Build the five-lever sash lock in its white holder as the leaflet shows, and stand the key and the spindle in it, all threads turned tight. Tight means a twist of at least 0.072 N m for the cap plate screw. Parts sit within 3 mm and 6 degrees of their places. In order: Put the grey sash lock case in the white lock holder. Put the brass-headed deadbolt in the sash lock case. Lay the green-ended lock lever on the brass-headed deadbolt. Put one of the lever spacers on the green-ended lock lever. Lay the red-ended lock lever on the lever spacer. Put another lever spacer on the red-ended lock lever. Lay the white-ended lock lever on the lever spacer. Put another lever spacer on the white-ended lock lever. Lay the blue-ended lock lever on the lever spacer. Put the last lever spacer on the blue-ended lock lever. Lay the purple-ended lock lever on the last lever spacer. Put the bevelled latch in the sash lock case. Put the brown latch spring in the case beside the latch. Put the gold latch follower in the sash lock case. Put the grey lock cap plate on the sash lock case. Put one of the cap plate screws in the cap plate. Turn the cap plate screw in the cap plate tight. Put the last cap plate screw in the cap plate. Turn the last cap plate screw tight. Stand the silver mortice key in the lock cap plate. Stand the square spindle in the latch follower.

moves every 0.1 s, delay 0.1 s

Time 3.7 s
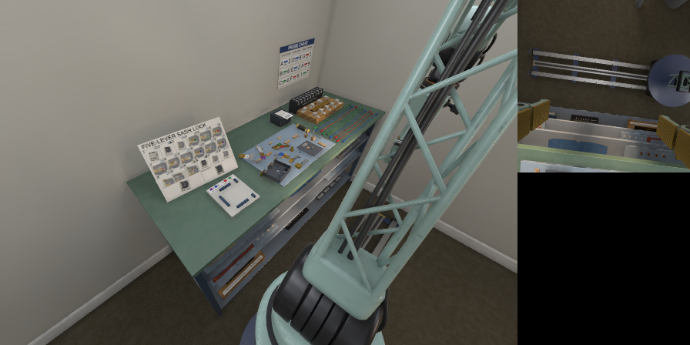C544 R634621404500600500428500430176e578457336

hold
R494499501
R485498502
R469494505
R452491508
R440489509
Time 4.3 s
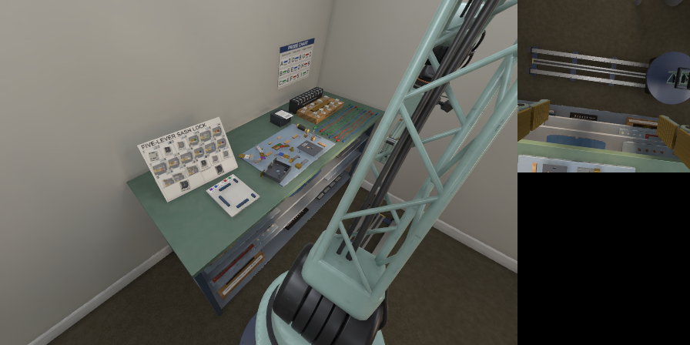C544 R621619406501600500428500431176e570454335

R436489509
R434489509
R433488510500499502500
R433488510
R434489510
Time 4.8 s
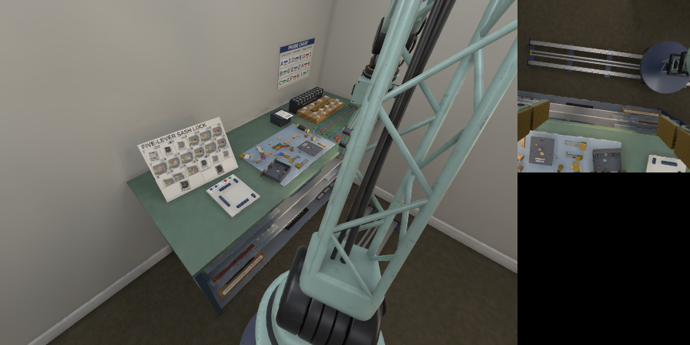C544 R585612411503600500428502430176e551449330

R434489510
R434489510
R434489510500499504500
R434489510
R434488510
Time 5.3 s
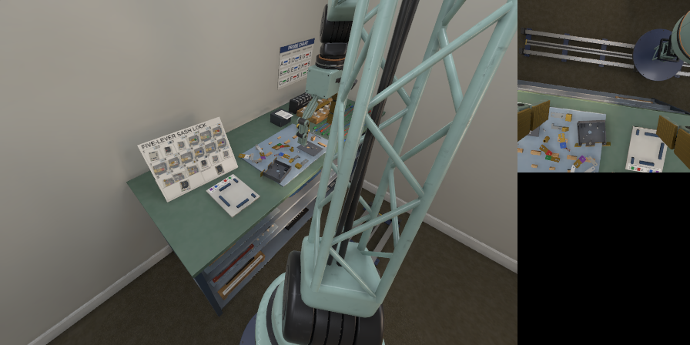C544 R549606417503600500429502430176e536446326

R434488510
R434489511
R434490511
R434490510
R434489510
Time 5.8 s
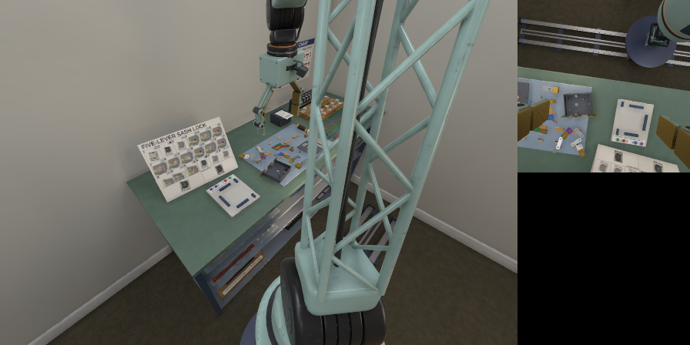C544 R516600422503600500429502430176e526446326

R438490510
R445491509
R458493507500499503500
R473496504
R486498503
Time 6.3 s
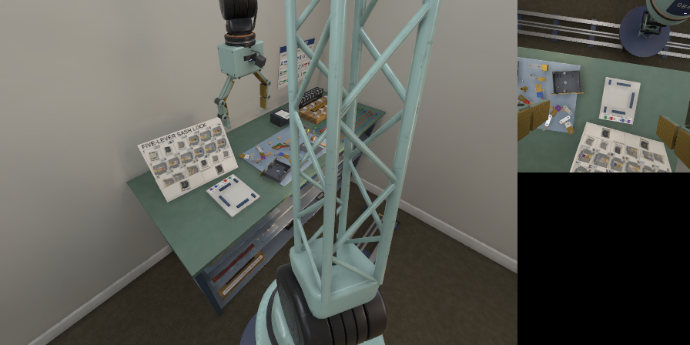C544 R487595426503600500429502429176e514448330

hold
hold
R501500501500500502500
hold
R500500500 B500499500
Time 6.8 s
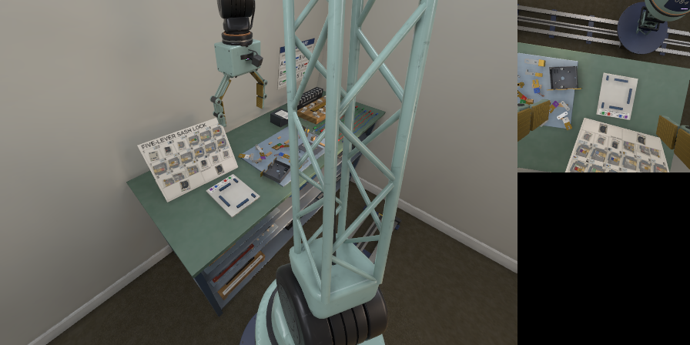C544 R486595427500600500429500429176e514448330

B500495500
B500487500
B500477500
B500467500
B500459500
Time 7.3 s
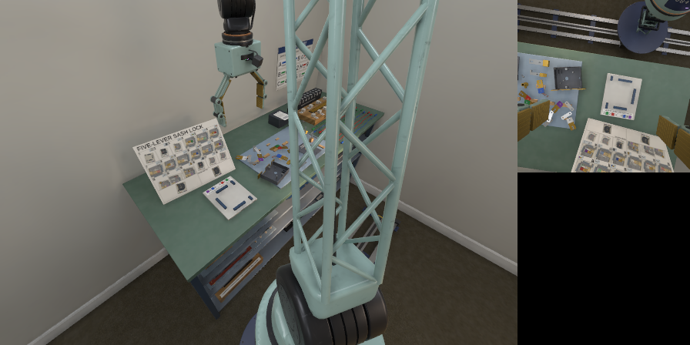C544 R486595426500600501429501429176e513448329

B500453500
B501447500
B501443499
B500439499
B500436500
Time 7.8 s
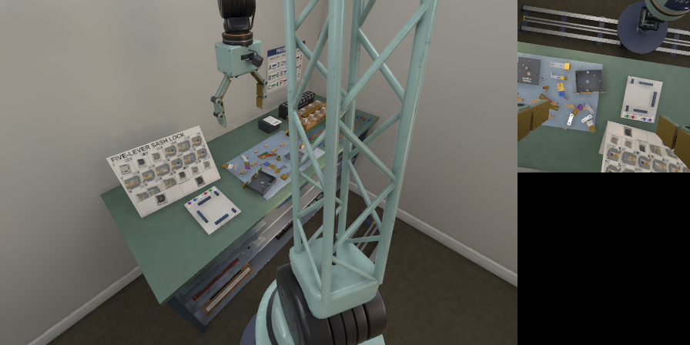C544 R486595426500600500429500429176e512448328

B500436500
B501436500
B501438500
B500441500
B500446500
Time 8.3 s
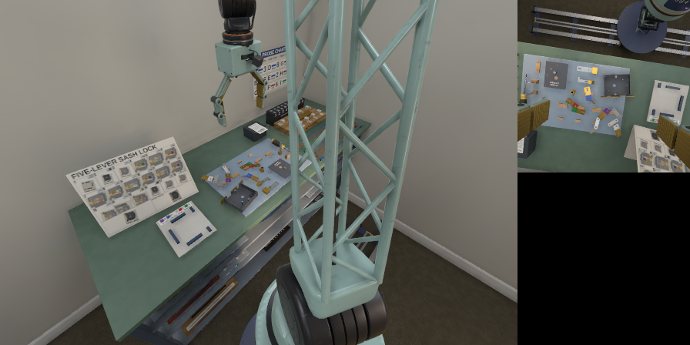C544 R486595426500600500429500429176e514448330

B500451499
B501458499
B501465500
B500474500
B500483500
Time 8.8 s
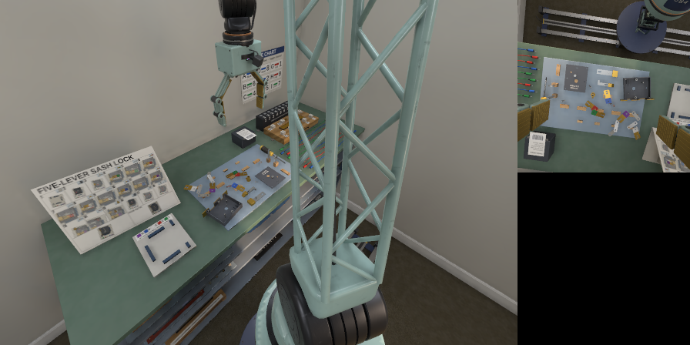C544 R486595426500600500429500429176e513448329

B500492500
hold
hold
hold
hold
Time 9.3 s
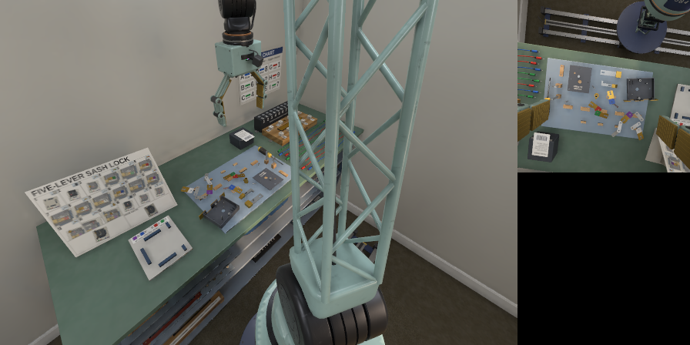C544 R486595426500600500429500429176e515448330

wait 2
R500502500
R500506500e500506500
R500512500e500513499
R500517500e500518499
R500521500e500520500
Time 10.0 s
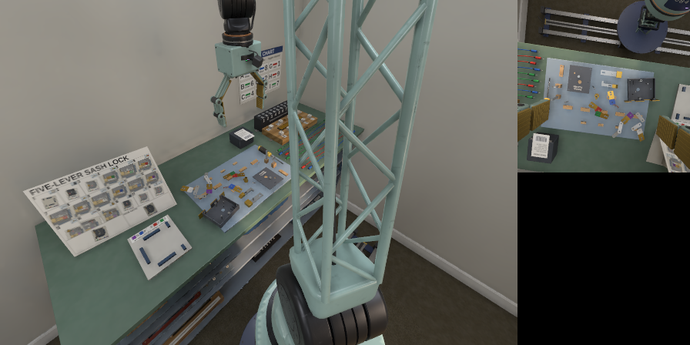C544 R486595426500600500429500429176e514449330

R500525500e499522502
R500526500e499522503
R500522500e500520500
R500519500e500520499
R500519500e500520499
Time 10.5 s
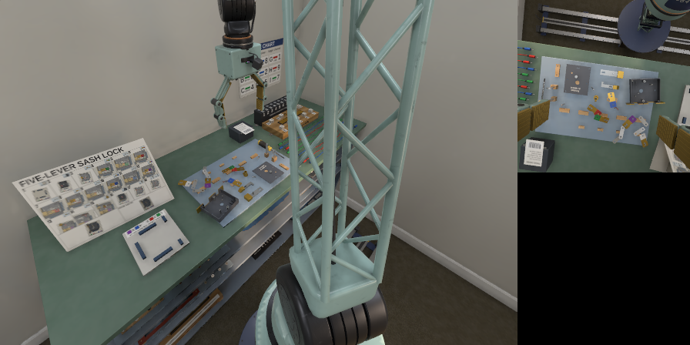C544 R486597427500600500429500429176e514450331

R500521500e500520500
R500520500e500520500
R500520500e500520499
R500521500e500521499
R500521500e500521499
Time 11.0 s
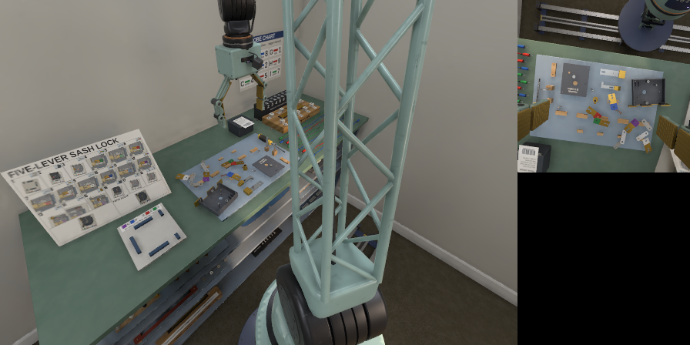C544 R486597427500600500429500429176e514448331

R500520500e500521499
R500521500e500521500
R500521500e500521499
R500521500e500521499
R500521499e500521500
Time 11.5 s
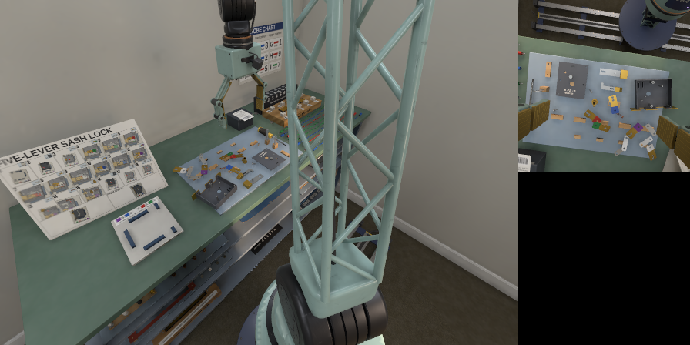C544 R486597427500600500429500429176e514450331

R500520500e500520500
R500518500e500520499
R500513500e501519496
R500508500e501513497
R500503500
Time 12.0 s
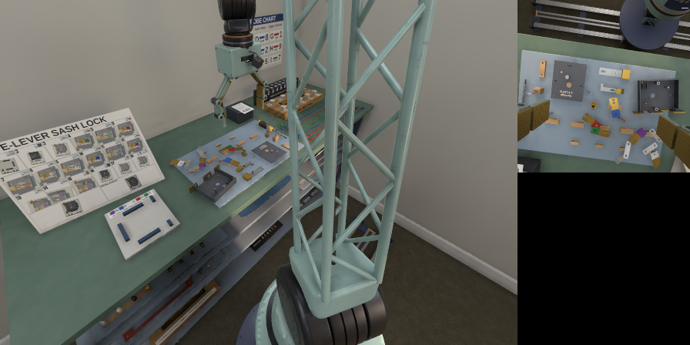C544 R486595426500600500429500429176e514448330

hold
hold
hold
hold
R495500493500499500474
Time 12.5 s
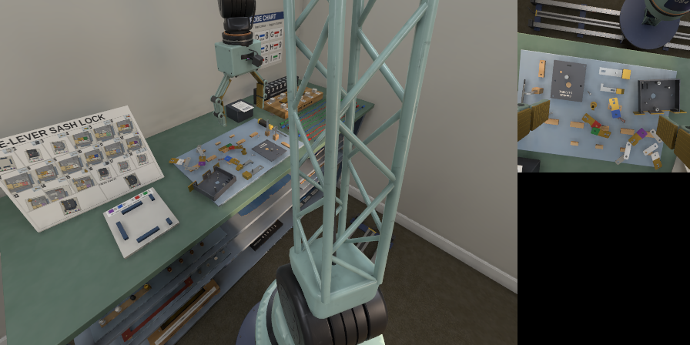C544 R486595426500600500429500429176e514448330

R487500485500498500500
R476500472500496500500
R468501462500494501500
R462500453499493501500
R460500452499493501500
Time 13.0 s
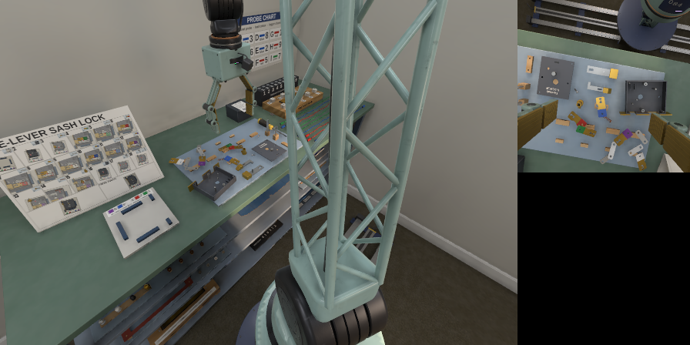C544 R474595413500600501435501424150e511445320

R459506453498493502500
R464513456497492502500
R475523470
R487530483
R495535494498500503500
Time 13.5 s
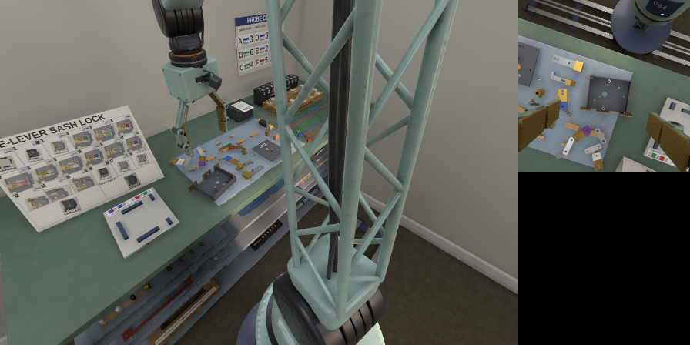C544 R456602392501600501443501418150e506445315

R499537499
R500536501
R500536500
R500535500
R501535500
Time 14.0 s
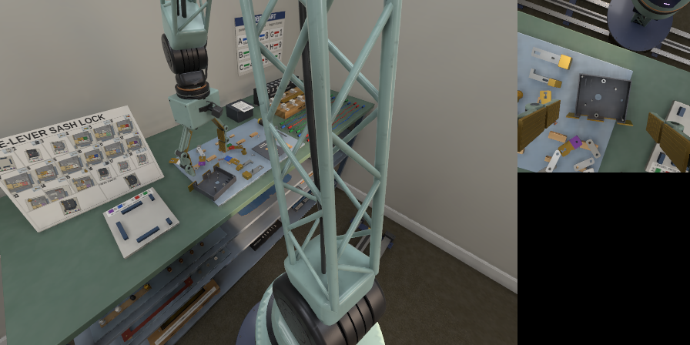C544 R456620391499600499444498417150e499449325

R500531500
R500526499
R500518500
R501510500
R500504500
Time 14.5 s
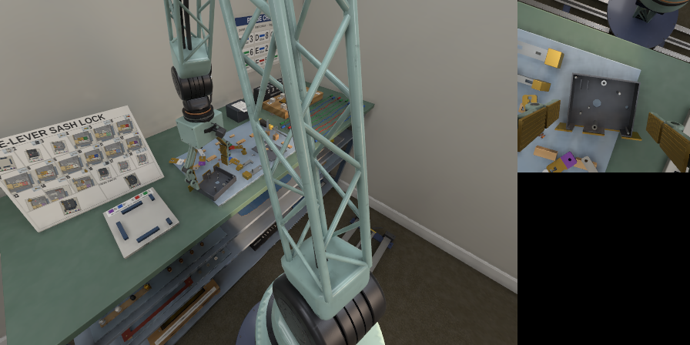C544 R456637391499600499443498418150e492454336

hold
hold
hold
R501508501
R501516501501500499500
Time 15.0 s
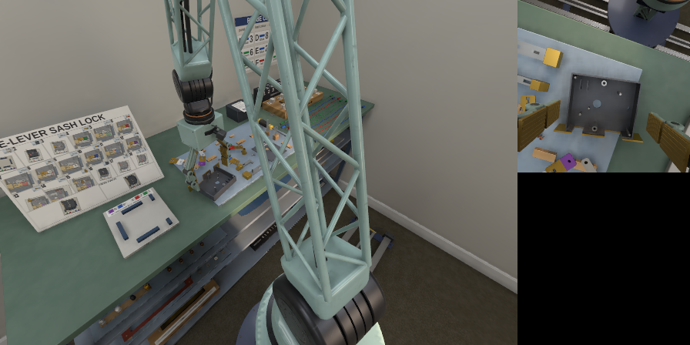C544 R456638391499600499443498418150e492455338

R501518501
R500513500
R500507501
hold
hold
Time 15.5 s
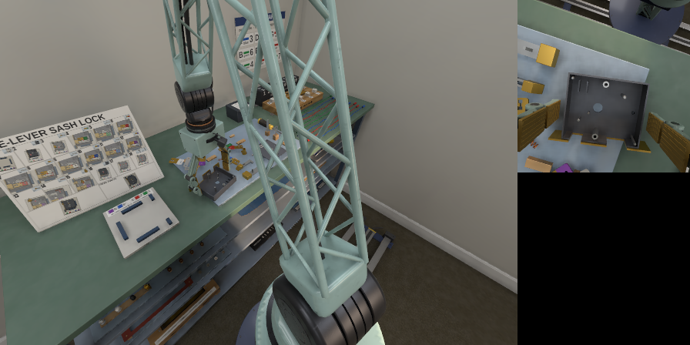C544 R456644391499600500443499418150e489457342

hold
R500500500500500500469
hold
hold
hold
hold
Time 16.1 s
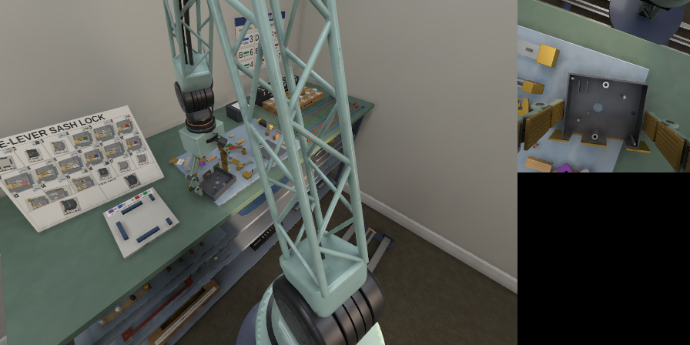C544 R456644391499600500443500418130e489457341

hold
hold
hold
R500496500
R500492500
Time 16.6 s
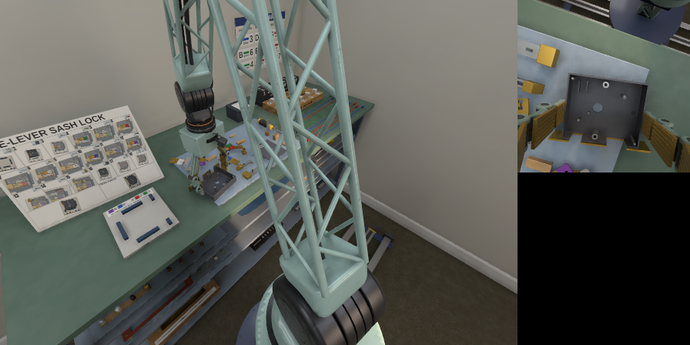C544 R456644391499600500443500418129e489457341

R500485499
R500481500
R497477498500502500500
R492478495499506500500
R482485487499516500500
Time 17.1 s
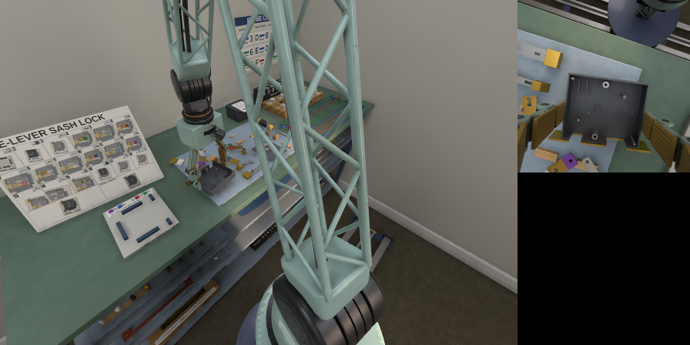C544 R454634390499600500440499420129e493453333

R472494480500526500500
R468498475500529500500
R467498474499529500500
R467499475499529501500
R467500476499530502500
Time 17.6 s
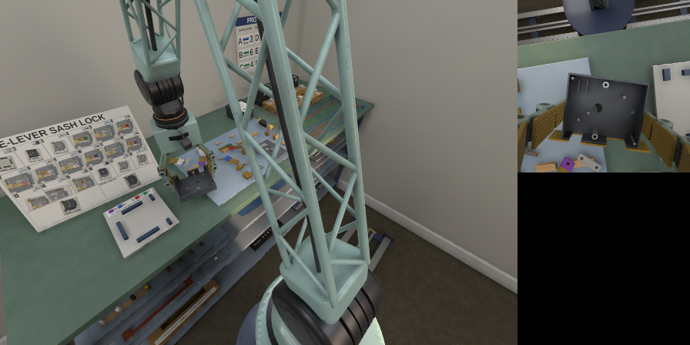C544 R438633377502600501407502463129e485453326

R468499476499530502500
R467499475498530502500
R466499475498530502500
R465499475499531502500
R466499474499531502500
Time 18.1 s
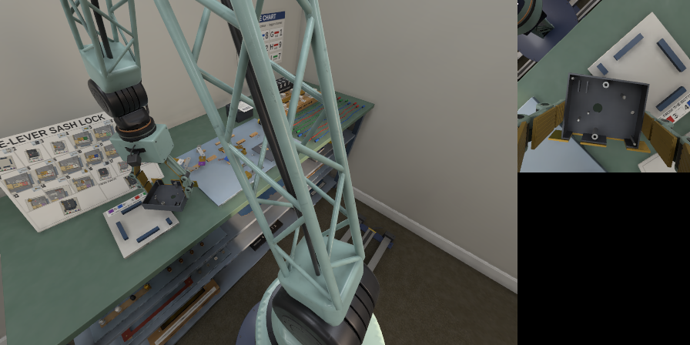C544 R420633364501600501402501522129e475454319

R466499474499531502500
R466499475499531502500
R470501478498527501500
R475503482498522501500
R484506489498514502500
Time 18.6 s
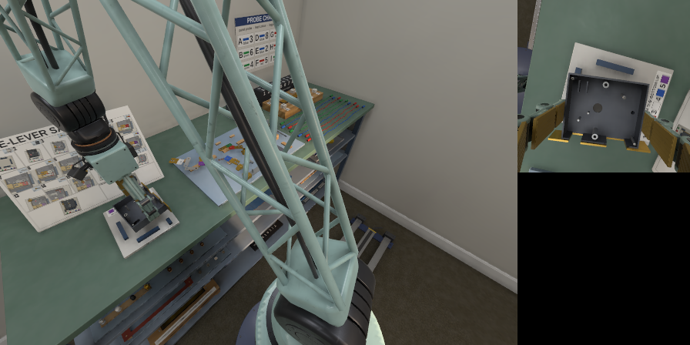C544 R403633351502600501428501569129e465456314

R493506495499506502500
R499504500
hold
hold
hold
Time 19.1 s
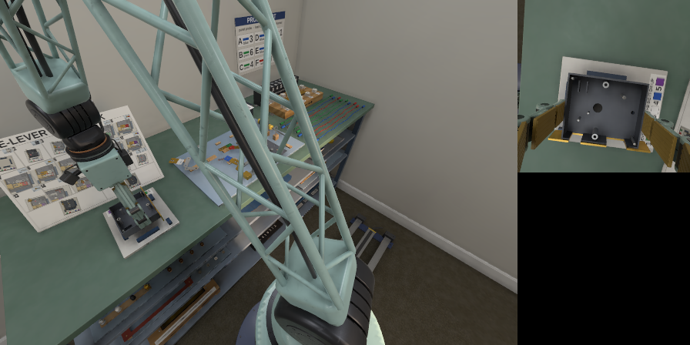C544 R401636350500600500431500573129e464457315

hold
R501500500
R503501500
R504502500
R503503500
R501503500
R500504500
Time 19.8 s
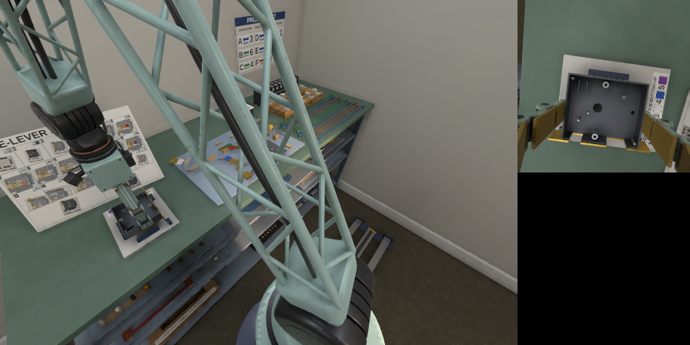C544 R402637350500600500431500573129e463458315

R499504500
R499504500
R500503500
R501504500
R500504500
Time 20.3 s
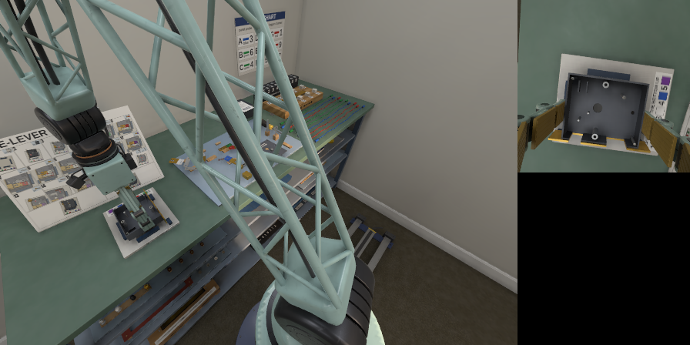C544 R402640350500600500431500573129e461459316

R500504500
R500503500
R500504500
R500504500
R500504500
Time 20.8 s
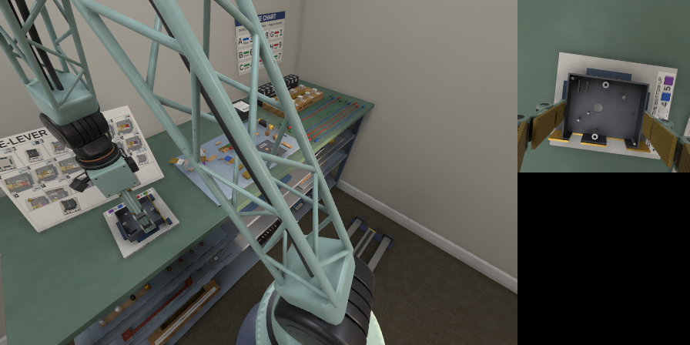C544 R402643350500600500431500573129e459460318

R500503500
R500502500
R500499500500500500500
hold
hold
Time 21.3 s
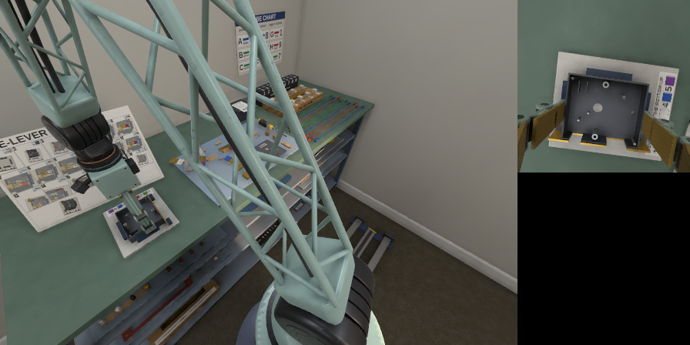C544 R402644350500600500431499573129e459460318

hold
hold
hold
R500500500500500500516
hold
hold
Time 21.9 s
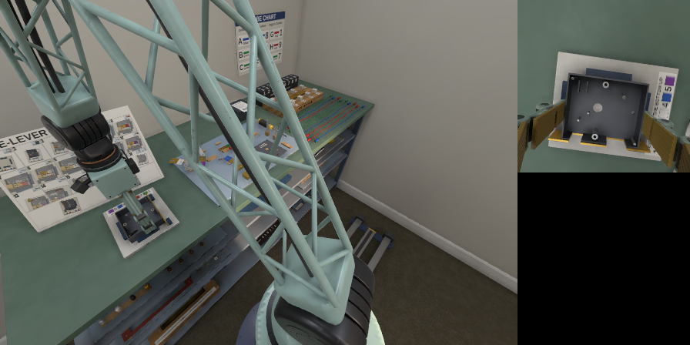C544 R402644350500600500431499573130e459460318

hold
hold
hold
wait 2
R500495500
R500490500
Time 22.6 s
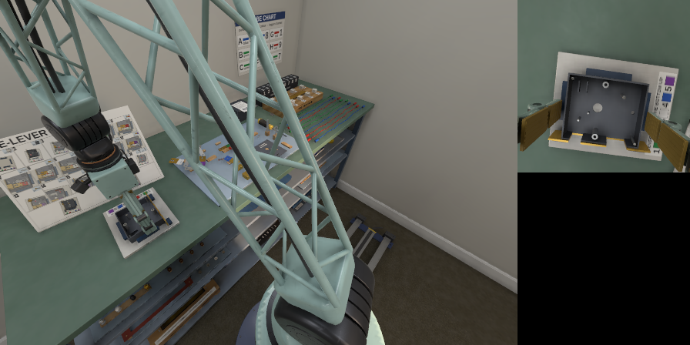C544 R402643350500600500431499573146e460460317

R500483499
R501479500499500499460
R505477503500500499460
R512479508500500500460
R530487518500499500460
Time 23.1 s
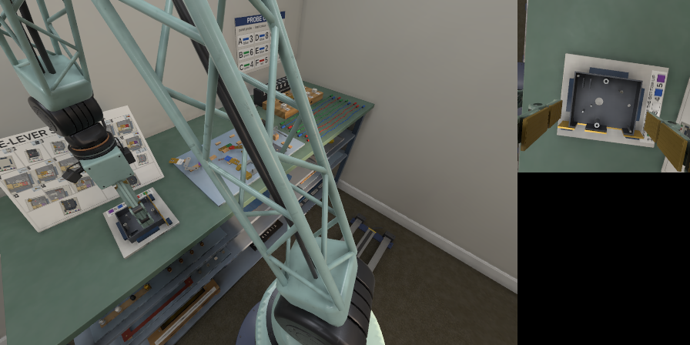C544 R404633351500600501431499573139e466456314

R546495528500499500460
R553500533499500500460
R555500533500500499460
R555501534501499498460
R555500532501499498467
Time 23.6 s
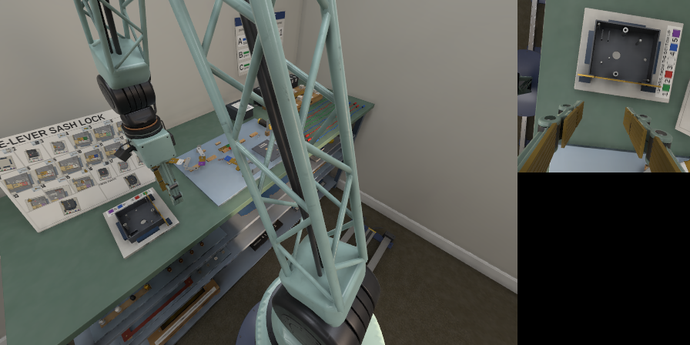C544 R432631368498600499430499571061e485451321

R555500533
R555500533502500497500
R555501533
R555501533
R555500533502499497500
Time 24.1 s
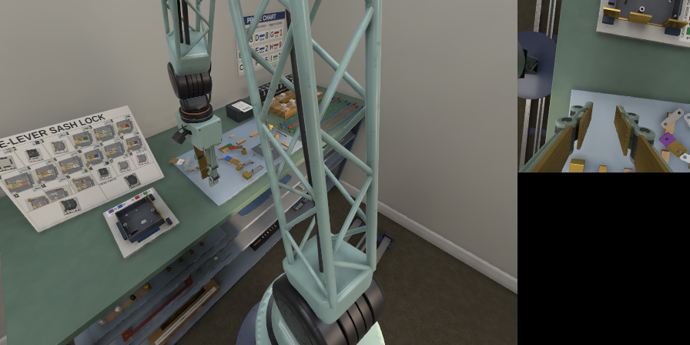C544 R462631386497600499430499571042e499450329

R555500533
R555501533
R552503532
R541508524
R526514515
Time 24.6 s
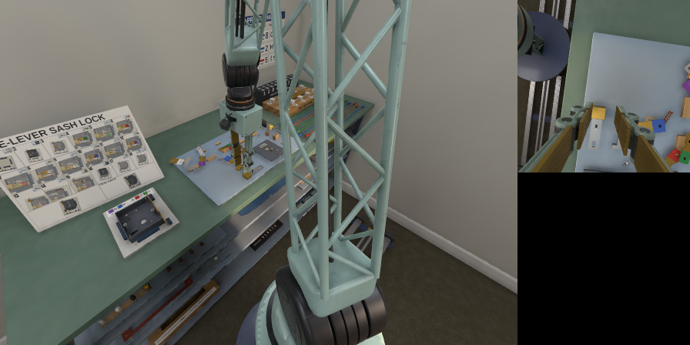C544 R487631401496600499429498570042e510451336

R512515507
R504510502
R501505499501499497500
hold
hold
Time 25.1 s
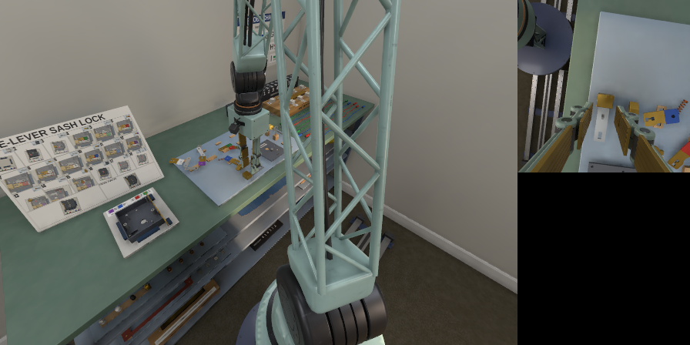C544 R492637404500600500428500570042e511453342

hold
R499508501
R499516501
R500517501
R501511499
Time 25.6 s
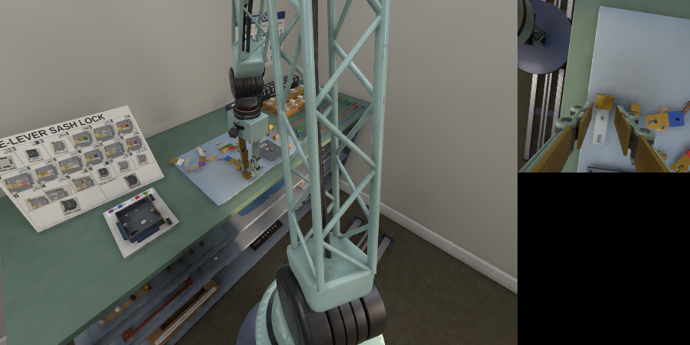C544 R492642404500600499428501570042e509456347

R500506500
hold
hold
hold
R500500500500500500479
hold
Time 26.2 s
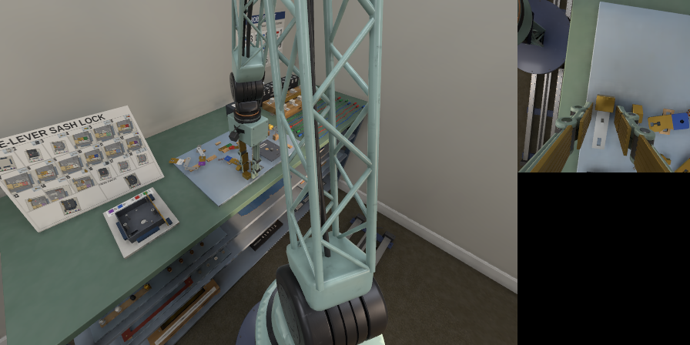C544 R492643404500600500428500570042e509456348

hold
hold
hold
hold
hold
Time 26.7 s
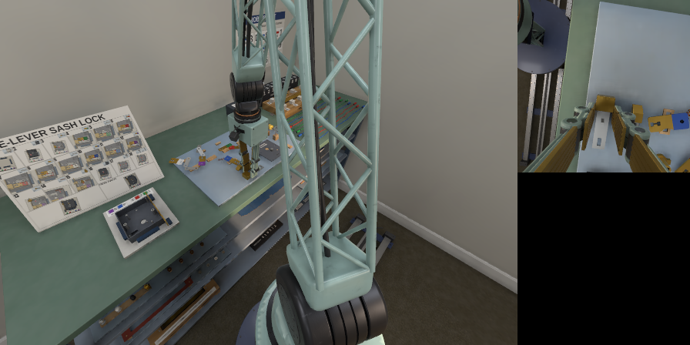C544 R492643404500600500428500570031e509456348

hold
R500497500
R500493500
R500488500
R500485500
R499479499
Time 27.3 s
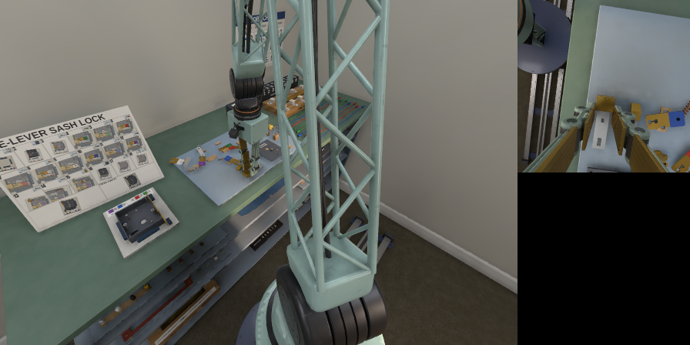C544 R492639404500600500428500570031e510454344

R495475497500498500500
R486478493500488500500
R477484489500476500500
R469492485499468500500
R465497482499465501500
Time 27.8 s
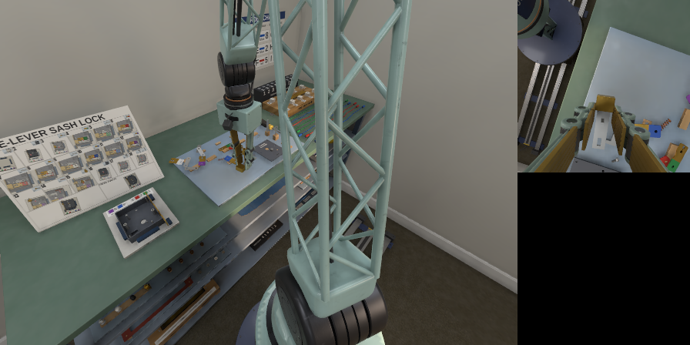C544 R485629400501600501413500550031e509450335

R463500481499464501500
R463500481499464501500
R463500481499464502500
R463500481498464502500
R463500481498465502500
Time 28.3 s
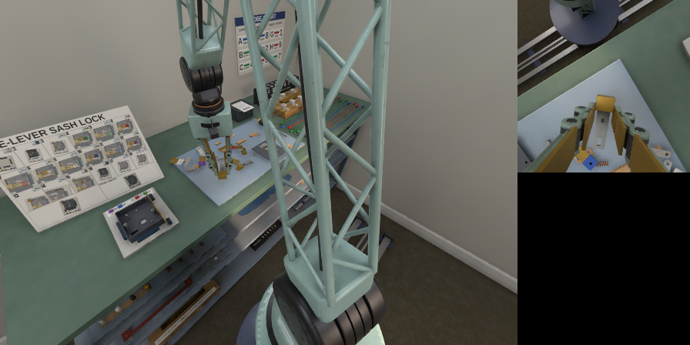C544 R462629389502600501403502476031e498450328

R462501482498464502500
R463500482499464502500
R463500482499464502500
R464500481499465502500
R463500481498465502500
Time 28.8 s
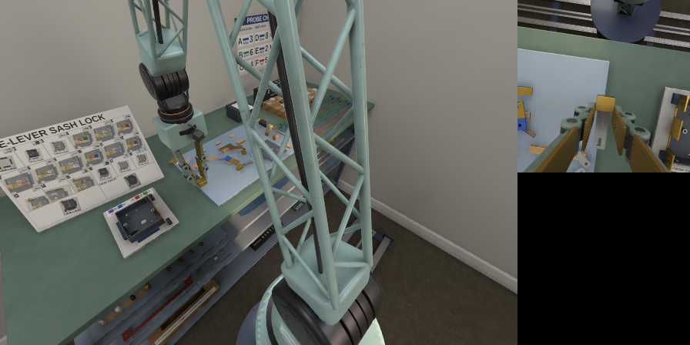C544 R442629379502600502440502420031e489451324

R463500481498464501500
R463500482498464501500
R463501482498464502500
R463500482499464502500
R463500481499464502500
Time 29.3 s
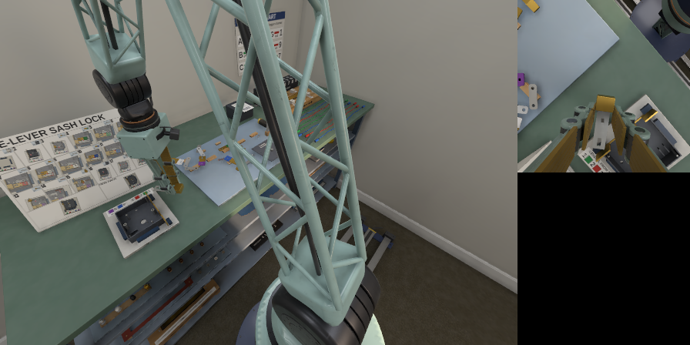C544 R422629369502600501505501400031e478453320

R463500481499464501500
R463500482499465501500
R465501482498466501500
R473505486498473502500
R481511491499482502500
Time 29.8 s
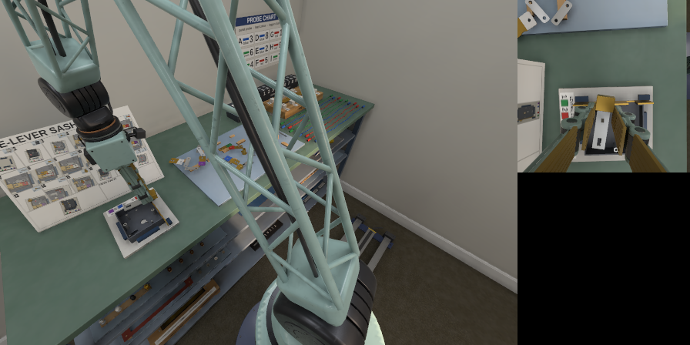C544 R403630359502600501563500423031e467456317

R490511496499491502500
R497509499
hold
hold
R500499500
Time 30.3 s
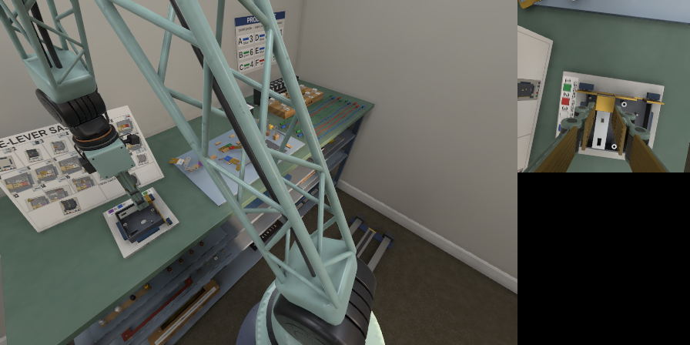C544 R401634358500600500569500428031e464458318

hold
hold
R500502500
R500504500
R500505500
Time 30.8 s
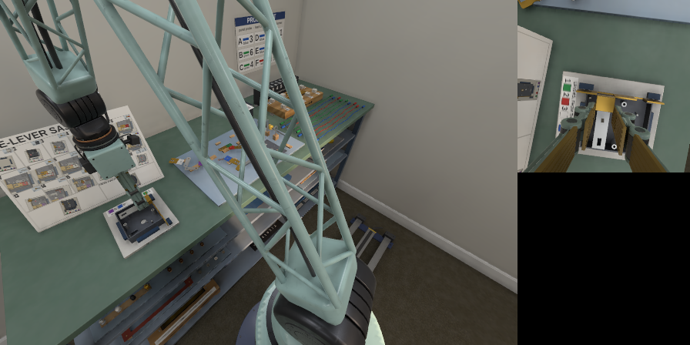C544 R401635358500600500569500428031e464458318

R500504500
R500504500
R500504500
R500505500
R500505500
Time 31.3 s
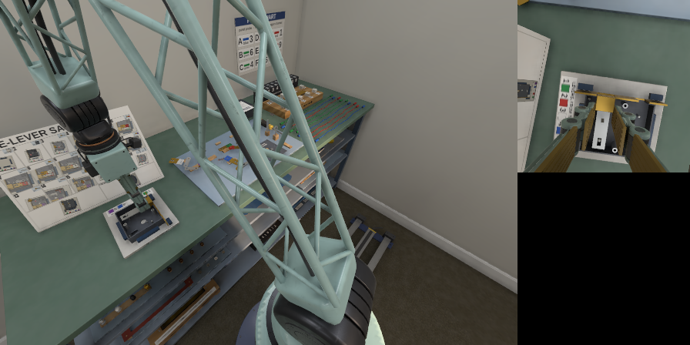C544 R401637358500600500569500428031e462459320

R500505500
R500504500
R500505500
R500505500
R500505500
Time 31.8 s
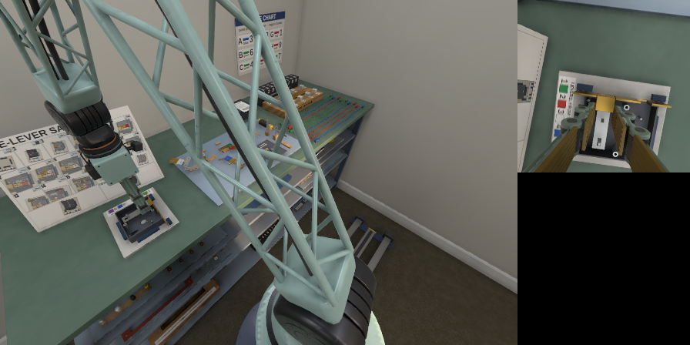C544 R401640358500600500569500428031e460461321

R500504500
R500504500
R500504499
R500504500
hold
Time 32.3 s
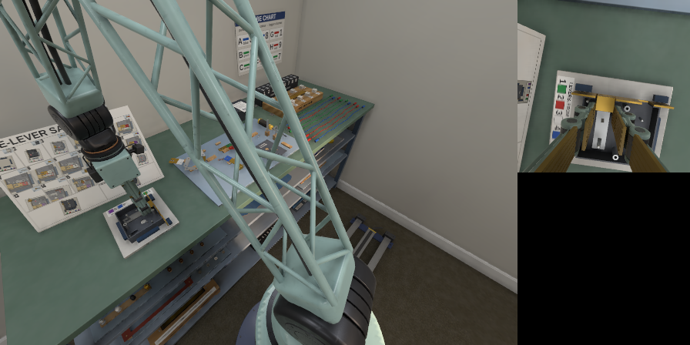C544 R401642358500600501569500428031e459461322

hold
R500500500
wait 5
R500500500500500500510
R500500500500500500505
hold
hold
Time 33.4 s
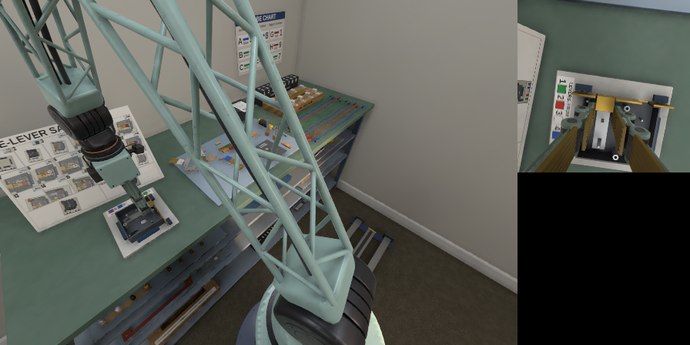C544 R401642358500600501569500428033e459461321

hold
R499500501
hold
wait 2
R499496501
R499492501
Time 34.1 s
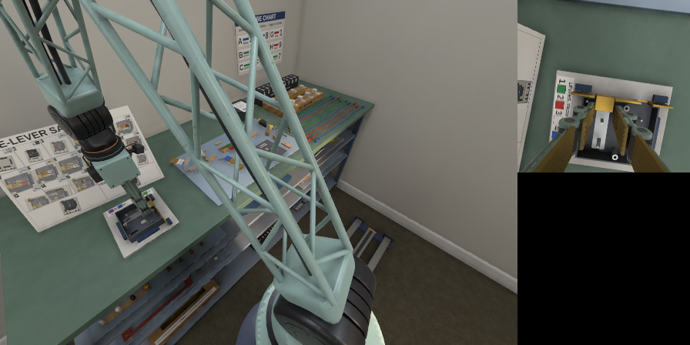C544 R401642358500600500569500428036e460461321

R499486501
R501482500500500500504
R503477503
R507475510499501499500
R518483529498502498500
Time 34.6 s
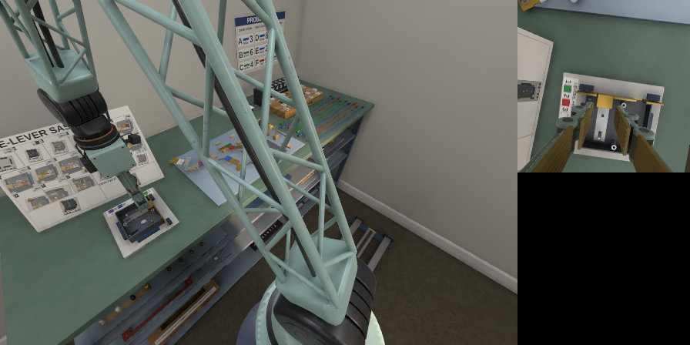C544 R402631360500600500569500427041e467457318

R529493548496504498500
R536499557495505498500
R538500559496504497500
R538501557497504496500
R537501557498505496500
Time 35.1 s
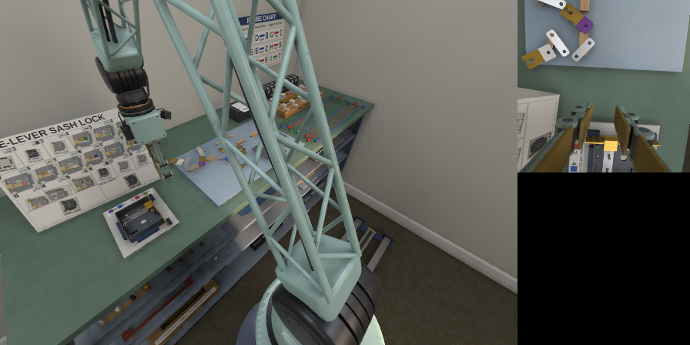C544 R418629386502600492564493424041e473459332

R537501557499505496500
R537501558498504496500
R537501558498504496500
R538501558498504496500
R538501557499504496500
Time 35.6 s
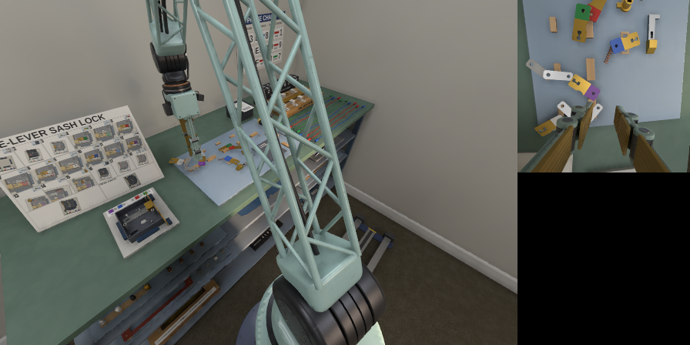C544 R440628420506599484556483419041e482468357

R537502558499504496500
R537502557498504496500
R536503555498504496500
R527511542499503496500
R517518527501502497500
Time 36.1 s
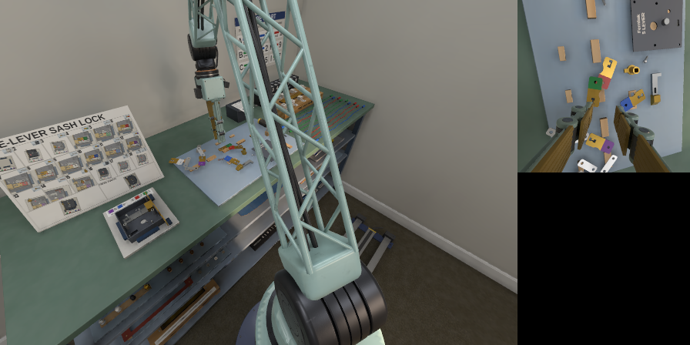C544 R459630448508597477549476416041e488480378

R508518514
R503512504502500498500
R499506501
hold
hold
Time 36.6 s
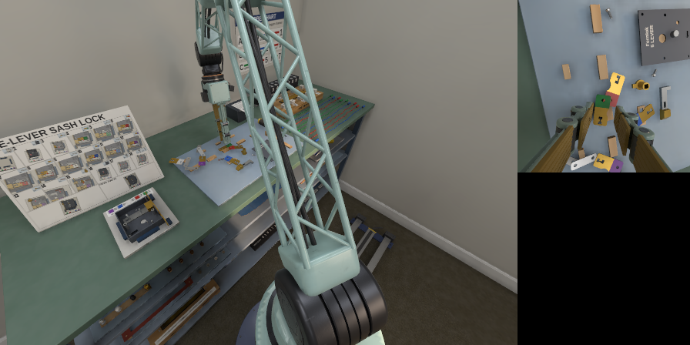C544 R461636452510597477548475416041e488484382

hold
R501509498500500501500
R502517497500500502500
R502519498
R501513499
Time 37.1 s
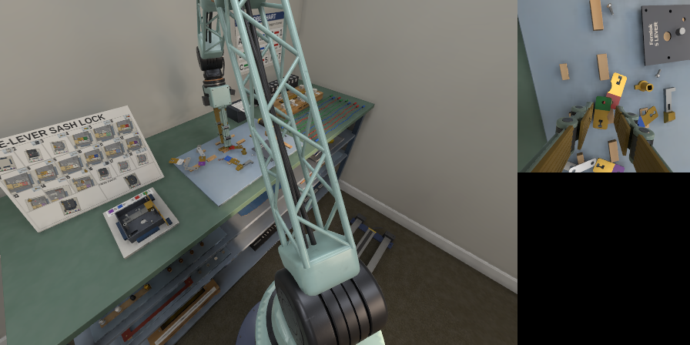C544 R462640451509597478548476416041e488485383

R500507500
hold
R500500500
hold
R500500500500500500479
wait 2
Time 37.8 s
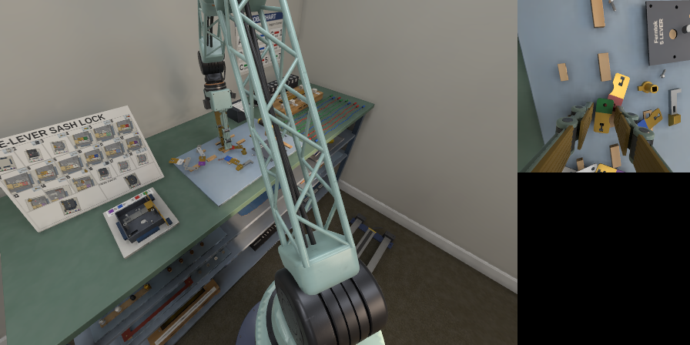C544 R462643451509597478548476416041e488486385

hold
hold
hold
hold
hold
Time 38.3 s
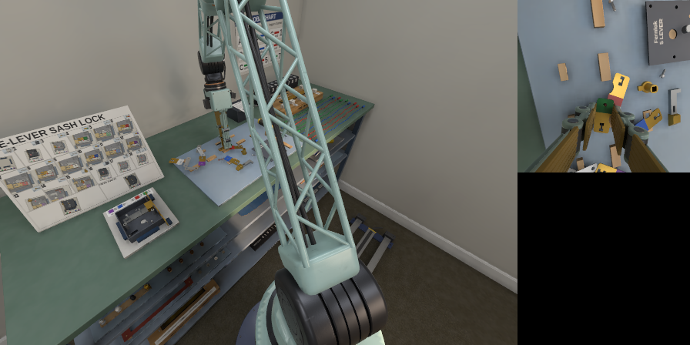C544 R462643451509597478548476416029e488486384

R500498500
R500495500
R500492500
R500489500
R499481499
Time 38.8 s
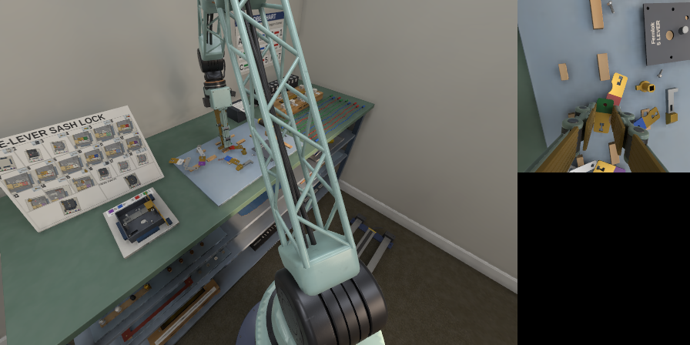C544 R462640451509597478548477416029e488484383

R497473496500502499500
R489473485502512498500
R481479473504523496500
R476489465505529495500
R474496462506531495500
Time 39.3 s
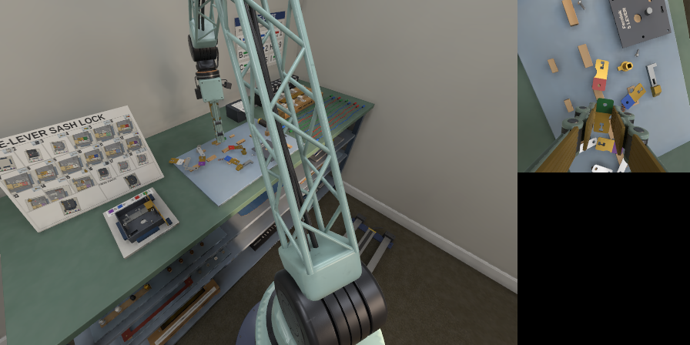C544 R454628441508598482519481404029e487474370

R473500461505531496500
R473499461505531497500
R474500462505531497500
R475499463505530497500
R475500464504530496500
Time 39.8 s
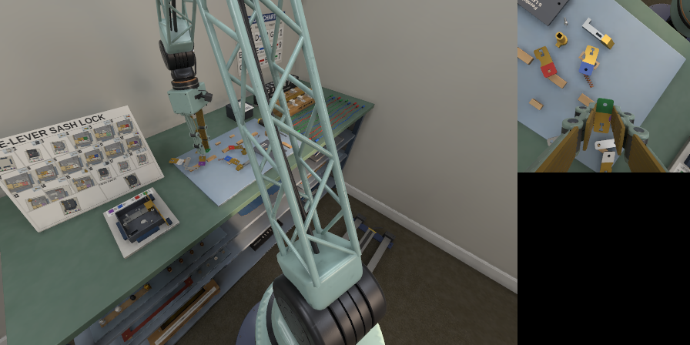C544 R441628421508599490466493406029e482467357

R476499464504529496500
R476500465504528496500
R476499465505529497500
R475500465505529499500
R475500464505529500500
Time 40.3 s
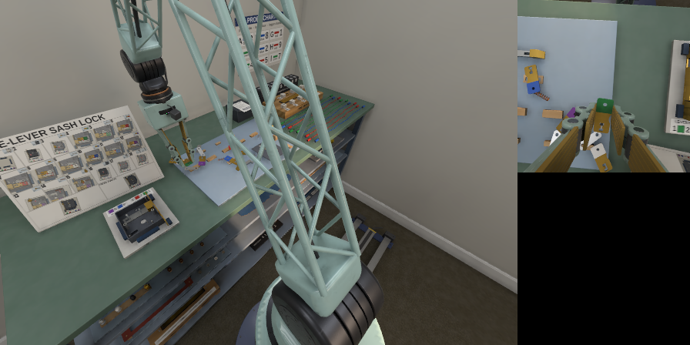C544 R427628400511599497418507443029e474462340

R476500464505529501500
R476500465505529502500
R476500466504529502500
R477500465504528502500
R477499466505527502500
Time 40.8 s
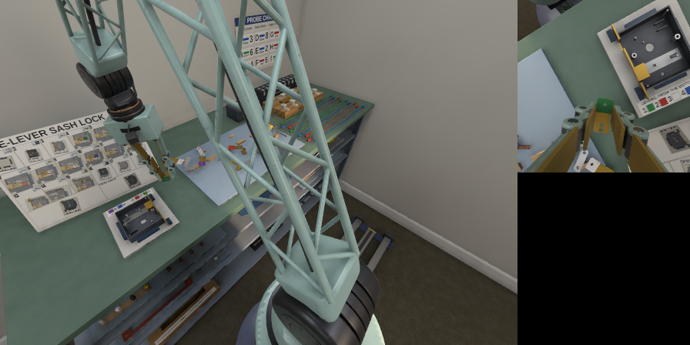C544 R415629382510600502401510490029e470459329

R477499467505527502500
R478500467504527501500
R477501467504527501500
R477500468505526502500
R477501468505527502500
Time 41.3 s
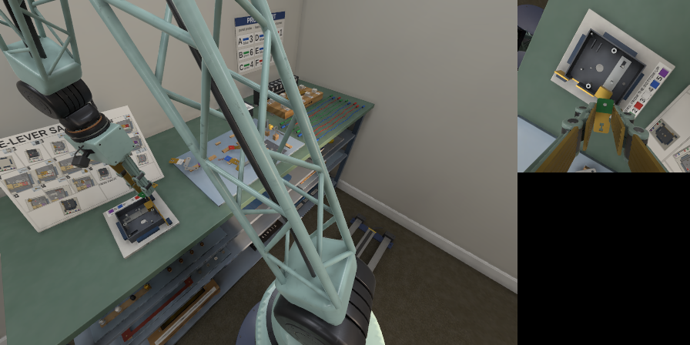C544 R401628362511599510412505546029e462458315

R479502468504527501500
R483509474503521501500
R488516483502513501500
R494517492500507501500
R499512497
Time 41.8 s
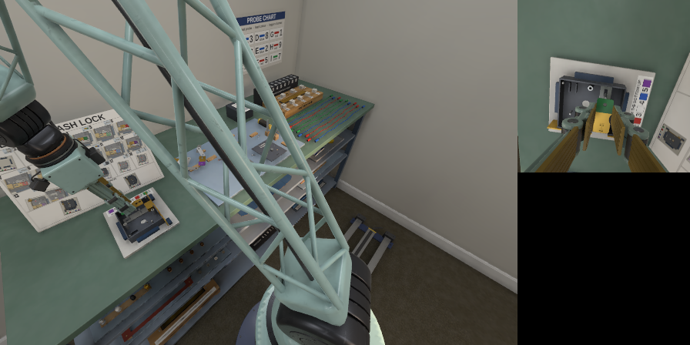C544 R393634351514598513432500573029e453462310

R501505500
hold
hold
hold
R499501500
R499503500
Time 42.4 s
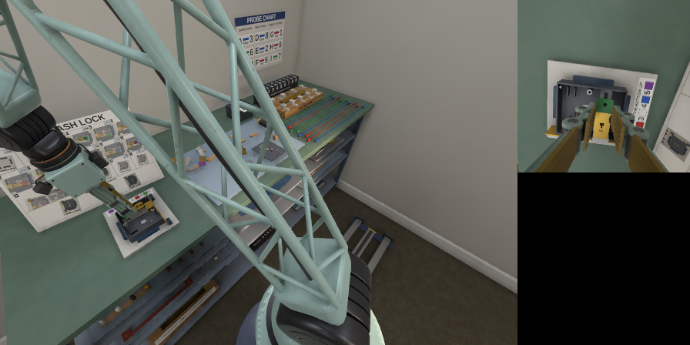C544 R393635351513598512432501573029e452462311

R499505500500500501500
R500505500
R501505500
R500505500
R499506500
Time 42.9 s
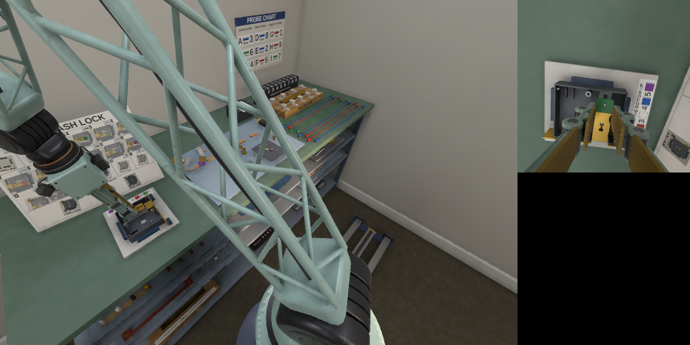C544 R393638351512599512432500573029e451463311

R499506500
R500505500
R500505500
R500505500
R500505500
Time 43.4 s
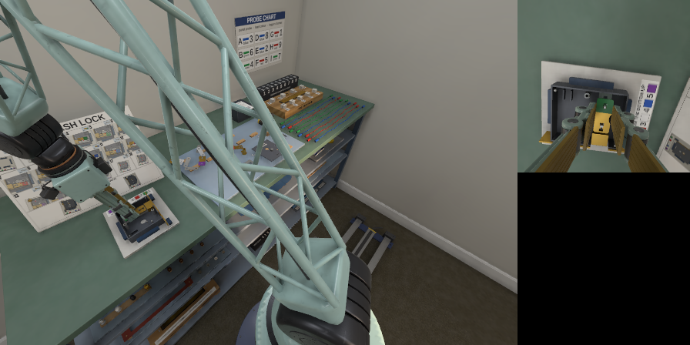C544 R393641351512599512432500573029e449465312

R500505500
R500506500
R500505500
R499504500
hold
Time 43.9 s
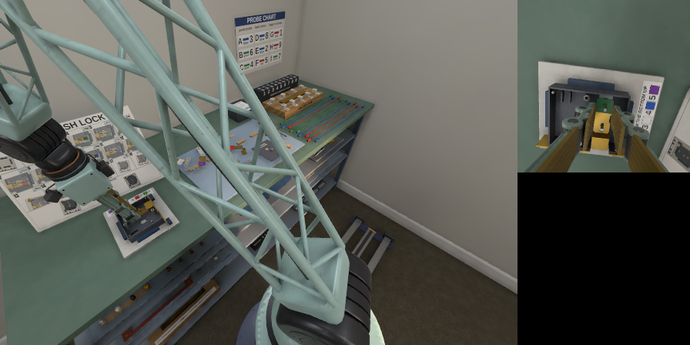C544 R393643351512599512432500573029e447465313

hold
R500500500
hold
hold
hold
R500500500500500500510
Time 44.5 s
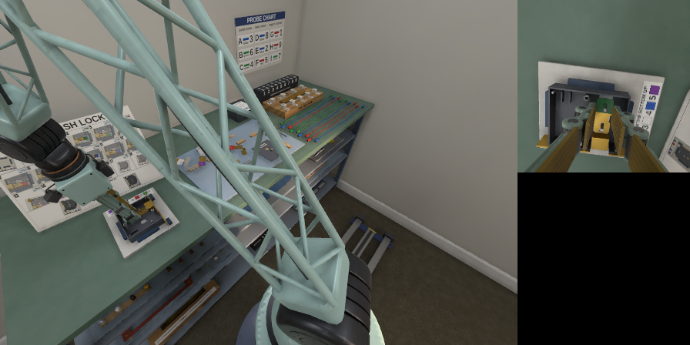C544 R393643351513599512432500573029e448465313

R500500500500500500506
hold
hold
hold
hold
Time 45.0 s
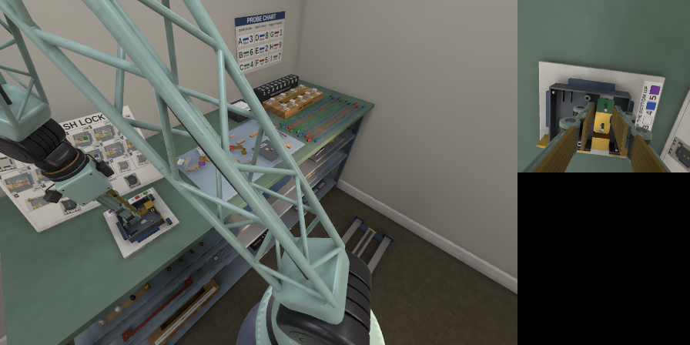C544 R393643350513599512432500573035e448465313

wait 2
R499496501
R499491501
R499483501
R500477501500499500493
R503475506500497500500
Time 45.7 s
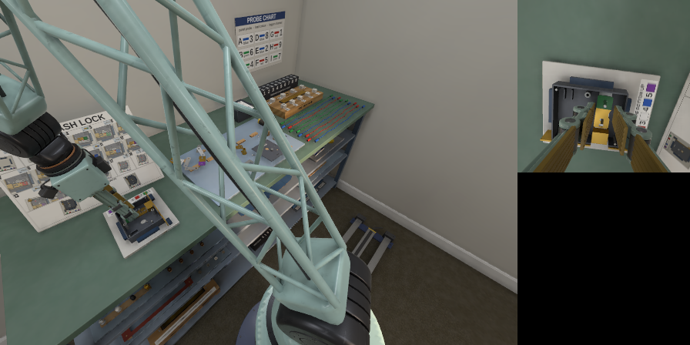C544 R393638351512599512432500573035e450464312

R506478515499493500500
R515486535499484500500
R523496552499476499500
R526501559498473499500
R525500556499473500500
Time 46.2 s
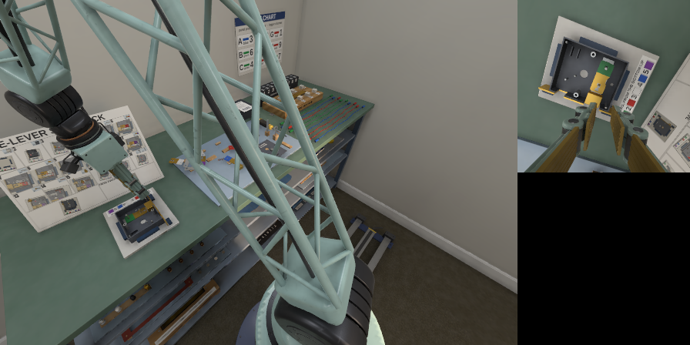C544 R400630368509599512414501551028e460459316

R525499555500474500500
R524500554501475500500
R523501553501476500500
R523500551501476500500
R523500551501476499500
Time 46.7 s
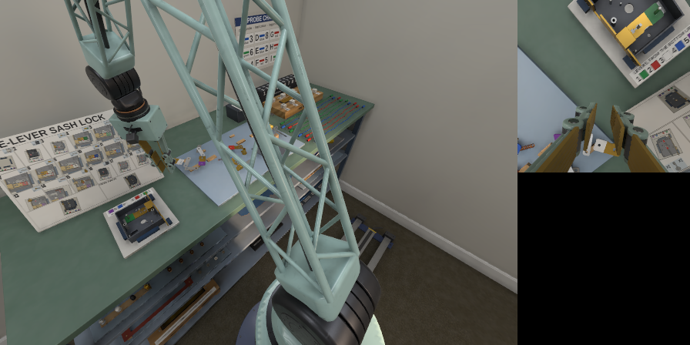C544 R414630397502599511400501504028e470460331

R523500551501476499500
R523501551501477500500
R522500551501477500500
R522501551501476500500
R521504547501478499500
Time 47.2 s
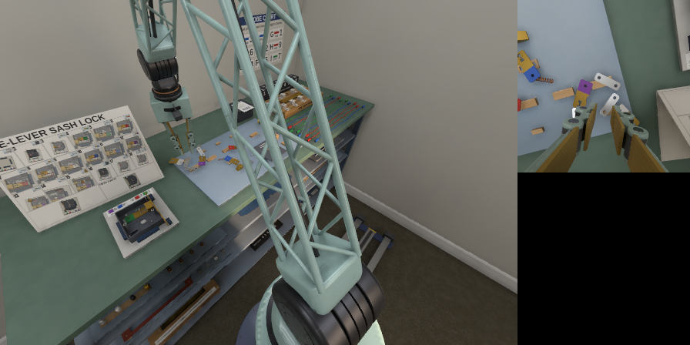C544 R427630428496600508411500455028e480465351

R518510538501483499500
R511514526501488500500
R505513512
R501509502
hold
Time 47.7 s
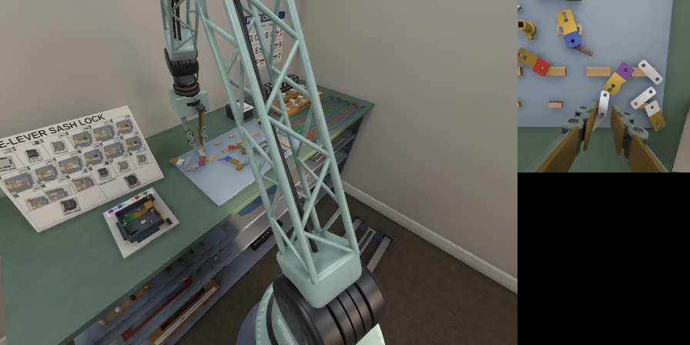C544 R433636440494600506421499439028e481470361

hold
hold
hold
R500504501497500498500
R500507502493500496500
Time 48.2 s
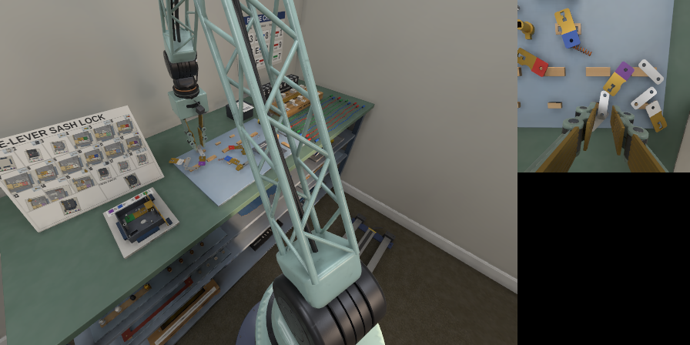C544 R432636440495600507421500439028e481470360

R500512502492501496500
R500512501494501497500
R500512501
R500511500499500500500
R500506500
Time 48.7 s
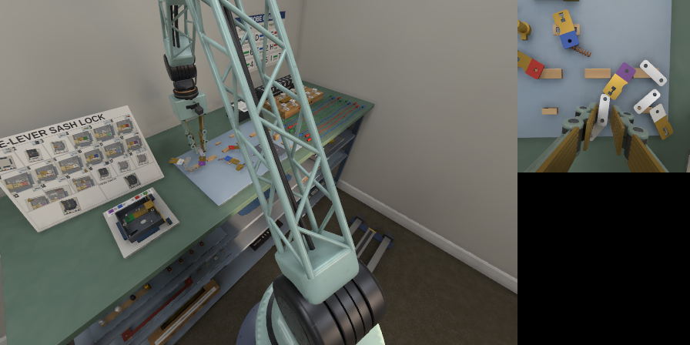C544 R433642440500600497420498440028e477477368

hold
hold
hold
R500500500500500500481
hold
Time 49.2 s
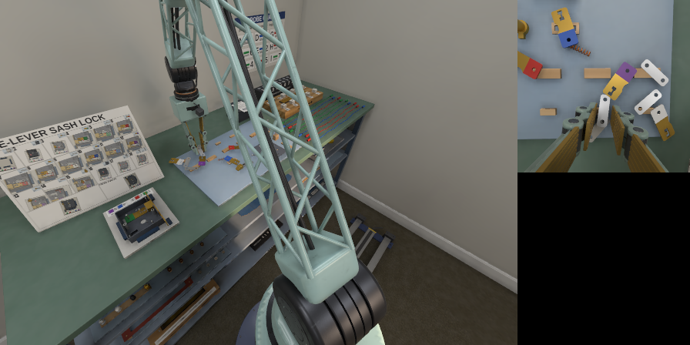C544 R432643440500600497420498440028e476477369

hold
hold
hold
hold
hold
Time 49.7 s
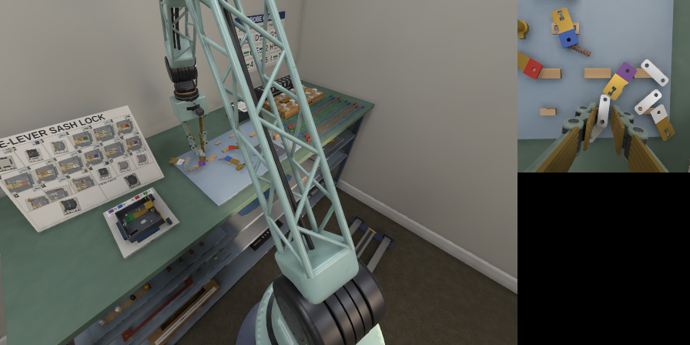C544 R432643440500600497420498440018e476477369

hold
hold
hold
hold
hold
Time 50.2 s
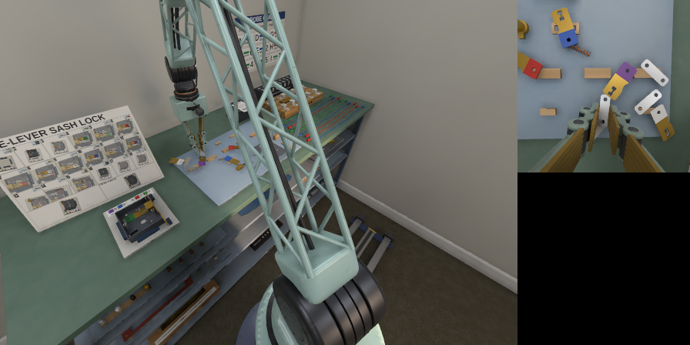C544 R432643440500600497420498440017e476477369

R500496500
R500490500
R500482500
R500478499
R498476495499502500500
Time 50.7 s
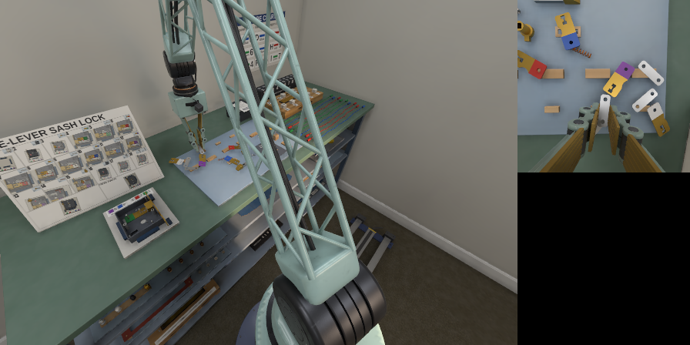C544 R432636440499600498420498440017e478474365

R494479487498506500500
R486486468497516499500
R479495449497525499500
R475500441497528499500
R474499440496528500500
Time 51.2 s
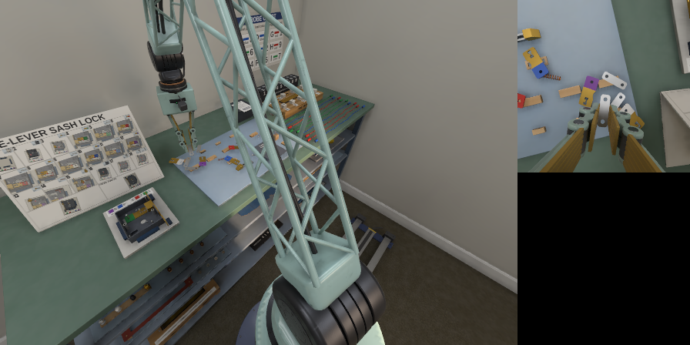C544 R424630421499600496404498471017e476467353

R474500441494528501500
R475500440494528502500
R475500440494528502500
R475499440494528501500
R474500441494528501500
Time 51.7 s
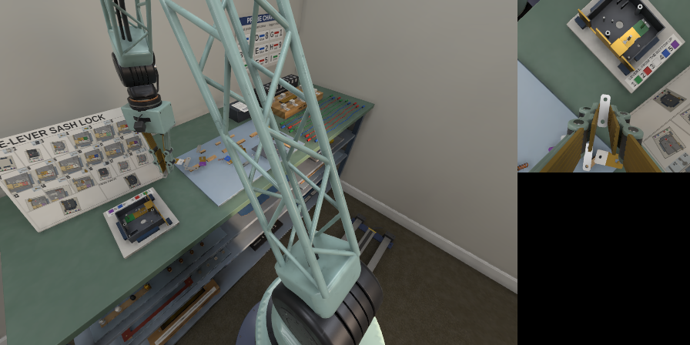C544 R410630388495600492403497525017e472461336

R474500440494528501500
R475500440494528502500
R476500442495527502500
R481505454495522502500
R486511468496516501500
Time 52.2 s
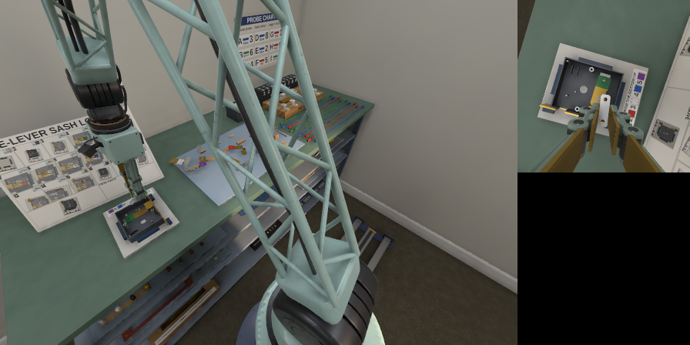C544 R398631358489599491427498568017e469457322

R493512484496508501500
R498509495
R500505501
hold
hold
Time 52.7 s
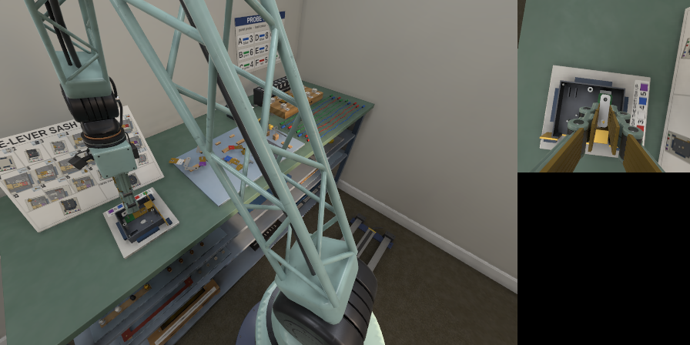C544 R396634353487598488432500574017e466458322

R500502500500501500500
R500504500
R500506500500501501500
R500506501
R500505501
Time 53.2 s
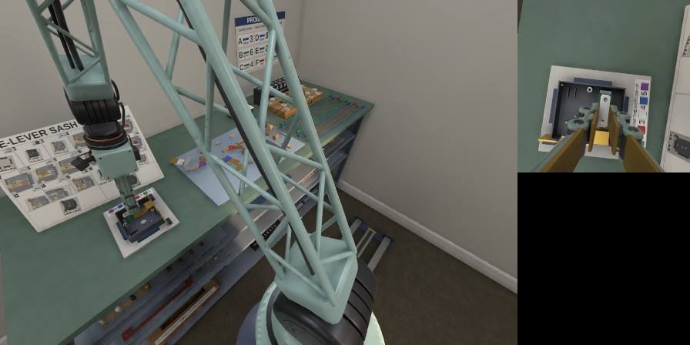C544 R396637353486598488433500575017e465459323

R500505500
hold
hold
hold
hold
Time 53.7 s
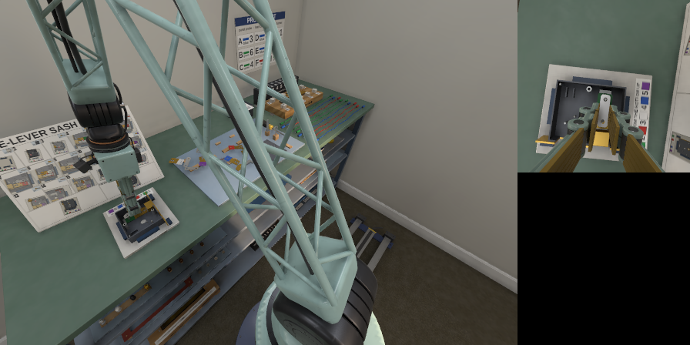C544 R396638353486598488433500575017e464460323

hold
R500502500
R500505500
R500506500
R500505500
R500505500
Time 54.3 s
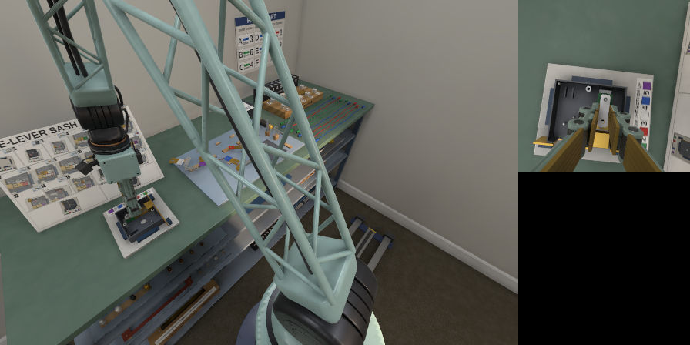C544 R396640353486598488433500575017e463460324

R500505500
R500505500
R500504500
R500503500
hold
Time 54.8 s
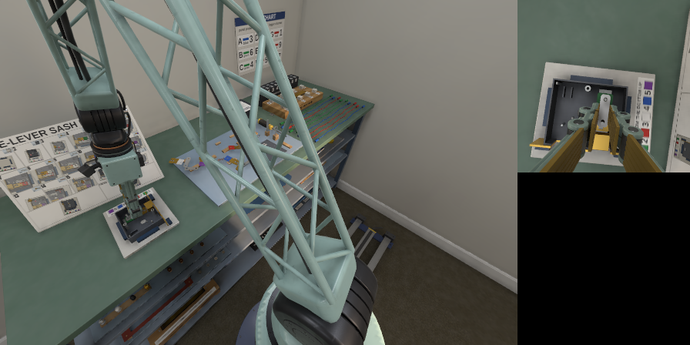C544 R396642354486598488433500575017e462461325

hold
R500500500500500500500
hold
hold
hold
hold
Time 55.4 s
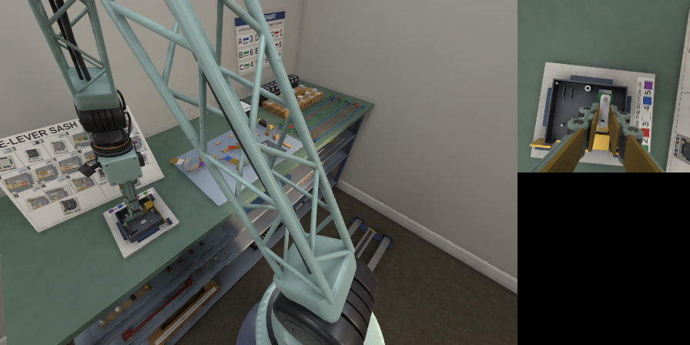C544 R396642354486598488433500575017e462461325

hold
hold
hold
R500500500500500500510
R500500500500500500505
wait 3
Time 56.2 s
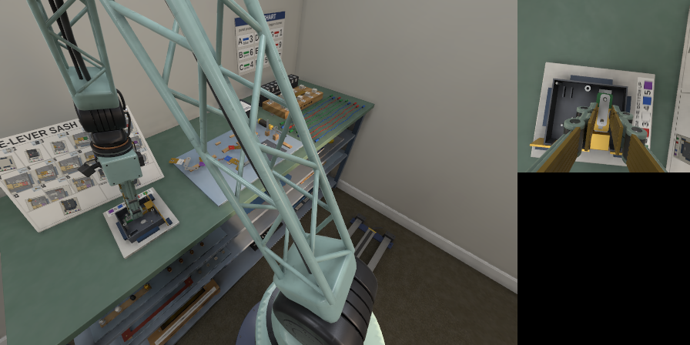C544 R396642354486598488433500575022e462461325

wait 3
R500497500
R500492500500500499500
R500485499
R500481500500500500518
R504478505500501500500
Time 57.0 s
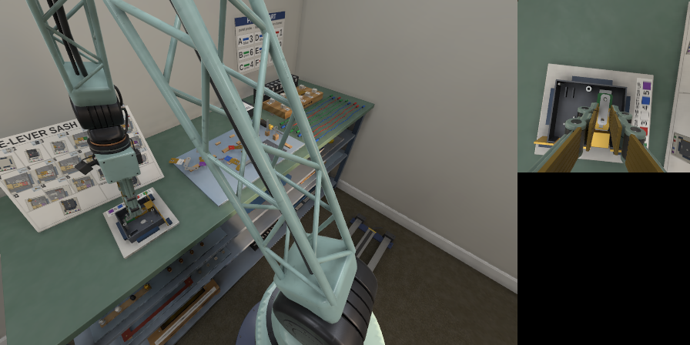C544 R396637353487598488433500575022e466459323

R510479513500502499500
R522487529501503498500
R534496544501505497500
R540500551501507497500
R541501551502507497500
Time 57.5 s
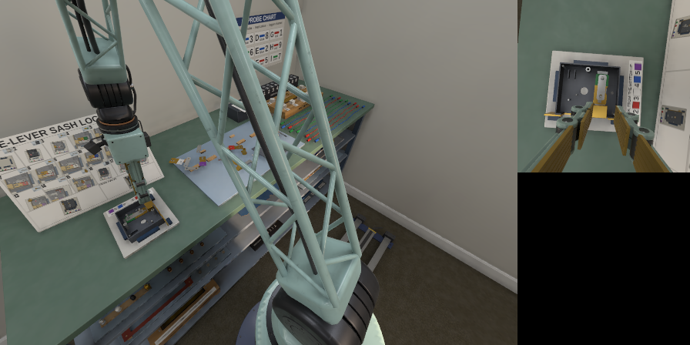C544 R407630368488599490438501579040e476456328

R541501551503507496500
R540501551503507495500
R540501552503507495500
R541501551503507495500
R541501552503507495500
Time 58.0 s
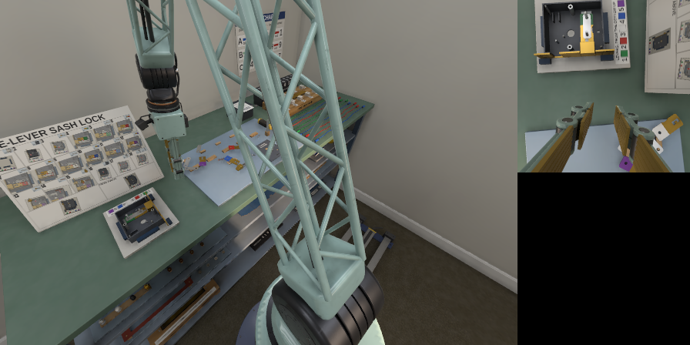C544 R429630396491599493449502586040e485458340

R541501551504507495500
R541501552504507495500
R541501551504507495500
R540502552503507495500
R540501552503507495500
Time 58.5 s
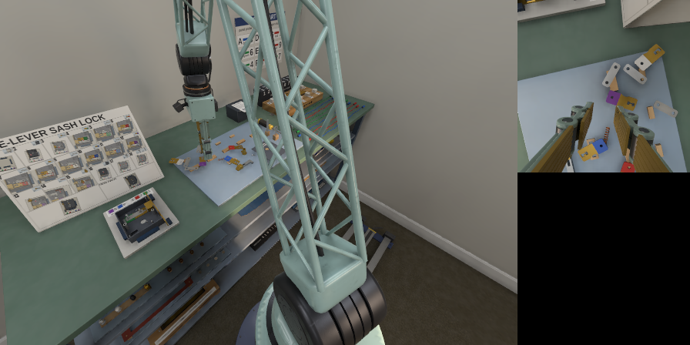C544 R451630423496600496461502592040e493462354

R541501552504507495500
R539503549504506496500
R530509538503505496500
R519516524503503497500
R508516511
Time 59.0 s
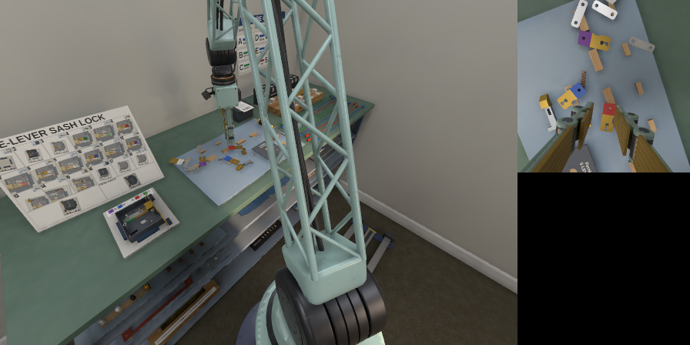C544 R470632447500600498471502596040e499469367

R503511503
hold
R500502500
hold
R500500500
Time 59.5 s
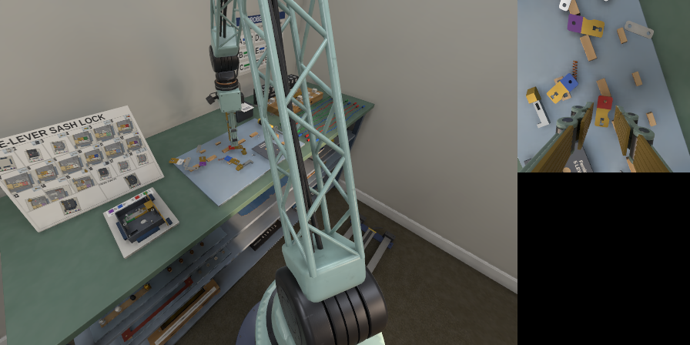C544 R471636449501600500471500596040e498470369

R500501500
R500508500500501499500
R500515500
R499516501
R500513500
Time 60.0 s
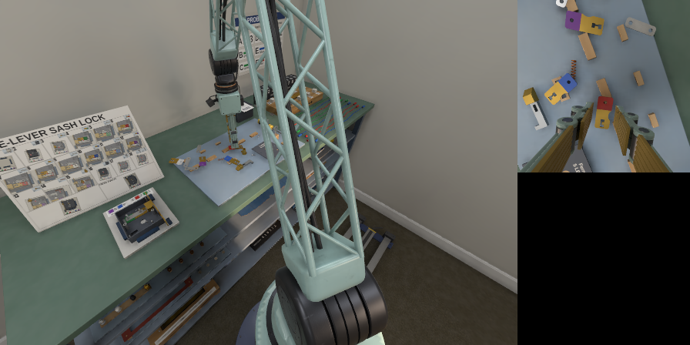C544 R471641449502600500472501596040e497472371

R500507500
hold
R500499500
hold
R500500500500500500479
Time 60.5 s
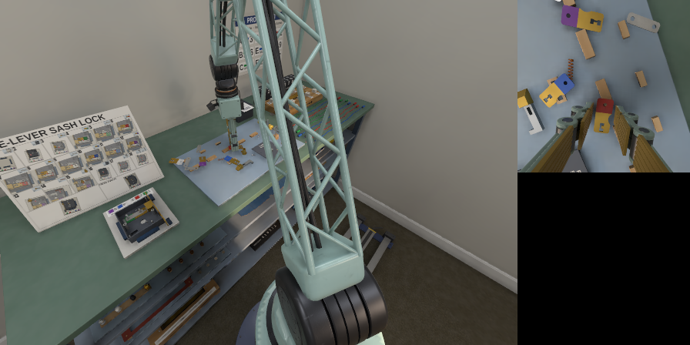C544 R471643449502600500472500596040e497473372

hold
hold
hold
hold
hold
hold
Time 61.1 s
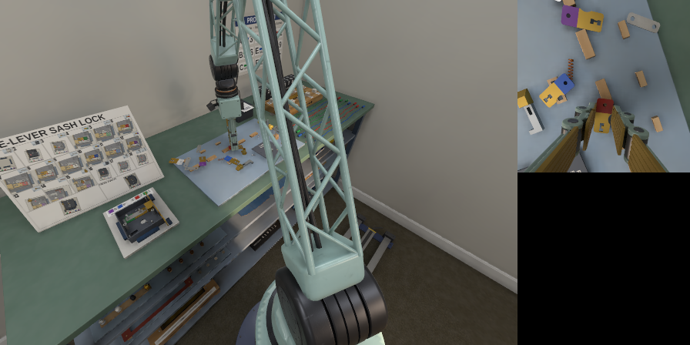C544 R471643449502600500472501596029e497473372

hold
R500495500
R500489500
R500482500
R500478499500500499500
R497475496
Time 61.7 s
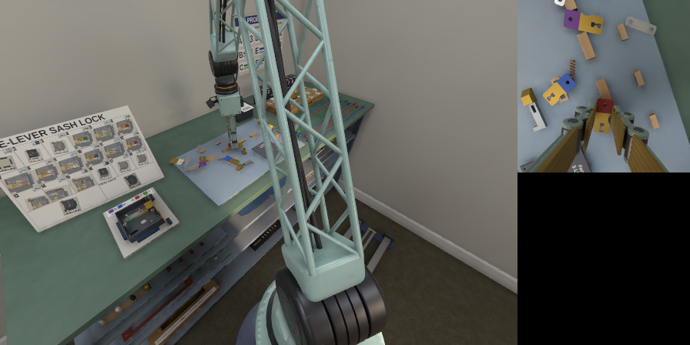C544 R471638449502600501472500596029e498470368

R491475489500498499500
R477485472500496499500
R464495456500494498500
R459499448501493497500
R458499447500493498500
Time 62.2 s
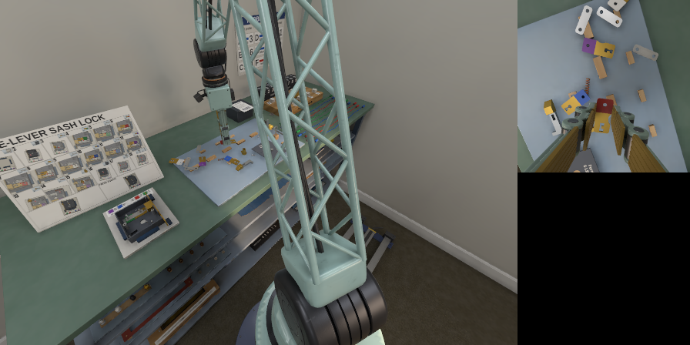C544 R460629435505600503466499594029e491463353

R458500448499493499500
R458501448498493500500
R459500448498493500500
R459500448499493499500
R458500448499493499500
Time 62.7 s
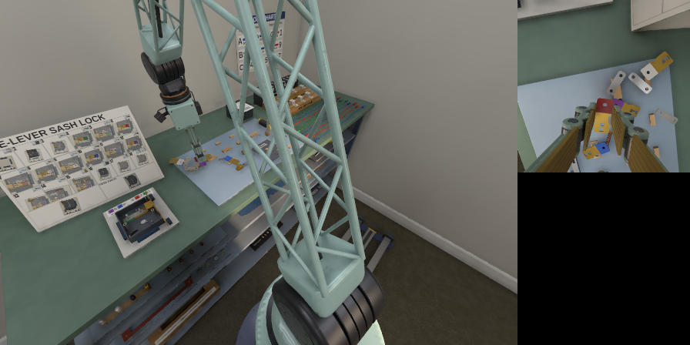C544 R437629406509599506453498588029e479458337

R458500448499493499500
R459500448498494500500
R458501447498494500500
R458501448498493499500
R458501448498493499500
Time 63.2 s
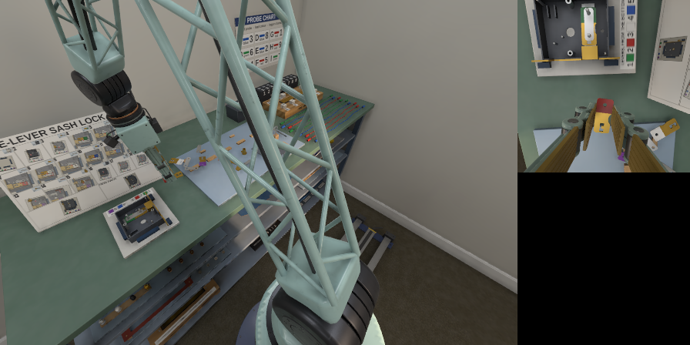C544 R414629377512599510443498582029e467458321

R459501448498493499500
R460502450498494500500
R468508461498495500500
R478514473498496500500
R489515486
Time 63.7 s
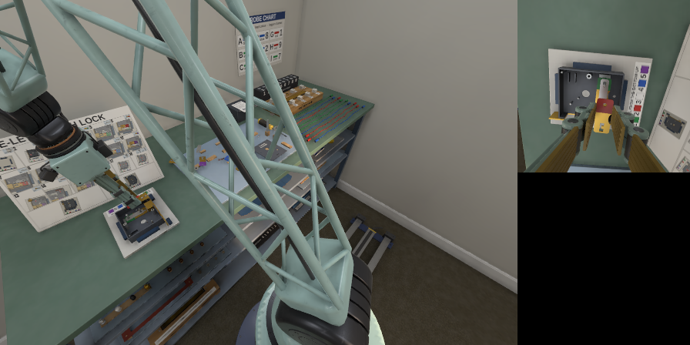C544 R395630354514598513434500575029e456460311

R496511496
hold
hold
hold
hold
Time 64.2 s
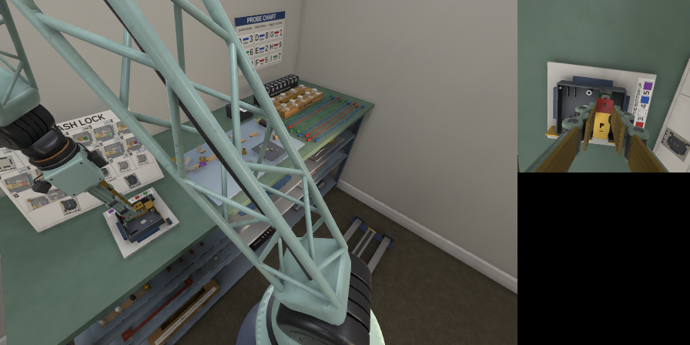C544 R392635350513599511433501574029e452462311

R500501500
R500503500
R500504501500500501500
R500505501
R501505500
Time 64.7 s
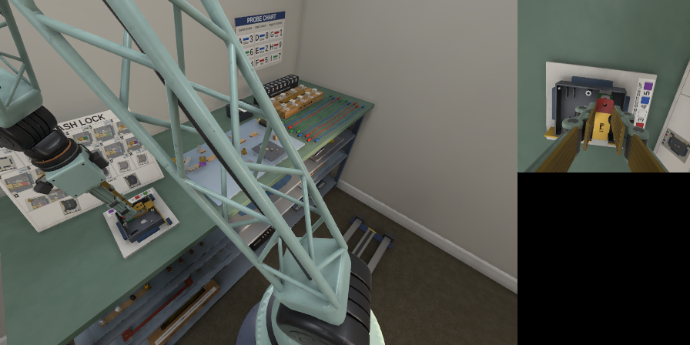C544 R393636351513599511433501574029e452463311

R500505500
R500504500
R500505500
R500505500
R500505500
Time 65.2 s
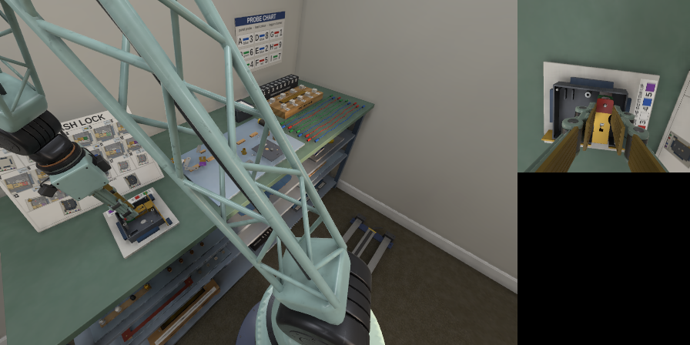C544 R393639351512599511433500574029e450464312

R500504500
R500504500
R500504500
R500505500
R500505500
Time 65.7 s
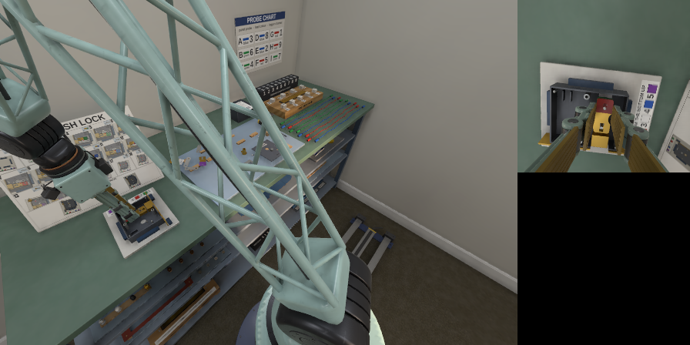C544 R393642351512599511433500574029e448465313

hold
hold
R500500500
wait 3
R500500500500500500510
R500500500500500500506
hold
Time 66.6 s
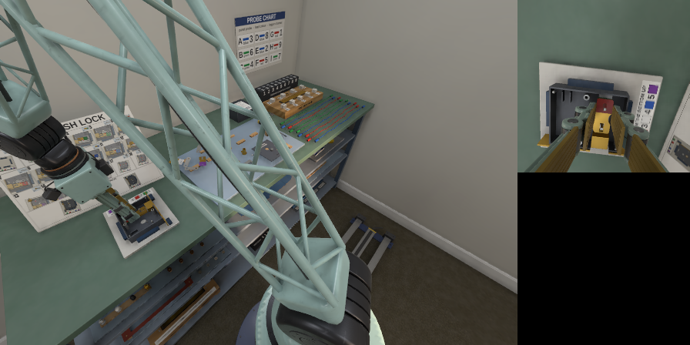C544 R393642351512599511433500574038e448465313

hold
hold
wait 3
R500497500
R500492500
R500486500
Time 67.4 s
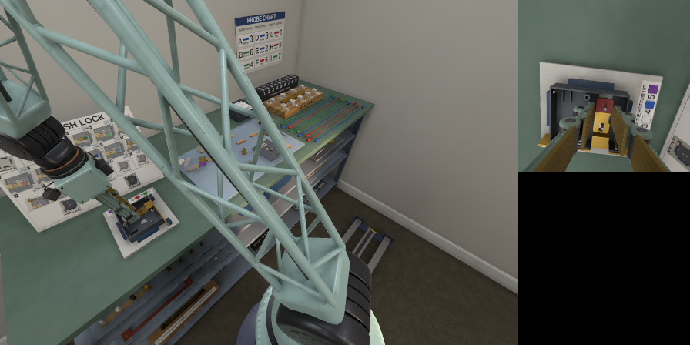C544 R393642351512599511433500574035e449465313

R500481501500500500493
R501478504499497499500
R504479508498493499500
R508487516497483498500
R513494522495473497500
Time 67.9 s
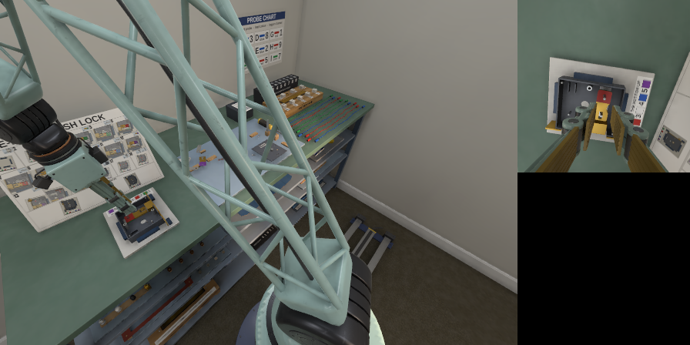C544 R394631353512599510427502568028e457460312

R514500527494469496500
R516500528495468496500
R515500528495468497500
R515500528495468497500
R515500529496468496500
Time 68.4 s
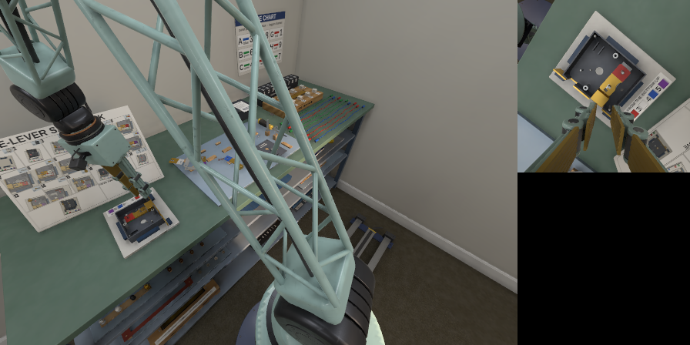C544 R401630366512599506403511520028e460460319

R516500529496467496500
R517500529496467496500
R516500529495467497500
R515500528495468498500
R515500528495468498500
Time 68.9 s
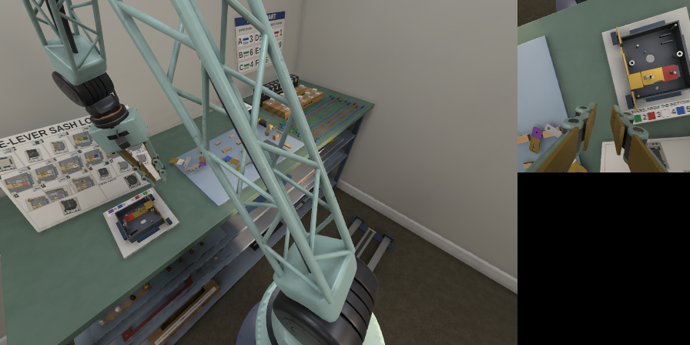C544 R411630384514599504413514452028e464462330

R515500527495468498500
R515500528495468498500
R516500529495467498500
R516501529495467498500
R516501529495467498500
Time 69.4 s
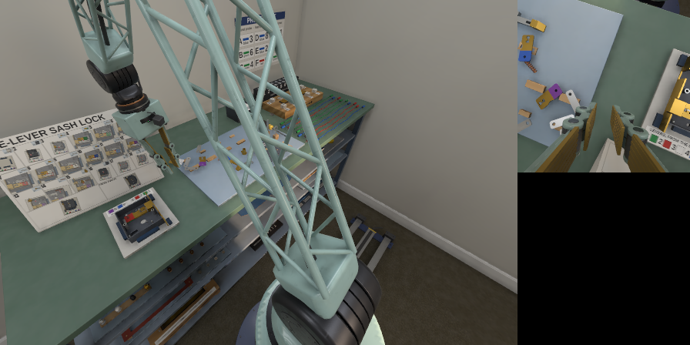C544 R419630399515599501459507409028e468465340

R515501528495468498500
R512508522497474498500
R508514515499483499500
R504514507500492499500
R502511502
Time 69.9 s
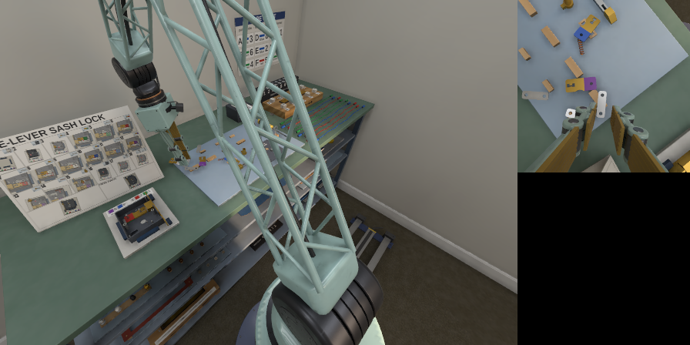C544 R425633411516599500503499400028e468468347

R500506500
R500502499501500500500
hold
hold
R500508500
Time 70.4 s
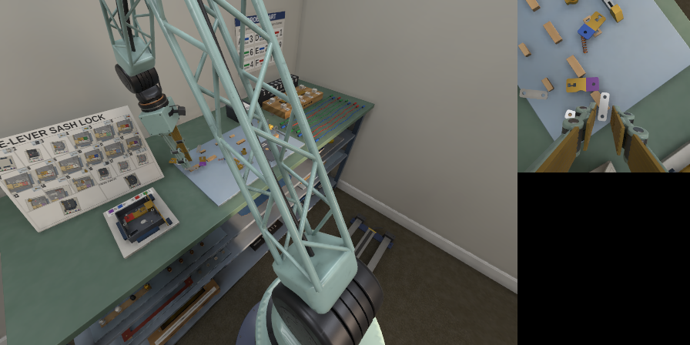C544 R426636411517599500505500400028e467469348

R500516501
R500517501
R500512500
R500507499
hold
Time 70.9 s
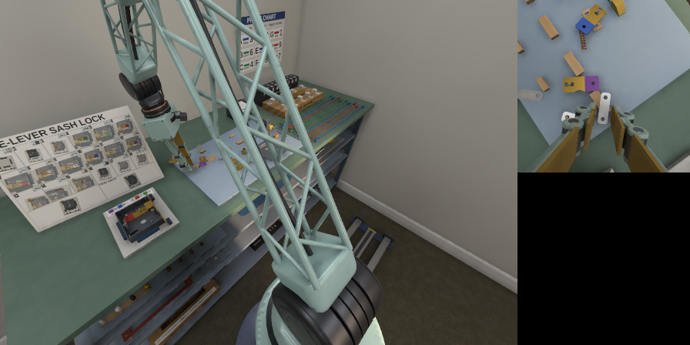C544 R426643411517599500505500400028e464472352

hold
hold
R500500500500500500481
hold
hold
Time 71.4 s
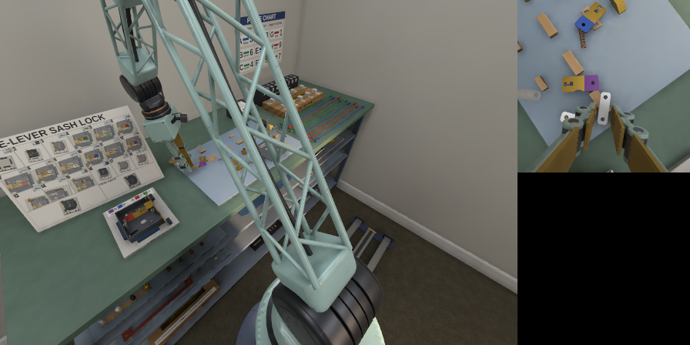C544 R426643411517599501505500400022e464472352

hold
hold
hold
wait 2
R500495500
R500489500
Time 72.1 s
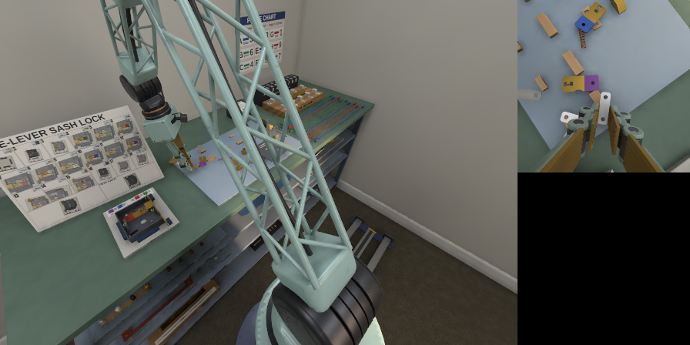C544 R426643411517599501505500400018e464472352

R499482499
R497478496500499499500
R490476482500494499500
R481479467500489500500
R475488455500485499500
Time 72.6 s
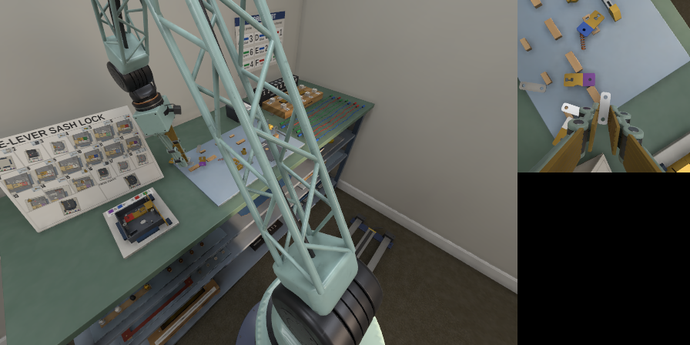C544 R423632406517599502511500401018e467467345

R472496448499483499500
R470500447498483500500
R471500447498483501500
R471501447497483501500
R471501447497484501500
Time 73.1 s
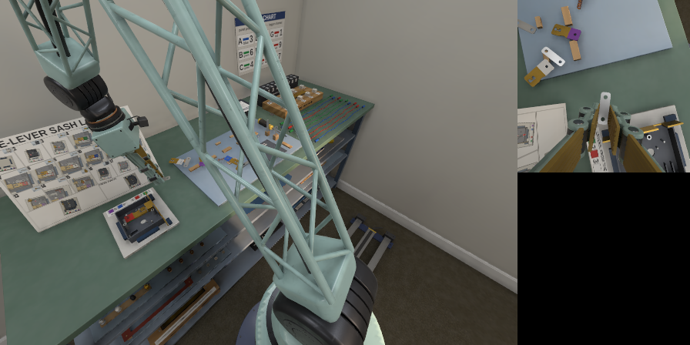C544 R407630378517598509542501409018e461462326

R471500447498484501500
R472501449498484501500
R478505460497487501500
R484510473497491501500
R492511486497495501500
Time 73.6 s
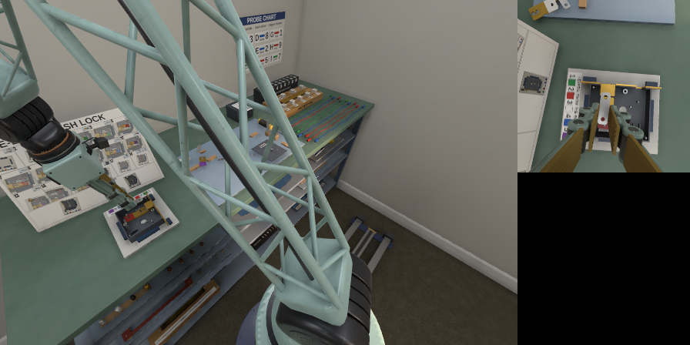C544 R393631352514598513566501425018e455461311

R498509496
R500505501
hold
hold
hold
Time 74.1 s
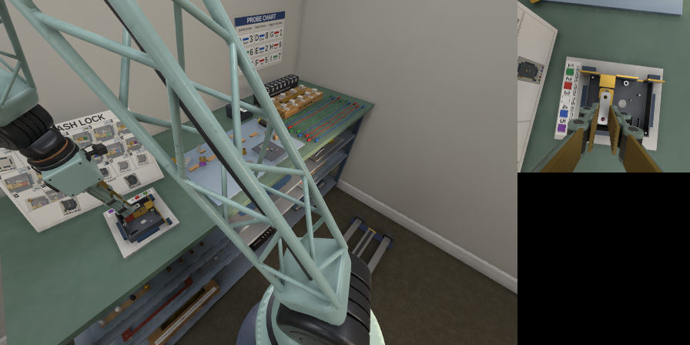C544 R392635350513599511568500426018e452462310

R500502500500501500500
R500504499
R500505500
R500505500
R500506500
R500506500
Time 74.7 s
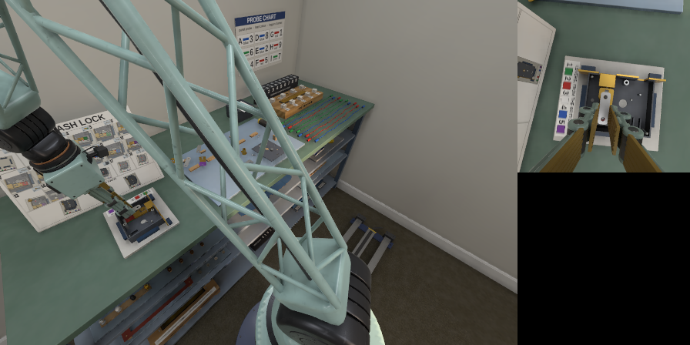C544 R392636350513599511567500426018e451463311

hold
hold
hold
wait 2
R501500500
hold
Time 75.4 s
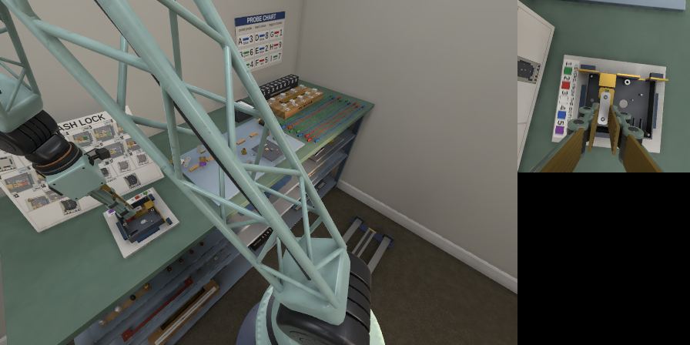C544 R392638350513599511567500426018e450463311

R500500500
hold
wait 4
R499501500
R499504500
R500506500
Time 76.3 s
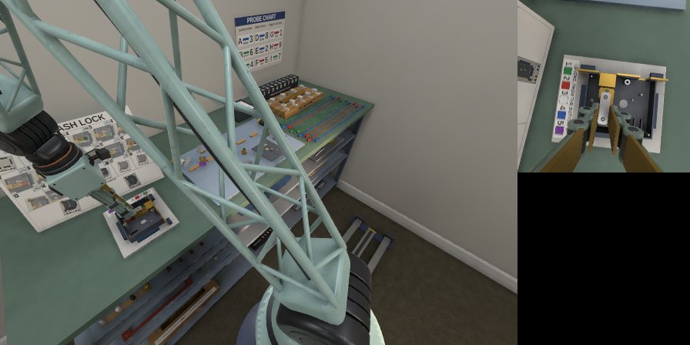C544 R392638350513599511567500426018e450464311

R500506500
R500505500501500500500
R500505500
R500504499
hold
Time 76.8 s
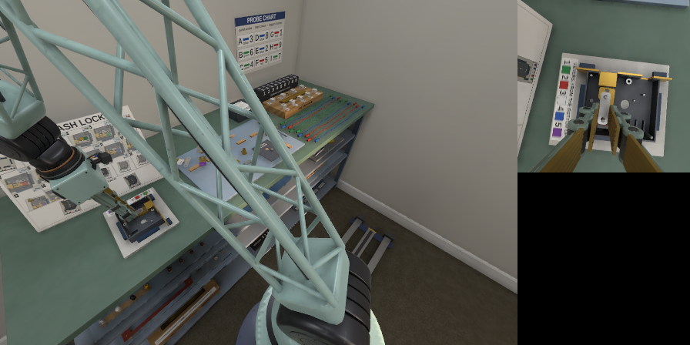C544 R392641350513598512567500426018e448465312

hold
R500500500
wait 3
R500500500500500500510
R500500500500500500505
hold
hold
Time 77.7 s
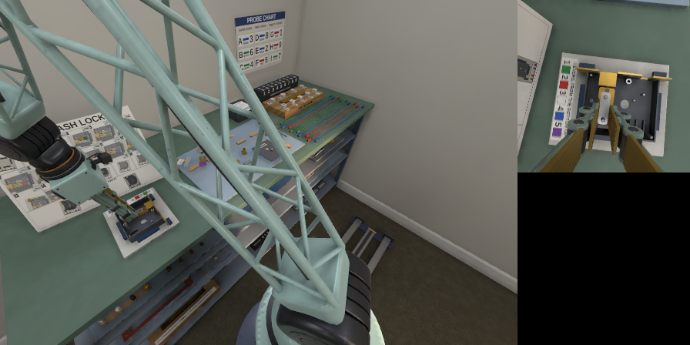C544 R392641350513598512567500426023e448465312

hold
hold
R500497500
R500493500
R500488500
R500483501500501500518
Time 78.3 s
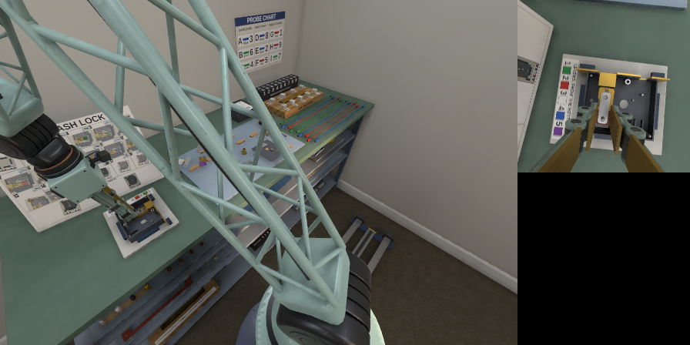C544 R392638350513598512567500426023e450464311

R501479506499503500500
R503479514499506501500
R509487534499514503500
R514496553499521505500
R516501563499525506500
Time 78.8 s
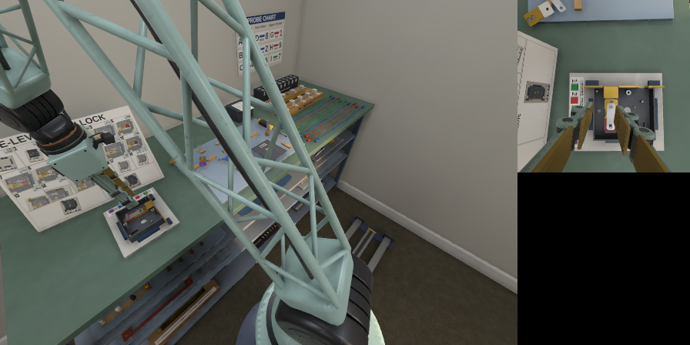C544 R395630364510599508551502414041e458461317

R516501562499525507500
R516499562500525507500
R516500562500525506500
R516500561501525506500
R516501562501525506500
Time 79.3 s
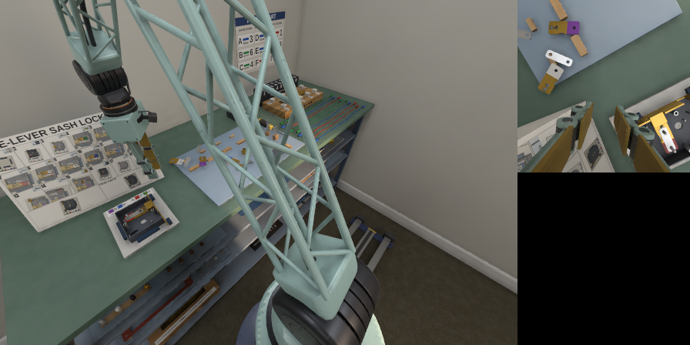C544 R404630398500600501504501400041e466464338

R516501562501526506500
R515504559501524506500
R511512541502517504500
R505519521502509502500
R501517508
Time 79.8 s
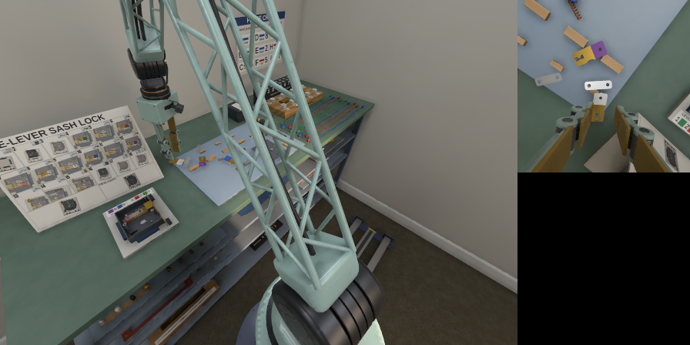C544 R411635423492600500469498405041e471470354

R500511502
R500504499
hold
R500500499501500500500
R500500500
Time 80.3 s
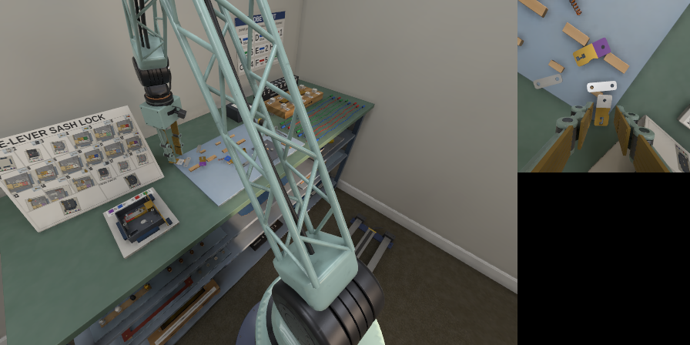C544 R411637423492600502468500405041e470471355

R500502500
R500509500
R500516500
R500518500
R500513500
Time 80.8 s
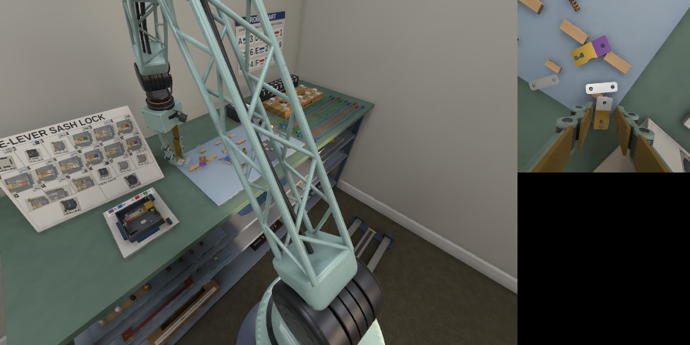C544 R411643423492600502468500405041e468474357

R500506500501500501500
hold
hold
hold
R500502500500500500490
R500502500500500500490
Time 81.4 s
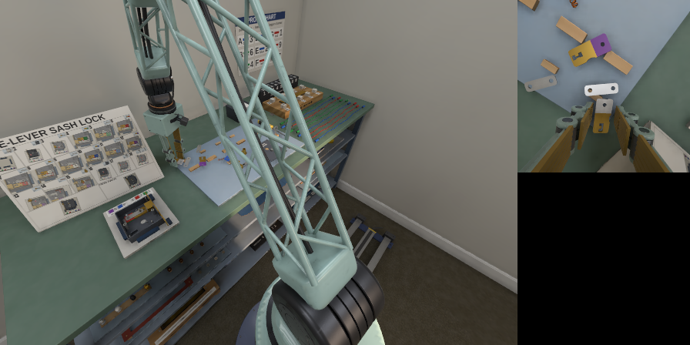C544 R411645423492600503468500405041e467474357

R500502500500500500490
R500501501500500500489
hold
hold
hold
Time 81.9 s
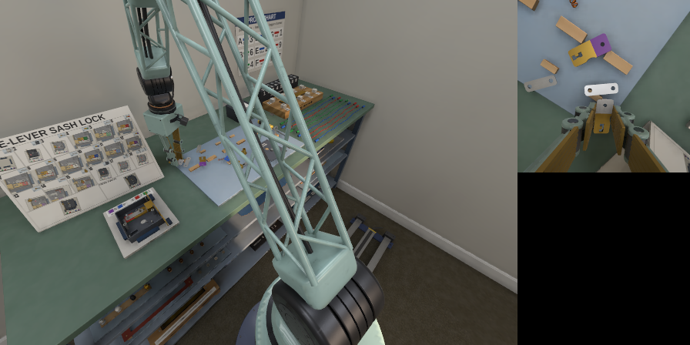C544 R411645423492600503468500405029e467474358

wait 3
R500498500
R500495500
R500490500
R500485500
R500478500
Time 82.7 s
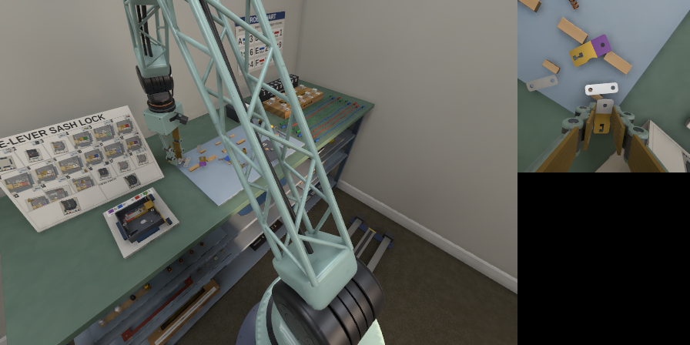C544 R411642423491600503468500405028e469472356

R500471500
R500462500
R499455498
R497458489499506499500
R495466481499513499500
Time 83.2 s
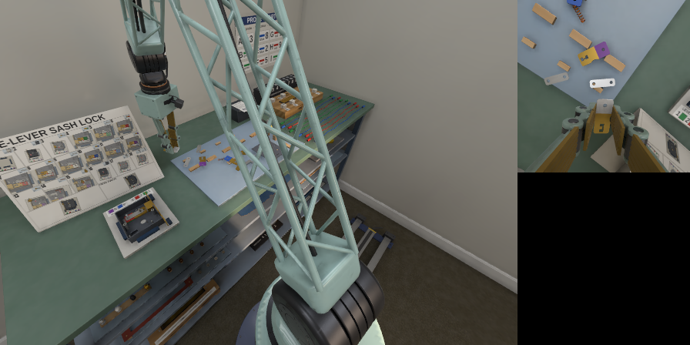C544 R410622423491600504467500406028e476464346

R493479473500521499500
R492490469500527498500
R491496467499529498500
R492499466499529498500
R491499465499529499500
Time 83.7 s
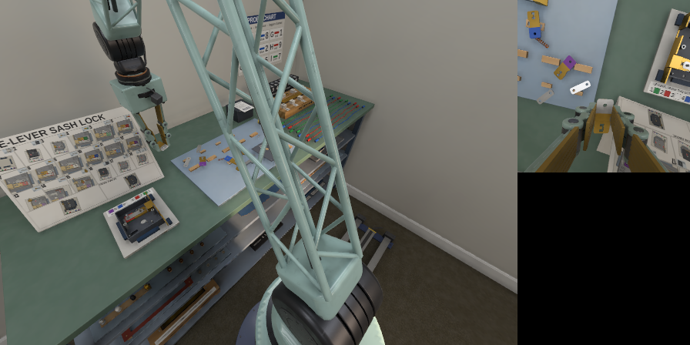C544 R407614407496600507428502430028e476458332

R491500464499529499500
R491500463499530499500
R491500463499530499500
R491500464500529500500
R491500465501529500500
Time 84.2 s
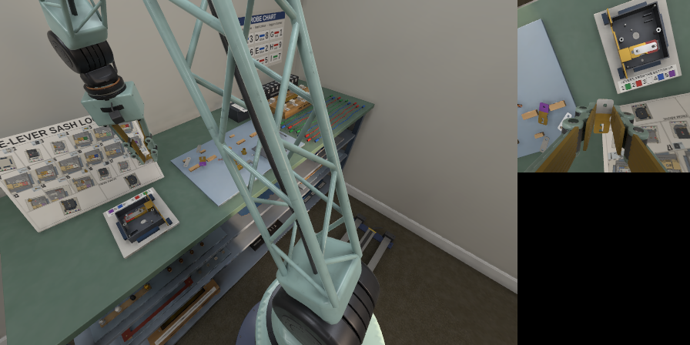C544 R402614389502600509403504474028e473456323

R491500464501529500500
R491500464502529500500
R491500465502528500500
R491501465502529501500
R492502465502530501500
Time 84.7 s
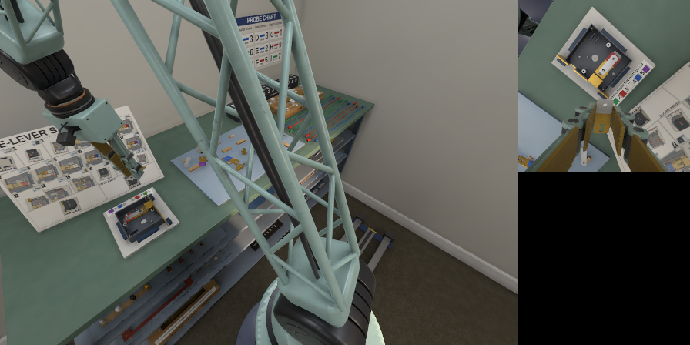C544 R397614367508599513406503535028e469454311

R492506466502530501500
R492514469501529500500
R494524477500520500500
R496532486499508500500
R499533494
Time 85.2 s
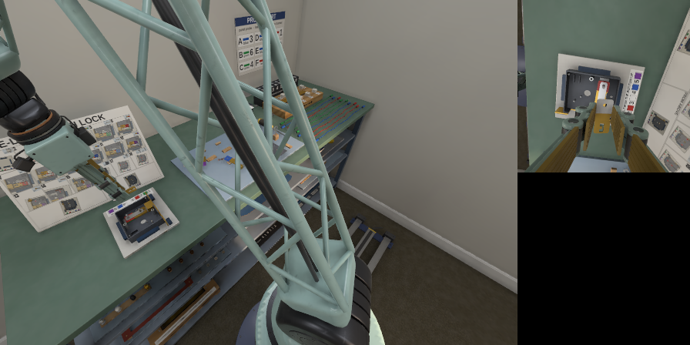C544 R393622352513598513432500574028e459458308

R500530498499500501500
R500521500
R500514500
R500507500
hold
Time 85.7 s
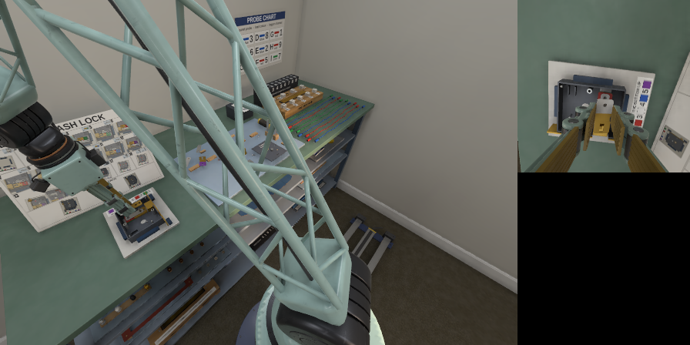C544 R393634351513598512432500574028e453462310

hold
hold
R500501500
R501504500
R500505500
R500505500
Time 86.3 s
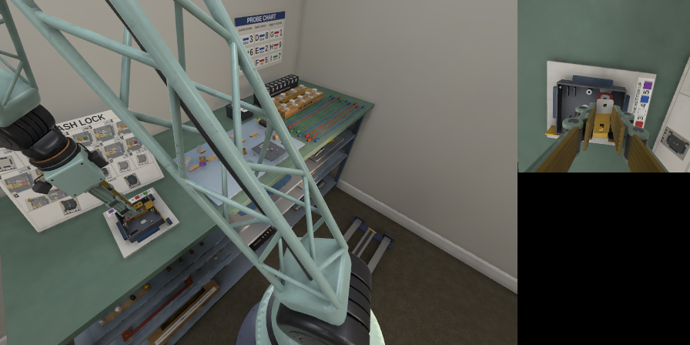C544 R393635351513598512432500574028e452462311

R500505500
R500506500
R500506500
R500505500
R500505500
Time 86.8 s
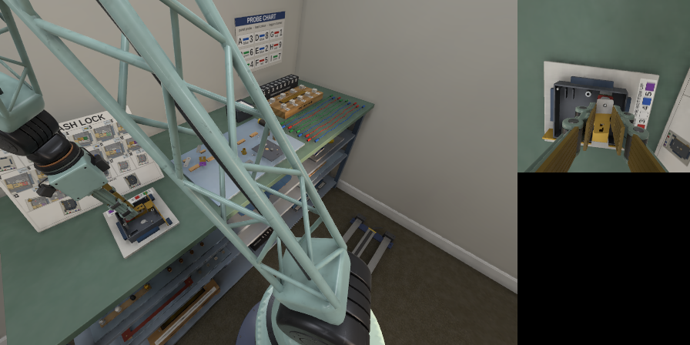C544 R393638351513598512432500574028e450463312

R500505500
R500506500
R500505500
R500504500
R500501500500500501500
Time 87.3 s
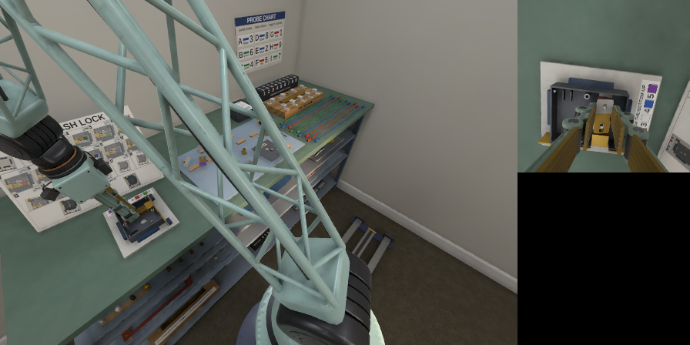C544 R393641351513598512432500574028e448465312

hold
hold
R500501500500500499510
R500501500500500500506
hold
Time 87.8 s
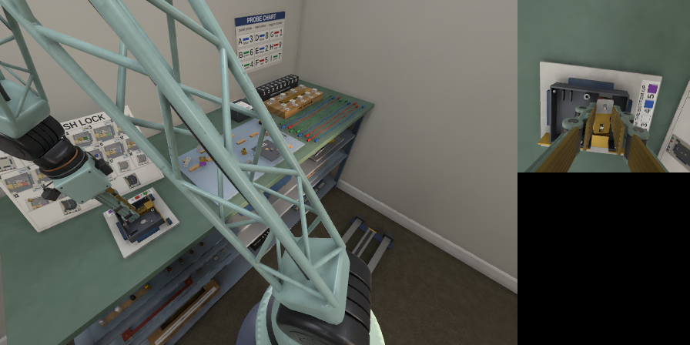C544 R393641351513599512432500574028e449465312

R500501500500500500500
hold
hold
hold
hold
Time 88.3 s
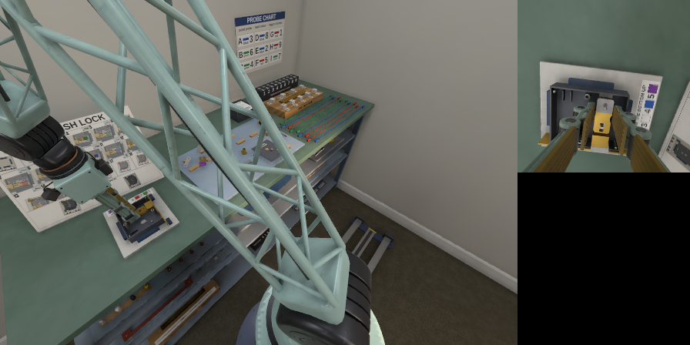C544 R393642351512599512432500574035e449465312

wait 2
R500497500
R500492500
R500486500
R500482501500500500494
R502479505500499500500
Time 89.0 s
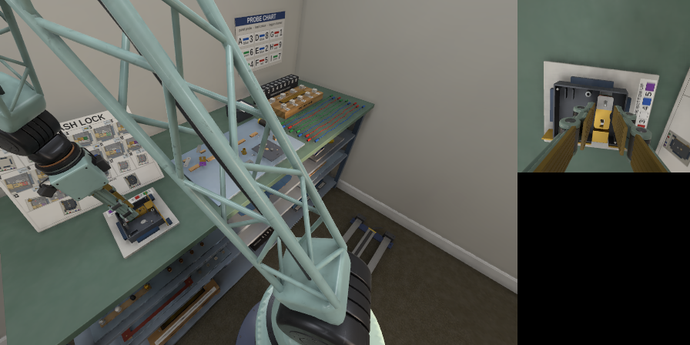C544 R393636351512599512432499574035e452462311

R505478513499496501500
R513484533498490503500
R521494552498485505500
R524500560497483506500
R524500558498483506500
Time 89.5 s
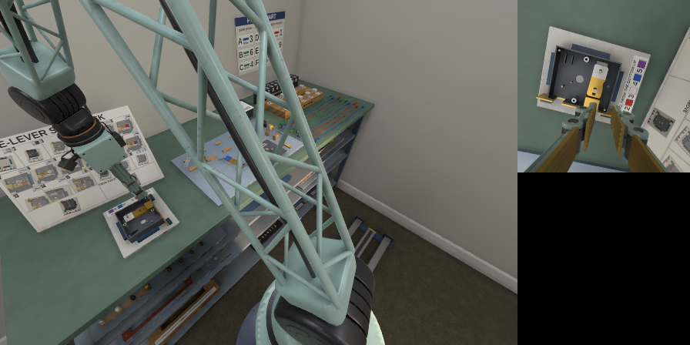C544 R400629367505599510421498561029e462458316

R523500556499484506500
R522500554500485505500
R522501554500485505500
R521501553500485505500
R522500553500485505500
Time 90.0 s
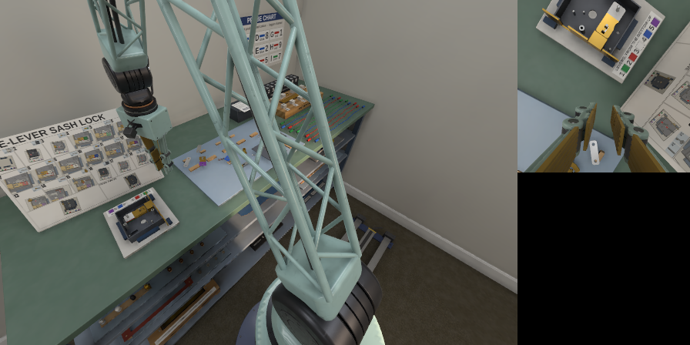C544 R413630400490599503406490532029e476460337

R521500553500485505500
R521503550499486505500
R515511537500489504500
R510519523501493502500
R503518510
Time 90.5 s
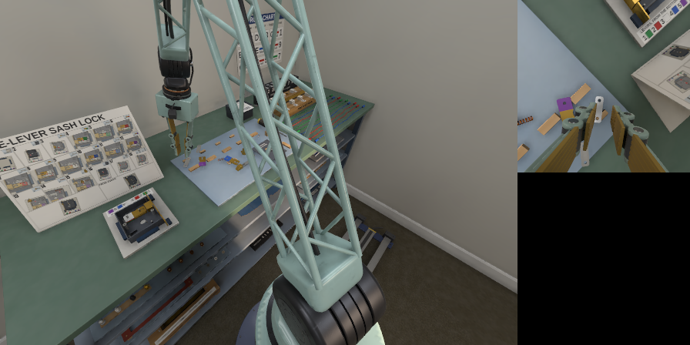C544 R422634423482598497402482509029e482467355

R501512503
hold
R500501499
hold
hold
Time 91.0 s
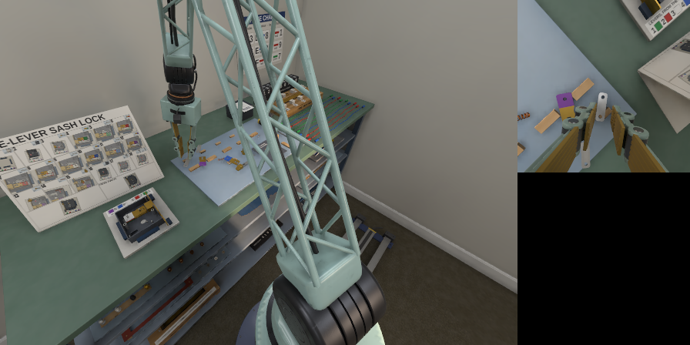C544 R422637423482598498402482509029e481468357

R500509500501500499500
R500517500501501498500
R499518500501501498500
R500513499
R500506499
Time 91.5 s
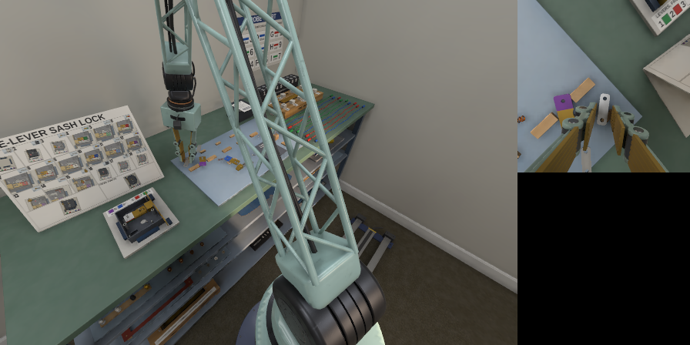C544 R422643423484599499402484510029e477471359

hold
R500501500
hold
R500501500500500500480
hold
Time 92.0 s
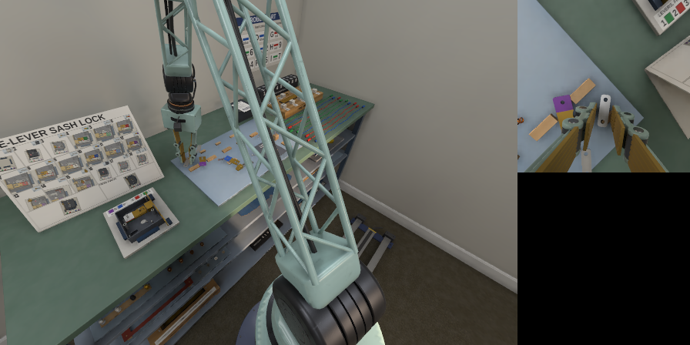C544 R422644423484599500402484510029e477470359

hold
hold
hold
hold
R500499500
R500496500
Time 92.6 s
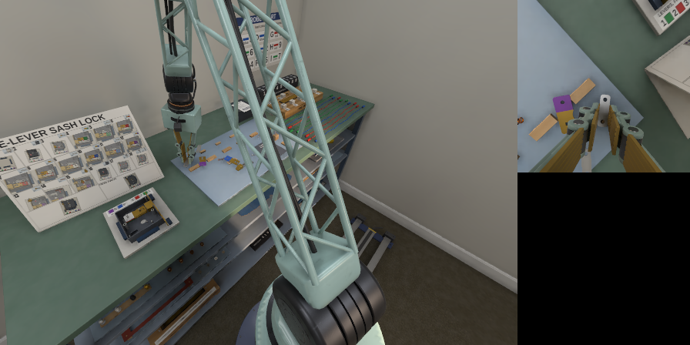C544 R422644423484599500402484510017e478470359

R500492500
R500488500
R499481499
R498476494499501499500
R492475478497506499500
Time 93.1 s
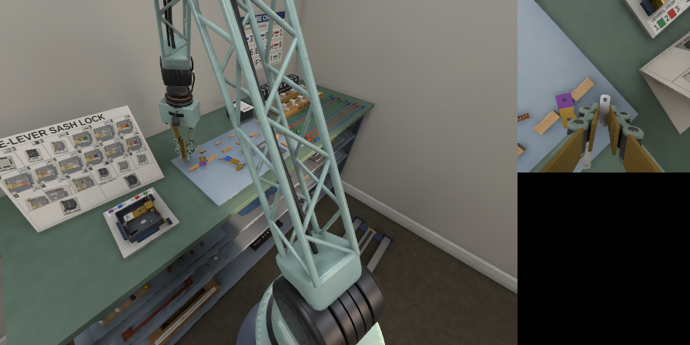C544 R422635422484599500402484511017e480466354

R484479460496512499500
R480488447495515498500
R478496441494516498500
R477501440493517499500
R477501440493517499500
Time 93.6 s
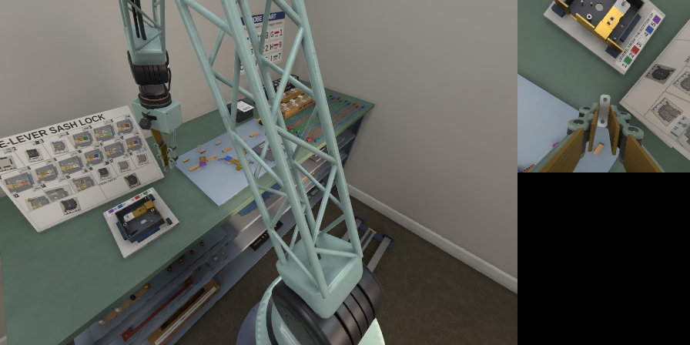C544 R411629395487599498409489539017e477459337

R477500440492517499500
R477500439492517499500
R478500439492517500500
R478501442492517500500
R483506454493513500500
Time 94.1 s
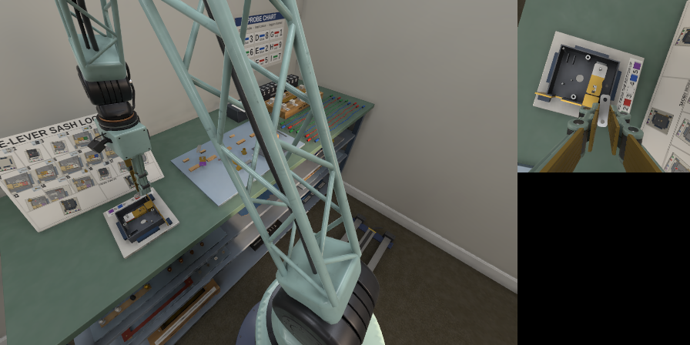C544 R399629362488599493427496568017e471456322

R487512469494509500500
R494513484
R498510495
hold
hold
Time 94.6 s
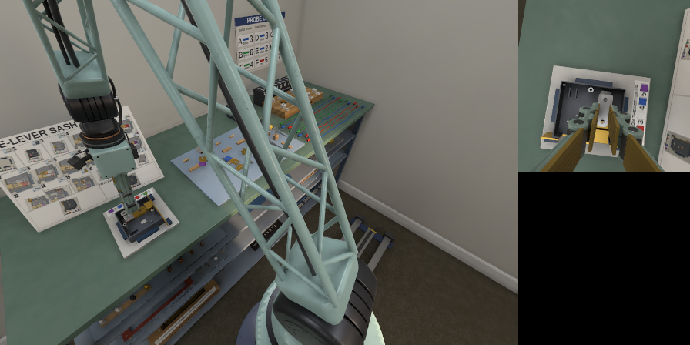C544 R396634353487598488432500574017e467458321

hold
hold
R500503500500501500500
R500504501500502500500
R500505501
R500505500
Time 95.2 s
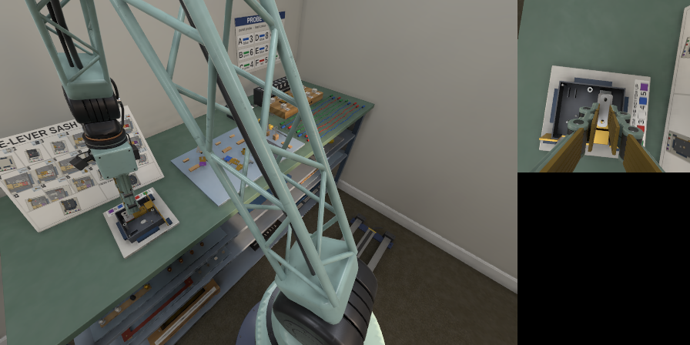C544 R396635353487598489433500575017e466458322

R499506500
R500505500
R500503500
hold
hold
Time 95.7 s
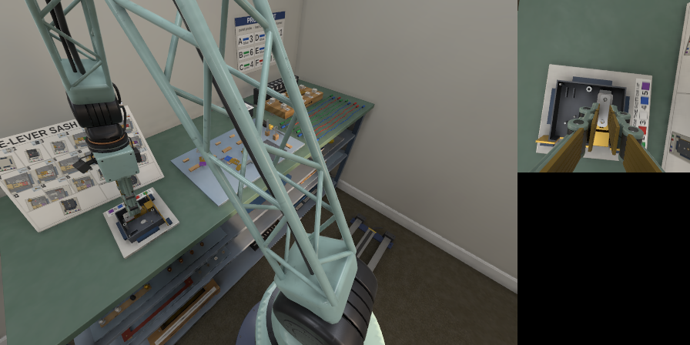C544 R396638353487598489433500575017e464460323

R500500500
R500502500
R500504500
R500504500
R500504500
R500504500
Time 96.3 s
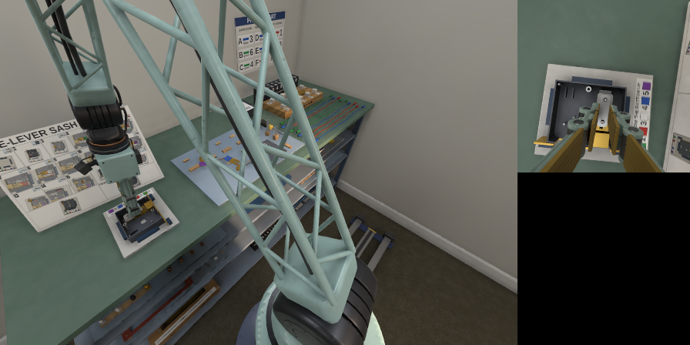C544 R396640353487598489433500575017e463460324

R500505500
hold
hold
R500500500
hold
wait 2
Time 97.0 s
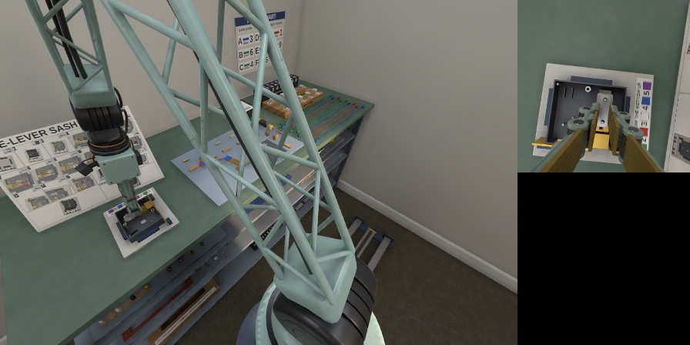C544 R396640353487598489433500575017e463461324

hold
hold
R500500500500500500510
R500500500500500500505
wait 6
R500497500
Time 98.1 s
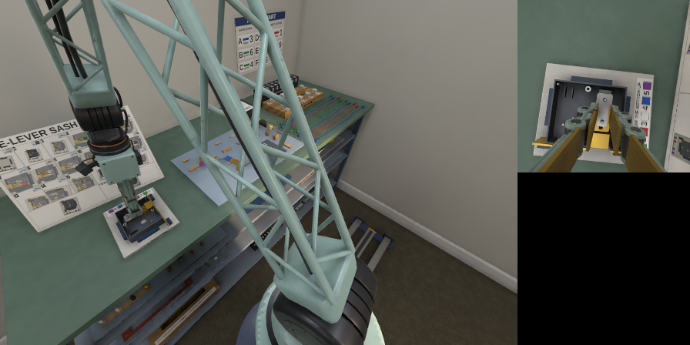C544 R396640353487598489433500575023e463461324

R500494500
R500489500
R501486501500501500518
R504481504500502500500
R510480510500504499500
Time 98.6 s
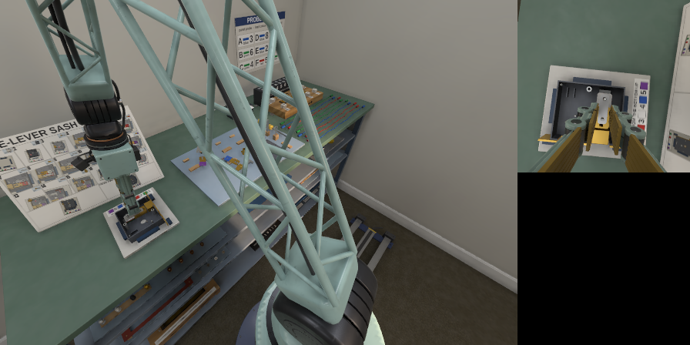C544 R396634354486598489435499576029e468457321

R524487524500511498500
R537495537500518497500
R545500544500520496500
R545501545501520495500
R545501545502521494500
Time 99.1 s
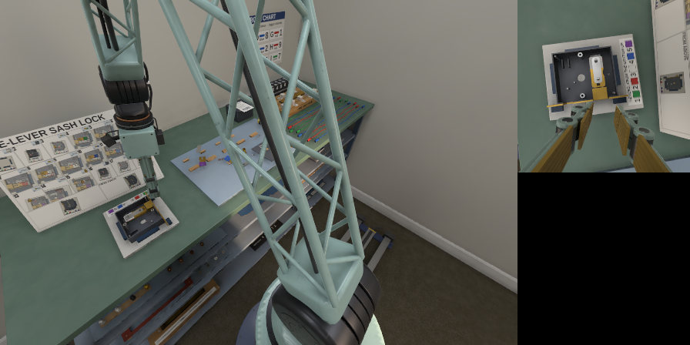C544 R413630371487599492457502590041e477455325

R545500545502521494500
R545500545502521494500
R545501545502521493500
R545501544502520493500
R545501545502520493500
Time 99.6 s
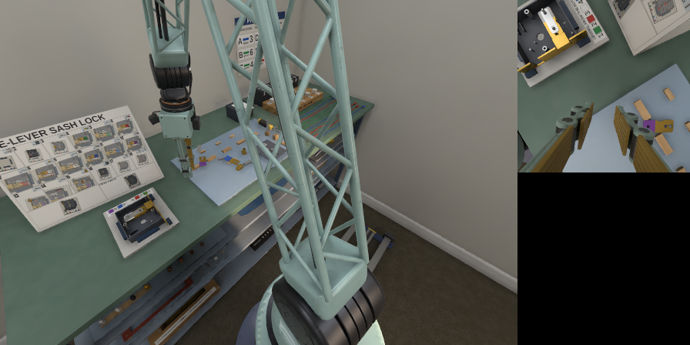C544 R437630395492600495495504600041e487455336

R546501544502521494500
R545501545502521494500
R545501545503521493500
R542503543503520493500
R532510531502514494500
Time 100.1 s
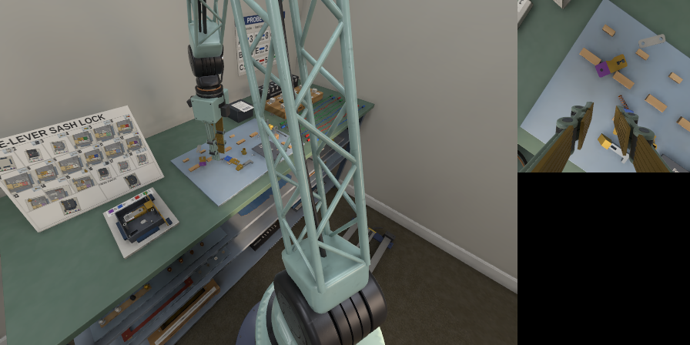C544 R462630419499600497534503594041e496458348

R520516519502508496500
R508515508502504497500
R502510502
R499505500
hold
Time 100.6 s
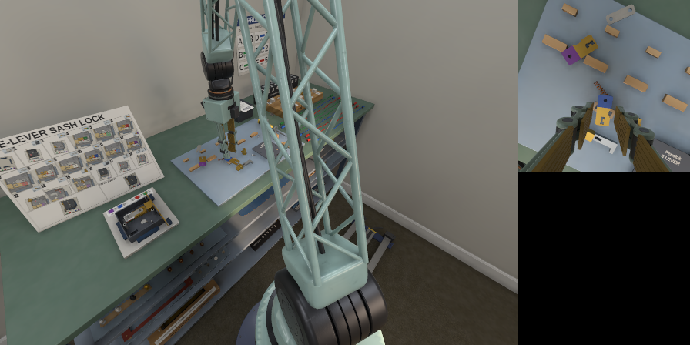C544 R469636426502600498545501589041e497463356

hold
R500508500
R500516500500500499500
R500518501
R500513500
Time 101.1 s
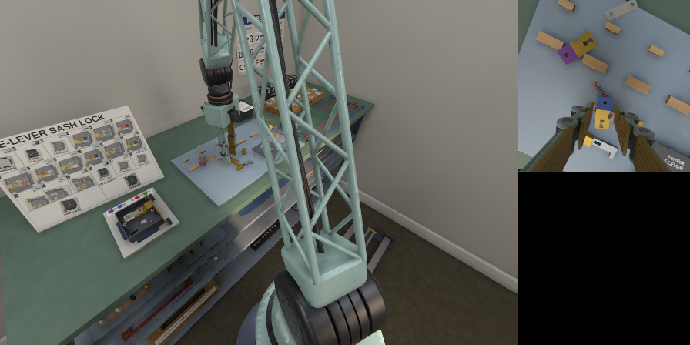C544 R469641426504600498545500590041e496464358

R500507500
hold
hold
hold
R501500500500500500479
hold
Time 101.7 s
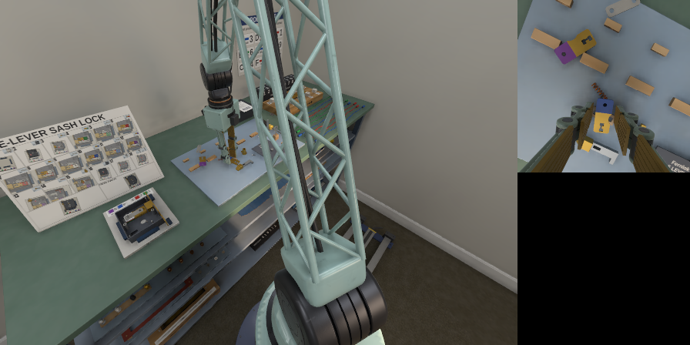C544 R469643427504600498545500589041e495466361

hold
hold
hold
hold
hold
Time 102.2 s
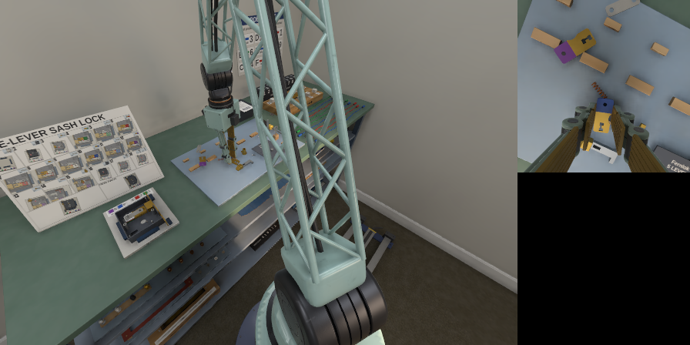C544 R469643427504600498545500589029e495466361

hold
R500497500
R500493500
R500489500
R499486500
R498480498
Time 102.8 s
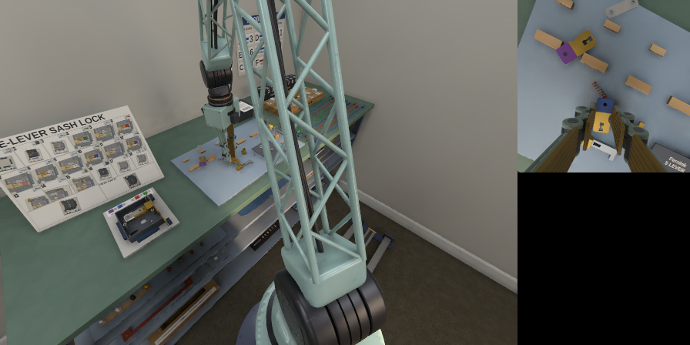C544 R469640427504600499545500589029e496464358

R495475494500498500500
R481477481500491499500
R465484466500484498500
R455493456500480497500
R453498454499479497500
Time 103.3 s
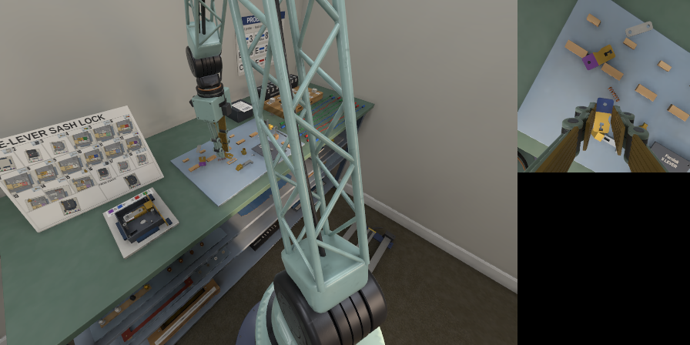C544 R459629416506600501529497596029e491458343

R453500454498479498500
R453501453498479499500
R452500452498479499500
R452500453498479499500
R452501453497479499500
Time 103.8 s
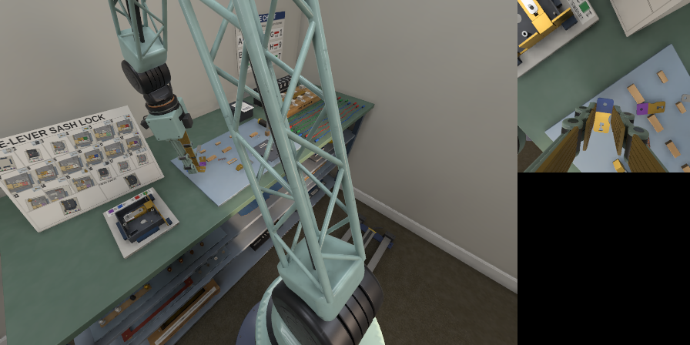C544 R433629390512599506488496599029e476456329

R453501453497479499500
R453501453498479499500
R453500453498479499500
R452501453498479499500
R454502455498480499500
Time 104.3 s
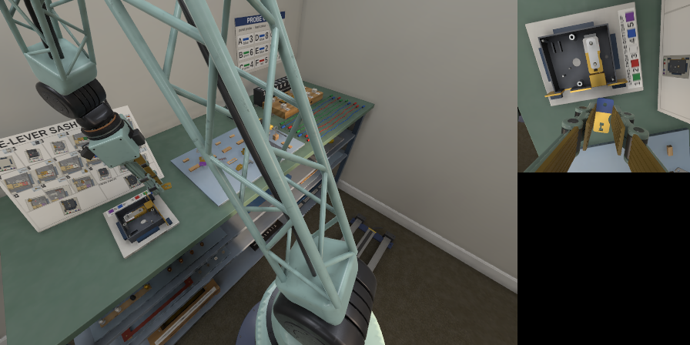C544 R410629367514598510454497589029e465458318

R464508464498484500500
R475514476497490501500
R488515488497495501500
R496511497
R500505500
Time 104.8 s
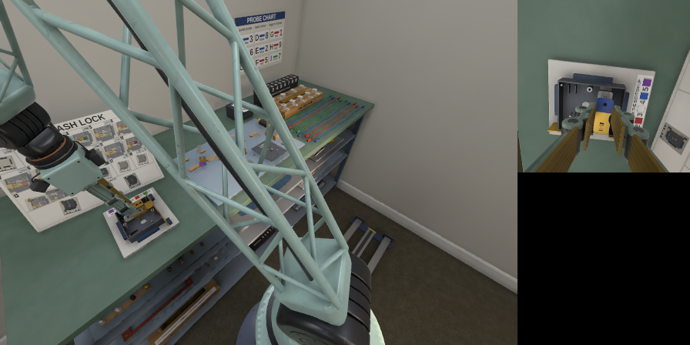C544 R393634351514598513433500574029e452462310

hold
hold
hold
R500501501
R500503501
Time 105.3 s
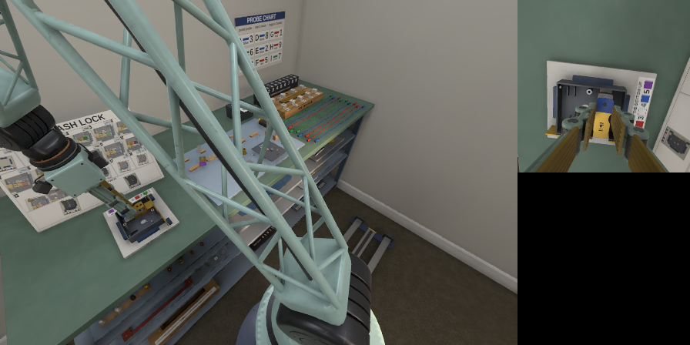C544 R393635351513598512433500574029e452462311

R499505500500499501500
R499505500
R500505500
R500505500
R500505500
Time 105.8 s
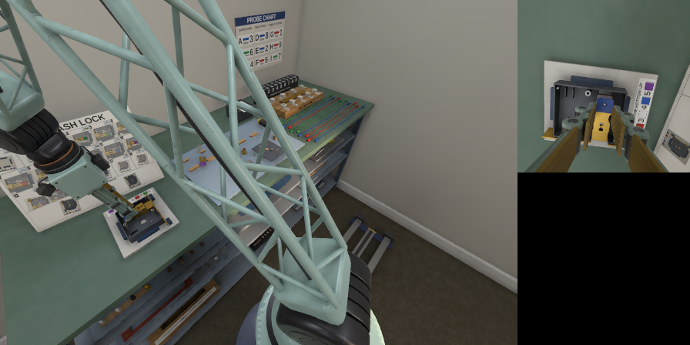C544 R393638351512599512432500573029e451463311

R500505500
R500505500
R500505500
R500505500
hold
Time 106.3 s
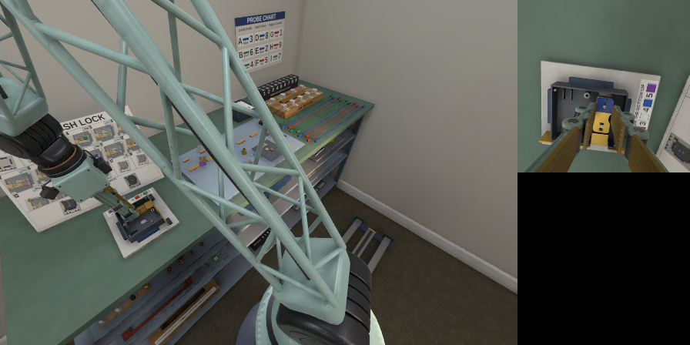C544 R393640351512599512432500573029e449464312

hold
R500500500
hold
hold
hold
R500500500500500500510
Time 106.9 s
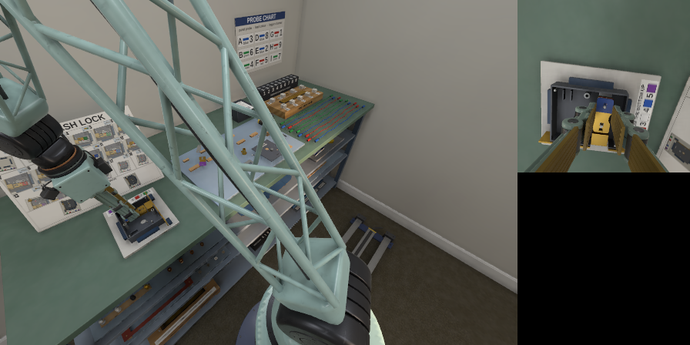C544 R393640351512599512432500573029e449464312

R500500500500500500506
hold
hold
hold
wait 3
R500498500
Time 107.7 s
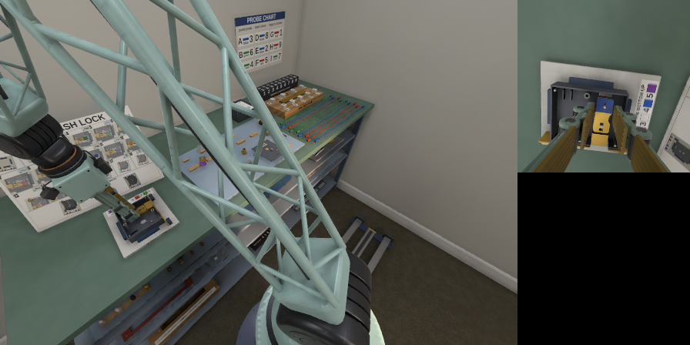C544 R393640351512599512432500573035e449464312

R500494500
R500489500
R500485501499500500493
R502481506499499500500
R505479515500496499500
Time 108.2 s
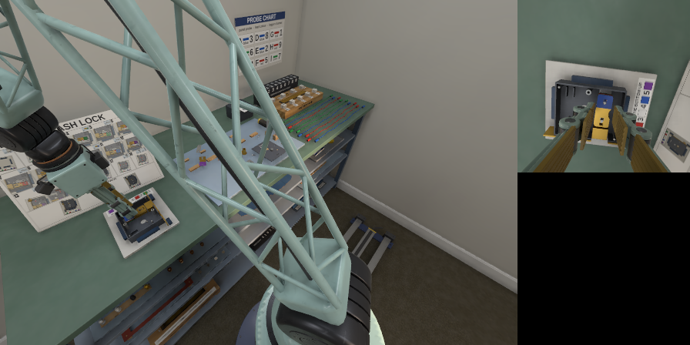C544 R393634352512599511432500573028e454461311

R512485534500491500500
R518495553500487500500
R522501562500485499500
R522501562501484499500
R522500563502484500500
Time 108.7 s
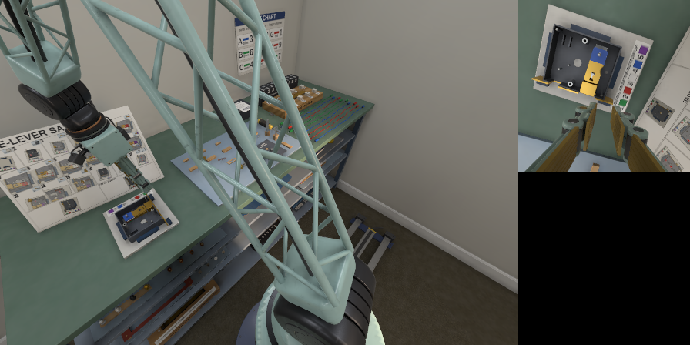C544 R401630375510599512418501557028e461460320

R522500562502484500500
R522500562503485500500
R522500563503485500500
R522500562503484500500
R521501562503484500500
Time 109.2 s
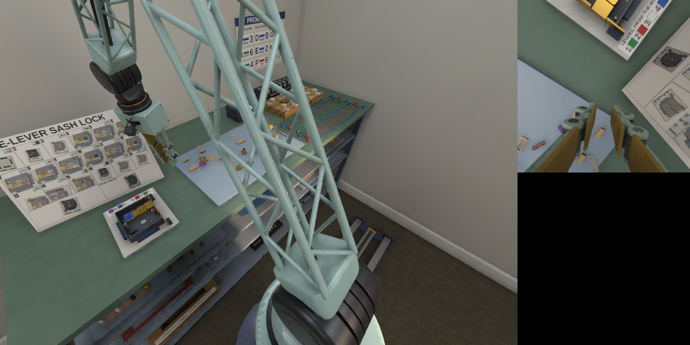C544 R414630412504599514404500527028e470463340

R522500562503484499500
R522500563503484499500
R522501562503485500500
R521504560503485500500
R515512542503490500500
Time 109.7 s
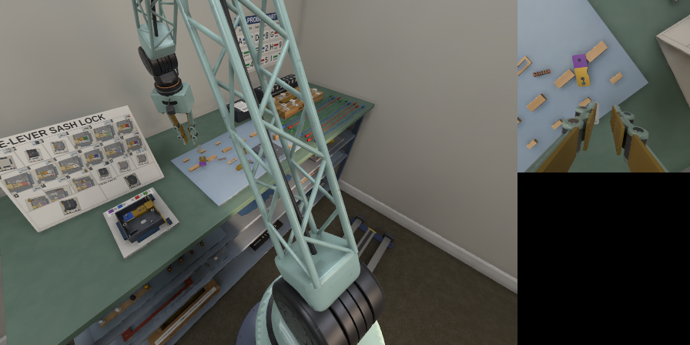C544 R426630446499599515400500497028e476470358

R507520524503495500500
R502518509
R501512503
R500505499
hold
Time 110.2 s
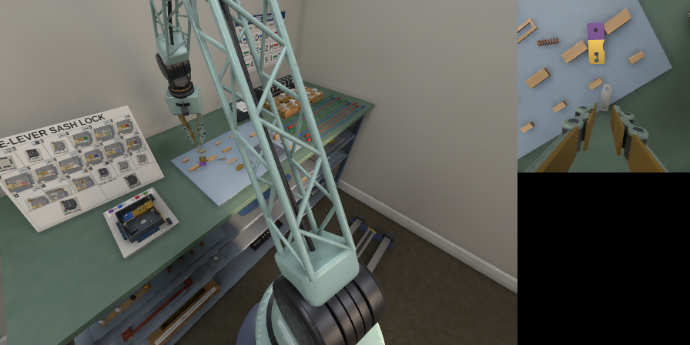C544 R428638452499599517400500493028e476474364

hold
hold
R500510500
R500518500
R499519500
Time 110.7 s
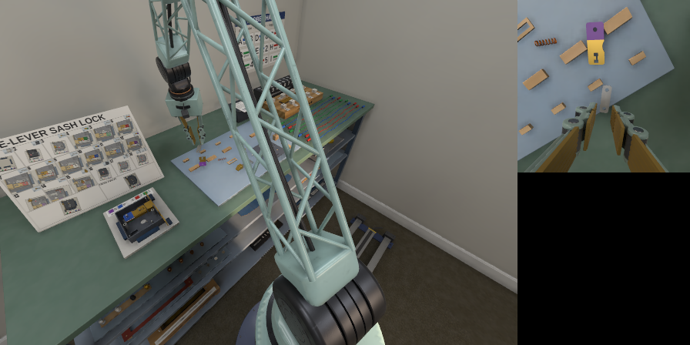C544 R428642452499599517400500493028e475476365

R500512499
R500506500
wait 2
R500503500500500500490
R500503500500500500490
R500503500500500500490
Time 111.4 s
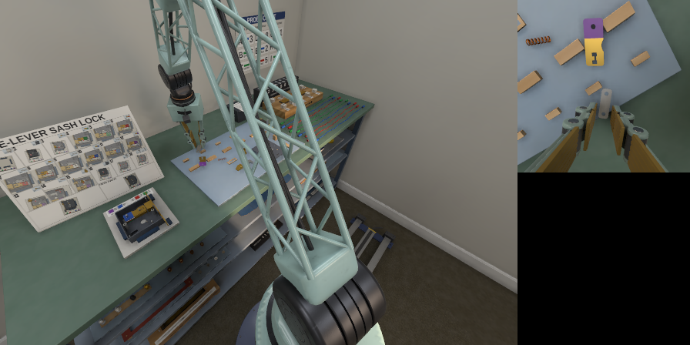C544 R428644452499599517400500493028e474477367

hold
R500502501500500500491
hold
R500502500
hold
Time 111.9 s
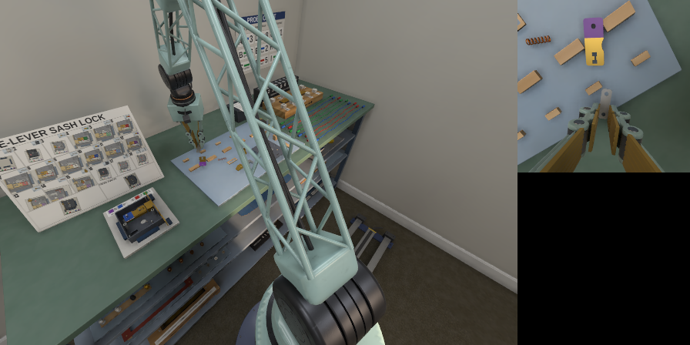C544 R428645452499599517400500493016e474478367

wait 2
R500500500
R500497500
R500494500
R500490500
R499482499
R498475495500501500500
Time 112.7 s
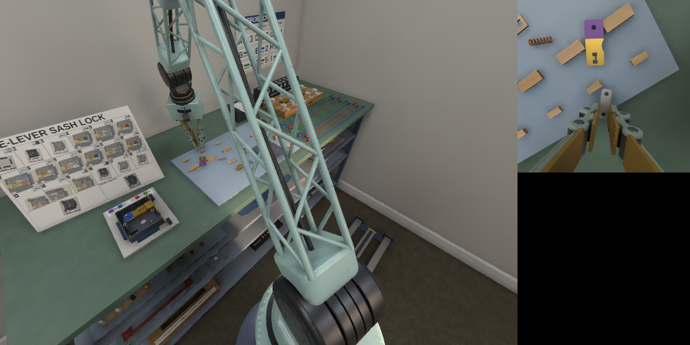C544 R428642452499599517400500493016e474476366

R494472480500505500500
R488476463500510500500
R483486448500514499500
R480496441499516499500
R479501439498516499500
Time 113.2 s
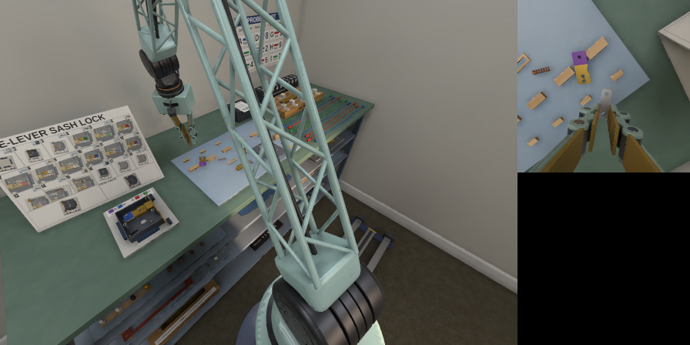C544 R422630434501598519400499510016e473466348

R480500438497516500500
R480501438497516500500
R481501438497516500500
R480501438497516500500
R480501438497516500500
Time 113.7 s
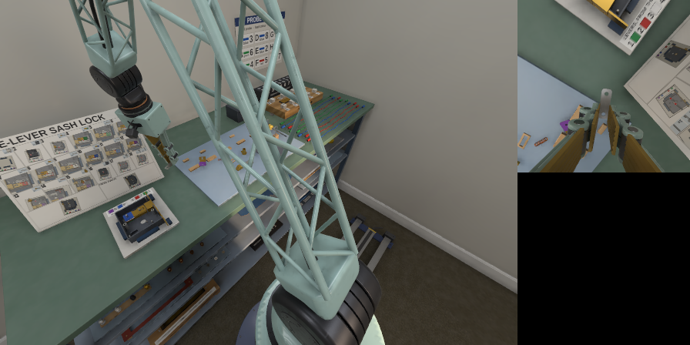C544 R411630400507598518408499540016e467461330

R480501437497516500500
R479501439497516500500
R480501438497517500500
R481502441497516501500
R484507451497513501500
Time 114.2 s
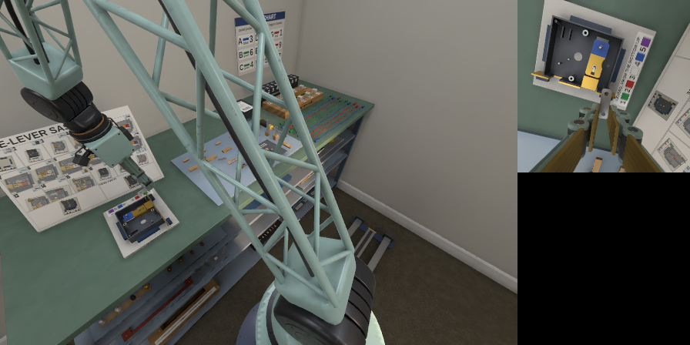C544 R401630367512598515425498566016e460459314

R489512466497509500500
R494513483
R498510495497501501500
hold
hold
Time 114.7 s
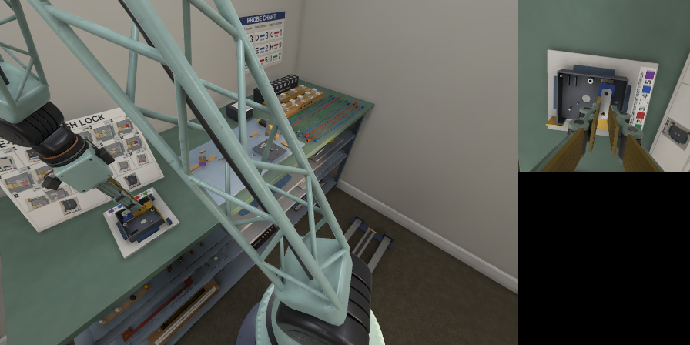C544 R396635354513598512432500574016e455461313

hold
hold
R500503499
R500505499
R500506500
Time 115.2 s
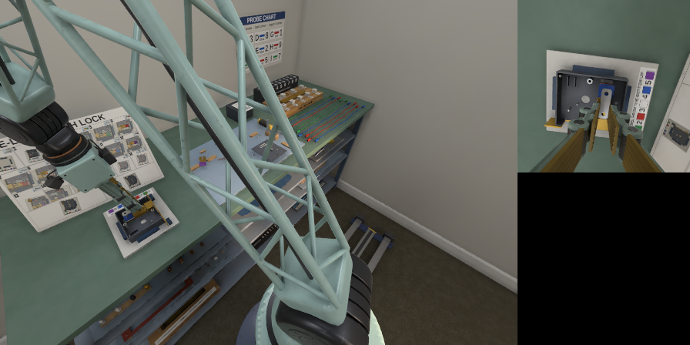C544 R396636354512599511432500574016e454462313

R500505500
hold
hold
R500500500
hold
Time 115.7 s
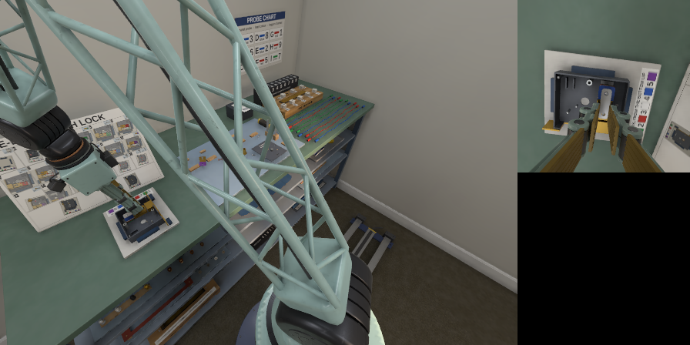C544 R396637354512599511432500574016e453462313

hold
R500501500
R500503500
R500504500
R500504500
R500504500
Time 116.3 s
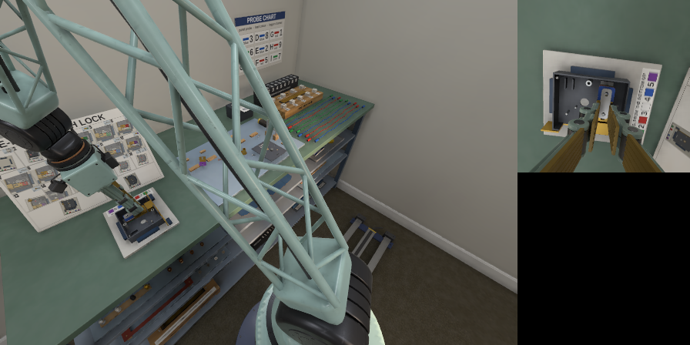C544 R396639354512599511432500574016e452463314

R500504500
hold
hold
R500500500
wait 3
R500500500500500500510
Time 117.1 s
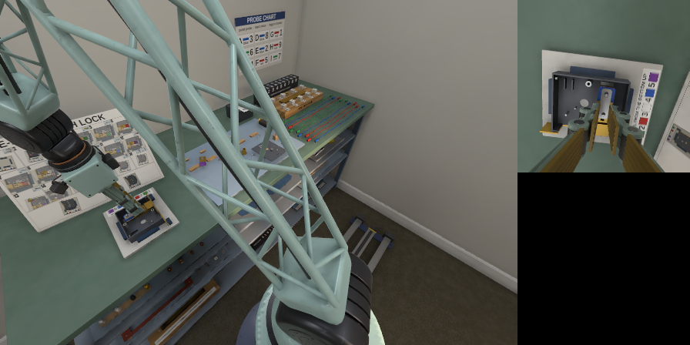C544 R396640354512599511432500574016e452463314

R500500500500500500506
hold
hold
hold
hold
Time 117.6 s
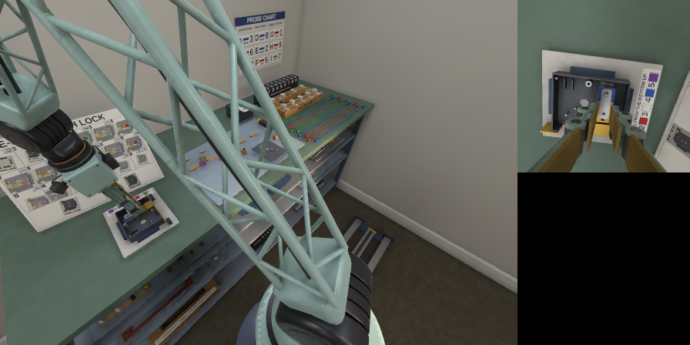C544 R396639354512599511432500574023e452463314

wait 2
R500499500
R500496500
R500491500
R500487500500500500518
R502481504499499500500
R506477510498497501500
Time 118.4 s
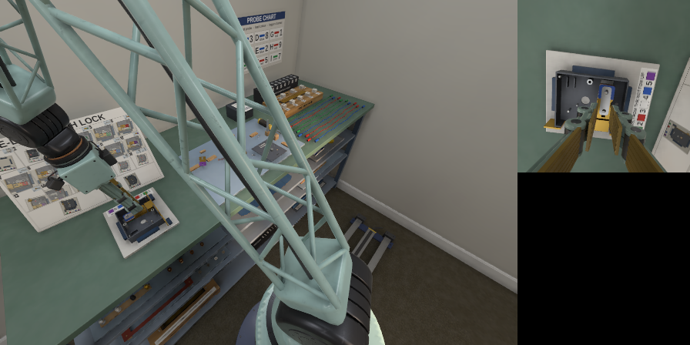C544 R397634355512599511432500573034e456460313

R514484521496491502500
R520494531494486504500
R524499537492483504500
R525499537492483504500
R523500537493483504500
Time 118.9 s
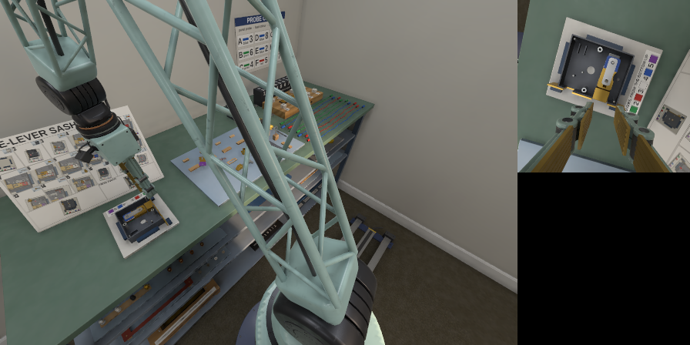C544 R407629371503600501415502553041e469457323

R524500537493483504500
R525500538493483504500
R526500539493482504500
R526500540493482504500
R527500543493481505500
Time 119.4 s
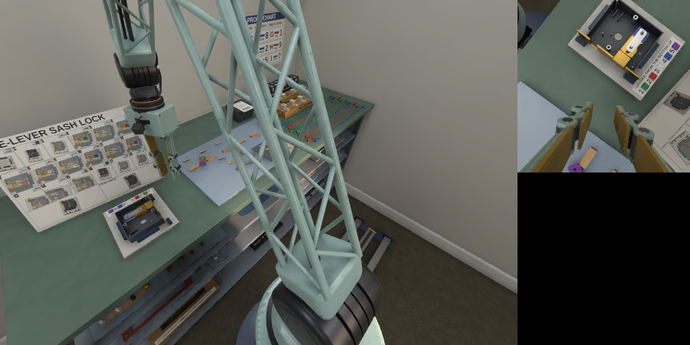C544 R420629390497599487403500525041e476460337

R530501545492479505500
R533501548491478505500
R534502552490477505500
R527510542492481504500
R517519526495488502500
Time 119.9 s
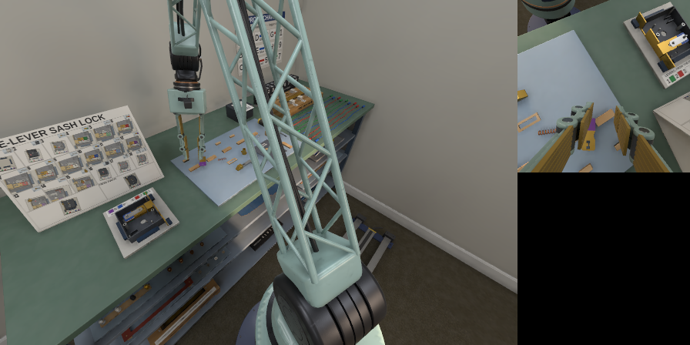C544 R436629415494595468402489486041e483470361

R507519511499494499500
R502514503
R500506499
hold
R500500500501500500500
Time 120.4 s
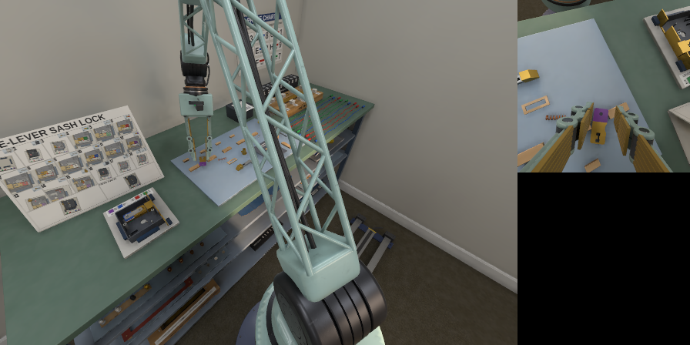C544 R440636420496593465403488479041e482478372

hold
R500501500
R500507499501500502500
R501516498501500505500
R502518498
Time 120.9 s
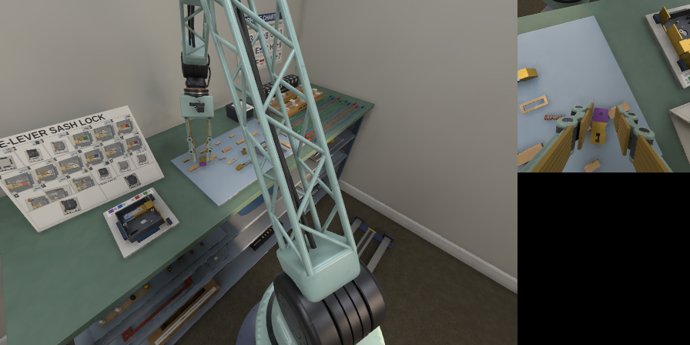C544 R440638420494594466403486478041e483478372

R501514500501501502500
R499508500
hold
hold
R500502500500500500479
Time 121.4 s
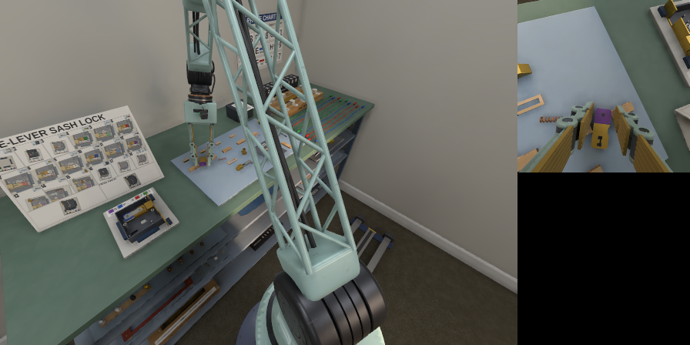C544 R440643420492594467404484479041e483479374

hold
hold
hold
hold
hold
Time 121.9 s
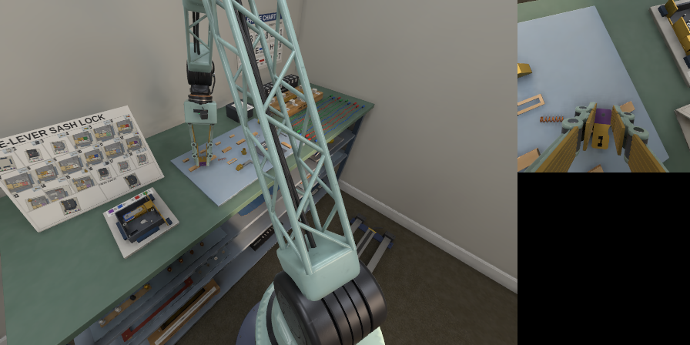C544 R440643420492594467404484479029e483479374

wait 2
R499499500
R499496500
R500492499
R500488499
R499482499
R497476496499501500500
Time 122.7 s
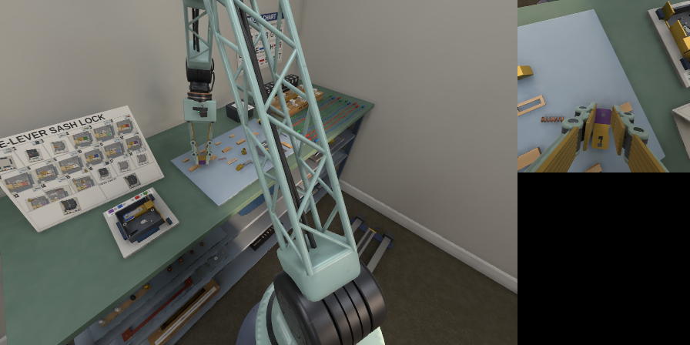C544 R440639419491594467404484479029e484476371

R488474482499507499500
R477478467499514498500
R468487455500519496500
R465496450500521496500
R463500448499522497500
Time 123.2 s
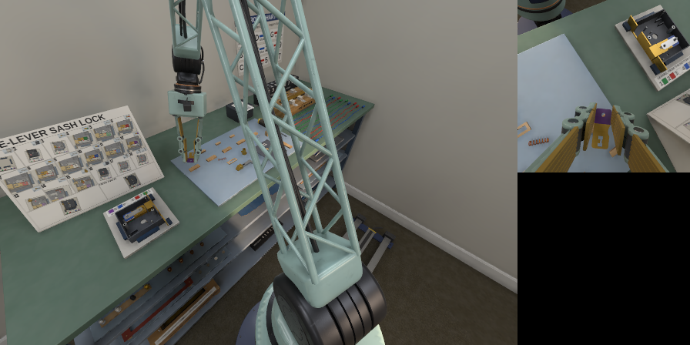C544 R431629407489594469401488498029e483468358

R463499448499522498500
R463500448499522498500
R464500447499523498500
R464500448499523498500
R464499448499522498500
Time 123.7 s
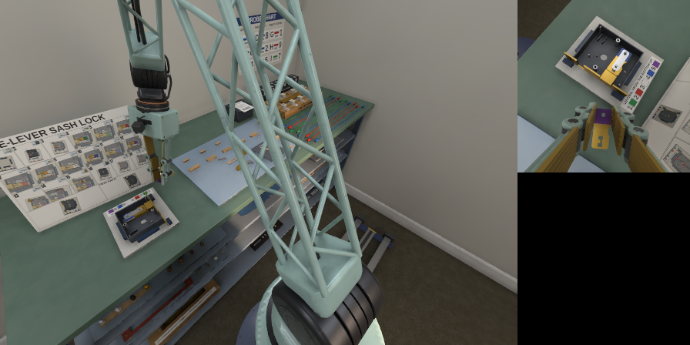C544 R409629375484596477410496543029e475459335

R464500449499522498500
R466501450498521498500
R474507462498516499500
R483514476498510500500
R492514490
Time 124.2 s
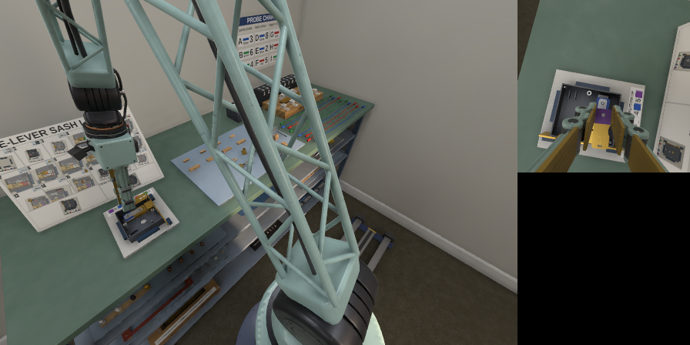C544 R393630352483597483430500571029e468457322

R498510497
R501505501
hold
hold
hold
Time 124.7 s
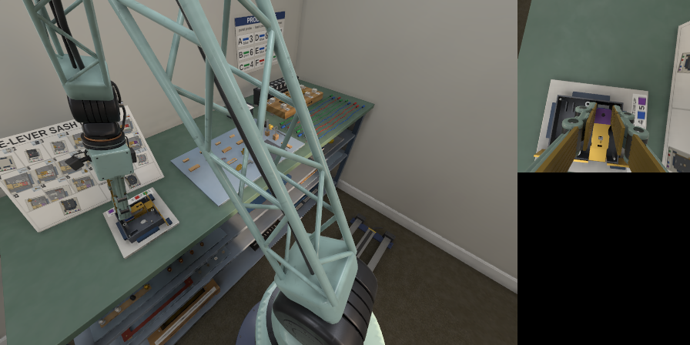C544 R391635349481597482432501574029e465459323

hold
R500502499500501500500
R500504499
R500505500
R500505500
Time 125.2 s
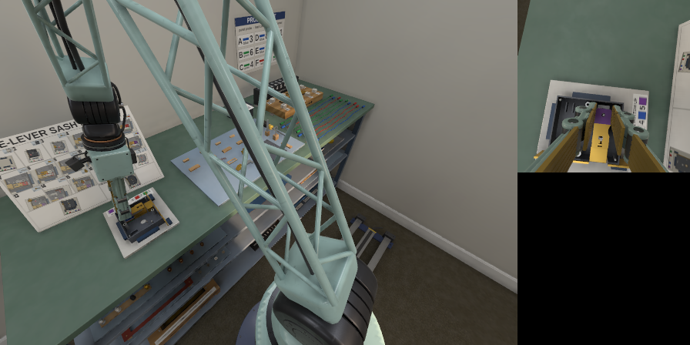C544 R391636349481597482433501574029e465459323

R500505500
R500505500
R500505500
R500505500
R500503500
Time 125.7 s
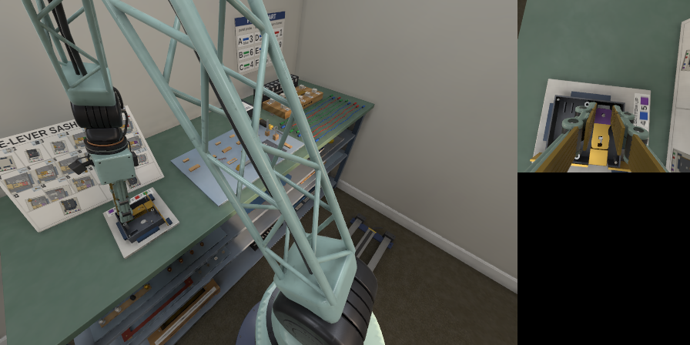C544 R391639349481597482433501574029e463461325

hold
R500501500500501500500
hold
hold
R500501500500500500510
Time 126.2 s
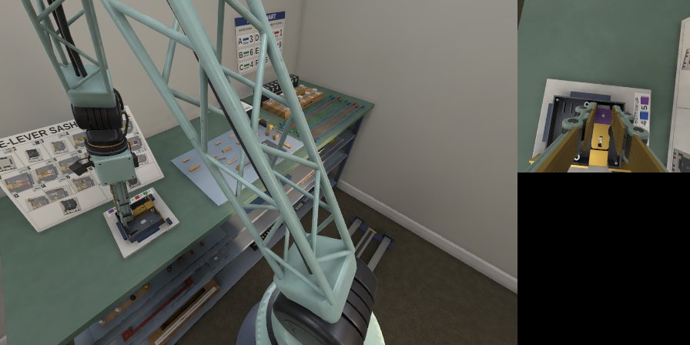C544 R391639349481597483434500575029e463461325

R500501500500500500506
hold
hold
hold
hold
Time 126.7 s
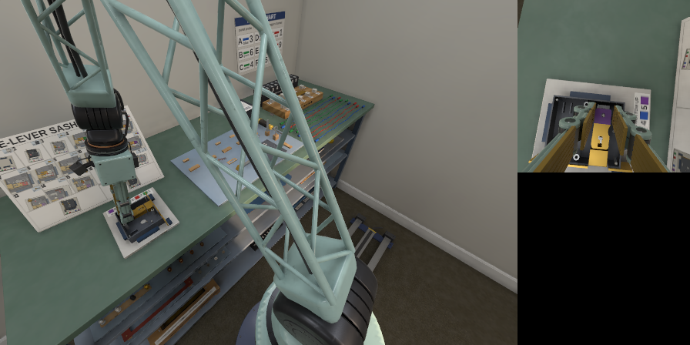C544 R391639349481597483434500575035e463461325

R500498500
R500495500
R500491499
R501488500500500500484
R506483504500502500500
R515479511500506499500
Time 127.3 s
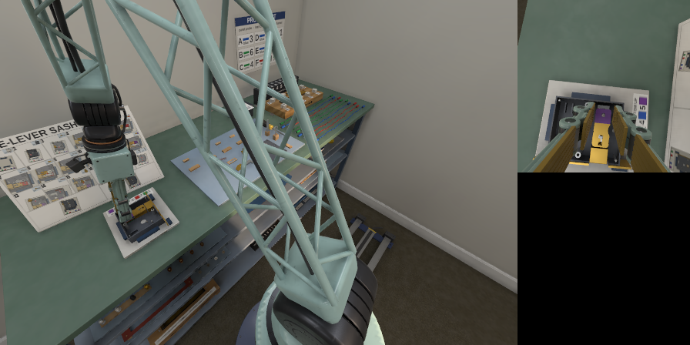C544 R391636349481597483434500575035e465459323

R533486522499513497500
R548496533499520496500
R556501538500523495500
R557500539500523494500
R557501539500523494500
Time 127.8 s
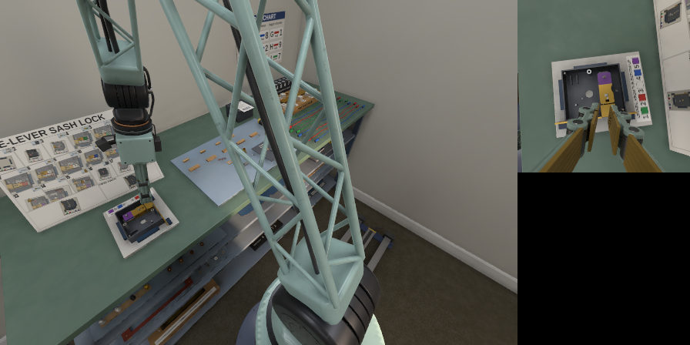C544 R410630362480597487457503590019e479454324

R557501538501523493500
R557501538501523492500
R557501539501523492500
R558502539501523492500
R558501537501523492500
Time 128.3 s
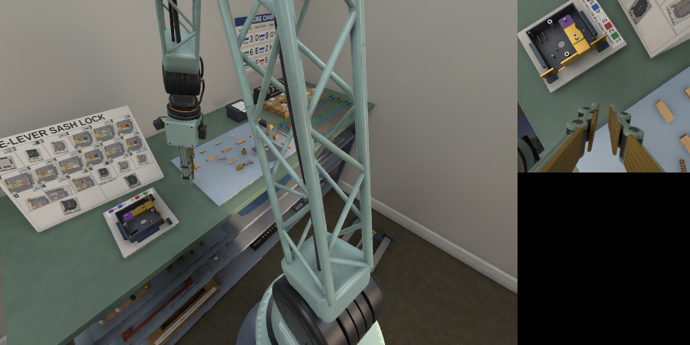C544 R441630383483598493499507600019e494452331

R557501538501524492500
R557501539501524492500
R557501539502523492500
R558501538501523491500
R558501537501523491500
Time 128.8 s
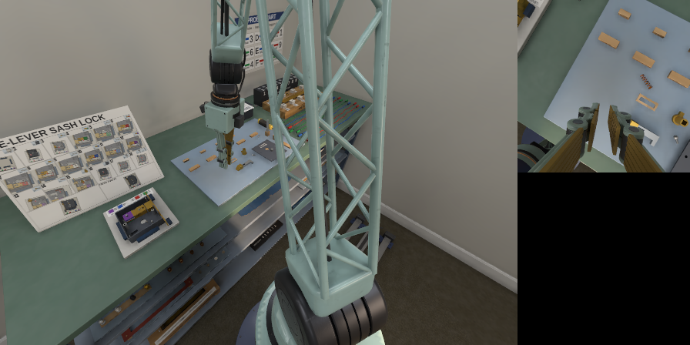C544 R472630404490599497542507590019e506452339

R554504537501522492500
R540513526501516493500
R523521516502509494500
R509520506502504496500
R503512501
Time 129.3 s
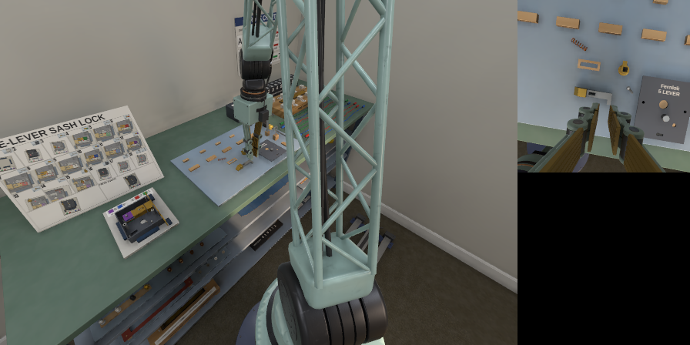C544 R495635420497600498570504571019e514457351

R501505500
R500502500
hold
hold
R500509500
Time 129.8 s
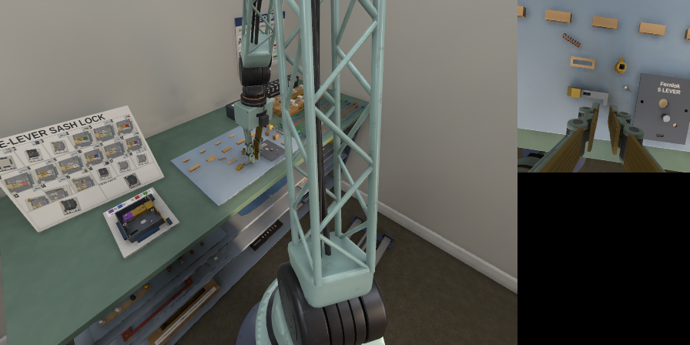C544 R496638420499600499571501571019e513458353

R500516501501500499500
R499518501
R499512500
R500507500
hold
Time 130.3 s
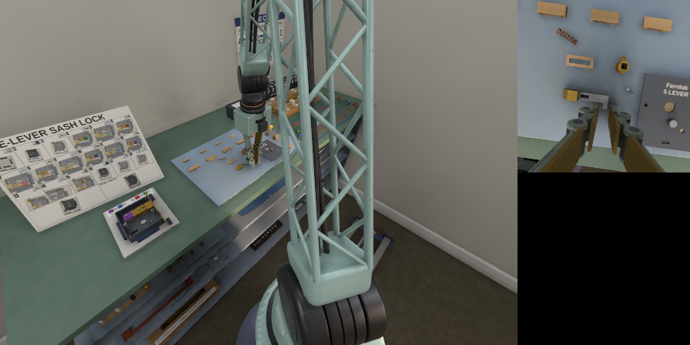C544 R496645420500600500571500571019e511461358

hold
hold
R500500499500500500482
hold
R500500500
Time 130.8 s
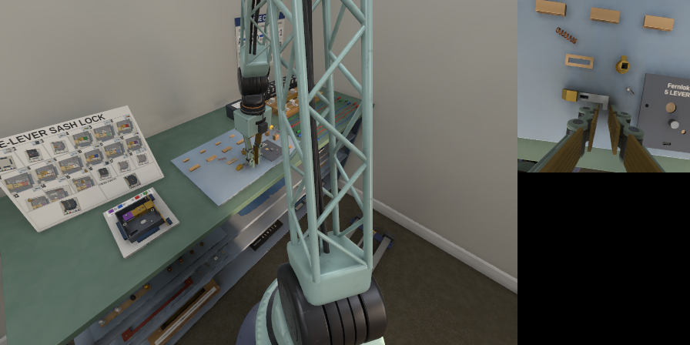C544 R496645420500600500571500571015e511461358

hold
hold
hold
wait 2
R500495500
R500489500
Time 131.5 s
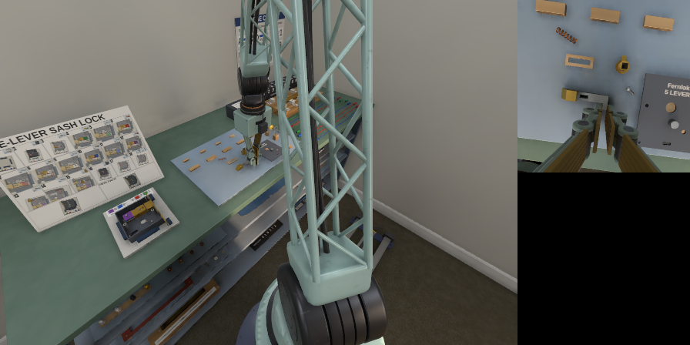C544 R496644420500600500571500571007e511461357

R500482500
R500477500
R497475497499498500500
R491476493499493500500
R479485484500481500500
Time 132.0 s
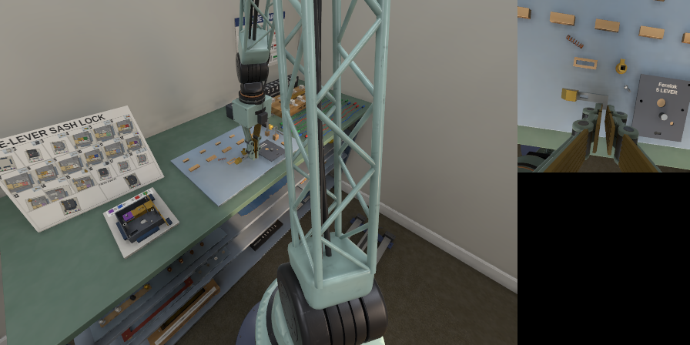C544 R495634419500600500569500573007e512456350

R467493473500468500500
R460499469500463500500
R460500467499462501500
R460500467498462502500
R460500467497462502500
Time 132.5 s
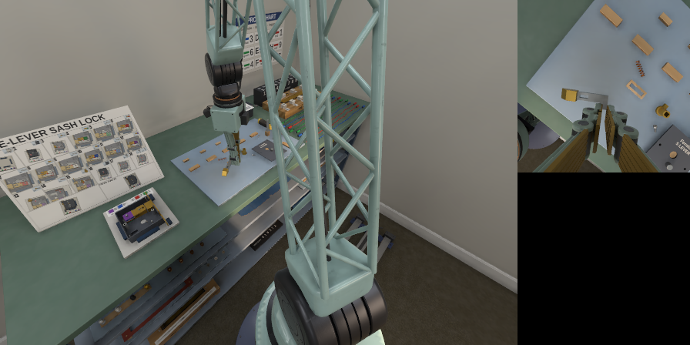C544 R474631402502600502506498600007e502452336

R460500467497462502500
R460500467498462502500
R460500467498462502500
R460500467498462502500
R459500467497462502500
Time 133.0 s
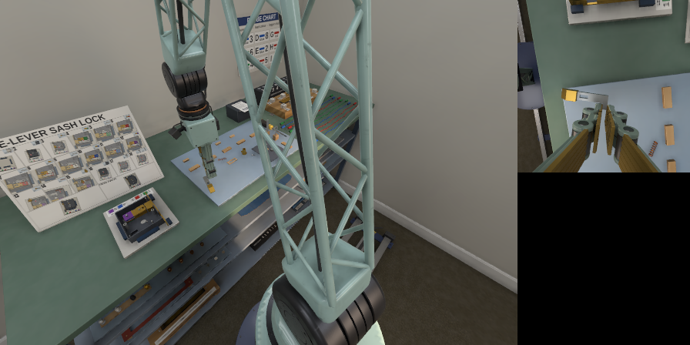C544 R452631384502600502438500578007e492451327

R459500467497462502500
R459501468497462502500
R460500467497462502500
R460500467498462502500
R459500467498462502500
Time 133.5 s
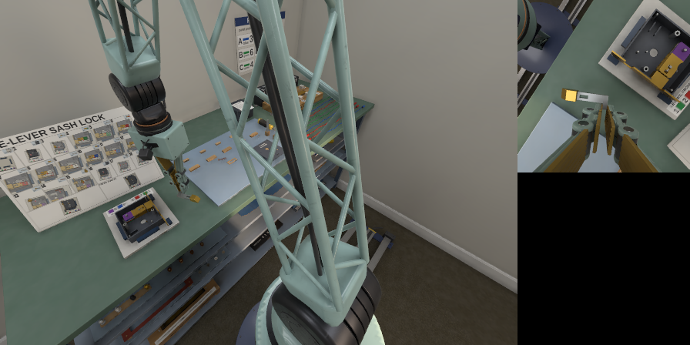C544 R430631366502600502401501517007e482451319

R459501467497462502500
R459500467497462502500
R459500468498462502500
R461501468498464501500
R468506474498470501500
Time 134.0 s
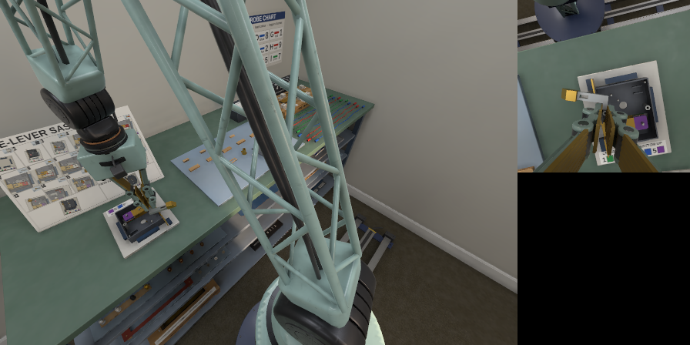C544 R408631349501600502415502448007e470454311

R477510481498478501500
R487511491498488502500
R495509498
hold
hold
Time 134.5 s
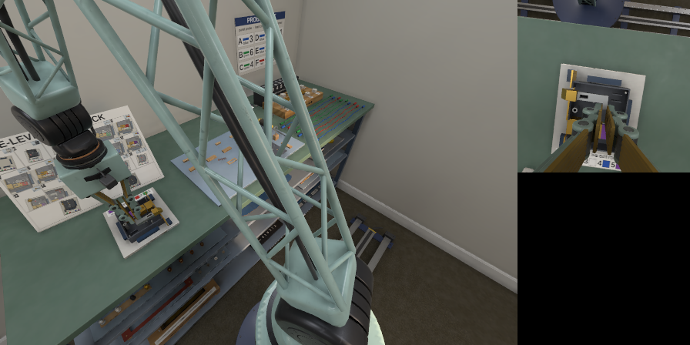C544 R401636343500600500427500431007e464456311

hold
R500500500
R500501500
R500502500
R500504500
R500505500
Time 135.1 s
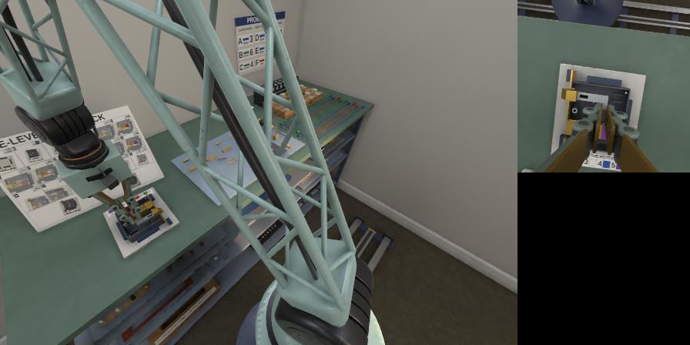C544 R401636344500600500427500431007e464457312

R500505500
R500504500
R500504500
R500505500
R500505500
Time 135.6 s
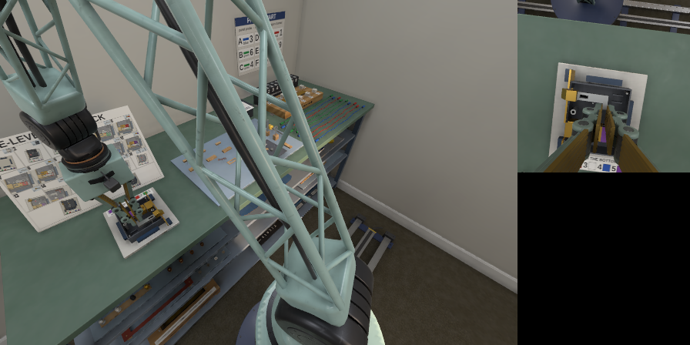C544 R401639344500600500427500431007e462458313

R500505500
R500505500
R500505500500500501500
R501504500
R501504500
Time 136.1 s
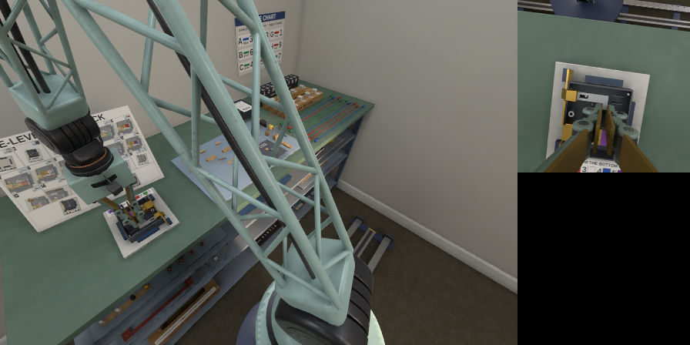C544 R401642344499600500427500431007e460459314

R499504500
R499504500
R500504500
hold
hold
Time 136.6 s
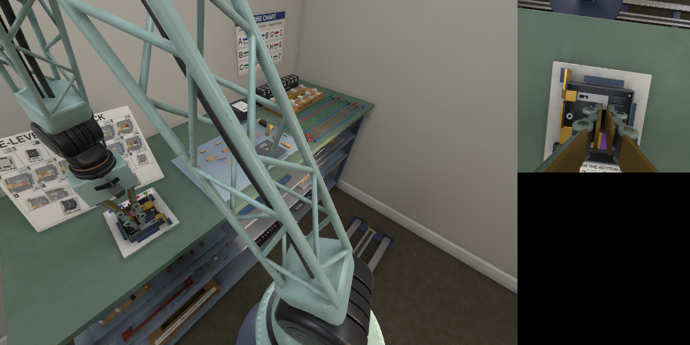C544 R401644344499600500427499431007e458460314

R500500500
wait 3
R500500500500500500510
R500500500500500500506
hold
hold
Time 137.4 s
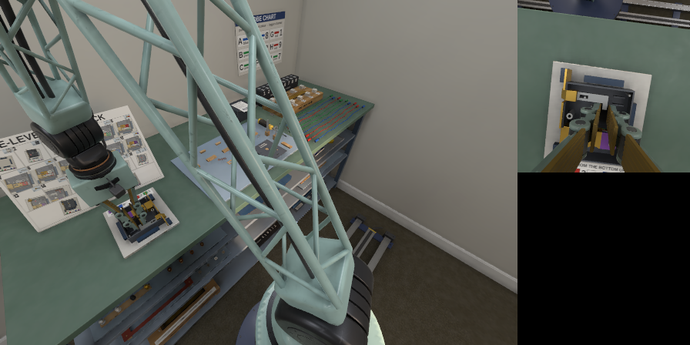C544 R401644344499600500427499431014e459460314

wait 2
R500496500
R500491500
R501484500
R501479501499500500507
R503475503499499499500
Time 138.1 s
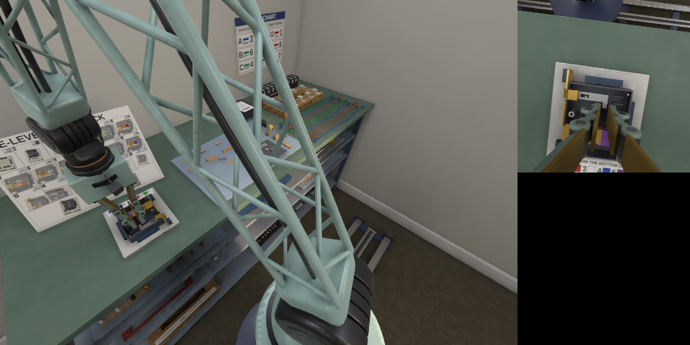C544 R401640344499600500427499431013e462458313

R506477510500496498500
R519485527499489496500
R531494544498483494500
R537499552498481493500
R538500552500480493500
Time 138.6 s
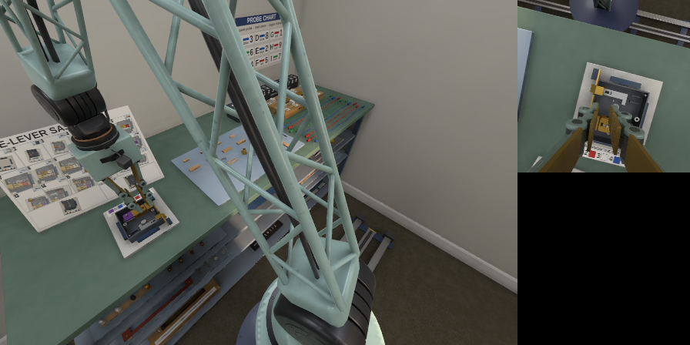C544 R409630355504600498439501421021e470455315

R539501554500479492500
R539501553500479492500
R538501553501480492500
R539501552502480491500
R538501553502479491500
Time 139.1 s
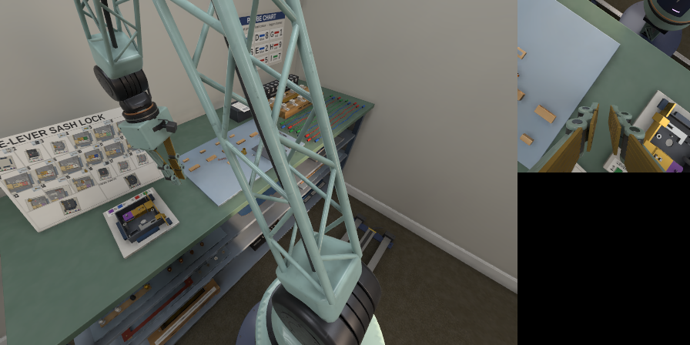C544 R430630383514599498473502404021e474458331

R538501553502479491500
R539500553502480492500
R538501553502479492500
R539501554502479491500
R536502550502480492500
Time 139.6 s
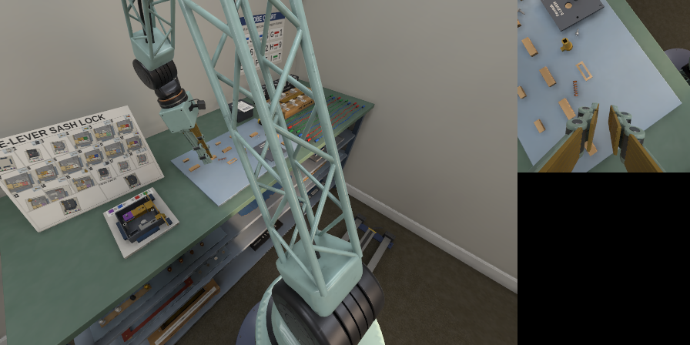C544 R453630415526596505516501401021e480463347

R527510537502485494500
R516517522502491495500
R506517510
R502511503
R500505500503499499500
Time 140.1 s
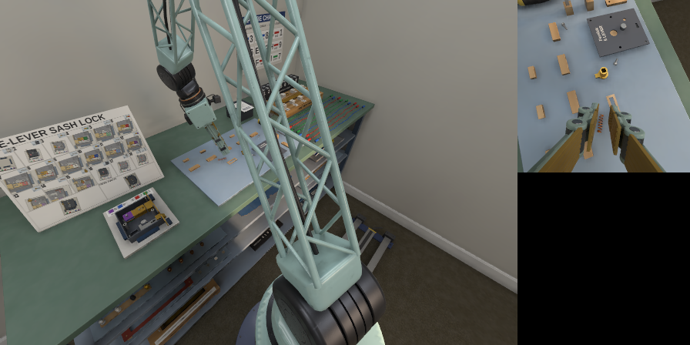C544 R463636429532594510533498406021e479468355

hold
hold
hold
R501508501
R502516501
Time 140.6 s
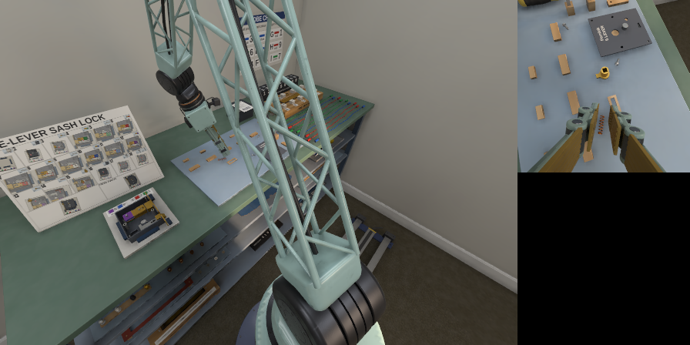C544 R463637429532594512534500406021e479468355

R502518501
R501513500
R500506500
hold
hold
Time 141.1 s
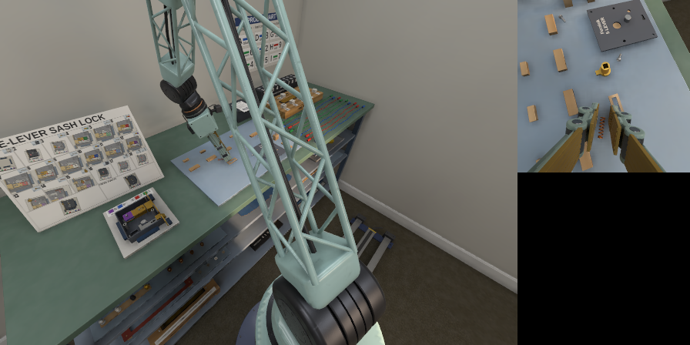C544 R464644429532594512534500406020e476471359

hold
R500500500500500500480
hold
hold
hold
hold
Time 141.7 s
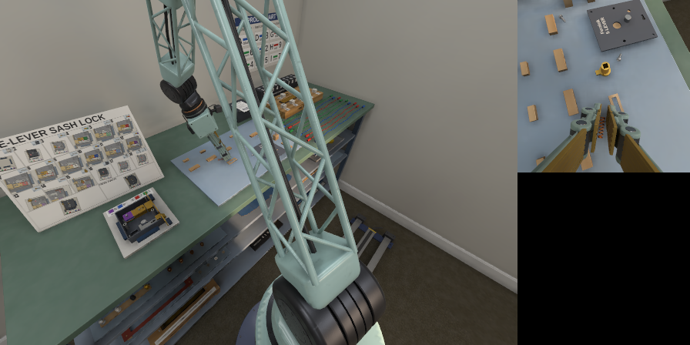C544 R464644429532594512534500406009e476471359

hold
hold
hold
R500495500
R500488500
R499479499
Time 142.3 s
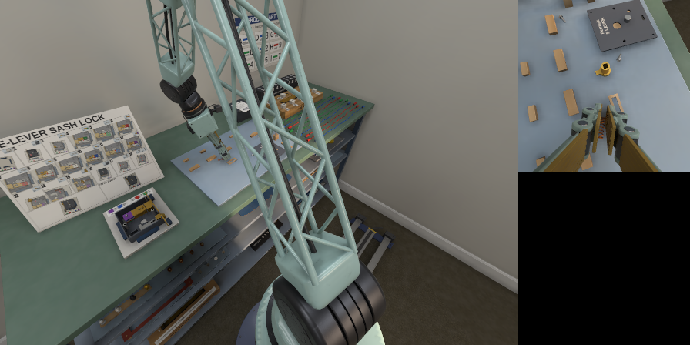C544 R464643429532594512534500406009e477470358

R496474495
R487474480499498500500
R476478463499495499500
R468487451500494499500
R465497445499493499500
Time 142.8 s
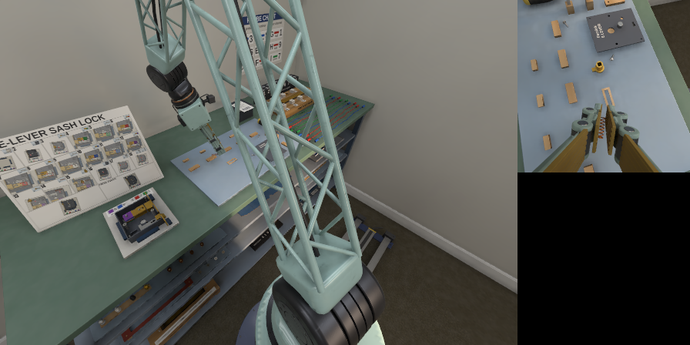C544 R456629418531594515539501408009e477461342

R464501443498493500500
R464501444497493501500
R464501444497494501500
R464501443497494501500
R463501443497493501500
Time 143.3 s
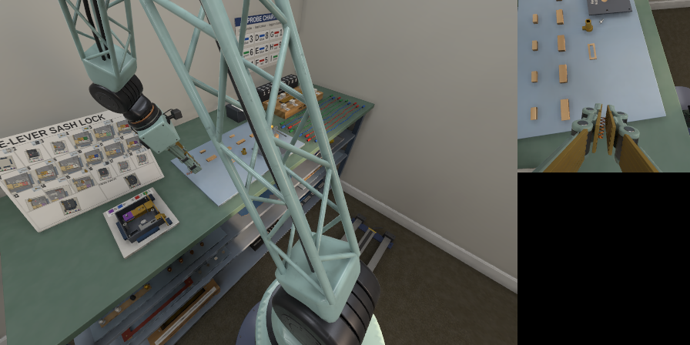C544 R436629387530593520551502414009e468458323

R464501444497493501500
R464502444497493501500
R464501443496493501500
R463501443496494501500
R465502446497494501500
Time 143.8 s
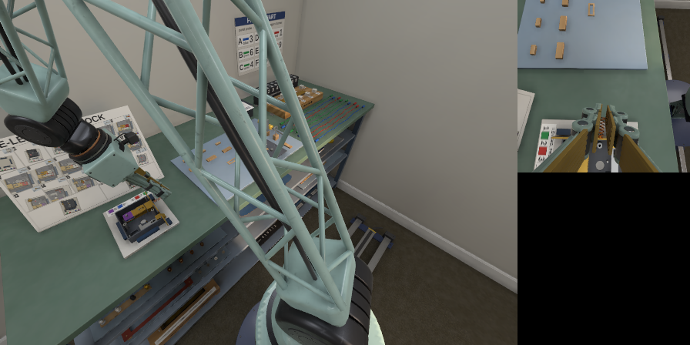C544 R419629359528593524562502422009e461457309

R470507454497495501500
R478511466497496501500
R488513482
R496510494
R500506501
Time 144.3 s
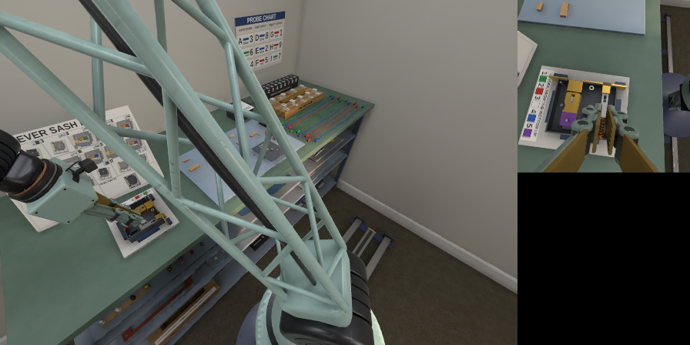C544 R405633338526593525569501427009e452460299

R501503501499500501500
hold
R500500500
hold
R499502500
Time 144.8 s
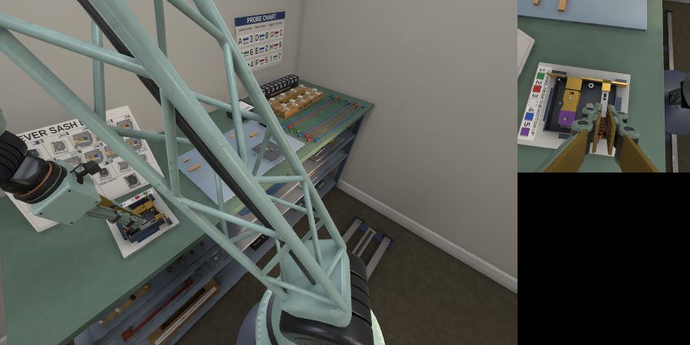C544 R405634338524594524569501427009e452460299

R499504500
R500506500
R500506500
R500505500
R500505499
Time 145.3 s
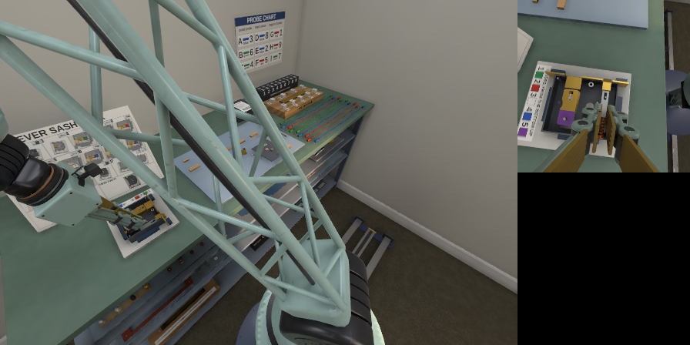C544 R405636338525594524569500427009e450461300

R500505500
R499505500
R500504500
R500505500
R500505500
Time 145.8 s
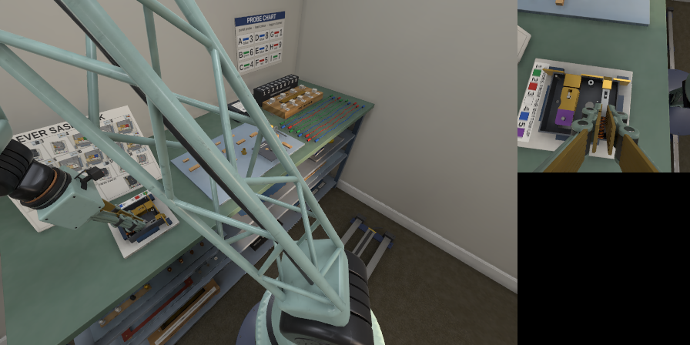C544 R405639338525594524569500427009e448462300

R500505500
R500505500
R500505500
R500503500
R500500500
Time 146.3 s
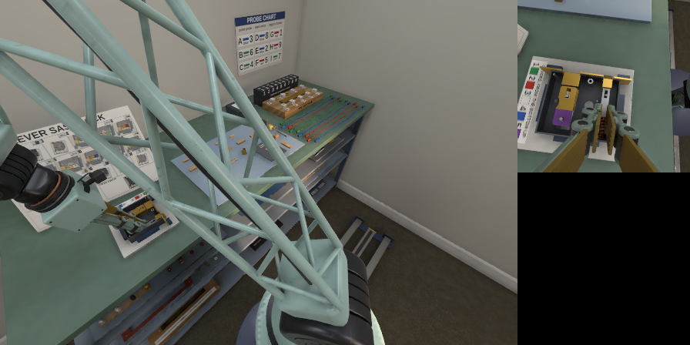C544 R405642338525594524569500427009e446464301

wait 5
R500500500500500500510
R500500500500500500504
hold
hold
hold
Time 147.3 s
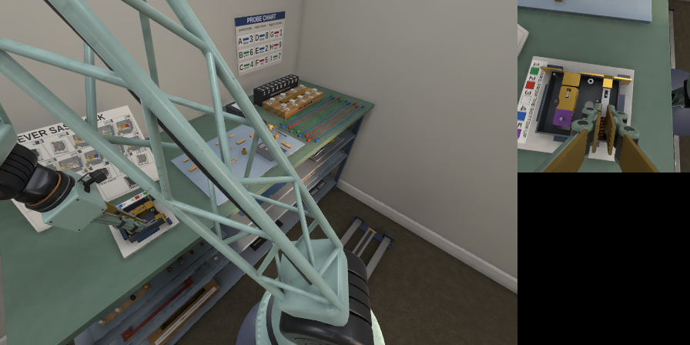C544 R405641338525594524569500427009e447463301

hold
R500500499
hold
hold
hold
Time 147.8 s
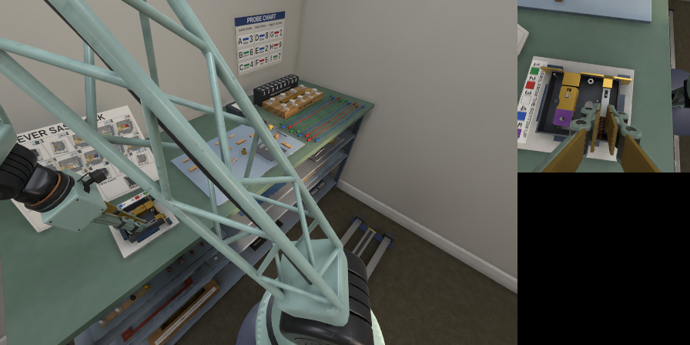C544 R405641338525594524569500427012e447463301

R500496500
R500492500
R500486500
R500483501500500500514
R504479505500502501500
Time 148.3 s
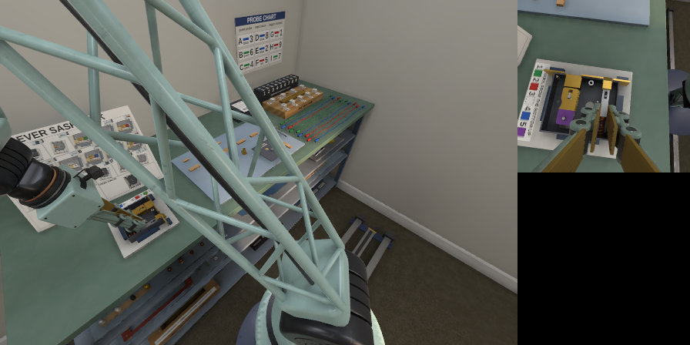C544 R405636338524594524569501427013e451461300

R510479513500506501500
R522486528499512502500
R532496541499518504500
R537501547500520505500
R537500545501520505500
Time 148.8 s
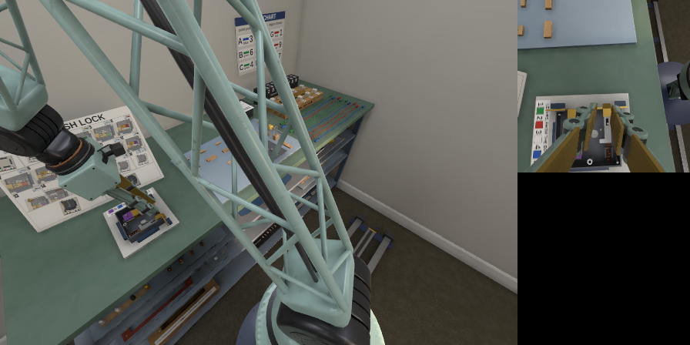C544 R417630355523596516549503413027e464456309

R536500544501520504500
R536500546501520504500
R536500545502519503500
R536499545502519503500
R535500545502519504500
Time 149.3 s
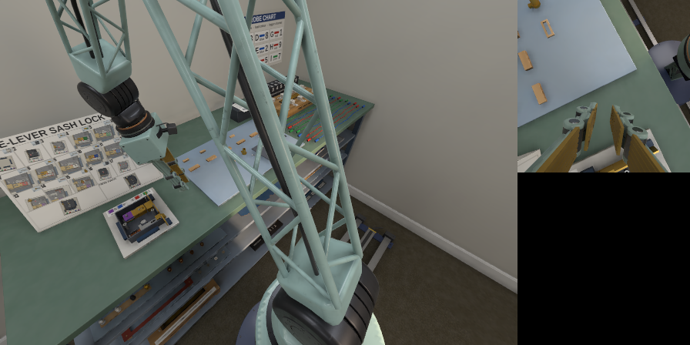C544 R435630376519598508516505401027e474455322

R535500546502520504500
R536500545502519503500
R536500546502519503500
R537500546502520503500
R537501547502521503500
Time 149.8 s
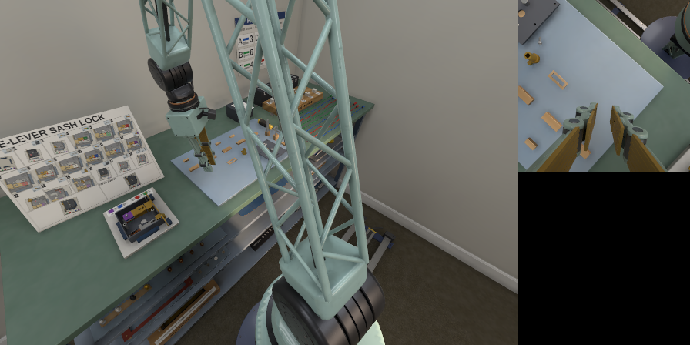C544 R457630404511599500474503403027e490456339

R538501549502521503500
R539500550502521504500
R540500551503522504500
R539502549502521504500
R532505542502518503500
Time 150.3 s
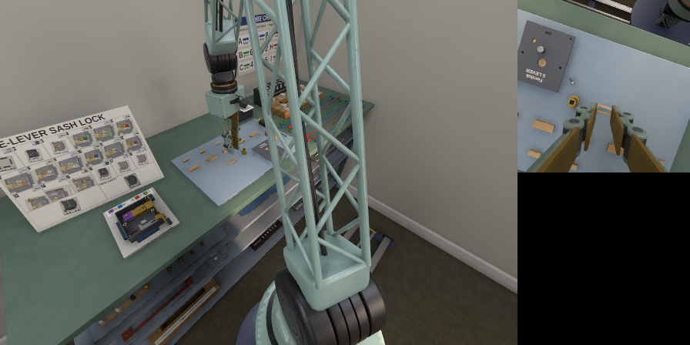C544 R476630428502600498441500420027e501459352

R523508530502513501500
R511509515
R503508504
R499505500503500499500
hold
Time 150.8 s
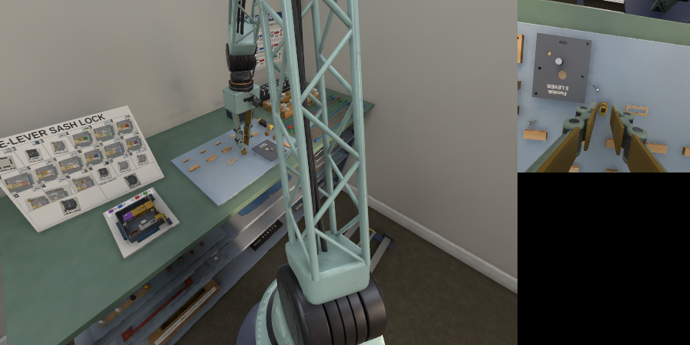C544 R484634439499600499429498430027e507464361

hold
hold
R500508501
R499516501500499499500
R499518501
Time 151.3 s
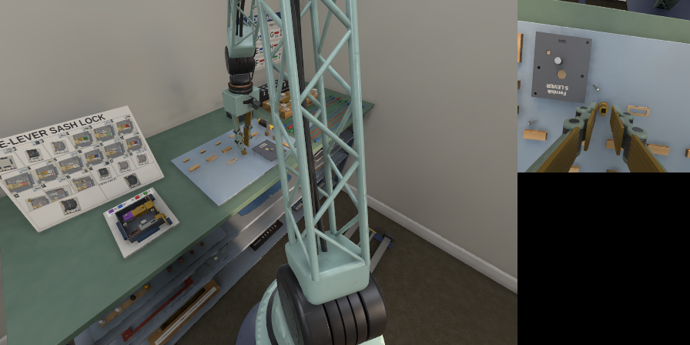C544 R484637439500600499429500429027e506465363

R500512500
R500506500
R500502500
hold
hold
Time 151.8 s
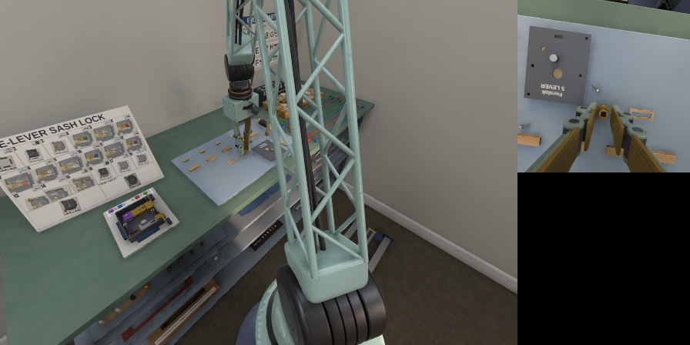C544 R484641439500600500429500429027e505467365

R500500500500500500481
hold
hold
hold
hold
hold
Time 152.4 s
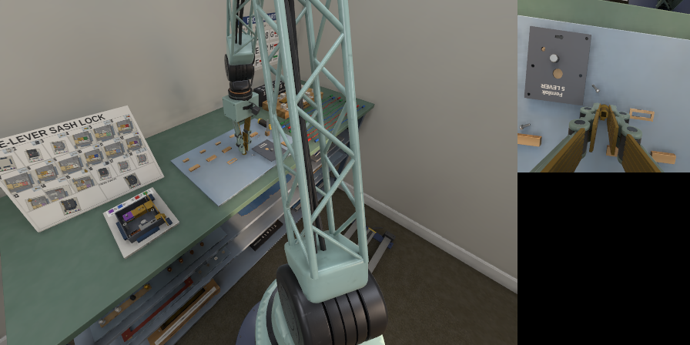C544 R484641439500600500429500429014e505466365

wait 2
R500496500
R500492500
R500486500
R499483500
R498477497
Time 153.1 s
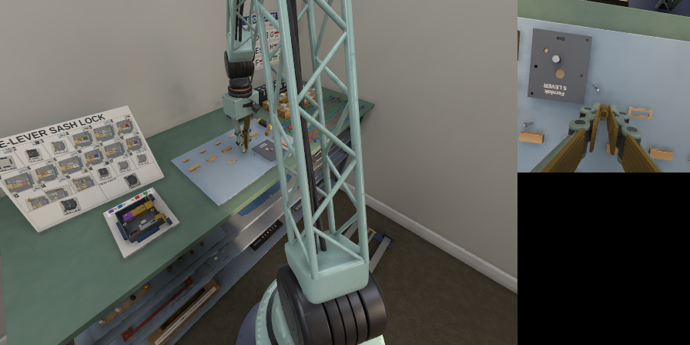C544 R484636439500600500429500429014e506464362

R494474493499497500500
R484480482499484500500
R474490471499469500500
R467496463500462500500
R465498461499462500500
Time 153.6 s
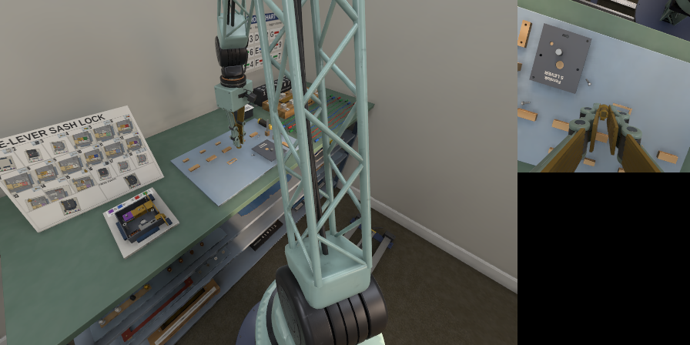C544 R478627431500600500449500414014e504459352

R465500460498462501500
R465501460498461502500
R465499459498461502500
R465500460498462501500
R465500460498462501500
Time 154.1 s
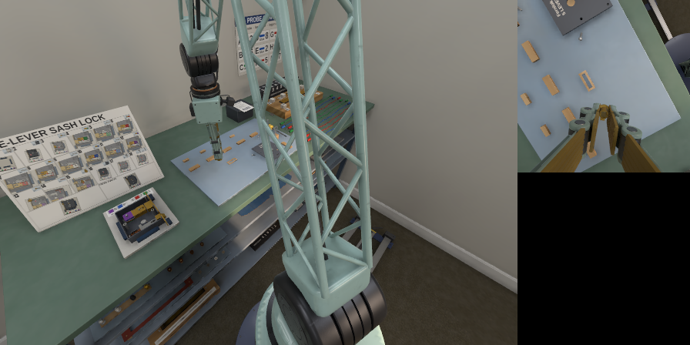C544 R456627407501600501528501404014e494454337

R465500460498462502500
R465500460497462502500
R464500460497461501500
R465500460498462501500
R465500460498462502500
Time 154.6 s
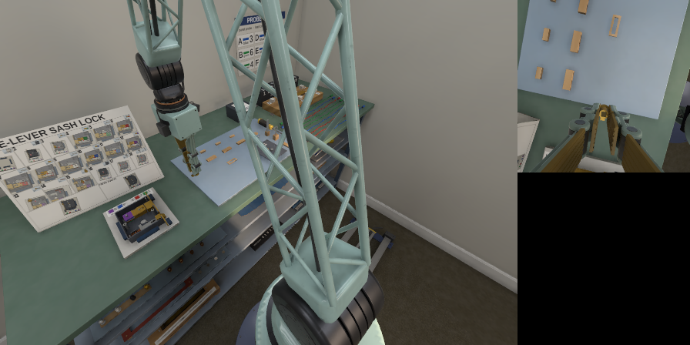C544 R437626386502600501585499448014e486452326

R465500460497462502500
R464500460497462501500
R464500460498462501500
R464500460498461502500
R465500460497461502500
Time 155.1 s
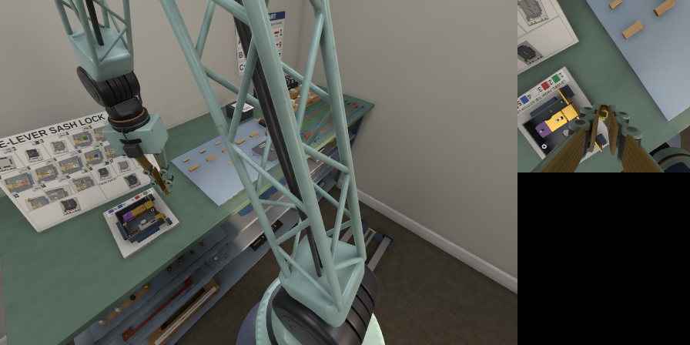C544 R418626364502600502598498518014e477452315

R466501461497463502500
R471505468497470501500
R479510477498478501500
R489512488498488502500
R497510496498496502500
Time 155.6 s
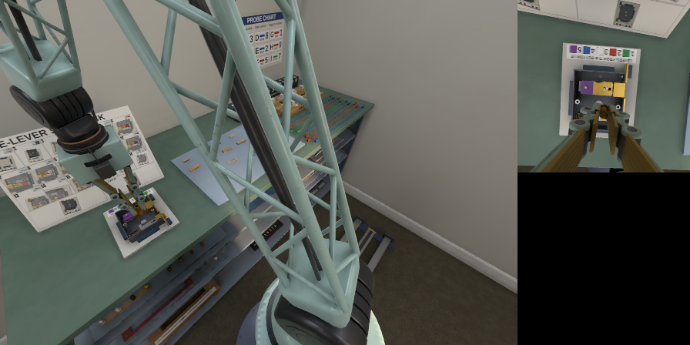C544 R403629347502600502573498568014e468454310

R500505501
hold
hold
hold
hold
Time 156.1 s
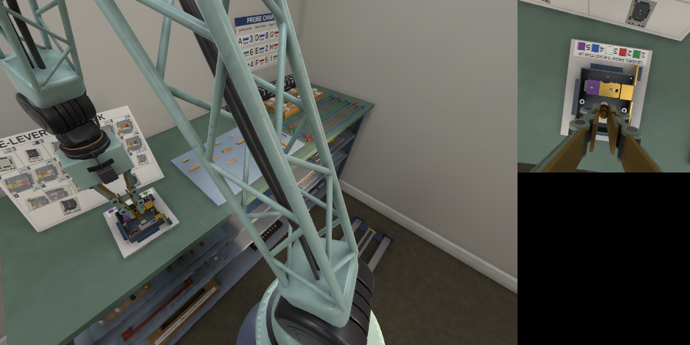C544 R403631347500600500572500569014e468455311

R500502500
R500505500500501500500
R500506500
R500505500
R500505500
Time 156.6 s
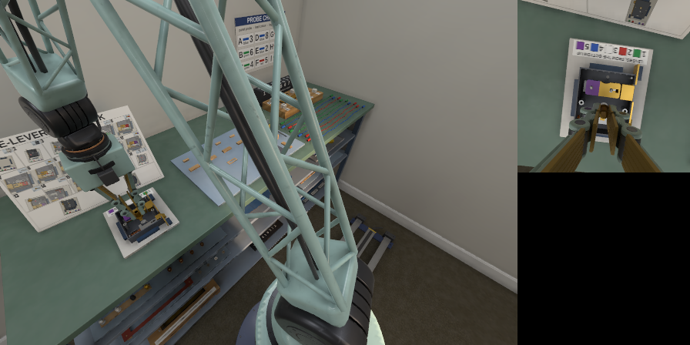C544 R403633347500600500573500568014e467455312

R500505500
R500505500
R500505500
R500505500
R500505500
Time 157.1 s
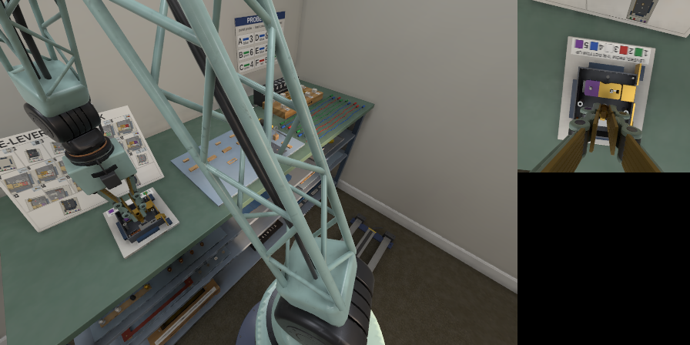C544 R403636347500600500573500568014e465456313

R500505500
R500505500
R500505500
R500505500
R500506500
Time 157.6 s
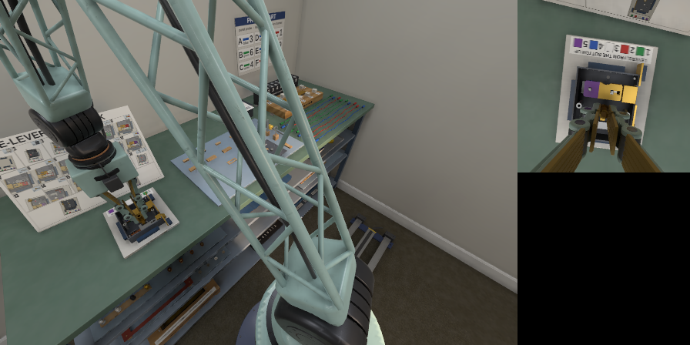C544 R403639347500600500573500568014e462458314

R500505500
R500503500
R500500500
hold
hold
hold
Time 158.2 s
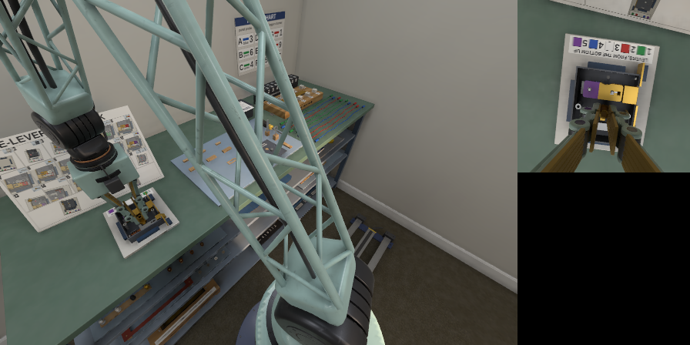C544 R403640347500600500573500568014e462458315

hold
hold
R500500500500500500510
R500500500500500500508
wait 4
R500498500
R500495500
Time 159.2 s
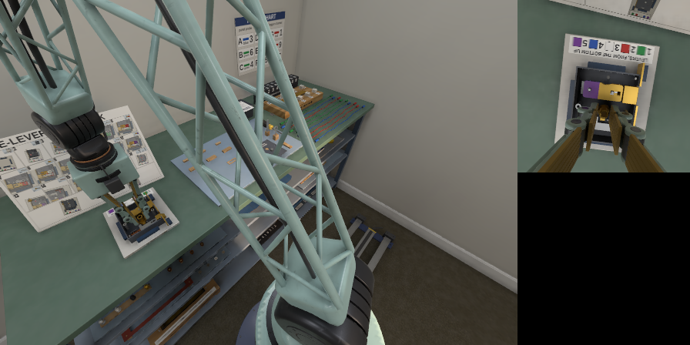C544 R403640347500600500573500568023e462458315

R500491500
R501488500
R506483504500502500500
R514480512500506500500
R530486526500512500500
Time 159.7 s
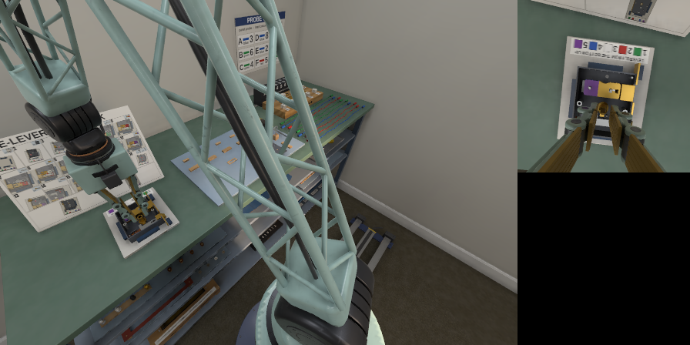C544 R405633348500600500575500567023e469454313

R545496538500517500500
R552500544500520500500
R553500544500521499500
R553500544501521498500
R553501545502520497500
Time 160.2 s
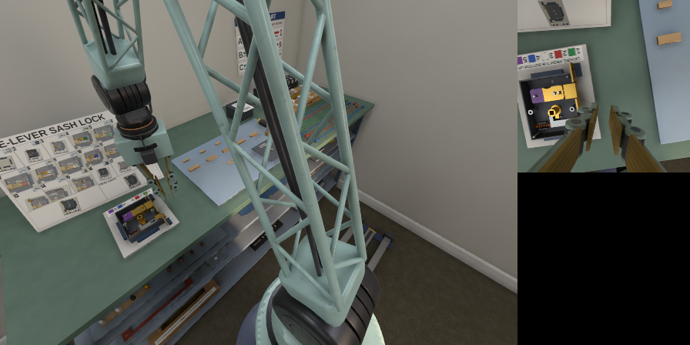C544 R430631369498600499593503538023e485452323

R552501544502520497500
R553501543502520497500
R553500543502520497500
R552500544502520497500
R553501545502521496500
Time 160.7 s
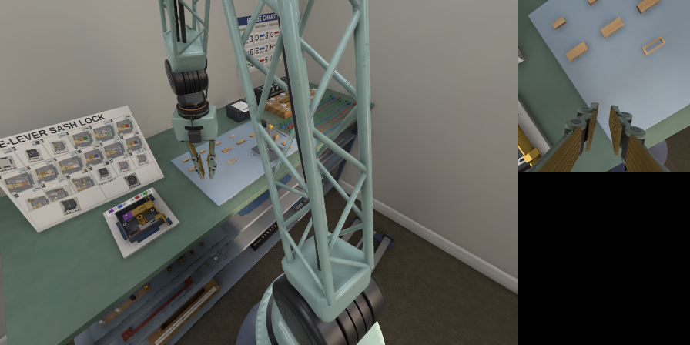C544 R458631393497600499600503500023e498452334

R554501545502521496500
R553501544502520496500
R553500544502520497500
R553501544502520497500
R554501545502520496500
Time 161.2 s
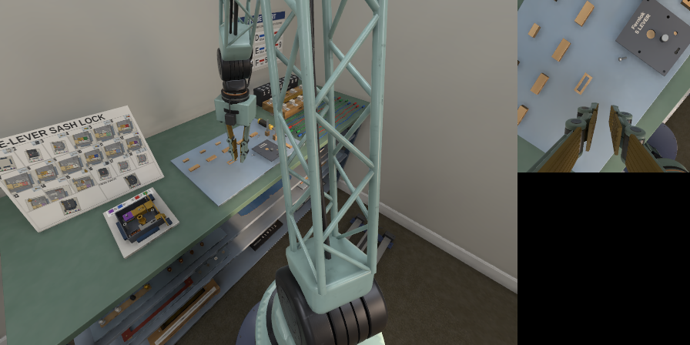C544 R487631417497600499593502462023e511455347

R552501545502520496500
R551501543502520497500
R545504537502517497500
R534508529502513497500
R519510517502508497500
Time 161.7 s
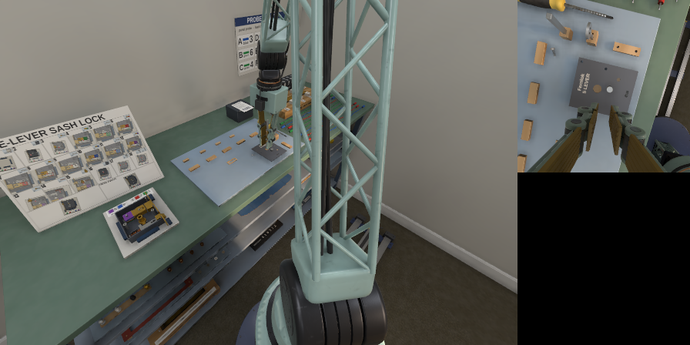C544 R511631437498600499576501435023e521460358

R507510506
hold
hold
R500500500
hold
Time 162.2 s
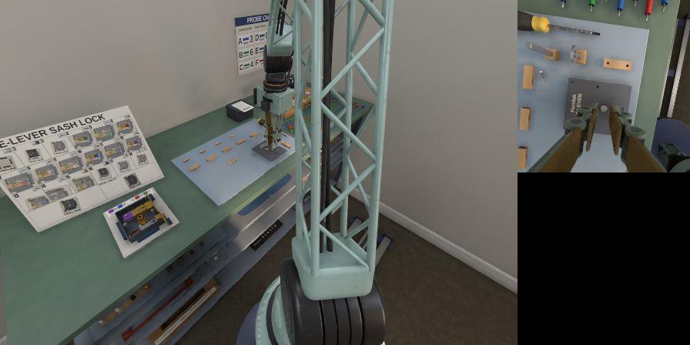C544 R516635441500600500571500429023e523463362

hold
hold
R500509501
R501516501499500501500
R501518501
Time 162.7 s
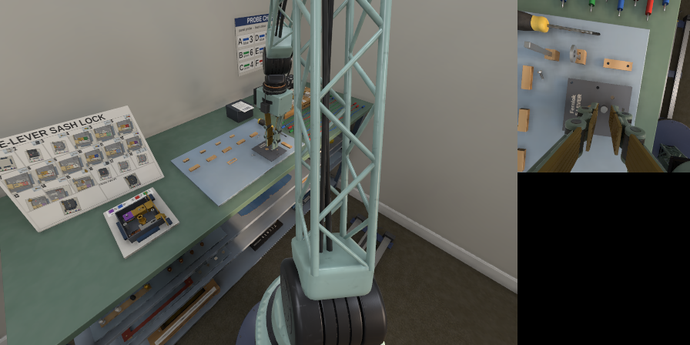C544 R516637442501600500571500430023e523463363

R501513500
R499507500
hold
hold
hold
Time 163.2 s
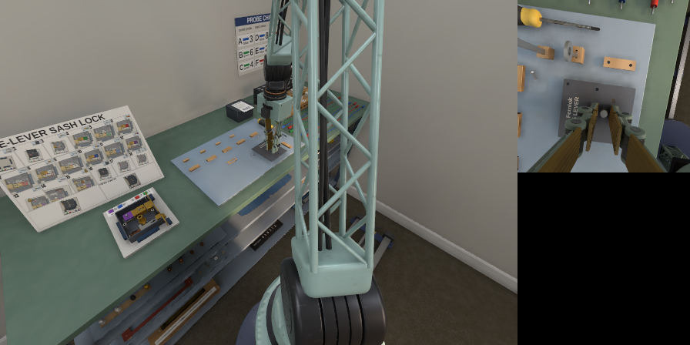C544 R516642442500600500571500429023e523466368

R500500500500500500478
hold
hold
hold
hold
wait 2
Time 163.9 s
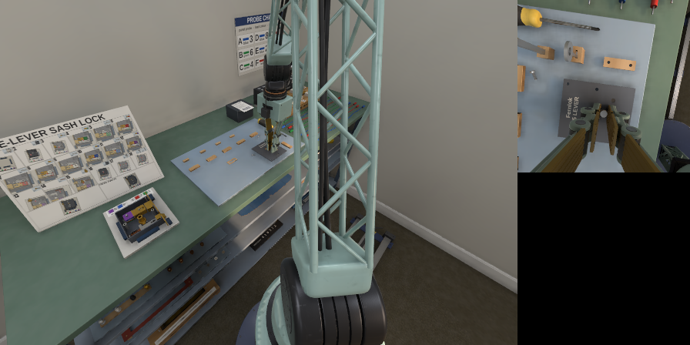C544 R516642442500600500571500429013e523466368

hold
R500494500
R500488500
R500481500
R500476500
R500471500
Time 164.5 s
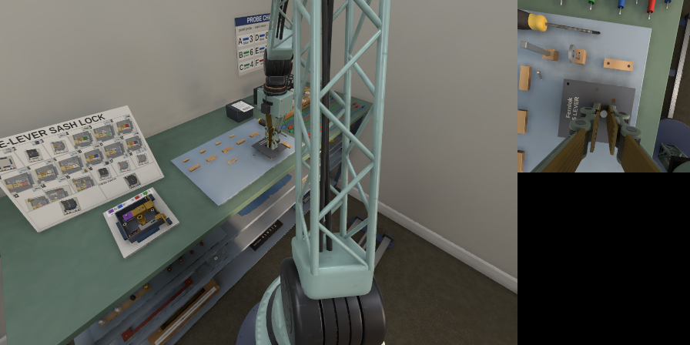C544 R516635442500600500571500430013e523463362

R500470500
R499471499
R495473496499502500500
R481479486500513500500
R468487476500526500500
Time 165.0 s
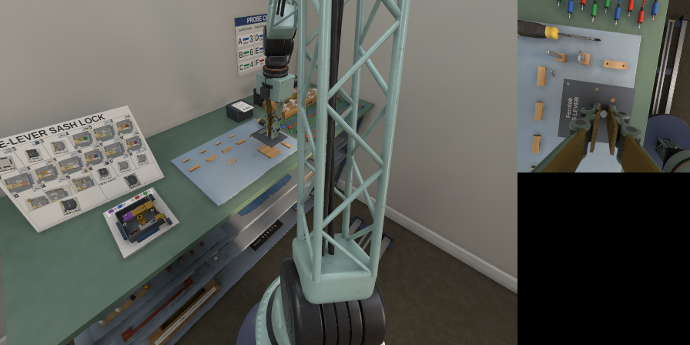C544 R513620439500600500564500424013e522457351

R461493470500531500500
R459497469499530501500
R459499469498530502500
R460500469498530502500
R460500469499530502500
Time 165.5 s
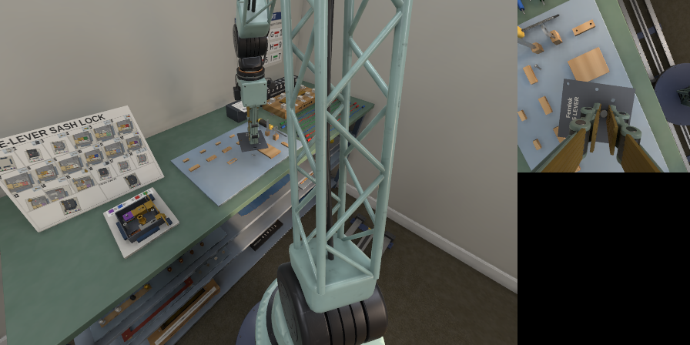C544 R491618422501600501511501401013e513452340

R459500469499530502500
R459500469499531502500
R460500469498530502500
R461499469498529503500
R461500470499529503500
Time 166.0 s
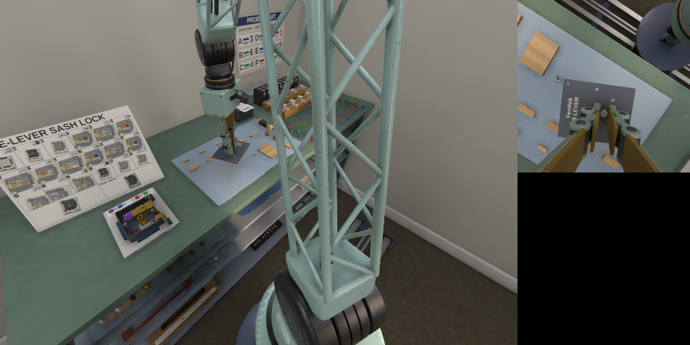C544 R469619405502600501455502411013e504449330

R461500470499529502500
R460500470498530502500
R461499471498529502500
R461499471499529503500
R461500470499529503500
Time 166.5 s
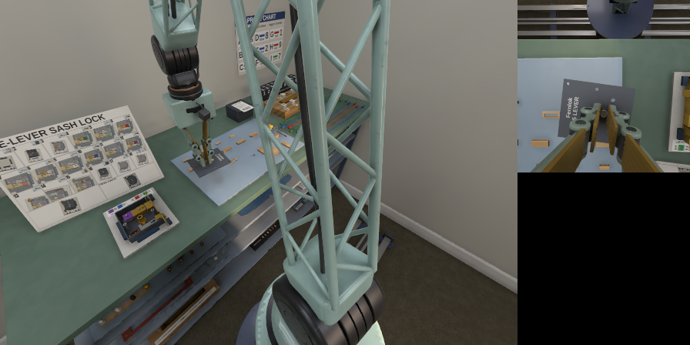C544 R450618391502600501417502444013e498449324

R461500470499529502500
R460500470498529502500
R460500471498529502500
R461500471499529503500
R461500470499529503500
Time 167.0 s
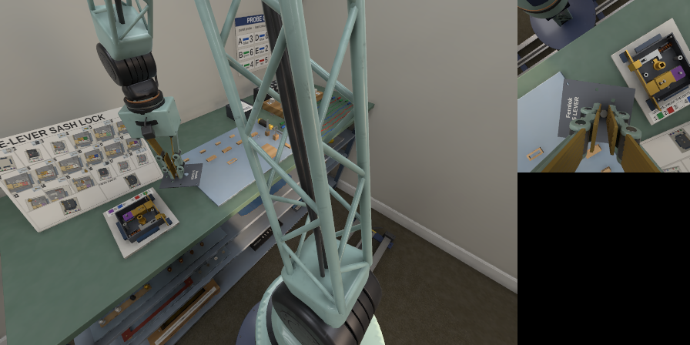C544 R427619373501600502400501504013e487449316

R461499470498529502500
R460500471498529502500
R461502471498530502500
R463504471499530502500
R466509475499527502500
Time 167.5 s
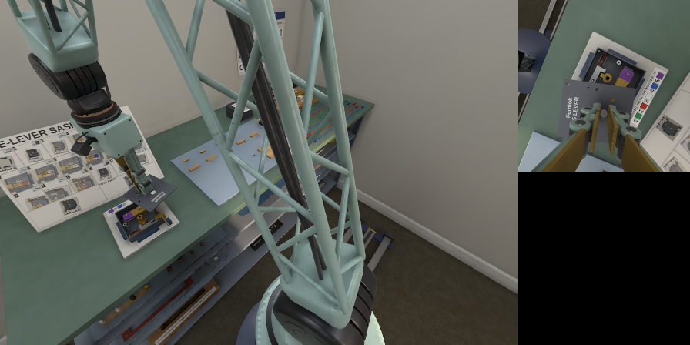C544 R406619357501600502418500557013e476451311

R473519481498519502500
R482527487498511502500
R491529494499505502500
R497524498
R500516500
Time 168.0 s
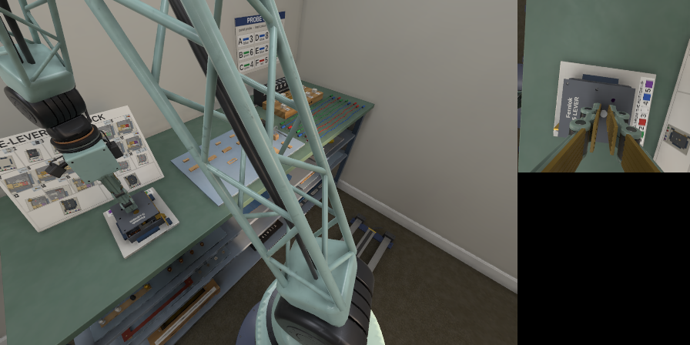C544 R397632350500600501431500573013e464457313

R500508501
hold
R500501500
hold
hold
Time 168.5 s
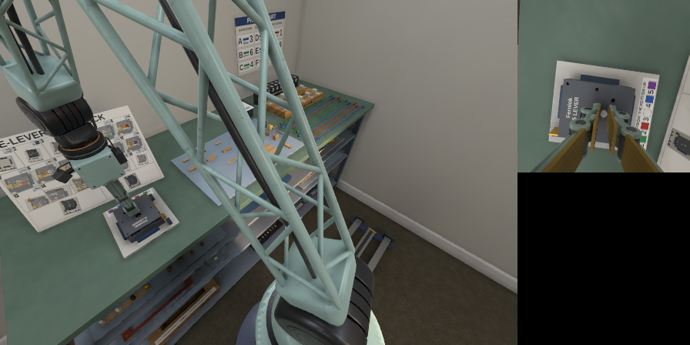C544 R397634350499600501431499573013e463458314

R500500500
R500502500
R501504500
R501504500
R500504500
R500504500
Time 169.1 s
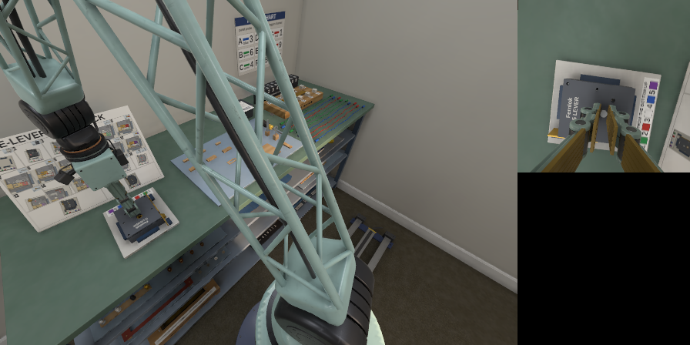C544 R397636350499600501431499573013e461459315

R500503500
hold
R500502500
hold
hold
R500500500
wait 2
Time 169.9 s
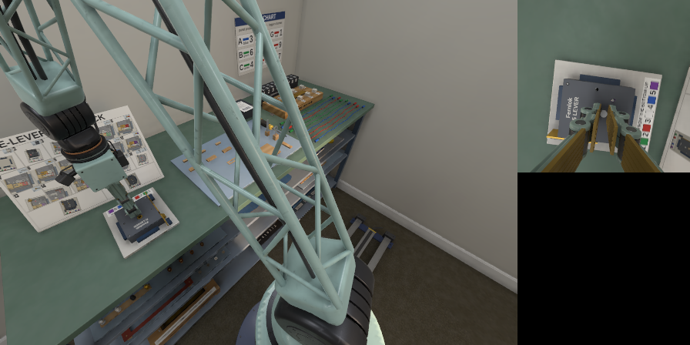C544 R397637350500600501431499573013e461459315

hold
R500499500
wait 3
R500500500500500500510
R500500500500500500507
hold
R500500500
hold
hold
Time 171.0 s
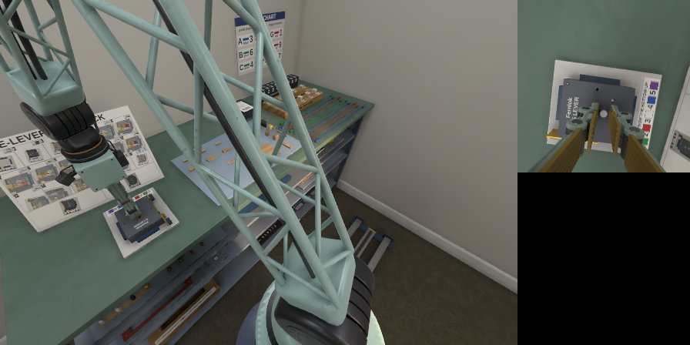C544 R397637350500600501431499573020e461459315

R500499500
R500497500
R500494500
R501490501500500500497
R506484505500501500497
R514480512500503500500
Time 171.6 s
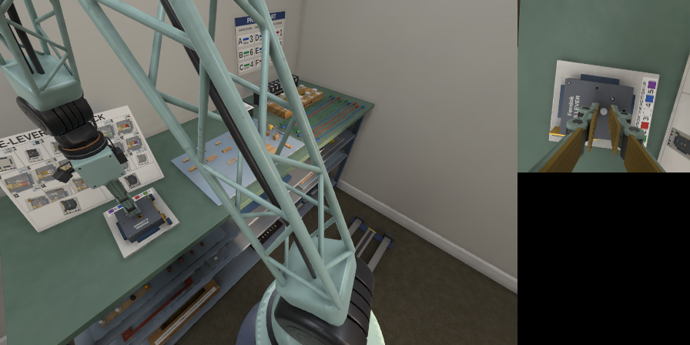C544 R398633351499600501431499573017e463458314

R529486527499506499500
R543496540499508499500
R550501546500510500500
R551500546501511499500
R551500547501510498500
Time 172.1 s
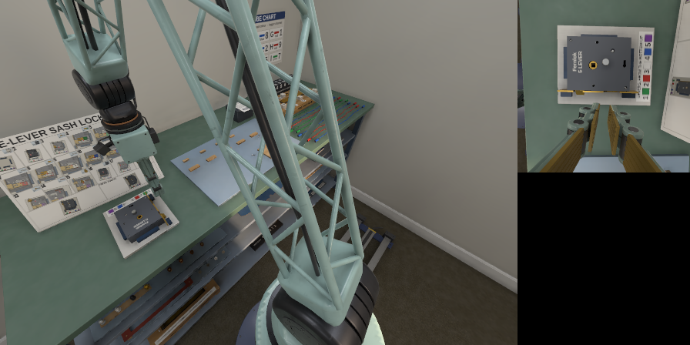C544 R420628371498600499444500583017e479453322

R551501546501510498500
R552500546502511498500
R551501546502510497500
R551501547502510497500
R551501547502510497500
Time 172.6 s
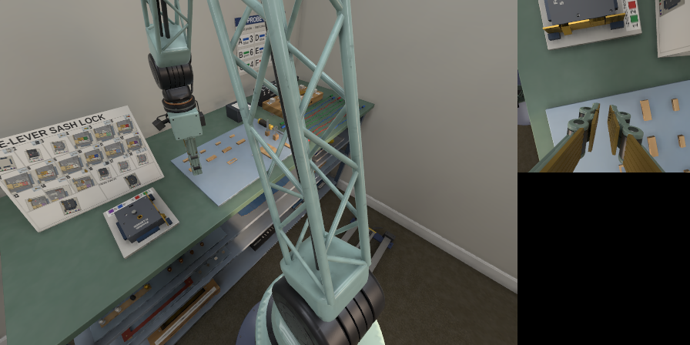C544 R448628396498600498460501592017e492454334

R551501547502510497500
R551501547502510497500
R551500546502510497500
R551501546502510497500
R551504546502511497500
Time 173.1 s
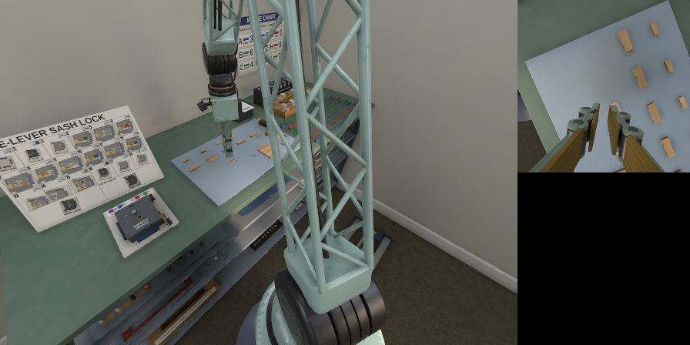C544 R473628419498600498476501597017e502456345

R547508543502510497500
R532516530502507497500
R516523516
R506520506
R502513501
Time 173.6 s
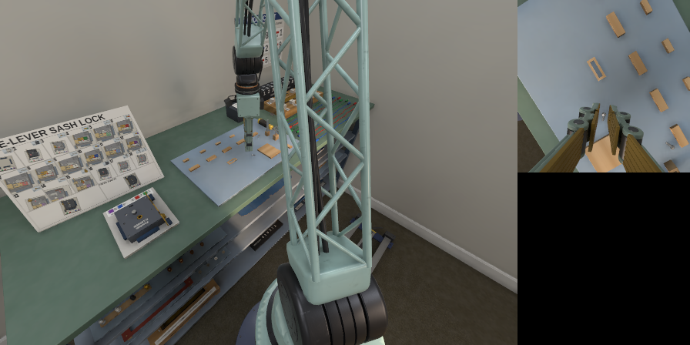C544 R490636435499600498489502599017e510462360

R500506500502500499500
hold
hold
hold
R500508500
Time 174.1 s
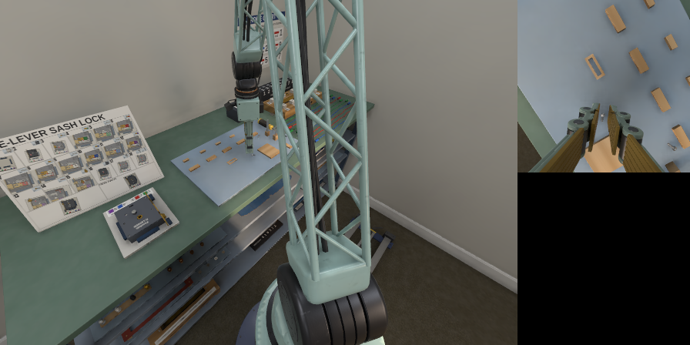C544 R490638435500600500489500599017e509463361

R500516499
R500518500
R500512500
R500506500
hold
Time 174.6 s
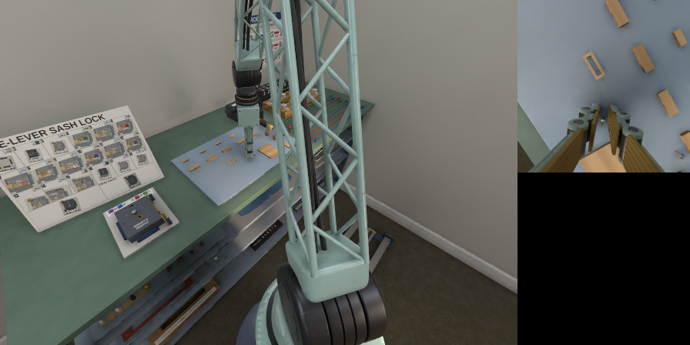C544 R490645435500600500489500599017e508466365

hold
R500500500
R500501500500500500483
hold
hold
hold
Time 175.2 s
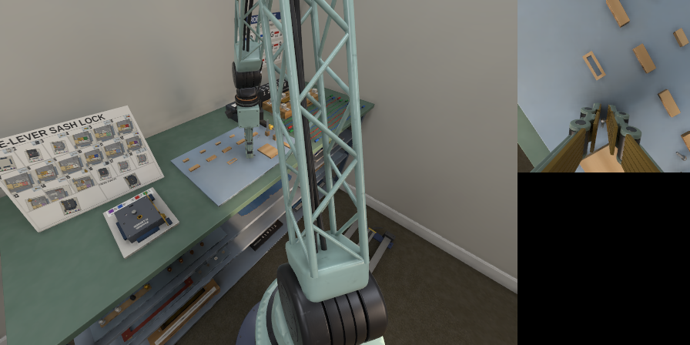C544 R490645435500600500489500599008e508466366

hold
hold
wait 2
R500495500
R500488500
R500479500
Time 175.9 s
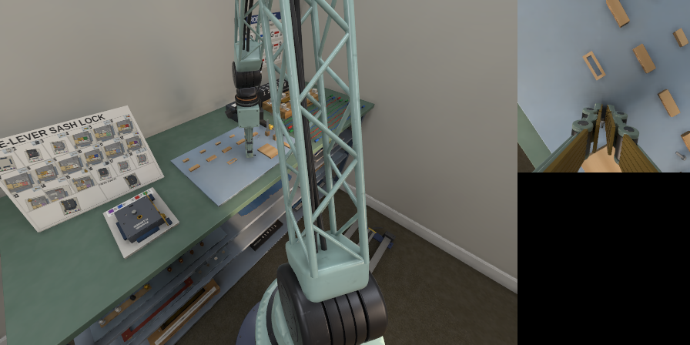C544 R490644435500600500489500599008e508465364

R500472500
R498463498
R495458495500498499500
R489463489500489496500
R482474483501478492500
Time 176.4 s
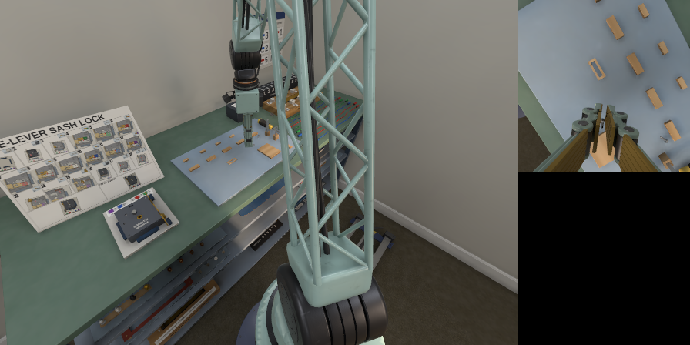C544 R489625433501600501485499599008e509457350

R475487476502471488500
R471495471503467486500
R469500470503466486500
R469499470503466487500
R470500471502466488500
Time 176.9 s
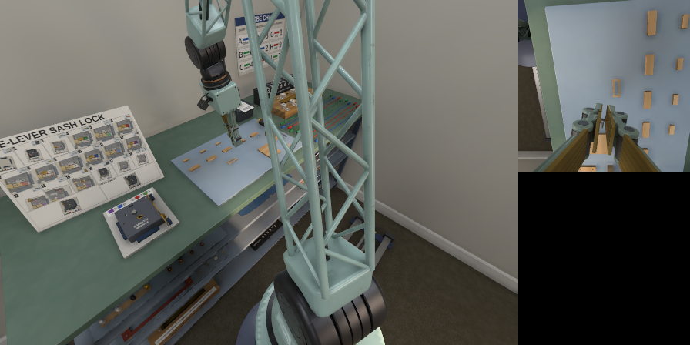C544 R474620419520597514433504574008e496453334

R470500470502467488500
R470500470502467488500
R470500470502467488500
R470501471499469485500
R471500471495473481500
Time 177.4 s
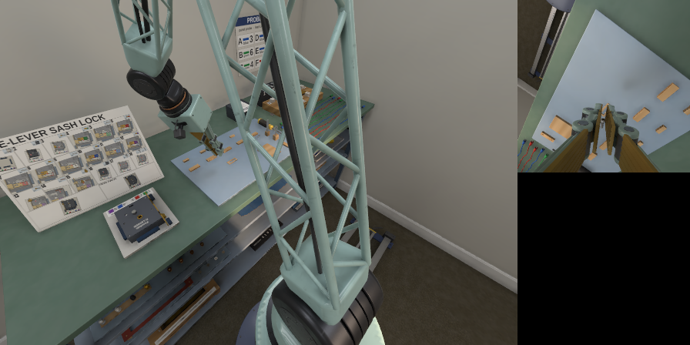C544 R458620403529589536405522521008e483451321

R471501472493476478500
R471501472493476477500
R471501471493475476500
R470500470494474475500
R468501469494474475500
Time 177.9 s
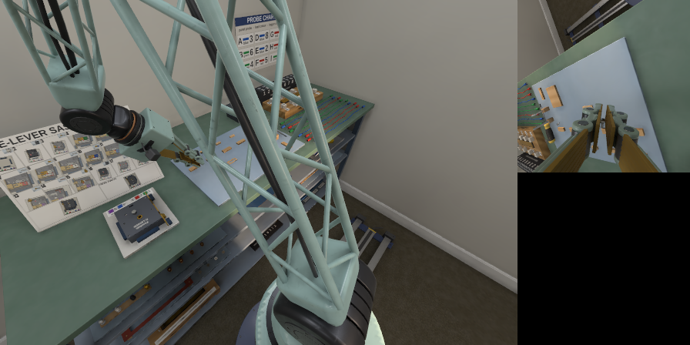C544 R442619387544577545425560471008e461458314

R468501468494474475500
R469501468493474474500
R469500469492475473500
R469501470491478472500
R469501469489482470500
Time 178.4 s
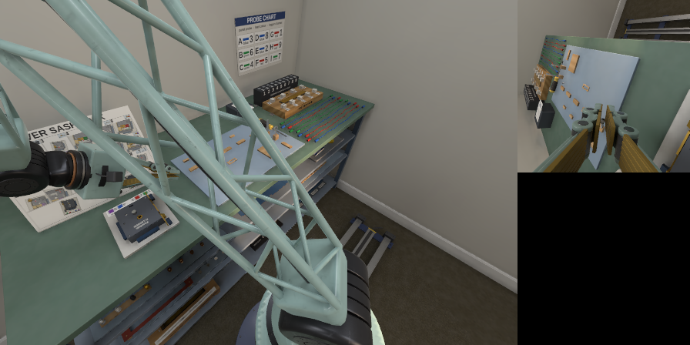C544 R424619370551560562484577438008e438469300

R469501469488485467500
R468501468488487466500
R469501469489487466500
R469501469489486466500
R469502469489486466500
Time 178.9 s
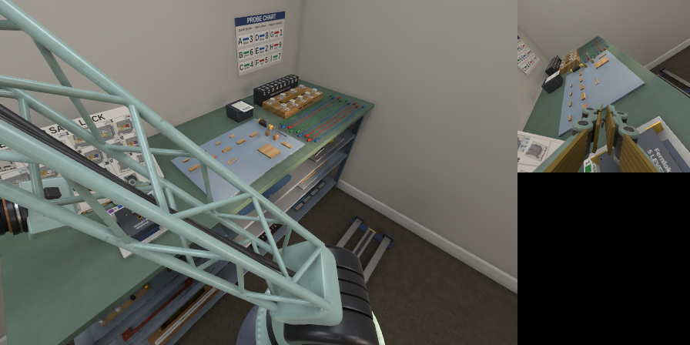C544 R407619353562540567546551427008e414487288

R471504470489486466500
R474508474491487469500
R479517479493490476500
R485524486495493484500
R493528493497497492500
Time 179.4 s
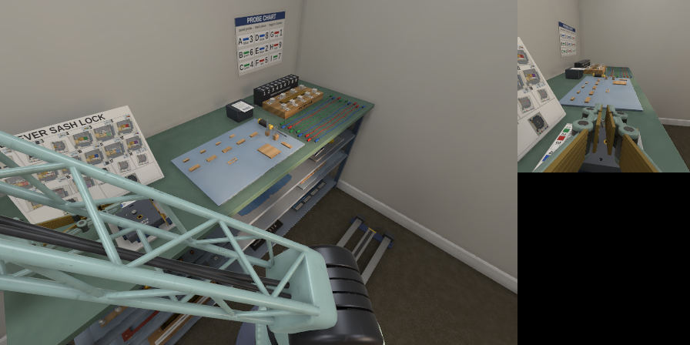C544 R393622339562520576577507436008e400503276

R498526497
R500519500
R500510500
hold
hold
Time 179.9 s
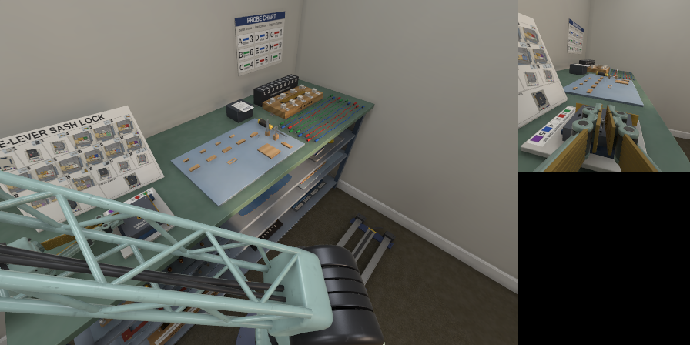C544 R391633337561517578579500438008e393514273

hold
R500501500
R500503500
R500505500
R500506500
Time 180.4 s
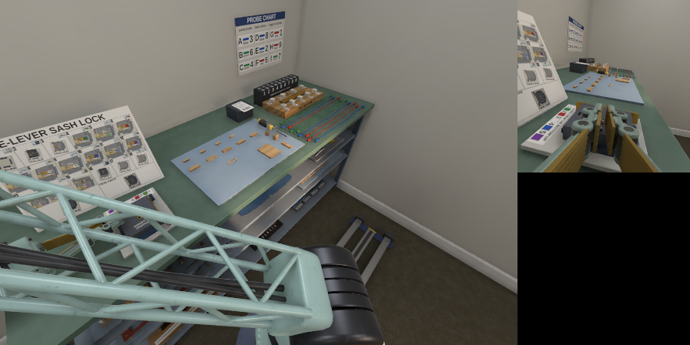C544 R391634337561518577579500438008e392514273

R500505500
R500505500
R500505500
R500505500
R500504500
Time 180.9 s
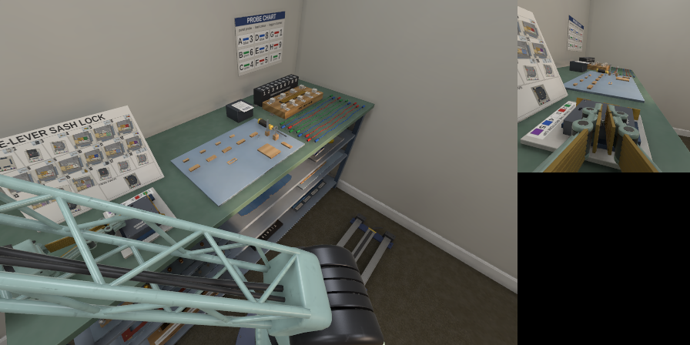C544 R391637337561517577579500438008e391517273

hold
R500500500
hold
hold
hold
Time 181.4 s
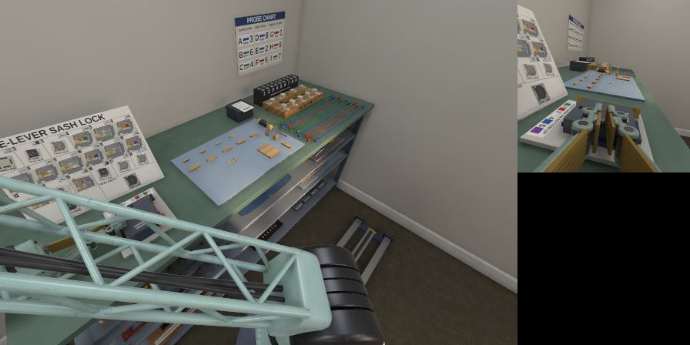C544 R391638337561517577579500438008e391517273

hold
hold
R500500499500500500510
R500500499500500500508
hold
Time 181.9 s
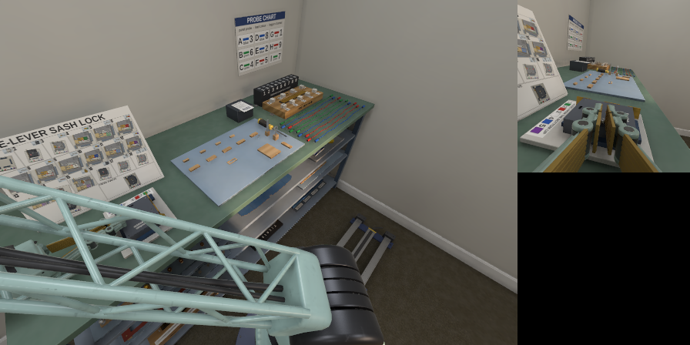C544 R391638337561517577579500438016e391517273

hold
hold
hold
R500496500
R500491500499499500500
R501487501497497500500
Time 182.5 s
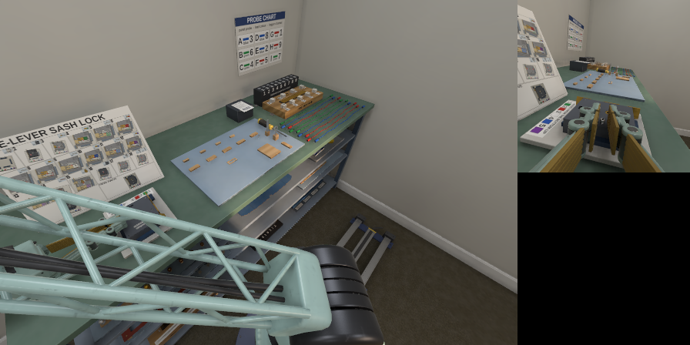C544 R391637337561517577579500438016e391516273

R501485502494495499500
R501490502486489499500
R501496502479483498500
R501498501475480498500
R499500501474480499500
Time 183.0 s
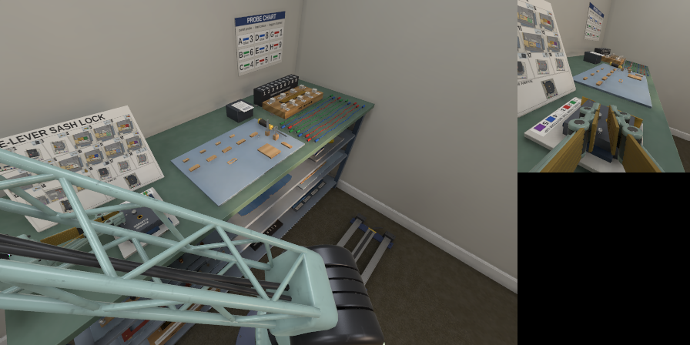C544 R391632338545535582589484457016e408494271

R501499501474480499500
R501500501473480499500
R501500501473481499500
R501500502473481499500
R501500502473481499500
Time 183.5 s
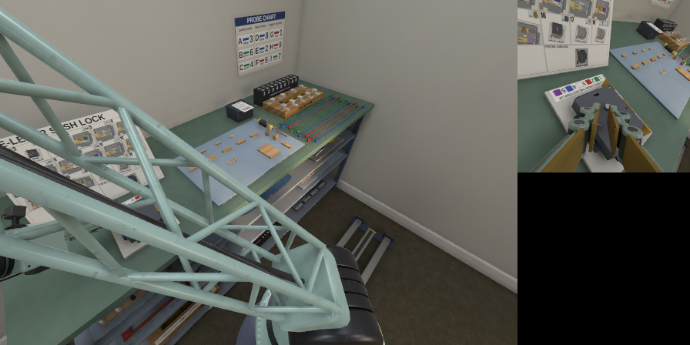C544 R392632339520566572596471500016e430472278

R502499501476483499500
R501499501480486499500
R500500501482488499500
R501500502483489499500
R501500502484489500500
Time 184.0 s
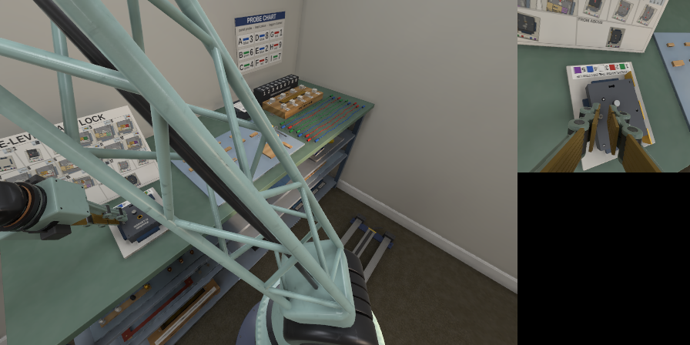C544 R392632339505589545588475540016e453459290

R501500502485490500500
R500500502486491499500
R500501501487491499500
R501502501487490499500
R501501501486490499500
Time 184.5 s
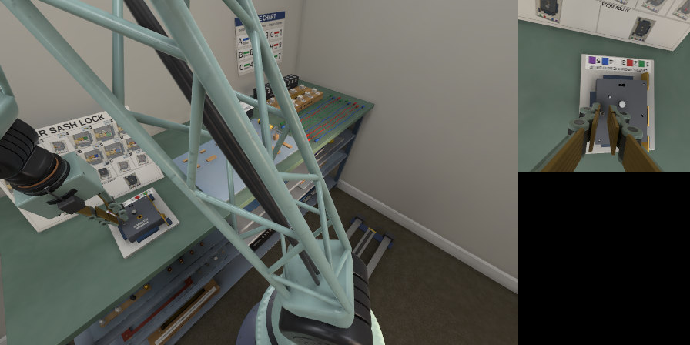C544 R393632340500598519577488563016e461456302

R501501501486490499500
R501502500488492499500
R500503500493495500500
R500503500496498500500
R501502500
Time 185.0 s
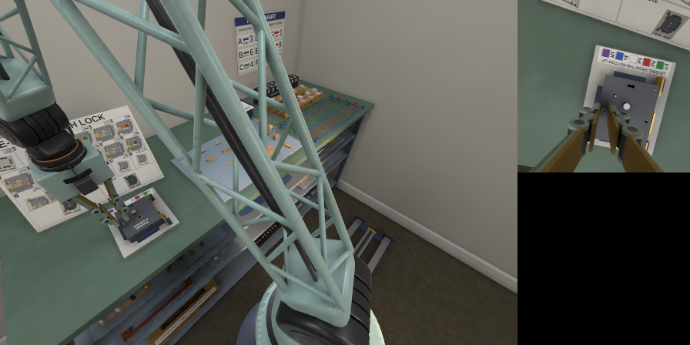C544 R393633340500600501567500575016e461457309

hold
hold
hold
R500501500
R500503500
R500505500
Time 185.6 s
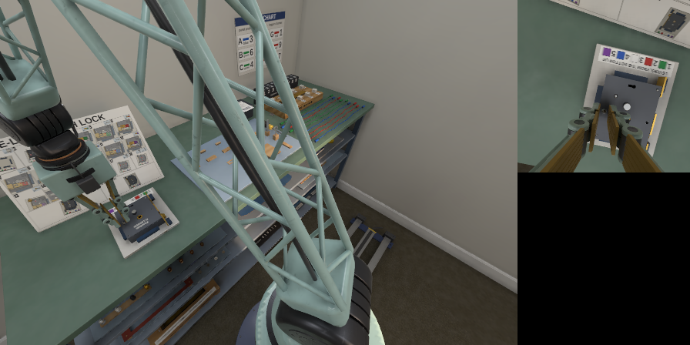C544 R393634340500600500567500575016e461457309

R500505500
R500505500
R500505500
R500505500
R500504500
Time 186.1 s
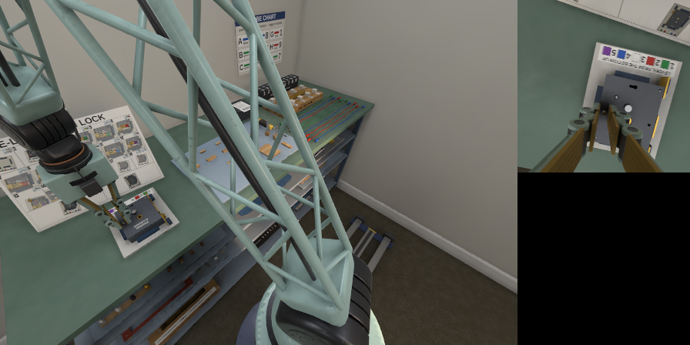C544 R393637340500600500567500575016e459459310

R500503500
hold
R500500500500500500497
hold
hold
R500500500500500500496
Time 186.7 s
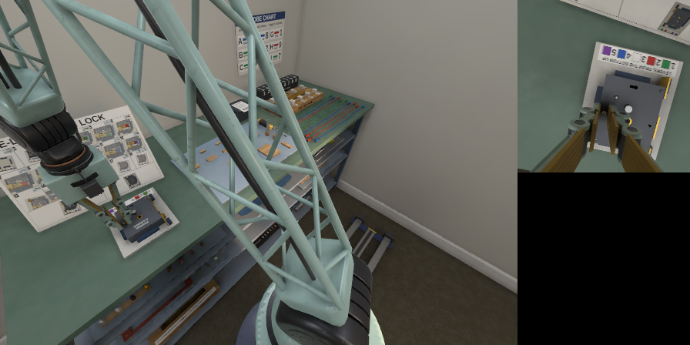C544 R393637340500600500567500575013e458459310

hold
hold
R500500500500500500503
R500499500500500500489
R500499500500499500500
hold
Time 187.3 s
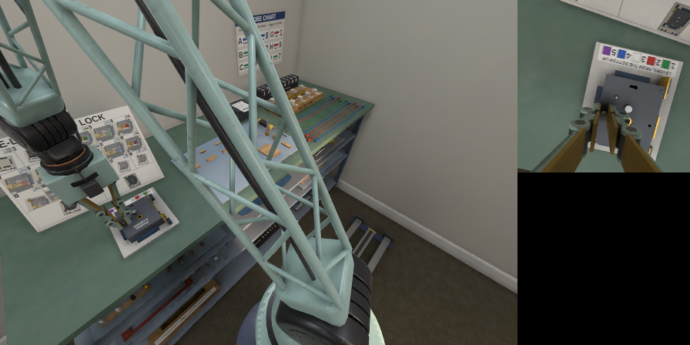C544 R393637340500600500566500575010e458459310

hold
R500500500500503500500
R500500500500518500500
R500500499500533500500
R500500499500539500500
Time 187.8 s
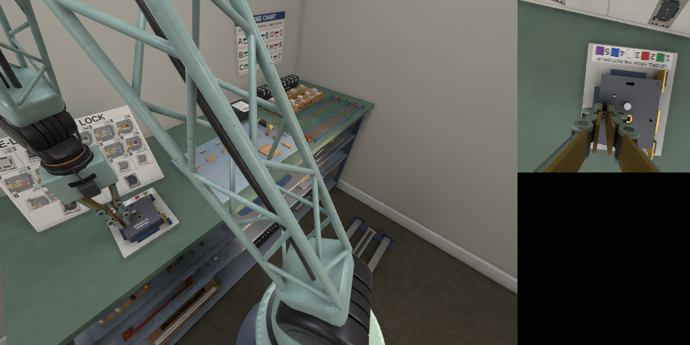C544 R393637340500600500583500555008e459459310

R500500500500540500500
R500500500500541500500
R500500500500541500500
R500500499500540500500
R500500499500540500500
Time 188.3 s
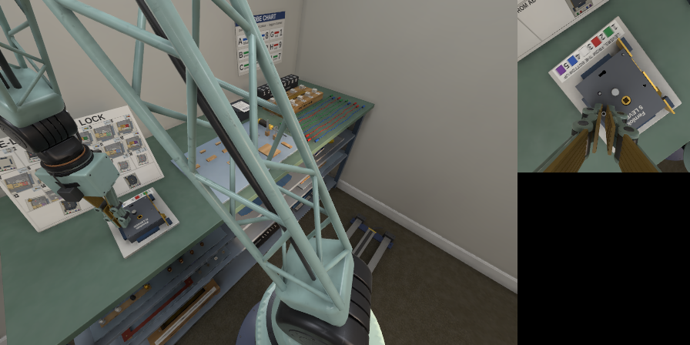C544 R393637340500600500598500480008e459459310

R500500500500540500500
R500500500499541500500
R500500500499541500500
R500500499500540500500
R500500499500540500500
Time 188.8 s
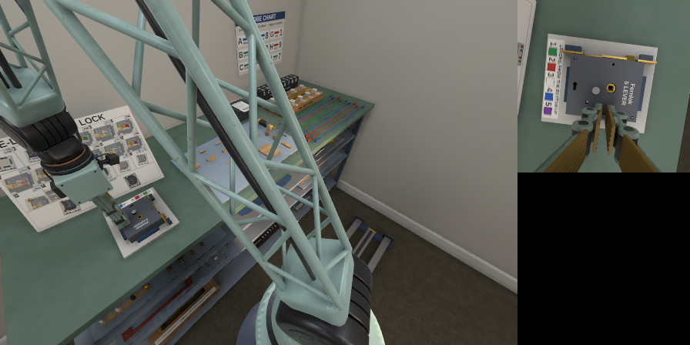C544 R393637340500600500555500417008e459459310

R500500500500540500500
R500500500499540500500
R500500500500540500500
R500500499500541500500
R500500499500540500500
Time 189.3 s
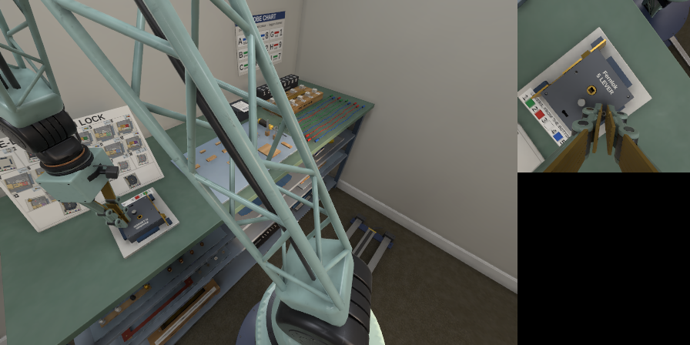C544 R393637340500600501481501402008e458459310

R500500500499540500500
R500500500499540500500
R500500500500540500500
R500500499501541500500
R500500499500540500500
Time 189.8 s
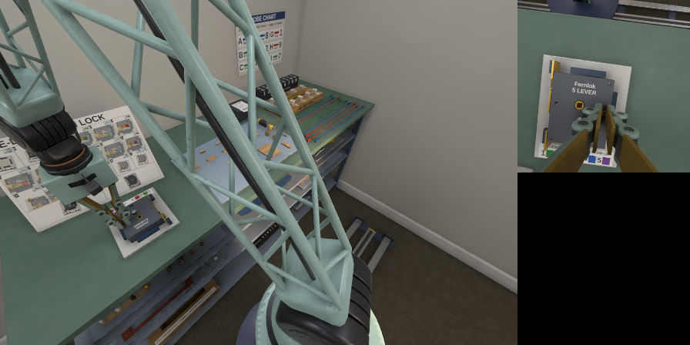C544 R393637340501600501417501444008e458459310

R500500499499540501500
R500500500499540501500
R500500500500541500500
R500500499500540500500
R500500499500540500500
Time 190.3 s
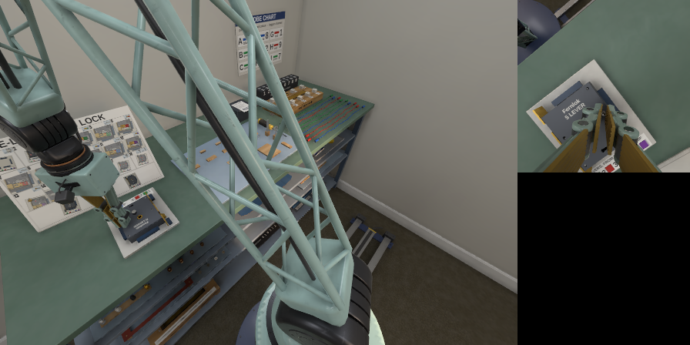C544 R393637340500600500402500518008e458459310

R500500499500541500500
R500500500500540500500
R500499500500540500500
R500499500500540500500
R500499499500540500500
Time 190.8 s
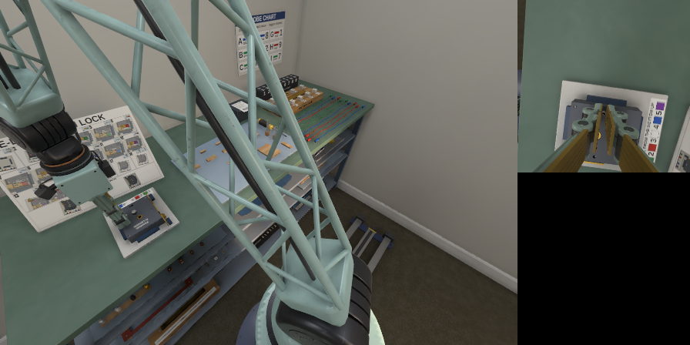C544 R393637340501600500443500582008e458459310

R500499499500540501500
R500499500500541501500
R500499500500541500500
R500499500500529500500
R500499499500512500500
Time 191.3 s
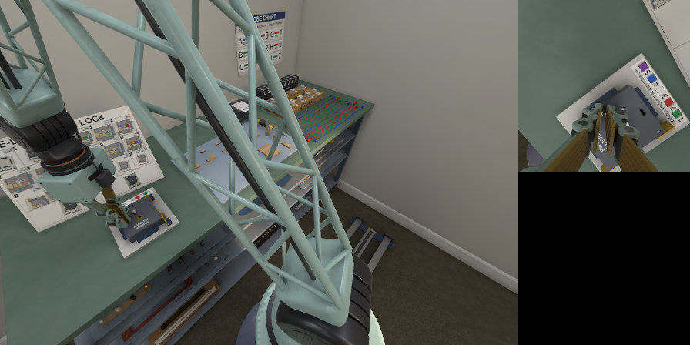C544 R393637340500600500511500599008e458459310

R500499499500503500500
hold
R500499500500500500510
R500499500500499500506
R500499500500500500500
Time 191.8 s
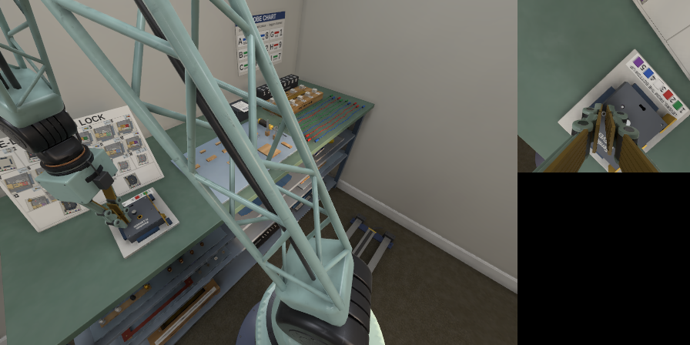C544 R393637340500600500514500599009e458459310

hold
R500500500500499500500
R500501500500489500500
R500500500500473500500
R500500500500463500500
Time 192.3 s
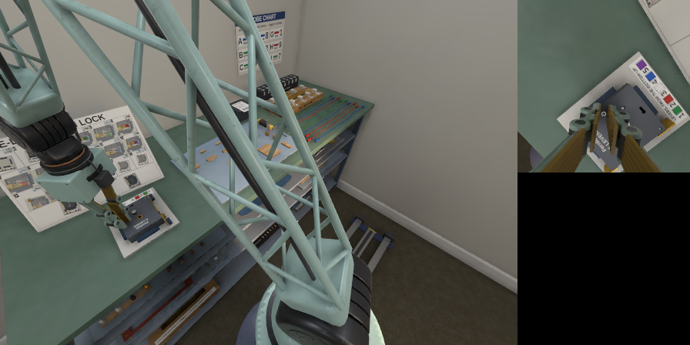C544 R393637340500600500494500600014e458459310

R500500500500461500500
R500500500500461500500
R500500500500461500500
R500500500500461500500
R500500500500461500500
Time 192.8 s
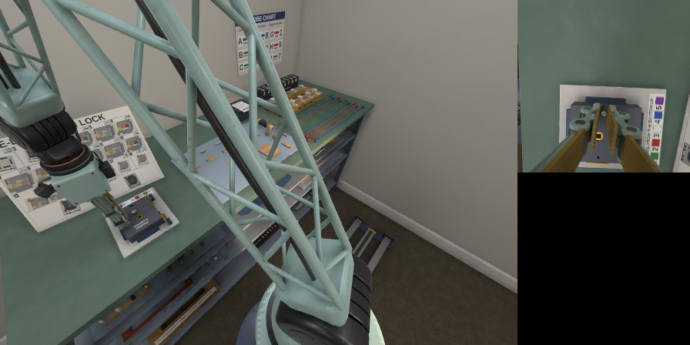C544 R393637340500600500427500569014e459459310

R500500500500461500500
R500500500500461500500
R500500500500461500500
R500500500500461500500
R500500500500461499500
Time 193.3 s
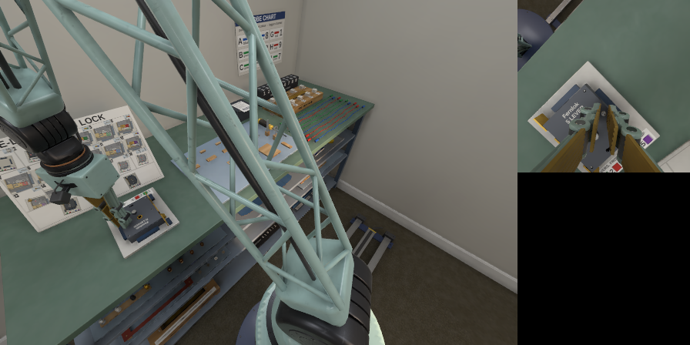C544 R393637340500600500400500500014e459459310

R500500500500461499500
R500500500500461500500
R500500500500461500500
R500500500500461500500
R500500500500461500500
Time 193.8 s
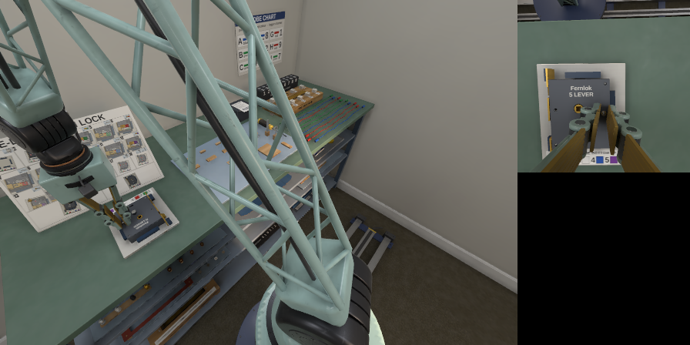C544 R393637340500600500422500437014e458459310

R500500500500461500500
R500500500500461500500
R500500500500461500500
R500500500500461500500
R500500500500461500500
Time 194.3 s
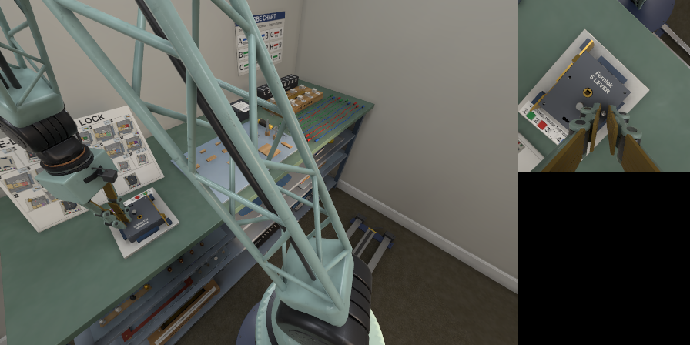C544 R393637340500600500495500400014e459459310

R500500500500461500500
R500500500500461500500
R500500500500461500500
R500500500500461500500
R500500500500461500500
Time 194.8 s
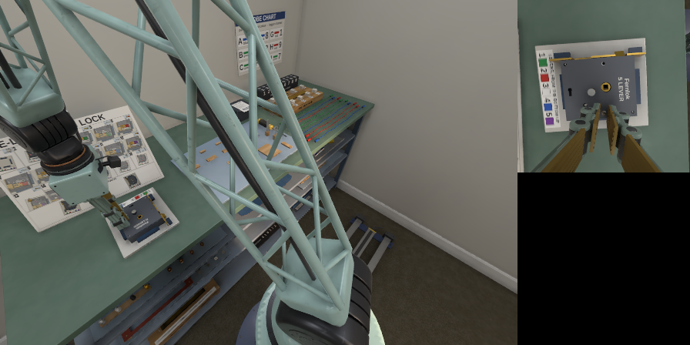C544 R393637340500600500559500419014e459459310

R500500500500461500500
R500500500500461500500
R500500500500461500500
R500500500500461500500
R500500500500462500500
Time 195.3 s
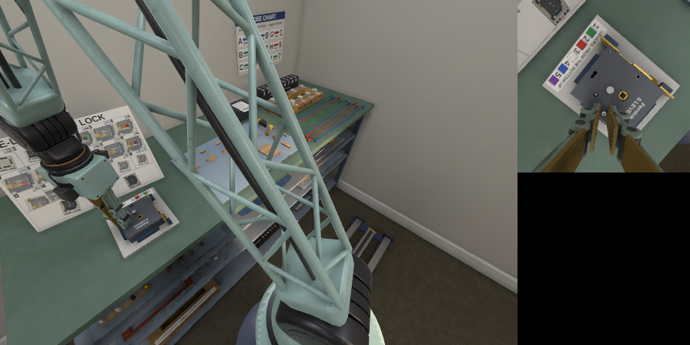C544 R393637340500600500599500489014e458459310

R500500500500461500500
R500500500500461500500
R500500500500461500500
R500500500500461500500
R500500500500463500486
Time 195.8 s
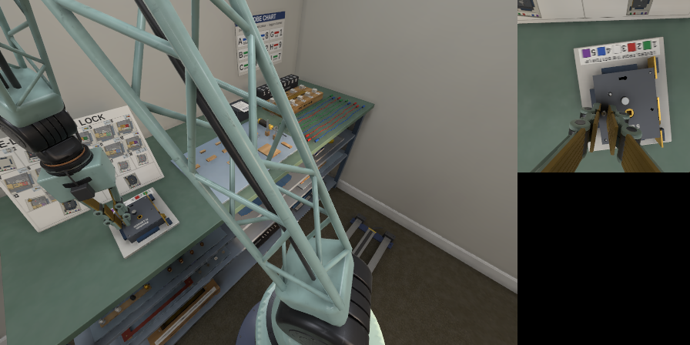C544 R393637340500600500585500553014e458459310

R500500500500476500500
R500500500500491500500
hold
R500500500500503500500
R500500500500517500500
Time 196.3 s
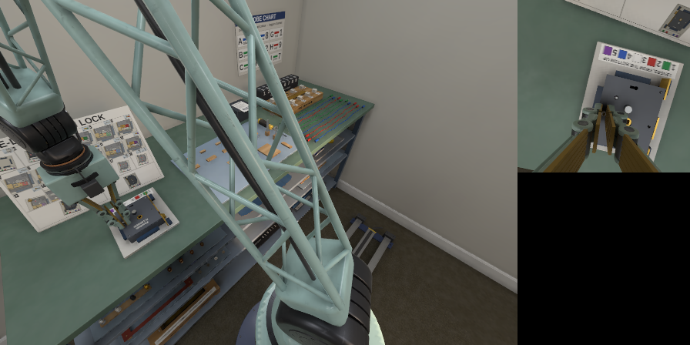C544 R393637340500600500565500576008e458459310

R500500499500532500500
R500500499500539500500
R500500499500541500500
R500500500500541500500
R500500500500540500500
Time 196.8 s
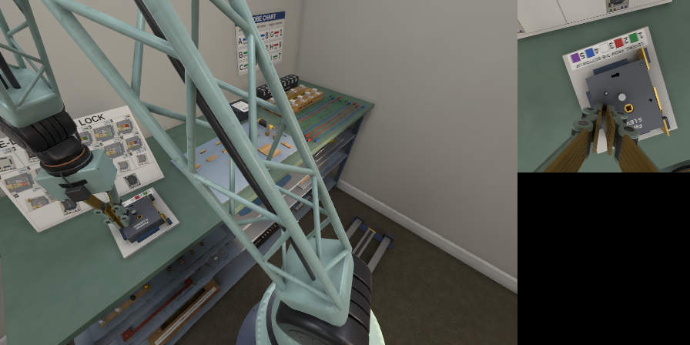C544 R393637340500600500598500521008e458459310

R500500499500540500500
R500500499500541500500
R500500499500540500500
R500500500500540500500
R500500500500541500500
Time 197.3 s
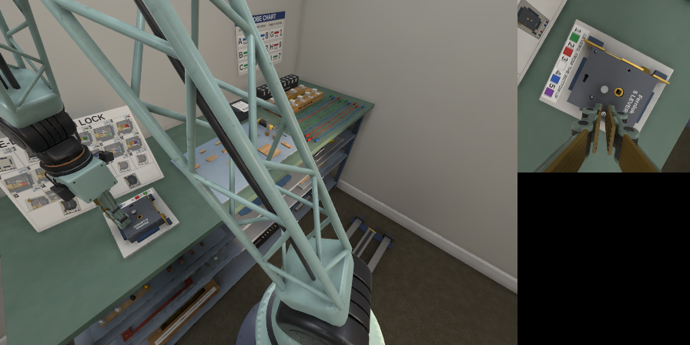C544 R393637340500600500580500440008e458459310

R500500500500540500500
R500500499500540500500
R500500499500540500500
R500500499500541500500
R500499500500540500500
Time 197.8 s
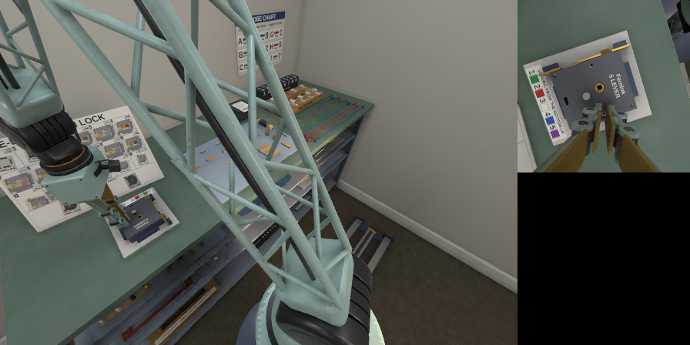C544 R393637340500600500522500402008e458459310

R500499500500540500500
R500499500500541501500
R500499499500540500500
R500499499500540500500
R499499500500540500500
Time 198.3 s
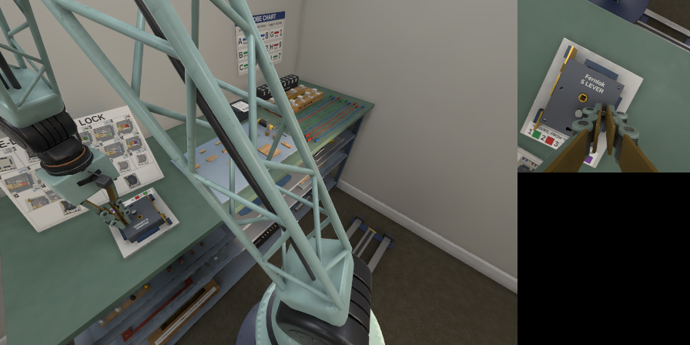C544 R393637340501600500440501420008e458459310

R500499500500540501500
R500499500500540500500
R500499500500541500500
R499499500500541500500
R500499500500540501500
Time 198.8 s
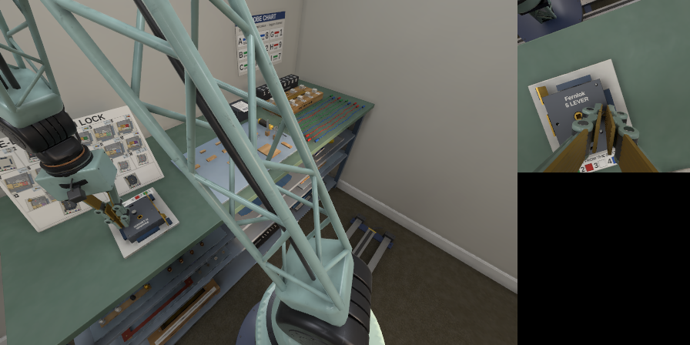C544 R393637340500600500401501485008e458459310

R500499500500540500500
R500499500500541500500
R500499500500541500500
R500499500500540501500
R500499500500540500500
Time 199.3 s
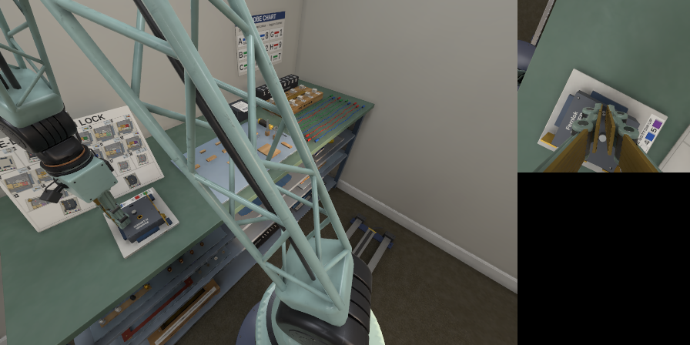C544 R393637340500600500415500553008e458459310

R500499500500540500500
R500499500500540500500
R500499500500541500500
R500499500500540500500
R500499500500540500500
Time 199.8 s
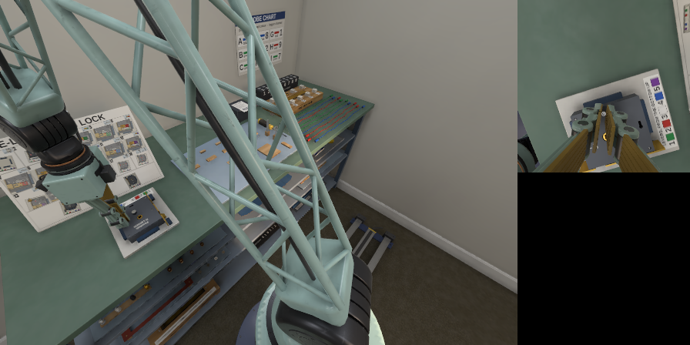C544 R393637340500600500484500599008e458459310

R500499500500531500500
R500499500500515500500
hold
hold
hold
hold
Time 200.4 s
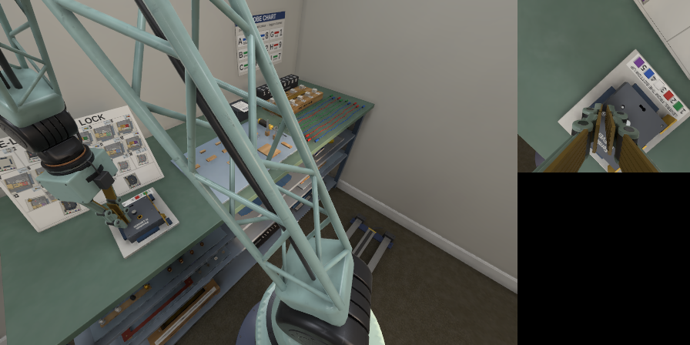C544 R393637340500600500513500599008e458459311

hold
R500498500
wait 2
R500498499500500500510
R500498499500500500506
hold
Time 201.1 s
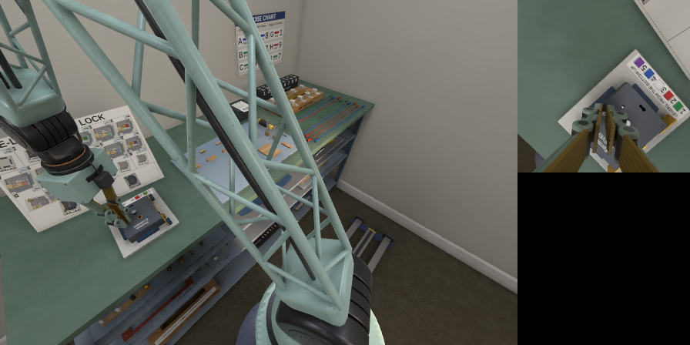C544 R393637340500600500513500599012e458459310

R500498500500497500500
R500500500500483500500
R500501500500467500500
R500500500500460500500
R500500500500460500500
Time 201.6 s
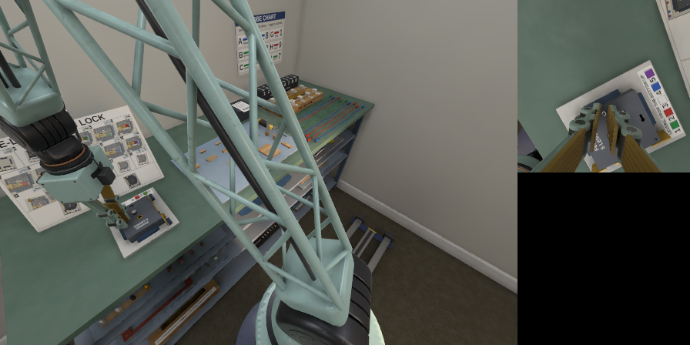C544 R393637340500600500479500598014e459459310

R500500500500459500500
R500500500500459500500
R500500500500460500500
R500500500500460500500
R500500500500459500500
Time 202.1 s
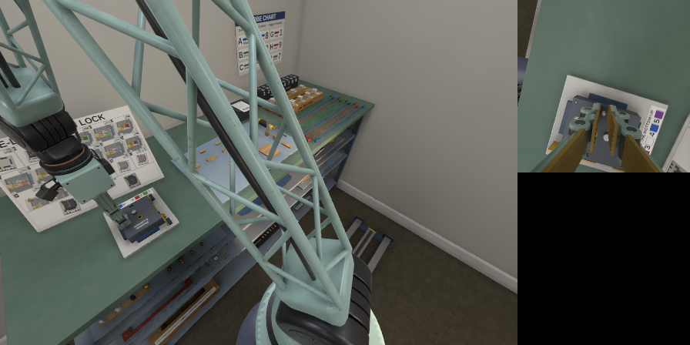C544 R393637340500600500412500548014e459459310

R500500500500460500500
R500500500500460500500
R500500500500460500500
R500500500500460500500
R500500500500460500500
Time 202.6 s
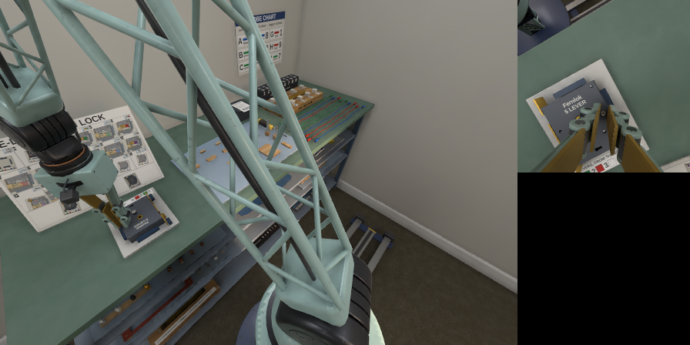C544 R393637340500600500404500473014e459459310

R500500500500459500500
R500500500500459500500
R500500500500460500500
R500500500500460500500
R500500500500460500500
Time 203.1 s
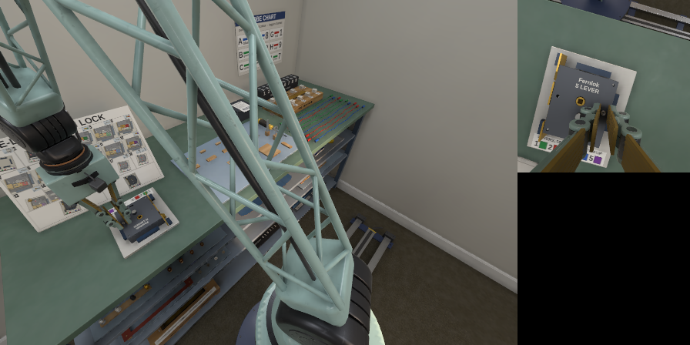C544 R393637340500600500451500413014e459459310

R500500500500460500500
R500500500500460500500
R500500500500459500500
R500500500500460500500
R500500500500460500500
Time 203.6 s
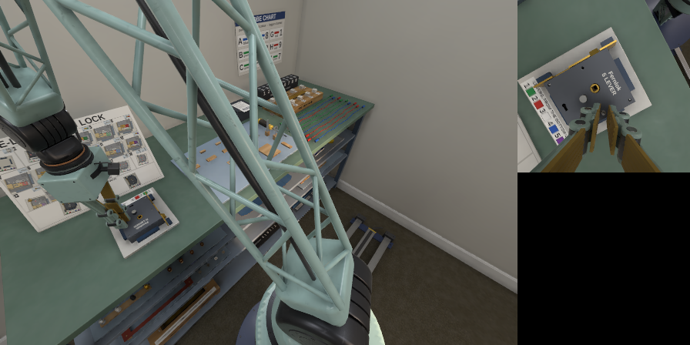C544 R393637340500600500526500404014e459459310

R500500500500459500500
R500500500500460500500
R500500500500460500500
R500500500500460500500
R500500500500459500500
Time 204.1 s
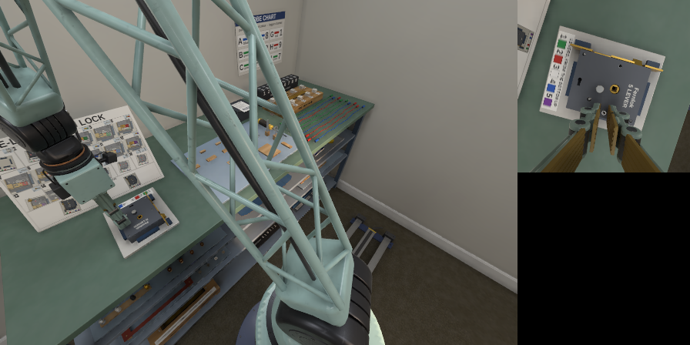C544 R393637340500600500583500444014e459459310

R500500500500459500500
R500500500500460500500
R500500500500460500500
R500500500500460500500
R500500500500460500500
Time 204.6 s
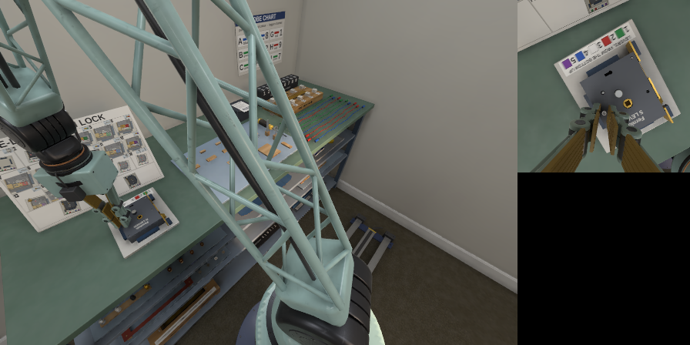C544 R393637340500600500597500526014e458459310

R500500500500460500500
R500500500500460500486
R500500500500470500500
R500500500500487500500
hold
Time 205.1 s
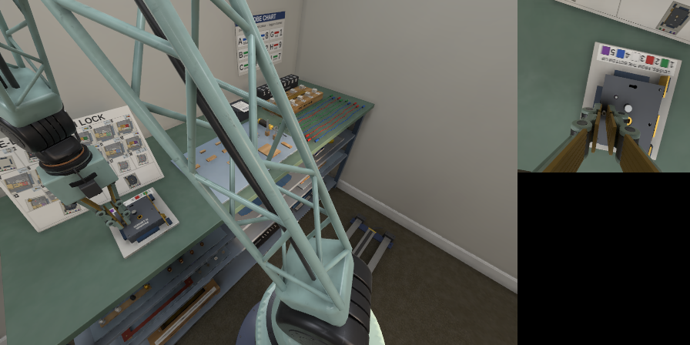C544 R393637340500600500566500575009e458459310

R500500500
R500500500500512500500
R500500500500528500500
R500500500500538500500
R500500500500540500500
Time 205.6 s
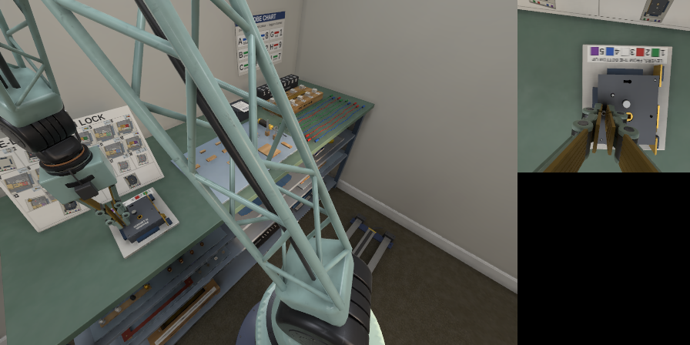C544 R393637340500600500584500554008e458459310

R500500500500540500500
R500500500500541500500
R500500500500541500500
R500500500500540500500
R500500500500540500500
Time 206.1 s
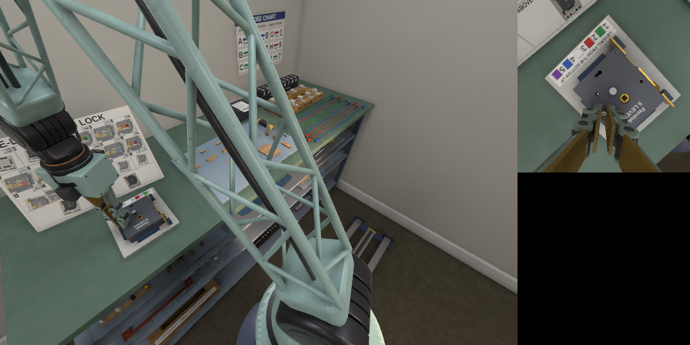C544 R393637340500600500596500471008e458459310

R500500500500540500500
R500500500500541500500
R500500500500541500500
R500500500500540500500
R500500500500540500500
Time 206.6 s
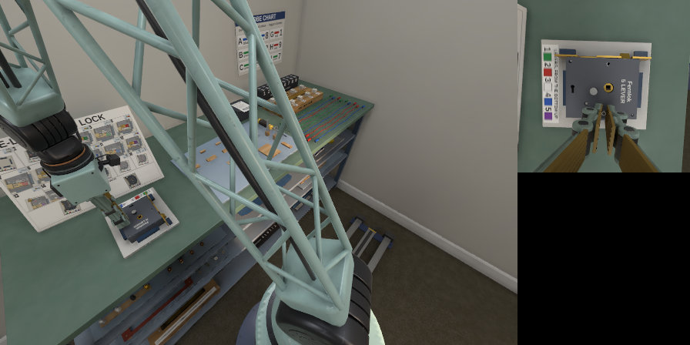C544 R393637340500600500554500416008e459459310

R500500500500540500500
R500500500500541500500
R500500500500541500500
R500500500500540500500
R500499500500540500500
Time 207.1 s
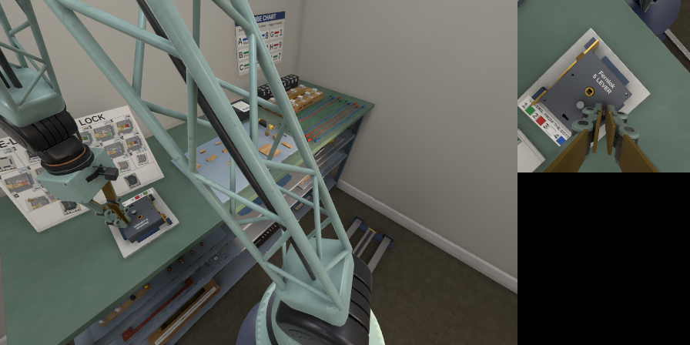C544 R393637340500600500472500404008e459459310

R500499500500541500500
R500499500500541500500
R500499500500540500500
R500499500500540500500
R500499500500540500500
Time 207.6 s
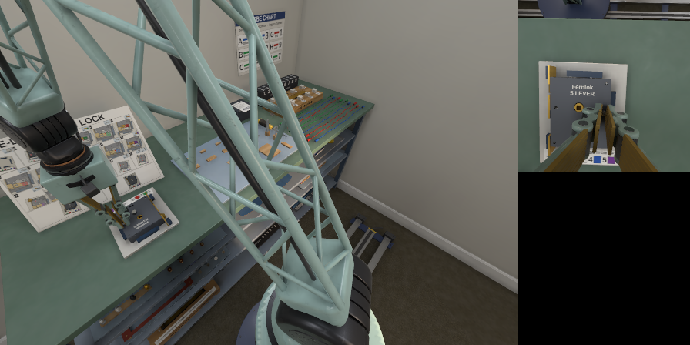C544 R393637340500600500416500445008e459459310

R500499500500541500500
R500499500500541500500
R500499500500540500500
R500499500500540500500
R500499500500540500500
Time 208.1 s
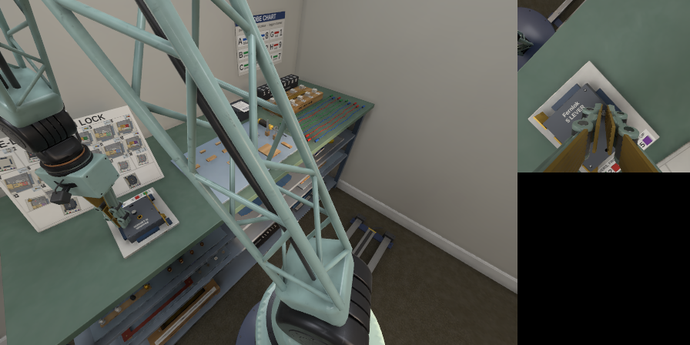C544 R393637340500600500404500528008e459459310

R500499500500540500500
R500499500500540500500
R500499500500541500500
R500499500500541500500
R500499500500540500500
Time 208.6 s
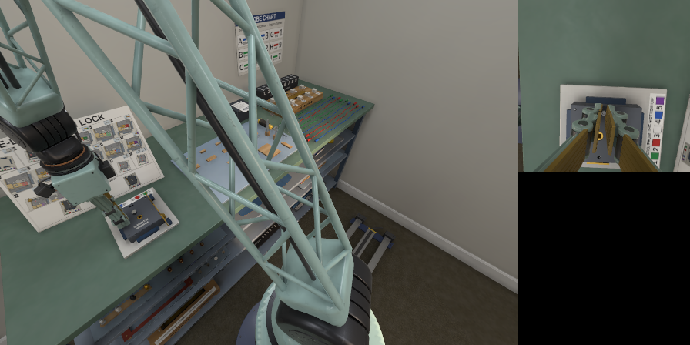C544 R393637340500600500452500588008e458459310

R500499500500540500500
R500499500500541500500
R500499500500535500500
R500499500500519500500
R500499500500506500500
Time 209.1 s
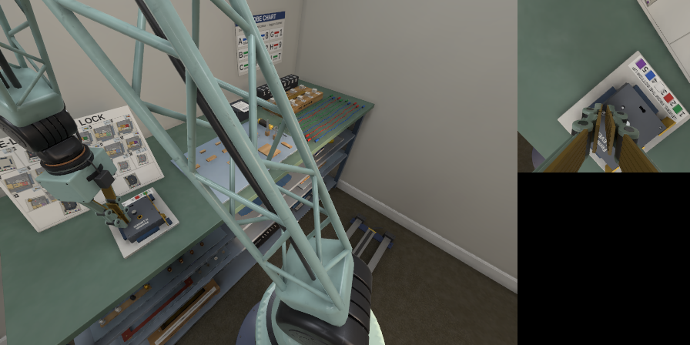C544 R393637340500600500512500599008e458459310

hold
hold
R500499500500500500510
R500499500500500500506
hold
R500499500500497500500
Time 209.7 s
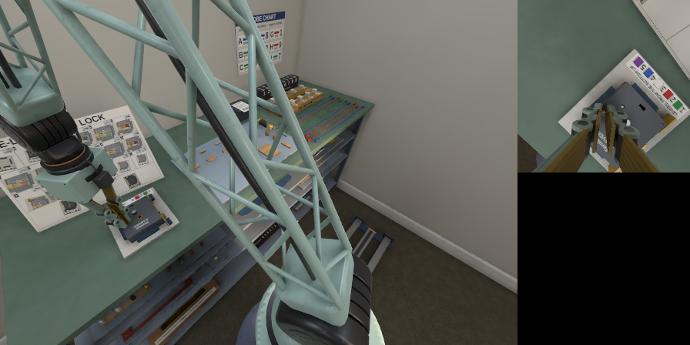C544 R393637340500600500514500599014e459459310

R500500500500483500500
R500501500500468500500
R500500499500461500500
R500500499500460500500
R500500500500461500500
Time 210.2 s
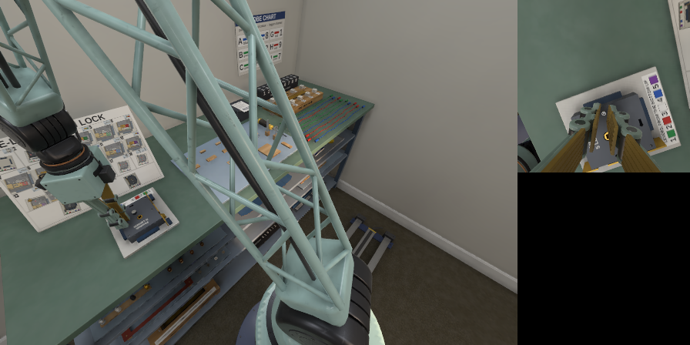C544 R393637340500600500466500594014e459459310

R500500501500461500500
R500500500500461500500
R500500500500461500500
R500500500500461500500
R500500500500462500500
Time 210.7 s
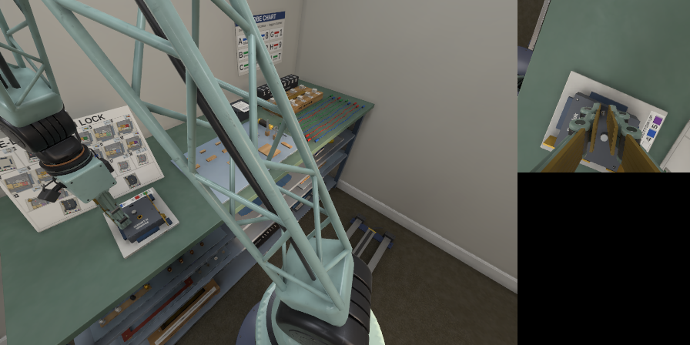C544 R393637340500600500408500538014e459459310

R500500500500461500500
R500500500500461500500
R500500500500461500500
R500500500500461500500
R500500500500461500500
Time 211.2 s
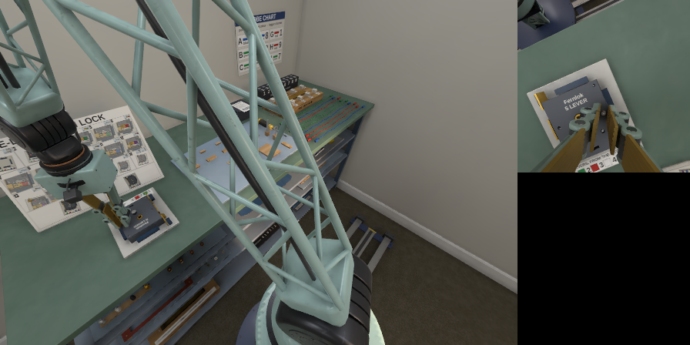C544 R393637340500600500404500472014e459459310

R500500500500461500500
R500500500500461500500
R500500500500461500500
R500500500500461500500
R500500500500461500500
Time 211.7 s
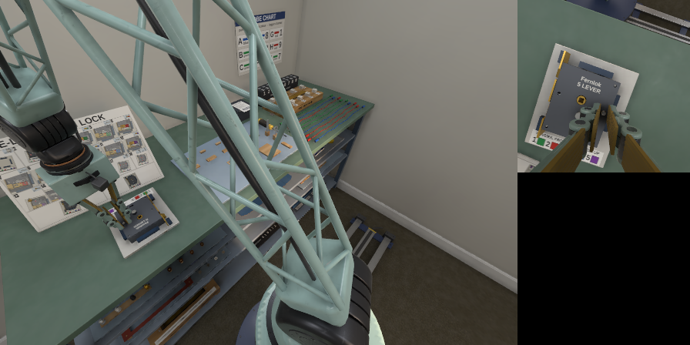C544 R393637340500600500456500410014e459459310

R500500500500461500500
R500500500500461500500
R500500500500461500500
R500500500500461500500
R500500500500461500500
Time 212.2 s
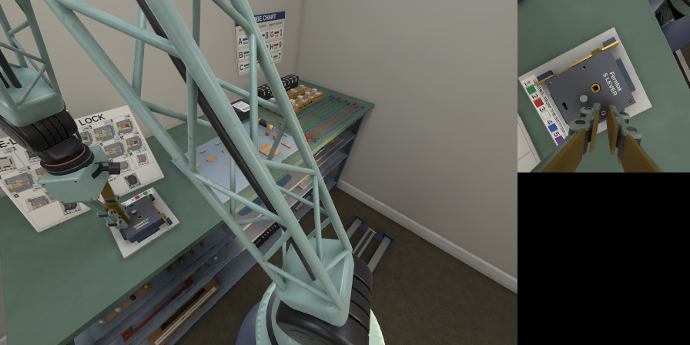C544 R393637340500600500530500405014e459459310

R500500500500461500500
R500500500500461500500
R500500500500461500500
R500500500500461500500
R500500500500461500500
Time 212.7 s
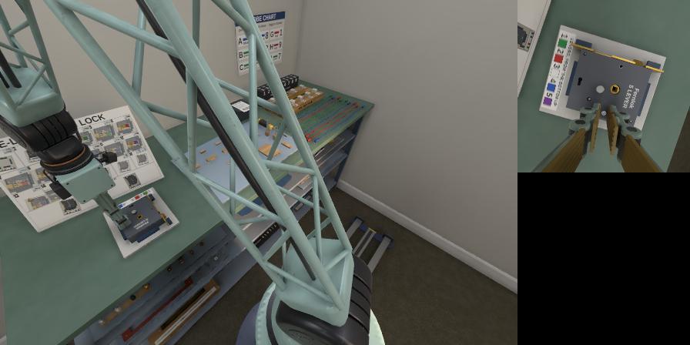C544 R393637340500600500587500451014e459459310

R500500500500461500500
R500500500500461500500
R500500500500462500500
R500500500500461500500
R500500500500461500500
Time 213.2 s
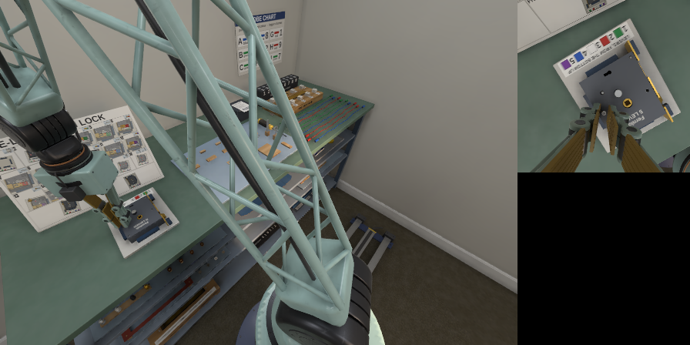C544 R393637340500600500597500524014e458459310

R500500500500461500500
R500500500500461500500
R500500500500468500486
R500500500500483500500
R500500500500495500500
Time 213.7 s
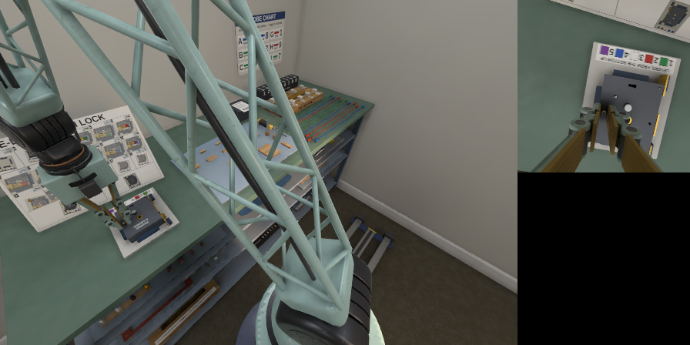C544 R393637340501600500566500575009e458459310

hold
R500500500500507500500
R500500500500523500500
R500500500500536501500
R500500500500540500500
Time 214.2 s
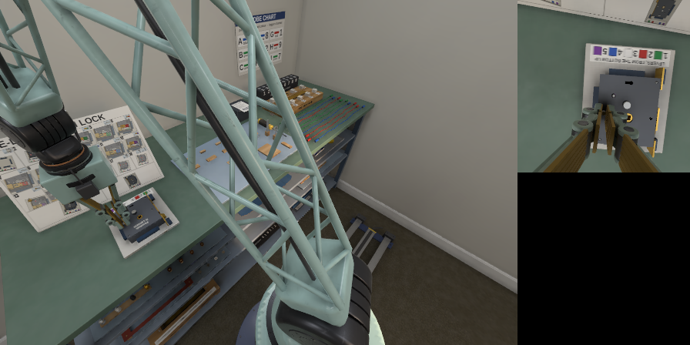C544 R393637340500600500586500551008e459459310

R500500500500541500500
R500500500500541500500
R500500500500540500500
R500500500500540500500
R500500500500540500500
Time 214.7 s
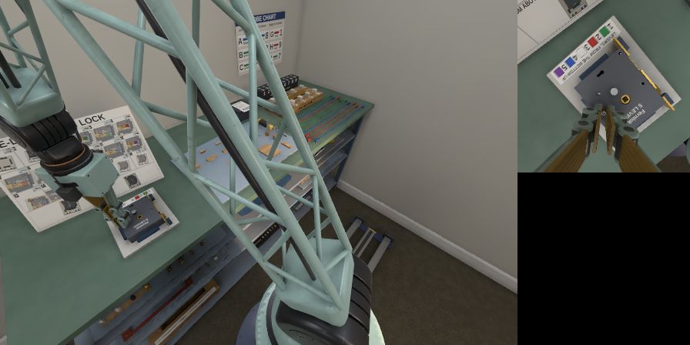C544 R393637340500600500597500476008e459459310

R500500500500540500500
R500500500500540500500
R500500500500540500500
R500500500500541500500
R500500500500541500500
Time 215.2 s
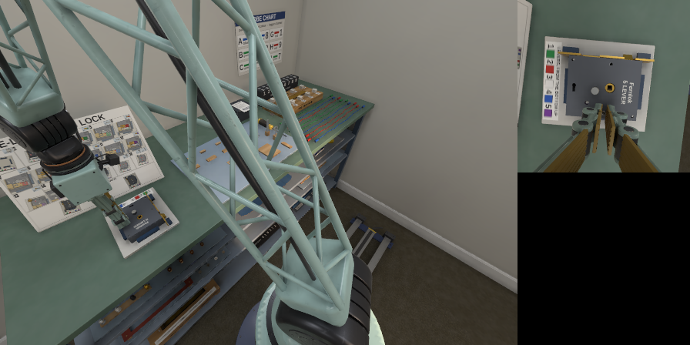C544 R393637340500600500558500419008e459459310

R500500500500540500500
R500500500500540500500
R500500500500540500500
R500500500500541500500
R500500500500541500500
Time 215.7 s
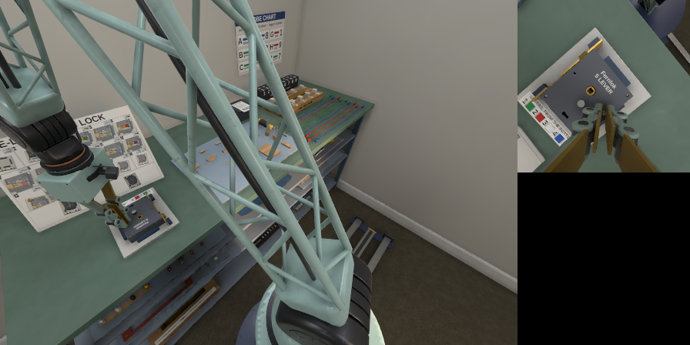C544 R393637340500600500476500403008e459459310

R500499500500540500500
R500499500500540500500
R500499500500540500500
R500499500500540500500
R500499500500540500500
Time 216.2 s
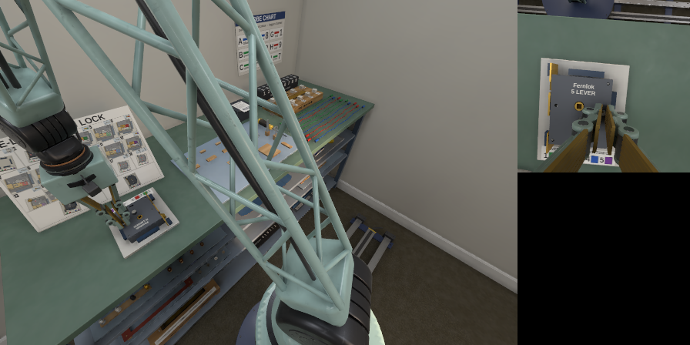C544 R393637340500600500419500441008e459459310

R500499500500541500500
R500499500500541500500
R500499500500540500500
R500499500500540500500
R500499500500540500500
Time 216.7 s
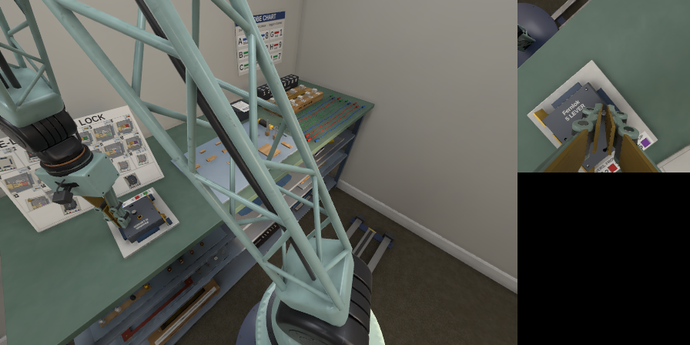C544 R393637340500600500401500515008e459459310

R500499500500541500500
R500499500500541500500
R500499500500540500500
R500499500500540500500
R500499500500540500500
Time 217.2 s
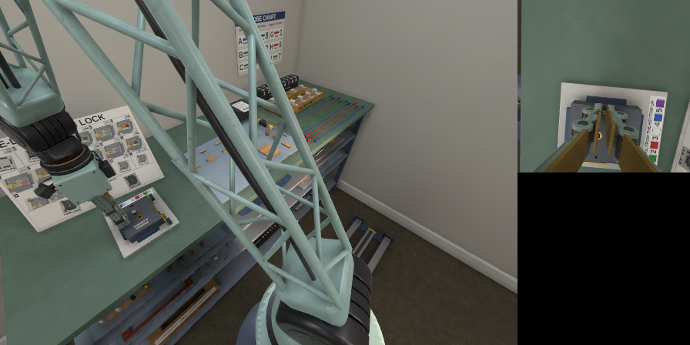C544 R393637340500600500441500580008e458459310

R500499500500540500500
R500499500500540500500
R500499500500539500500
R500499500500525500500
R500499500500508500500
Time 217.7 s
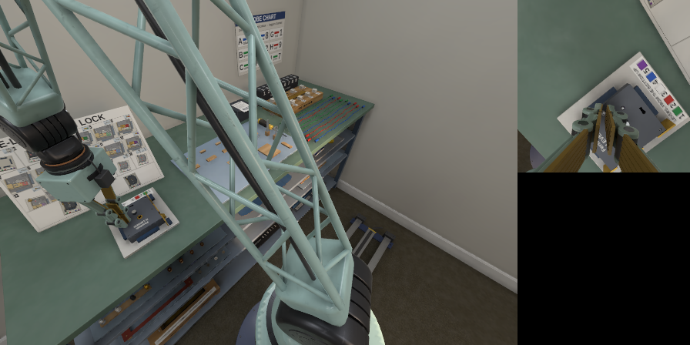C544 R393637340500600500512500599008e458459310

hold
hold
R500499500500501500510
R500499500500501500507
hold
R500500500500496500500
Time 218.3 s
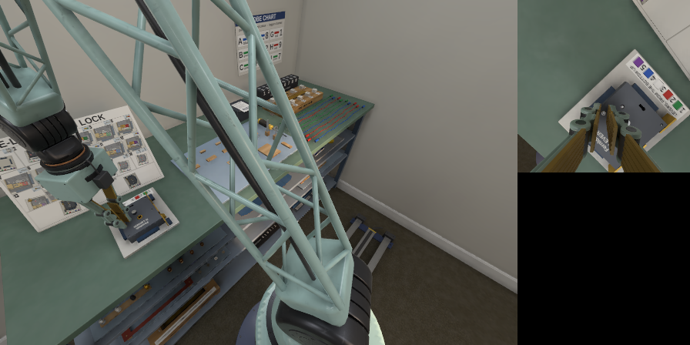C544 R393637340500600500514500599018e459459310

R500500500500482500500
R500500499500467500500
R500500499500460500500
R500501500500459500500
R500500501500460500500
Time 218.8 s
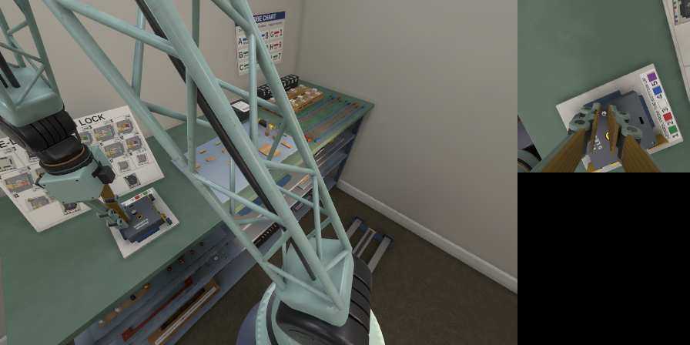C544 R393637340500600500472500596015e459459310

R500500500500460500500
R500500500500459500500
R500500500500460500500
R500500500500460500500
R500500500500460500500
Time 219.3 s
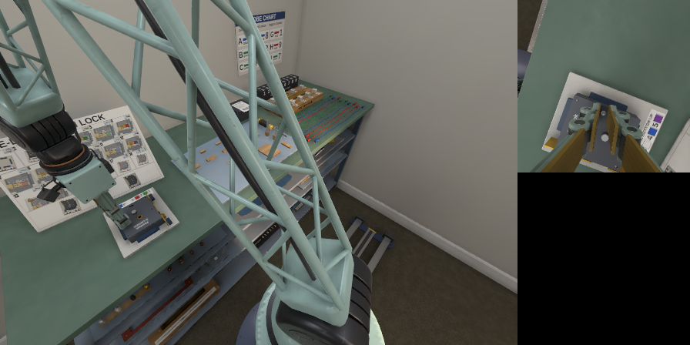C544 R393637340500600500412500548015e459459310

R500501500500460500500
R500500500500460500500
R500500500500460500500
R500500500500459500500
R500500500500460500500
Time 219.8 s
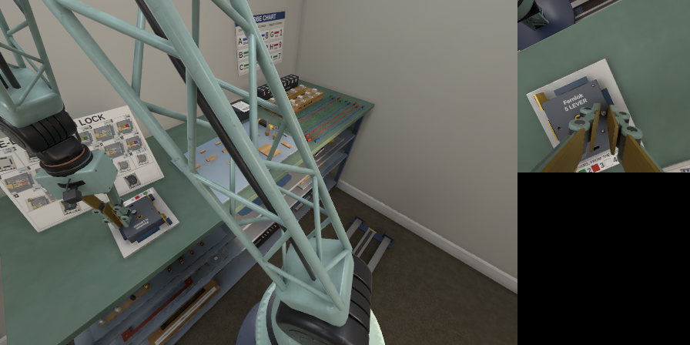C544 R393637340500600500406500465015e459459310

R500500500500460500500
R500500500500460500500
R500500500500460500500
R500500500500459500500
R500500500500459500500
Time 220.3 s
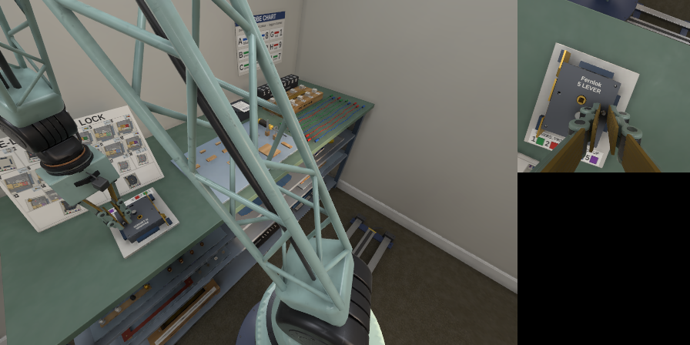C544 R393637340500600500451500413015e459459310

R500500500500460500500
R500500500500460500500
R500500500500460500500
R500500500500460500500
R500500500500460500500
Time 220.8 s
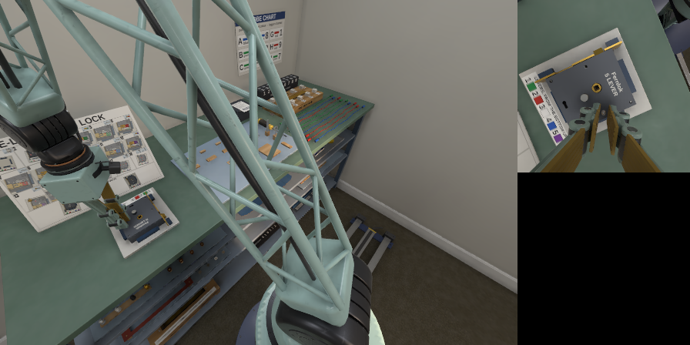C544 R393637340500600500534500406015e459459310

R500500500500459500500
R500500500500459500500
R500500500500460500500
R500500500500460500500
R500500500500460500500
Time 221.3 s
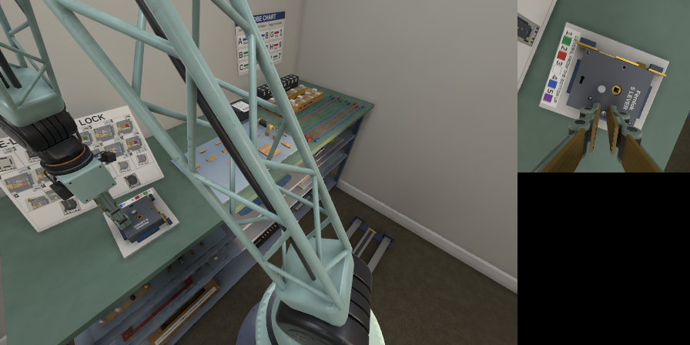C544 R393637340500600500590500457015e458459310

R500500500500460500500
R500501500500460500500
R500500500500460500500
R500500500500459500500
R500500500500459500500
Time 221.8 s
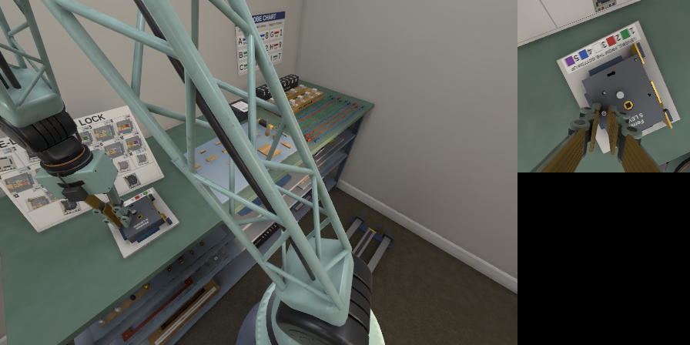C544 R393637340500600500597500525015e458459310

R500500500500460500486
R500500500500471500500
R500500500500487500500
hold
hold
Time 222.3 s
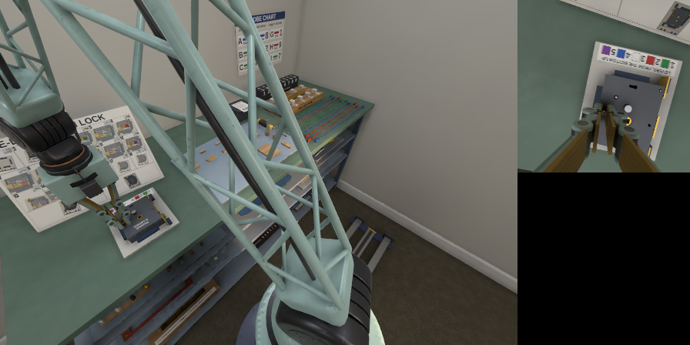C544 R393637340501600500566500575008e458459310

R500500500500512501500
R500500500500528501500
R500500500500538500500
R500500500500540499500
R500500500500540500500
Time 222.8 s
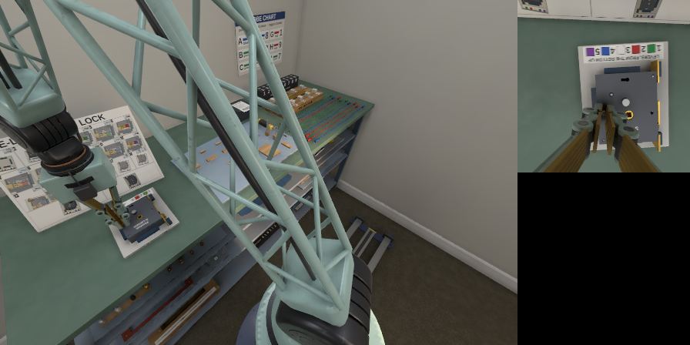C544 R393637340500600500592500539008e458459310

R500500500500541500500
R500500500500541500500
R500500500500540500500
R500500500500540500500
R500500500500541500500
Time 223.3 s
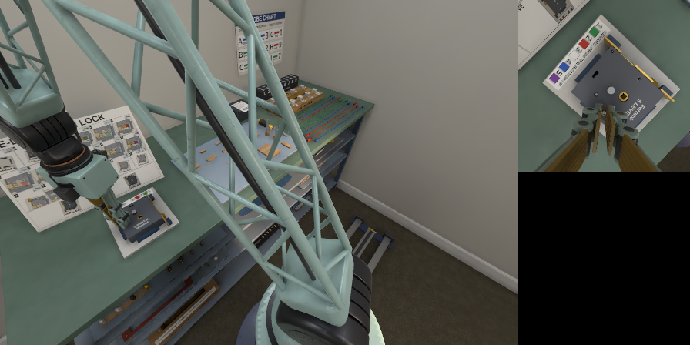C544 R393637340500600500596500471008e458459310

R500500500500541500500
R500500500500540500500
R500500500500540500500
R500500500500540500500
R500500500500540500500
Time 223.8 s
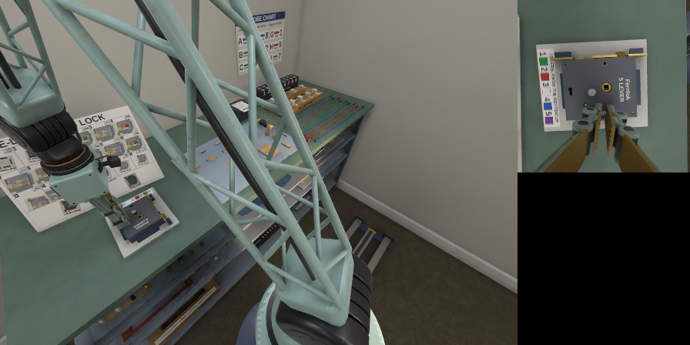C544 R393637340500600500540500408008e458459310

R500500500500540500500
R500500500500541500500
R500500500500541500500
R500500500500540500500
R500500500500540500500
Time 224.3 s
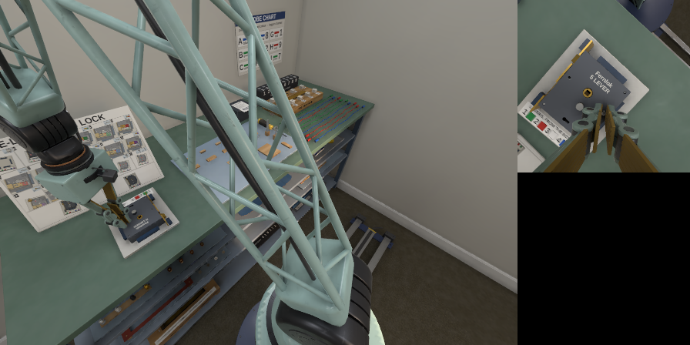C544 R393637340500600500464500407008e458459310

R500500500500541500500
R500500500500540500500
R500500500500540500500
R500500500500540500500
R500500500500540500500
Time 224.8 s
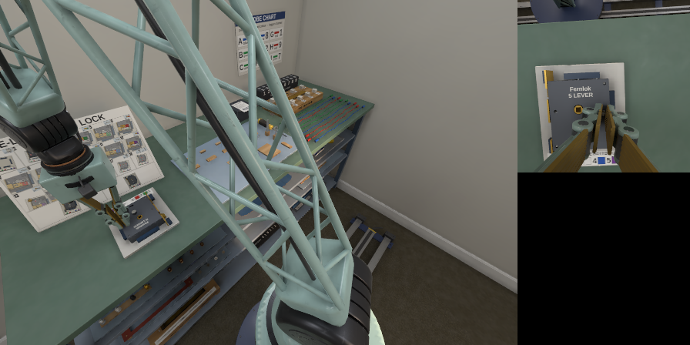C544 R393637340500600500409500459008e458459310

R500500500500541500500
R500500500500541500500
R500500500500540500500
R500500500500540500500
R500500500500541500500
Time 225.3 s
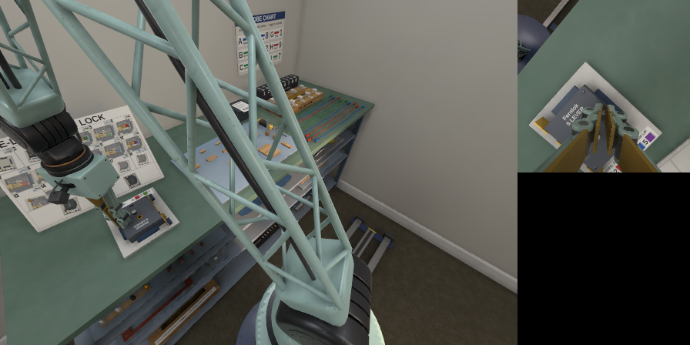C544 R393637340500600500404500528008e458459310

R500499500500540500500
R500499500500540500500
R500499500500540500500
R500499500500540500500
R500499500500541500500
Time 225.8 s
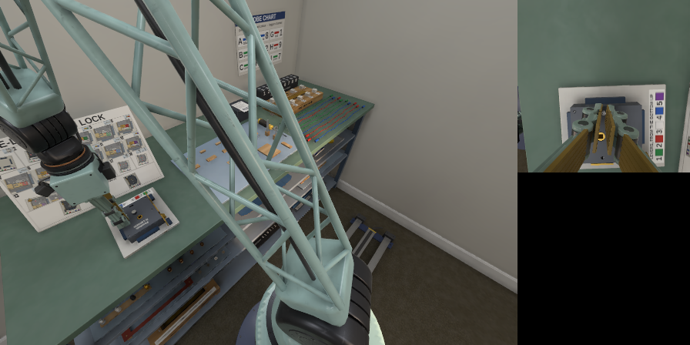C544 R393637340500600500451500587008e458459310

R500499500500541500500
R500499500500535500500
R500499500500519500500
R500499500500506500500
hold
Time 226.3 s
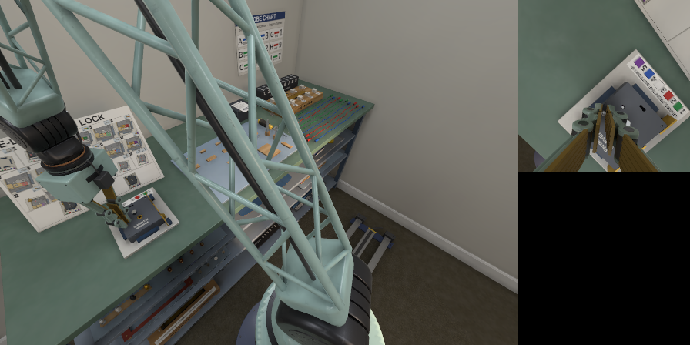C544 R393637340500600500514500599008e458459310

hold
R500499500500500500510
R500499500500500500507
hold
R500500500500497500500
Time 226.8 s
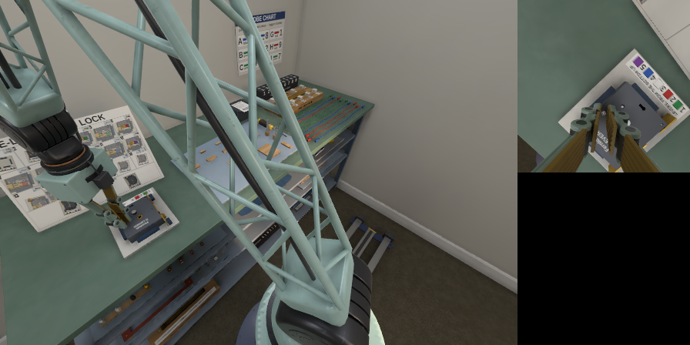C544 R393637340500600500514500599018e458459310

R500501500500482500500
R500500500500467500500
R500500499500461500500
R500500499500460500500
R500500500500460500500
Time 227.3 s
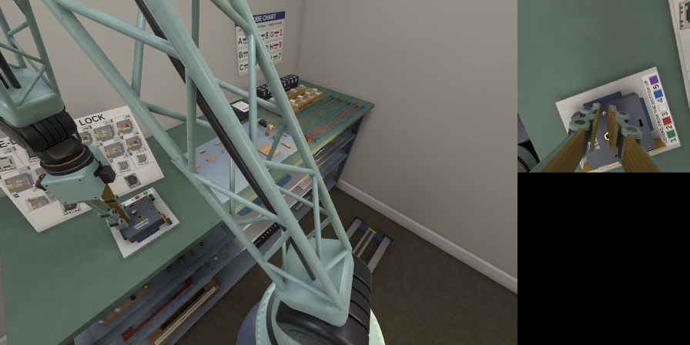C544 R393637340500600500458500591015e458459310

R500500501500461500500
R500500500500461500500
R500500500500460500500
R500500500500460500500
R500500500500460500500
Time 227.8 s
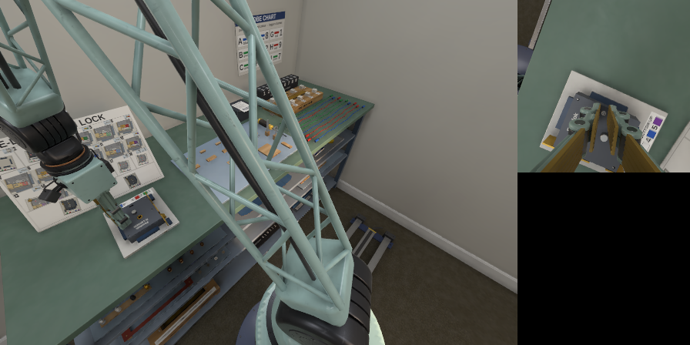C544 R393637340500600500407500536015e458459310

R500500500500461500500
R500500500500461500500
R500500500500460500500
R500500500500460500500
R500500500500460500500
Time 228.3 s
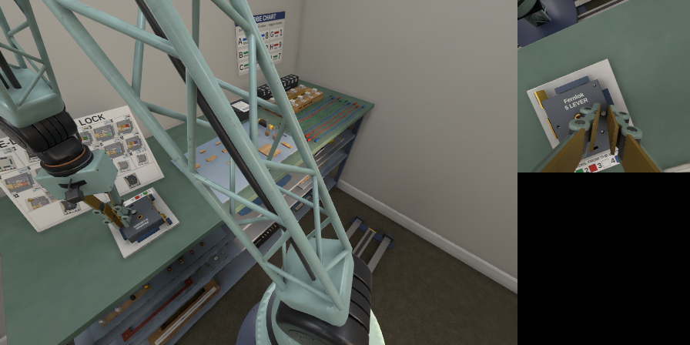C544 R393637340500600500405500469015e459459310

R500500500500460500500
R500500500500461500500
R500500500500461500500
R500500500500460500500
R500500500500460500500
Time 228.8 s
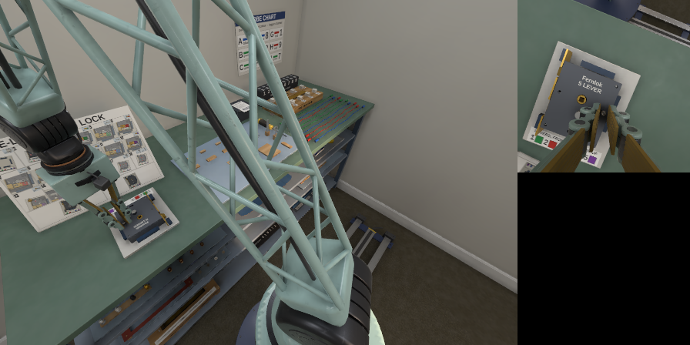C544 R393637340500600500460500408015e459459310

R500500500500460500500
R500500500500461500500
R500500500500461500500
R500500500500460500500
R500500500500460500500
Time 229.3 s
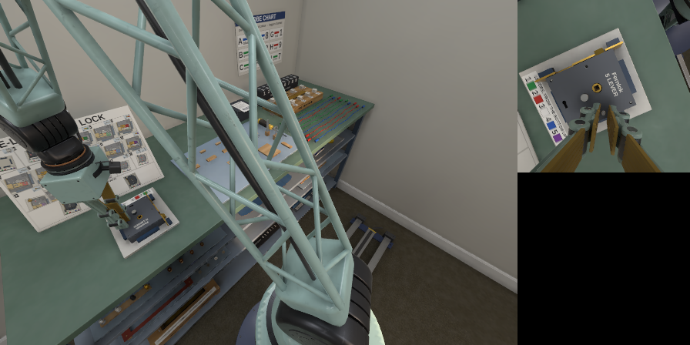C544 R393637340500600500535500407015e459459310

R500500500500461500500
R500500500500460500500
R500500500500460500500
R500500500500460500500
R500500500500461500500
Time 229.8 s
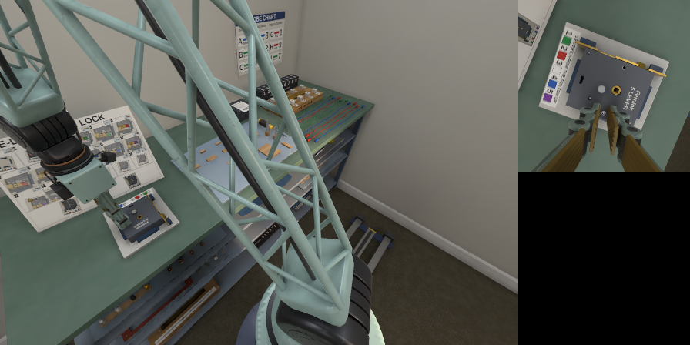C544 R393637340500600500587500451015e458459310

R500500500500461500500
R500500500500460500500
R500500500500460500500
R500500500500460500500
R500500500500461500500
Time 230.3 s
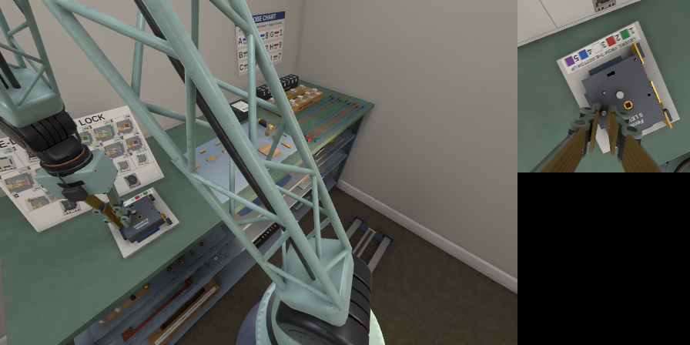C544 R393637340500600500597500525015e458459310

R500500500500461500486
R500500500500471500500
R500500500500487500500
hold
hold
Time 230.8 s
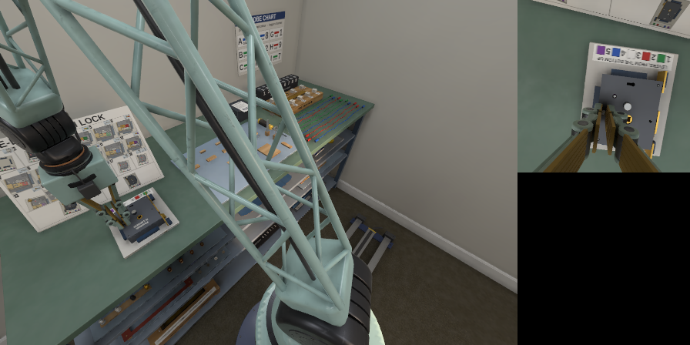C544 R393637340501600500573499568008e458459310

R500500500500511501500
R500500500500528501500
R500500500500538500500
R499500500500539499500
R500500500500539500500
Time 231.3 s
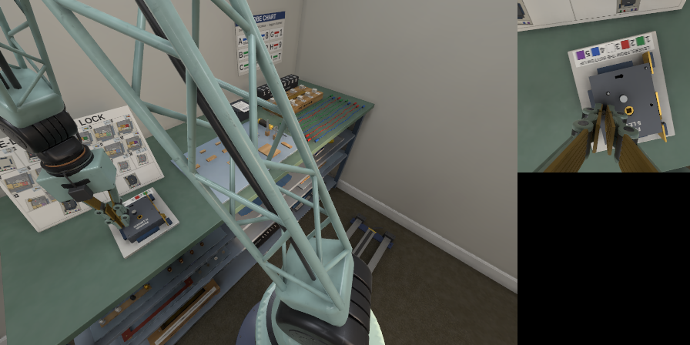C544 R393637340500600500595500531008e459459310

R500500500500540501500
R500500500500540501500
R500500500500539500500
R500500500500539499500
R500500500499540500500
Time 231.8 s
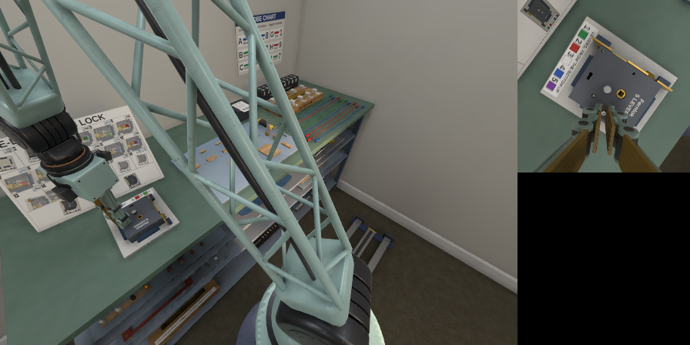C544 R393637340500600501590500457008e459459310

R500500500499540500500
R500500500500539500500
R500500500501540499500
R500500500501540500500
R500500500500539501500
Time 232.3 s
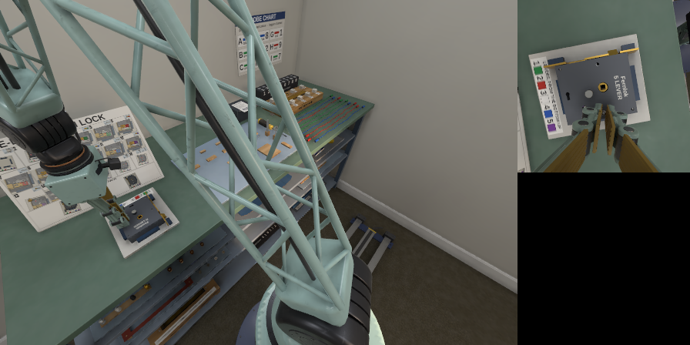C544 R393637340501600501527501404008e458459310

R500500500499539501500
R500500500499540500500
R500499500500540499500
R500499500500539499500
R500499499500540500500
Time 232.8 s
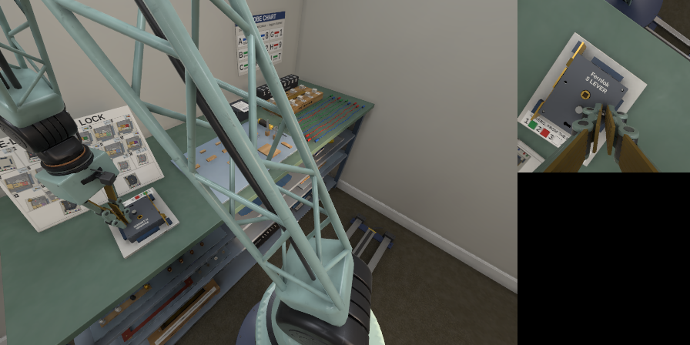C544 R393637340500600500460500408008e458459310

R500499499500540500500
R500499500500540500500
R500499500500540500500
R500499500500540501500
R500499500500539501500
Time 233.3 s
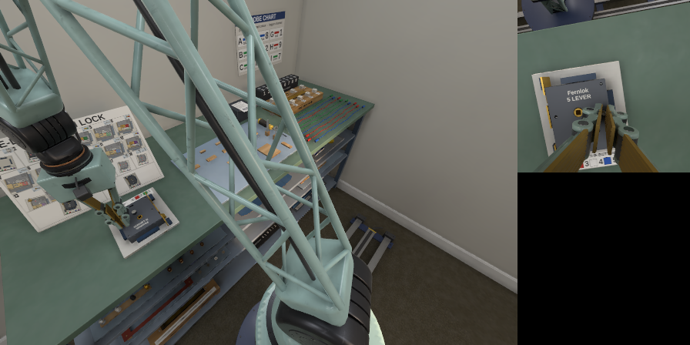C544 R393637340501600500408501462008e458459310

R500499500500540500500
R500499500500540499500
R500499500500540500500
R500500500500540501500
R500500500500540501500
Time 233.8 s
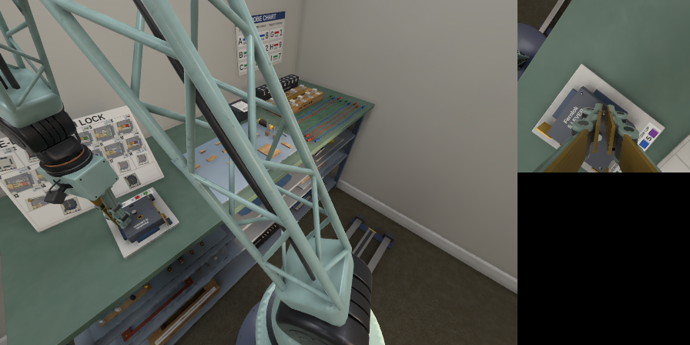C544 R393637340500600500407500536008e458459310

R500500500500540500500
R500499500500540499500
R500499500500540500500
R500500500500540500500
R500500500500540501500
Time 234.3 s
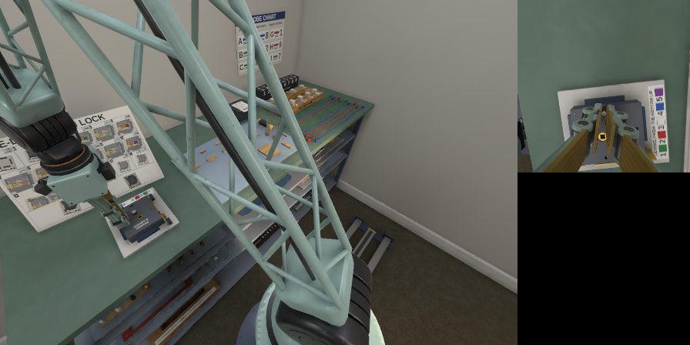C544 R393637340500600500458500591008e458459310

R500499500500540500500
R500499500500535500500
R500499500500520500500
hold
hold
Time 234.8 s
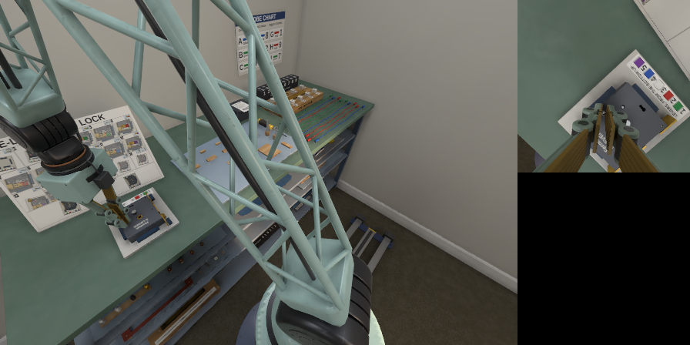C544 R393637340500600500513500599007e458459310

R500499500500500500510
R500499500500500500508
hold
hold
hold
hold
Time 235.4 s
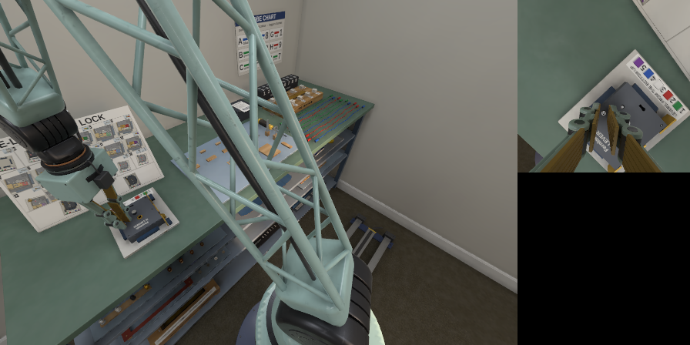C544 R393637340500600500513500599016e459459310

hold
hold
R500501500
hold
R500501500
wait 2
R500499500
R500496500
R500492500
R500489500
R500482500
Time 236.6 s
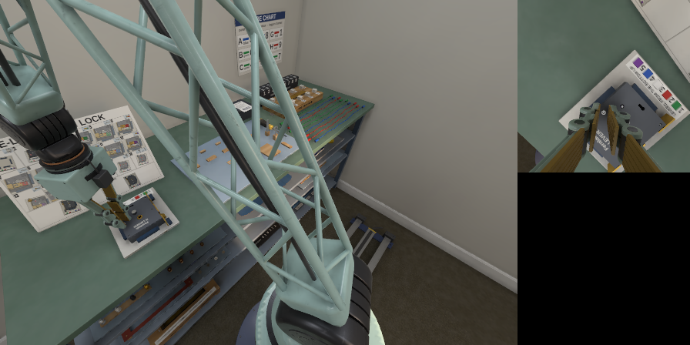C544 R393635340500600500513500599016e461457309

R501473501
R507464509500499499500
R515463520
R527474534500498499500
R537488546500497499500
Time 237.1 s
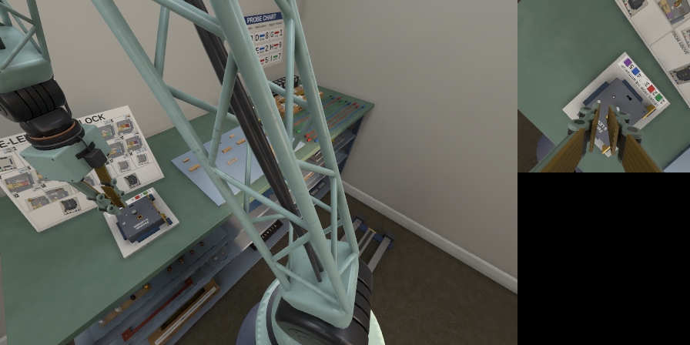C544 R398618346500600500512500599016e475451308

R542498553500497499500
R544500553500498499500
R543500553501498499500
R543500553502497498500
R543501553502497498500
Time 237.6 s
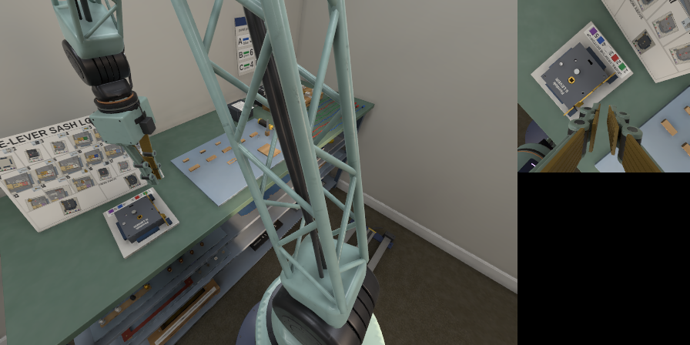C544 R418616371498600498507502600016e484450317

R543501553502497498500
R544501553503497498500
R543501553503497497500
R543501553503498497500
R543501553502498498500
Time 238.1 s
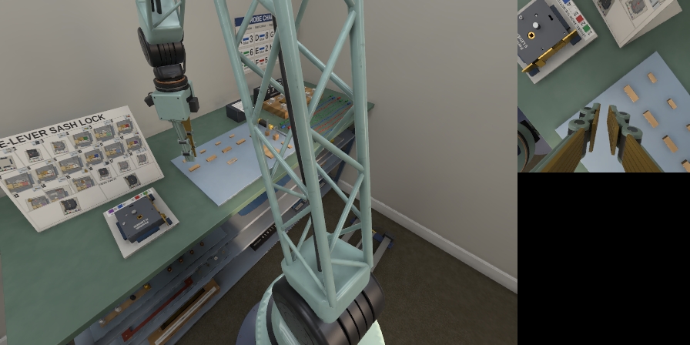C544 R443616402498600498500502600016e494453333

R544500553502497498500
R543501554503497498500
R543501553503497497500
R544501552502497497500
R543502553502497498500
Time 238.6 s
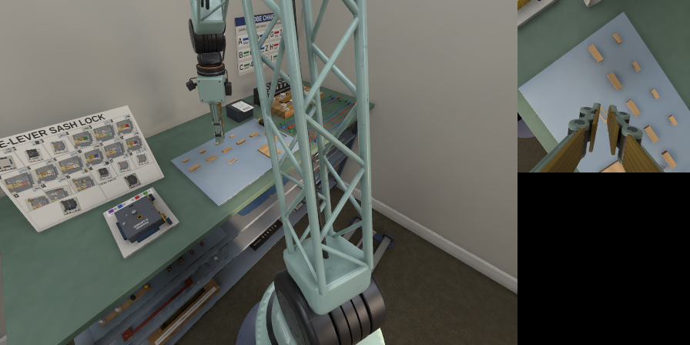C544 R464616428499600498495502600016e501456346

R543501553
R543501553503498498500
R543502553502497498500
R544501554502497498500
R543503552502497498500
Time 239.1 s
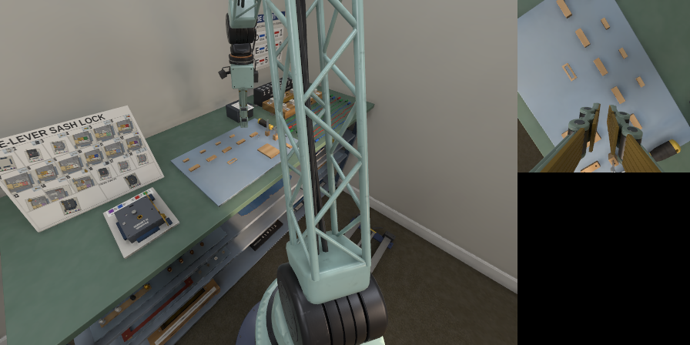C544 R487616456499600498490502599016e510464363

R537511544
R529521536503498499500
R517530521
R506535507
R501535501
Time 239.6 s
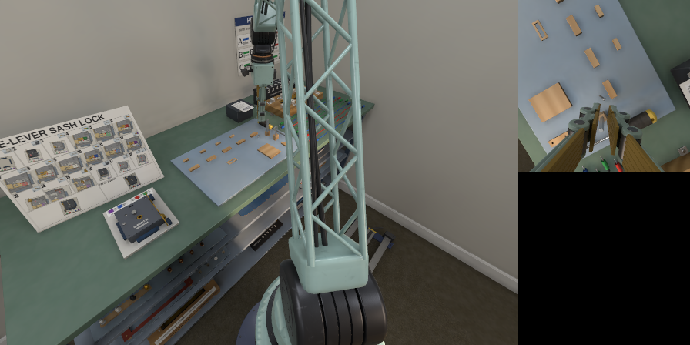C544 R504626477499600498486502599016e517477382

R501530501
R501520499
R500512500
R500505500
hold
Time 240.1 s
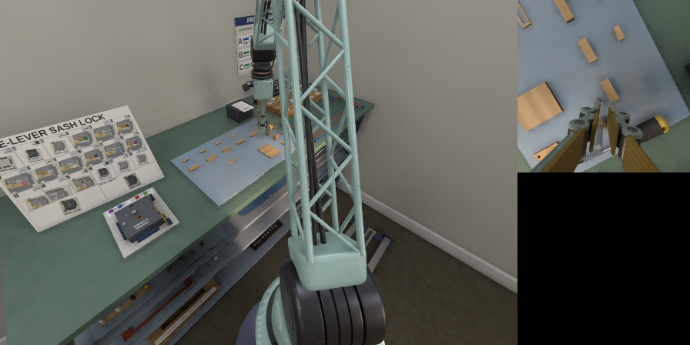C544 R504637478500600500486500599016e516480385

hold
hold
R500494500
R500487500
R500481500
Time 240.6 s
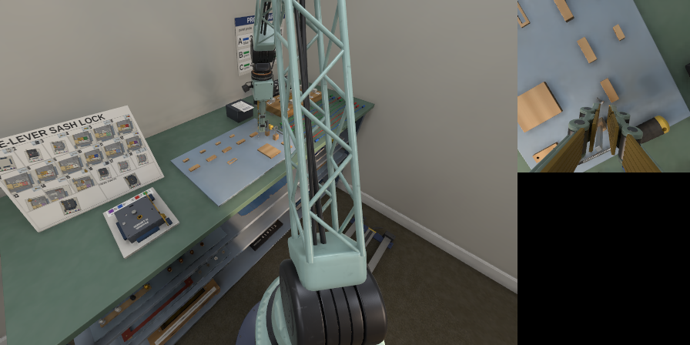C544 R504637477500600500486500599016e516480385

R500478500
R500474500
R500473500499500500540
R505481498499500500540
R509494495499500500540
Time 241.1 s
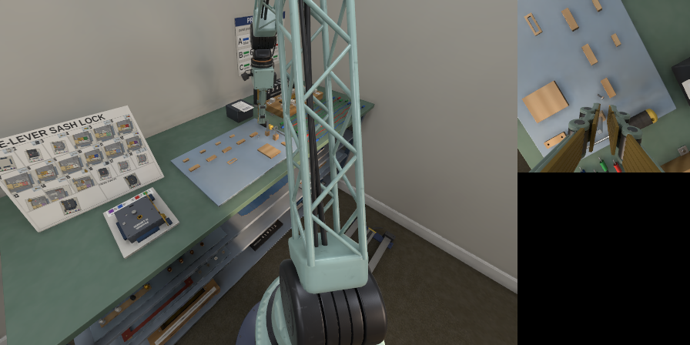C544 R504624477500600500486499599016e517475379

R508508495500500500540
R504517497500500500540
R501517500500500499540
R500511500499500499540
R500504500500500500536
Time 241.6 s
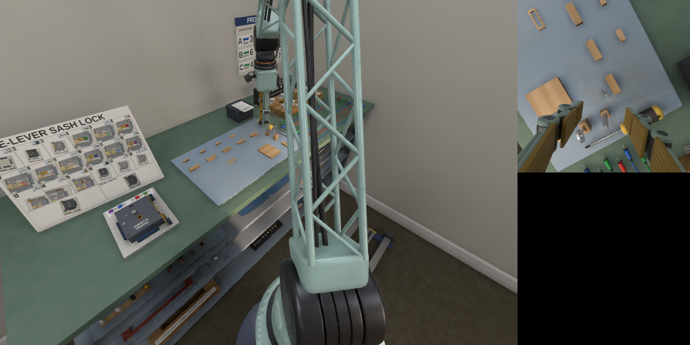C544 R507627476500600500486500599085e518475379

hold
hold
R499501500
hold
hold
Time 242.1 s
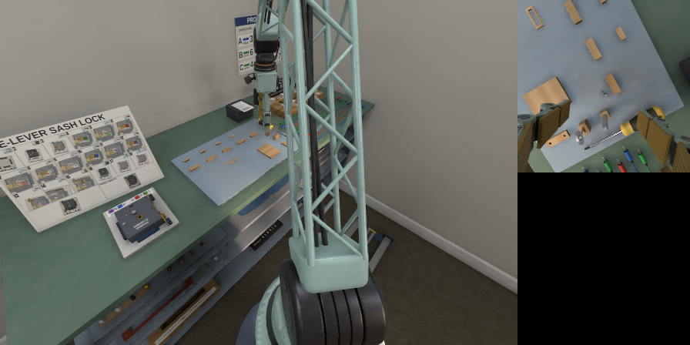C544 R507629476500600500486500599121e518475380

R499500499500504500460
R497501499500509500460
R495502498500513500460
R494503497500517500460
R493502497500519500472
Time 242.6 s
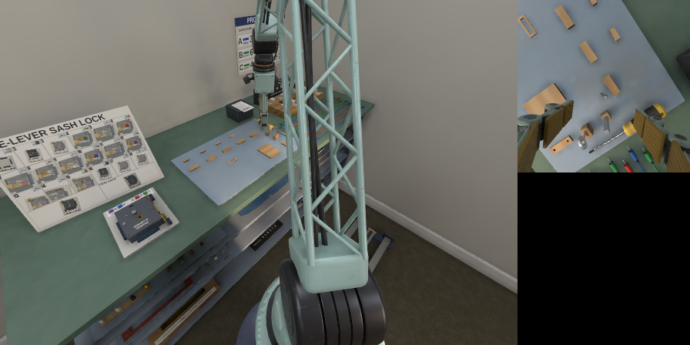C544 R506629475500600500498500600103e517475380

R493503497500517500460
R495507498500512500460
R498512499500507500462
R499515500
R499515500
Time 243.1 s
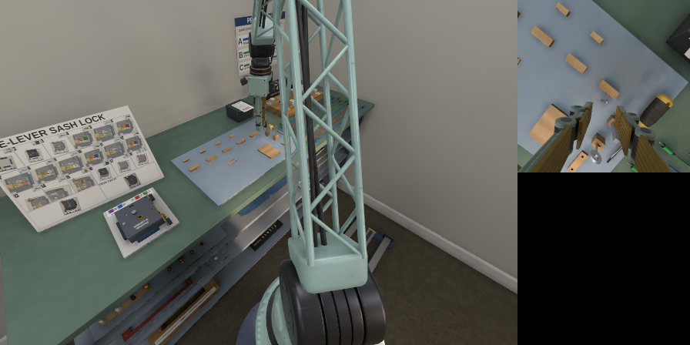C544 R503633474501600500526500597029e516477382

R500511500
R500508500
hold
hold
hold
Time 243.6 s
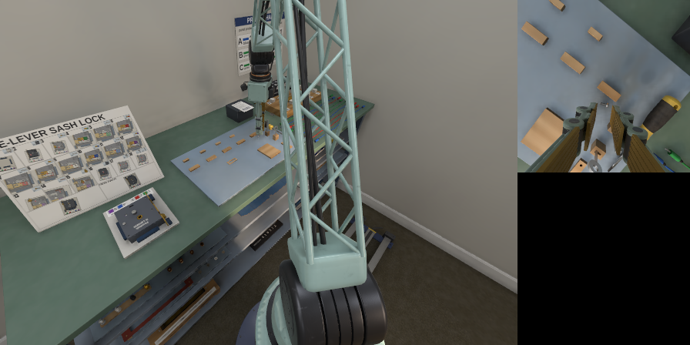C544 R503638474500600500525500597027e515478383

hold
R500508500
R500516500
R500518500
R500513500
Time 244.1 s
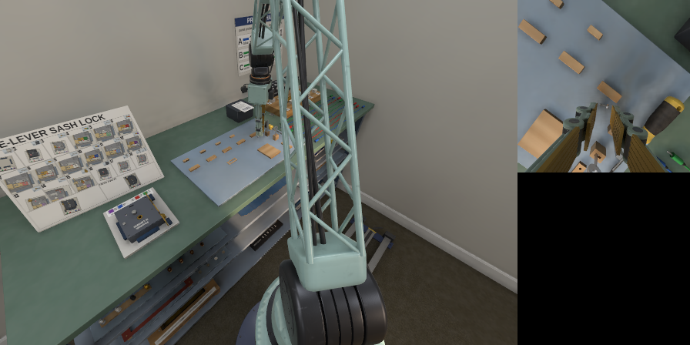C544 R503641474500600500525500597027e515480385

R500506500
hold
hold
hold
R500500500500500500473
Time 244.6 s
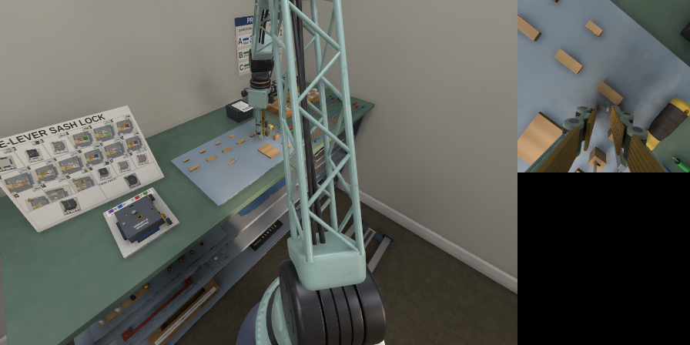C544 R503645474500600500525500597027e515481387

R500500500
hold
hold
hold
hold
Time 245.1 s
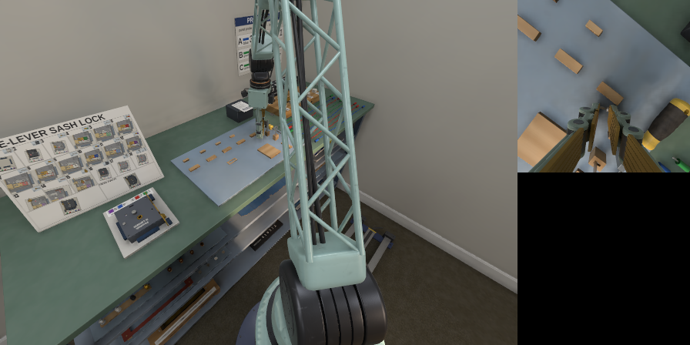C544 R503645474500600500525500597017e515481387

hold
hold
R500494499
R499488497
R495489485500498500500
R490495473499496500500
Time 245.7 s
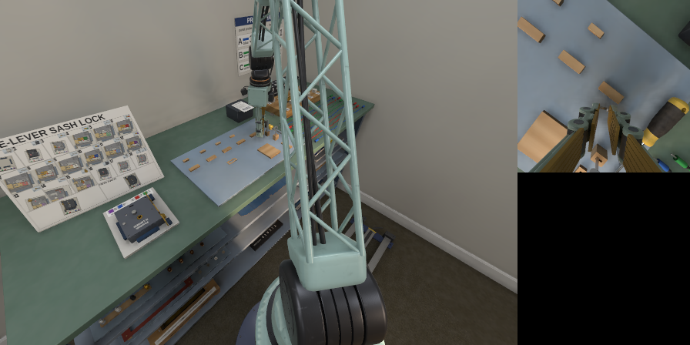C544 R503642473500600500525500597017e515480385

R488498466500495500500
R489500468499495500500
R493502478
R497504491498499500500
R499502498
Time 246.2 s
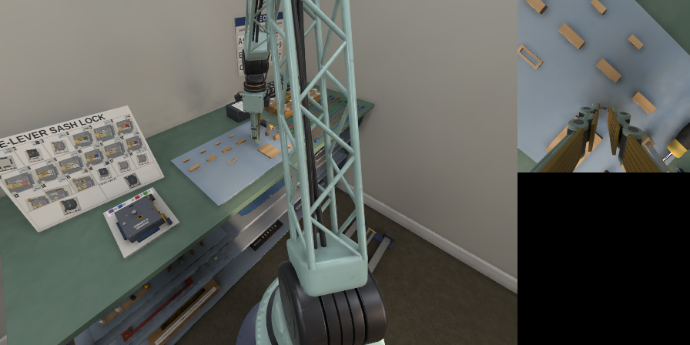C544 R497642458501600501518499598017e512473376

hold
R500500500
hold
hold
R501502500
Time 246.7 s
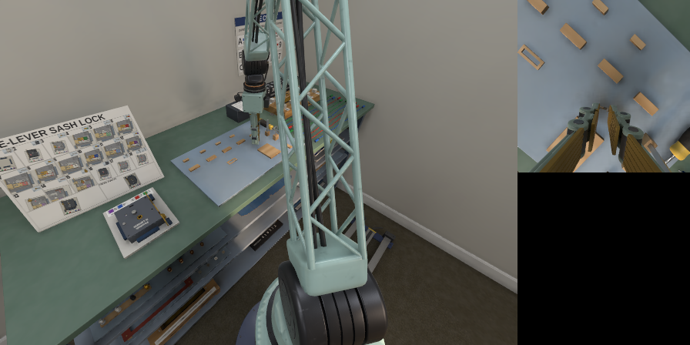C544 R497642458501600500518500598017e512473377

R500504500
R500505500
R500504500
R500504500
R500504500
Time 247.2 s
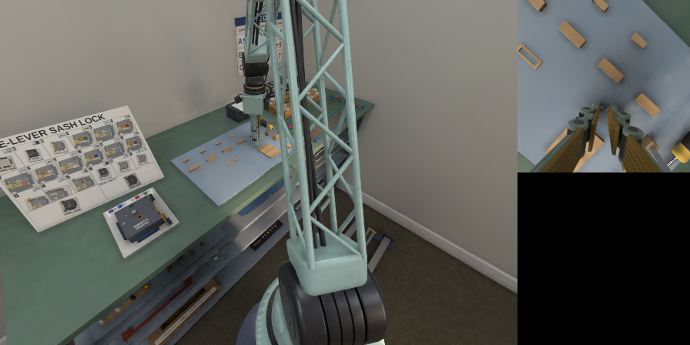C544 R497644458501600500518500598017e512474378

R500503500
hold
hold
R500501500500500500510
hold
hold
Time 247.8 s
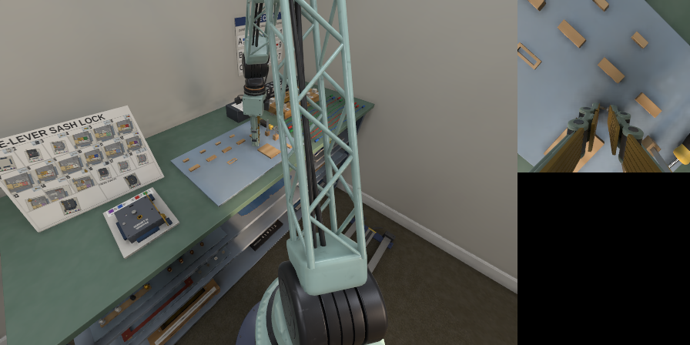C544 R497645458500600500518500598025e512475378

hold
hold
hold
R500497500
R500494500500500500507
R500488500
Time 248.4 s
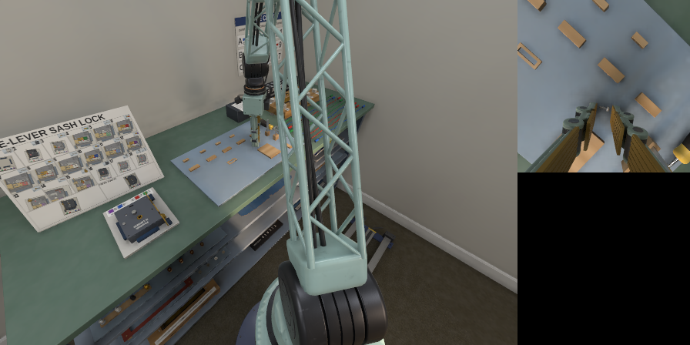C544 R497644458500600500518500598028e512474378

R500485500
R500486500
R500491500
hold
hold
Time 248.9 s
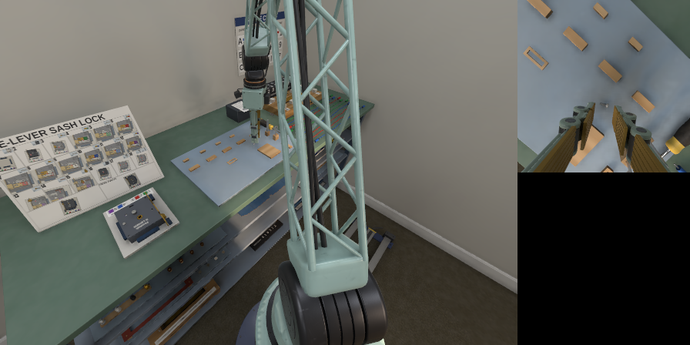C544 R497638458500600500518500598035e512471374

hold
R500500500
R500500500500499500484
R500500500500495500500
R500500500500489500500
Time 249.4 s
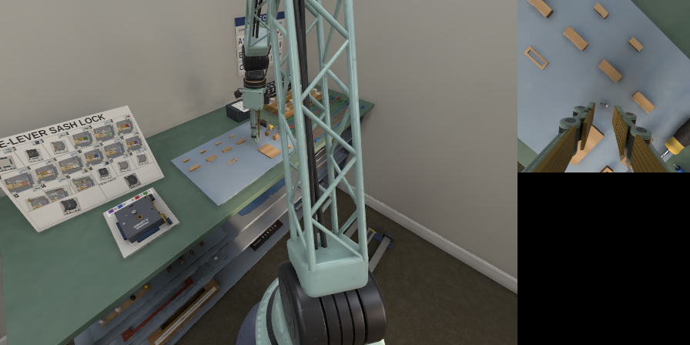C544 R497638458500600500516500599035e512471374

R500500501500479500500
R500500501500470500500
R500500501500466500500
R500500502500464500500
R500500502500463500500
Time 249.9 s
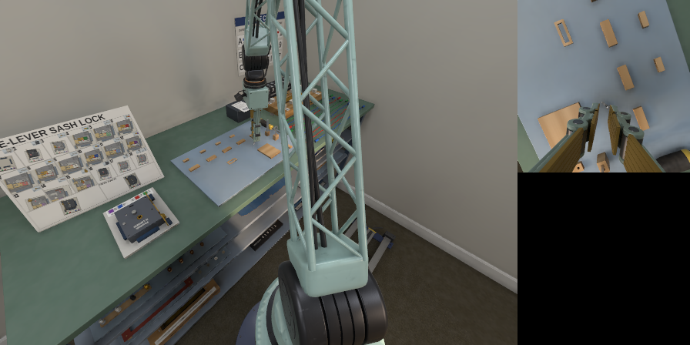C544 R497638458500600500460500592019e512472374

R500500501499463500500
R500500501500464500500
R499500502500464500500
R499500501500463500500
R500500502500463500500
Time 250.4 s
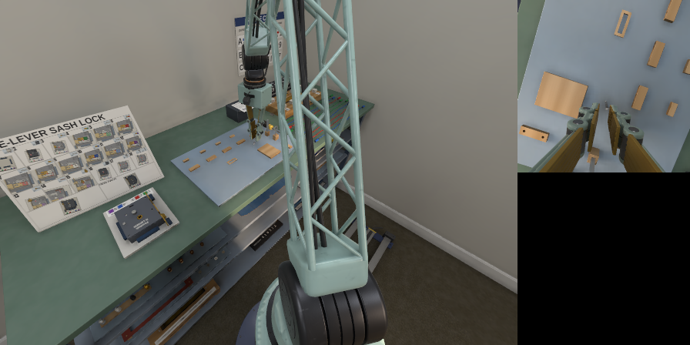C544 R497638459500600500410500543019e512472375

R500500501500463500500
R500500501500464500500
R500500501500464500500
R500500502500463500500
R500500502500463500500
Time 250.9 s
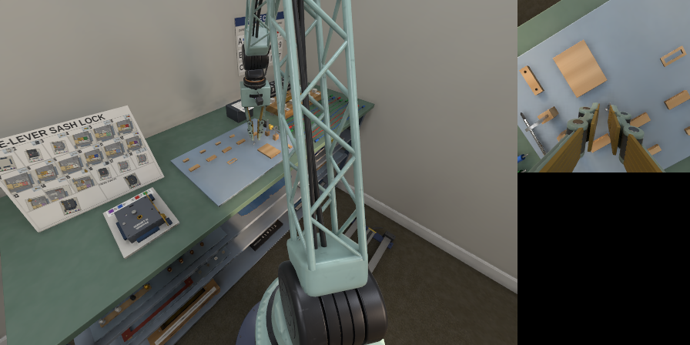C544 R497638460500600500403500474019e512472375

R500500501500463500500
R500500501500464500500
R500500501500464500500
R500500501500463500500
R500500501500463500500
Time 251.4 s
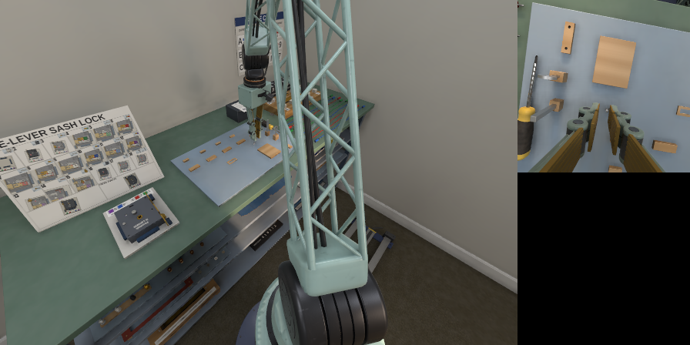C544 R497638460500600500438500421019e512473376

R499500502500463500500
R499500502500463500500
R500500501500464500500
R500500501500464500500
R500500502500463500500
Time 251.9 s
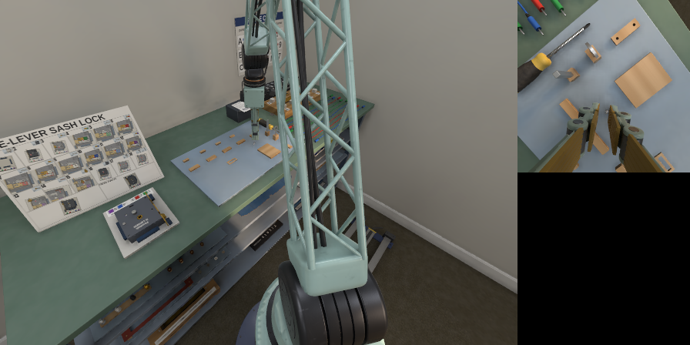C544 R497638461500600500512500401019e512473376

R500500502500463500500
R500500501500463500500
R500500501500464500500
R500499502500464500500
R500500502500464500500
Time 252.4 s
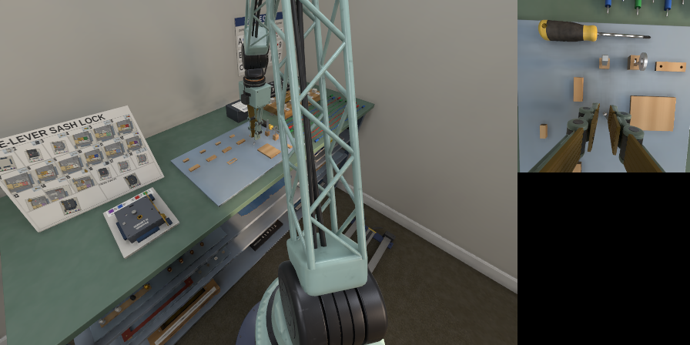C544 R497638462501600500569499427019e512473377

R500500501500468500500
R500500501500473500500
R500500501500481500500
R500500501500489501500
R500500500500495501500
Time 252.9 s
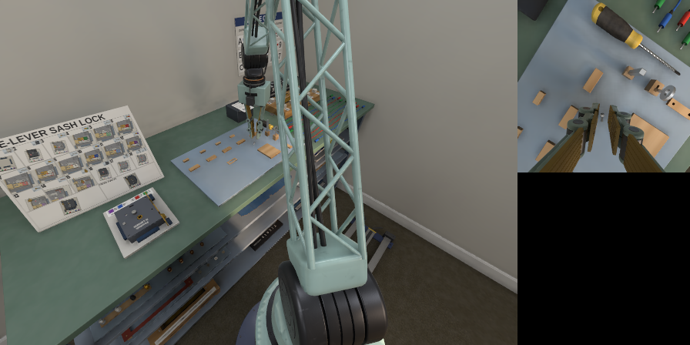C544 R497638463500600500596500471019e512474377

hold
hold
hold
R499508500
R499516501
R500518501
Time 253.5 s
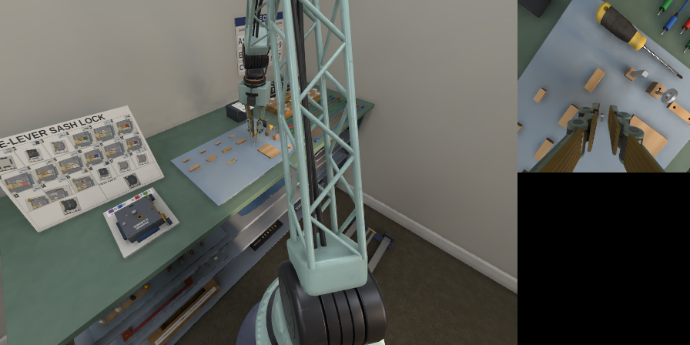C544 R497640463500600500596500472019e512475379

R500513500
R500507500
hold
hold
hold
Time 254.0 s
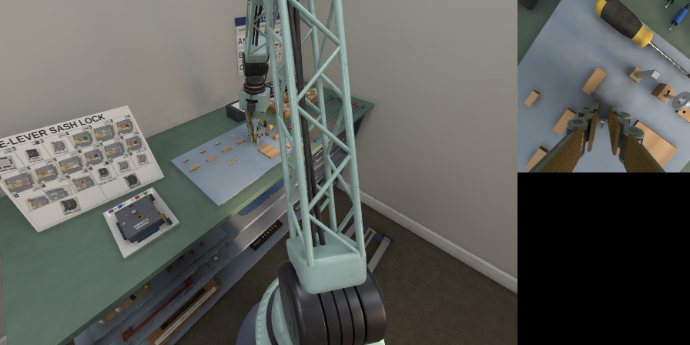C544 R497645463500600500596500472019e512477381

R500500500500499499482
hold
R500500500500500500500
hold
hold
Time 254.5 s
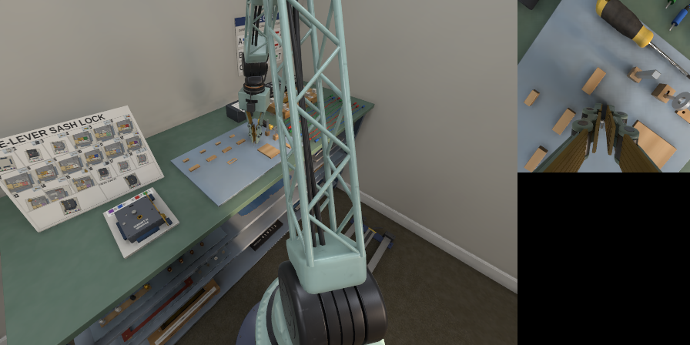C544 R497645463500600500596500473008e511477381

hold
R500495499
R500488500
R500480500
R499474500
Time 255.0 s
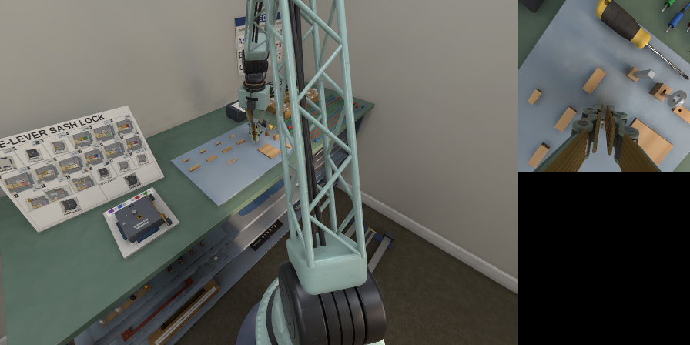C544 R497640463500600500596500473008e512474378

R498464498
R496458496499502500500
R490463487495509498500
R483474479491518495500
R476486471487525493500
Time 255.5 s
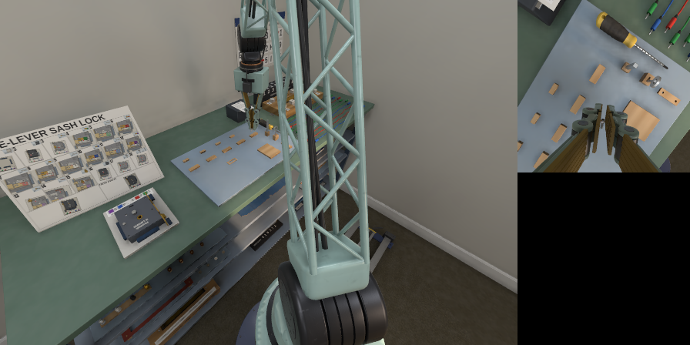C544 R492621457502600496591496459008e510467368

R471494464484530492500
R468500462483532492500
R468502460482533492500
R468502460482533493500
R467501459482533493500
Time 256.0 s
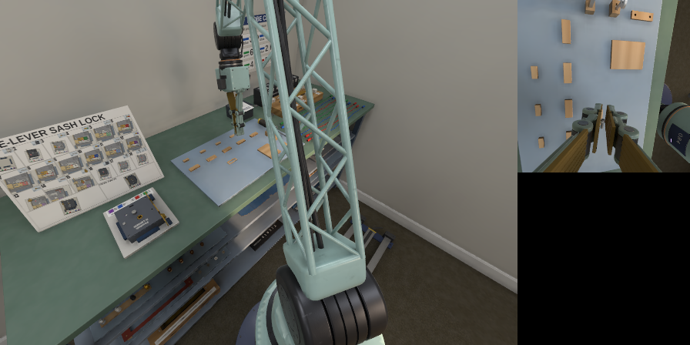C544 R478619439507595470556471422008e502471371

R467501460482533494500
R467501460483534494500
R467501460483534494500
R467501460483533493500
R467501460482530489500
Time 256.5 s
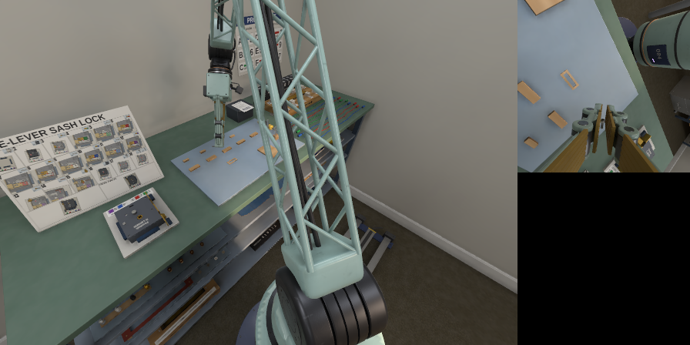C544 R458620415491581443491442419008e496477376

R467500460481527484500
R467500460480523479500
R467501459479519477500
R467501460478518476500
R468501460478518475500
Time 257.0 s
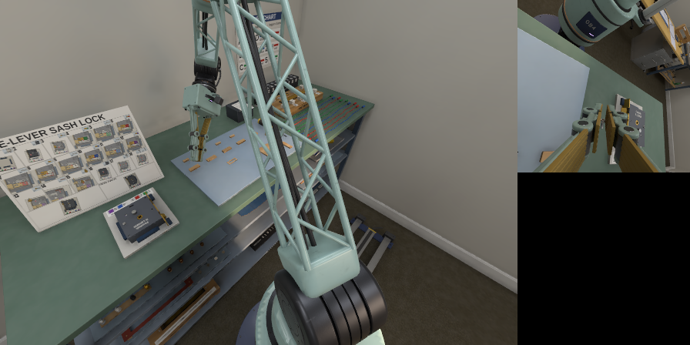C544 R442619395491565425442435450008e486482379

R468500460478519476500
R467500460478519476500
R468501460478519476500
R467501460478520475500
R469502463479520475500
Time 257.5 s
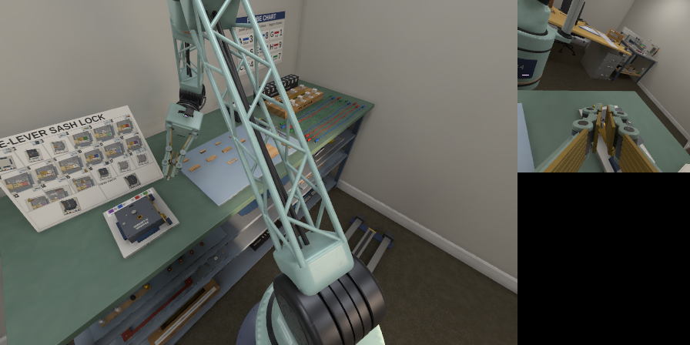C544 R425619374489538408407463496008e472494385

R471506465480519476500
R477515472484515482500
R484523481489511488500
R491527490
R496526495499503498500
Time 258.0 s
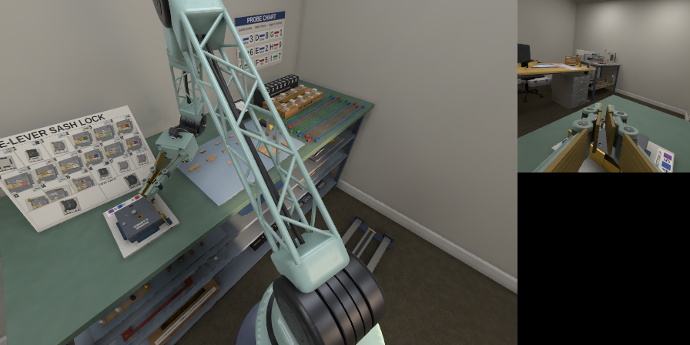C544 R412627358474517405404499526008e462508392

R499520498
R500512499
R500505500
hold
hold
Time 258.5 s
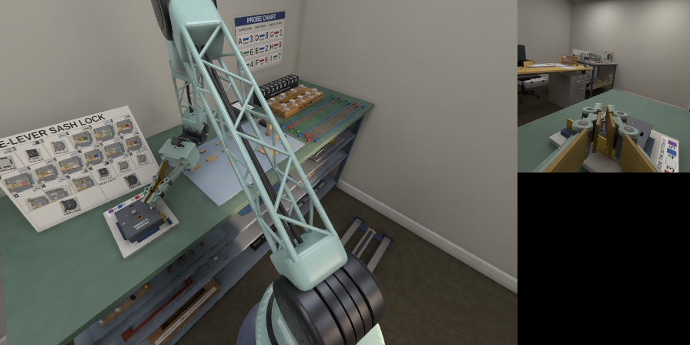C544 R411633358473518405404500528008e460512394

R500501500
R500503500
R500504501
R500505501
R500506500
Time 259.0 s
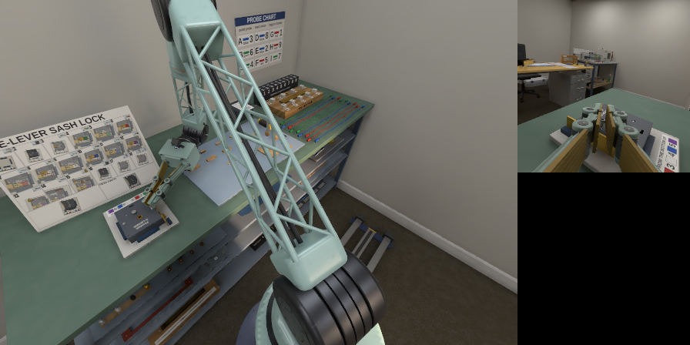C544 R411635358473518405404500527008e460512395

R500506499
R500500500
hold
hold
hold
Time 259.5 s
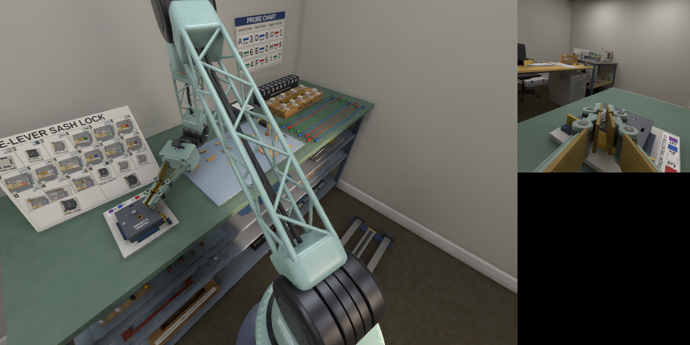C544 R411636358473518405404500528008e460513395

hold
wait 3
R500501500
hold
R500502500
hold
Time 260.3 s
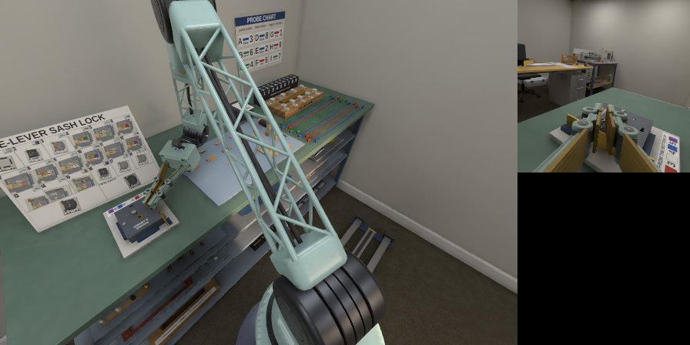C544 R411636358473518405404500528008e460514395

hold
R500501500
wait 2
R501502500
hold
R500501499
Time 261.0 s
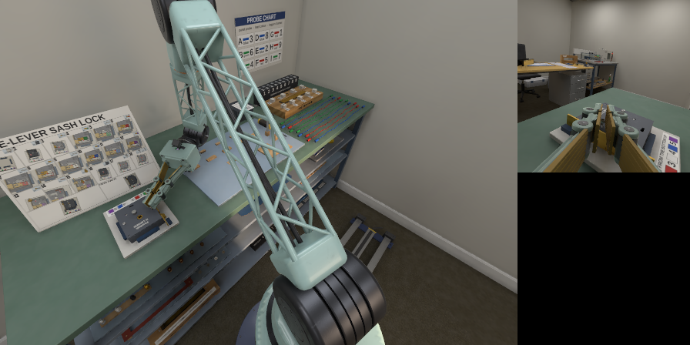C544 R411636358473518405404500528008e460514395

hold
R500500500
R500501501
R500502500
R500502500
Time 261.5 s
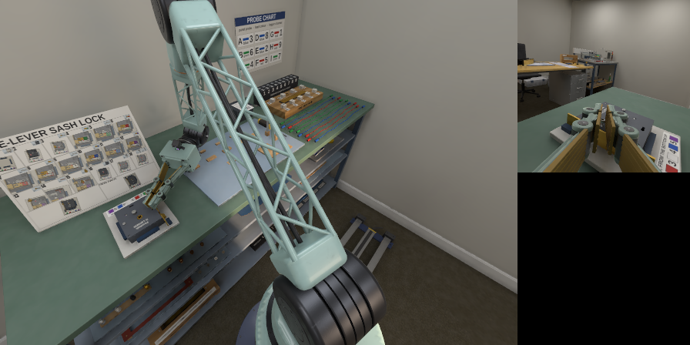C544 R411636358473518405404500527008e460514395

hold
R500501500
R500502500
hold
R500501500
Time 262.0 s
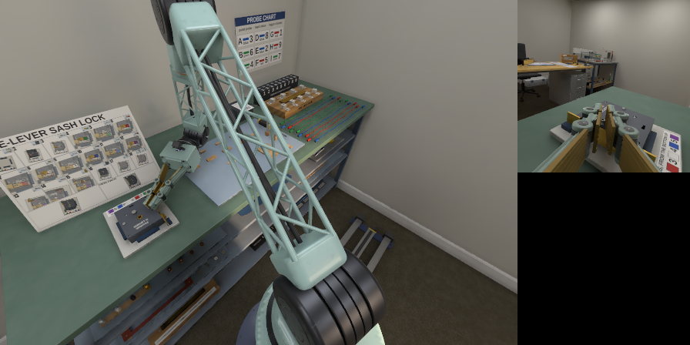C544 R411637358473518405404500527008e459515396

R500501500
R500502500
hold
R500503500
hold
R500502500
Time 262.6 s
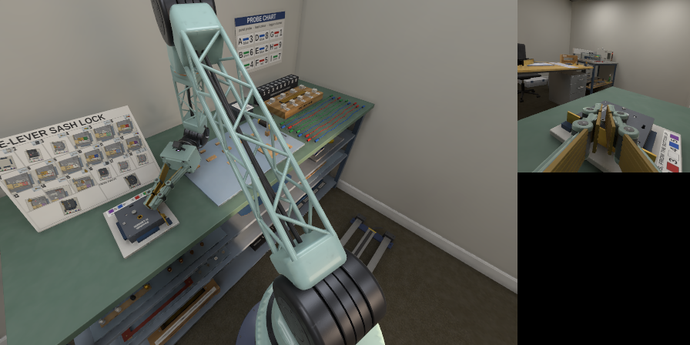C544 R411637358473517405404500528008e459515396

R500502500500500500500
R500501500
hold
R500500500
hold
hold
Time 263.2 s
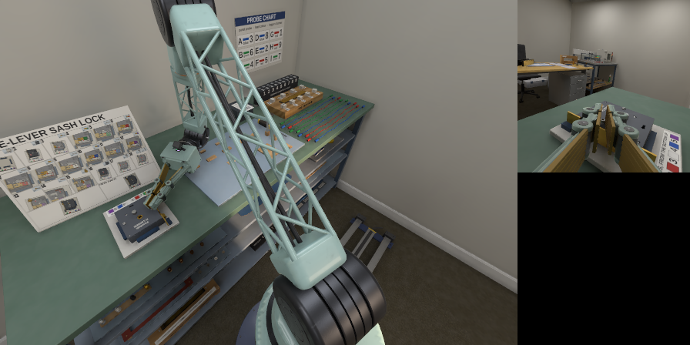C544 R411637358473517405404500528008e459515396

hold
hold
R500500500500500500510
R500500500500500500508
hold
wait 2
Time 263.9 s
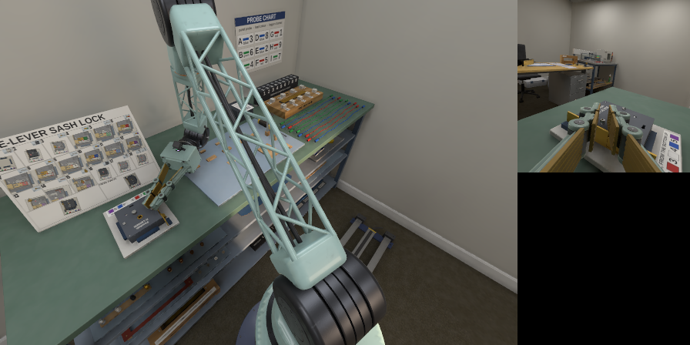C544 R411637358473517405404500528016e459515396

hold
R500496500
R500491500
R500486500502498503500
R500486499505496508500
R500491498511492517500
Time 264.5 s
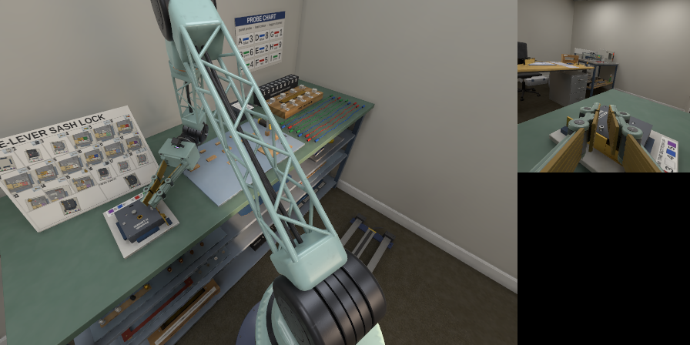C544 R412632358474519405403494525016e460510393

R499497499516488525500
R499500499518486528500
R500500499519485528500
R500500498519486529500
R499500498520486529500
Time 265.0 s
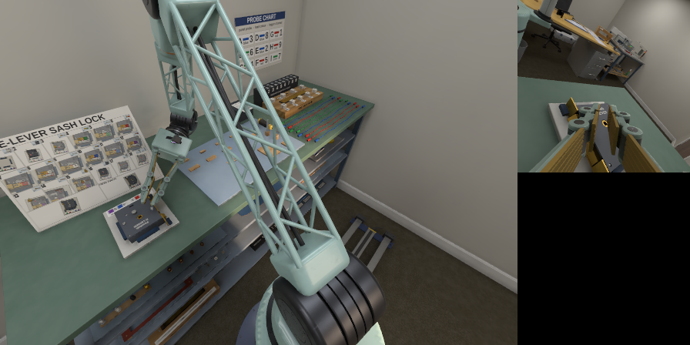C544 R411631357482539409419442491016e460498383

R500501499520486528500
R500499499520486528500
R499500500519485528500
R500500499519483526500
R499500499518479523500
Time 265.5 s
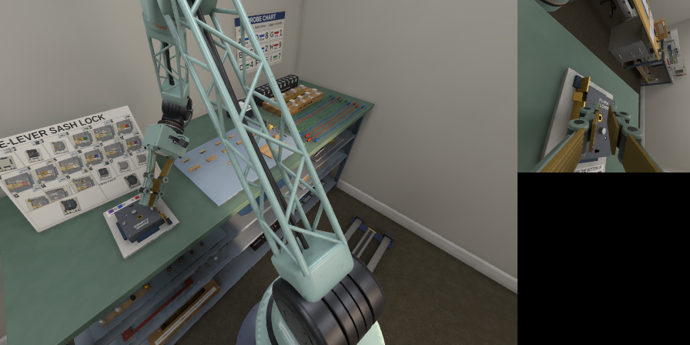C544 R411632357480557420461421453016e464486372

R500499498518475520500
R499501500518473519500
R500500499517472519500
R500500499517473519500
R499500498517473519500
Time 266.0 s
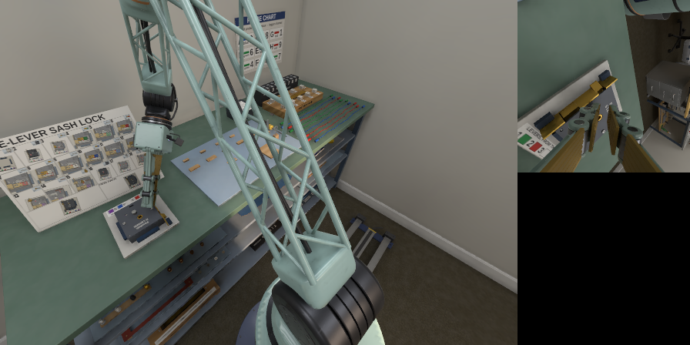C544 R411632356490576436529440425016e465474355

R500500499517473518500
R499500499517473518500
R500499499517472518500
R500500499516471517500
R500500499514469512500
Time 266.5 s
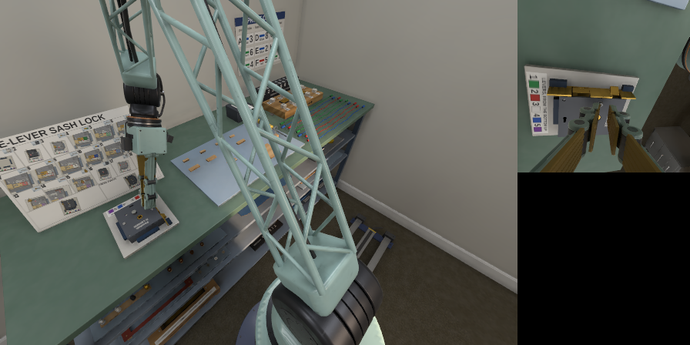C544 R411632355490589455581481444016e469464341

R499500499513467507500
R499500498513466505500
R500500498513465505500
R500499499513465505500
R500500499513466504500
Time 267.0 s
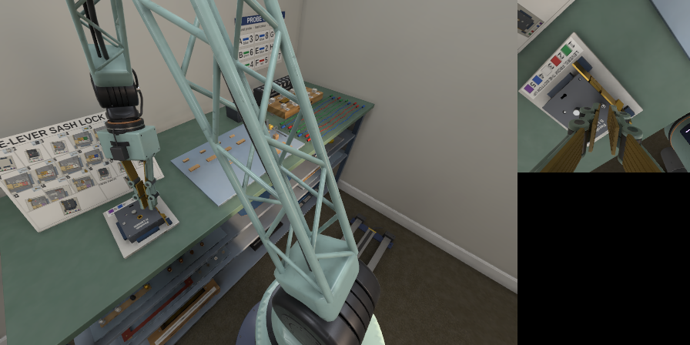C544 R411632355500596472600499497016e468461331

R500500499513466505500
R499500499513466505500
R500500500511470504500
R500501499509475504500
R500502500507484503500
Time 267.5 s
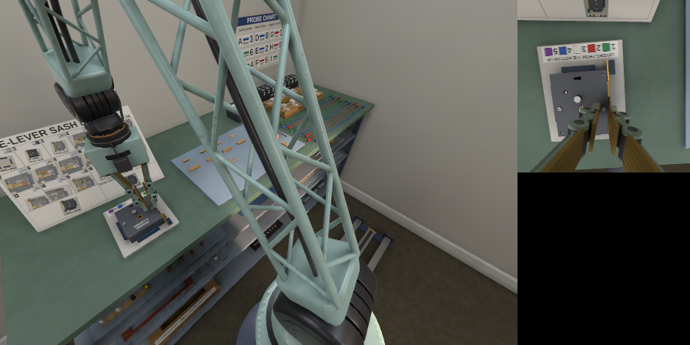C544 R410633354501600496580501560016e470455317

R500503499504493501500
R499502500501498500500
hold
hold
hold
R501501499
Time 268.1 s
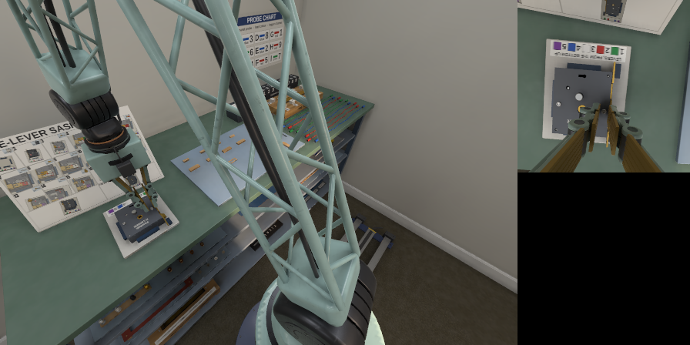C544 R410633354500600500576500565016e470455316

R501503499
R500505500
R500506500
R500505500
R500505500
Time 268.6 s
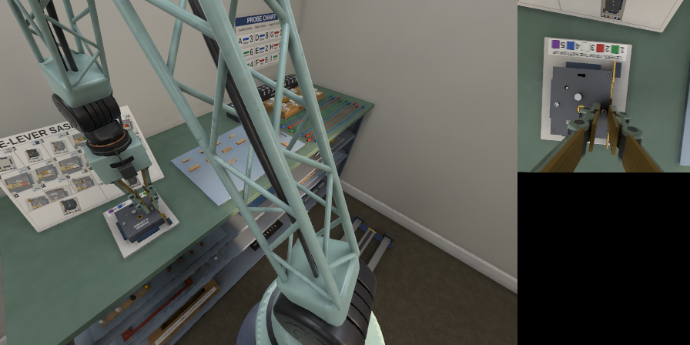C544 R410636354500600500576500565016e469456317

R500505500
R500505500
R500503500
R500502500500500500497
R500502500500500500496
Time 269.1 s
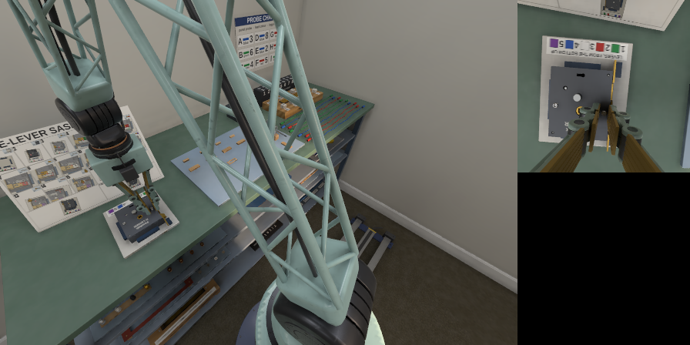C544 R410637354500600500576500565016e468456318

R500502500500500500508
R500500500
hold
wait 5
R500499501500500500493
R500499501500500500493
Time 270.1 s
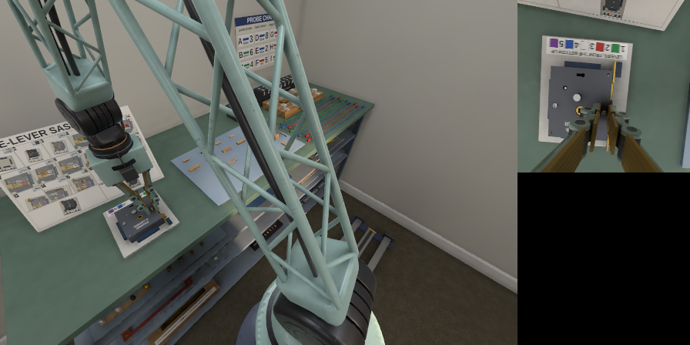C544 R410637354500600500576500565014e468456317

R500500500500500500486
hold
R500500500500503500500
R500500500500517500500
R500500500500533500500
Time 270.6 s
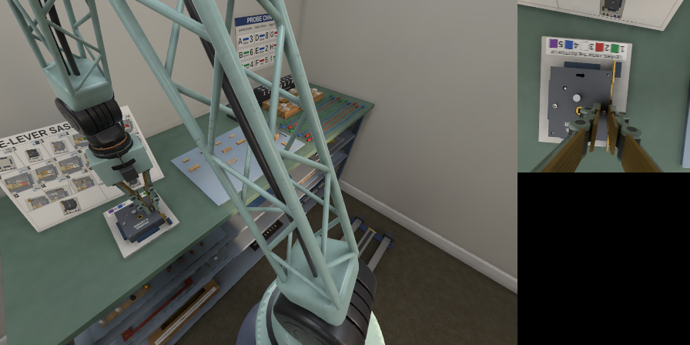C544 R410637354500600500579500561013e468456317

R500500500500540500500
R500500500500540500500
R500500500500540500500
R500500500500541500500
R500500500500541500500
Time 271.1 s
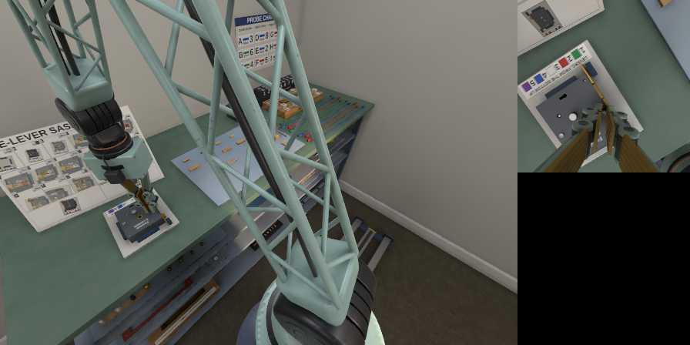C544 R410637354500600500599500490008e468456317

R500500500500540500500
R500500500500540500500
R500500500500540500500
R500500500500540500500
R500500500500541500500
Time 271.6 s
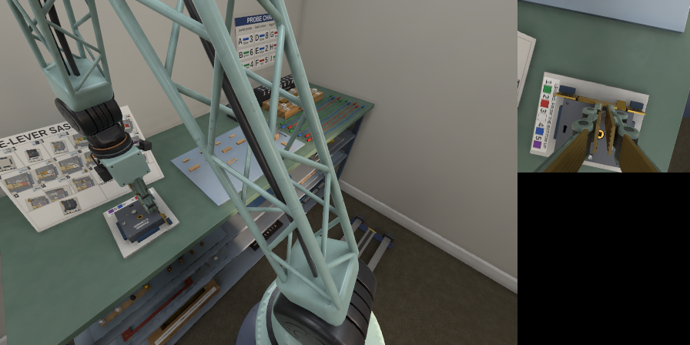C544 R410637354500600500563500423008e468456317

R500500500500541500500
R500500500500540500500
R501500500500540500500
R501500500500541500500
R500500500499541500500
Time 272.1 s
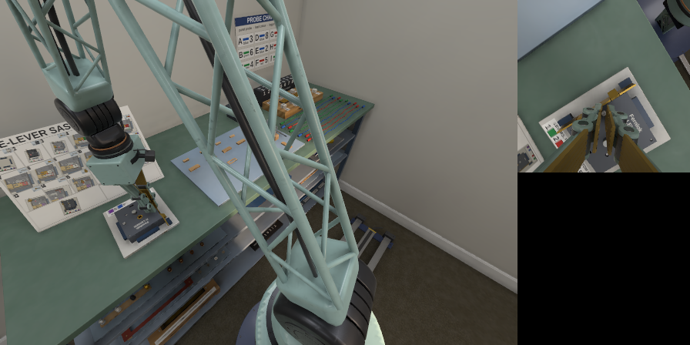C544 R410637354500600500498500400008e468456317

R500500500499540500500
R500500500500540500500
R500500499500541500500
R500500499500540500500
R500499500500540500500
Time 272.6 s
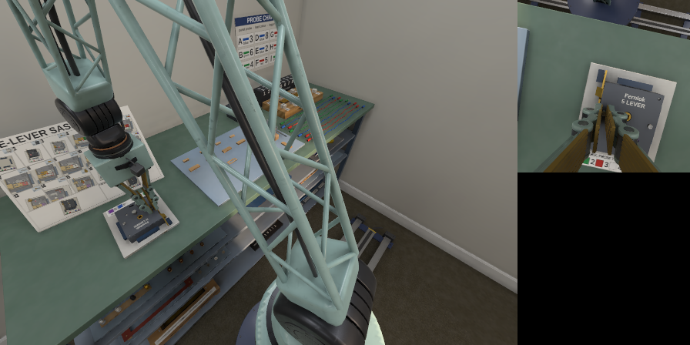C544 R410637354500600500423500437008e468456317

R500499500500540500500
R500499500499540500500
R500499500500541500500
R500499500500541500500
R500499500500540500500
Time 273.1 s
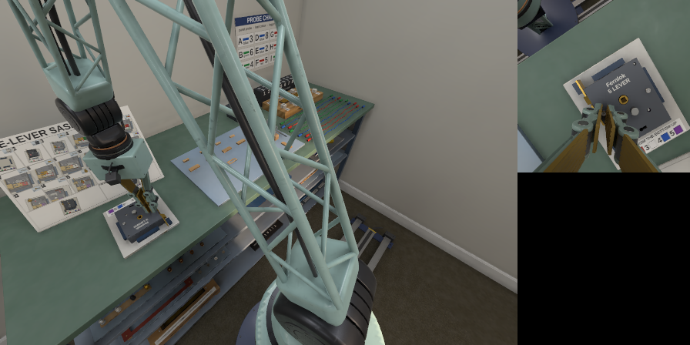C544 R410637354500600500400500509008e468456317

R500499500500540500500
R499499500500541500500
R499499500500540500500
R499499500500540500500
R500499500500541500500
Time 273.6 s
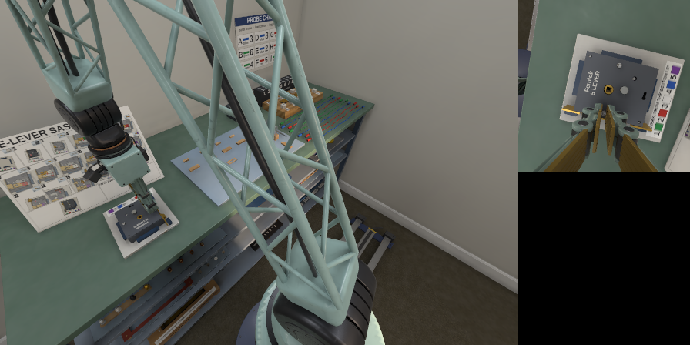C544 R410637354500600500430500571008e468456317

R500499500500541501500
R500499500500540501500
R500499500500540500500
R500499500500540499500
R500499500500530500500
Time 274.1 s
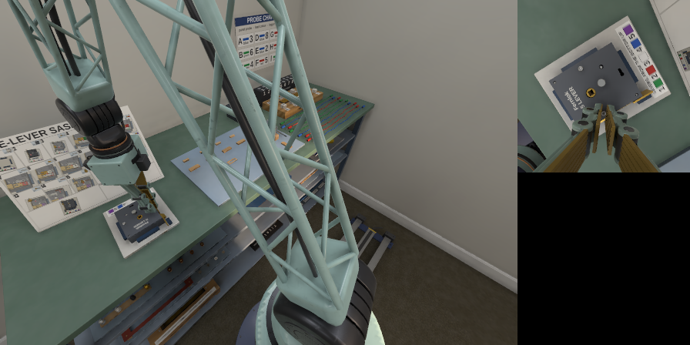C544 R410637354500600500508500600008e468456317

R500499500500513501500
hold
hold
hold
hold
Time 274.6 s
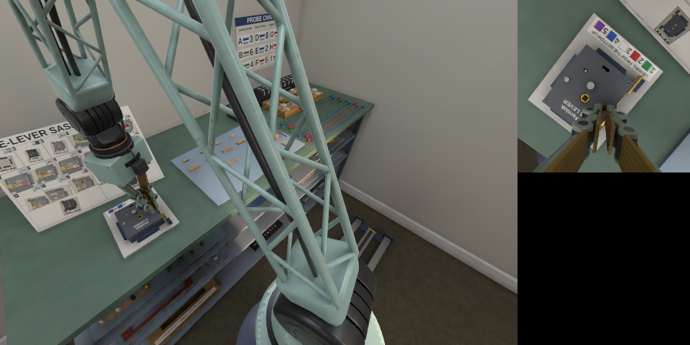C544 R410637354500600500527500596008e468456317

hold
R500498500
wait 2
R500498500500501500510
R500498500500501500507
hold
R500498500500497500500
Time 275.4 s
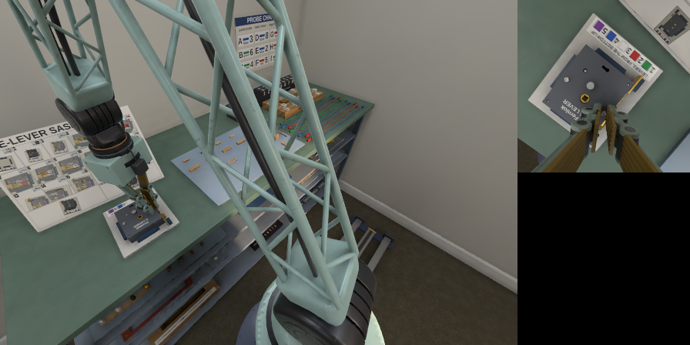C544 R410637354500600500527500596018e468456317

R500500500500482500500
R500501500500467500500
R500500500500460500500
R500500500500459500500
R500500500500459500500
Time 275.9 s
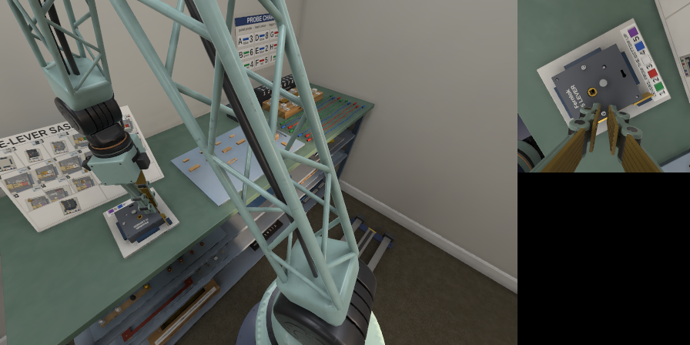C544 R410637354500600500470500595015e468456317

R500500500500460500500
R500500500500460500500
R500500500500460500500
R500500500500460500500
R500500500500460500500
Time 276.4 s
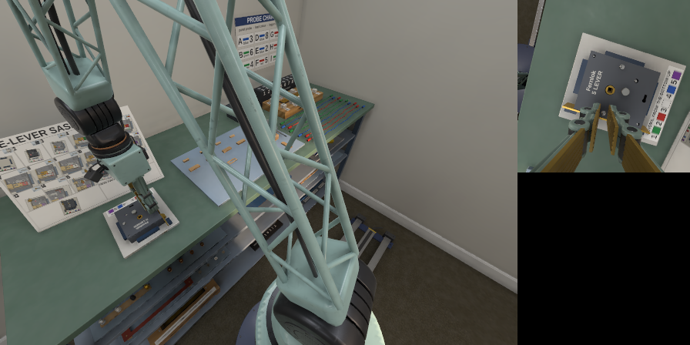C544 R410637354500600500412500547015e468456317

R500500500500460500500
R500500500500459500500
R500500500500459500500
R500500500500460500500
R500500500500460500500
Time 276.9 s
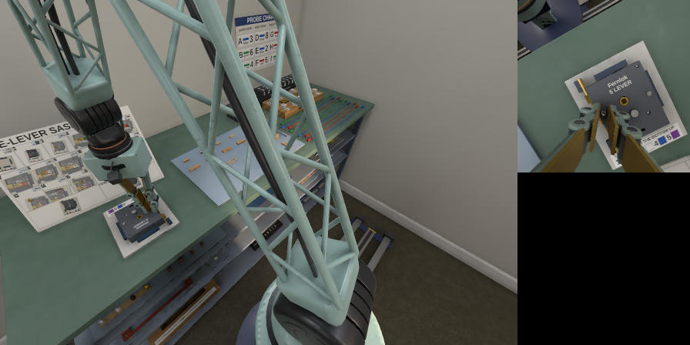C544 R410637354500600500404500471015e468456317

R500500500500459500500
R500500500500460500500
R500500500500460500500
R500500500500460500500
R500500500500460500500
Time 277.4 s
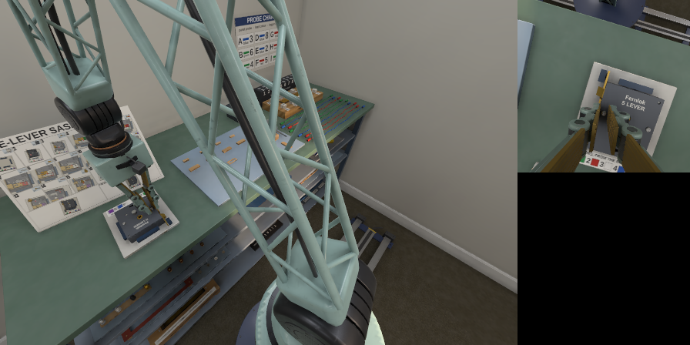C544 R410637354500600500452500412015e468456317

R500500500500460500500
R500500500500459500500
R500500500500459500500
R500500500500460500500
R500500500500460500500
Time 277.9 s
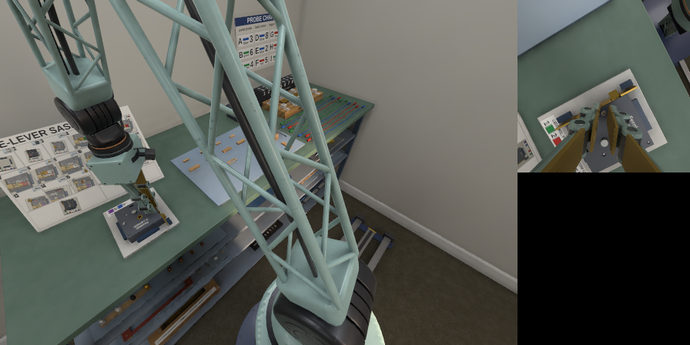C544 R410637354500600500520500402015e468456317

R500500500500460500500
R500500500500460500500
R500500500500459500500
R500500500500459500500
R500500500500460500500
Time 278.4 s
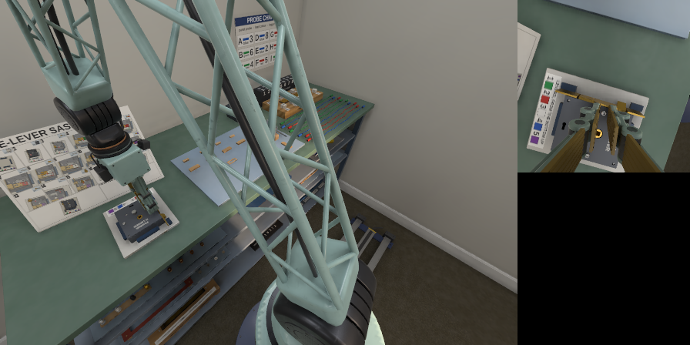C544 R410637354500600500588500452015e468456317

R500500500500460500500
R500500500500460500500
R500500500500460501500
R500500500500460501500
R501500500500460500500
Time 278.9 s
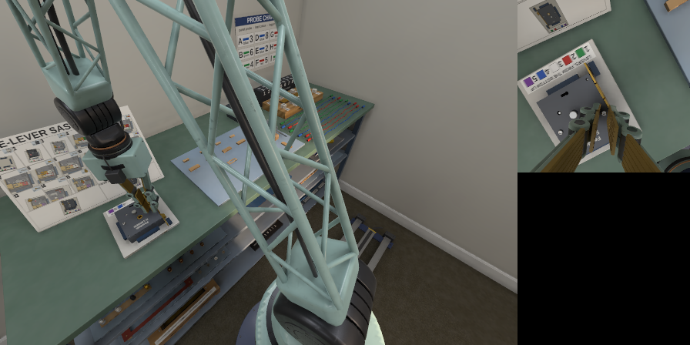C544 R410637354500600500596500527015e468456317

R500500500500460500485
R500500500500470500500
R500500501500487500500
hold
hold
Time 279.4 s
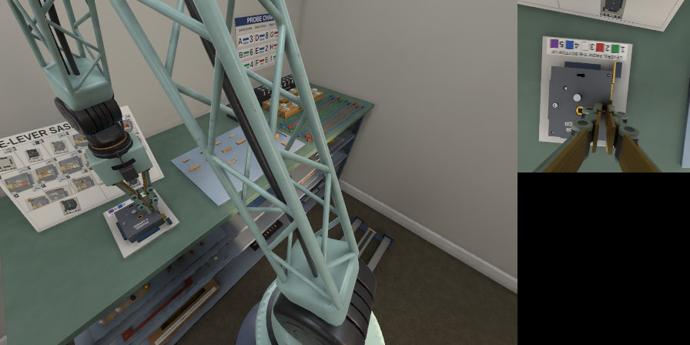C544 R410637354500600500576500565008e468456317

R500500500500512500500
R500500500500528500500
R500500500500538500500
R500500500500540500500
R500500500500540500500
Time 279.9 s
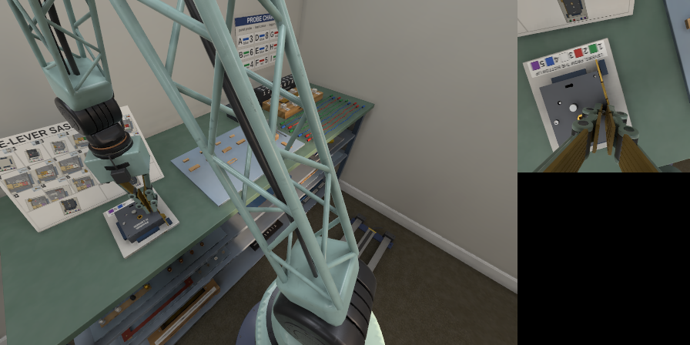C544 R410637354500600500597500526008e468456317

R500500500500541500500
R500500501500541500500
R500500501500540500500
R500500500500540500500
R500500500500540500500
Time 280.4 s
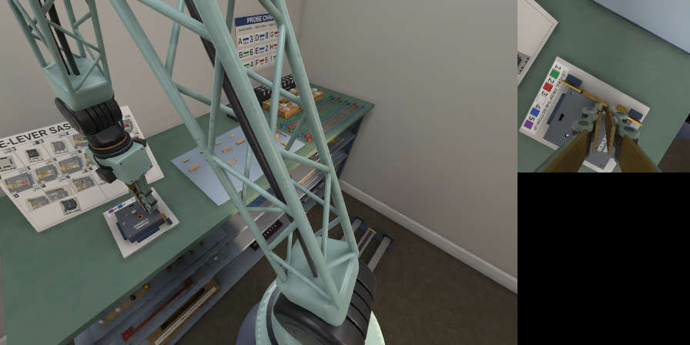C544 R410637354500600500587500451008e468456317

R500500500500541500500
R500500500500541500500
R500500500500540500500
R500500500499540500500
R500500500499540500500
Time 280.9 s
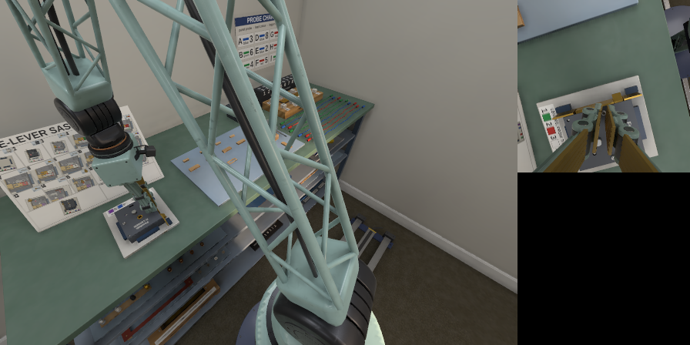C544 R410637354500600500519500402008e468456317

R500500500500540500500
R500500500500540500500
R500500500500541500500
R500500500499541500500
R500500500500540500500
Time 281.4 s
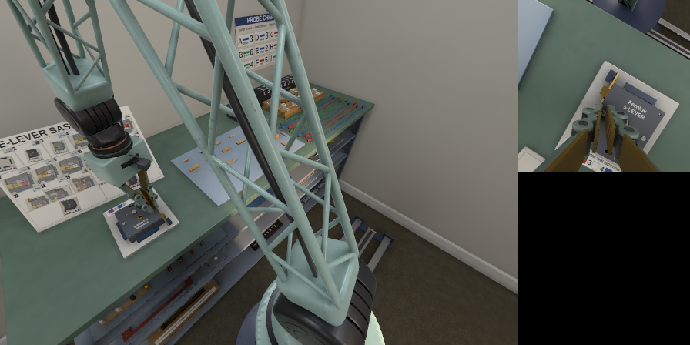C544 R410637354500600500451500413008e468456317

R500500500500540500500
R500500500500541500500
R500499500499541500500
R500499500500540500500
R500499499500540500500
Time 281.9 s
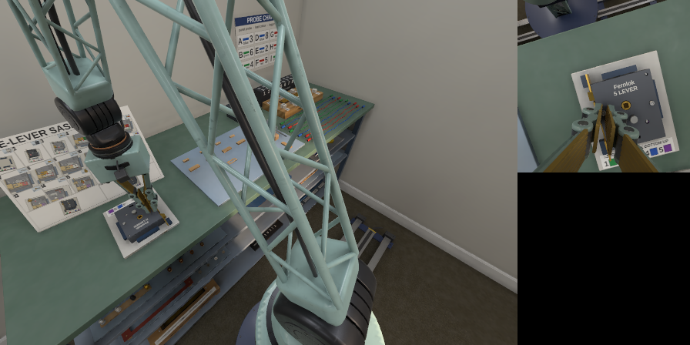C544 R410637354500600500402500480008e468456317

R500499499500541500500
R500499500500541500500
R500499500500540500500
R500499500500540500500
R500499500500540500500
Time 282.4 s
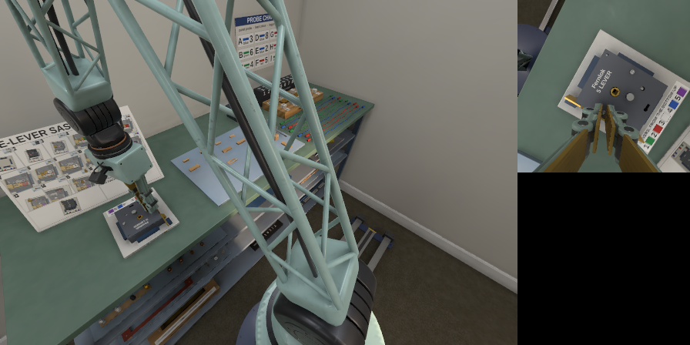C544 R410637354500600500412500548008e468456317

R500499500500540501500
R500499500500541501500
R500499500500541500500
R500499500500540499500
R500499500500540500500
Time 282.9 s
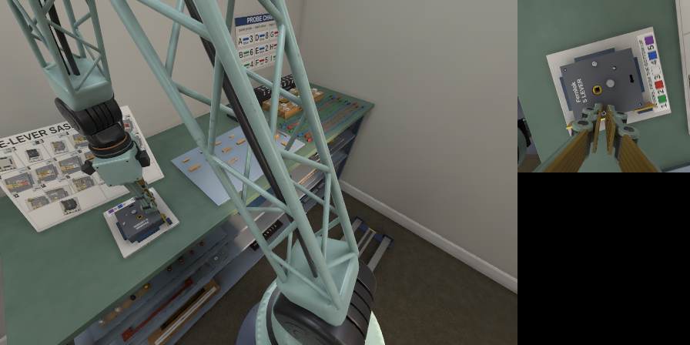C544 R410637354500600500472500596008e468456317

R500499500500540501500
R500499500500535500500
R500499500500520500500
hold
hold
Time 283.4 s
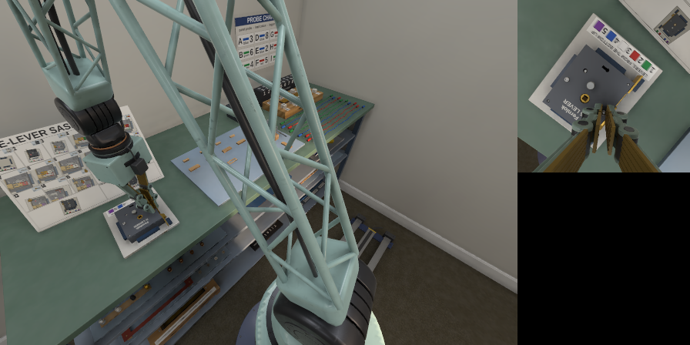C544 R410637354500600500528500596008e468456317

R499499500500500500510
R499499500500500499506
hold
R500501500500497500500
R501501500500483500500
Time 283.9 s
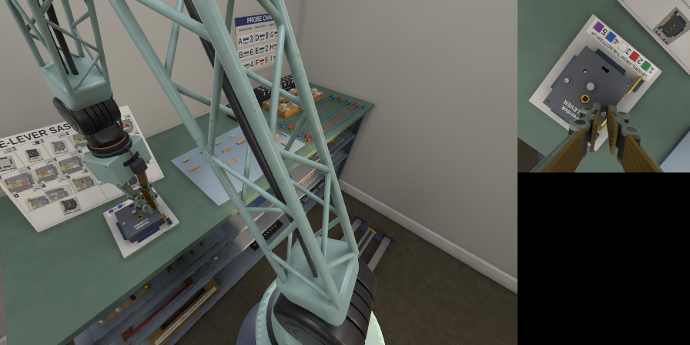C544 R410637354500600500526500597014e468456317

R501500500500468500500
R500500500500462500500
R500500500500461500500
R500500500500460500500
R500500500500461500500
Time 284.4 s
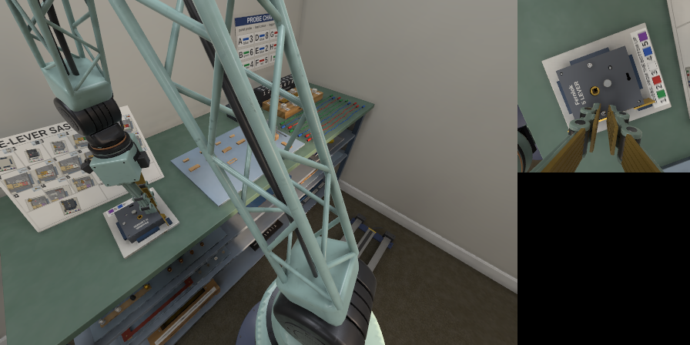C544 R410637354500600500466500594014e468456317

R500500500500461500500
R500500500500461500500
R500500500500461500500
R500500500500461500500
R500500500500461500500
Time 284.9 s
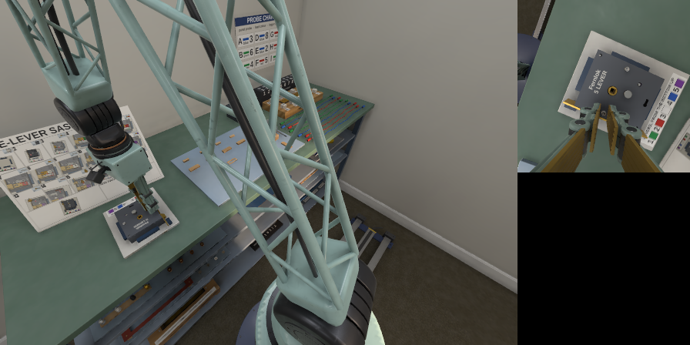C544 R410637354500600500407500538014e468456317

R500499500500461500500
R500500500500461500500
R500500500500461500500
R500500500500461500500
R500500500500461500500
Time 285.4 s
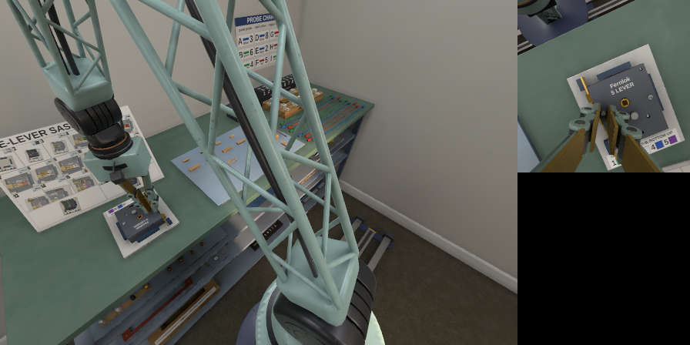C544 R410637354500600500404500471014e468456317

R500500500500461500500
R500500500500461500500
R500500500500461500500
R500500501500462500500
R500500501500461500500
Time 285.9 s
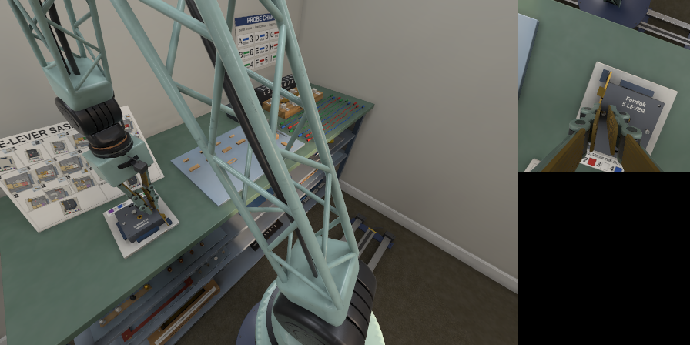C544 R410637354500600500450500413014e468456317

R500500500500461500500
R500500499500461500500
R500500500500461500500
R500500500501461500500
R500500500501461500500
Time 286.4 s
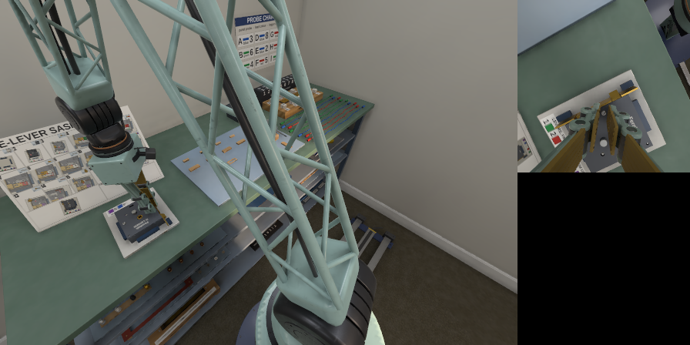C544 R410637354500600500523500403014e468456317

R500500500500461500500
R500500500500461500500
R500500500500461500500
R500500500500461500500
R500500501500462500500
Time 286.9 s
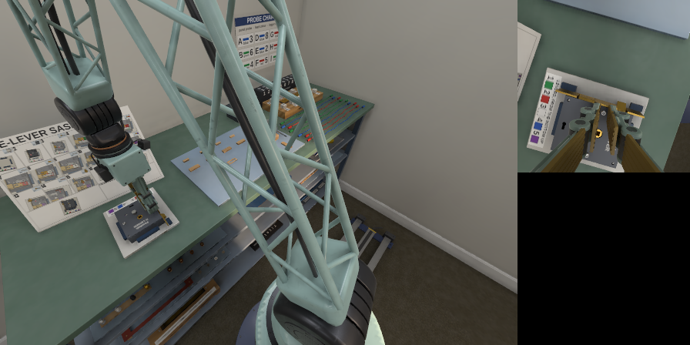C544 R410637354500600500584500445014e468456317

R500500500500461500500
R500500500500461500500
R500500500500461500500
R500500500500461500500
R500500500500461500500
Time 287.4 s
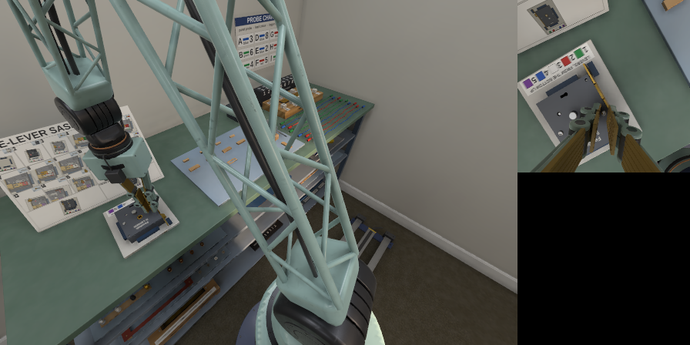C544 R410637354500600500597500525014e468456317

R500500500500461500500
R500500500500467500486
R500500500500483500500
R500500500500495500500
R500500500500500500500
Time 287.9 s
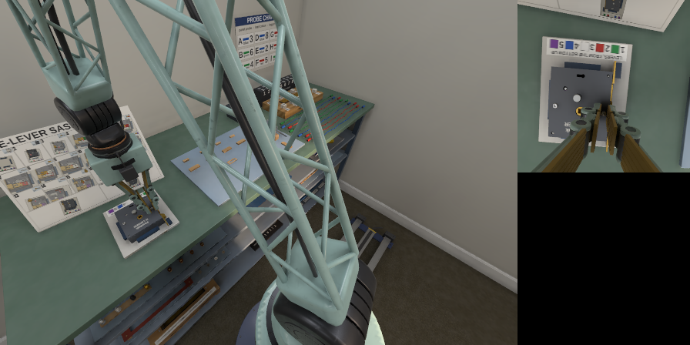C544 R410637354500600500576500565008e468456317

R500500500500508500500
R500500500500523500500
R500500500500536500500
R500500500500541500500
R500500500500541500500
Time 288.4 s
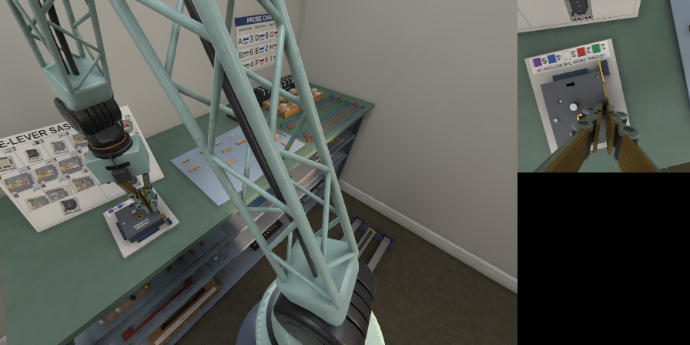C544 R410637354500600500597500523007e468456317

R500500500500540500500
R500500500500540500500
R500500500500540500500
R500500500500540500500
R500500500500541500500
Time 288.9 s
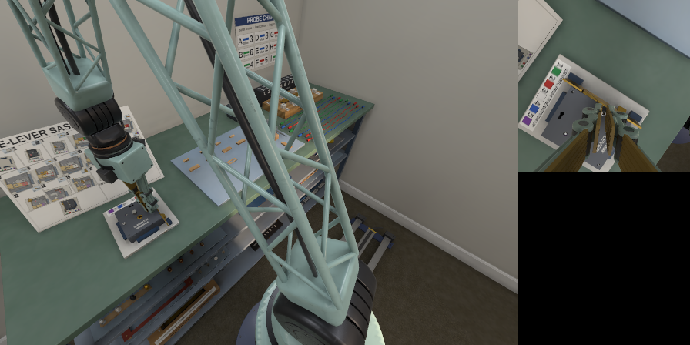C544 R410637354500600500586500448007e468456317

R500500500500541500500
R500499500500540500500
R499499500500540500500
R499499500500540500500
R499499500500541500500
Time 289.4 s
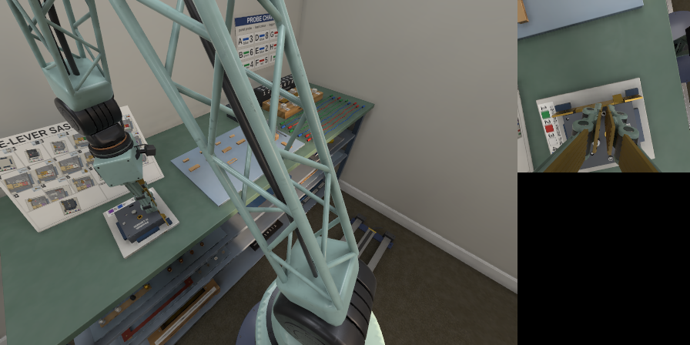C544 R410637354500600500524500403007e468456317

R500499500500541500500
R500499500500540500500
R500499500500540500500
R500499500500541500500
R500499500500541500500
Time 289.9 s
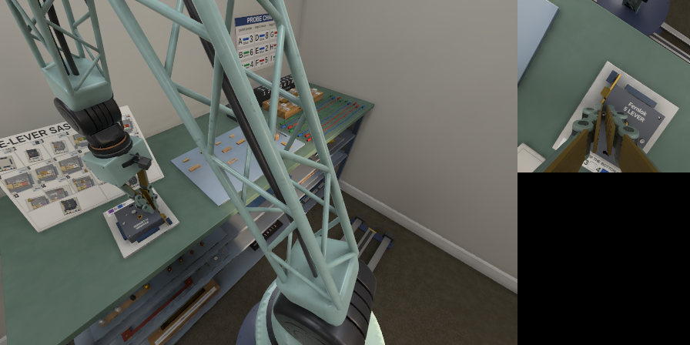C544 R410637354500600500449500414007e468456317

R500499500500540500500
R500499500500540500500
R500499500500541500500
R500499500500541500500
R500499500500540500500
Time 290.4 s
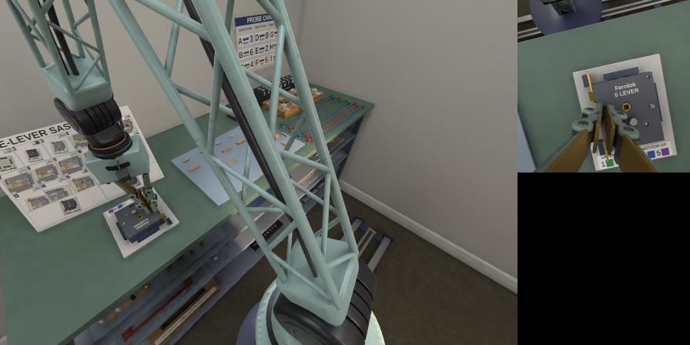C544 R410637354500600500403500476007e468456317

R500499500500540500500
R500499500500540500500
R500499500500541500500
R501499500500541500500
R501499500500540500500
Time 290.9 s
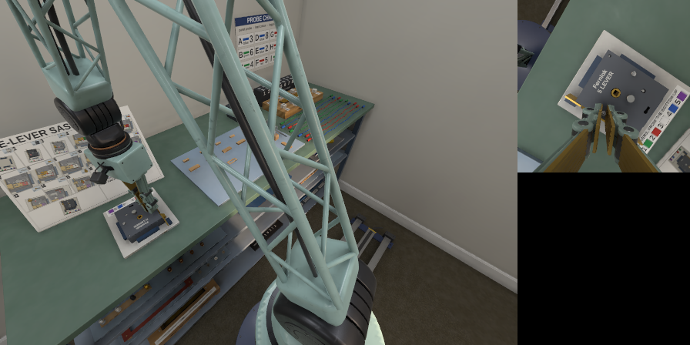C544 R410637354500600500414500551007e468456317

R501499500500540500500
R500499500500540500500
R500499500500540500500
R500499500500541500500
R500499500500541500500
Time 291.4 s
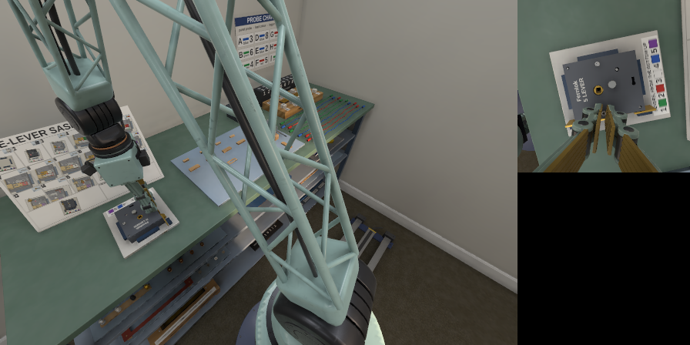C544 R410637354500600500467500594007e468456317

R500499500500540500500
R500499500500538500500
R500499500500525500500
hold
hold
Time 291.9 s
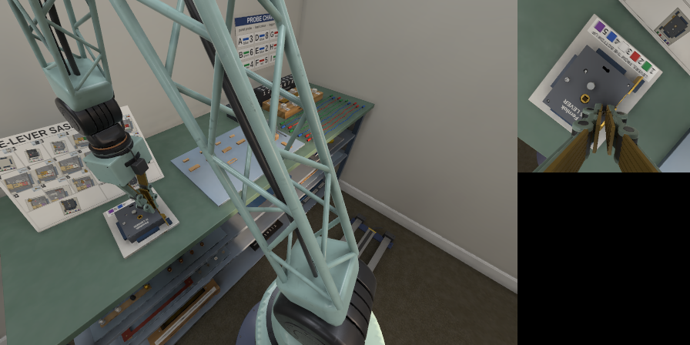C544 R410637354500600500527500596007e468456317

hold
R500499500500500500510
R500499500500501500507
hold
R500500500500497500500
R500501500500482500500
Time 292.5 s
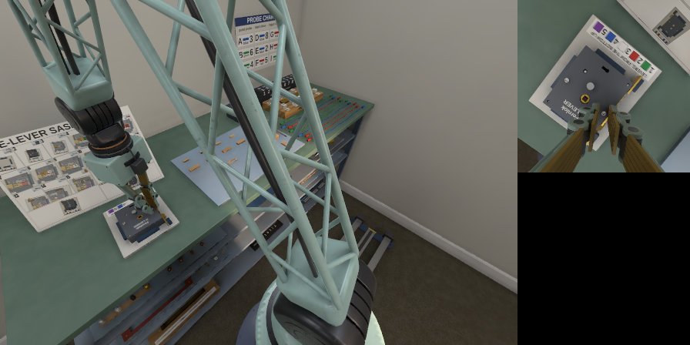C544 R410637354500600500527500596015e468456317

R500500500500467500500
R500500500500460500500
R500500500500459500500
R500500500500459500500
R500500500500460500500
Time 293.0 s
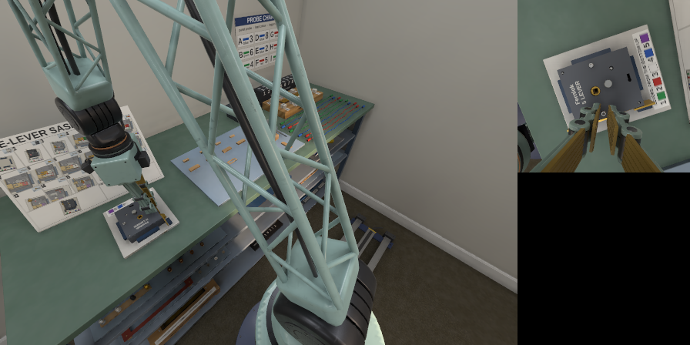C544 R410637354500600500463500593015e468456317

R500500500500460500500
R500500500500460500500
R500500500500460500500
R500500500500460500500
R500500500500459500500
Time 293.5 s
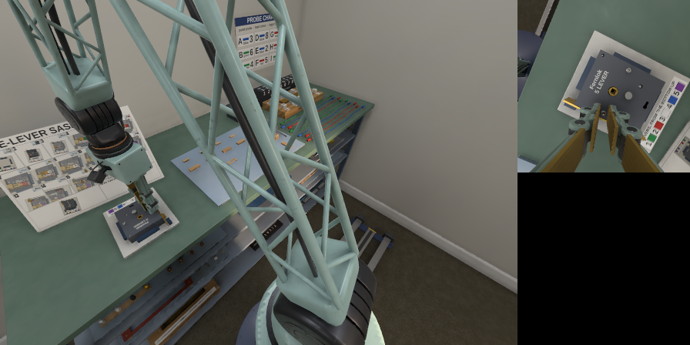C544 R410637354500600500409500540015e468456317

R500500500500459500500
R500500500500460500500
R500500500500460500500
R501500500500460500500
R500500500500460500500
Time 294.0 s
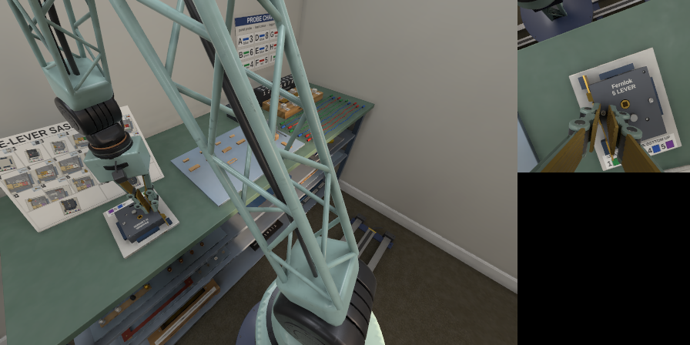C544 R410637354500600500410500457015e468456317

R500500500500460500500
R500500500500460500500
R500500500500459500500
R500500500500459500500
R500500500500460500500
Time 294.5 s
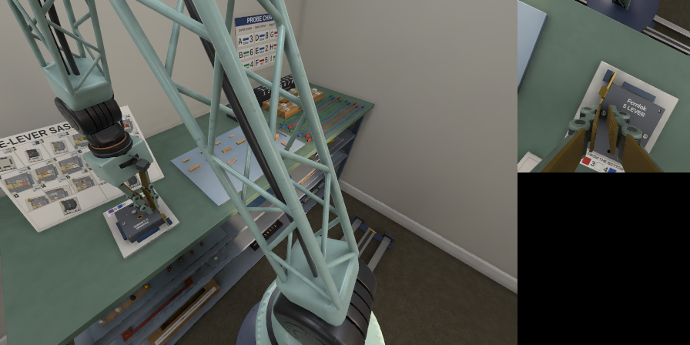C544 R410637354500600500459500409015e468456317

R500500500500460500500
R500500500500460500500
R500500500500460500500
R500500500500459500500
R500500500500459500500
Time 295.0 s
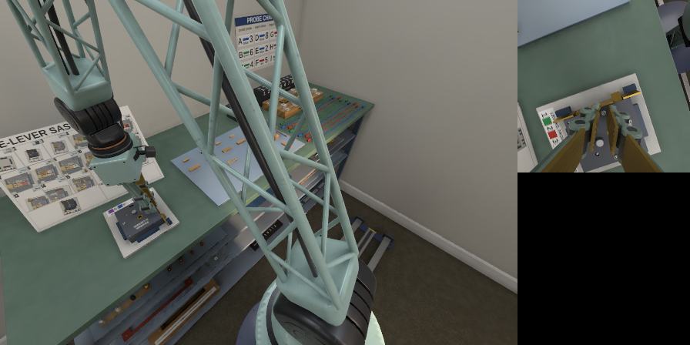C544 R410637354500600500543500410015e468456317

R500500500500460500500
R500499500500460501500
R500500500500460501500
R501500500500460500500
R500500500500460500500
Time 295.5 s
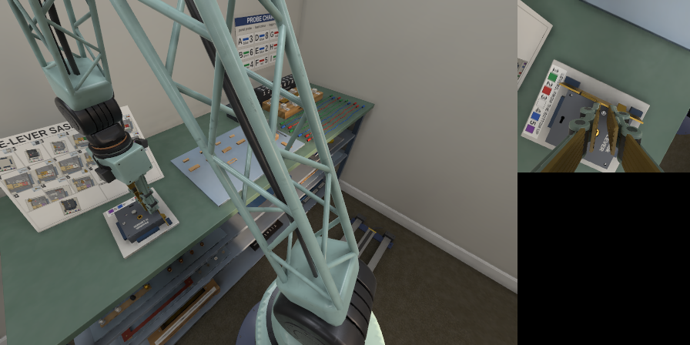C544 R410637354500600500594500466015e468456317

R500500500500460500500
R500500500500459500500
R500500500500459500500
R500500500500460500500
R500500500500460500486
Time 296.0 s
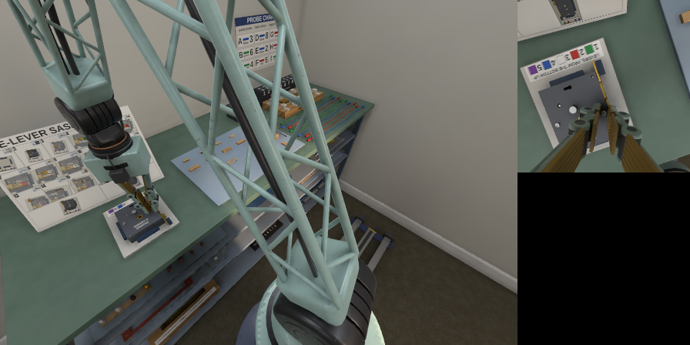C544 R410637354500600500594500535015e468456317

R500500500500471500500
R500500500500487500500
hold
hold
R500500500500512500500
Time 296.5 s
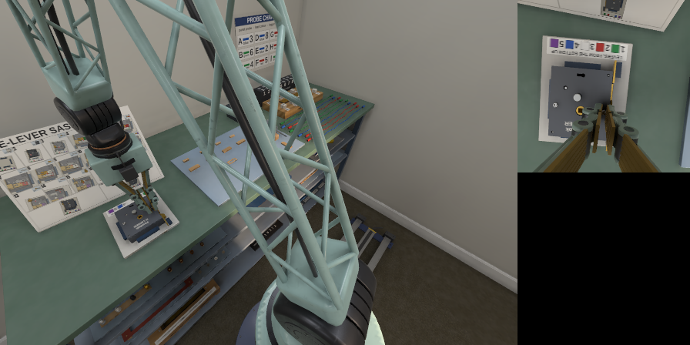C544 R410637354500600500576500565008e468456317

R500500500500529500500
R500500500500538500500
R500500500500540500500
R500500500500540500500
R500500500500540500500
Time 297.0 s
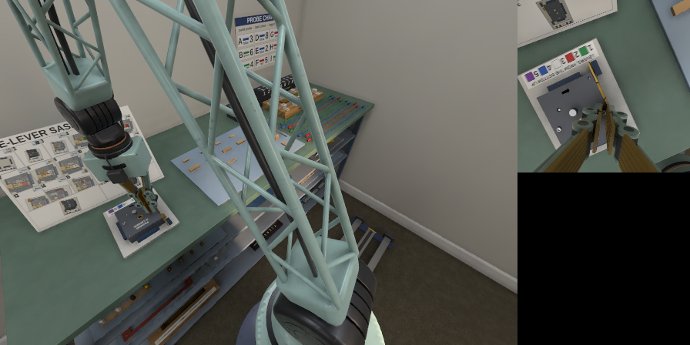C544 R410637354500600500600500503008e468456317

R500500500500541500500
R500500500500541500500
R500500500500540500500
R500500500500540500500
R500500500500540500500
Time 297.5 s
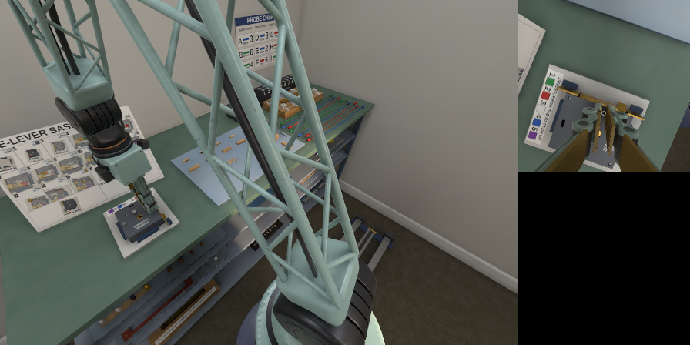C544 R410637354500600500573500432008e468456317

R500500500500540500500
R500500500500541500500
R500500500500541500500
R500500500500540500500
R500500500499540500500
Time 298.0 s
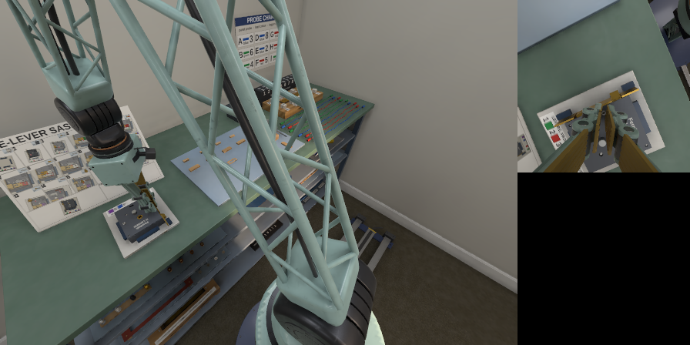C544 R410637354500600500504500400008e468456317

R500500500499541500500
R500500500500541500500
R500500500500540499500
R500500500500540500500
R500500500500540500500
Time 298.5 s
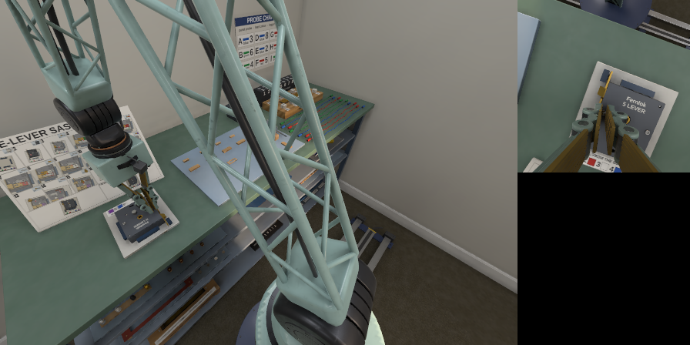C544 R410637354500600500432500426008e468456317

R500500500500541500500
R500500500499541500500
R500500500500540501500
R500499500500540500500
R500499500500541500500
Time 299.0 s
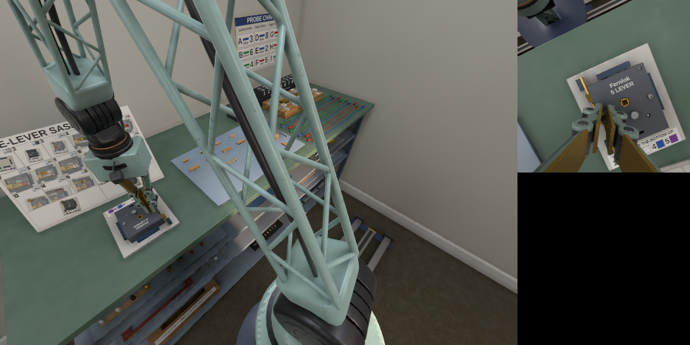C544 R410637354500600500401500488008e468456317

R500499500500540500500
R500499500500540500500
R500499500500541500500
R500499500500541500500
R500499500500540500500
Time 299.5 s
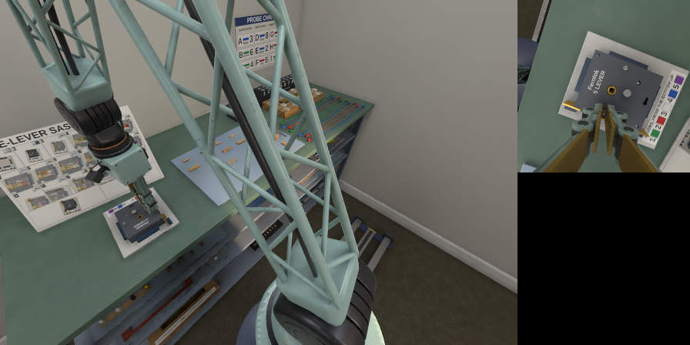C544 R410637354500600500421500562008e468456317

R499499500500540500500
R499499500500540500500
R500499500500540501500
R500499500500541501500
R500499500500541500500
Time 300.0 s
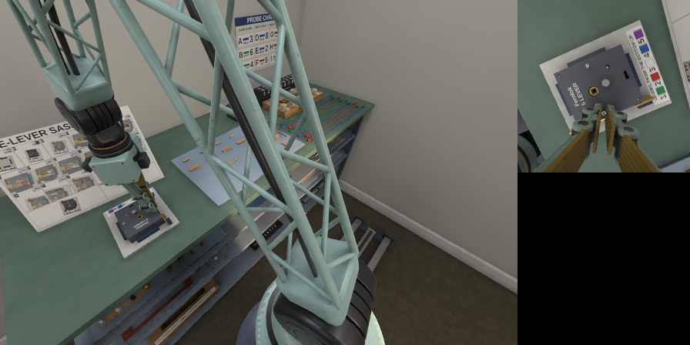C544 R410637354499600500495500600008e468456317

R500499500500535499500
R500499500500519500500
hold
R500499500500501500500
hold
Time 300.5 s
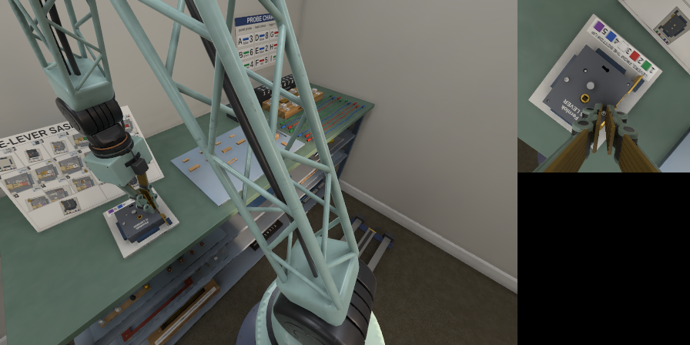C544 R410637354500600500528500596008e468456317

hold
R500499500500500500510
R500499500500500501507
hold
R500500500500497500500
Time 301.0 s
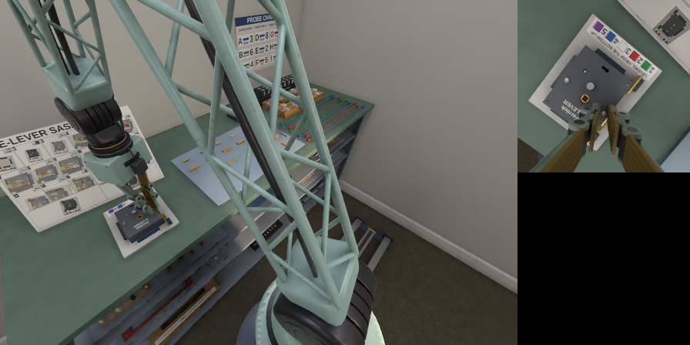C544 R410637354500600500528500596015e468456317

R500501500500483500500
R500500500500468500500
R500500500500462500500
R500500500500461500500
R500500500500460500500
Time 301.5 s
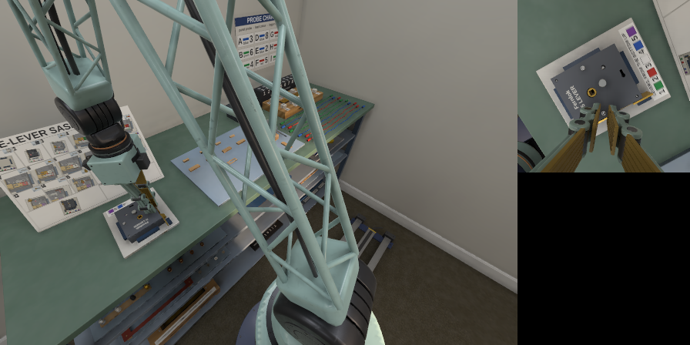C544 R410637354500600500473500596015e468456317

R500500500500461500500
R500501500500461500500
R500500500500461500500
R500500500500461500500
R500500500500461500500
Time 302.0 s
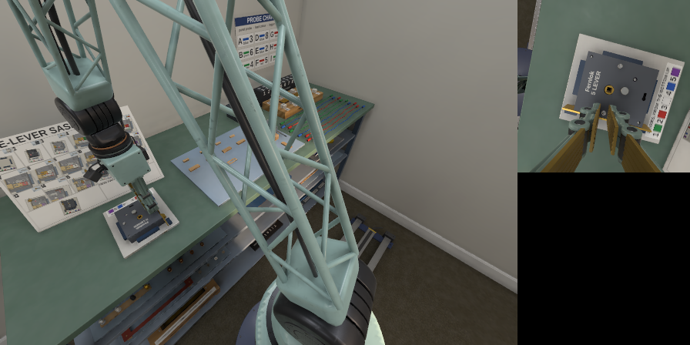C544 R410637354500600500414500551015e468456317

R500500500500461500500
R500500500500461500500
R500500500500461500500
R500500500500461500500
R500500500500461500500
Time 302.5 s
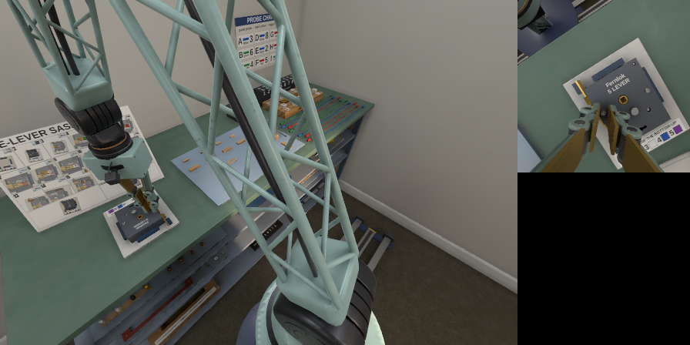C544 R410637354500600500402500478015e468456317

R500500500500461500500
R500500500500461500500
R500500500500462500500
R500500500500461500500
R500500500500461500500
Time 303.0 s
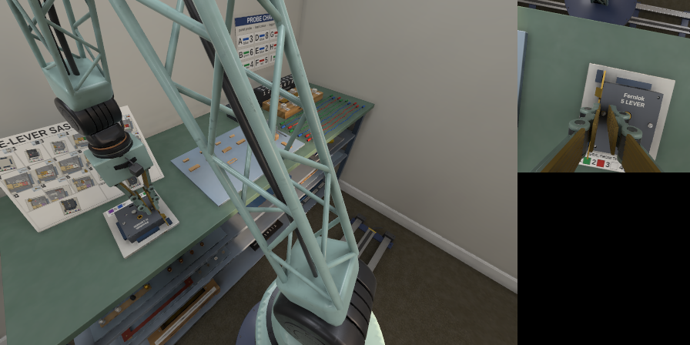C544 R410637354500600500443500417015e468456317

R500500500500461500500
R500500500500461500500
R500500500500461500500
R500500500500461500500
R500500500500461500500
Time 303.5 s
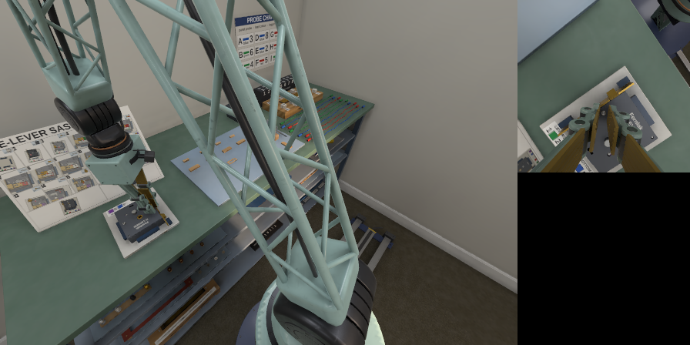C544 R410637354500600500516500401015e468456317

R500500500500461500500
R500500500500461500500
R500500500500461500500
R500500500500461500500
R500500500500461500500
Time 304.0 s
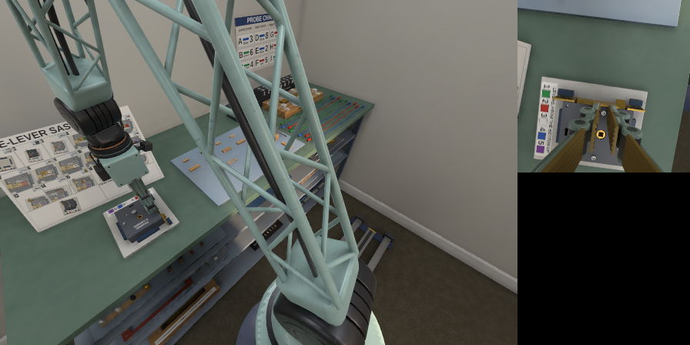C544 R410637354500600500579500439015e468456317

R500500500500461500500
R500500500500461500500
R500500500500462500500
R500500500500461500500
R500500500500461500500
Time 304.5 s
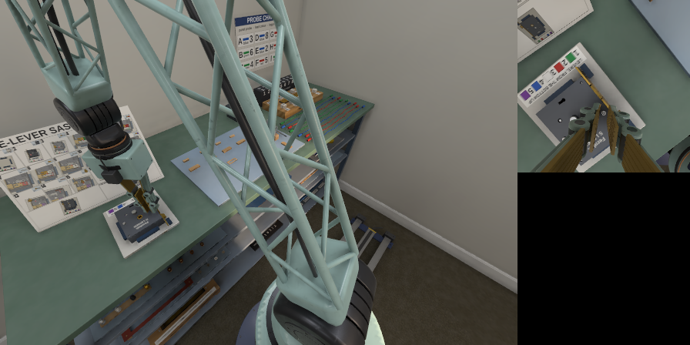C544 R410637354500600500600500510015e468456317

R500500500500461500500
R500500500500461500500
R500500500500467500486
R500500500500482500500
hold
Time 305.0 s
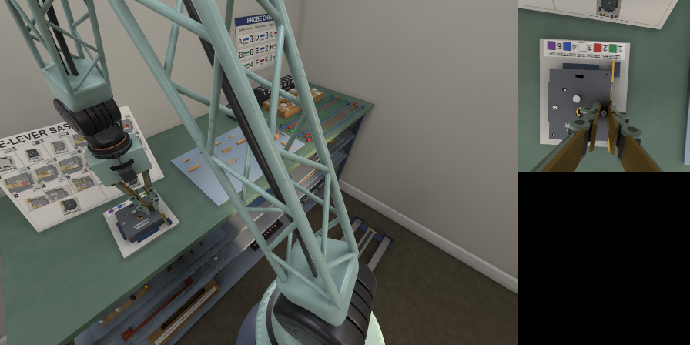C544 R410637354500600500577500564015e468456317

hold
R500500500500508500500
R500500500500523500500
R500500500500536500500
R500500500500541500500
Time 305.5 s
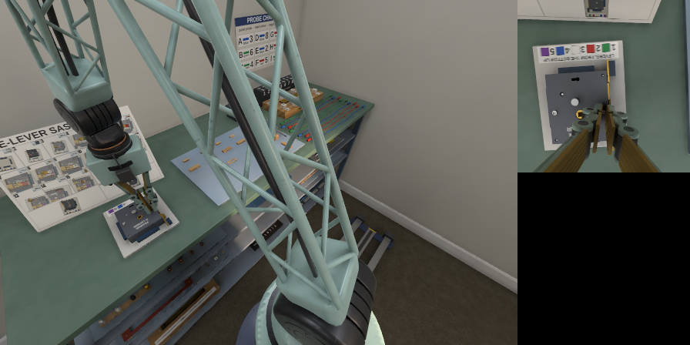C544 R410637354500600500592500538008e468456317

R500500500500540500500
R500500500500540500500
R500500500500540500500
R500500500500541500500
R500500500500541500500
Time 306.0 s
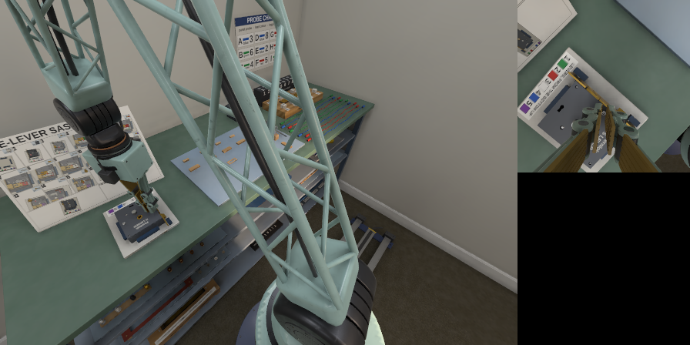C544 R410637354500600500593500462008e468456317

R500500500500540500500
R500500500500540500500
R500500500500541500500
R500500500500541500500
R500500500500540500500
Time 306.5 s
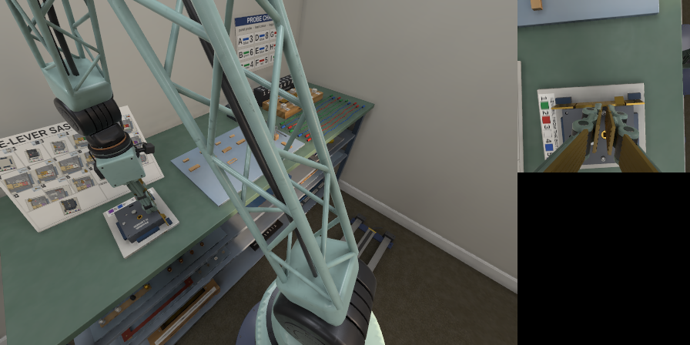C544 R410637354500600500546500411008e468456317

R500500500500540500500
R500500500500540500500
R500500500500540500500
R500500500500541500500
R500500500500541500500
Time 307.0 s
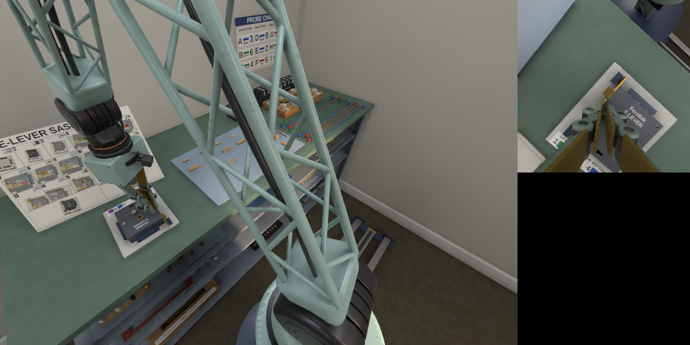C544 R410637354500600500463500407008e468456317

R500500500500540500500
R500500500500540500500
R500500500500540500500
R500500500500540500500
R500500500500541500500
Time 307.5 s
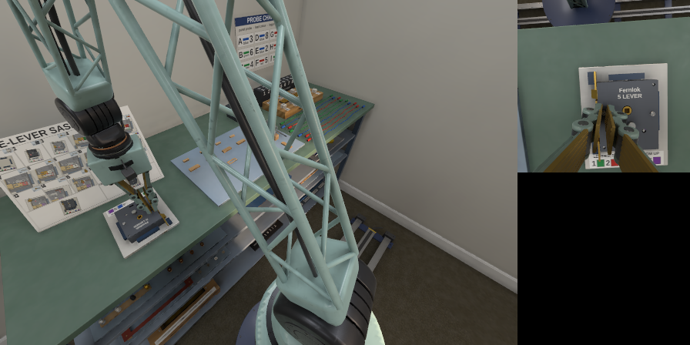C544 R410637354500600500408500460008e468456317

R500500500500541500500
R500500500500540500500
R500500500500540500500
R500500500500541500500
R500500500500540500500
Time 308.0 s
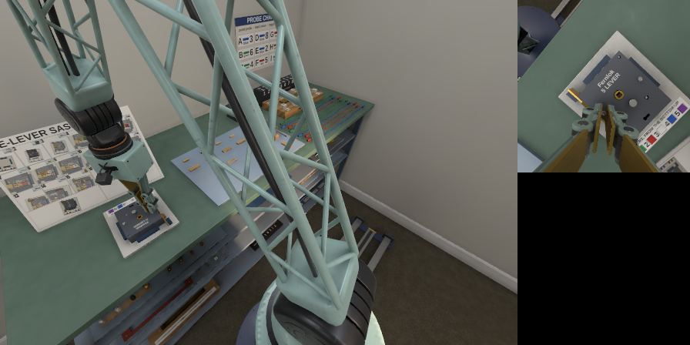C544 R410637354500600500407500537008e468456317

R500500500500540500500
R500500500500540500500
R500500500500541500500
R500500500500541500500
R500500500500540500500
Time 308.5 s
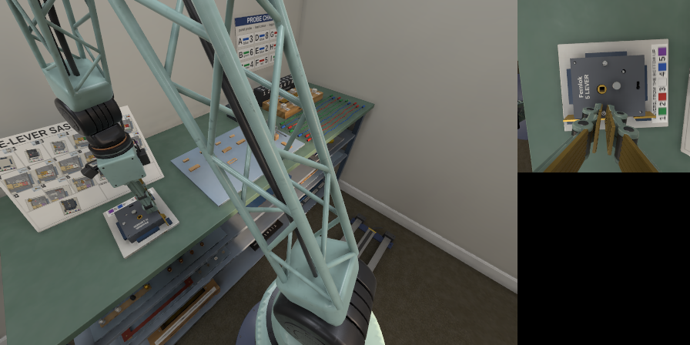C544 R410637354500600500453500588008e468456317

R500500500500540500500
R500500500500540500500
R500500500500538500500
R500500500500525500500
hold
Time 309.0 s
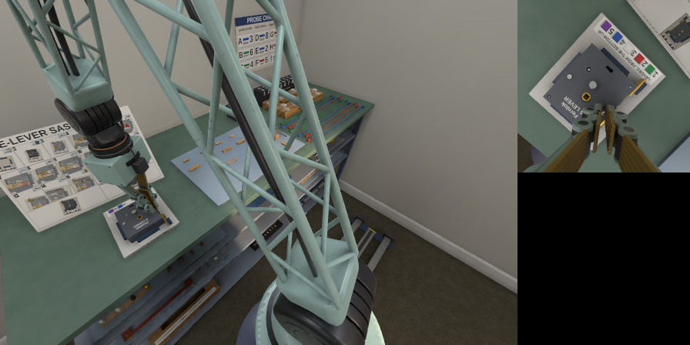C544 R410637354500600500526500597008e468456317

R500500500500501500500
hold
R500500500500500500510
R500500500500500500507
hold
R500500500
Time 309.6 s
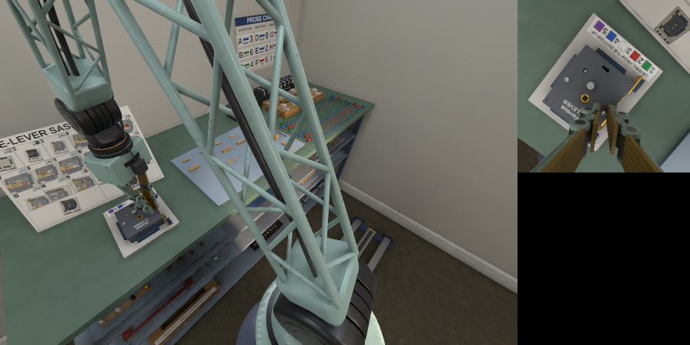C544 R410637354500600500527500596018e468456317

R500500500500498500500
R500500500500484500500
R500500500500469500500
R500500500500462500500
R500500500500460500500
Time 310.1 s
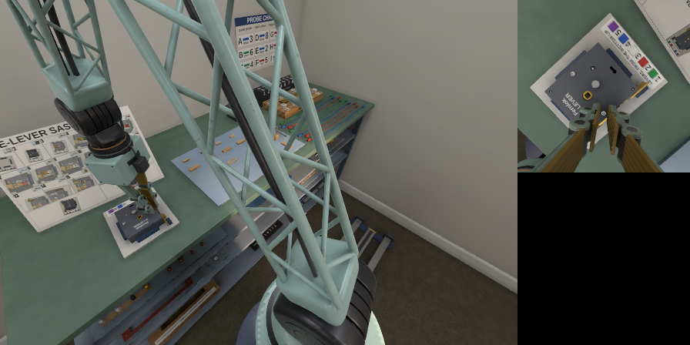C544 R410637354500600500496500600015e468456317

R500500500500460500500
R500500500500460500500
R500500500500460500500
R500500500500460500500
R500500500500460500500
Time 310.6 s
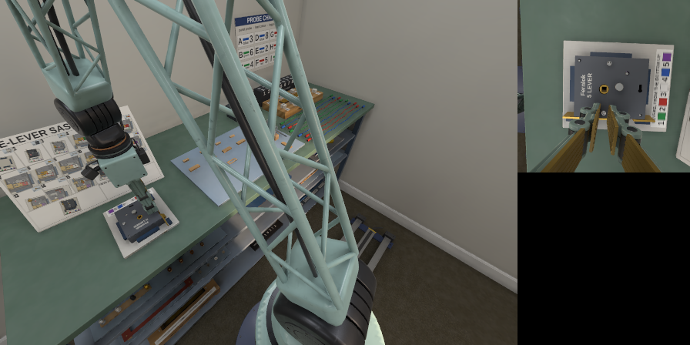C544 R410637354500600500427500569015e468456317

R500500500500460500500
R500500500500461500500
R500500500500461500500
R500500500500460500500
R500500501500461500500
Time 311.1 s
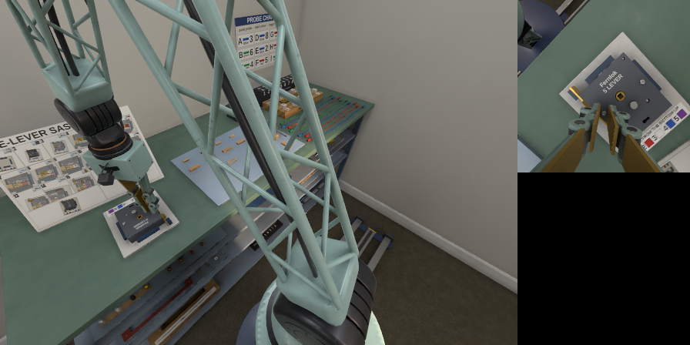C544 R410637354500600500400500499015e468456317

R500500501500460500500
R500500500500460500500
R500500499500461500500
R500500500500461500500
R500500500500460500500
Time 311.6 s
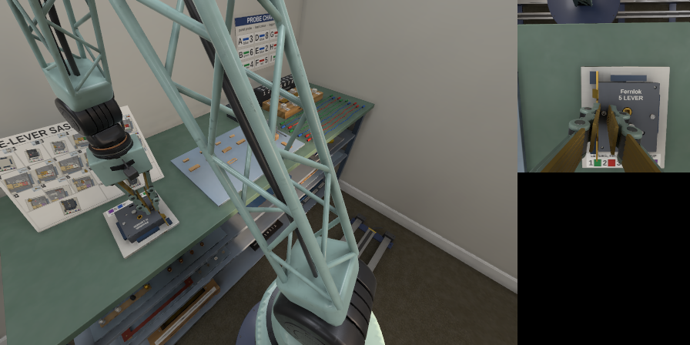C544 R410637354500600500429500430015e468456317

R500500500500460500500
R500500500500460500500
R500500500500461500500
R500500500500461500500
R500500500500460500500
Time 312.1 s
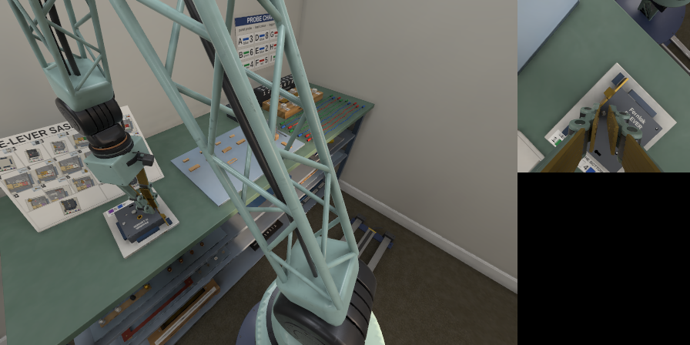C544 R410637354500600500497500400015e468456317

R500500500500460500500
R500500500500460500500
R500500500500461500500
R500500500500461500500
R500500500500460500500
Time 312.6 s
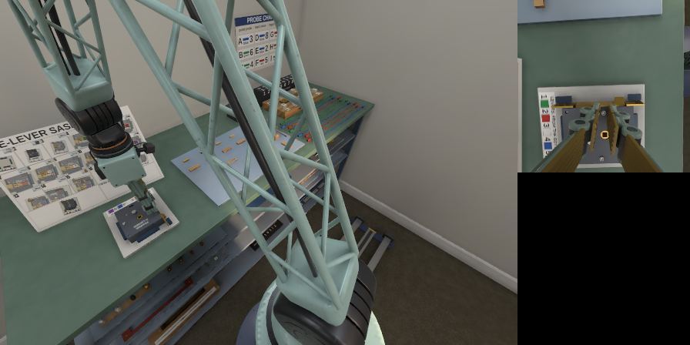C544 R410637354500600500567500426015e468456318

R500500500500460500500
R500500500500460500500
R500500500500460500500
R500500500500461500500
R500500500500461500500
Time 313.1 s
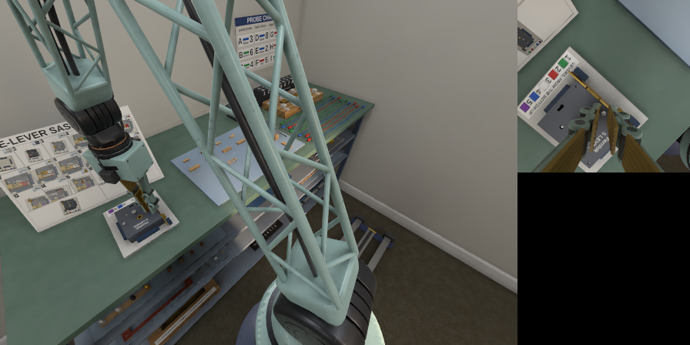C544 R410637354500600500600500494015e468456317

R500500500500460501500
R500500500500461501500
R500500500500470500486
R500500500500485500500
hold
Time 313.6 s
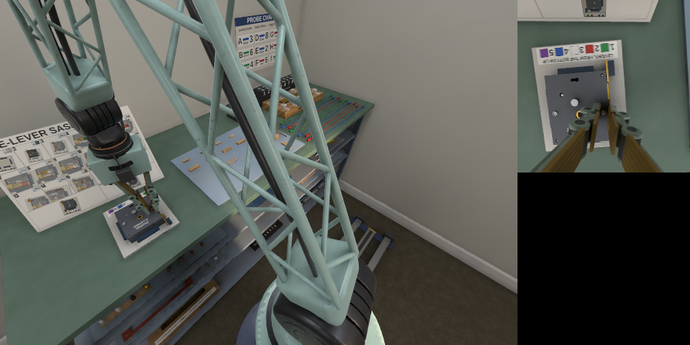C544 R410637354500600500583500556012e468456317

R500500500500501500500
R500500500500511500500
R500499500500526500500
R500499500500537500500
R500499500500540500500
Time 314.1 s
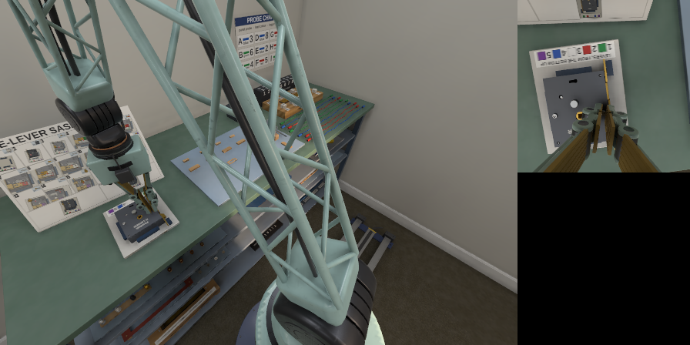C544 R410637354500600500591500541007e468456317

R500499500500539500500
R500499500500539500500
R500499500500540500500
R500499500500540500500
R500499500500540500500
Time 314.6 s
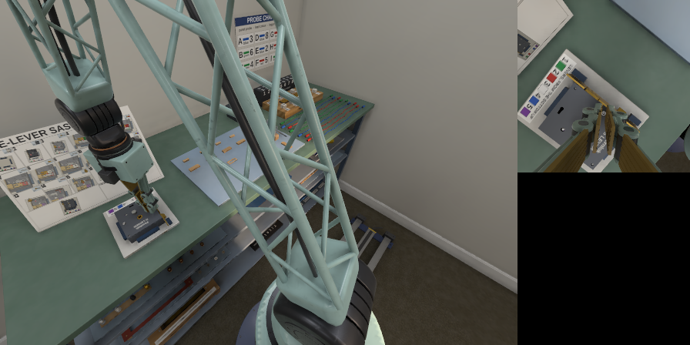C544 R410637354500600500591500459007e468456317

R500499500500540500500
R500499500500539500500
R500499500499539500500
R500499500499540500500
R500499500500540500500
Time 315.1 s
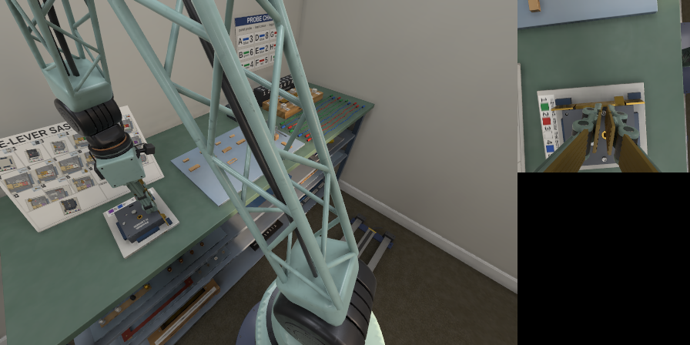C544 R410637354500600500544500410007e468456317

R500499500501539500500
R500499500500539500500
R500499500499540500500
R500499500499540500500
R500499500500540500500
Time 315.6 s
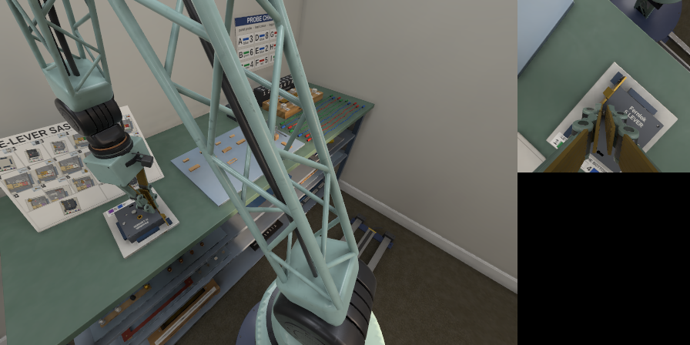C544 R410637354500600499462499408008e468456318

R500499500501539500500
R500499500500539500500
R500499500500540500500
R500499500500540500500
R500499500500540500500
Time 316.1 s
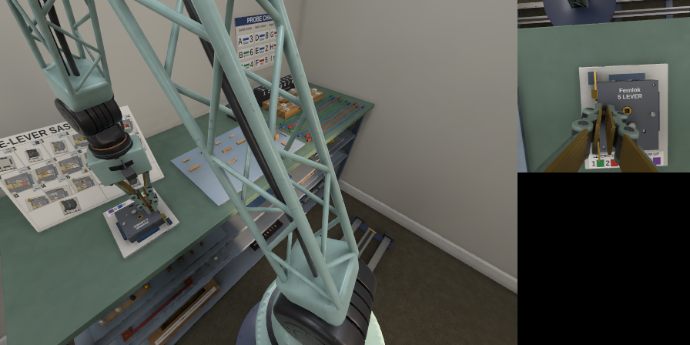C544 R410637354500600500409500460008e468456317

R500499500500540500500
R500499500500540500500
R500499500500540500500
R500499500500540501500
R500499500500540501500
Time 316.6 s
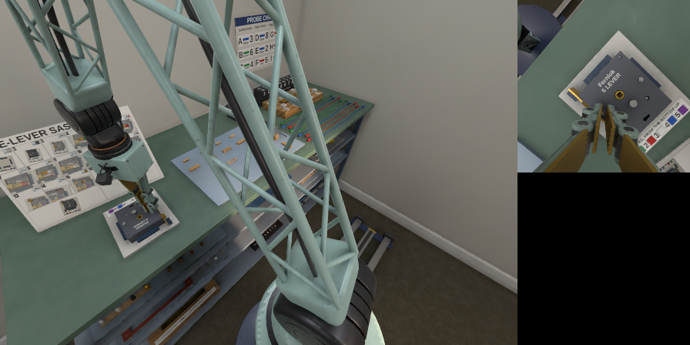C544 R410637354501600500404501527008e467456317

R500499500500540500500
R500499500500540499500
R500499500500540500500
R500499500500540501500
R500499500500540501500
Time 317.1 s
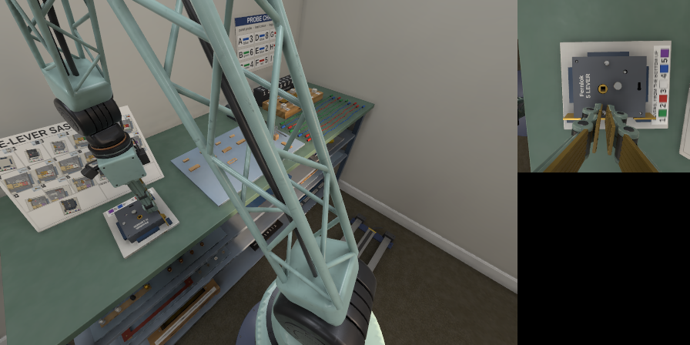C544 R410637354500600500456500590008e468456317

R499499500500540500500
R499500500500540499500
R500500500500535500500
R500500500500521500500
hold
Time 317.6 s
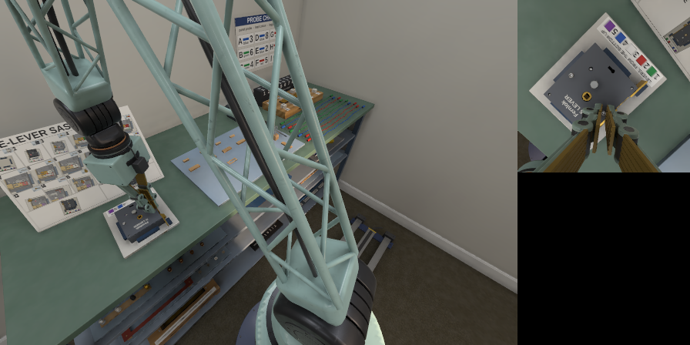C544 R410637354500600500524500597008e468456317

R500500500500501500500
hold
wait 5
R500501500500500500510
R500501500500500500508
hold
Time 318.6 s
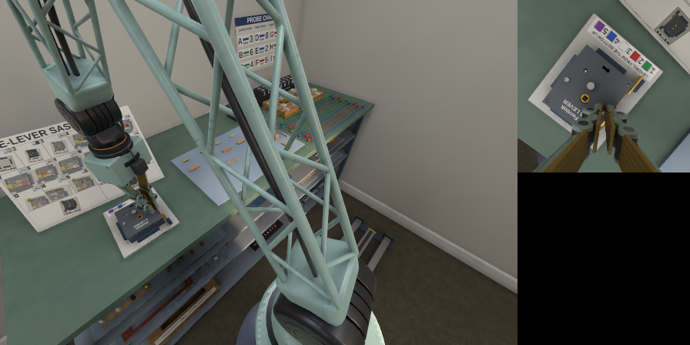C544 R410637354500600500527500596008e468456317

hold
hold
hold
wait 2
R500498500
R500496500
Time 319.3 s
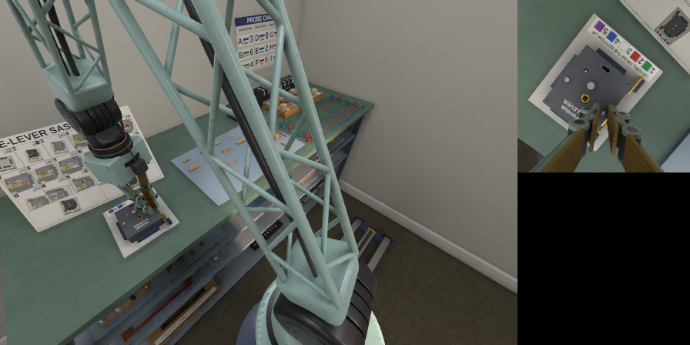C544 R410637354500600500527500596016e468456317

R501493500
R500489500
R500481500
R501473502500500500505
R509465509500498500500
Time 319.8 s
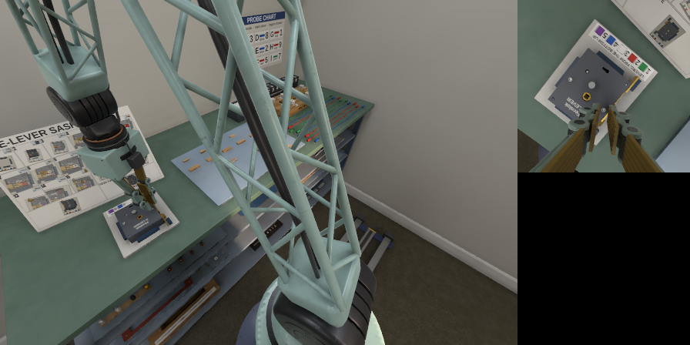C544 R410630354500600500527500596016e472454315

R518462518500496500500
R531474531499492499500
R542489543499488499500
R547499549500487499500
R549499548501487499500
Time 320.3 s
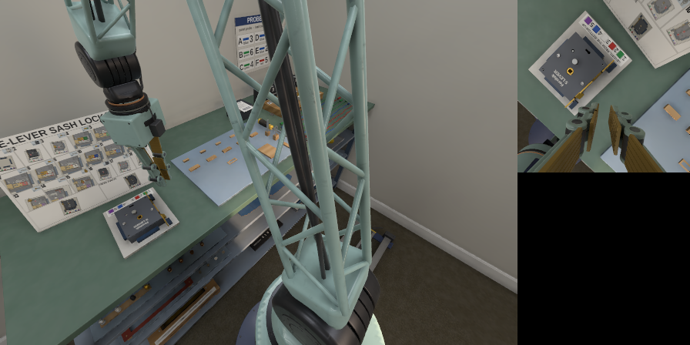C544 R428617372498600499510502599021e490448316

R548501548502487498500
R548501549502487497500
R548501549502487497500
R548501549502487498500
R548501549503487498500
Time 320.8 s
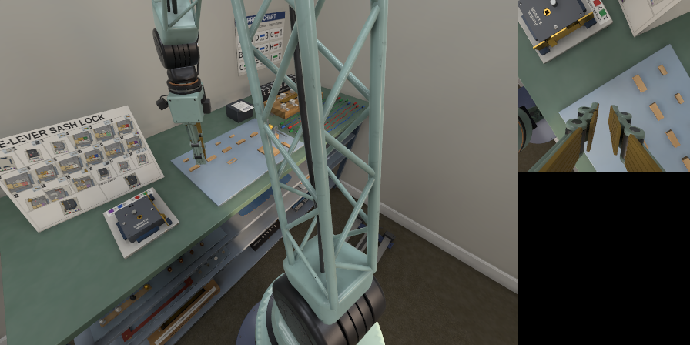C544 R454616399497600498485502599021e500450328

R549501549503488497500
R548501549502488497500
R548502548502487497500
R549502549503487497500
R549501549503487498500
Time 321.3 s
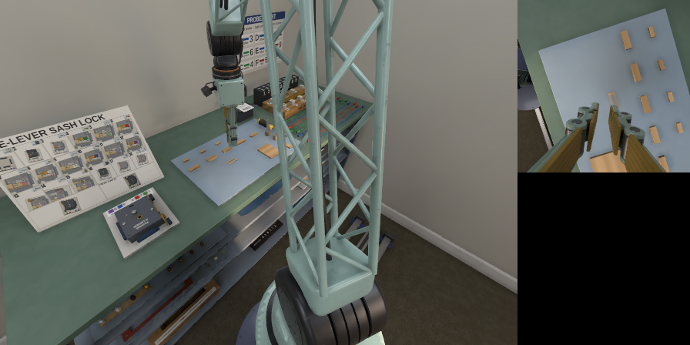C544 R480617425498600498462501592021e509454343

R548501549502487498500
R548501549502487497500
R548501549502487497500
R548501549502488498500
R548502549502488498500
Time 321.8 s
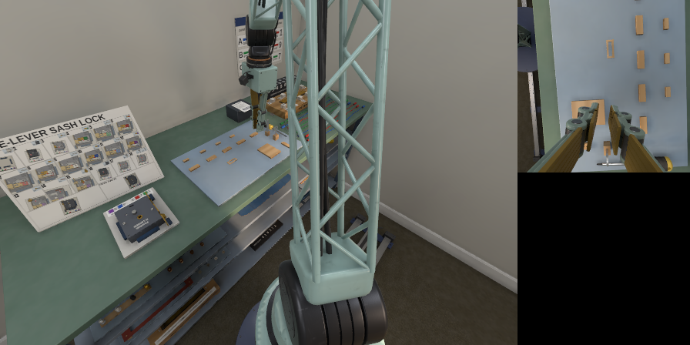C544 R506616451498600498441501580021e519461359

R546504546502488498500
R536510537503490498500
R524517525503493498500
R512516512
R504512504
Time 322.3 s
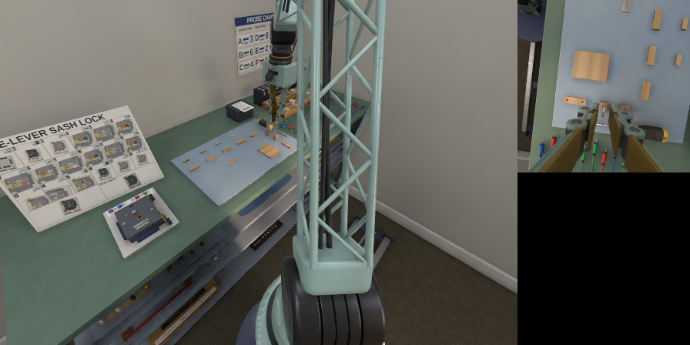C544 R522622468499600498429500570021e527469373

R500506500
hold
hold
hold
R500508500
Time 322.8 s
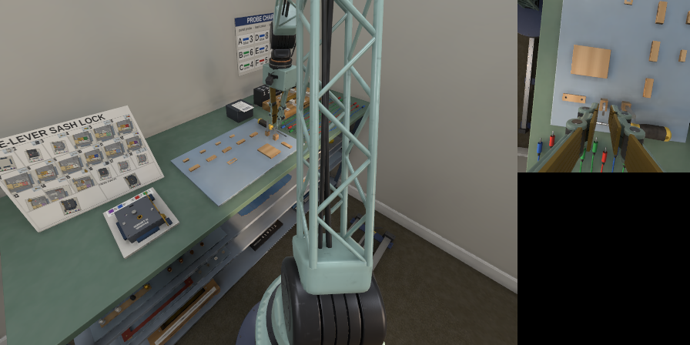C544 R522623468500600500429500571021e526469373

R500516500
R500519500
R500515500
R500508500
R500503500
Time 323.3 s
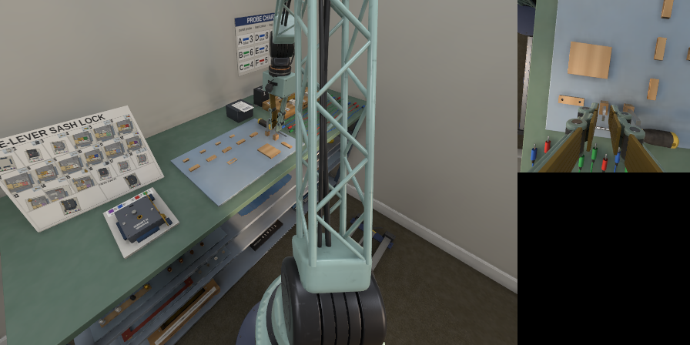C544 R522631468500600500429500570021e526472376

hold
hold
R500501500500500500480
hold
hold
hold
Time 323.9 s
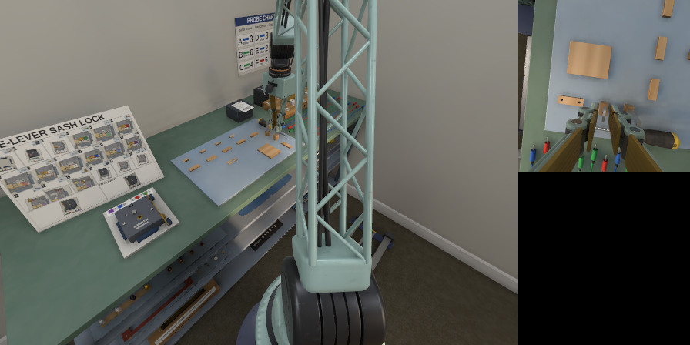C544 R522631468500600500429500570021e526472376

hold
hold
hold
hold
R500495500
R500489500
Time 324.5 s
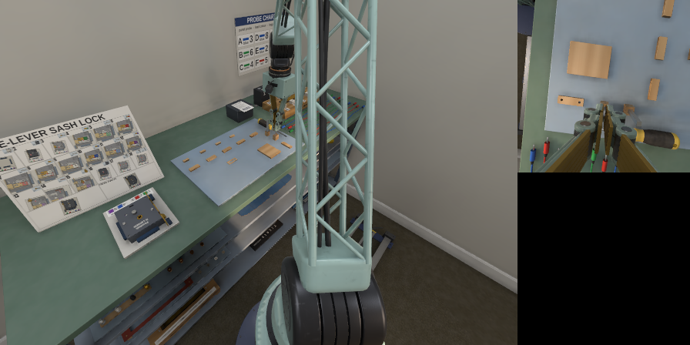C544 R522631468500600500429500570003e526472376

R500483500
R500479500
R500474500
R499470500
R496465497
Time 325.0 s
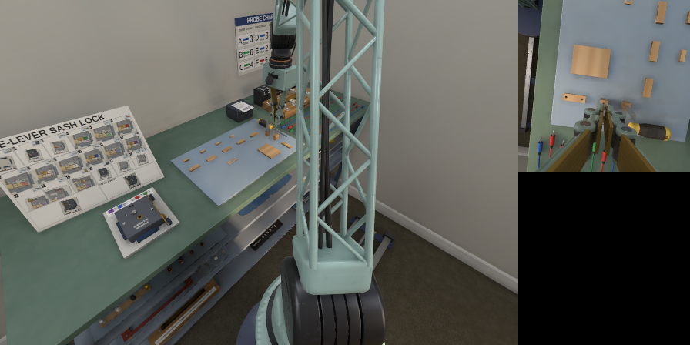C544 R522621468500600501429500570003e526468371

R492460493499498500500
R480465483499487500500
R467477473499475500500
R457489463499468500500
R452496459499466500500
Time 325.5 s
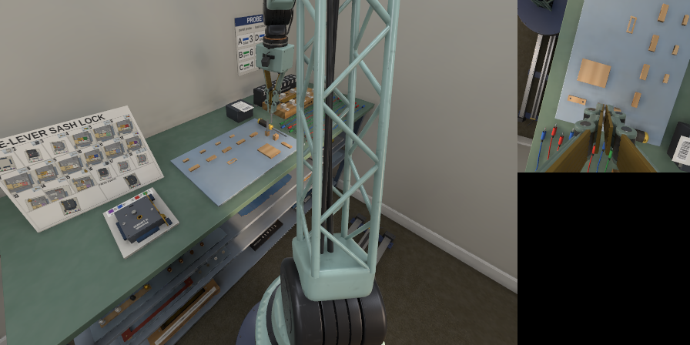C544 R511603459500600501413500550003e520458355

R450501458498466501500
R450501458498467501500
R451500458498466501500
R450500457498466502500
R450500457497466502500
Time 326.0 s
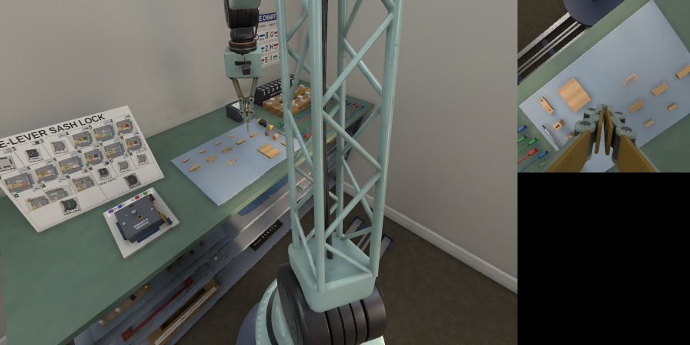C544 R484602436502600502401502487003e510452339

R450500458497466502500
R450500458498466502500
R450501458498466502500
R450500458498466502500
R450501458497467502500
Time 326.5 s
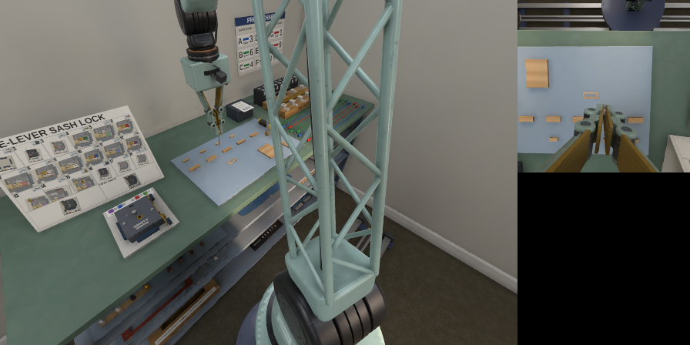C544 R457602413502600502429503429003e501449327

R450500458497467502500
R450500458498466502500
R450501457498466502500
R450501457497466502500
R449500458497466502500
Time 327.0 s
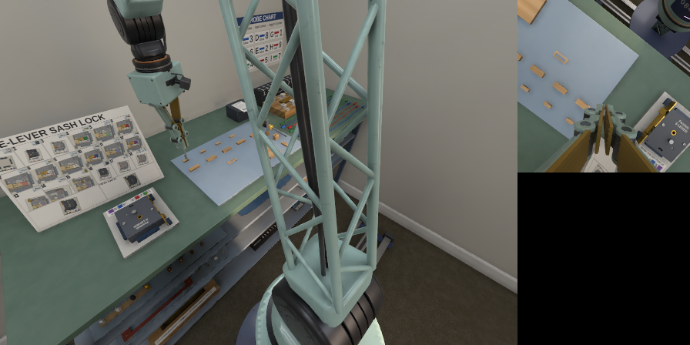C544 R430603390502600502486503401003e491448317

R449500458497466502500
R450501458497466502500
R450502459498466502500
R453507461498466502500
R459515465498468502500
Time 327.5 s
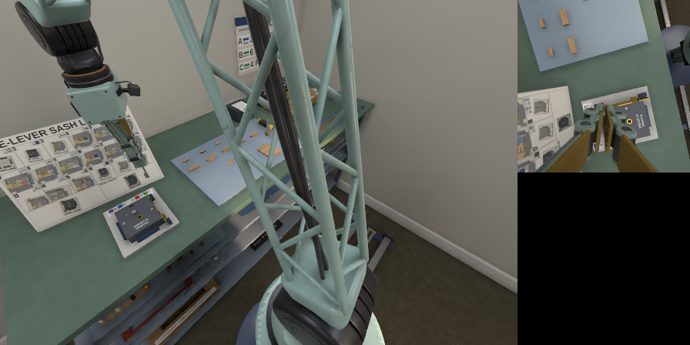C544 R402603367502600502549501413003e479450311

R471524477497480502500
R484530488
R494531496
R499527499
R500519501
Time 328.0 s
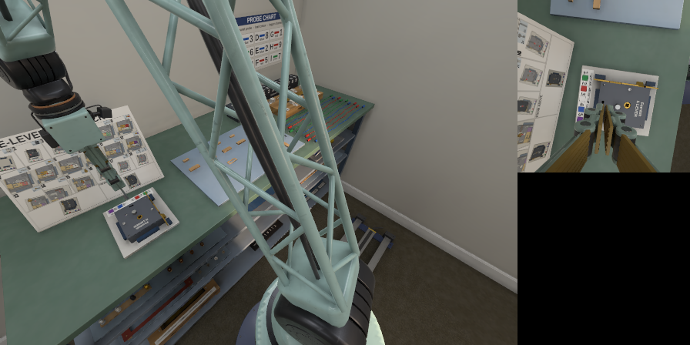C544 R392615358502600500569499427003e469455313

R500512501
R500505500
hold
hold
R500500500
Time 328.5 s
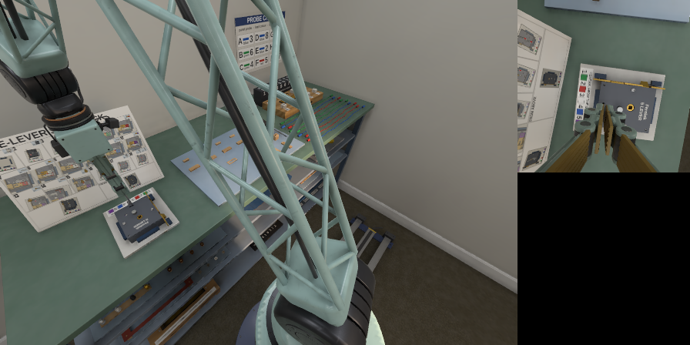C544 R392621358500600500568500427003e466456315

R500502500
R500505500
R500506500
R500505500
R500505500
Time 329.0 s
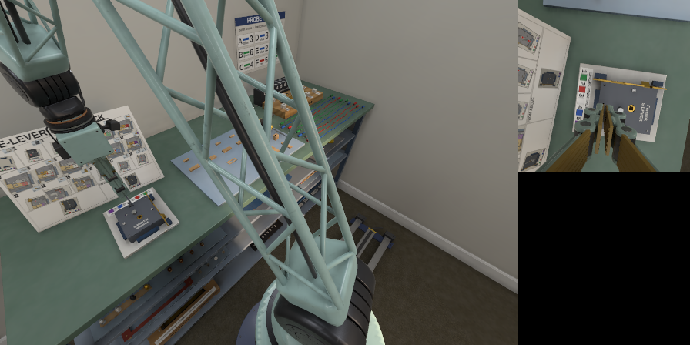C544 R392623358500600500568500427003e465457316

R500506500
R500506500
R500505500
R500505500
R500505500
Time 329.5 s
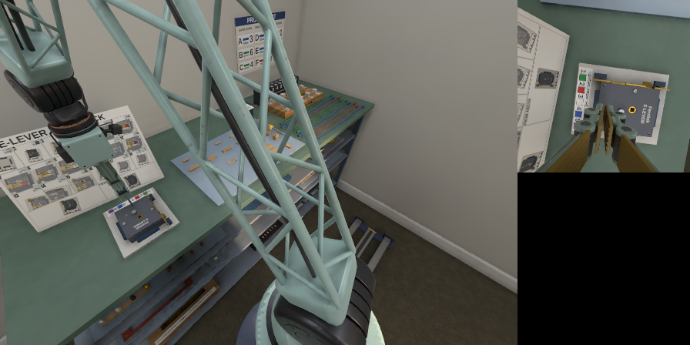C544 R392626358500600500568500427003e464458316

R500506500
R500506500
R500505500
R500505500
R500505500
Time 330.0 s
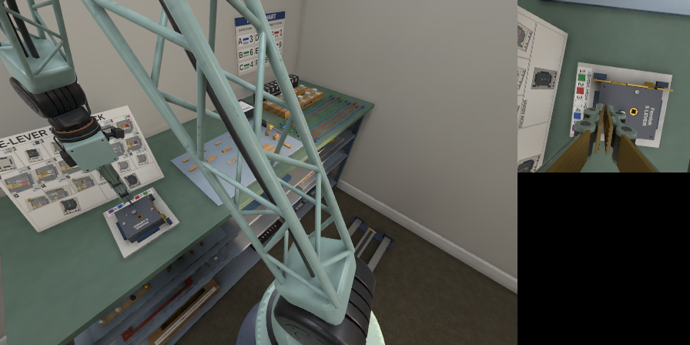C544 R392629358500600500568500427003e462459318

R500505500
hold
hold
R500500500
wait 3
R500500500500500500510
R500500500500500500508
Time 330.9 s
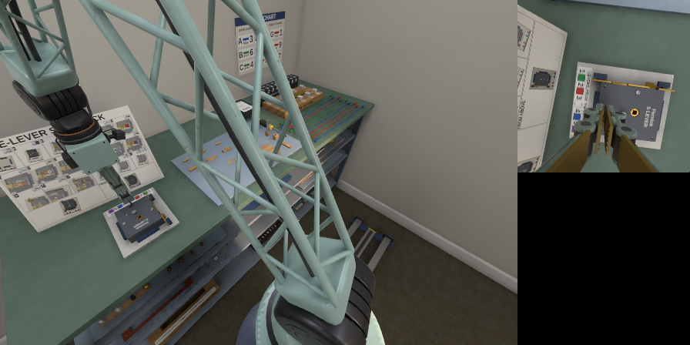C544 R392630358500600500568500427003e461459318

hold
hold
hold
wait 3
R500497500
R500492499
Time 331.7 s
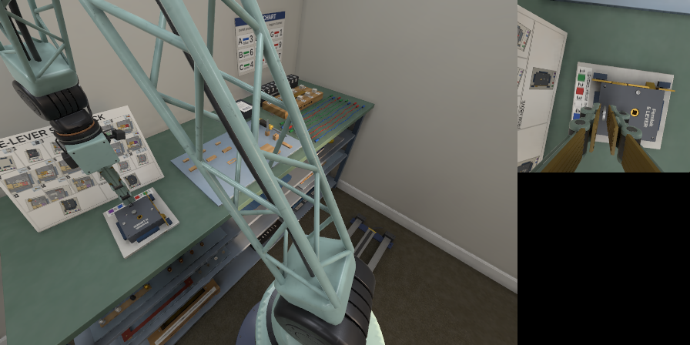C544 R392630358500600500568500427014e461459318

R500486499
R500481500500500500506
R503477503500500500500
R507475508
R522481522
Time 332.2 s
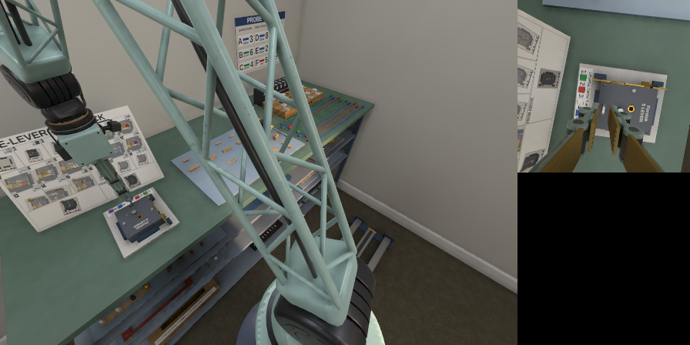C544 R393621359500600500568500427021e469455315

R538491538
R547497546
R548499547500499500500
R547501547501499499500
R547501547
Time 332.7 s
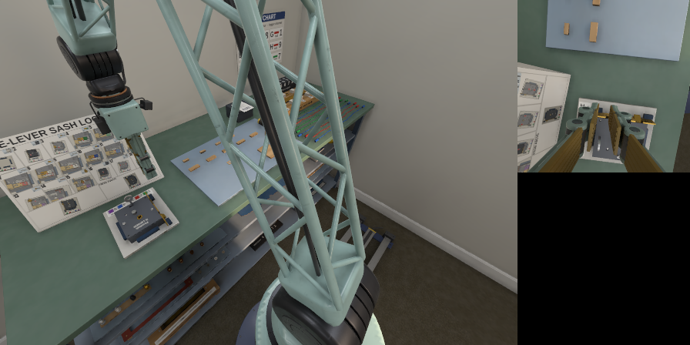C544 R411616378498600499569500428020e479453321

R547501547
R548501547
R548501547
R547501546
R547501547502499497500
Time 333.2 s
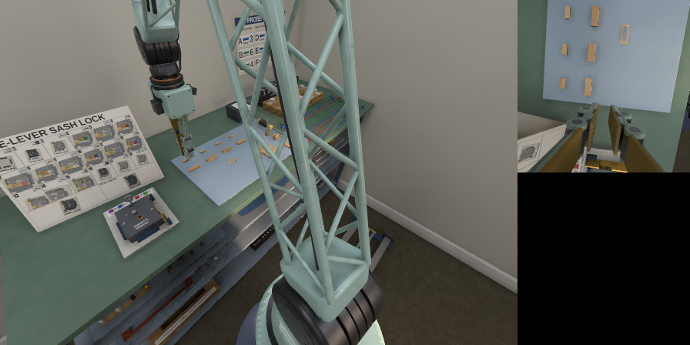C544 R440616406498600498569500428020e492454335

R547501547
R548501547
R548501547502500498500
R547501547
R547501547
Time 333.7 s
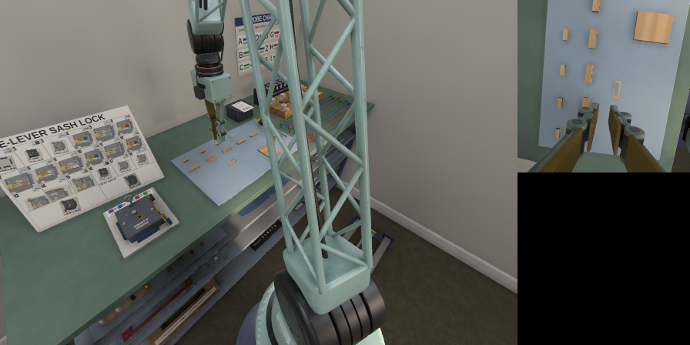C544 R465617431498600498570500429020e502458349

R547501547
R547501548
R547500547502499498500
R547501547
R547501547
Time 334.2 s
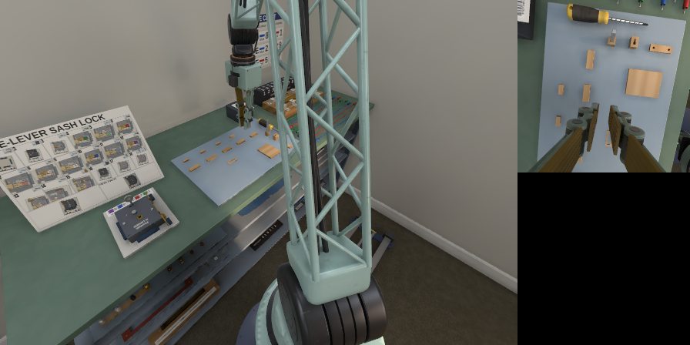C544 R488616454498600498571500429020e511463362

R545502546
R540504540
R532507533
R518508519
R506509507
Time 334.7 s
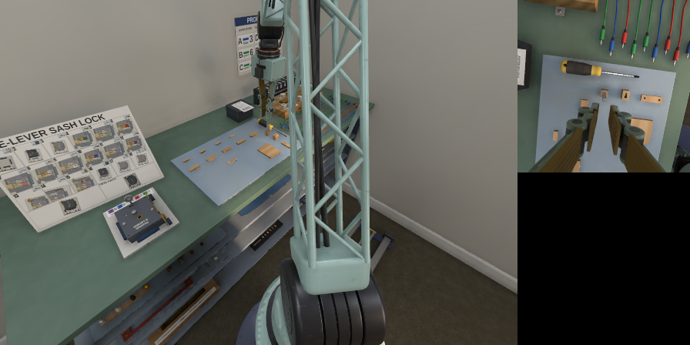C544 R511617476498600498571500429021e521473377

hold
hold
R500500500
hold
R500502500
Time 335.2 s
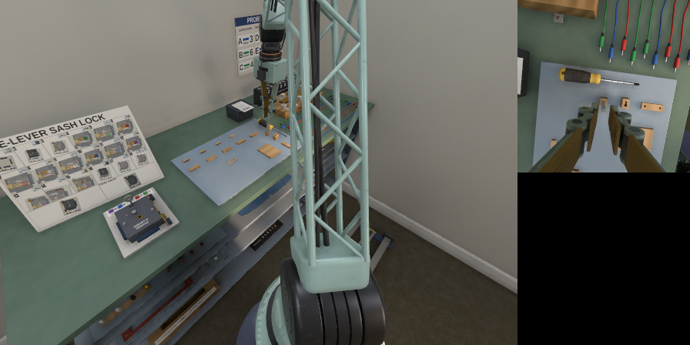C544 R512620478500600499571500429021e521473378

R500509500
R500517500
R500520500
R500518500
R500511500
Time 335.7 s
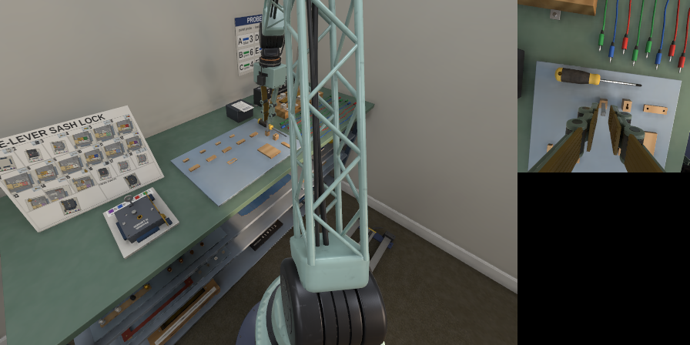C544 R512627478500600499571500429020e521476381

hold
hold
hold
R500500500500500500480
hold
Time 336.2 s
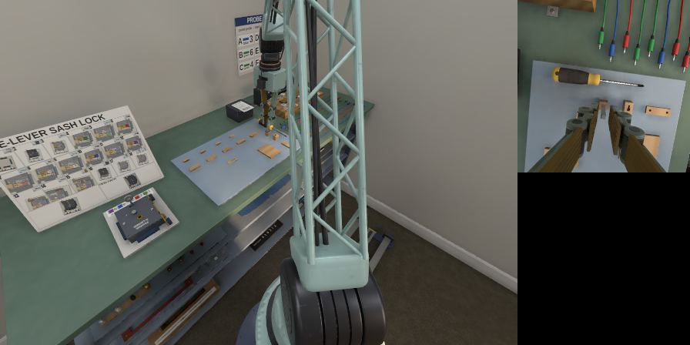C544 R512629478500600500571500429020e521476382

hold
hold
hold
hold
R500500500
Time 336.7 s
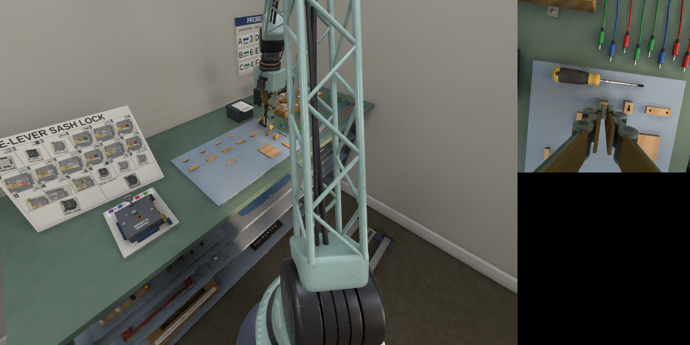C544 R512629478500600500571500429007e521476381

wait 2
R500495500
R500490500
R500483500
R500479500
R500474500
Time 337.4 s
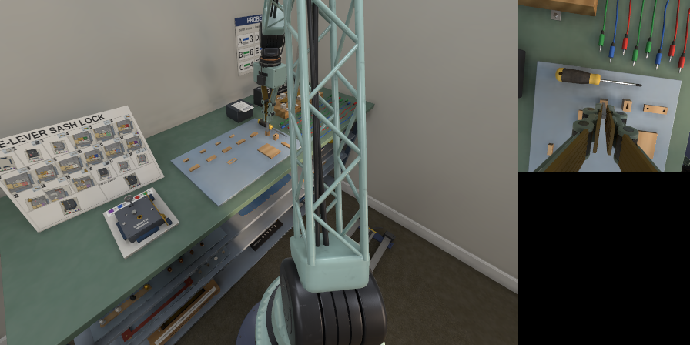C544 R512623478500600500571500429007e521475379

R499471499
R495463494
R488461486
R475470470
R464484457
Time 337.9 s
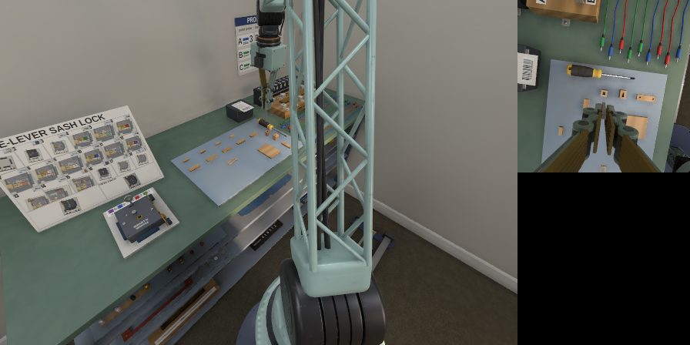C544 R509605473500600501570501429007e521468370

R458494450
R457498449
R457500449498500501500
R457500449
R457499449
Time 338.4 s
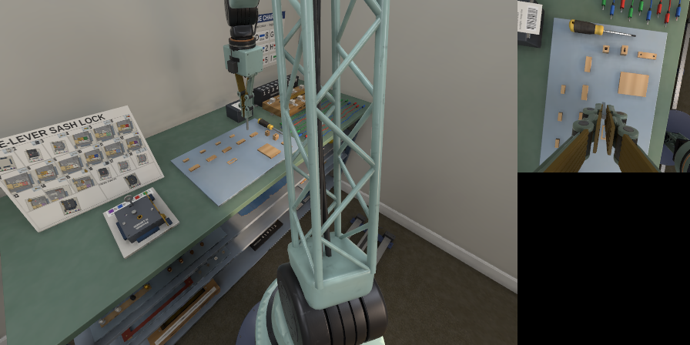C544 R486602446501600502570501429007e512456349

R457500449497501502500
R457500449
R457500449
R457500448
R457500449
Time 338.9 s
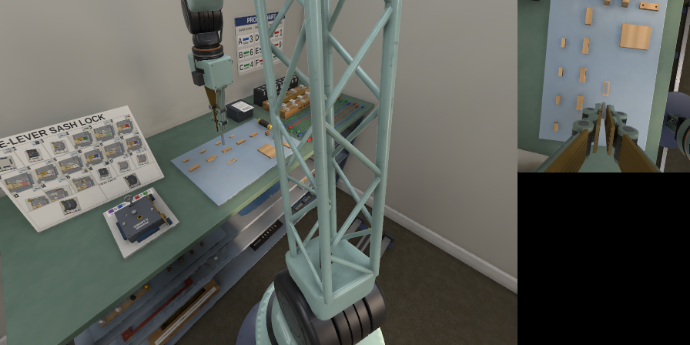C544 R460602415501600502570501428007e504449328

R457500449
R457500448
R457500449498501502500
R456501449
R456500449
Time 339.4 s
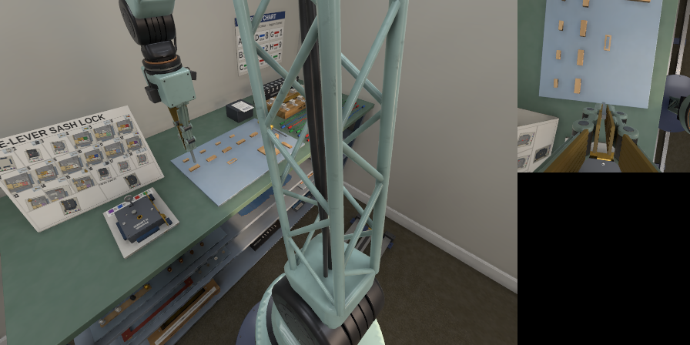C544 R437602387501600503569501428007e498446314

R457500449
R457500448
R456501448497501502500
R456502449
R458506451
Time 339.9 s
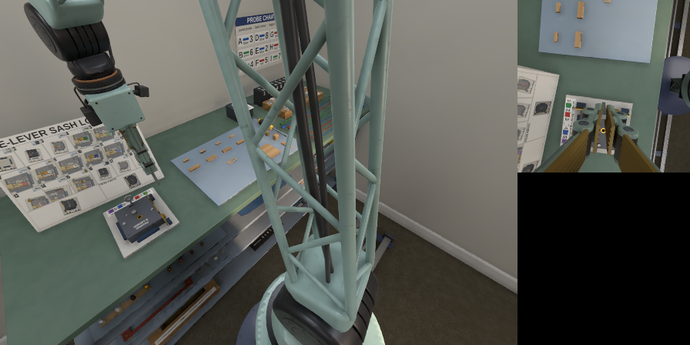C544 R413602359502600503568501427007e490446304

R468517462
R478529474
R488532487
R495528496
R499519500
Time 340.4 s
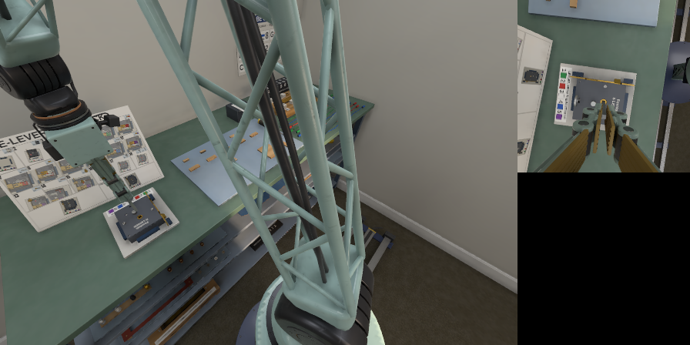C544 R403615347501600501568500427007e478450305

R500512500
R500505500
R500502500500500500500
R500500500
hold
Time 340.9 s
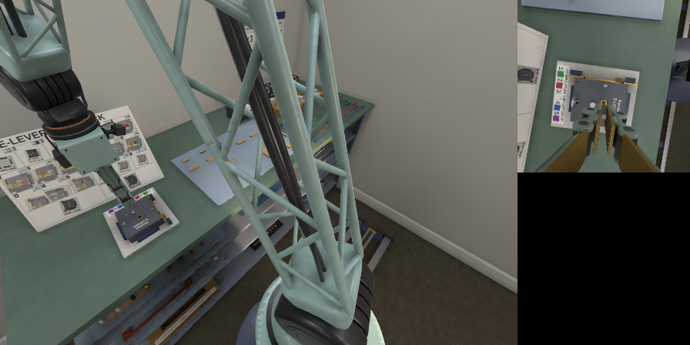C544 R403619347500600500568500427007e476450307

hold
R500502500
R500504500
R500506500
R500506500
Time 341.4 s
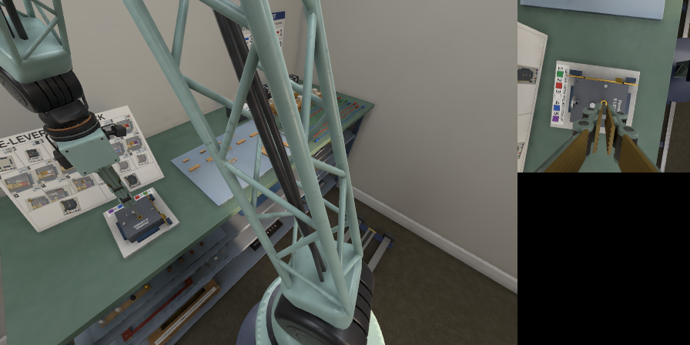C544 R403620347500600500568500427007e475451307

R499506500
R500505500
R500506500
R500505500
R500505500
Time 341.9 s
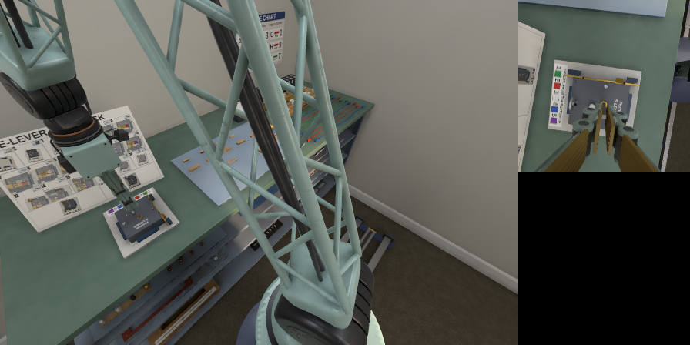C544 R403624347500600500568500427007e473452309

R500505500
R500506500
R500505500
R500505500
R500505500
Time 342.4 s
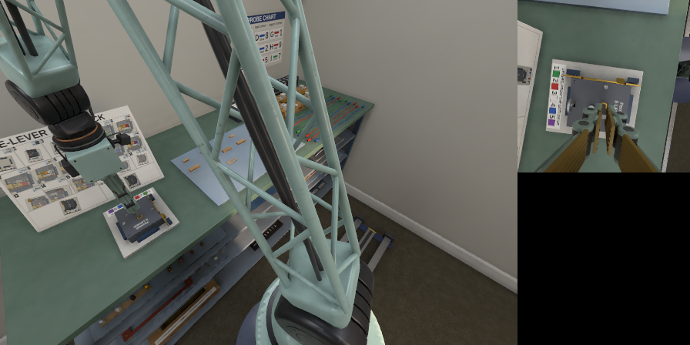C544 R403626347500600500568500427007e471453309

R500506500
R500505500
R500503500
R500502500
hold
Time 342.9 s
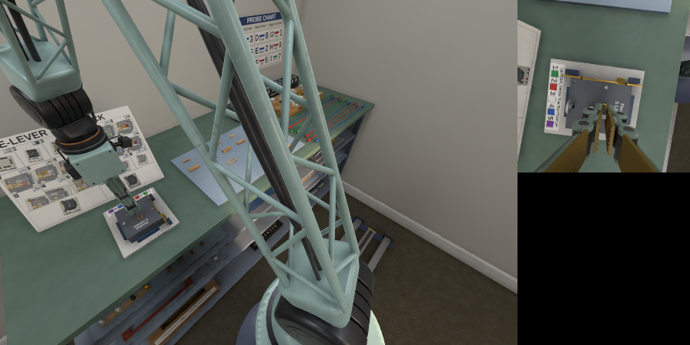C544 R403628347500600500568500427007e470454310

hold
R500500500
hold
hold
hold
R500500500500500500511
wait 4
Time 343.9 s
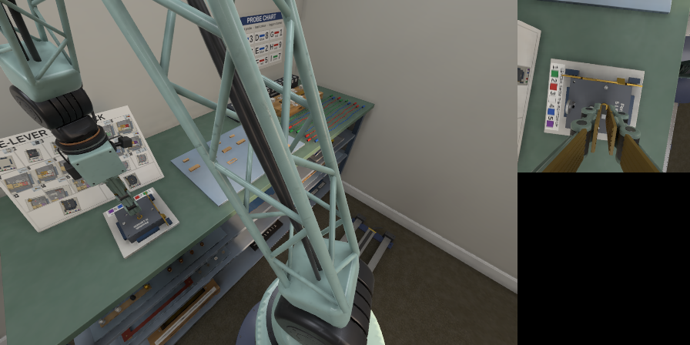C544 R403628347500600500568500427018e470454310

hold
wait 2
R500495500
R500489500500500500540
R500479500500500500540
R500472500500500500540
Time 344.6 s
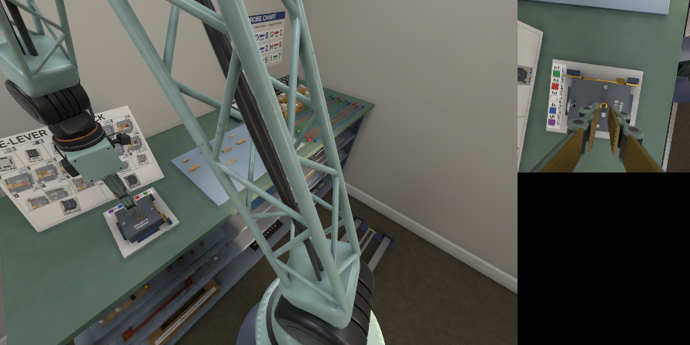C544 R403623347500600500568500427021e474452308

R500464500500500500540
R500463500500500500540
R500470500499500499540
R500481500499500499538
R499493501
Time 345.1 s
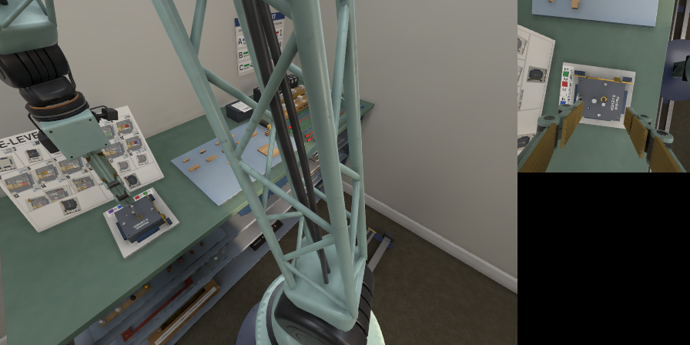C544 R403607347499600500568500427091e484447303

R500498500
hold
hold
hold
hold
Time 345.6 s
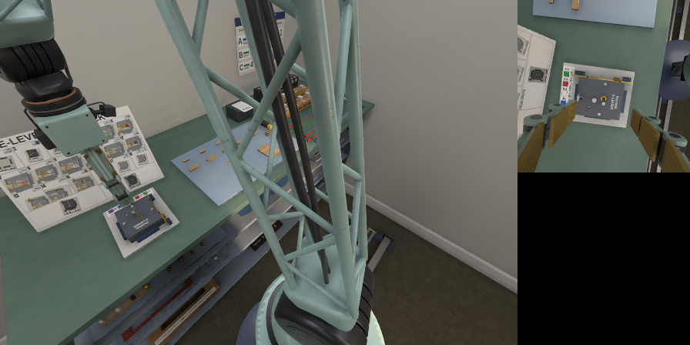C544 R403606347500600500568500427101e484447303

hold
hold
hold
hold
hold
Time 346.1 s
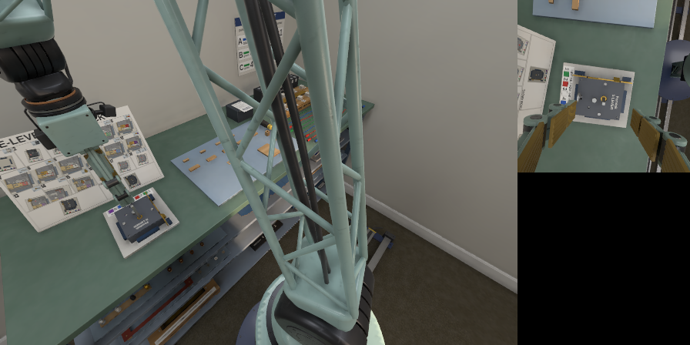C544 R403606347500600500568500427101e483447303

done
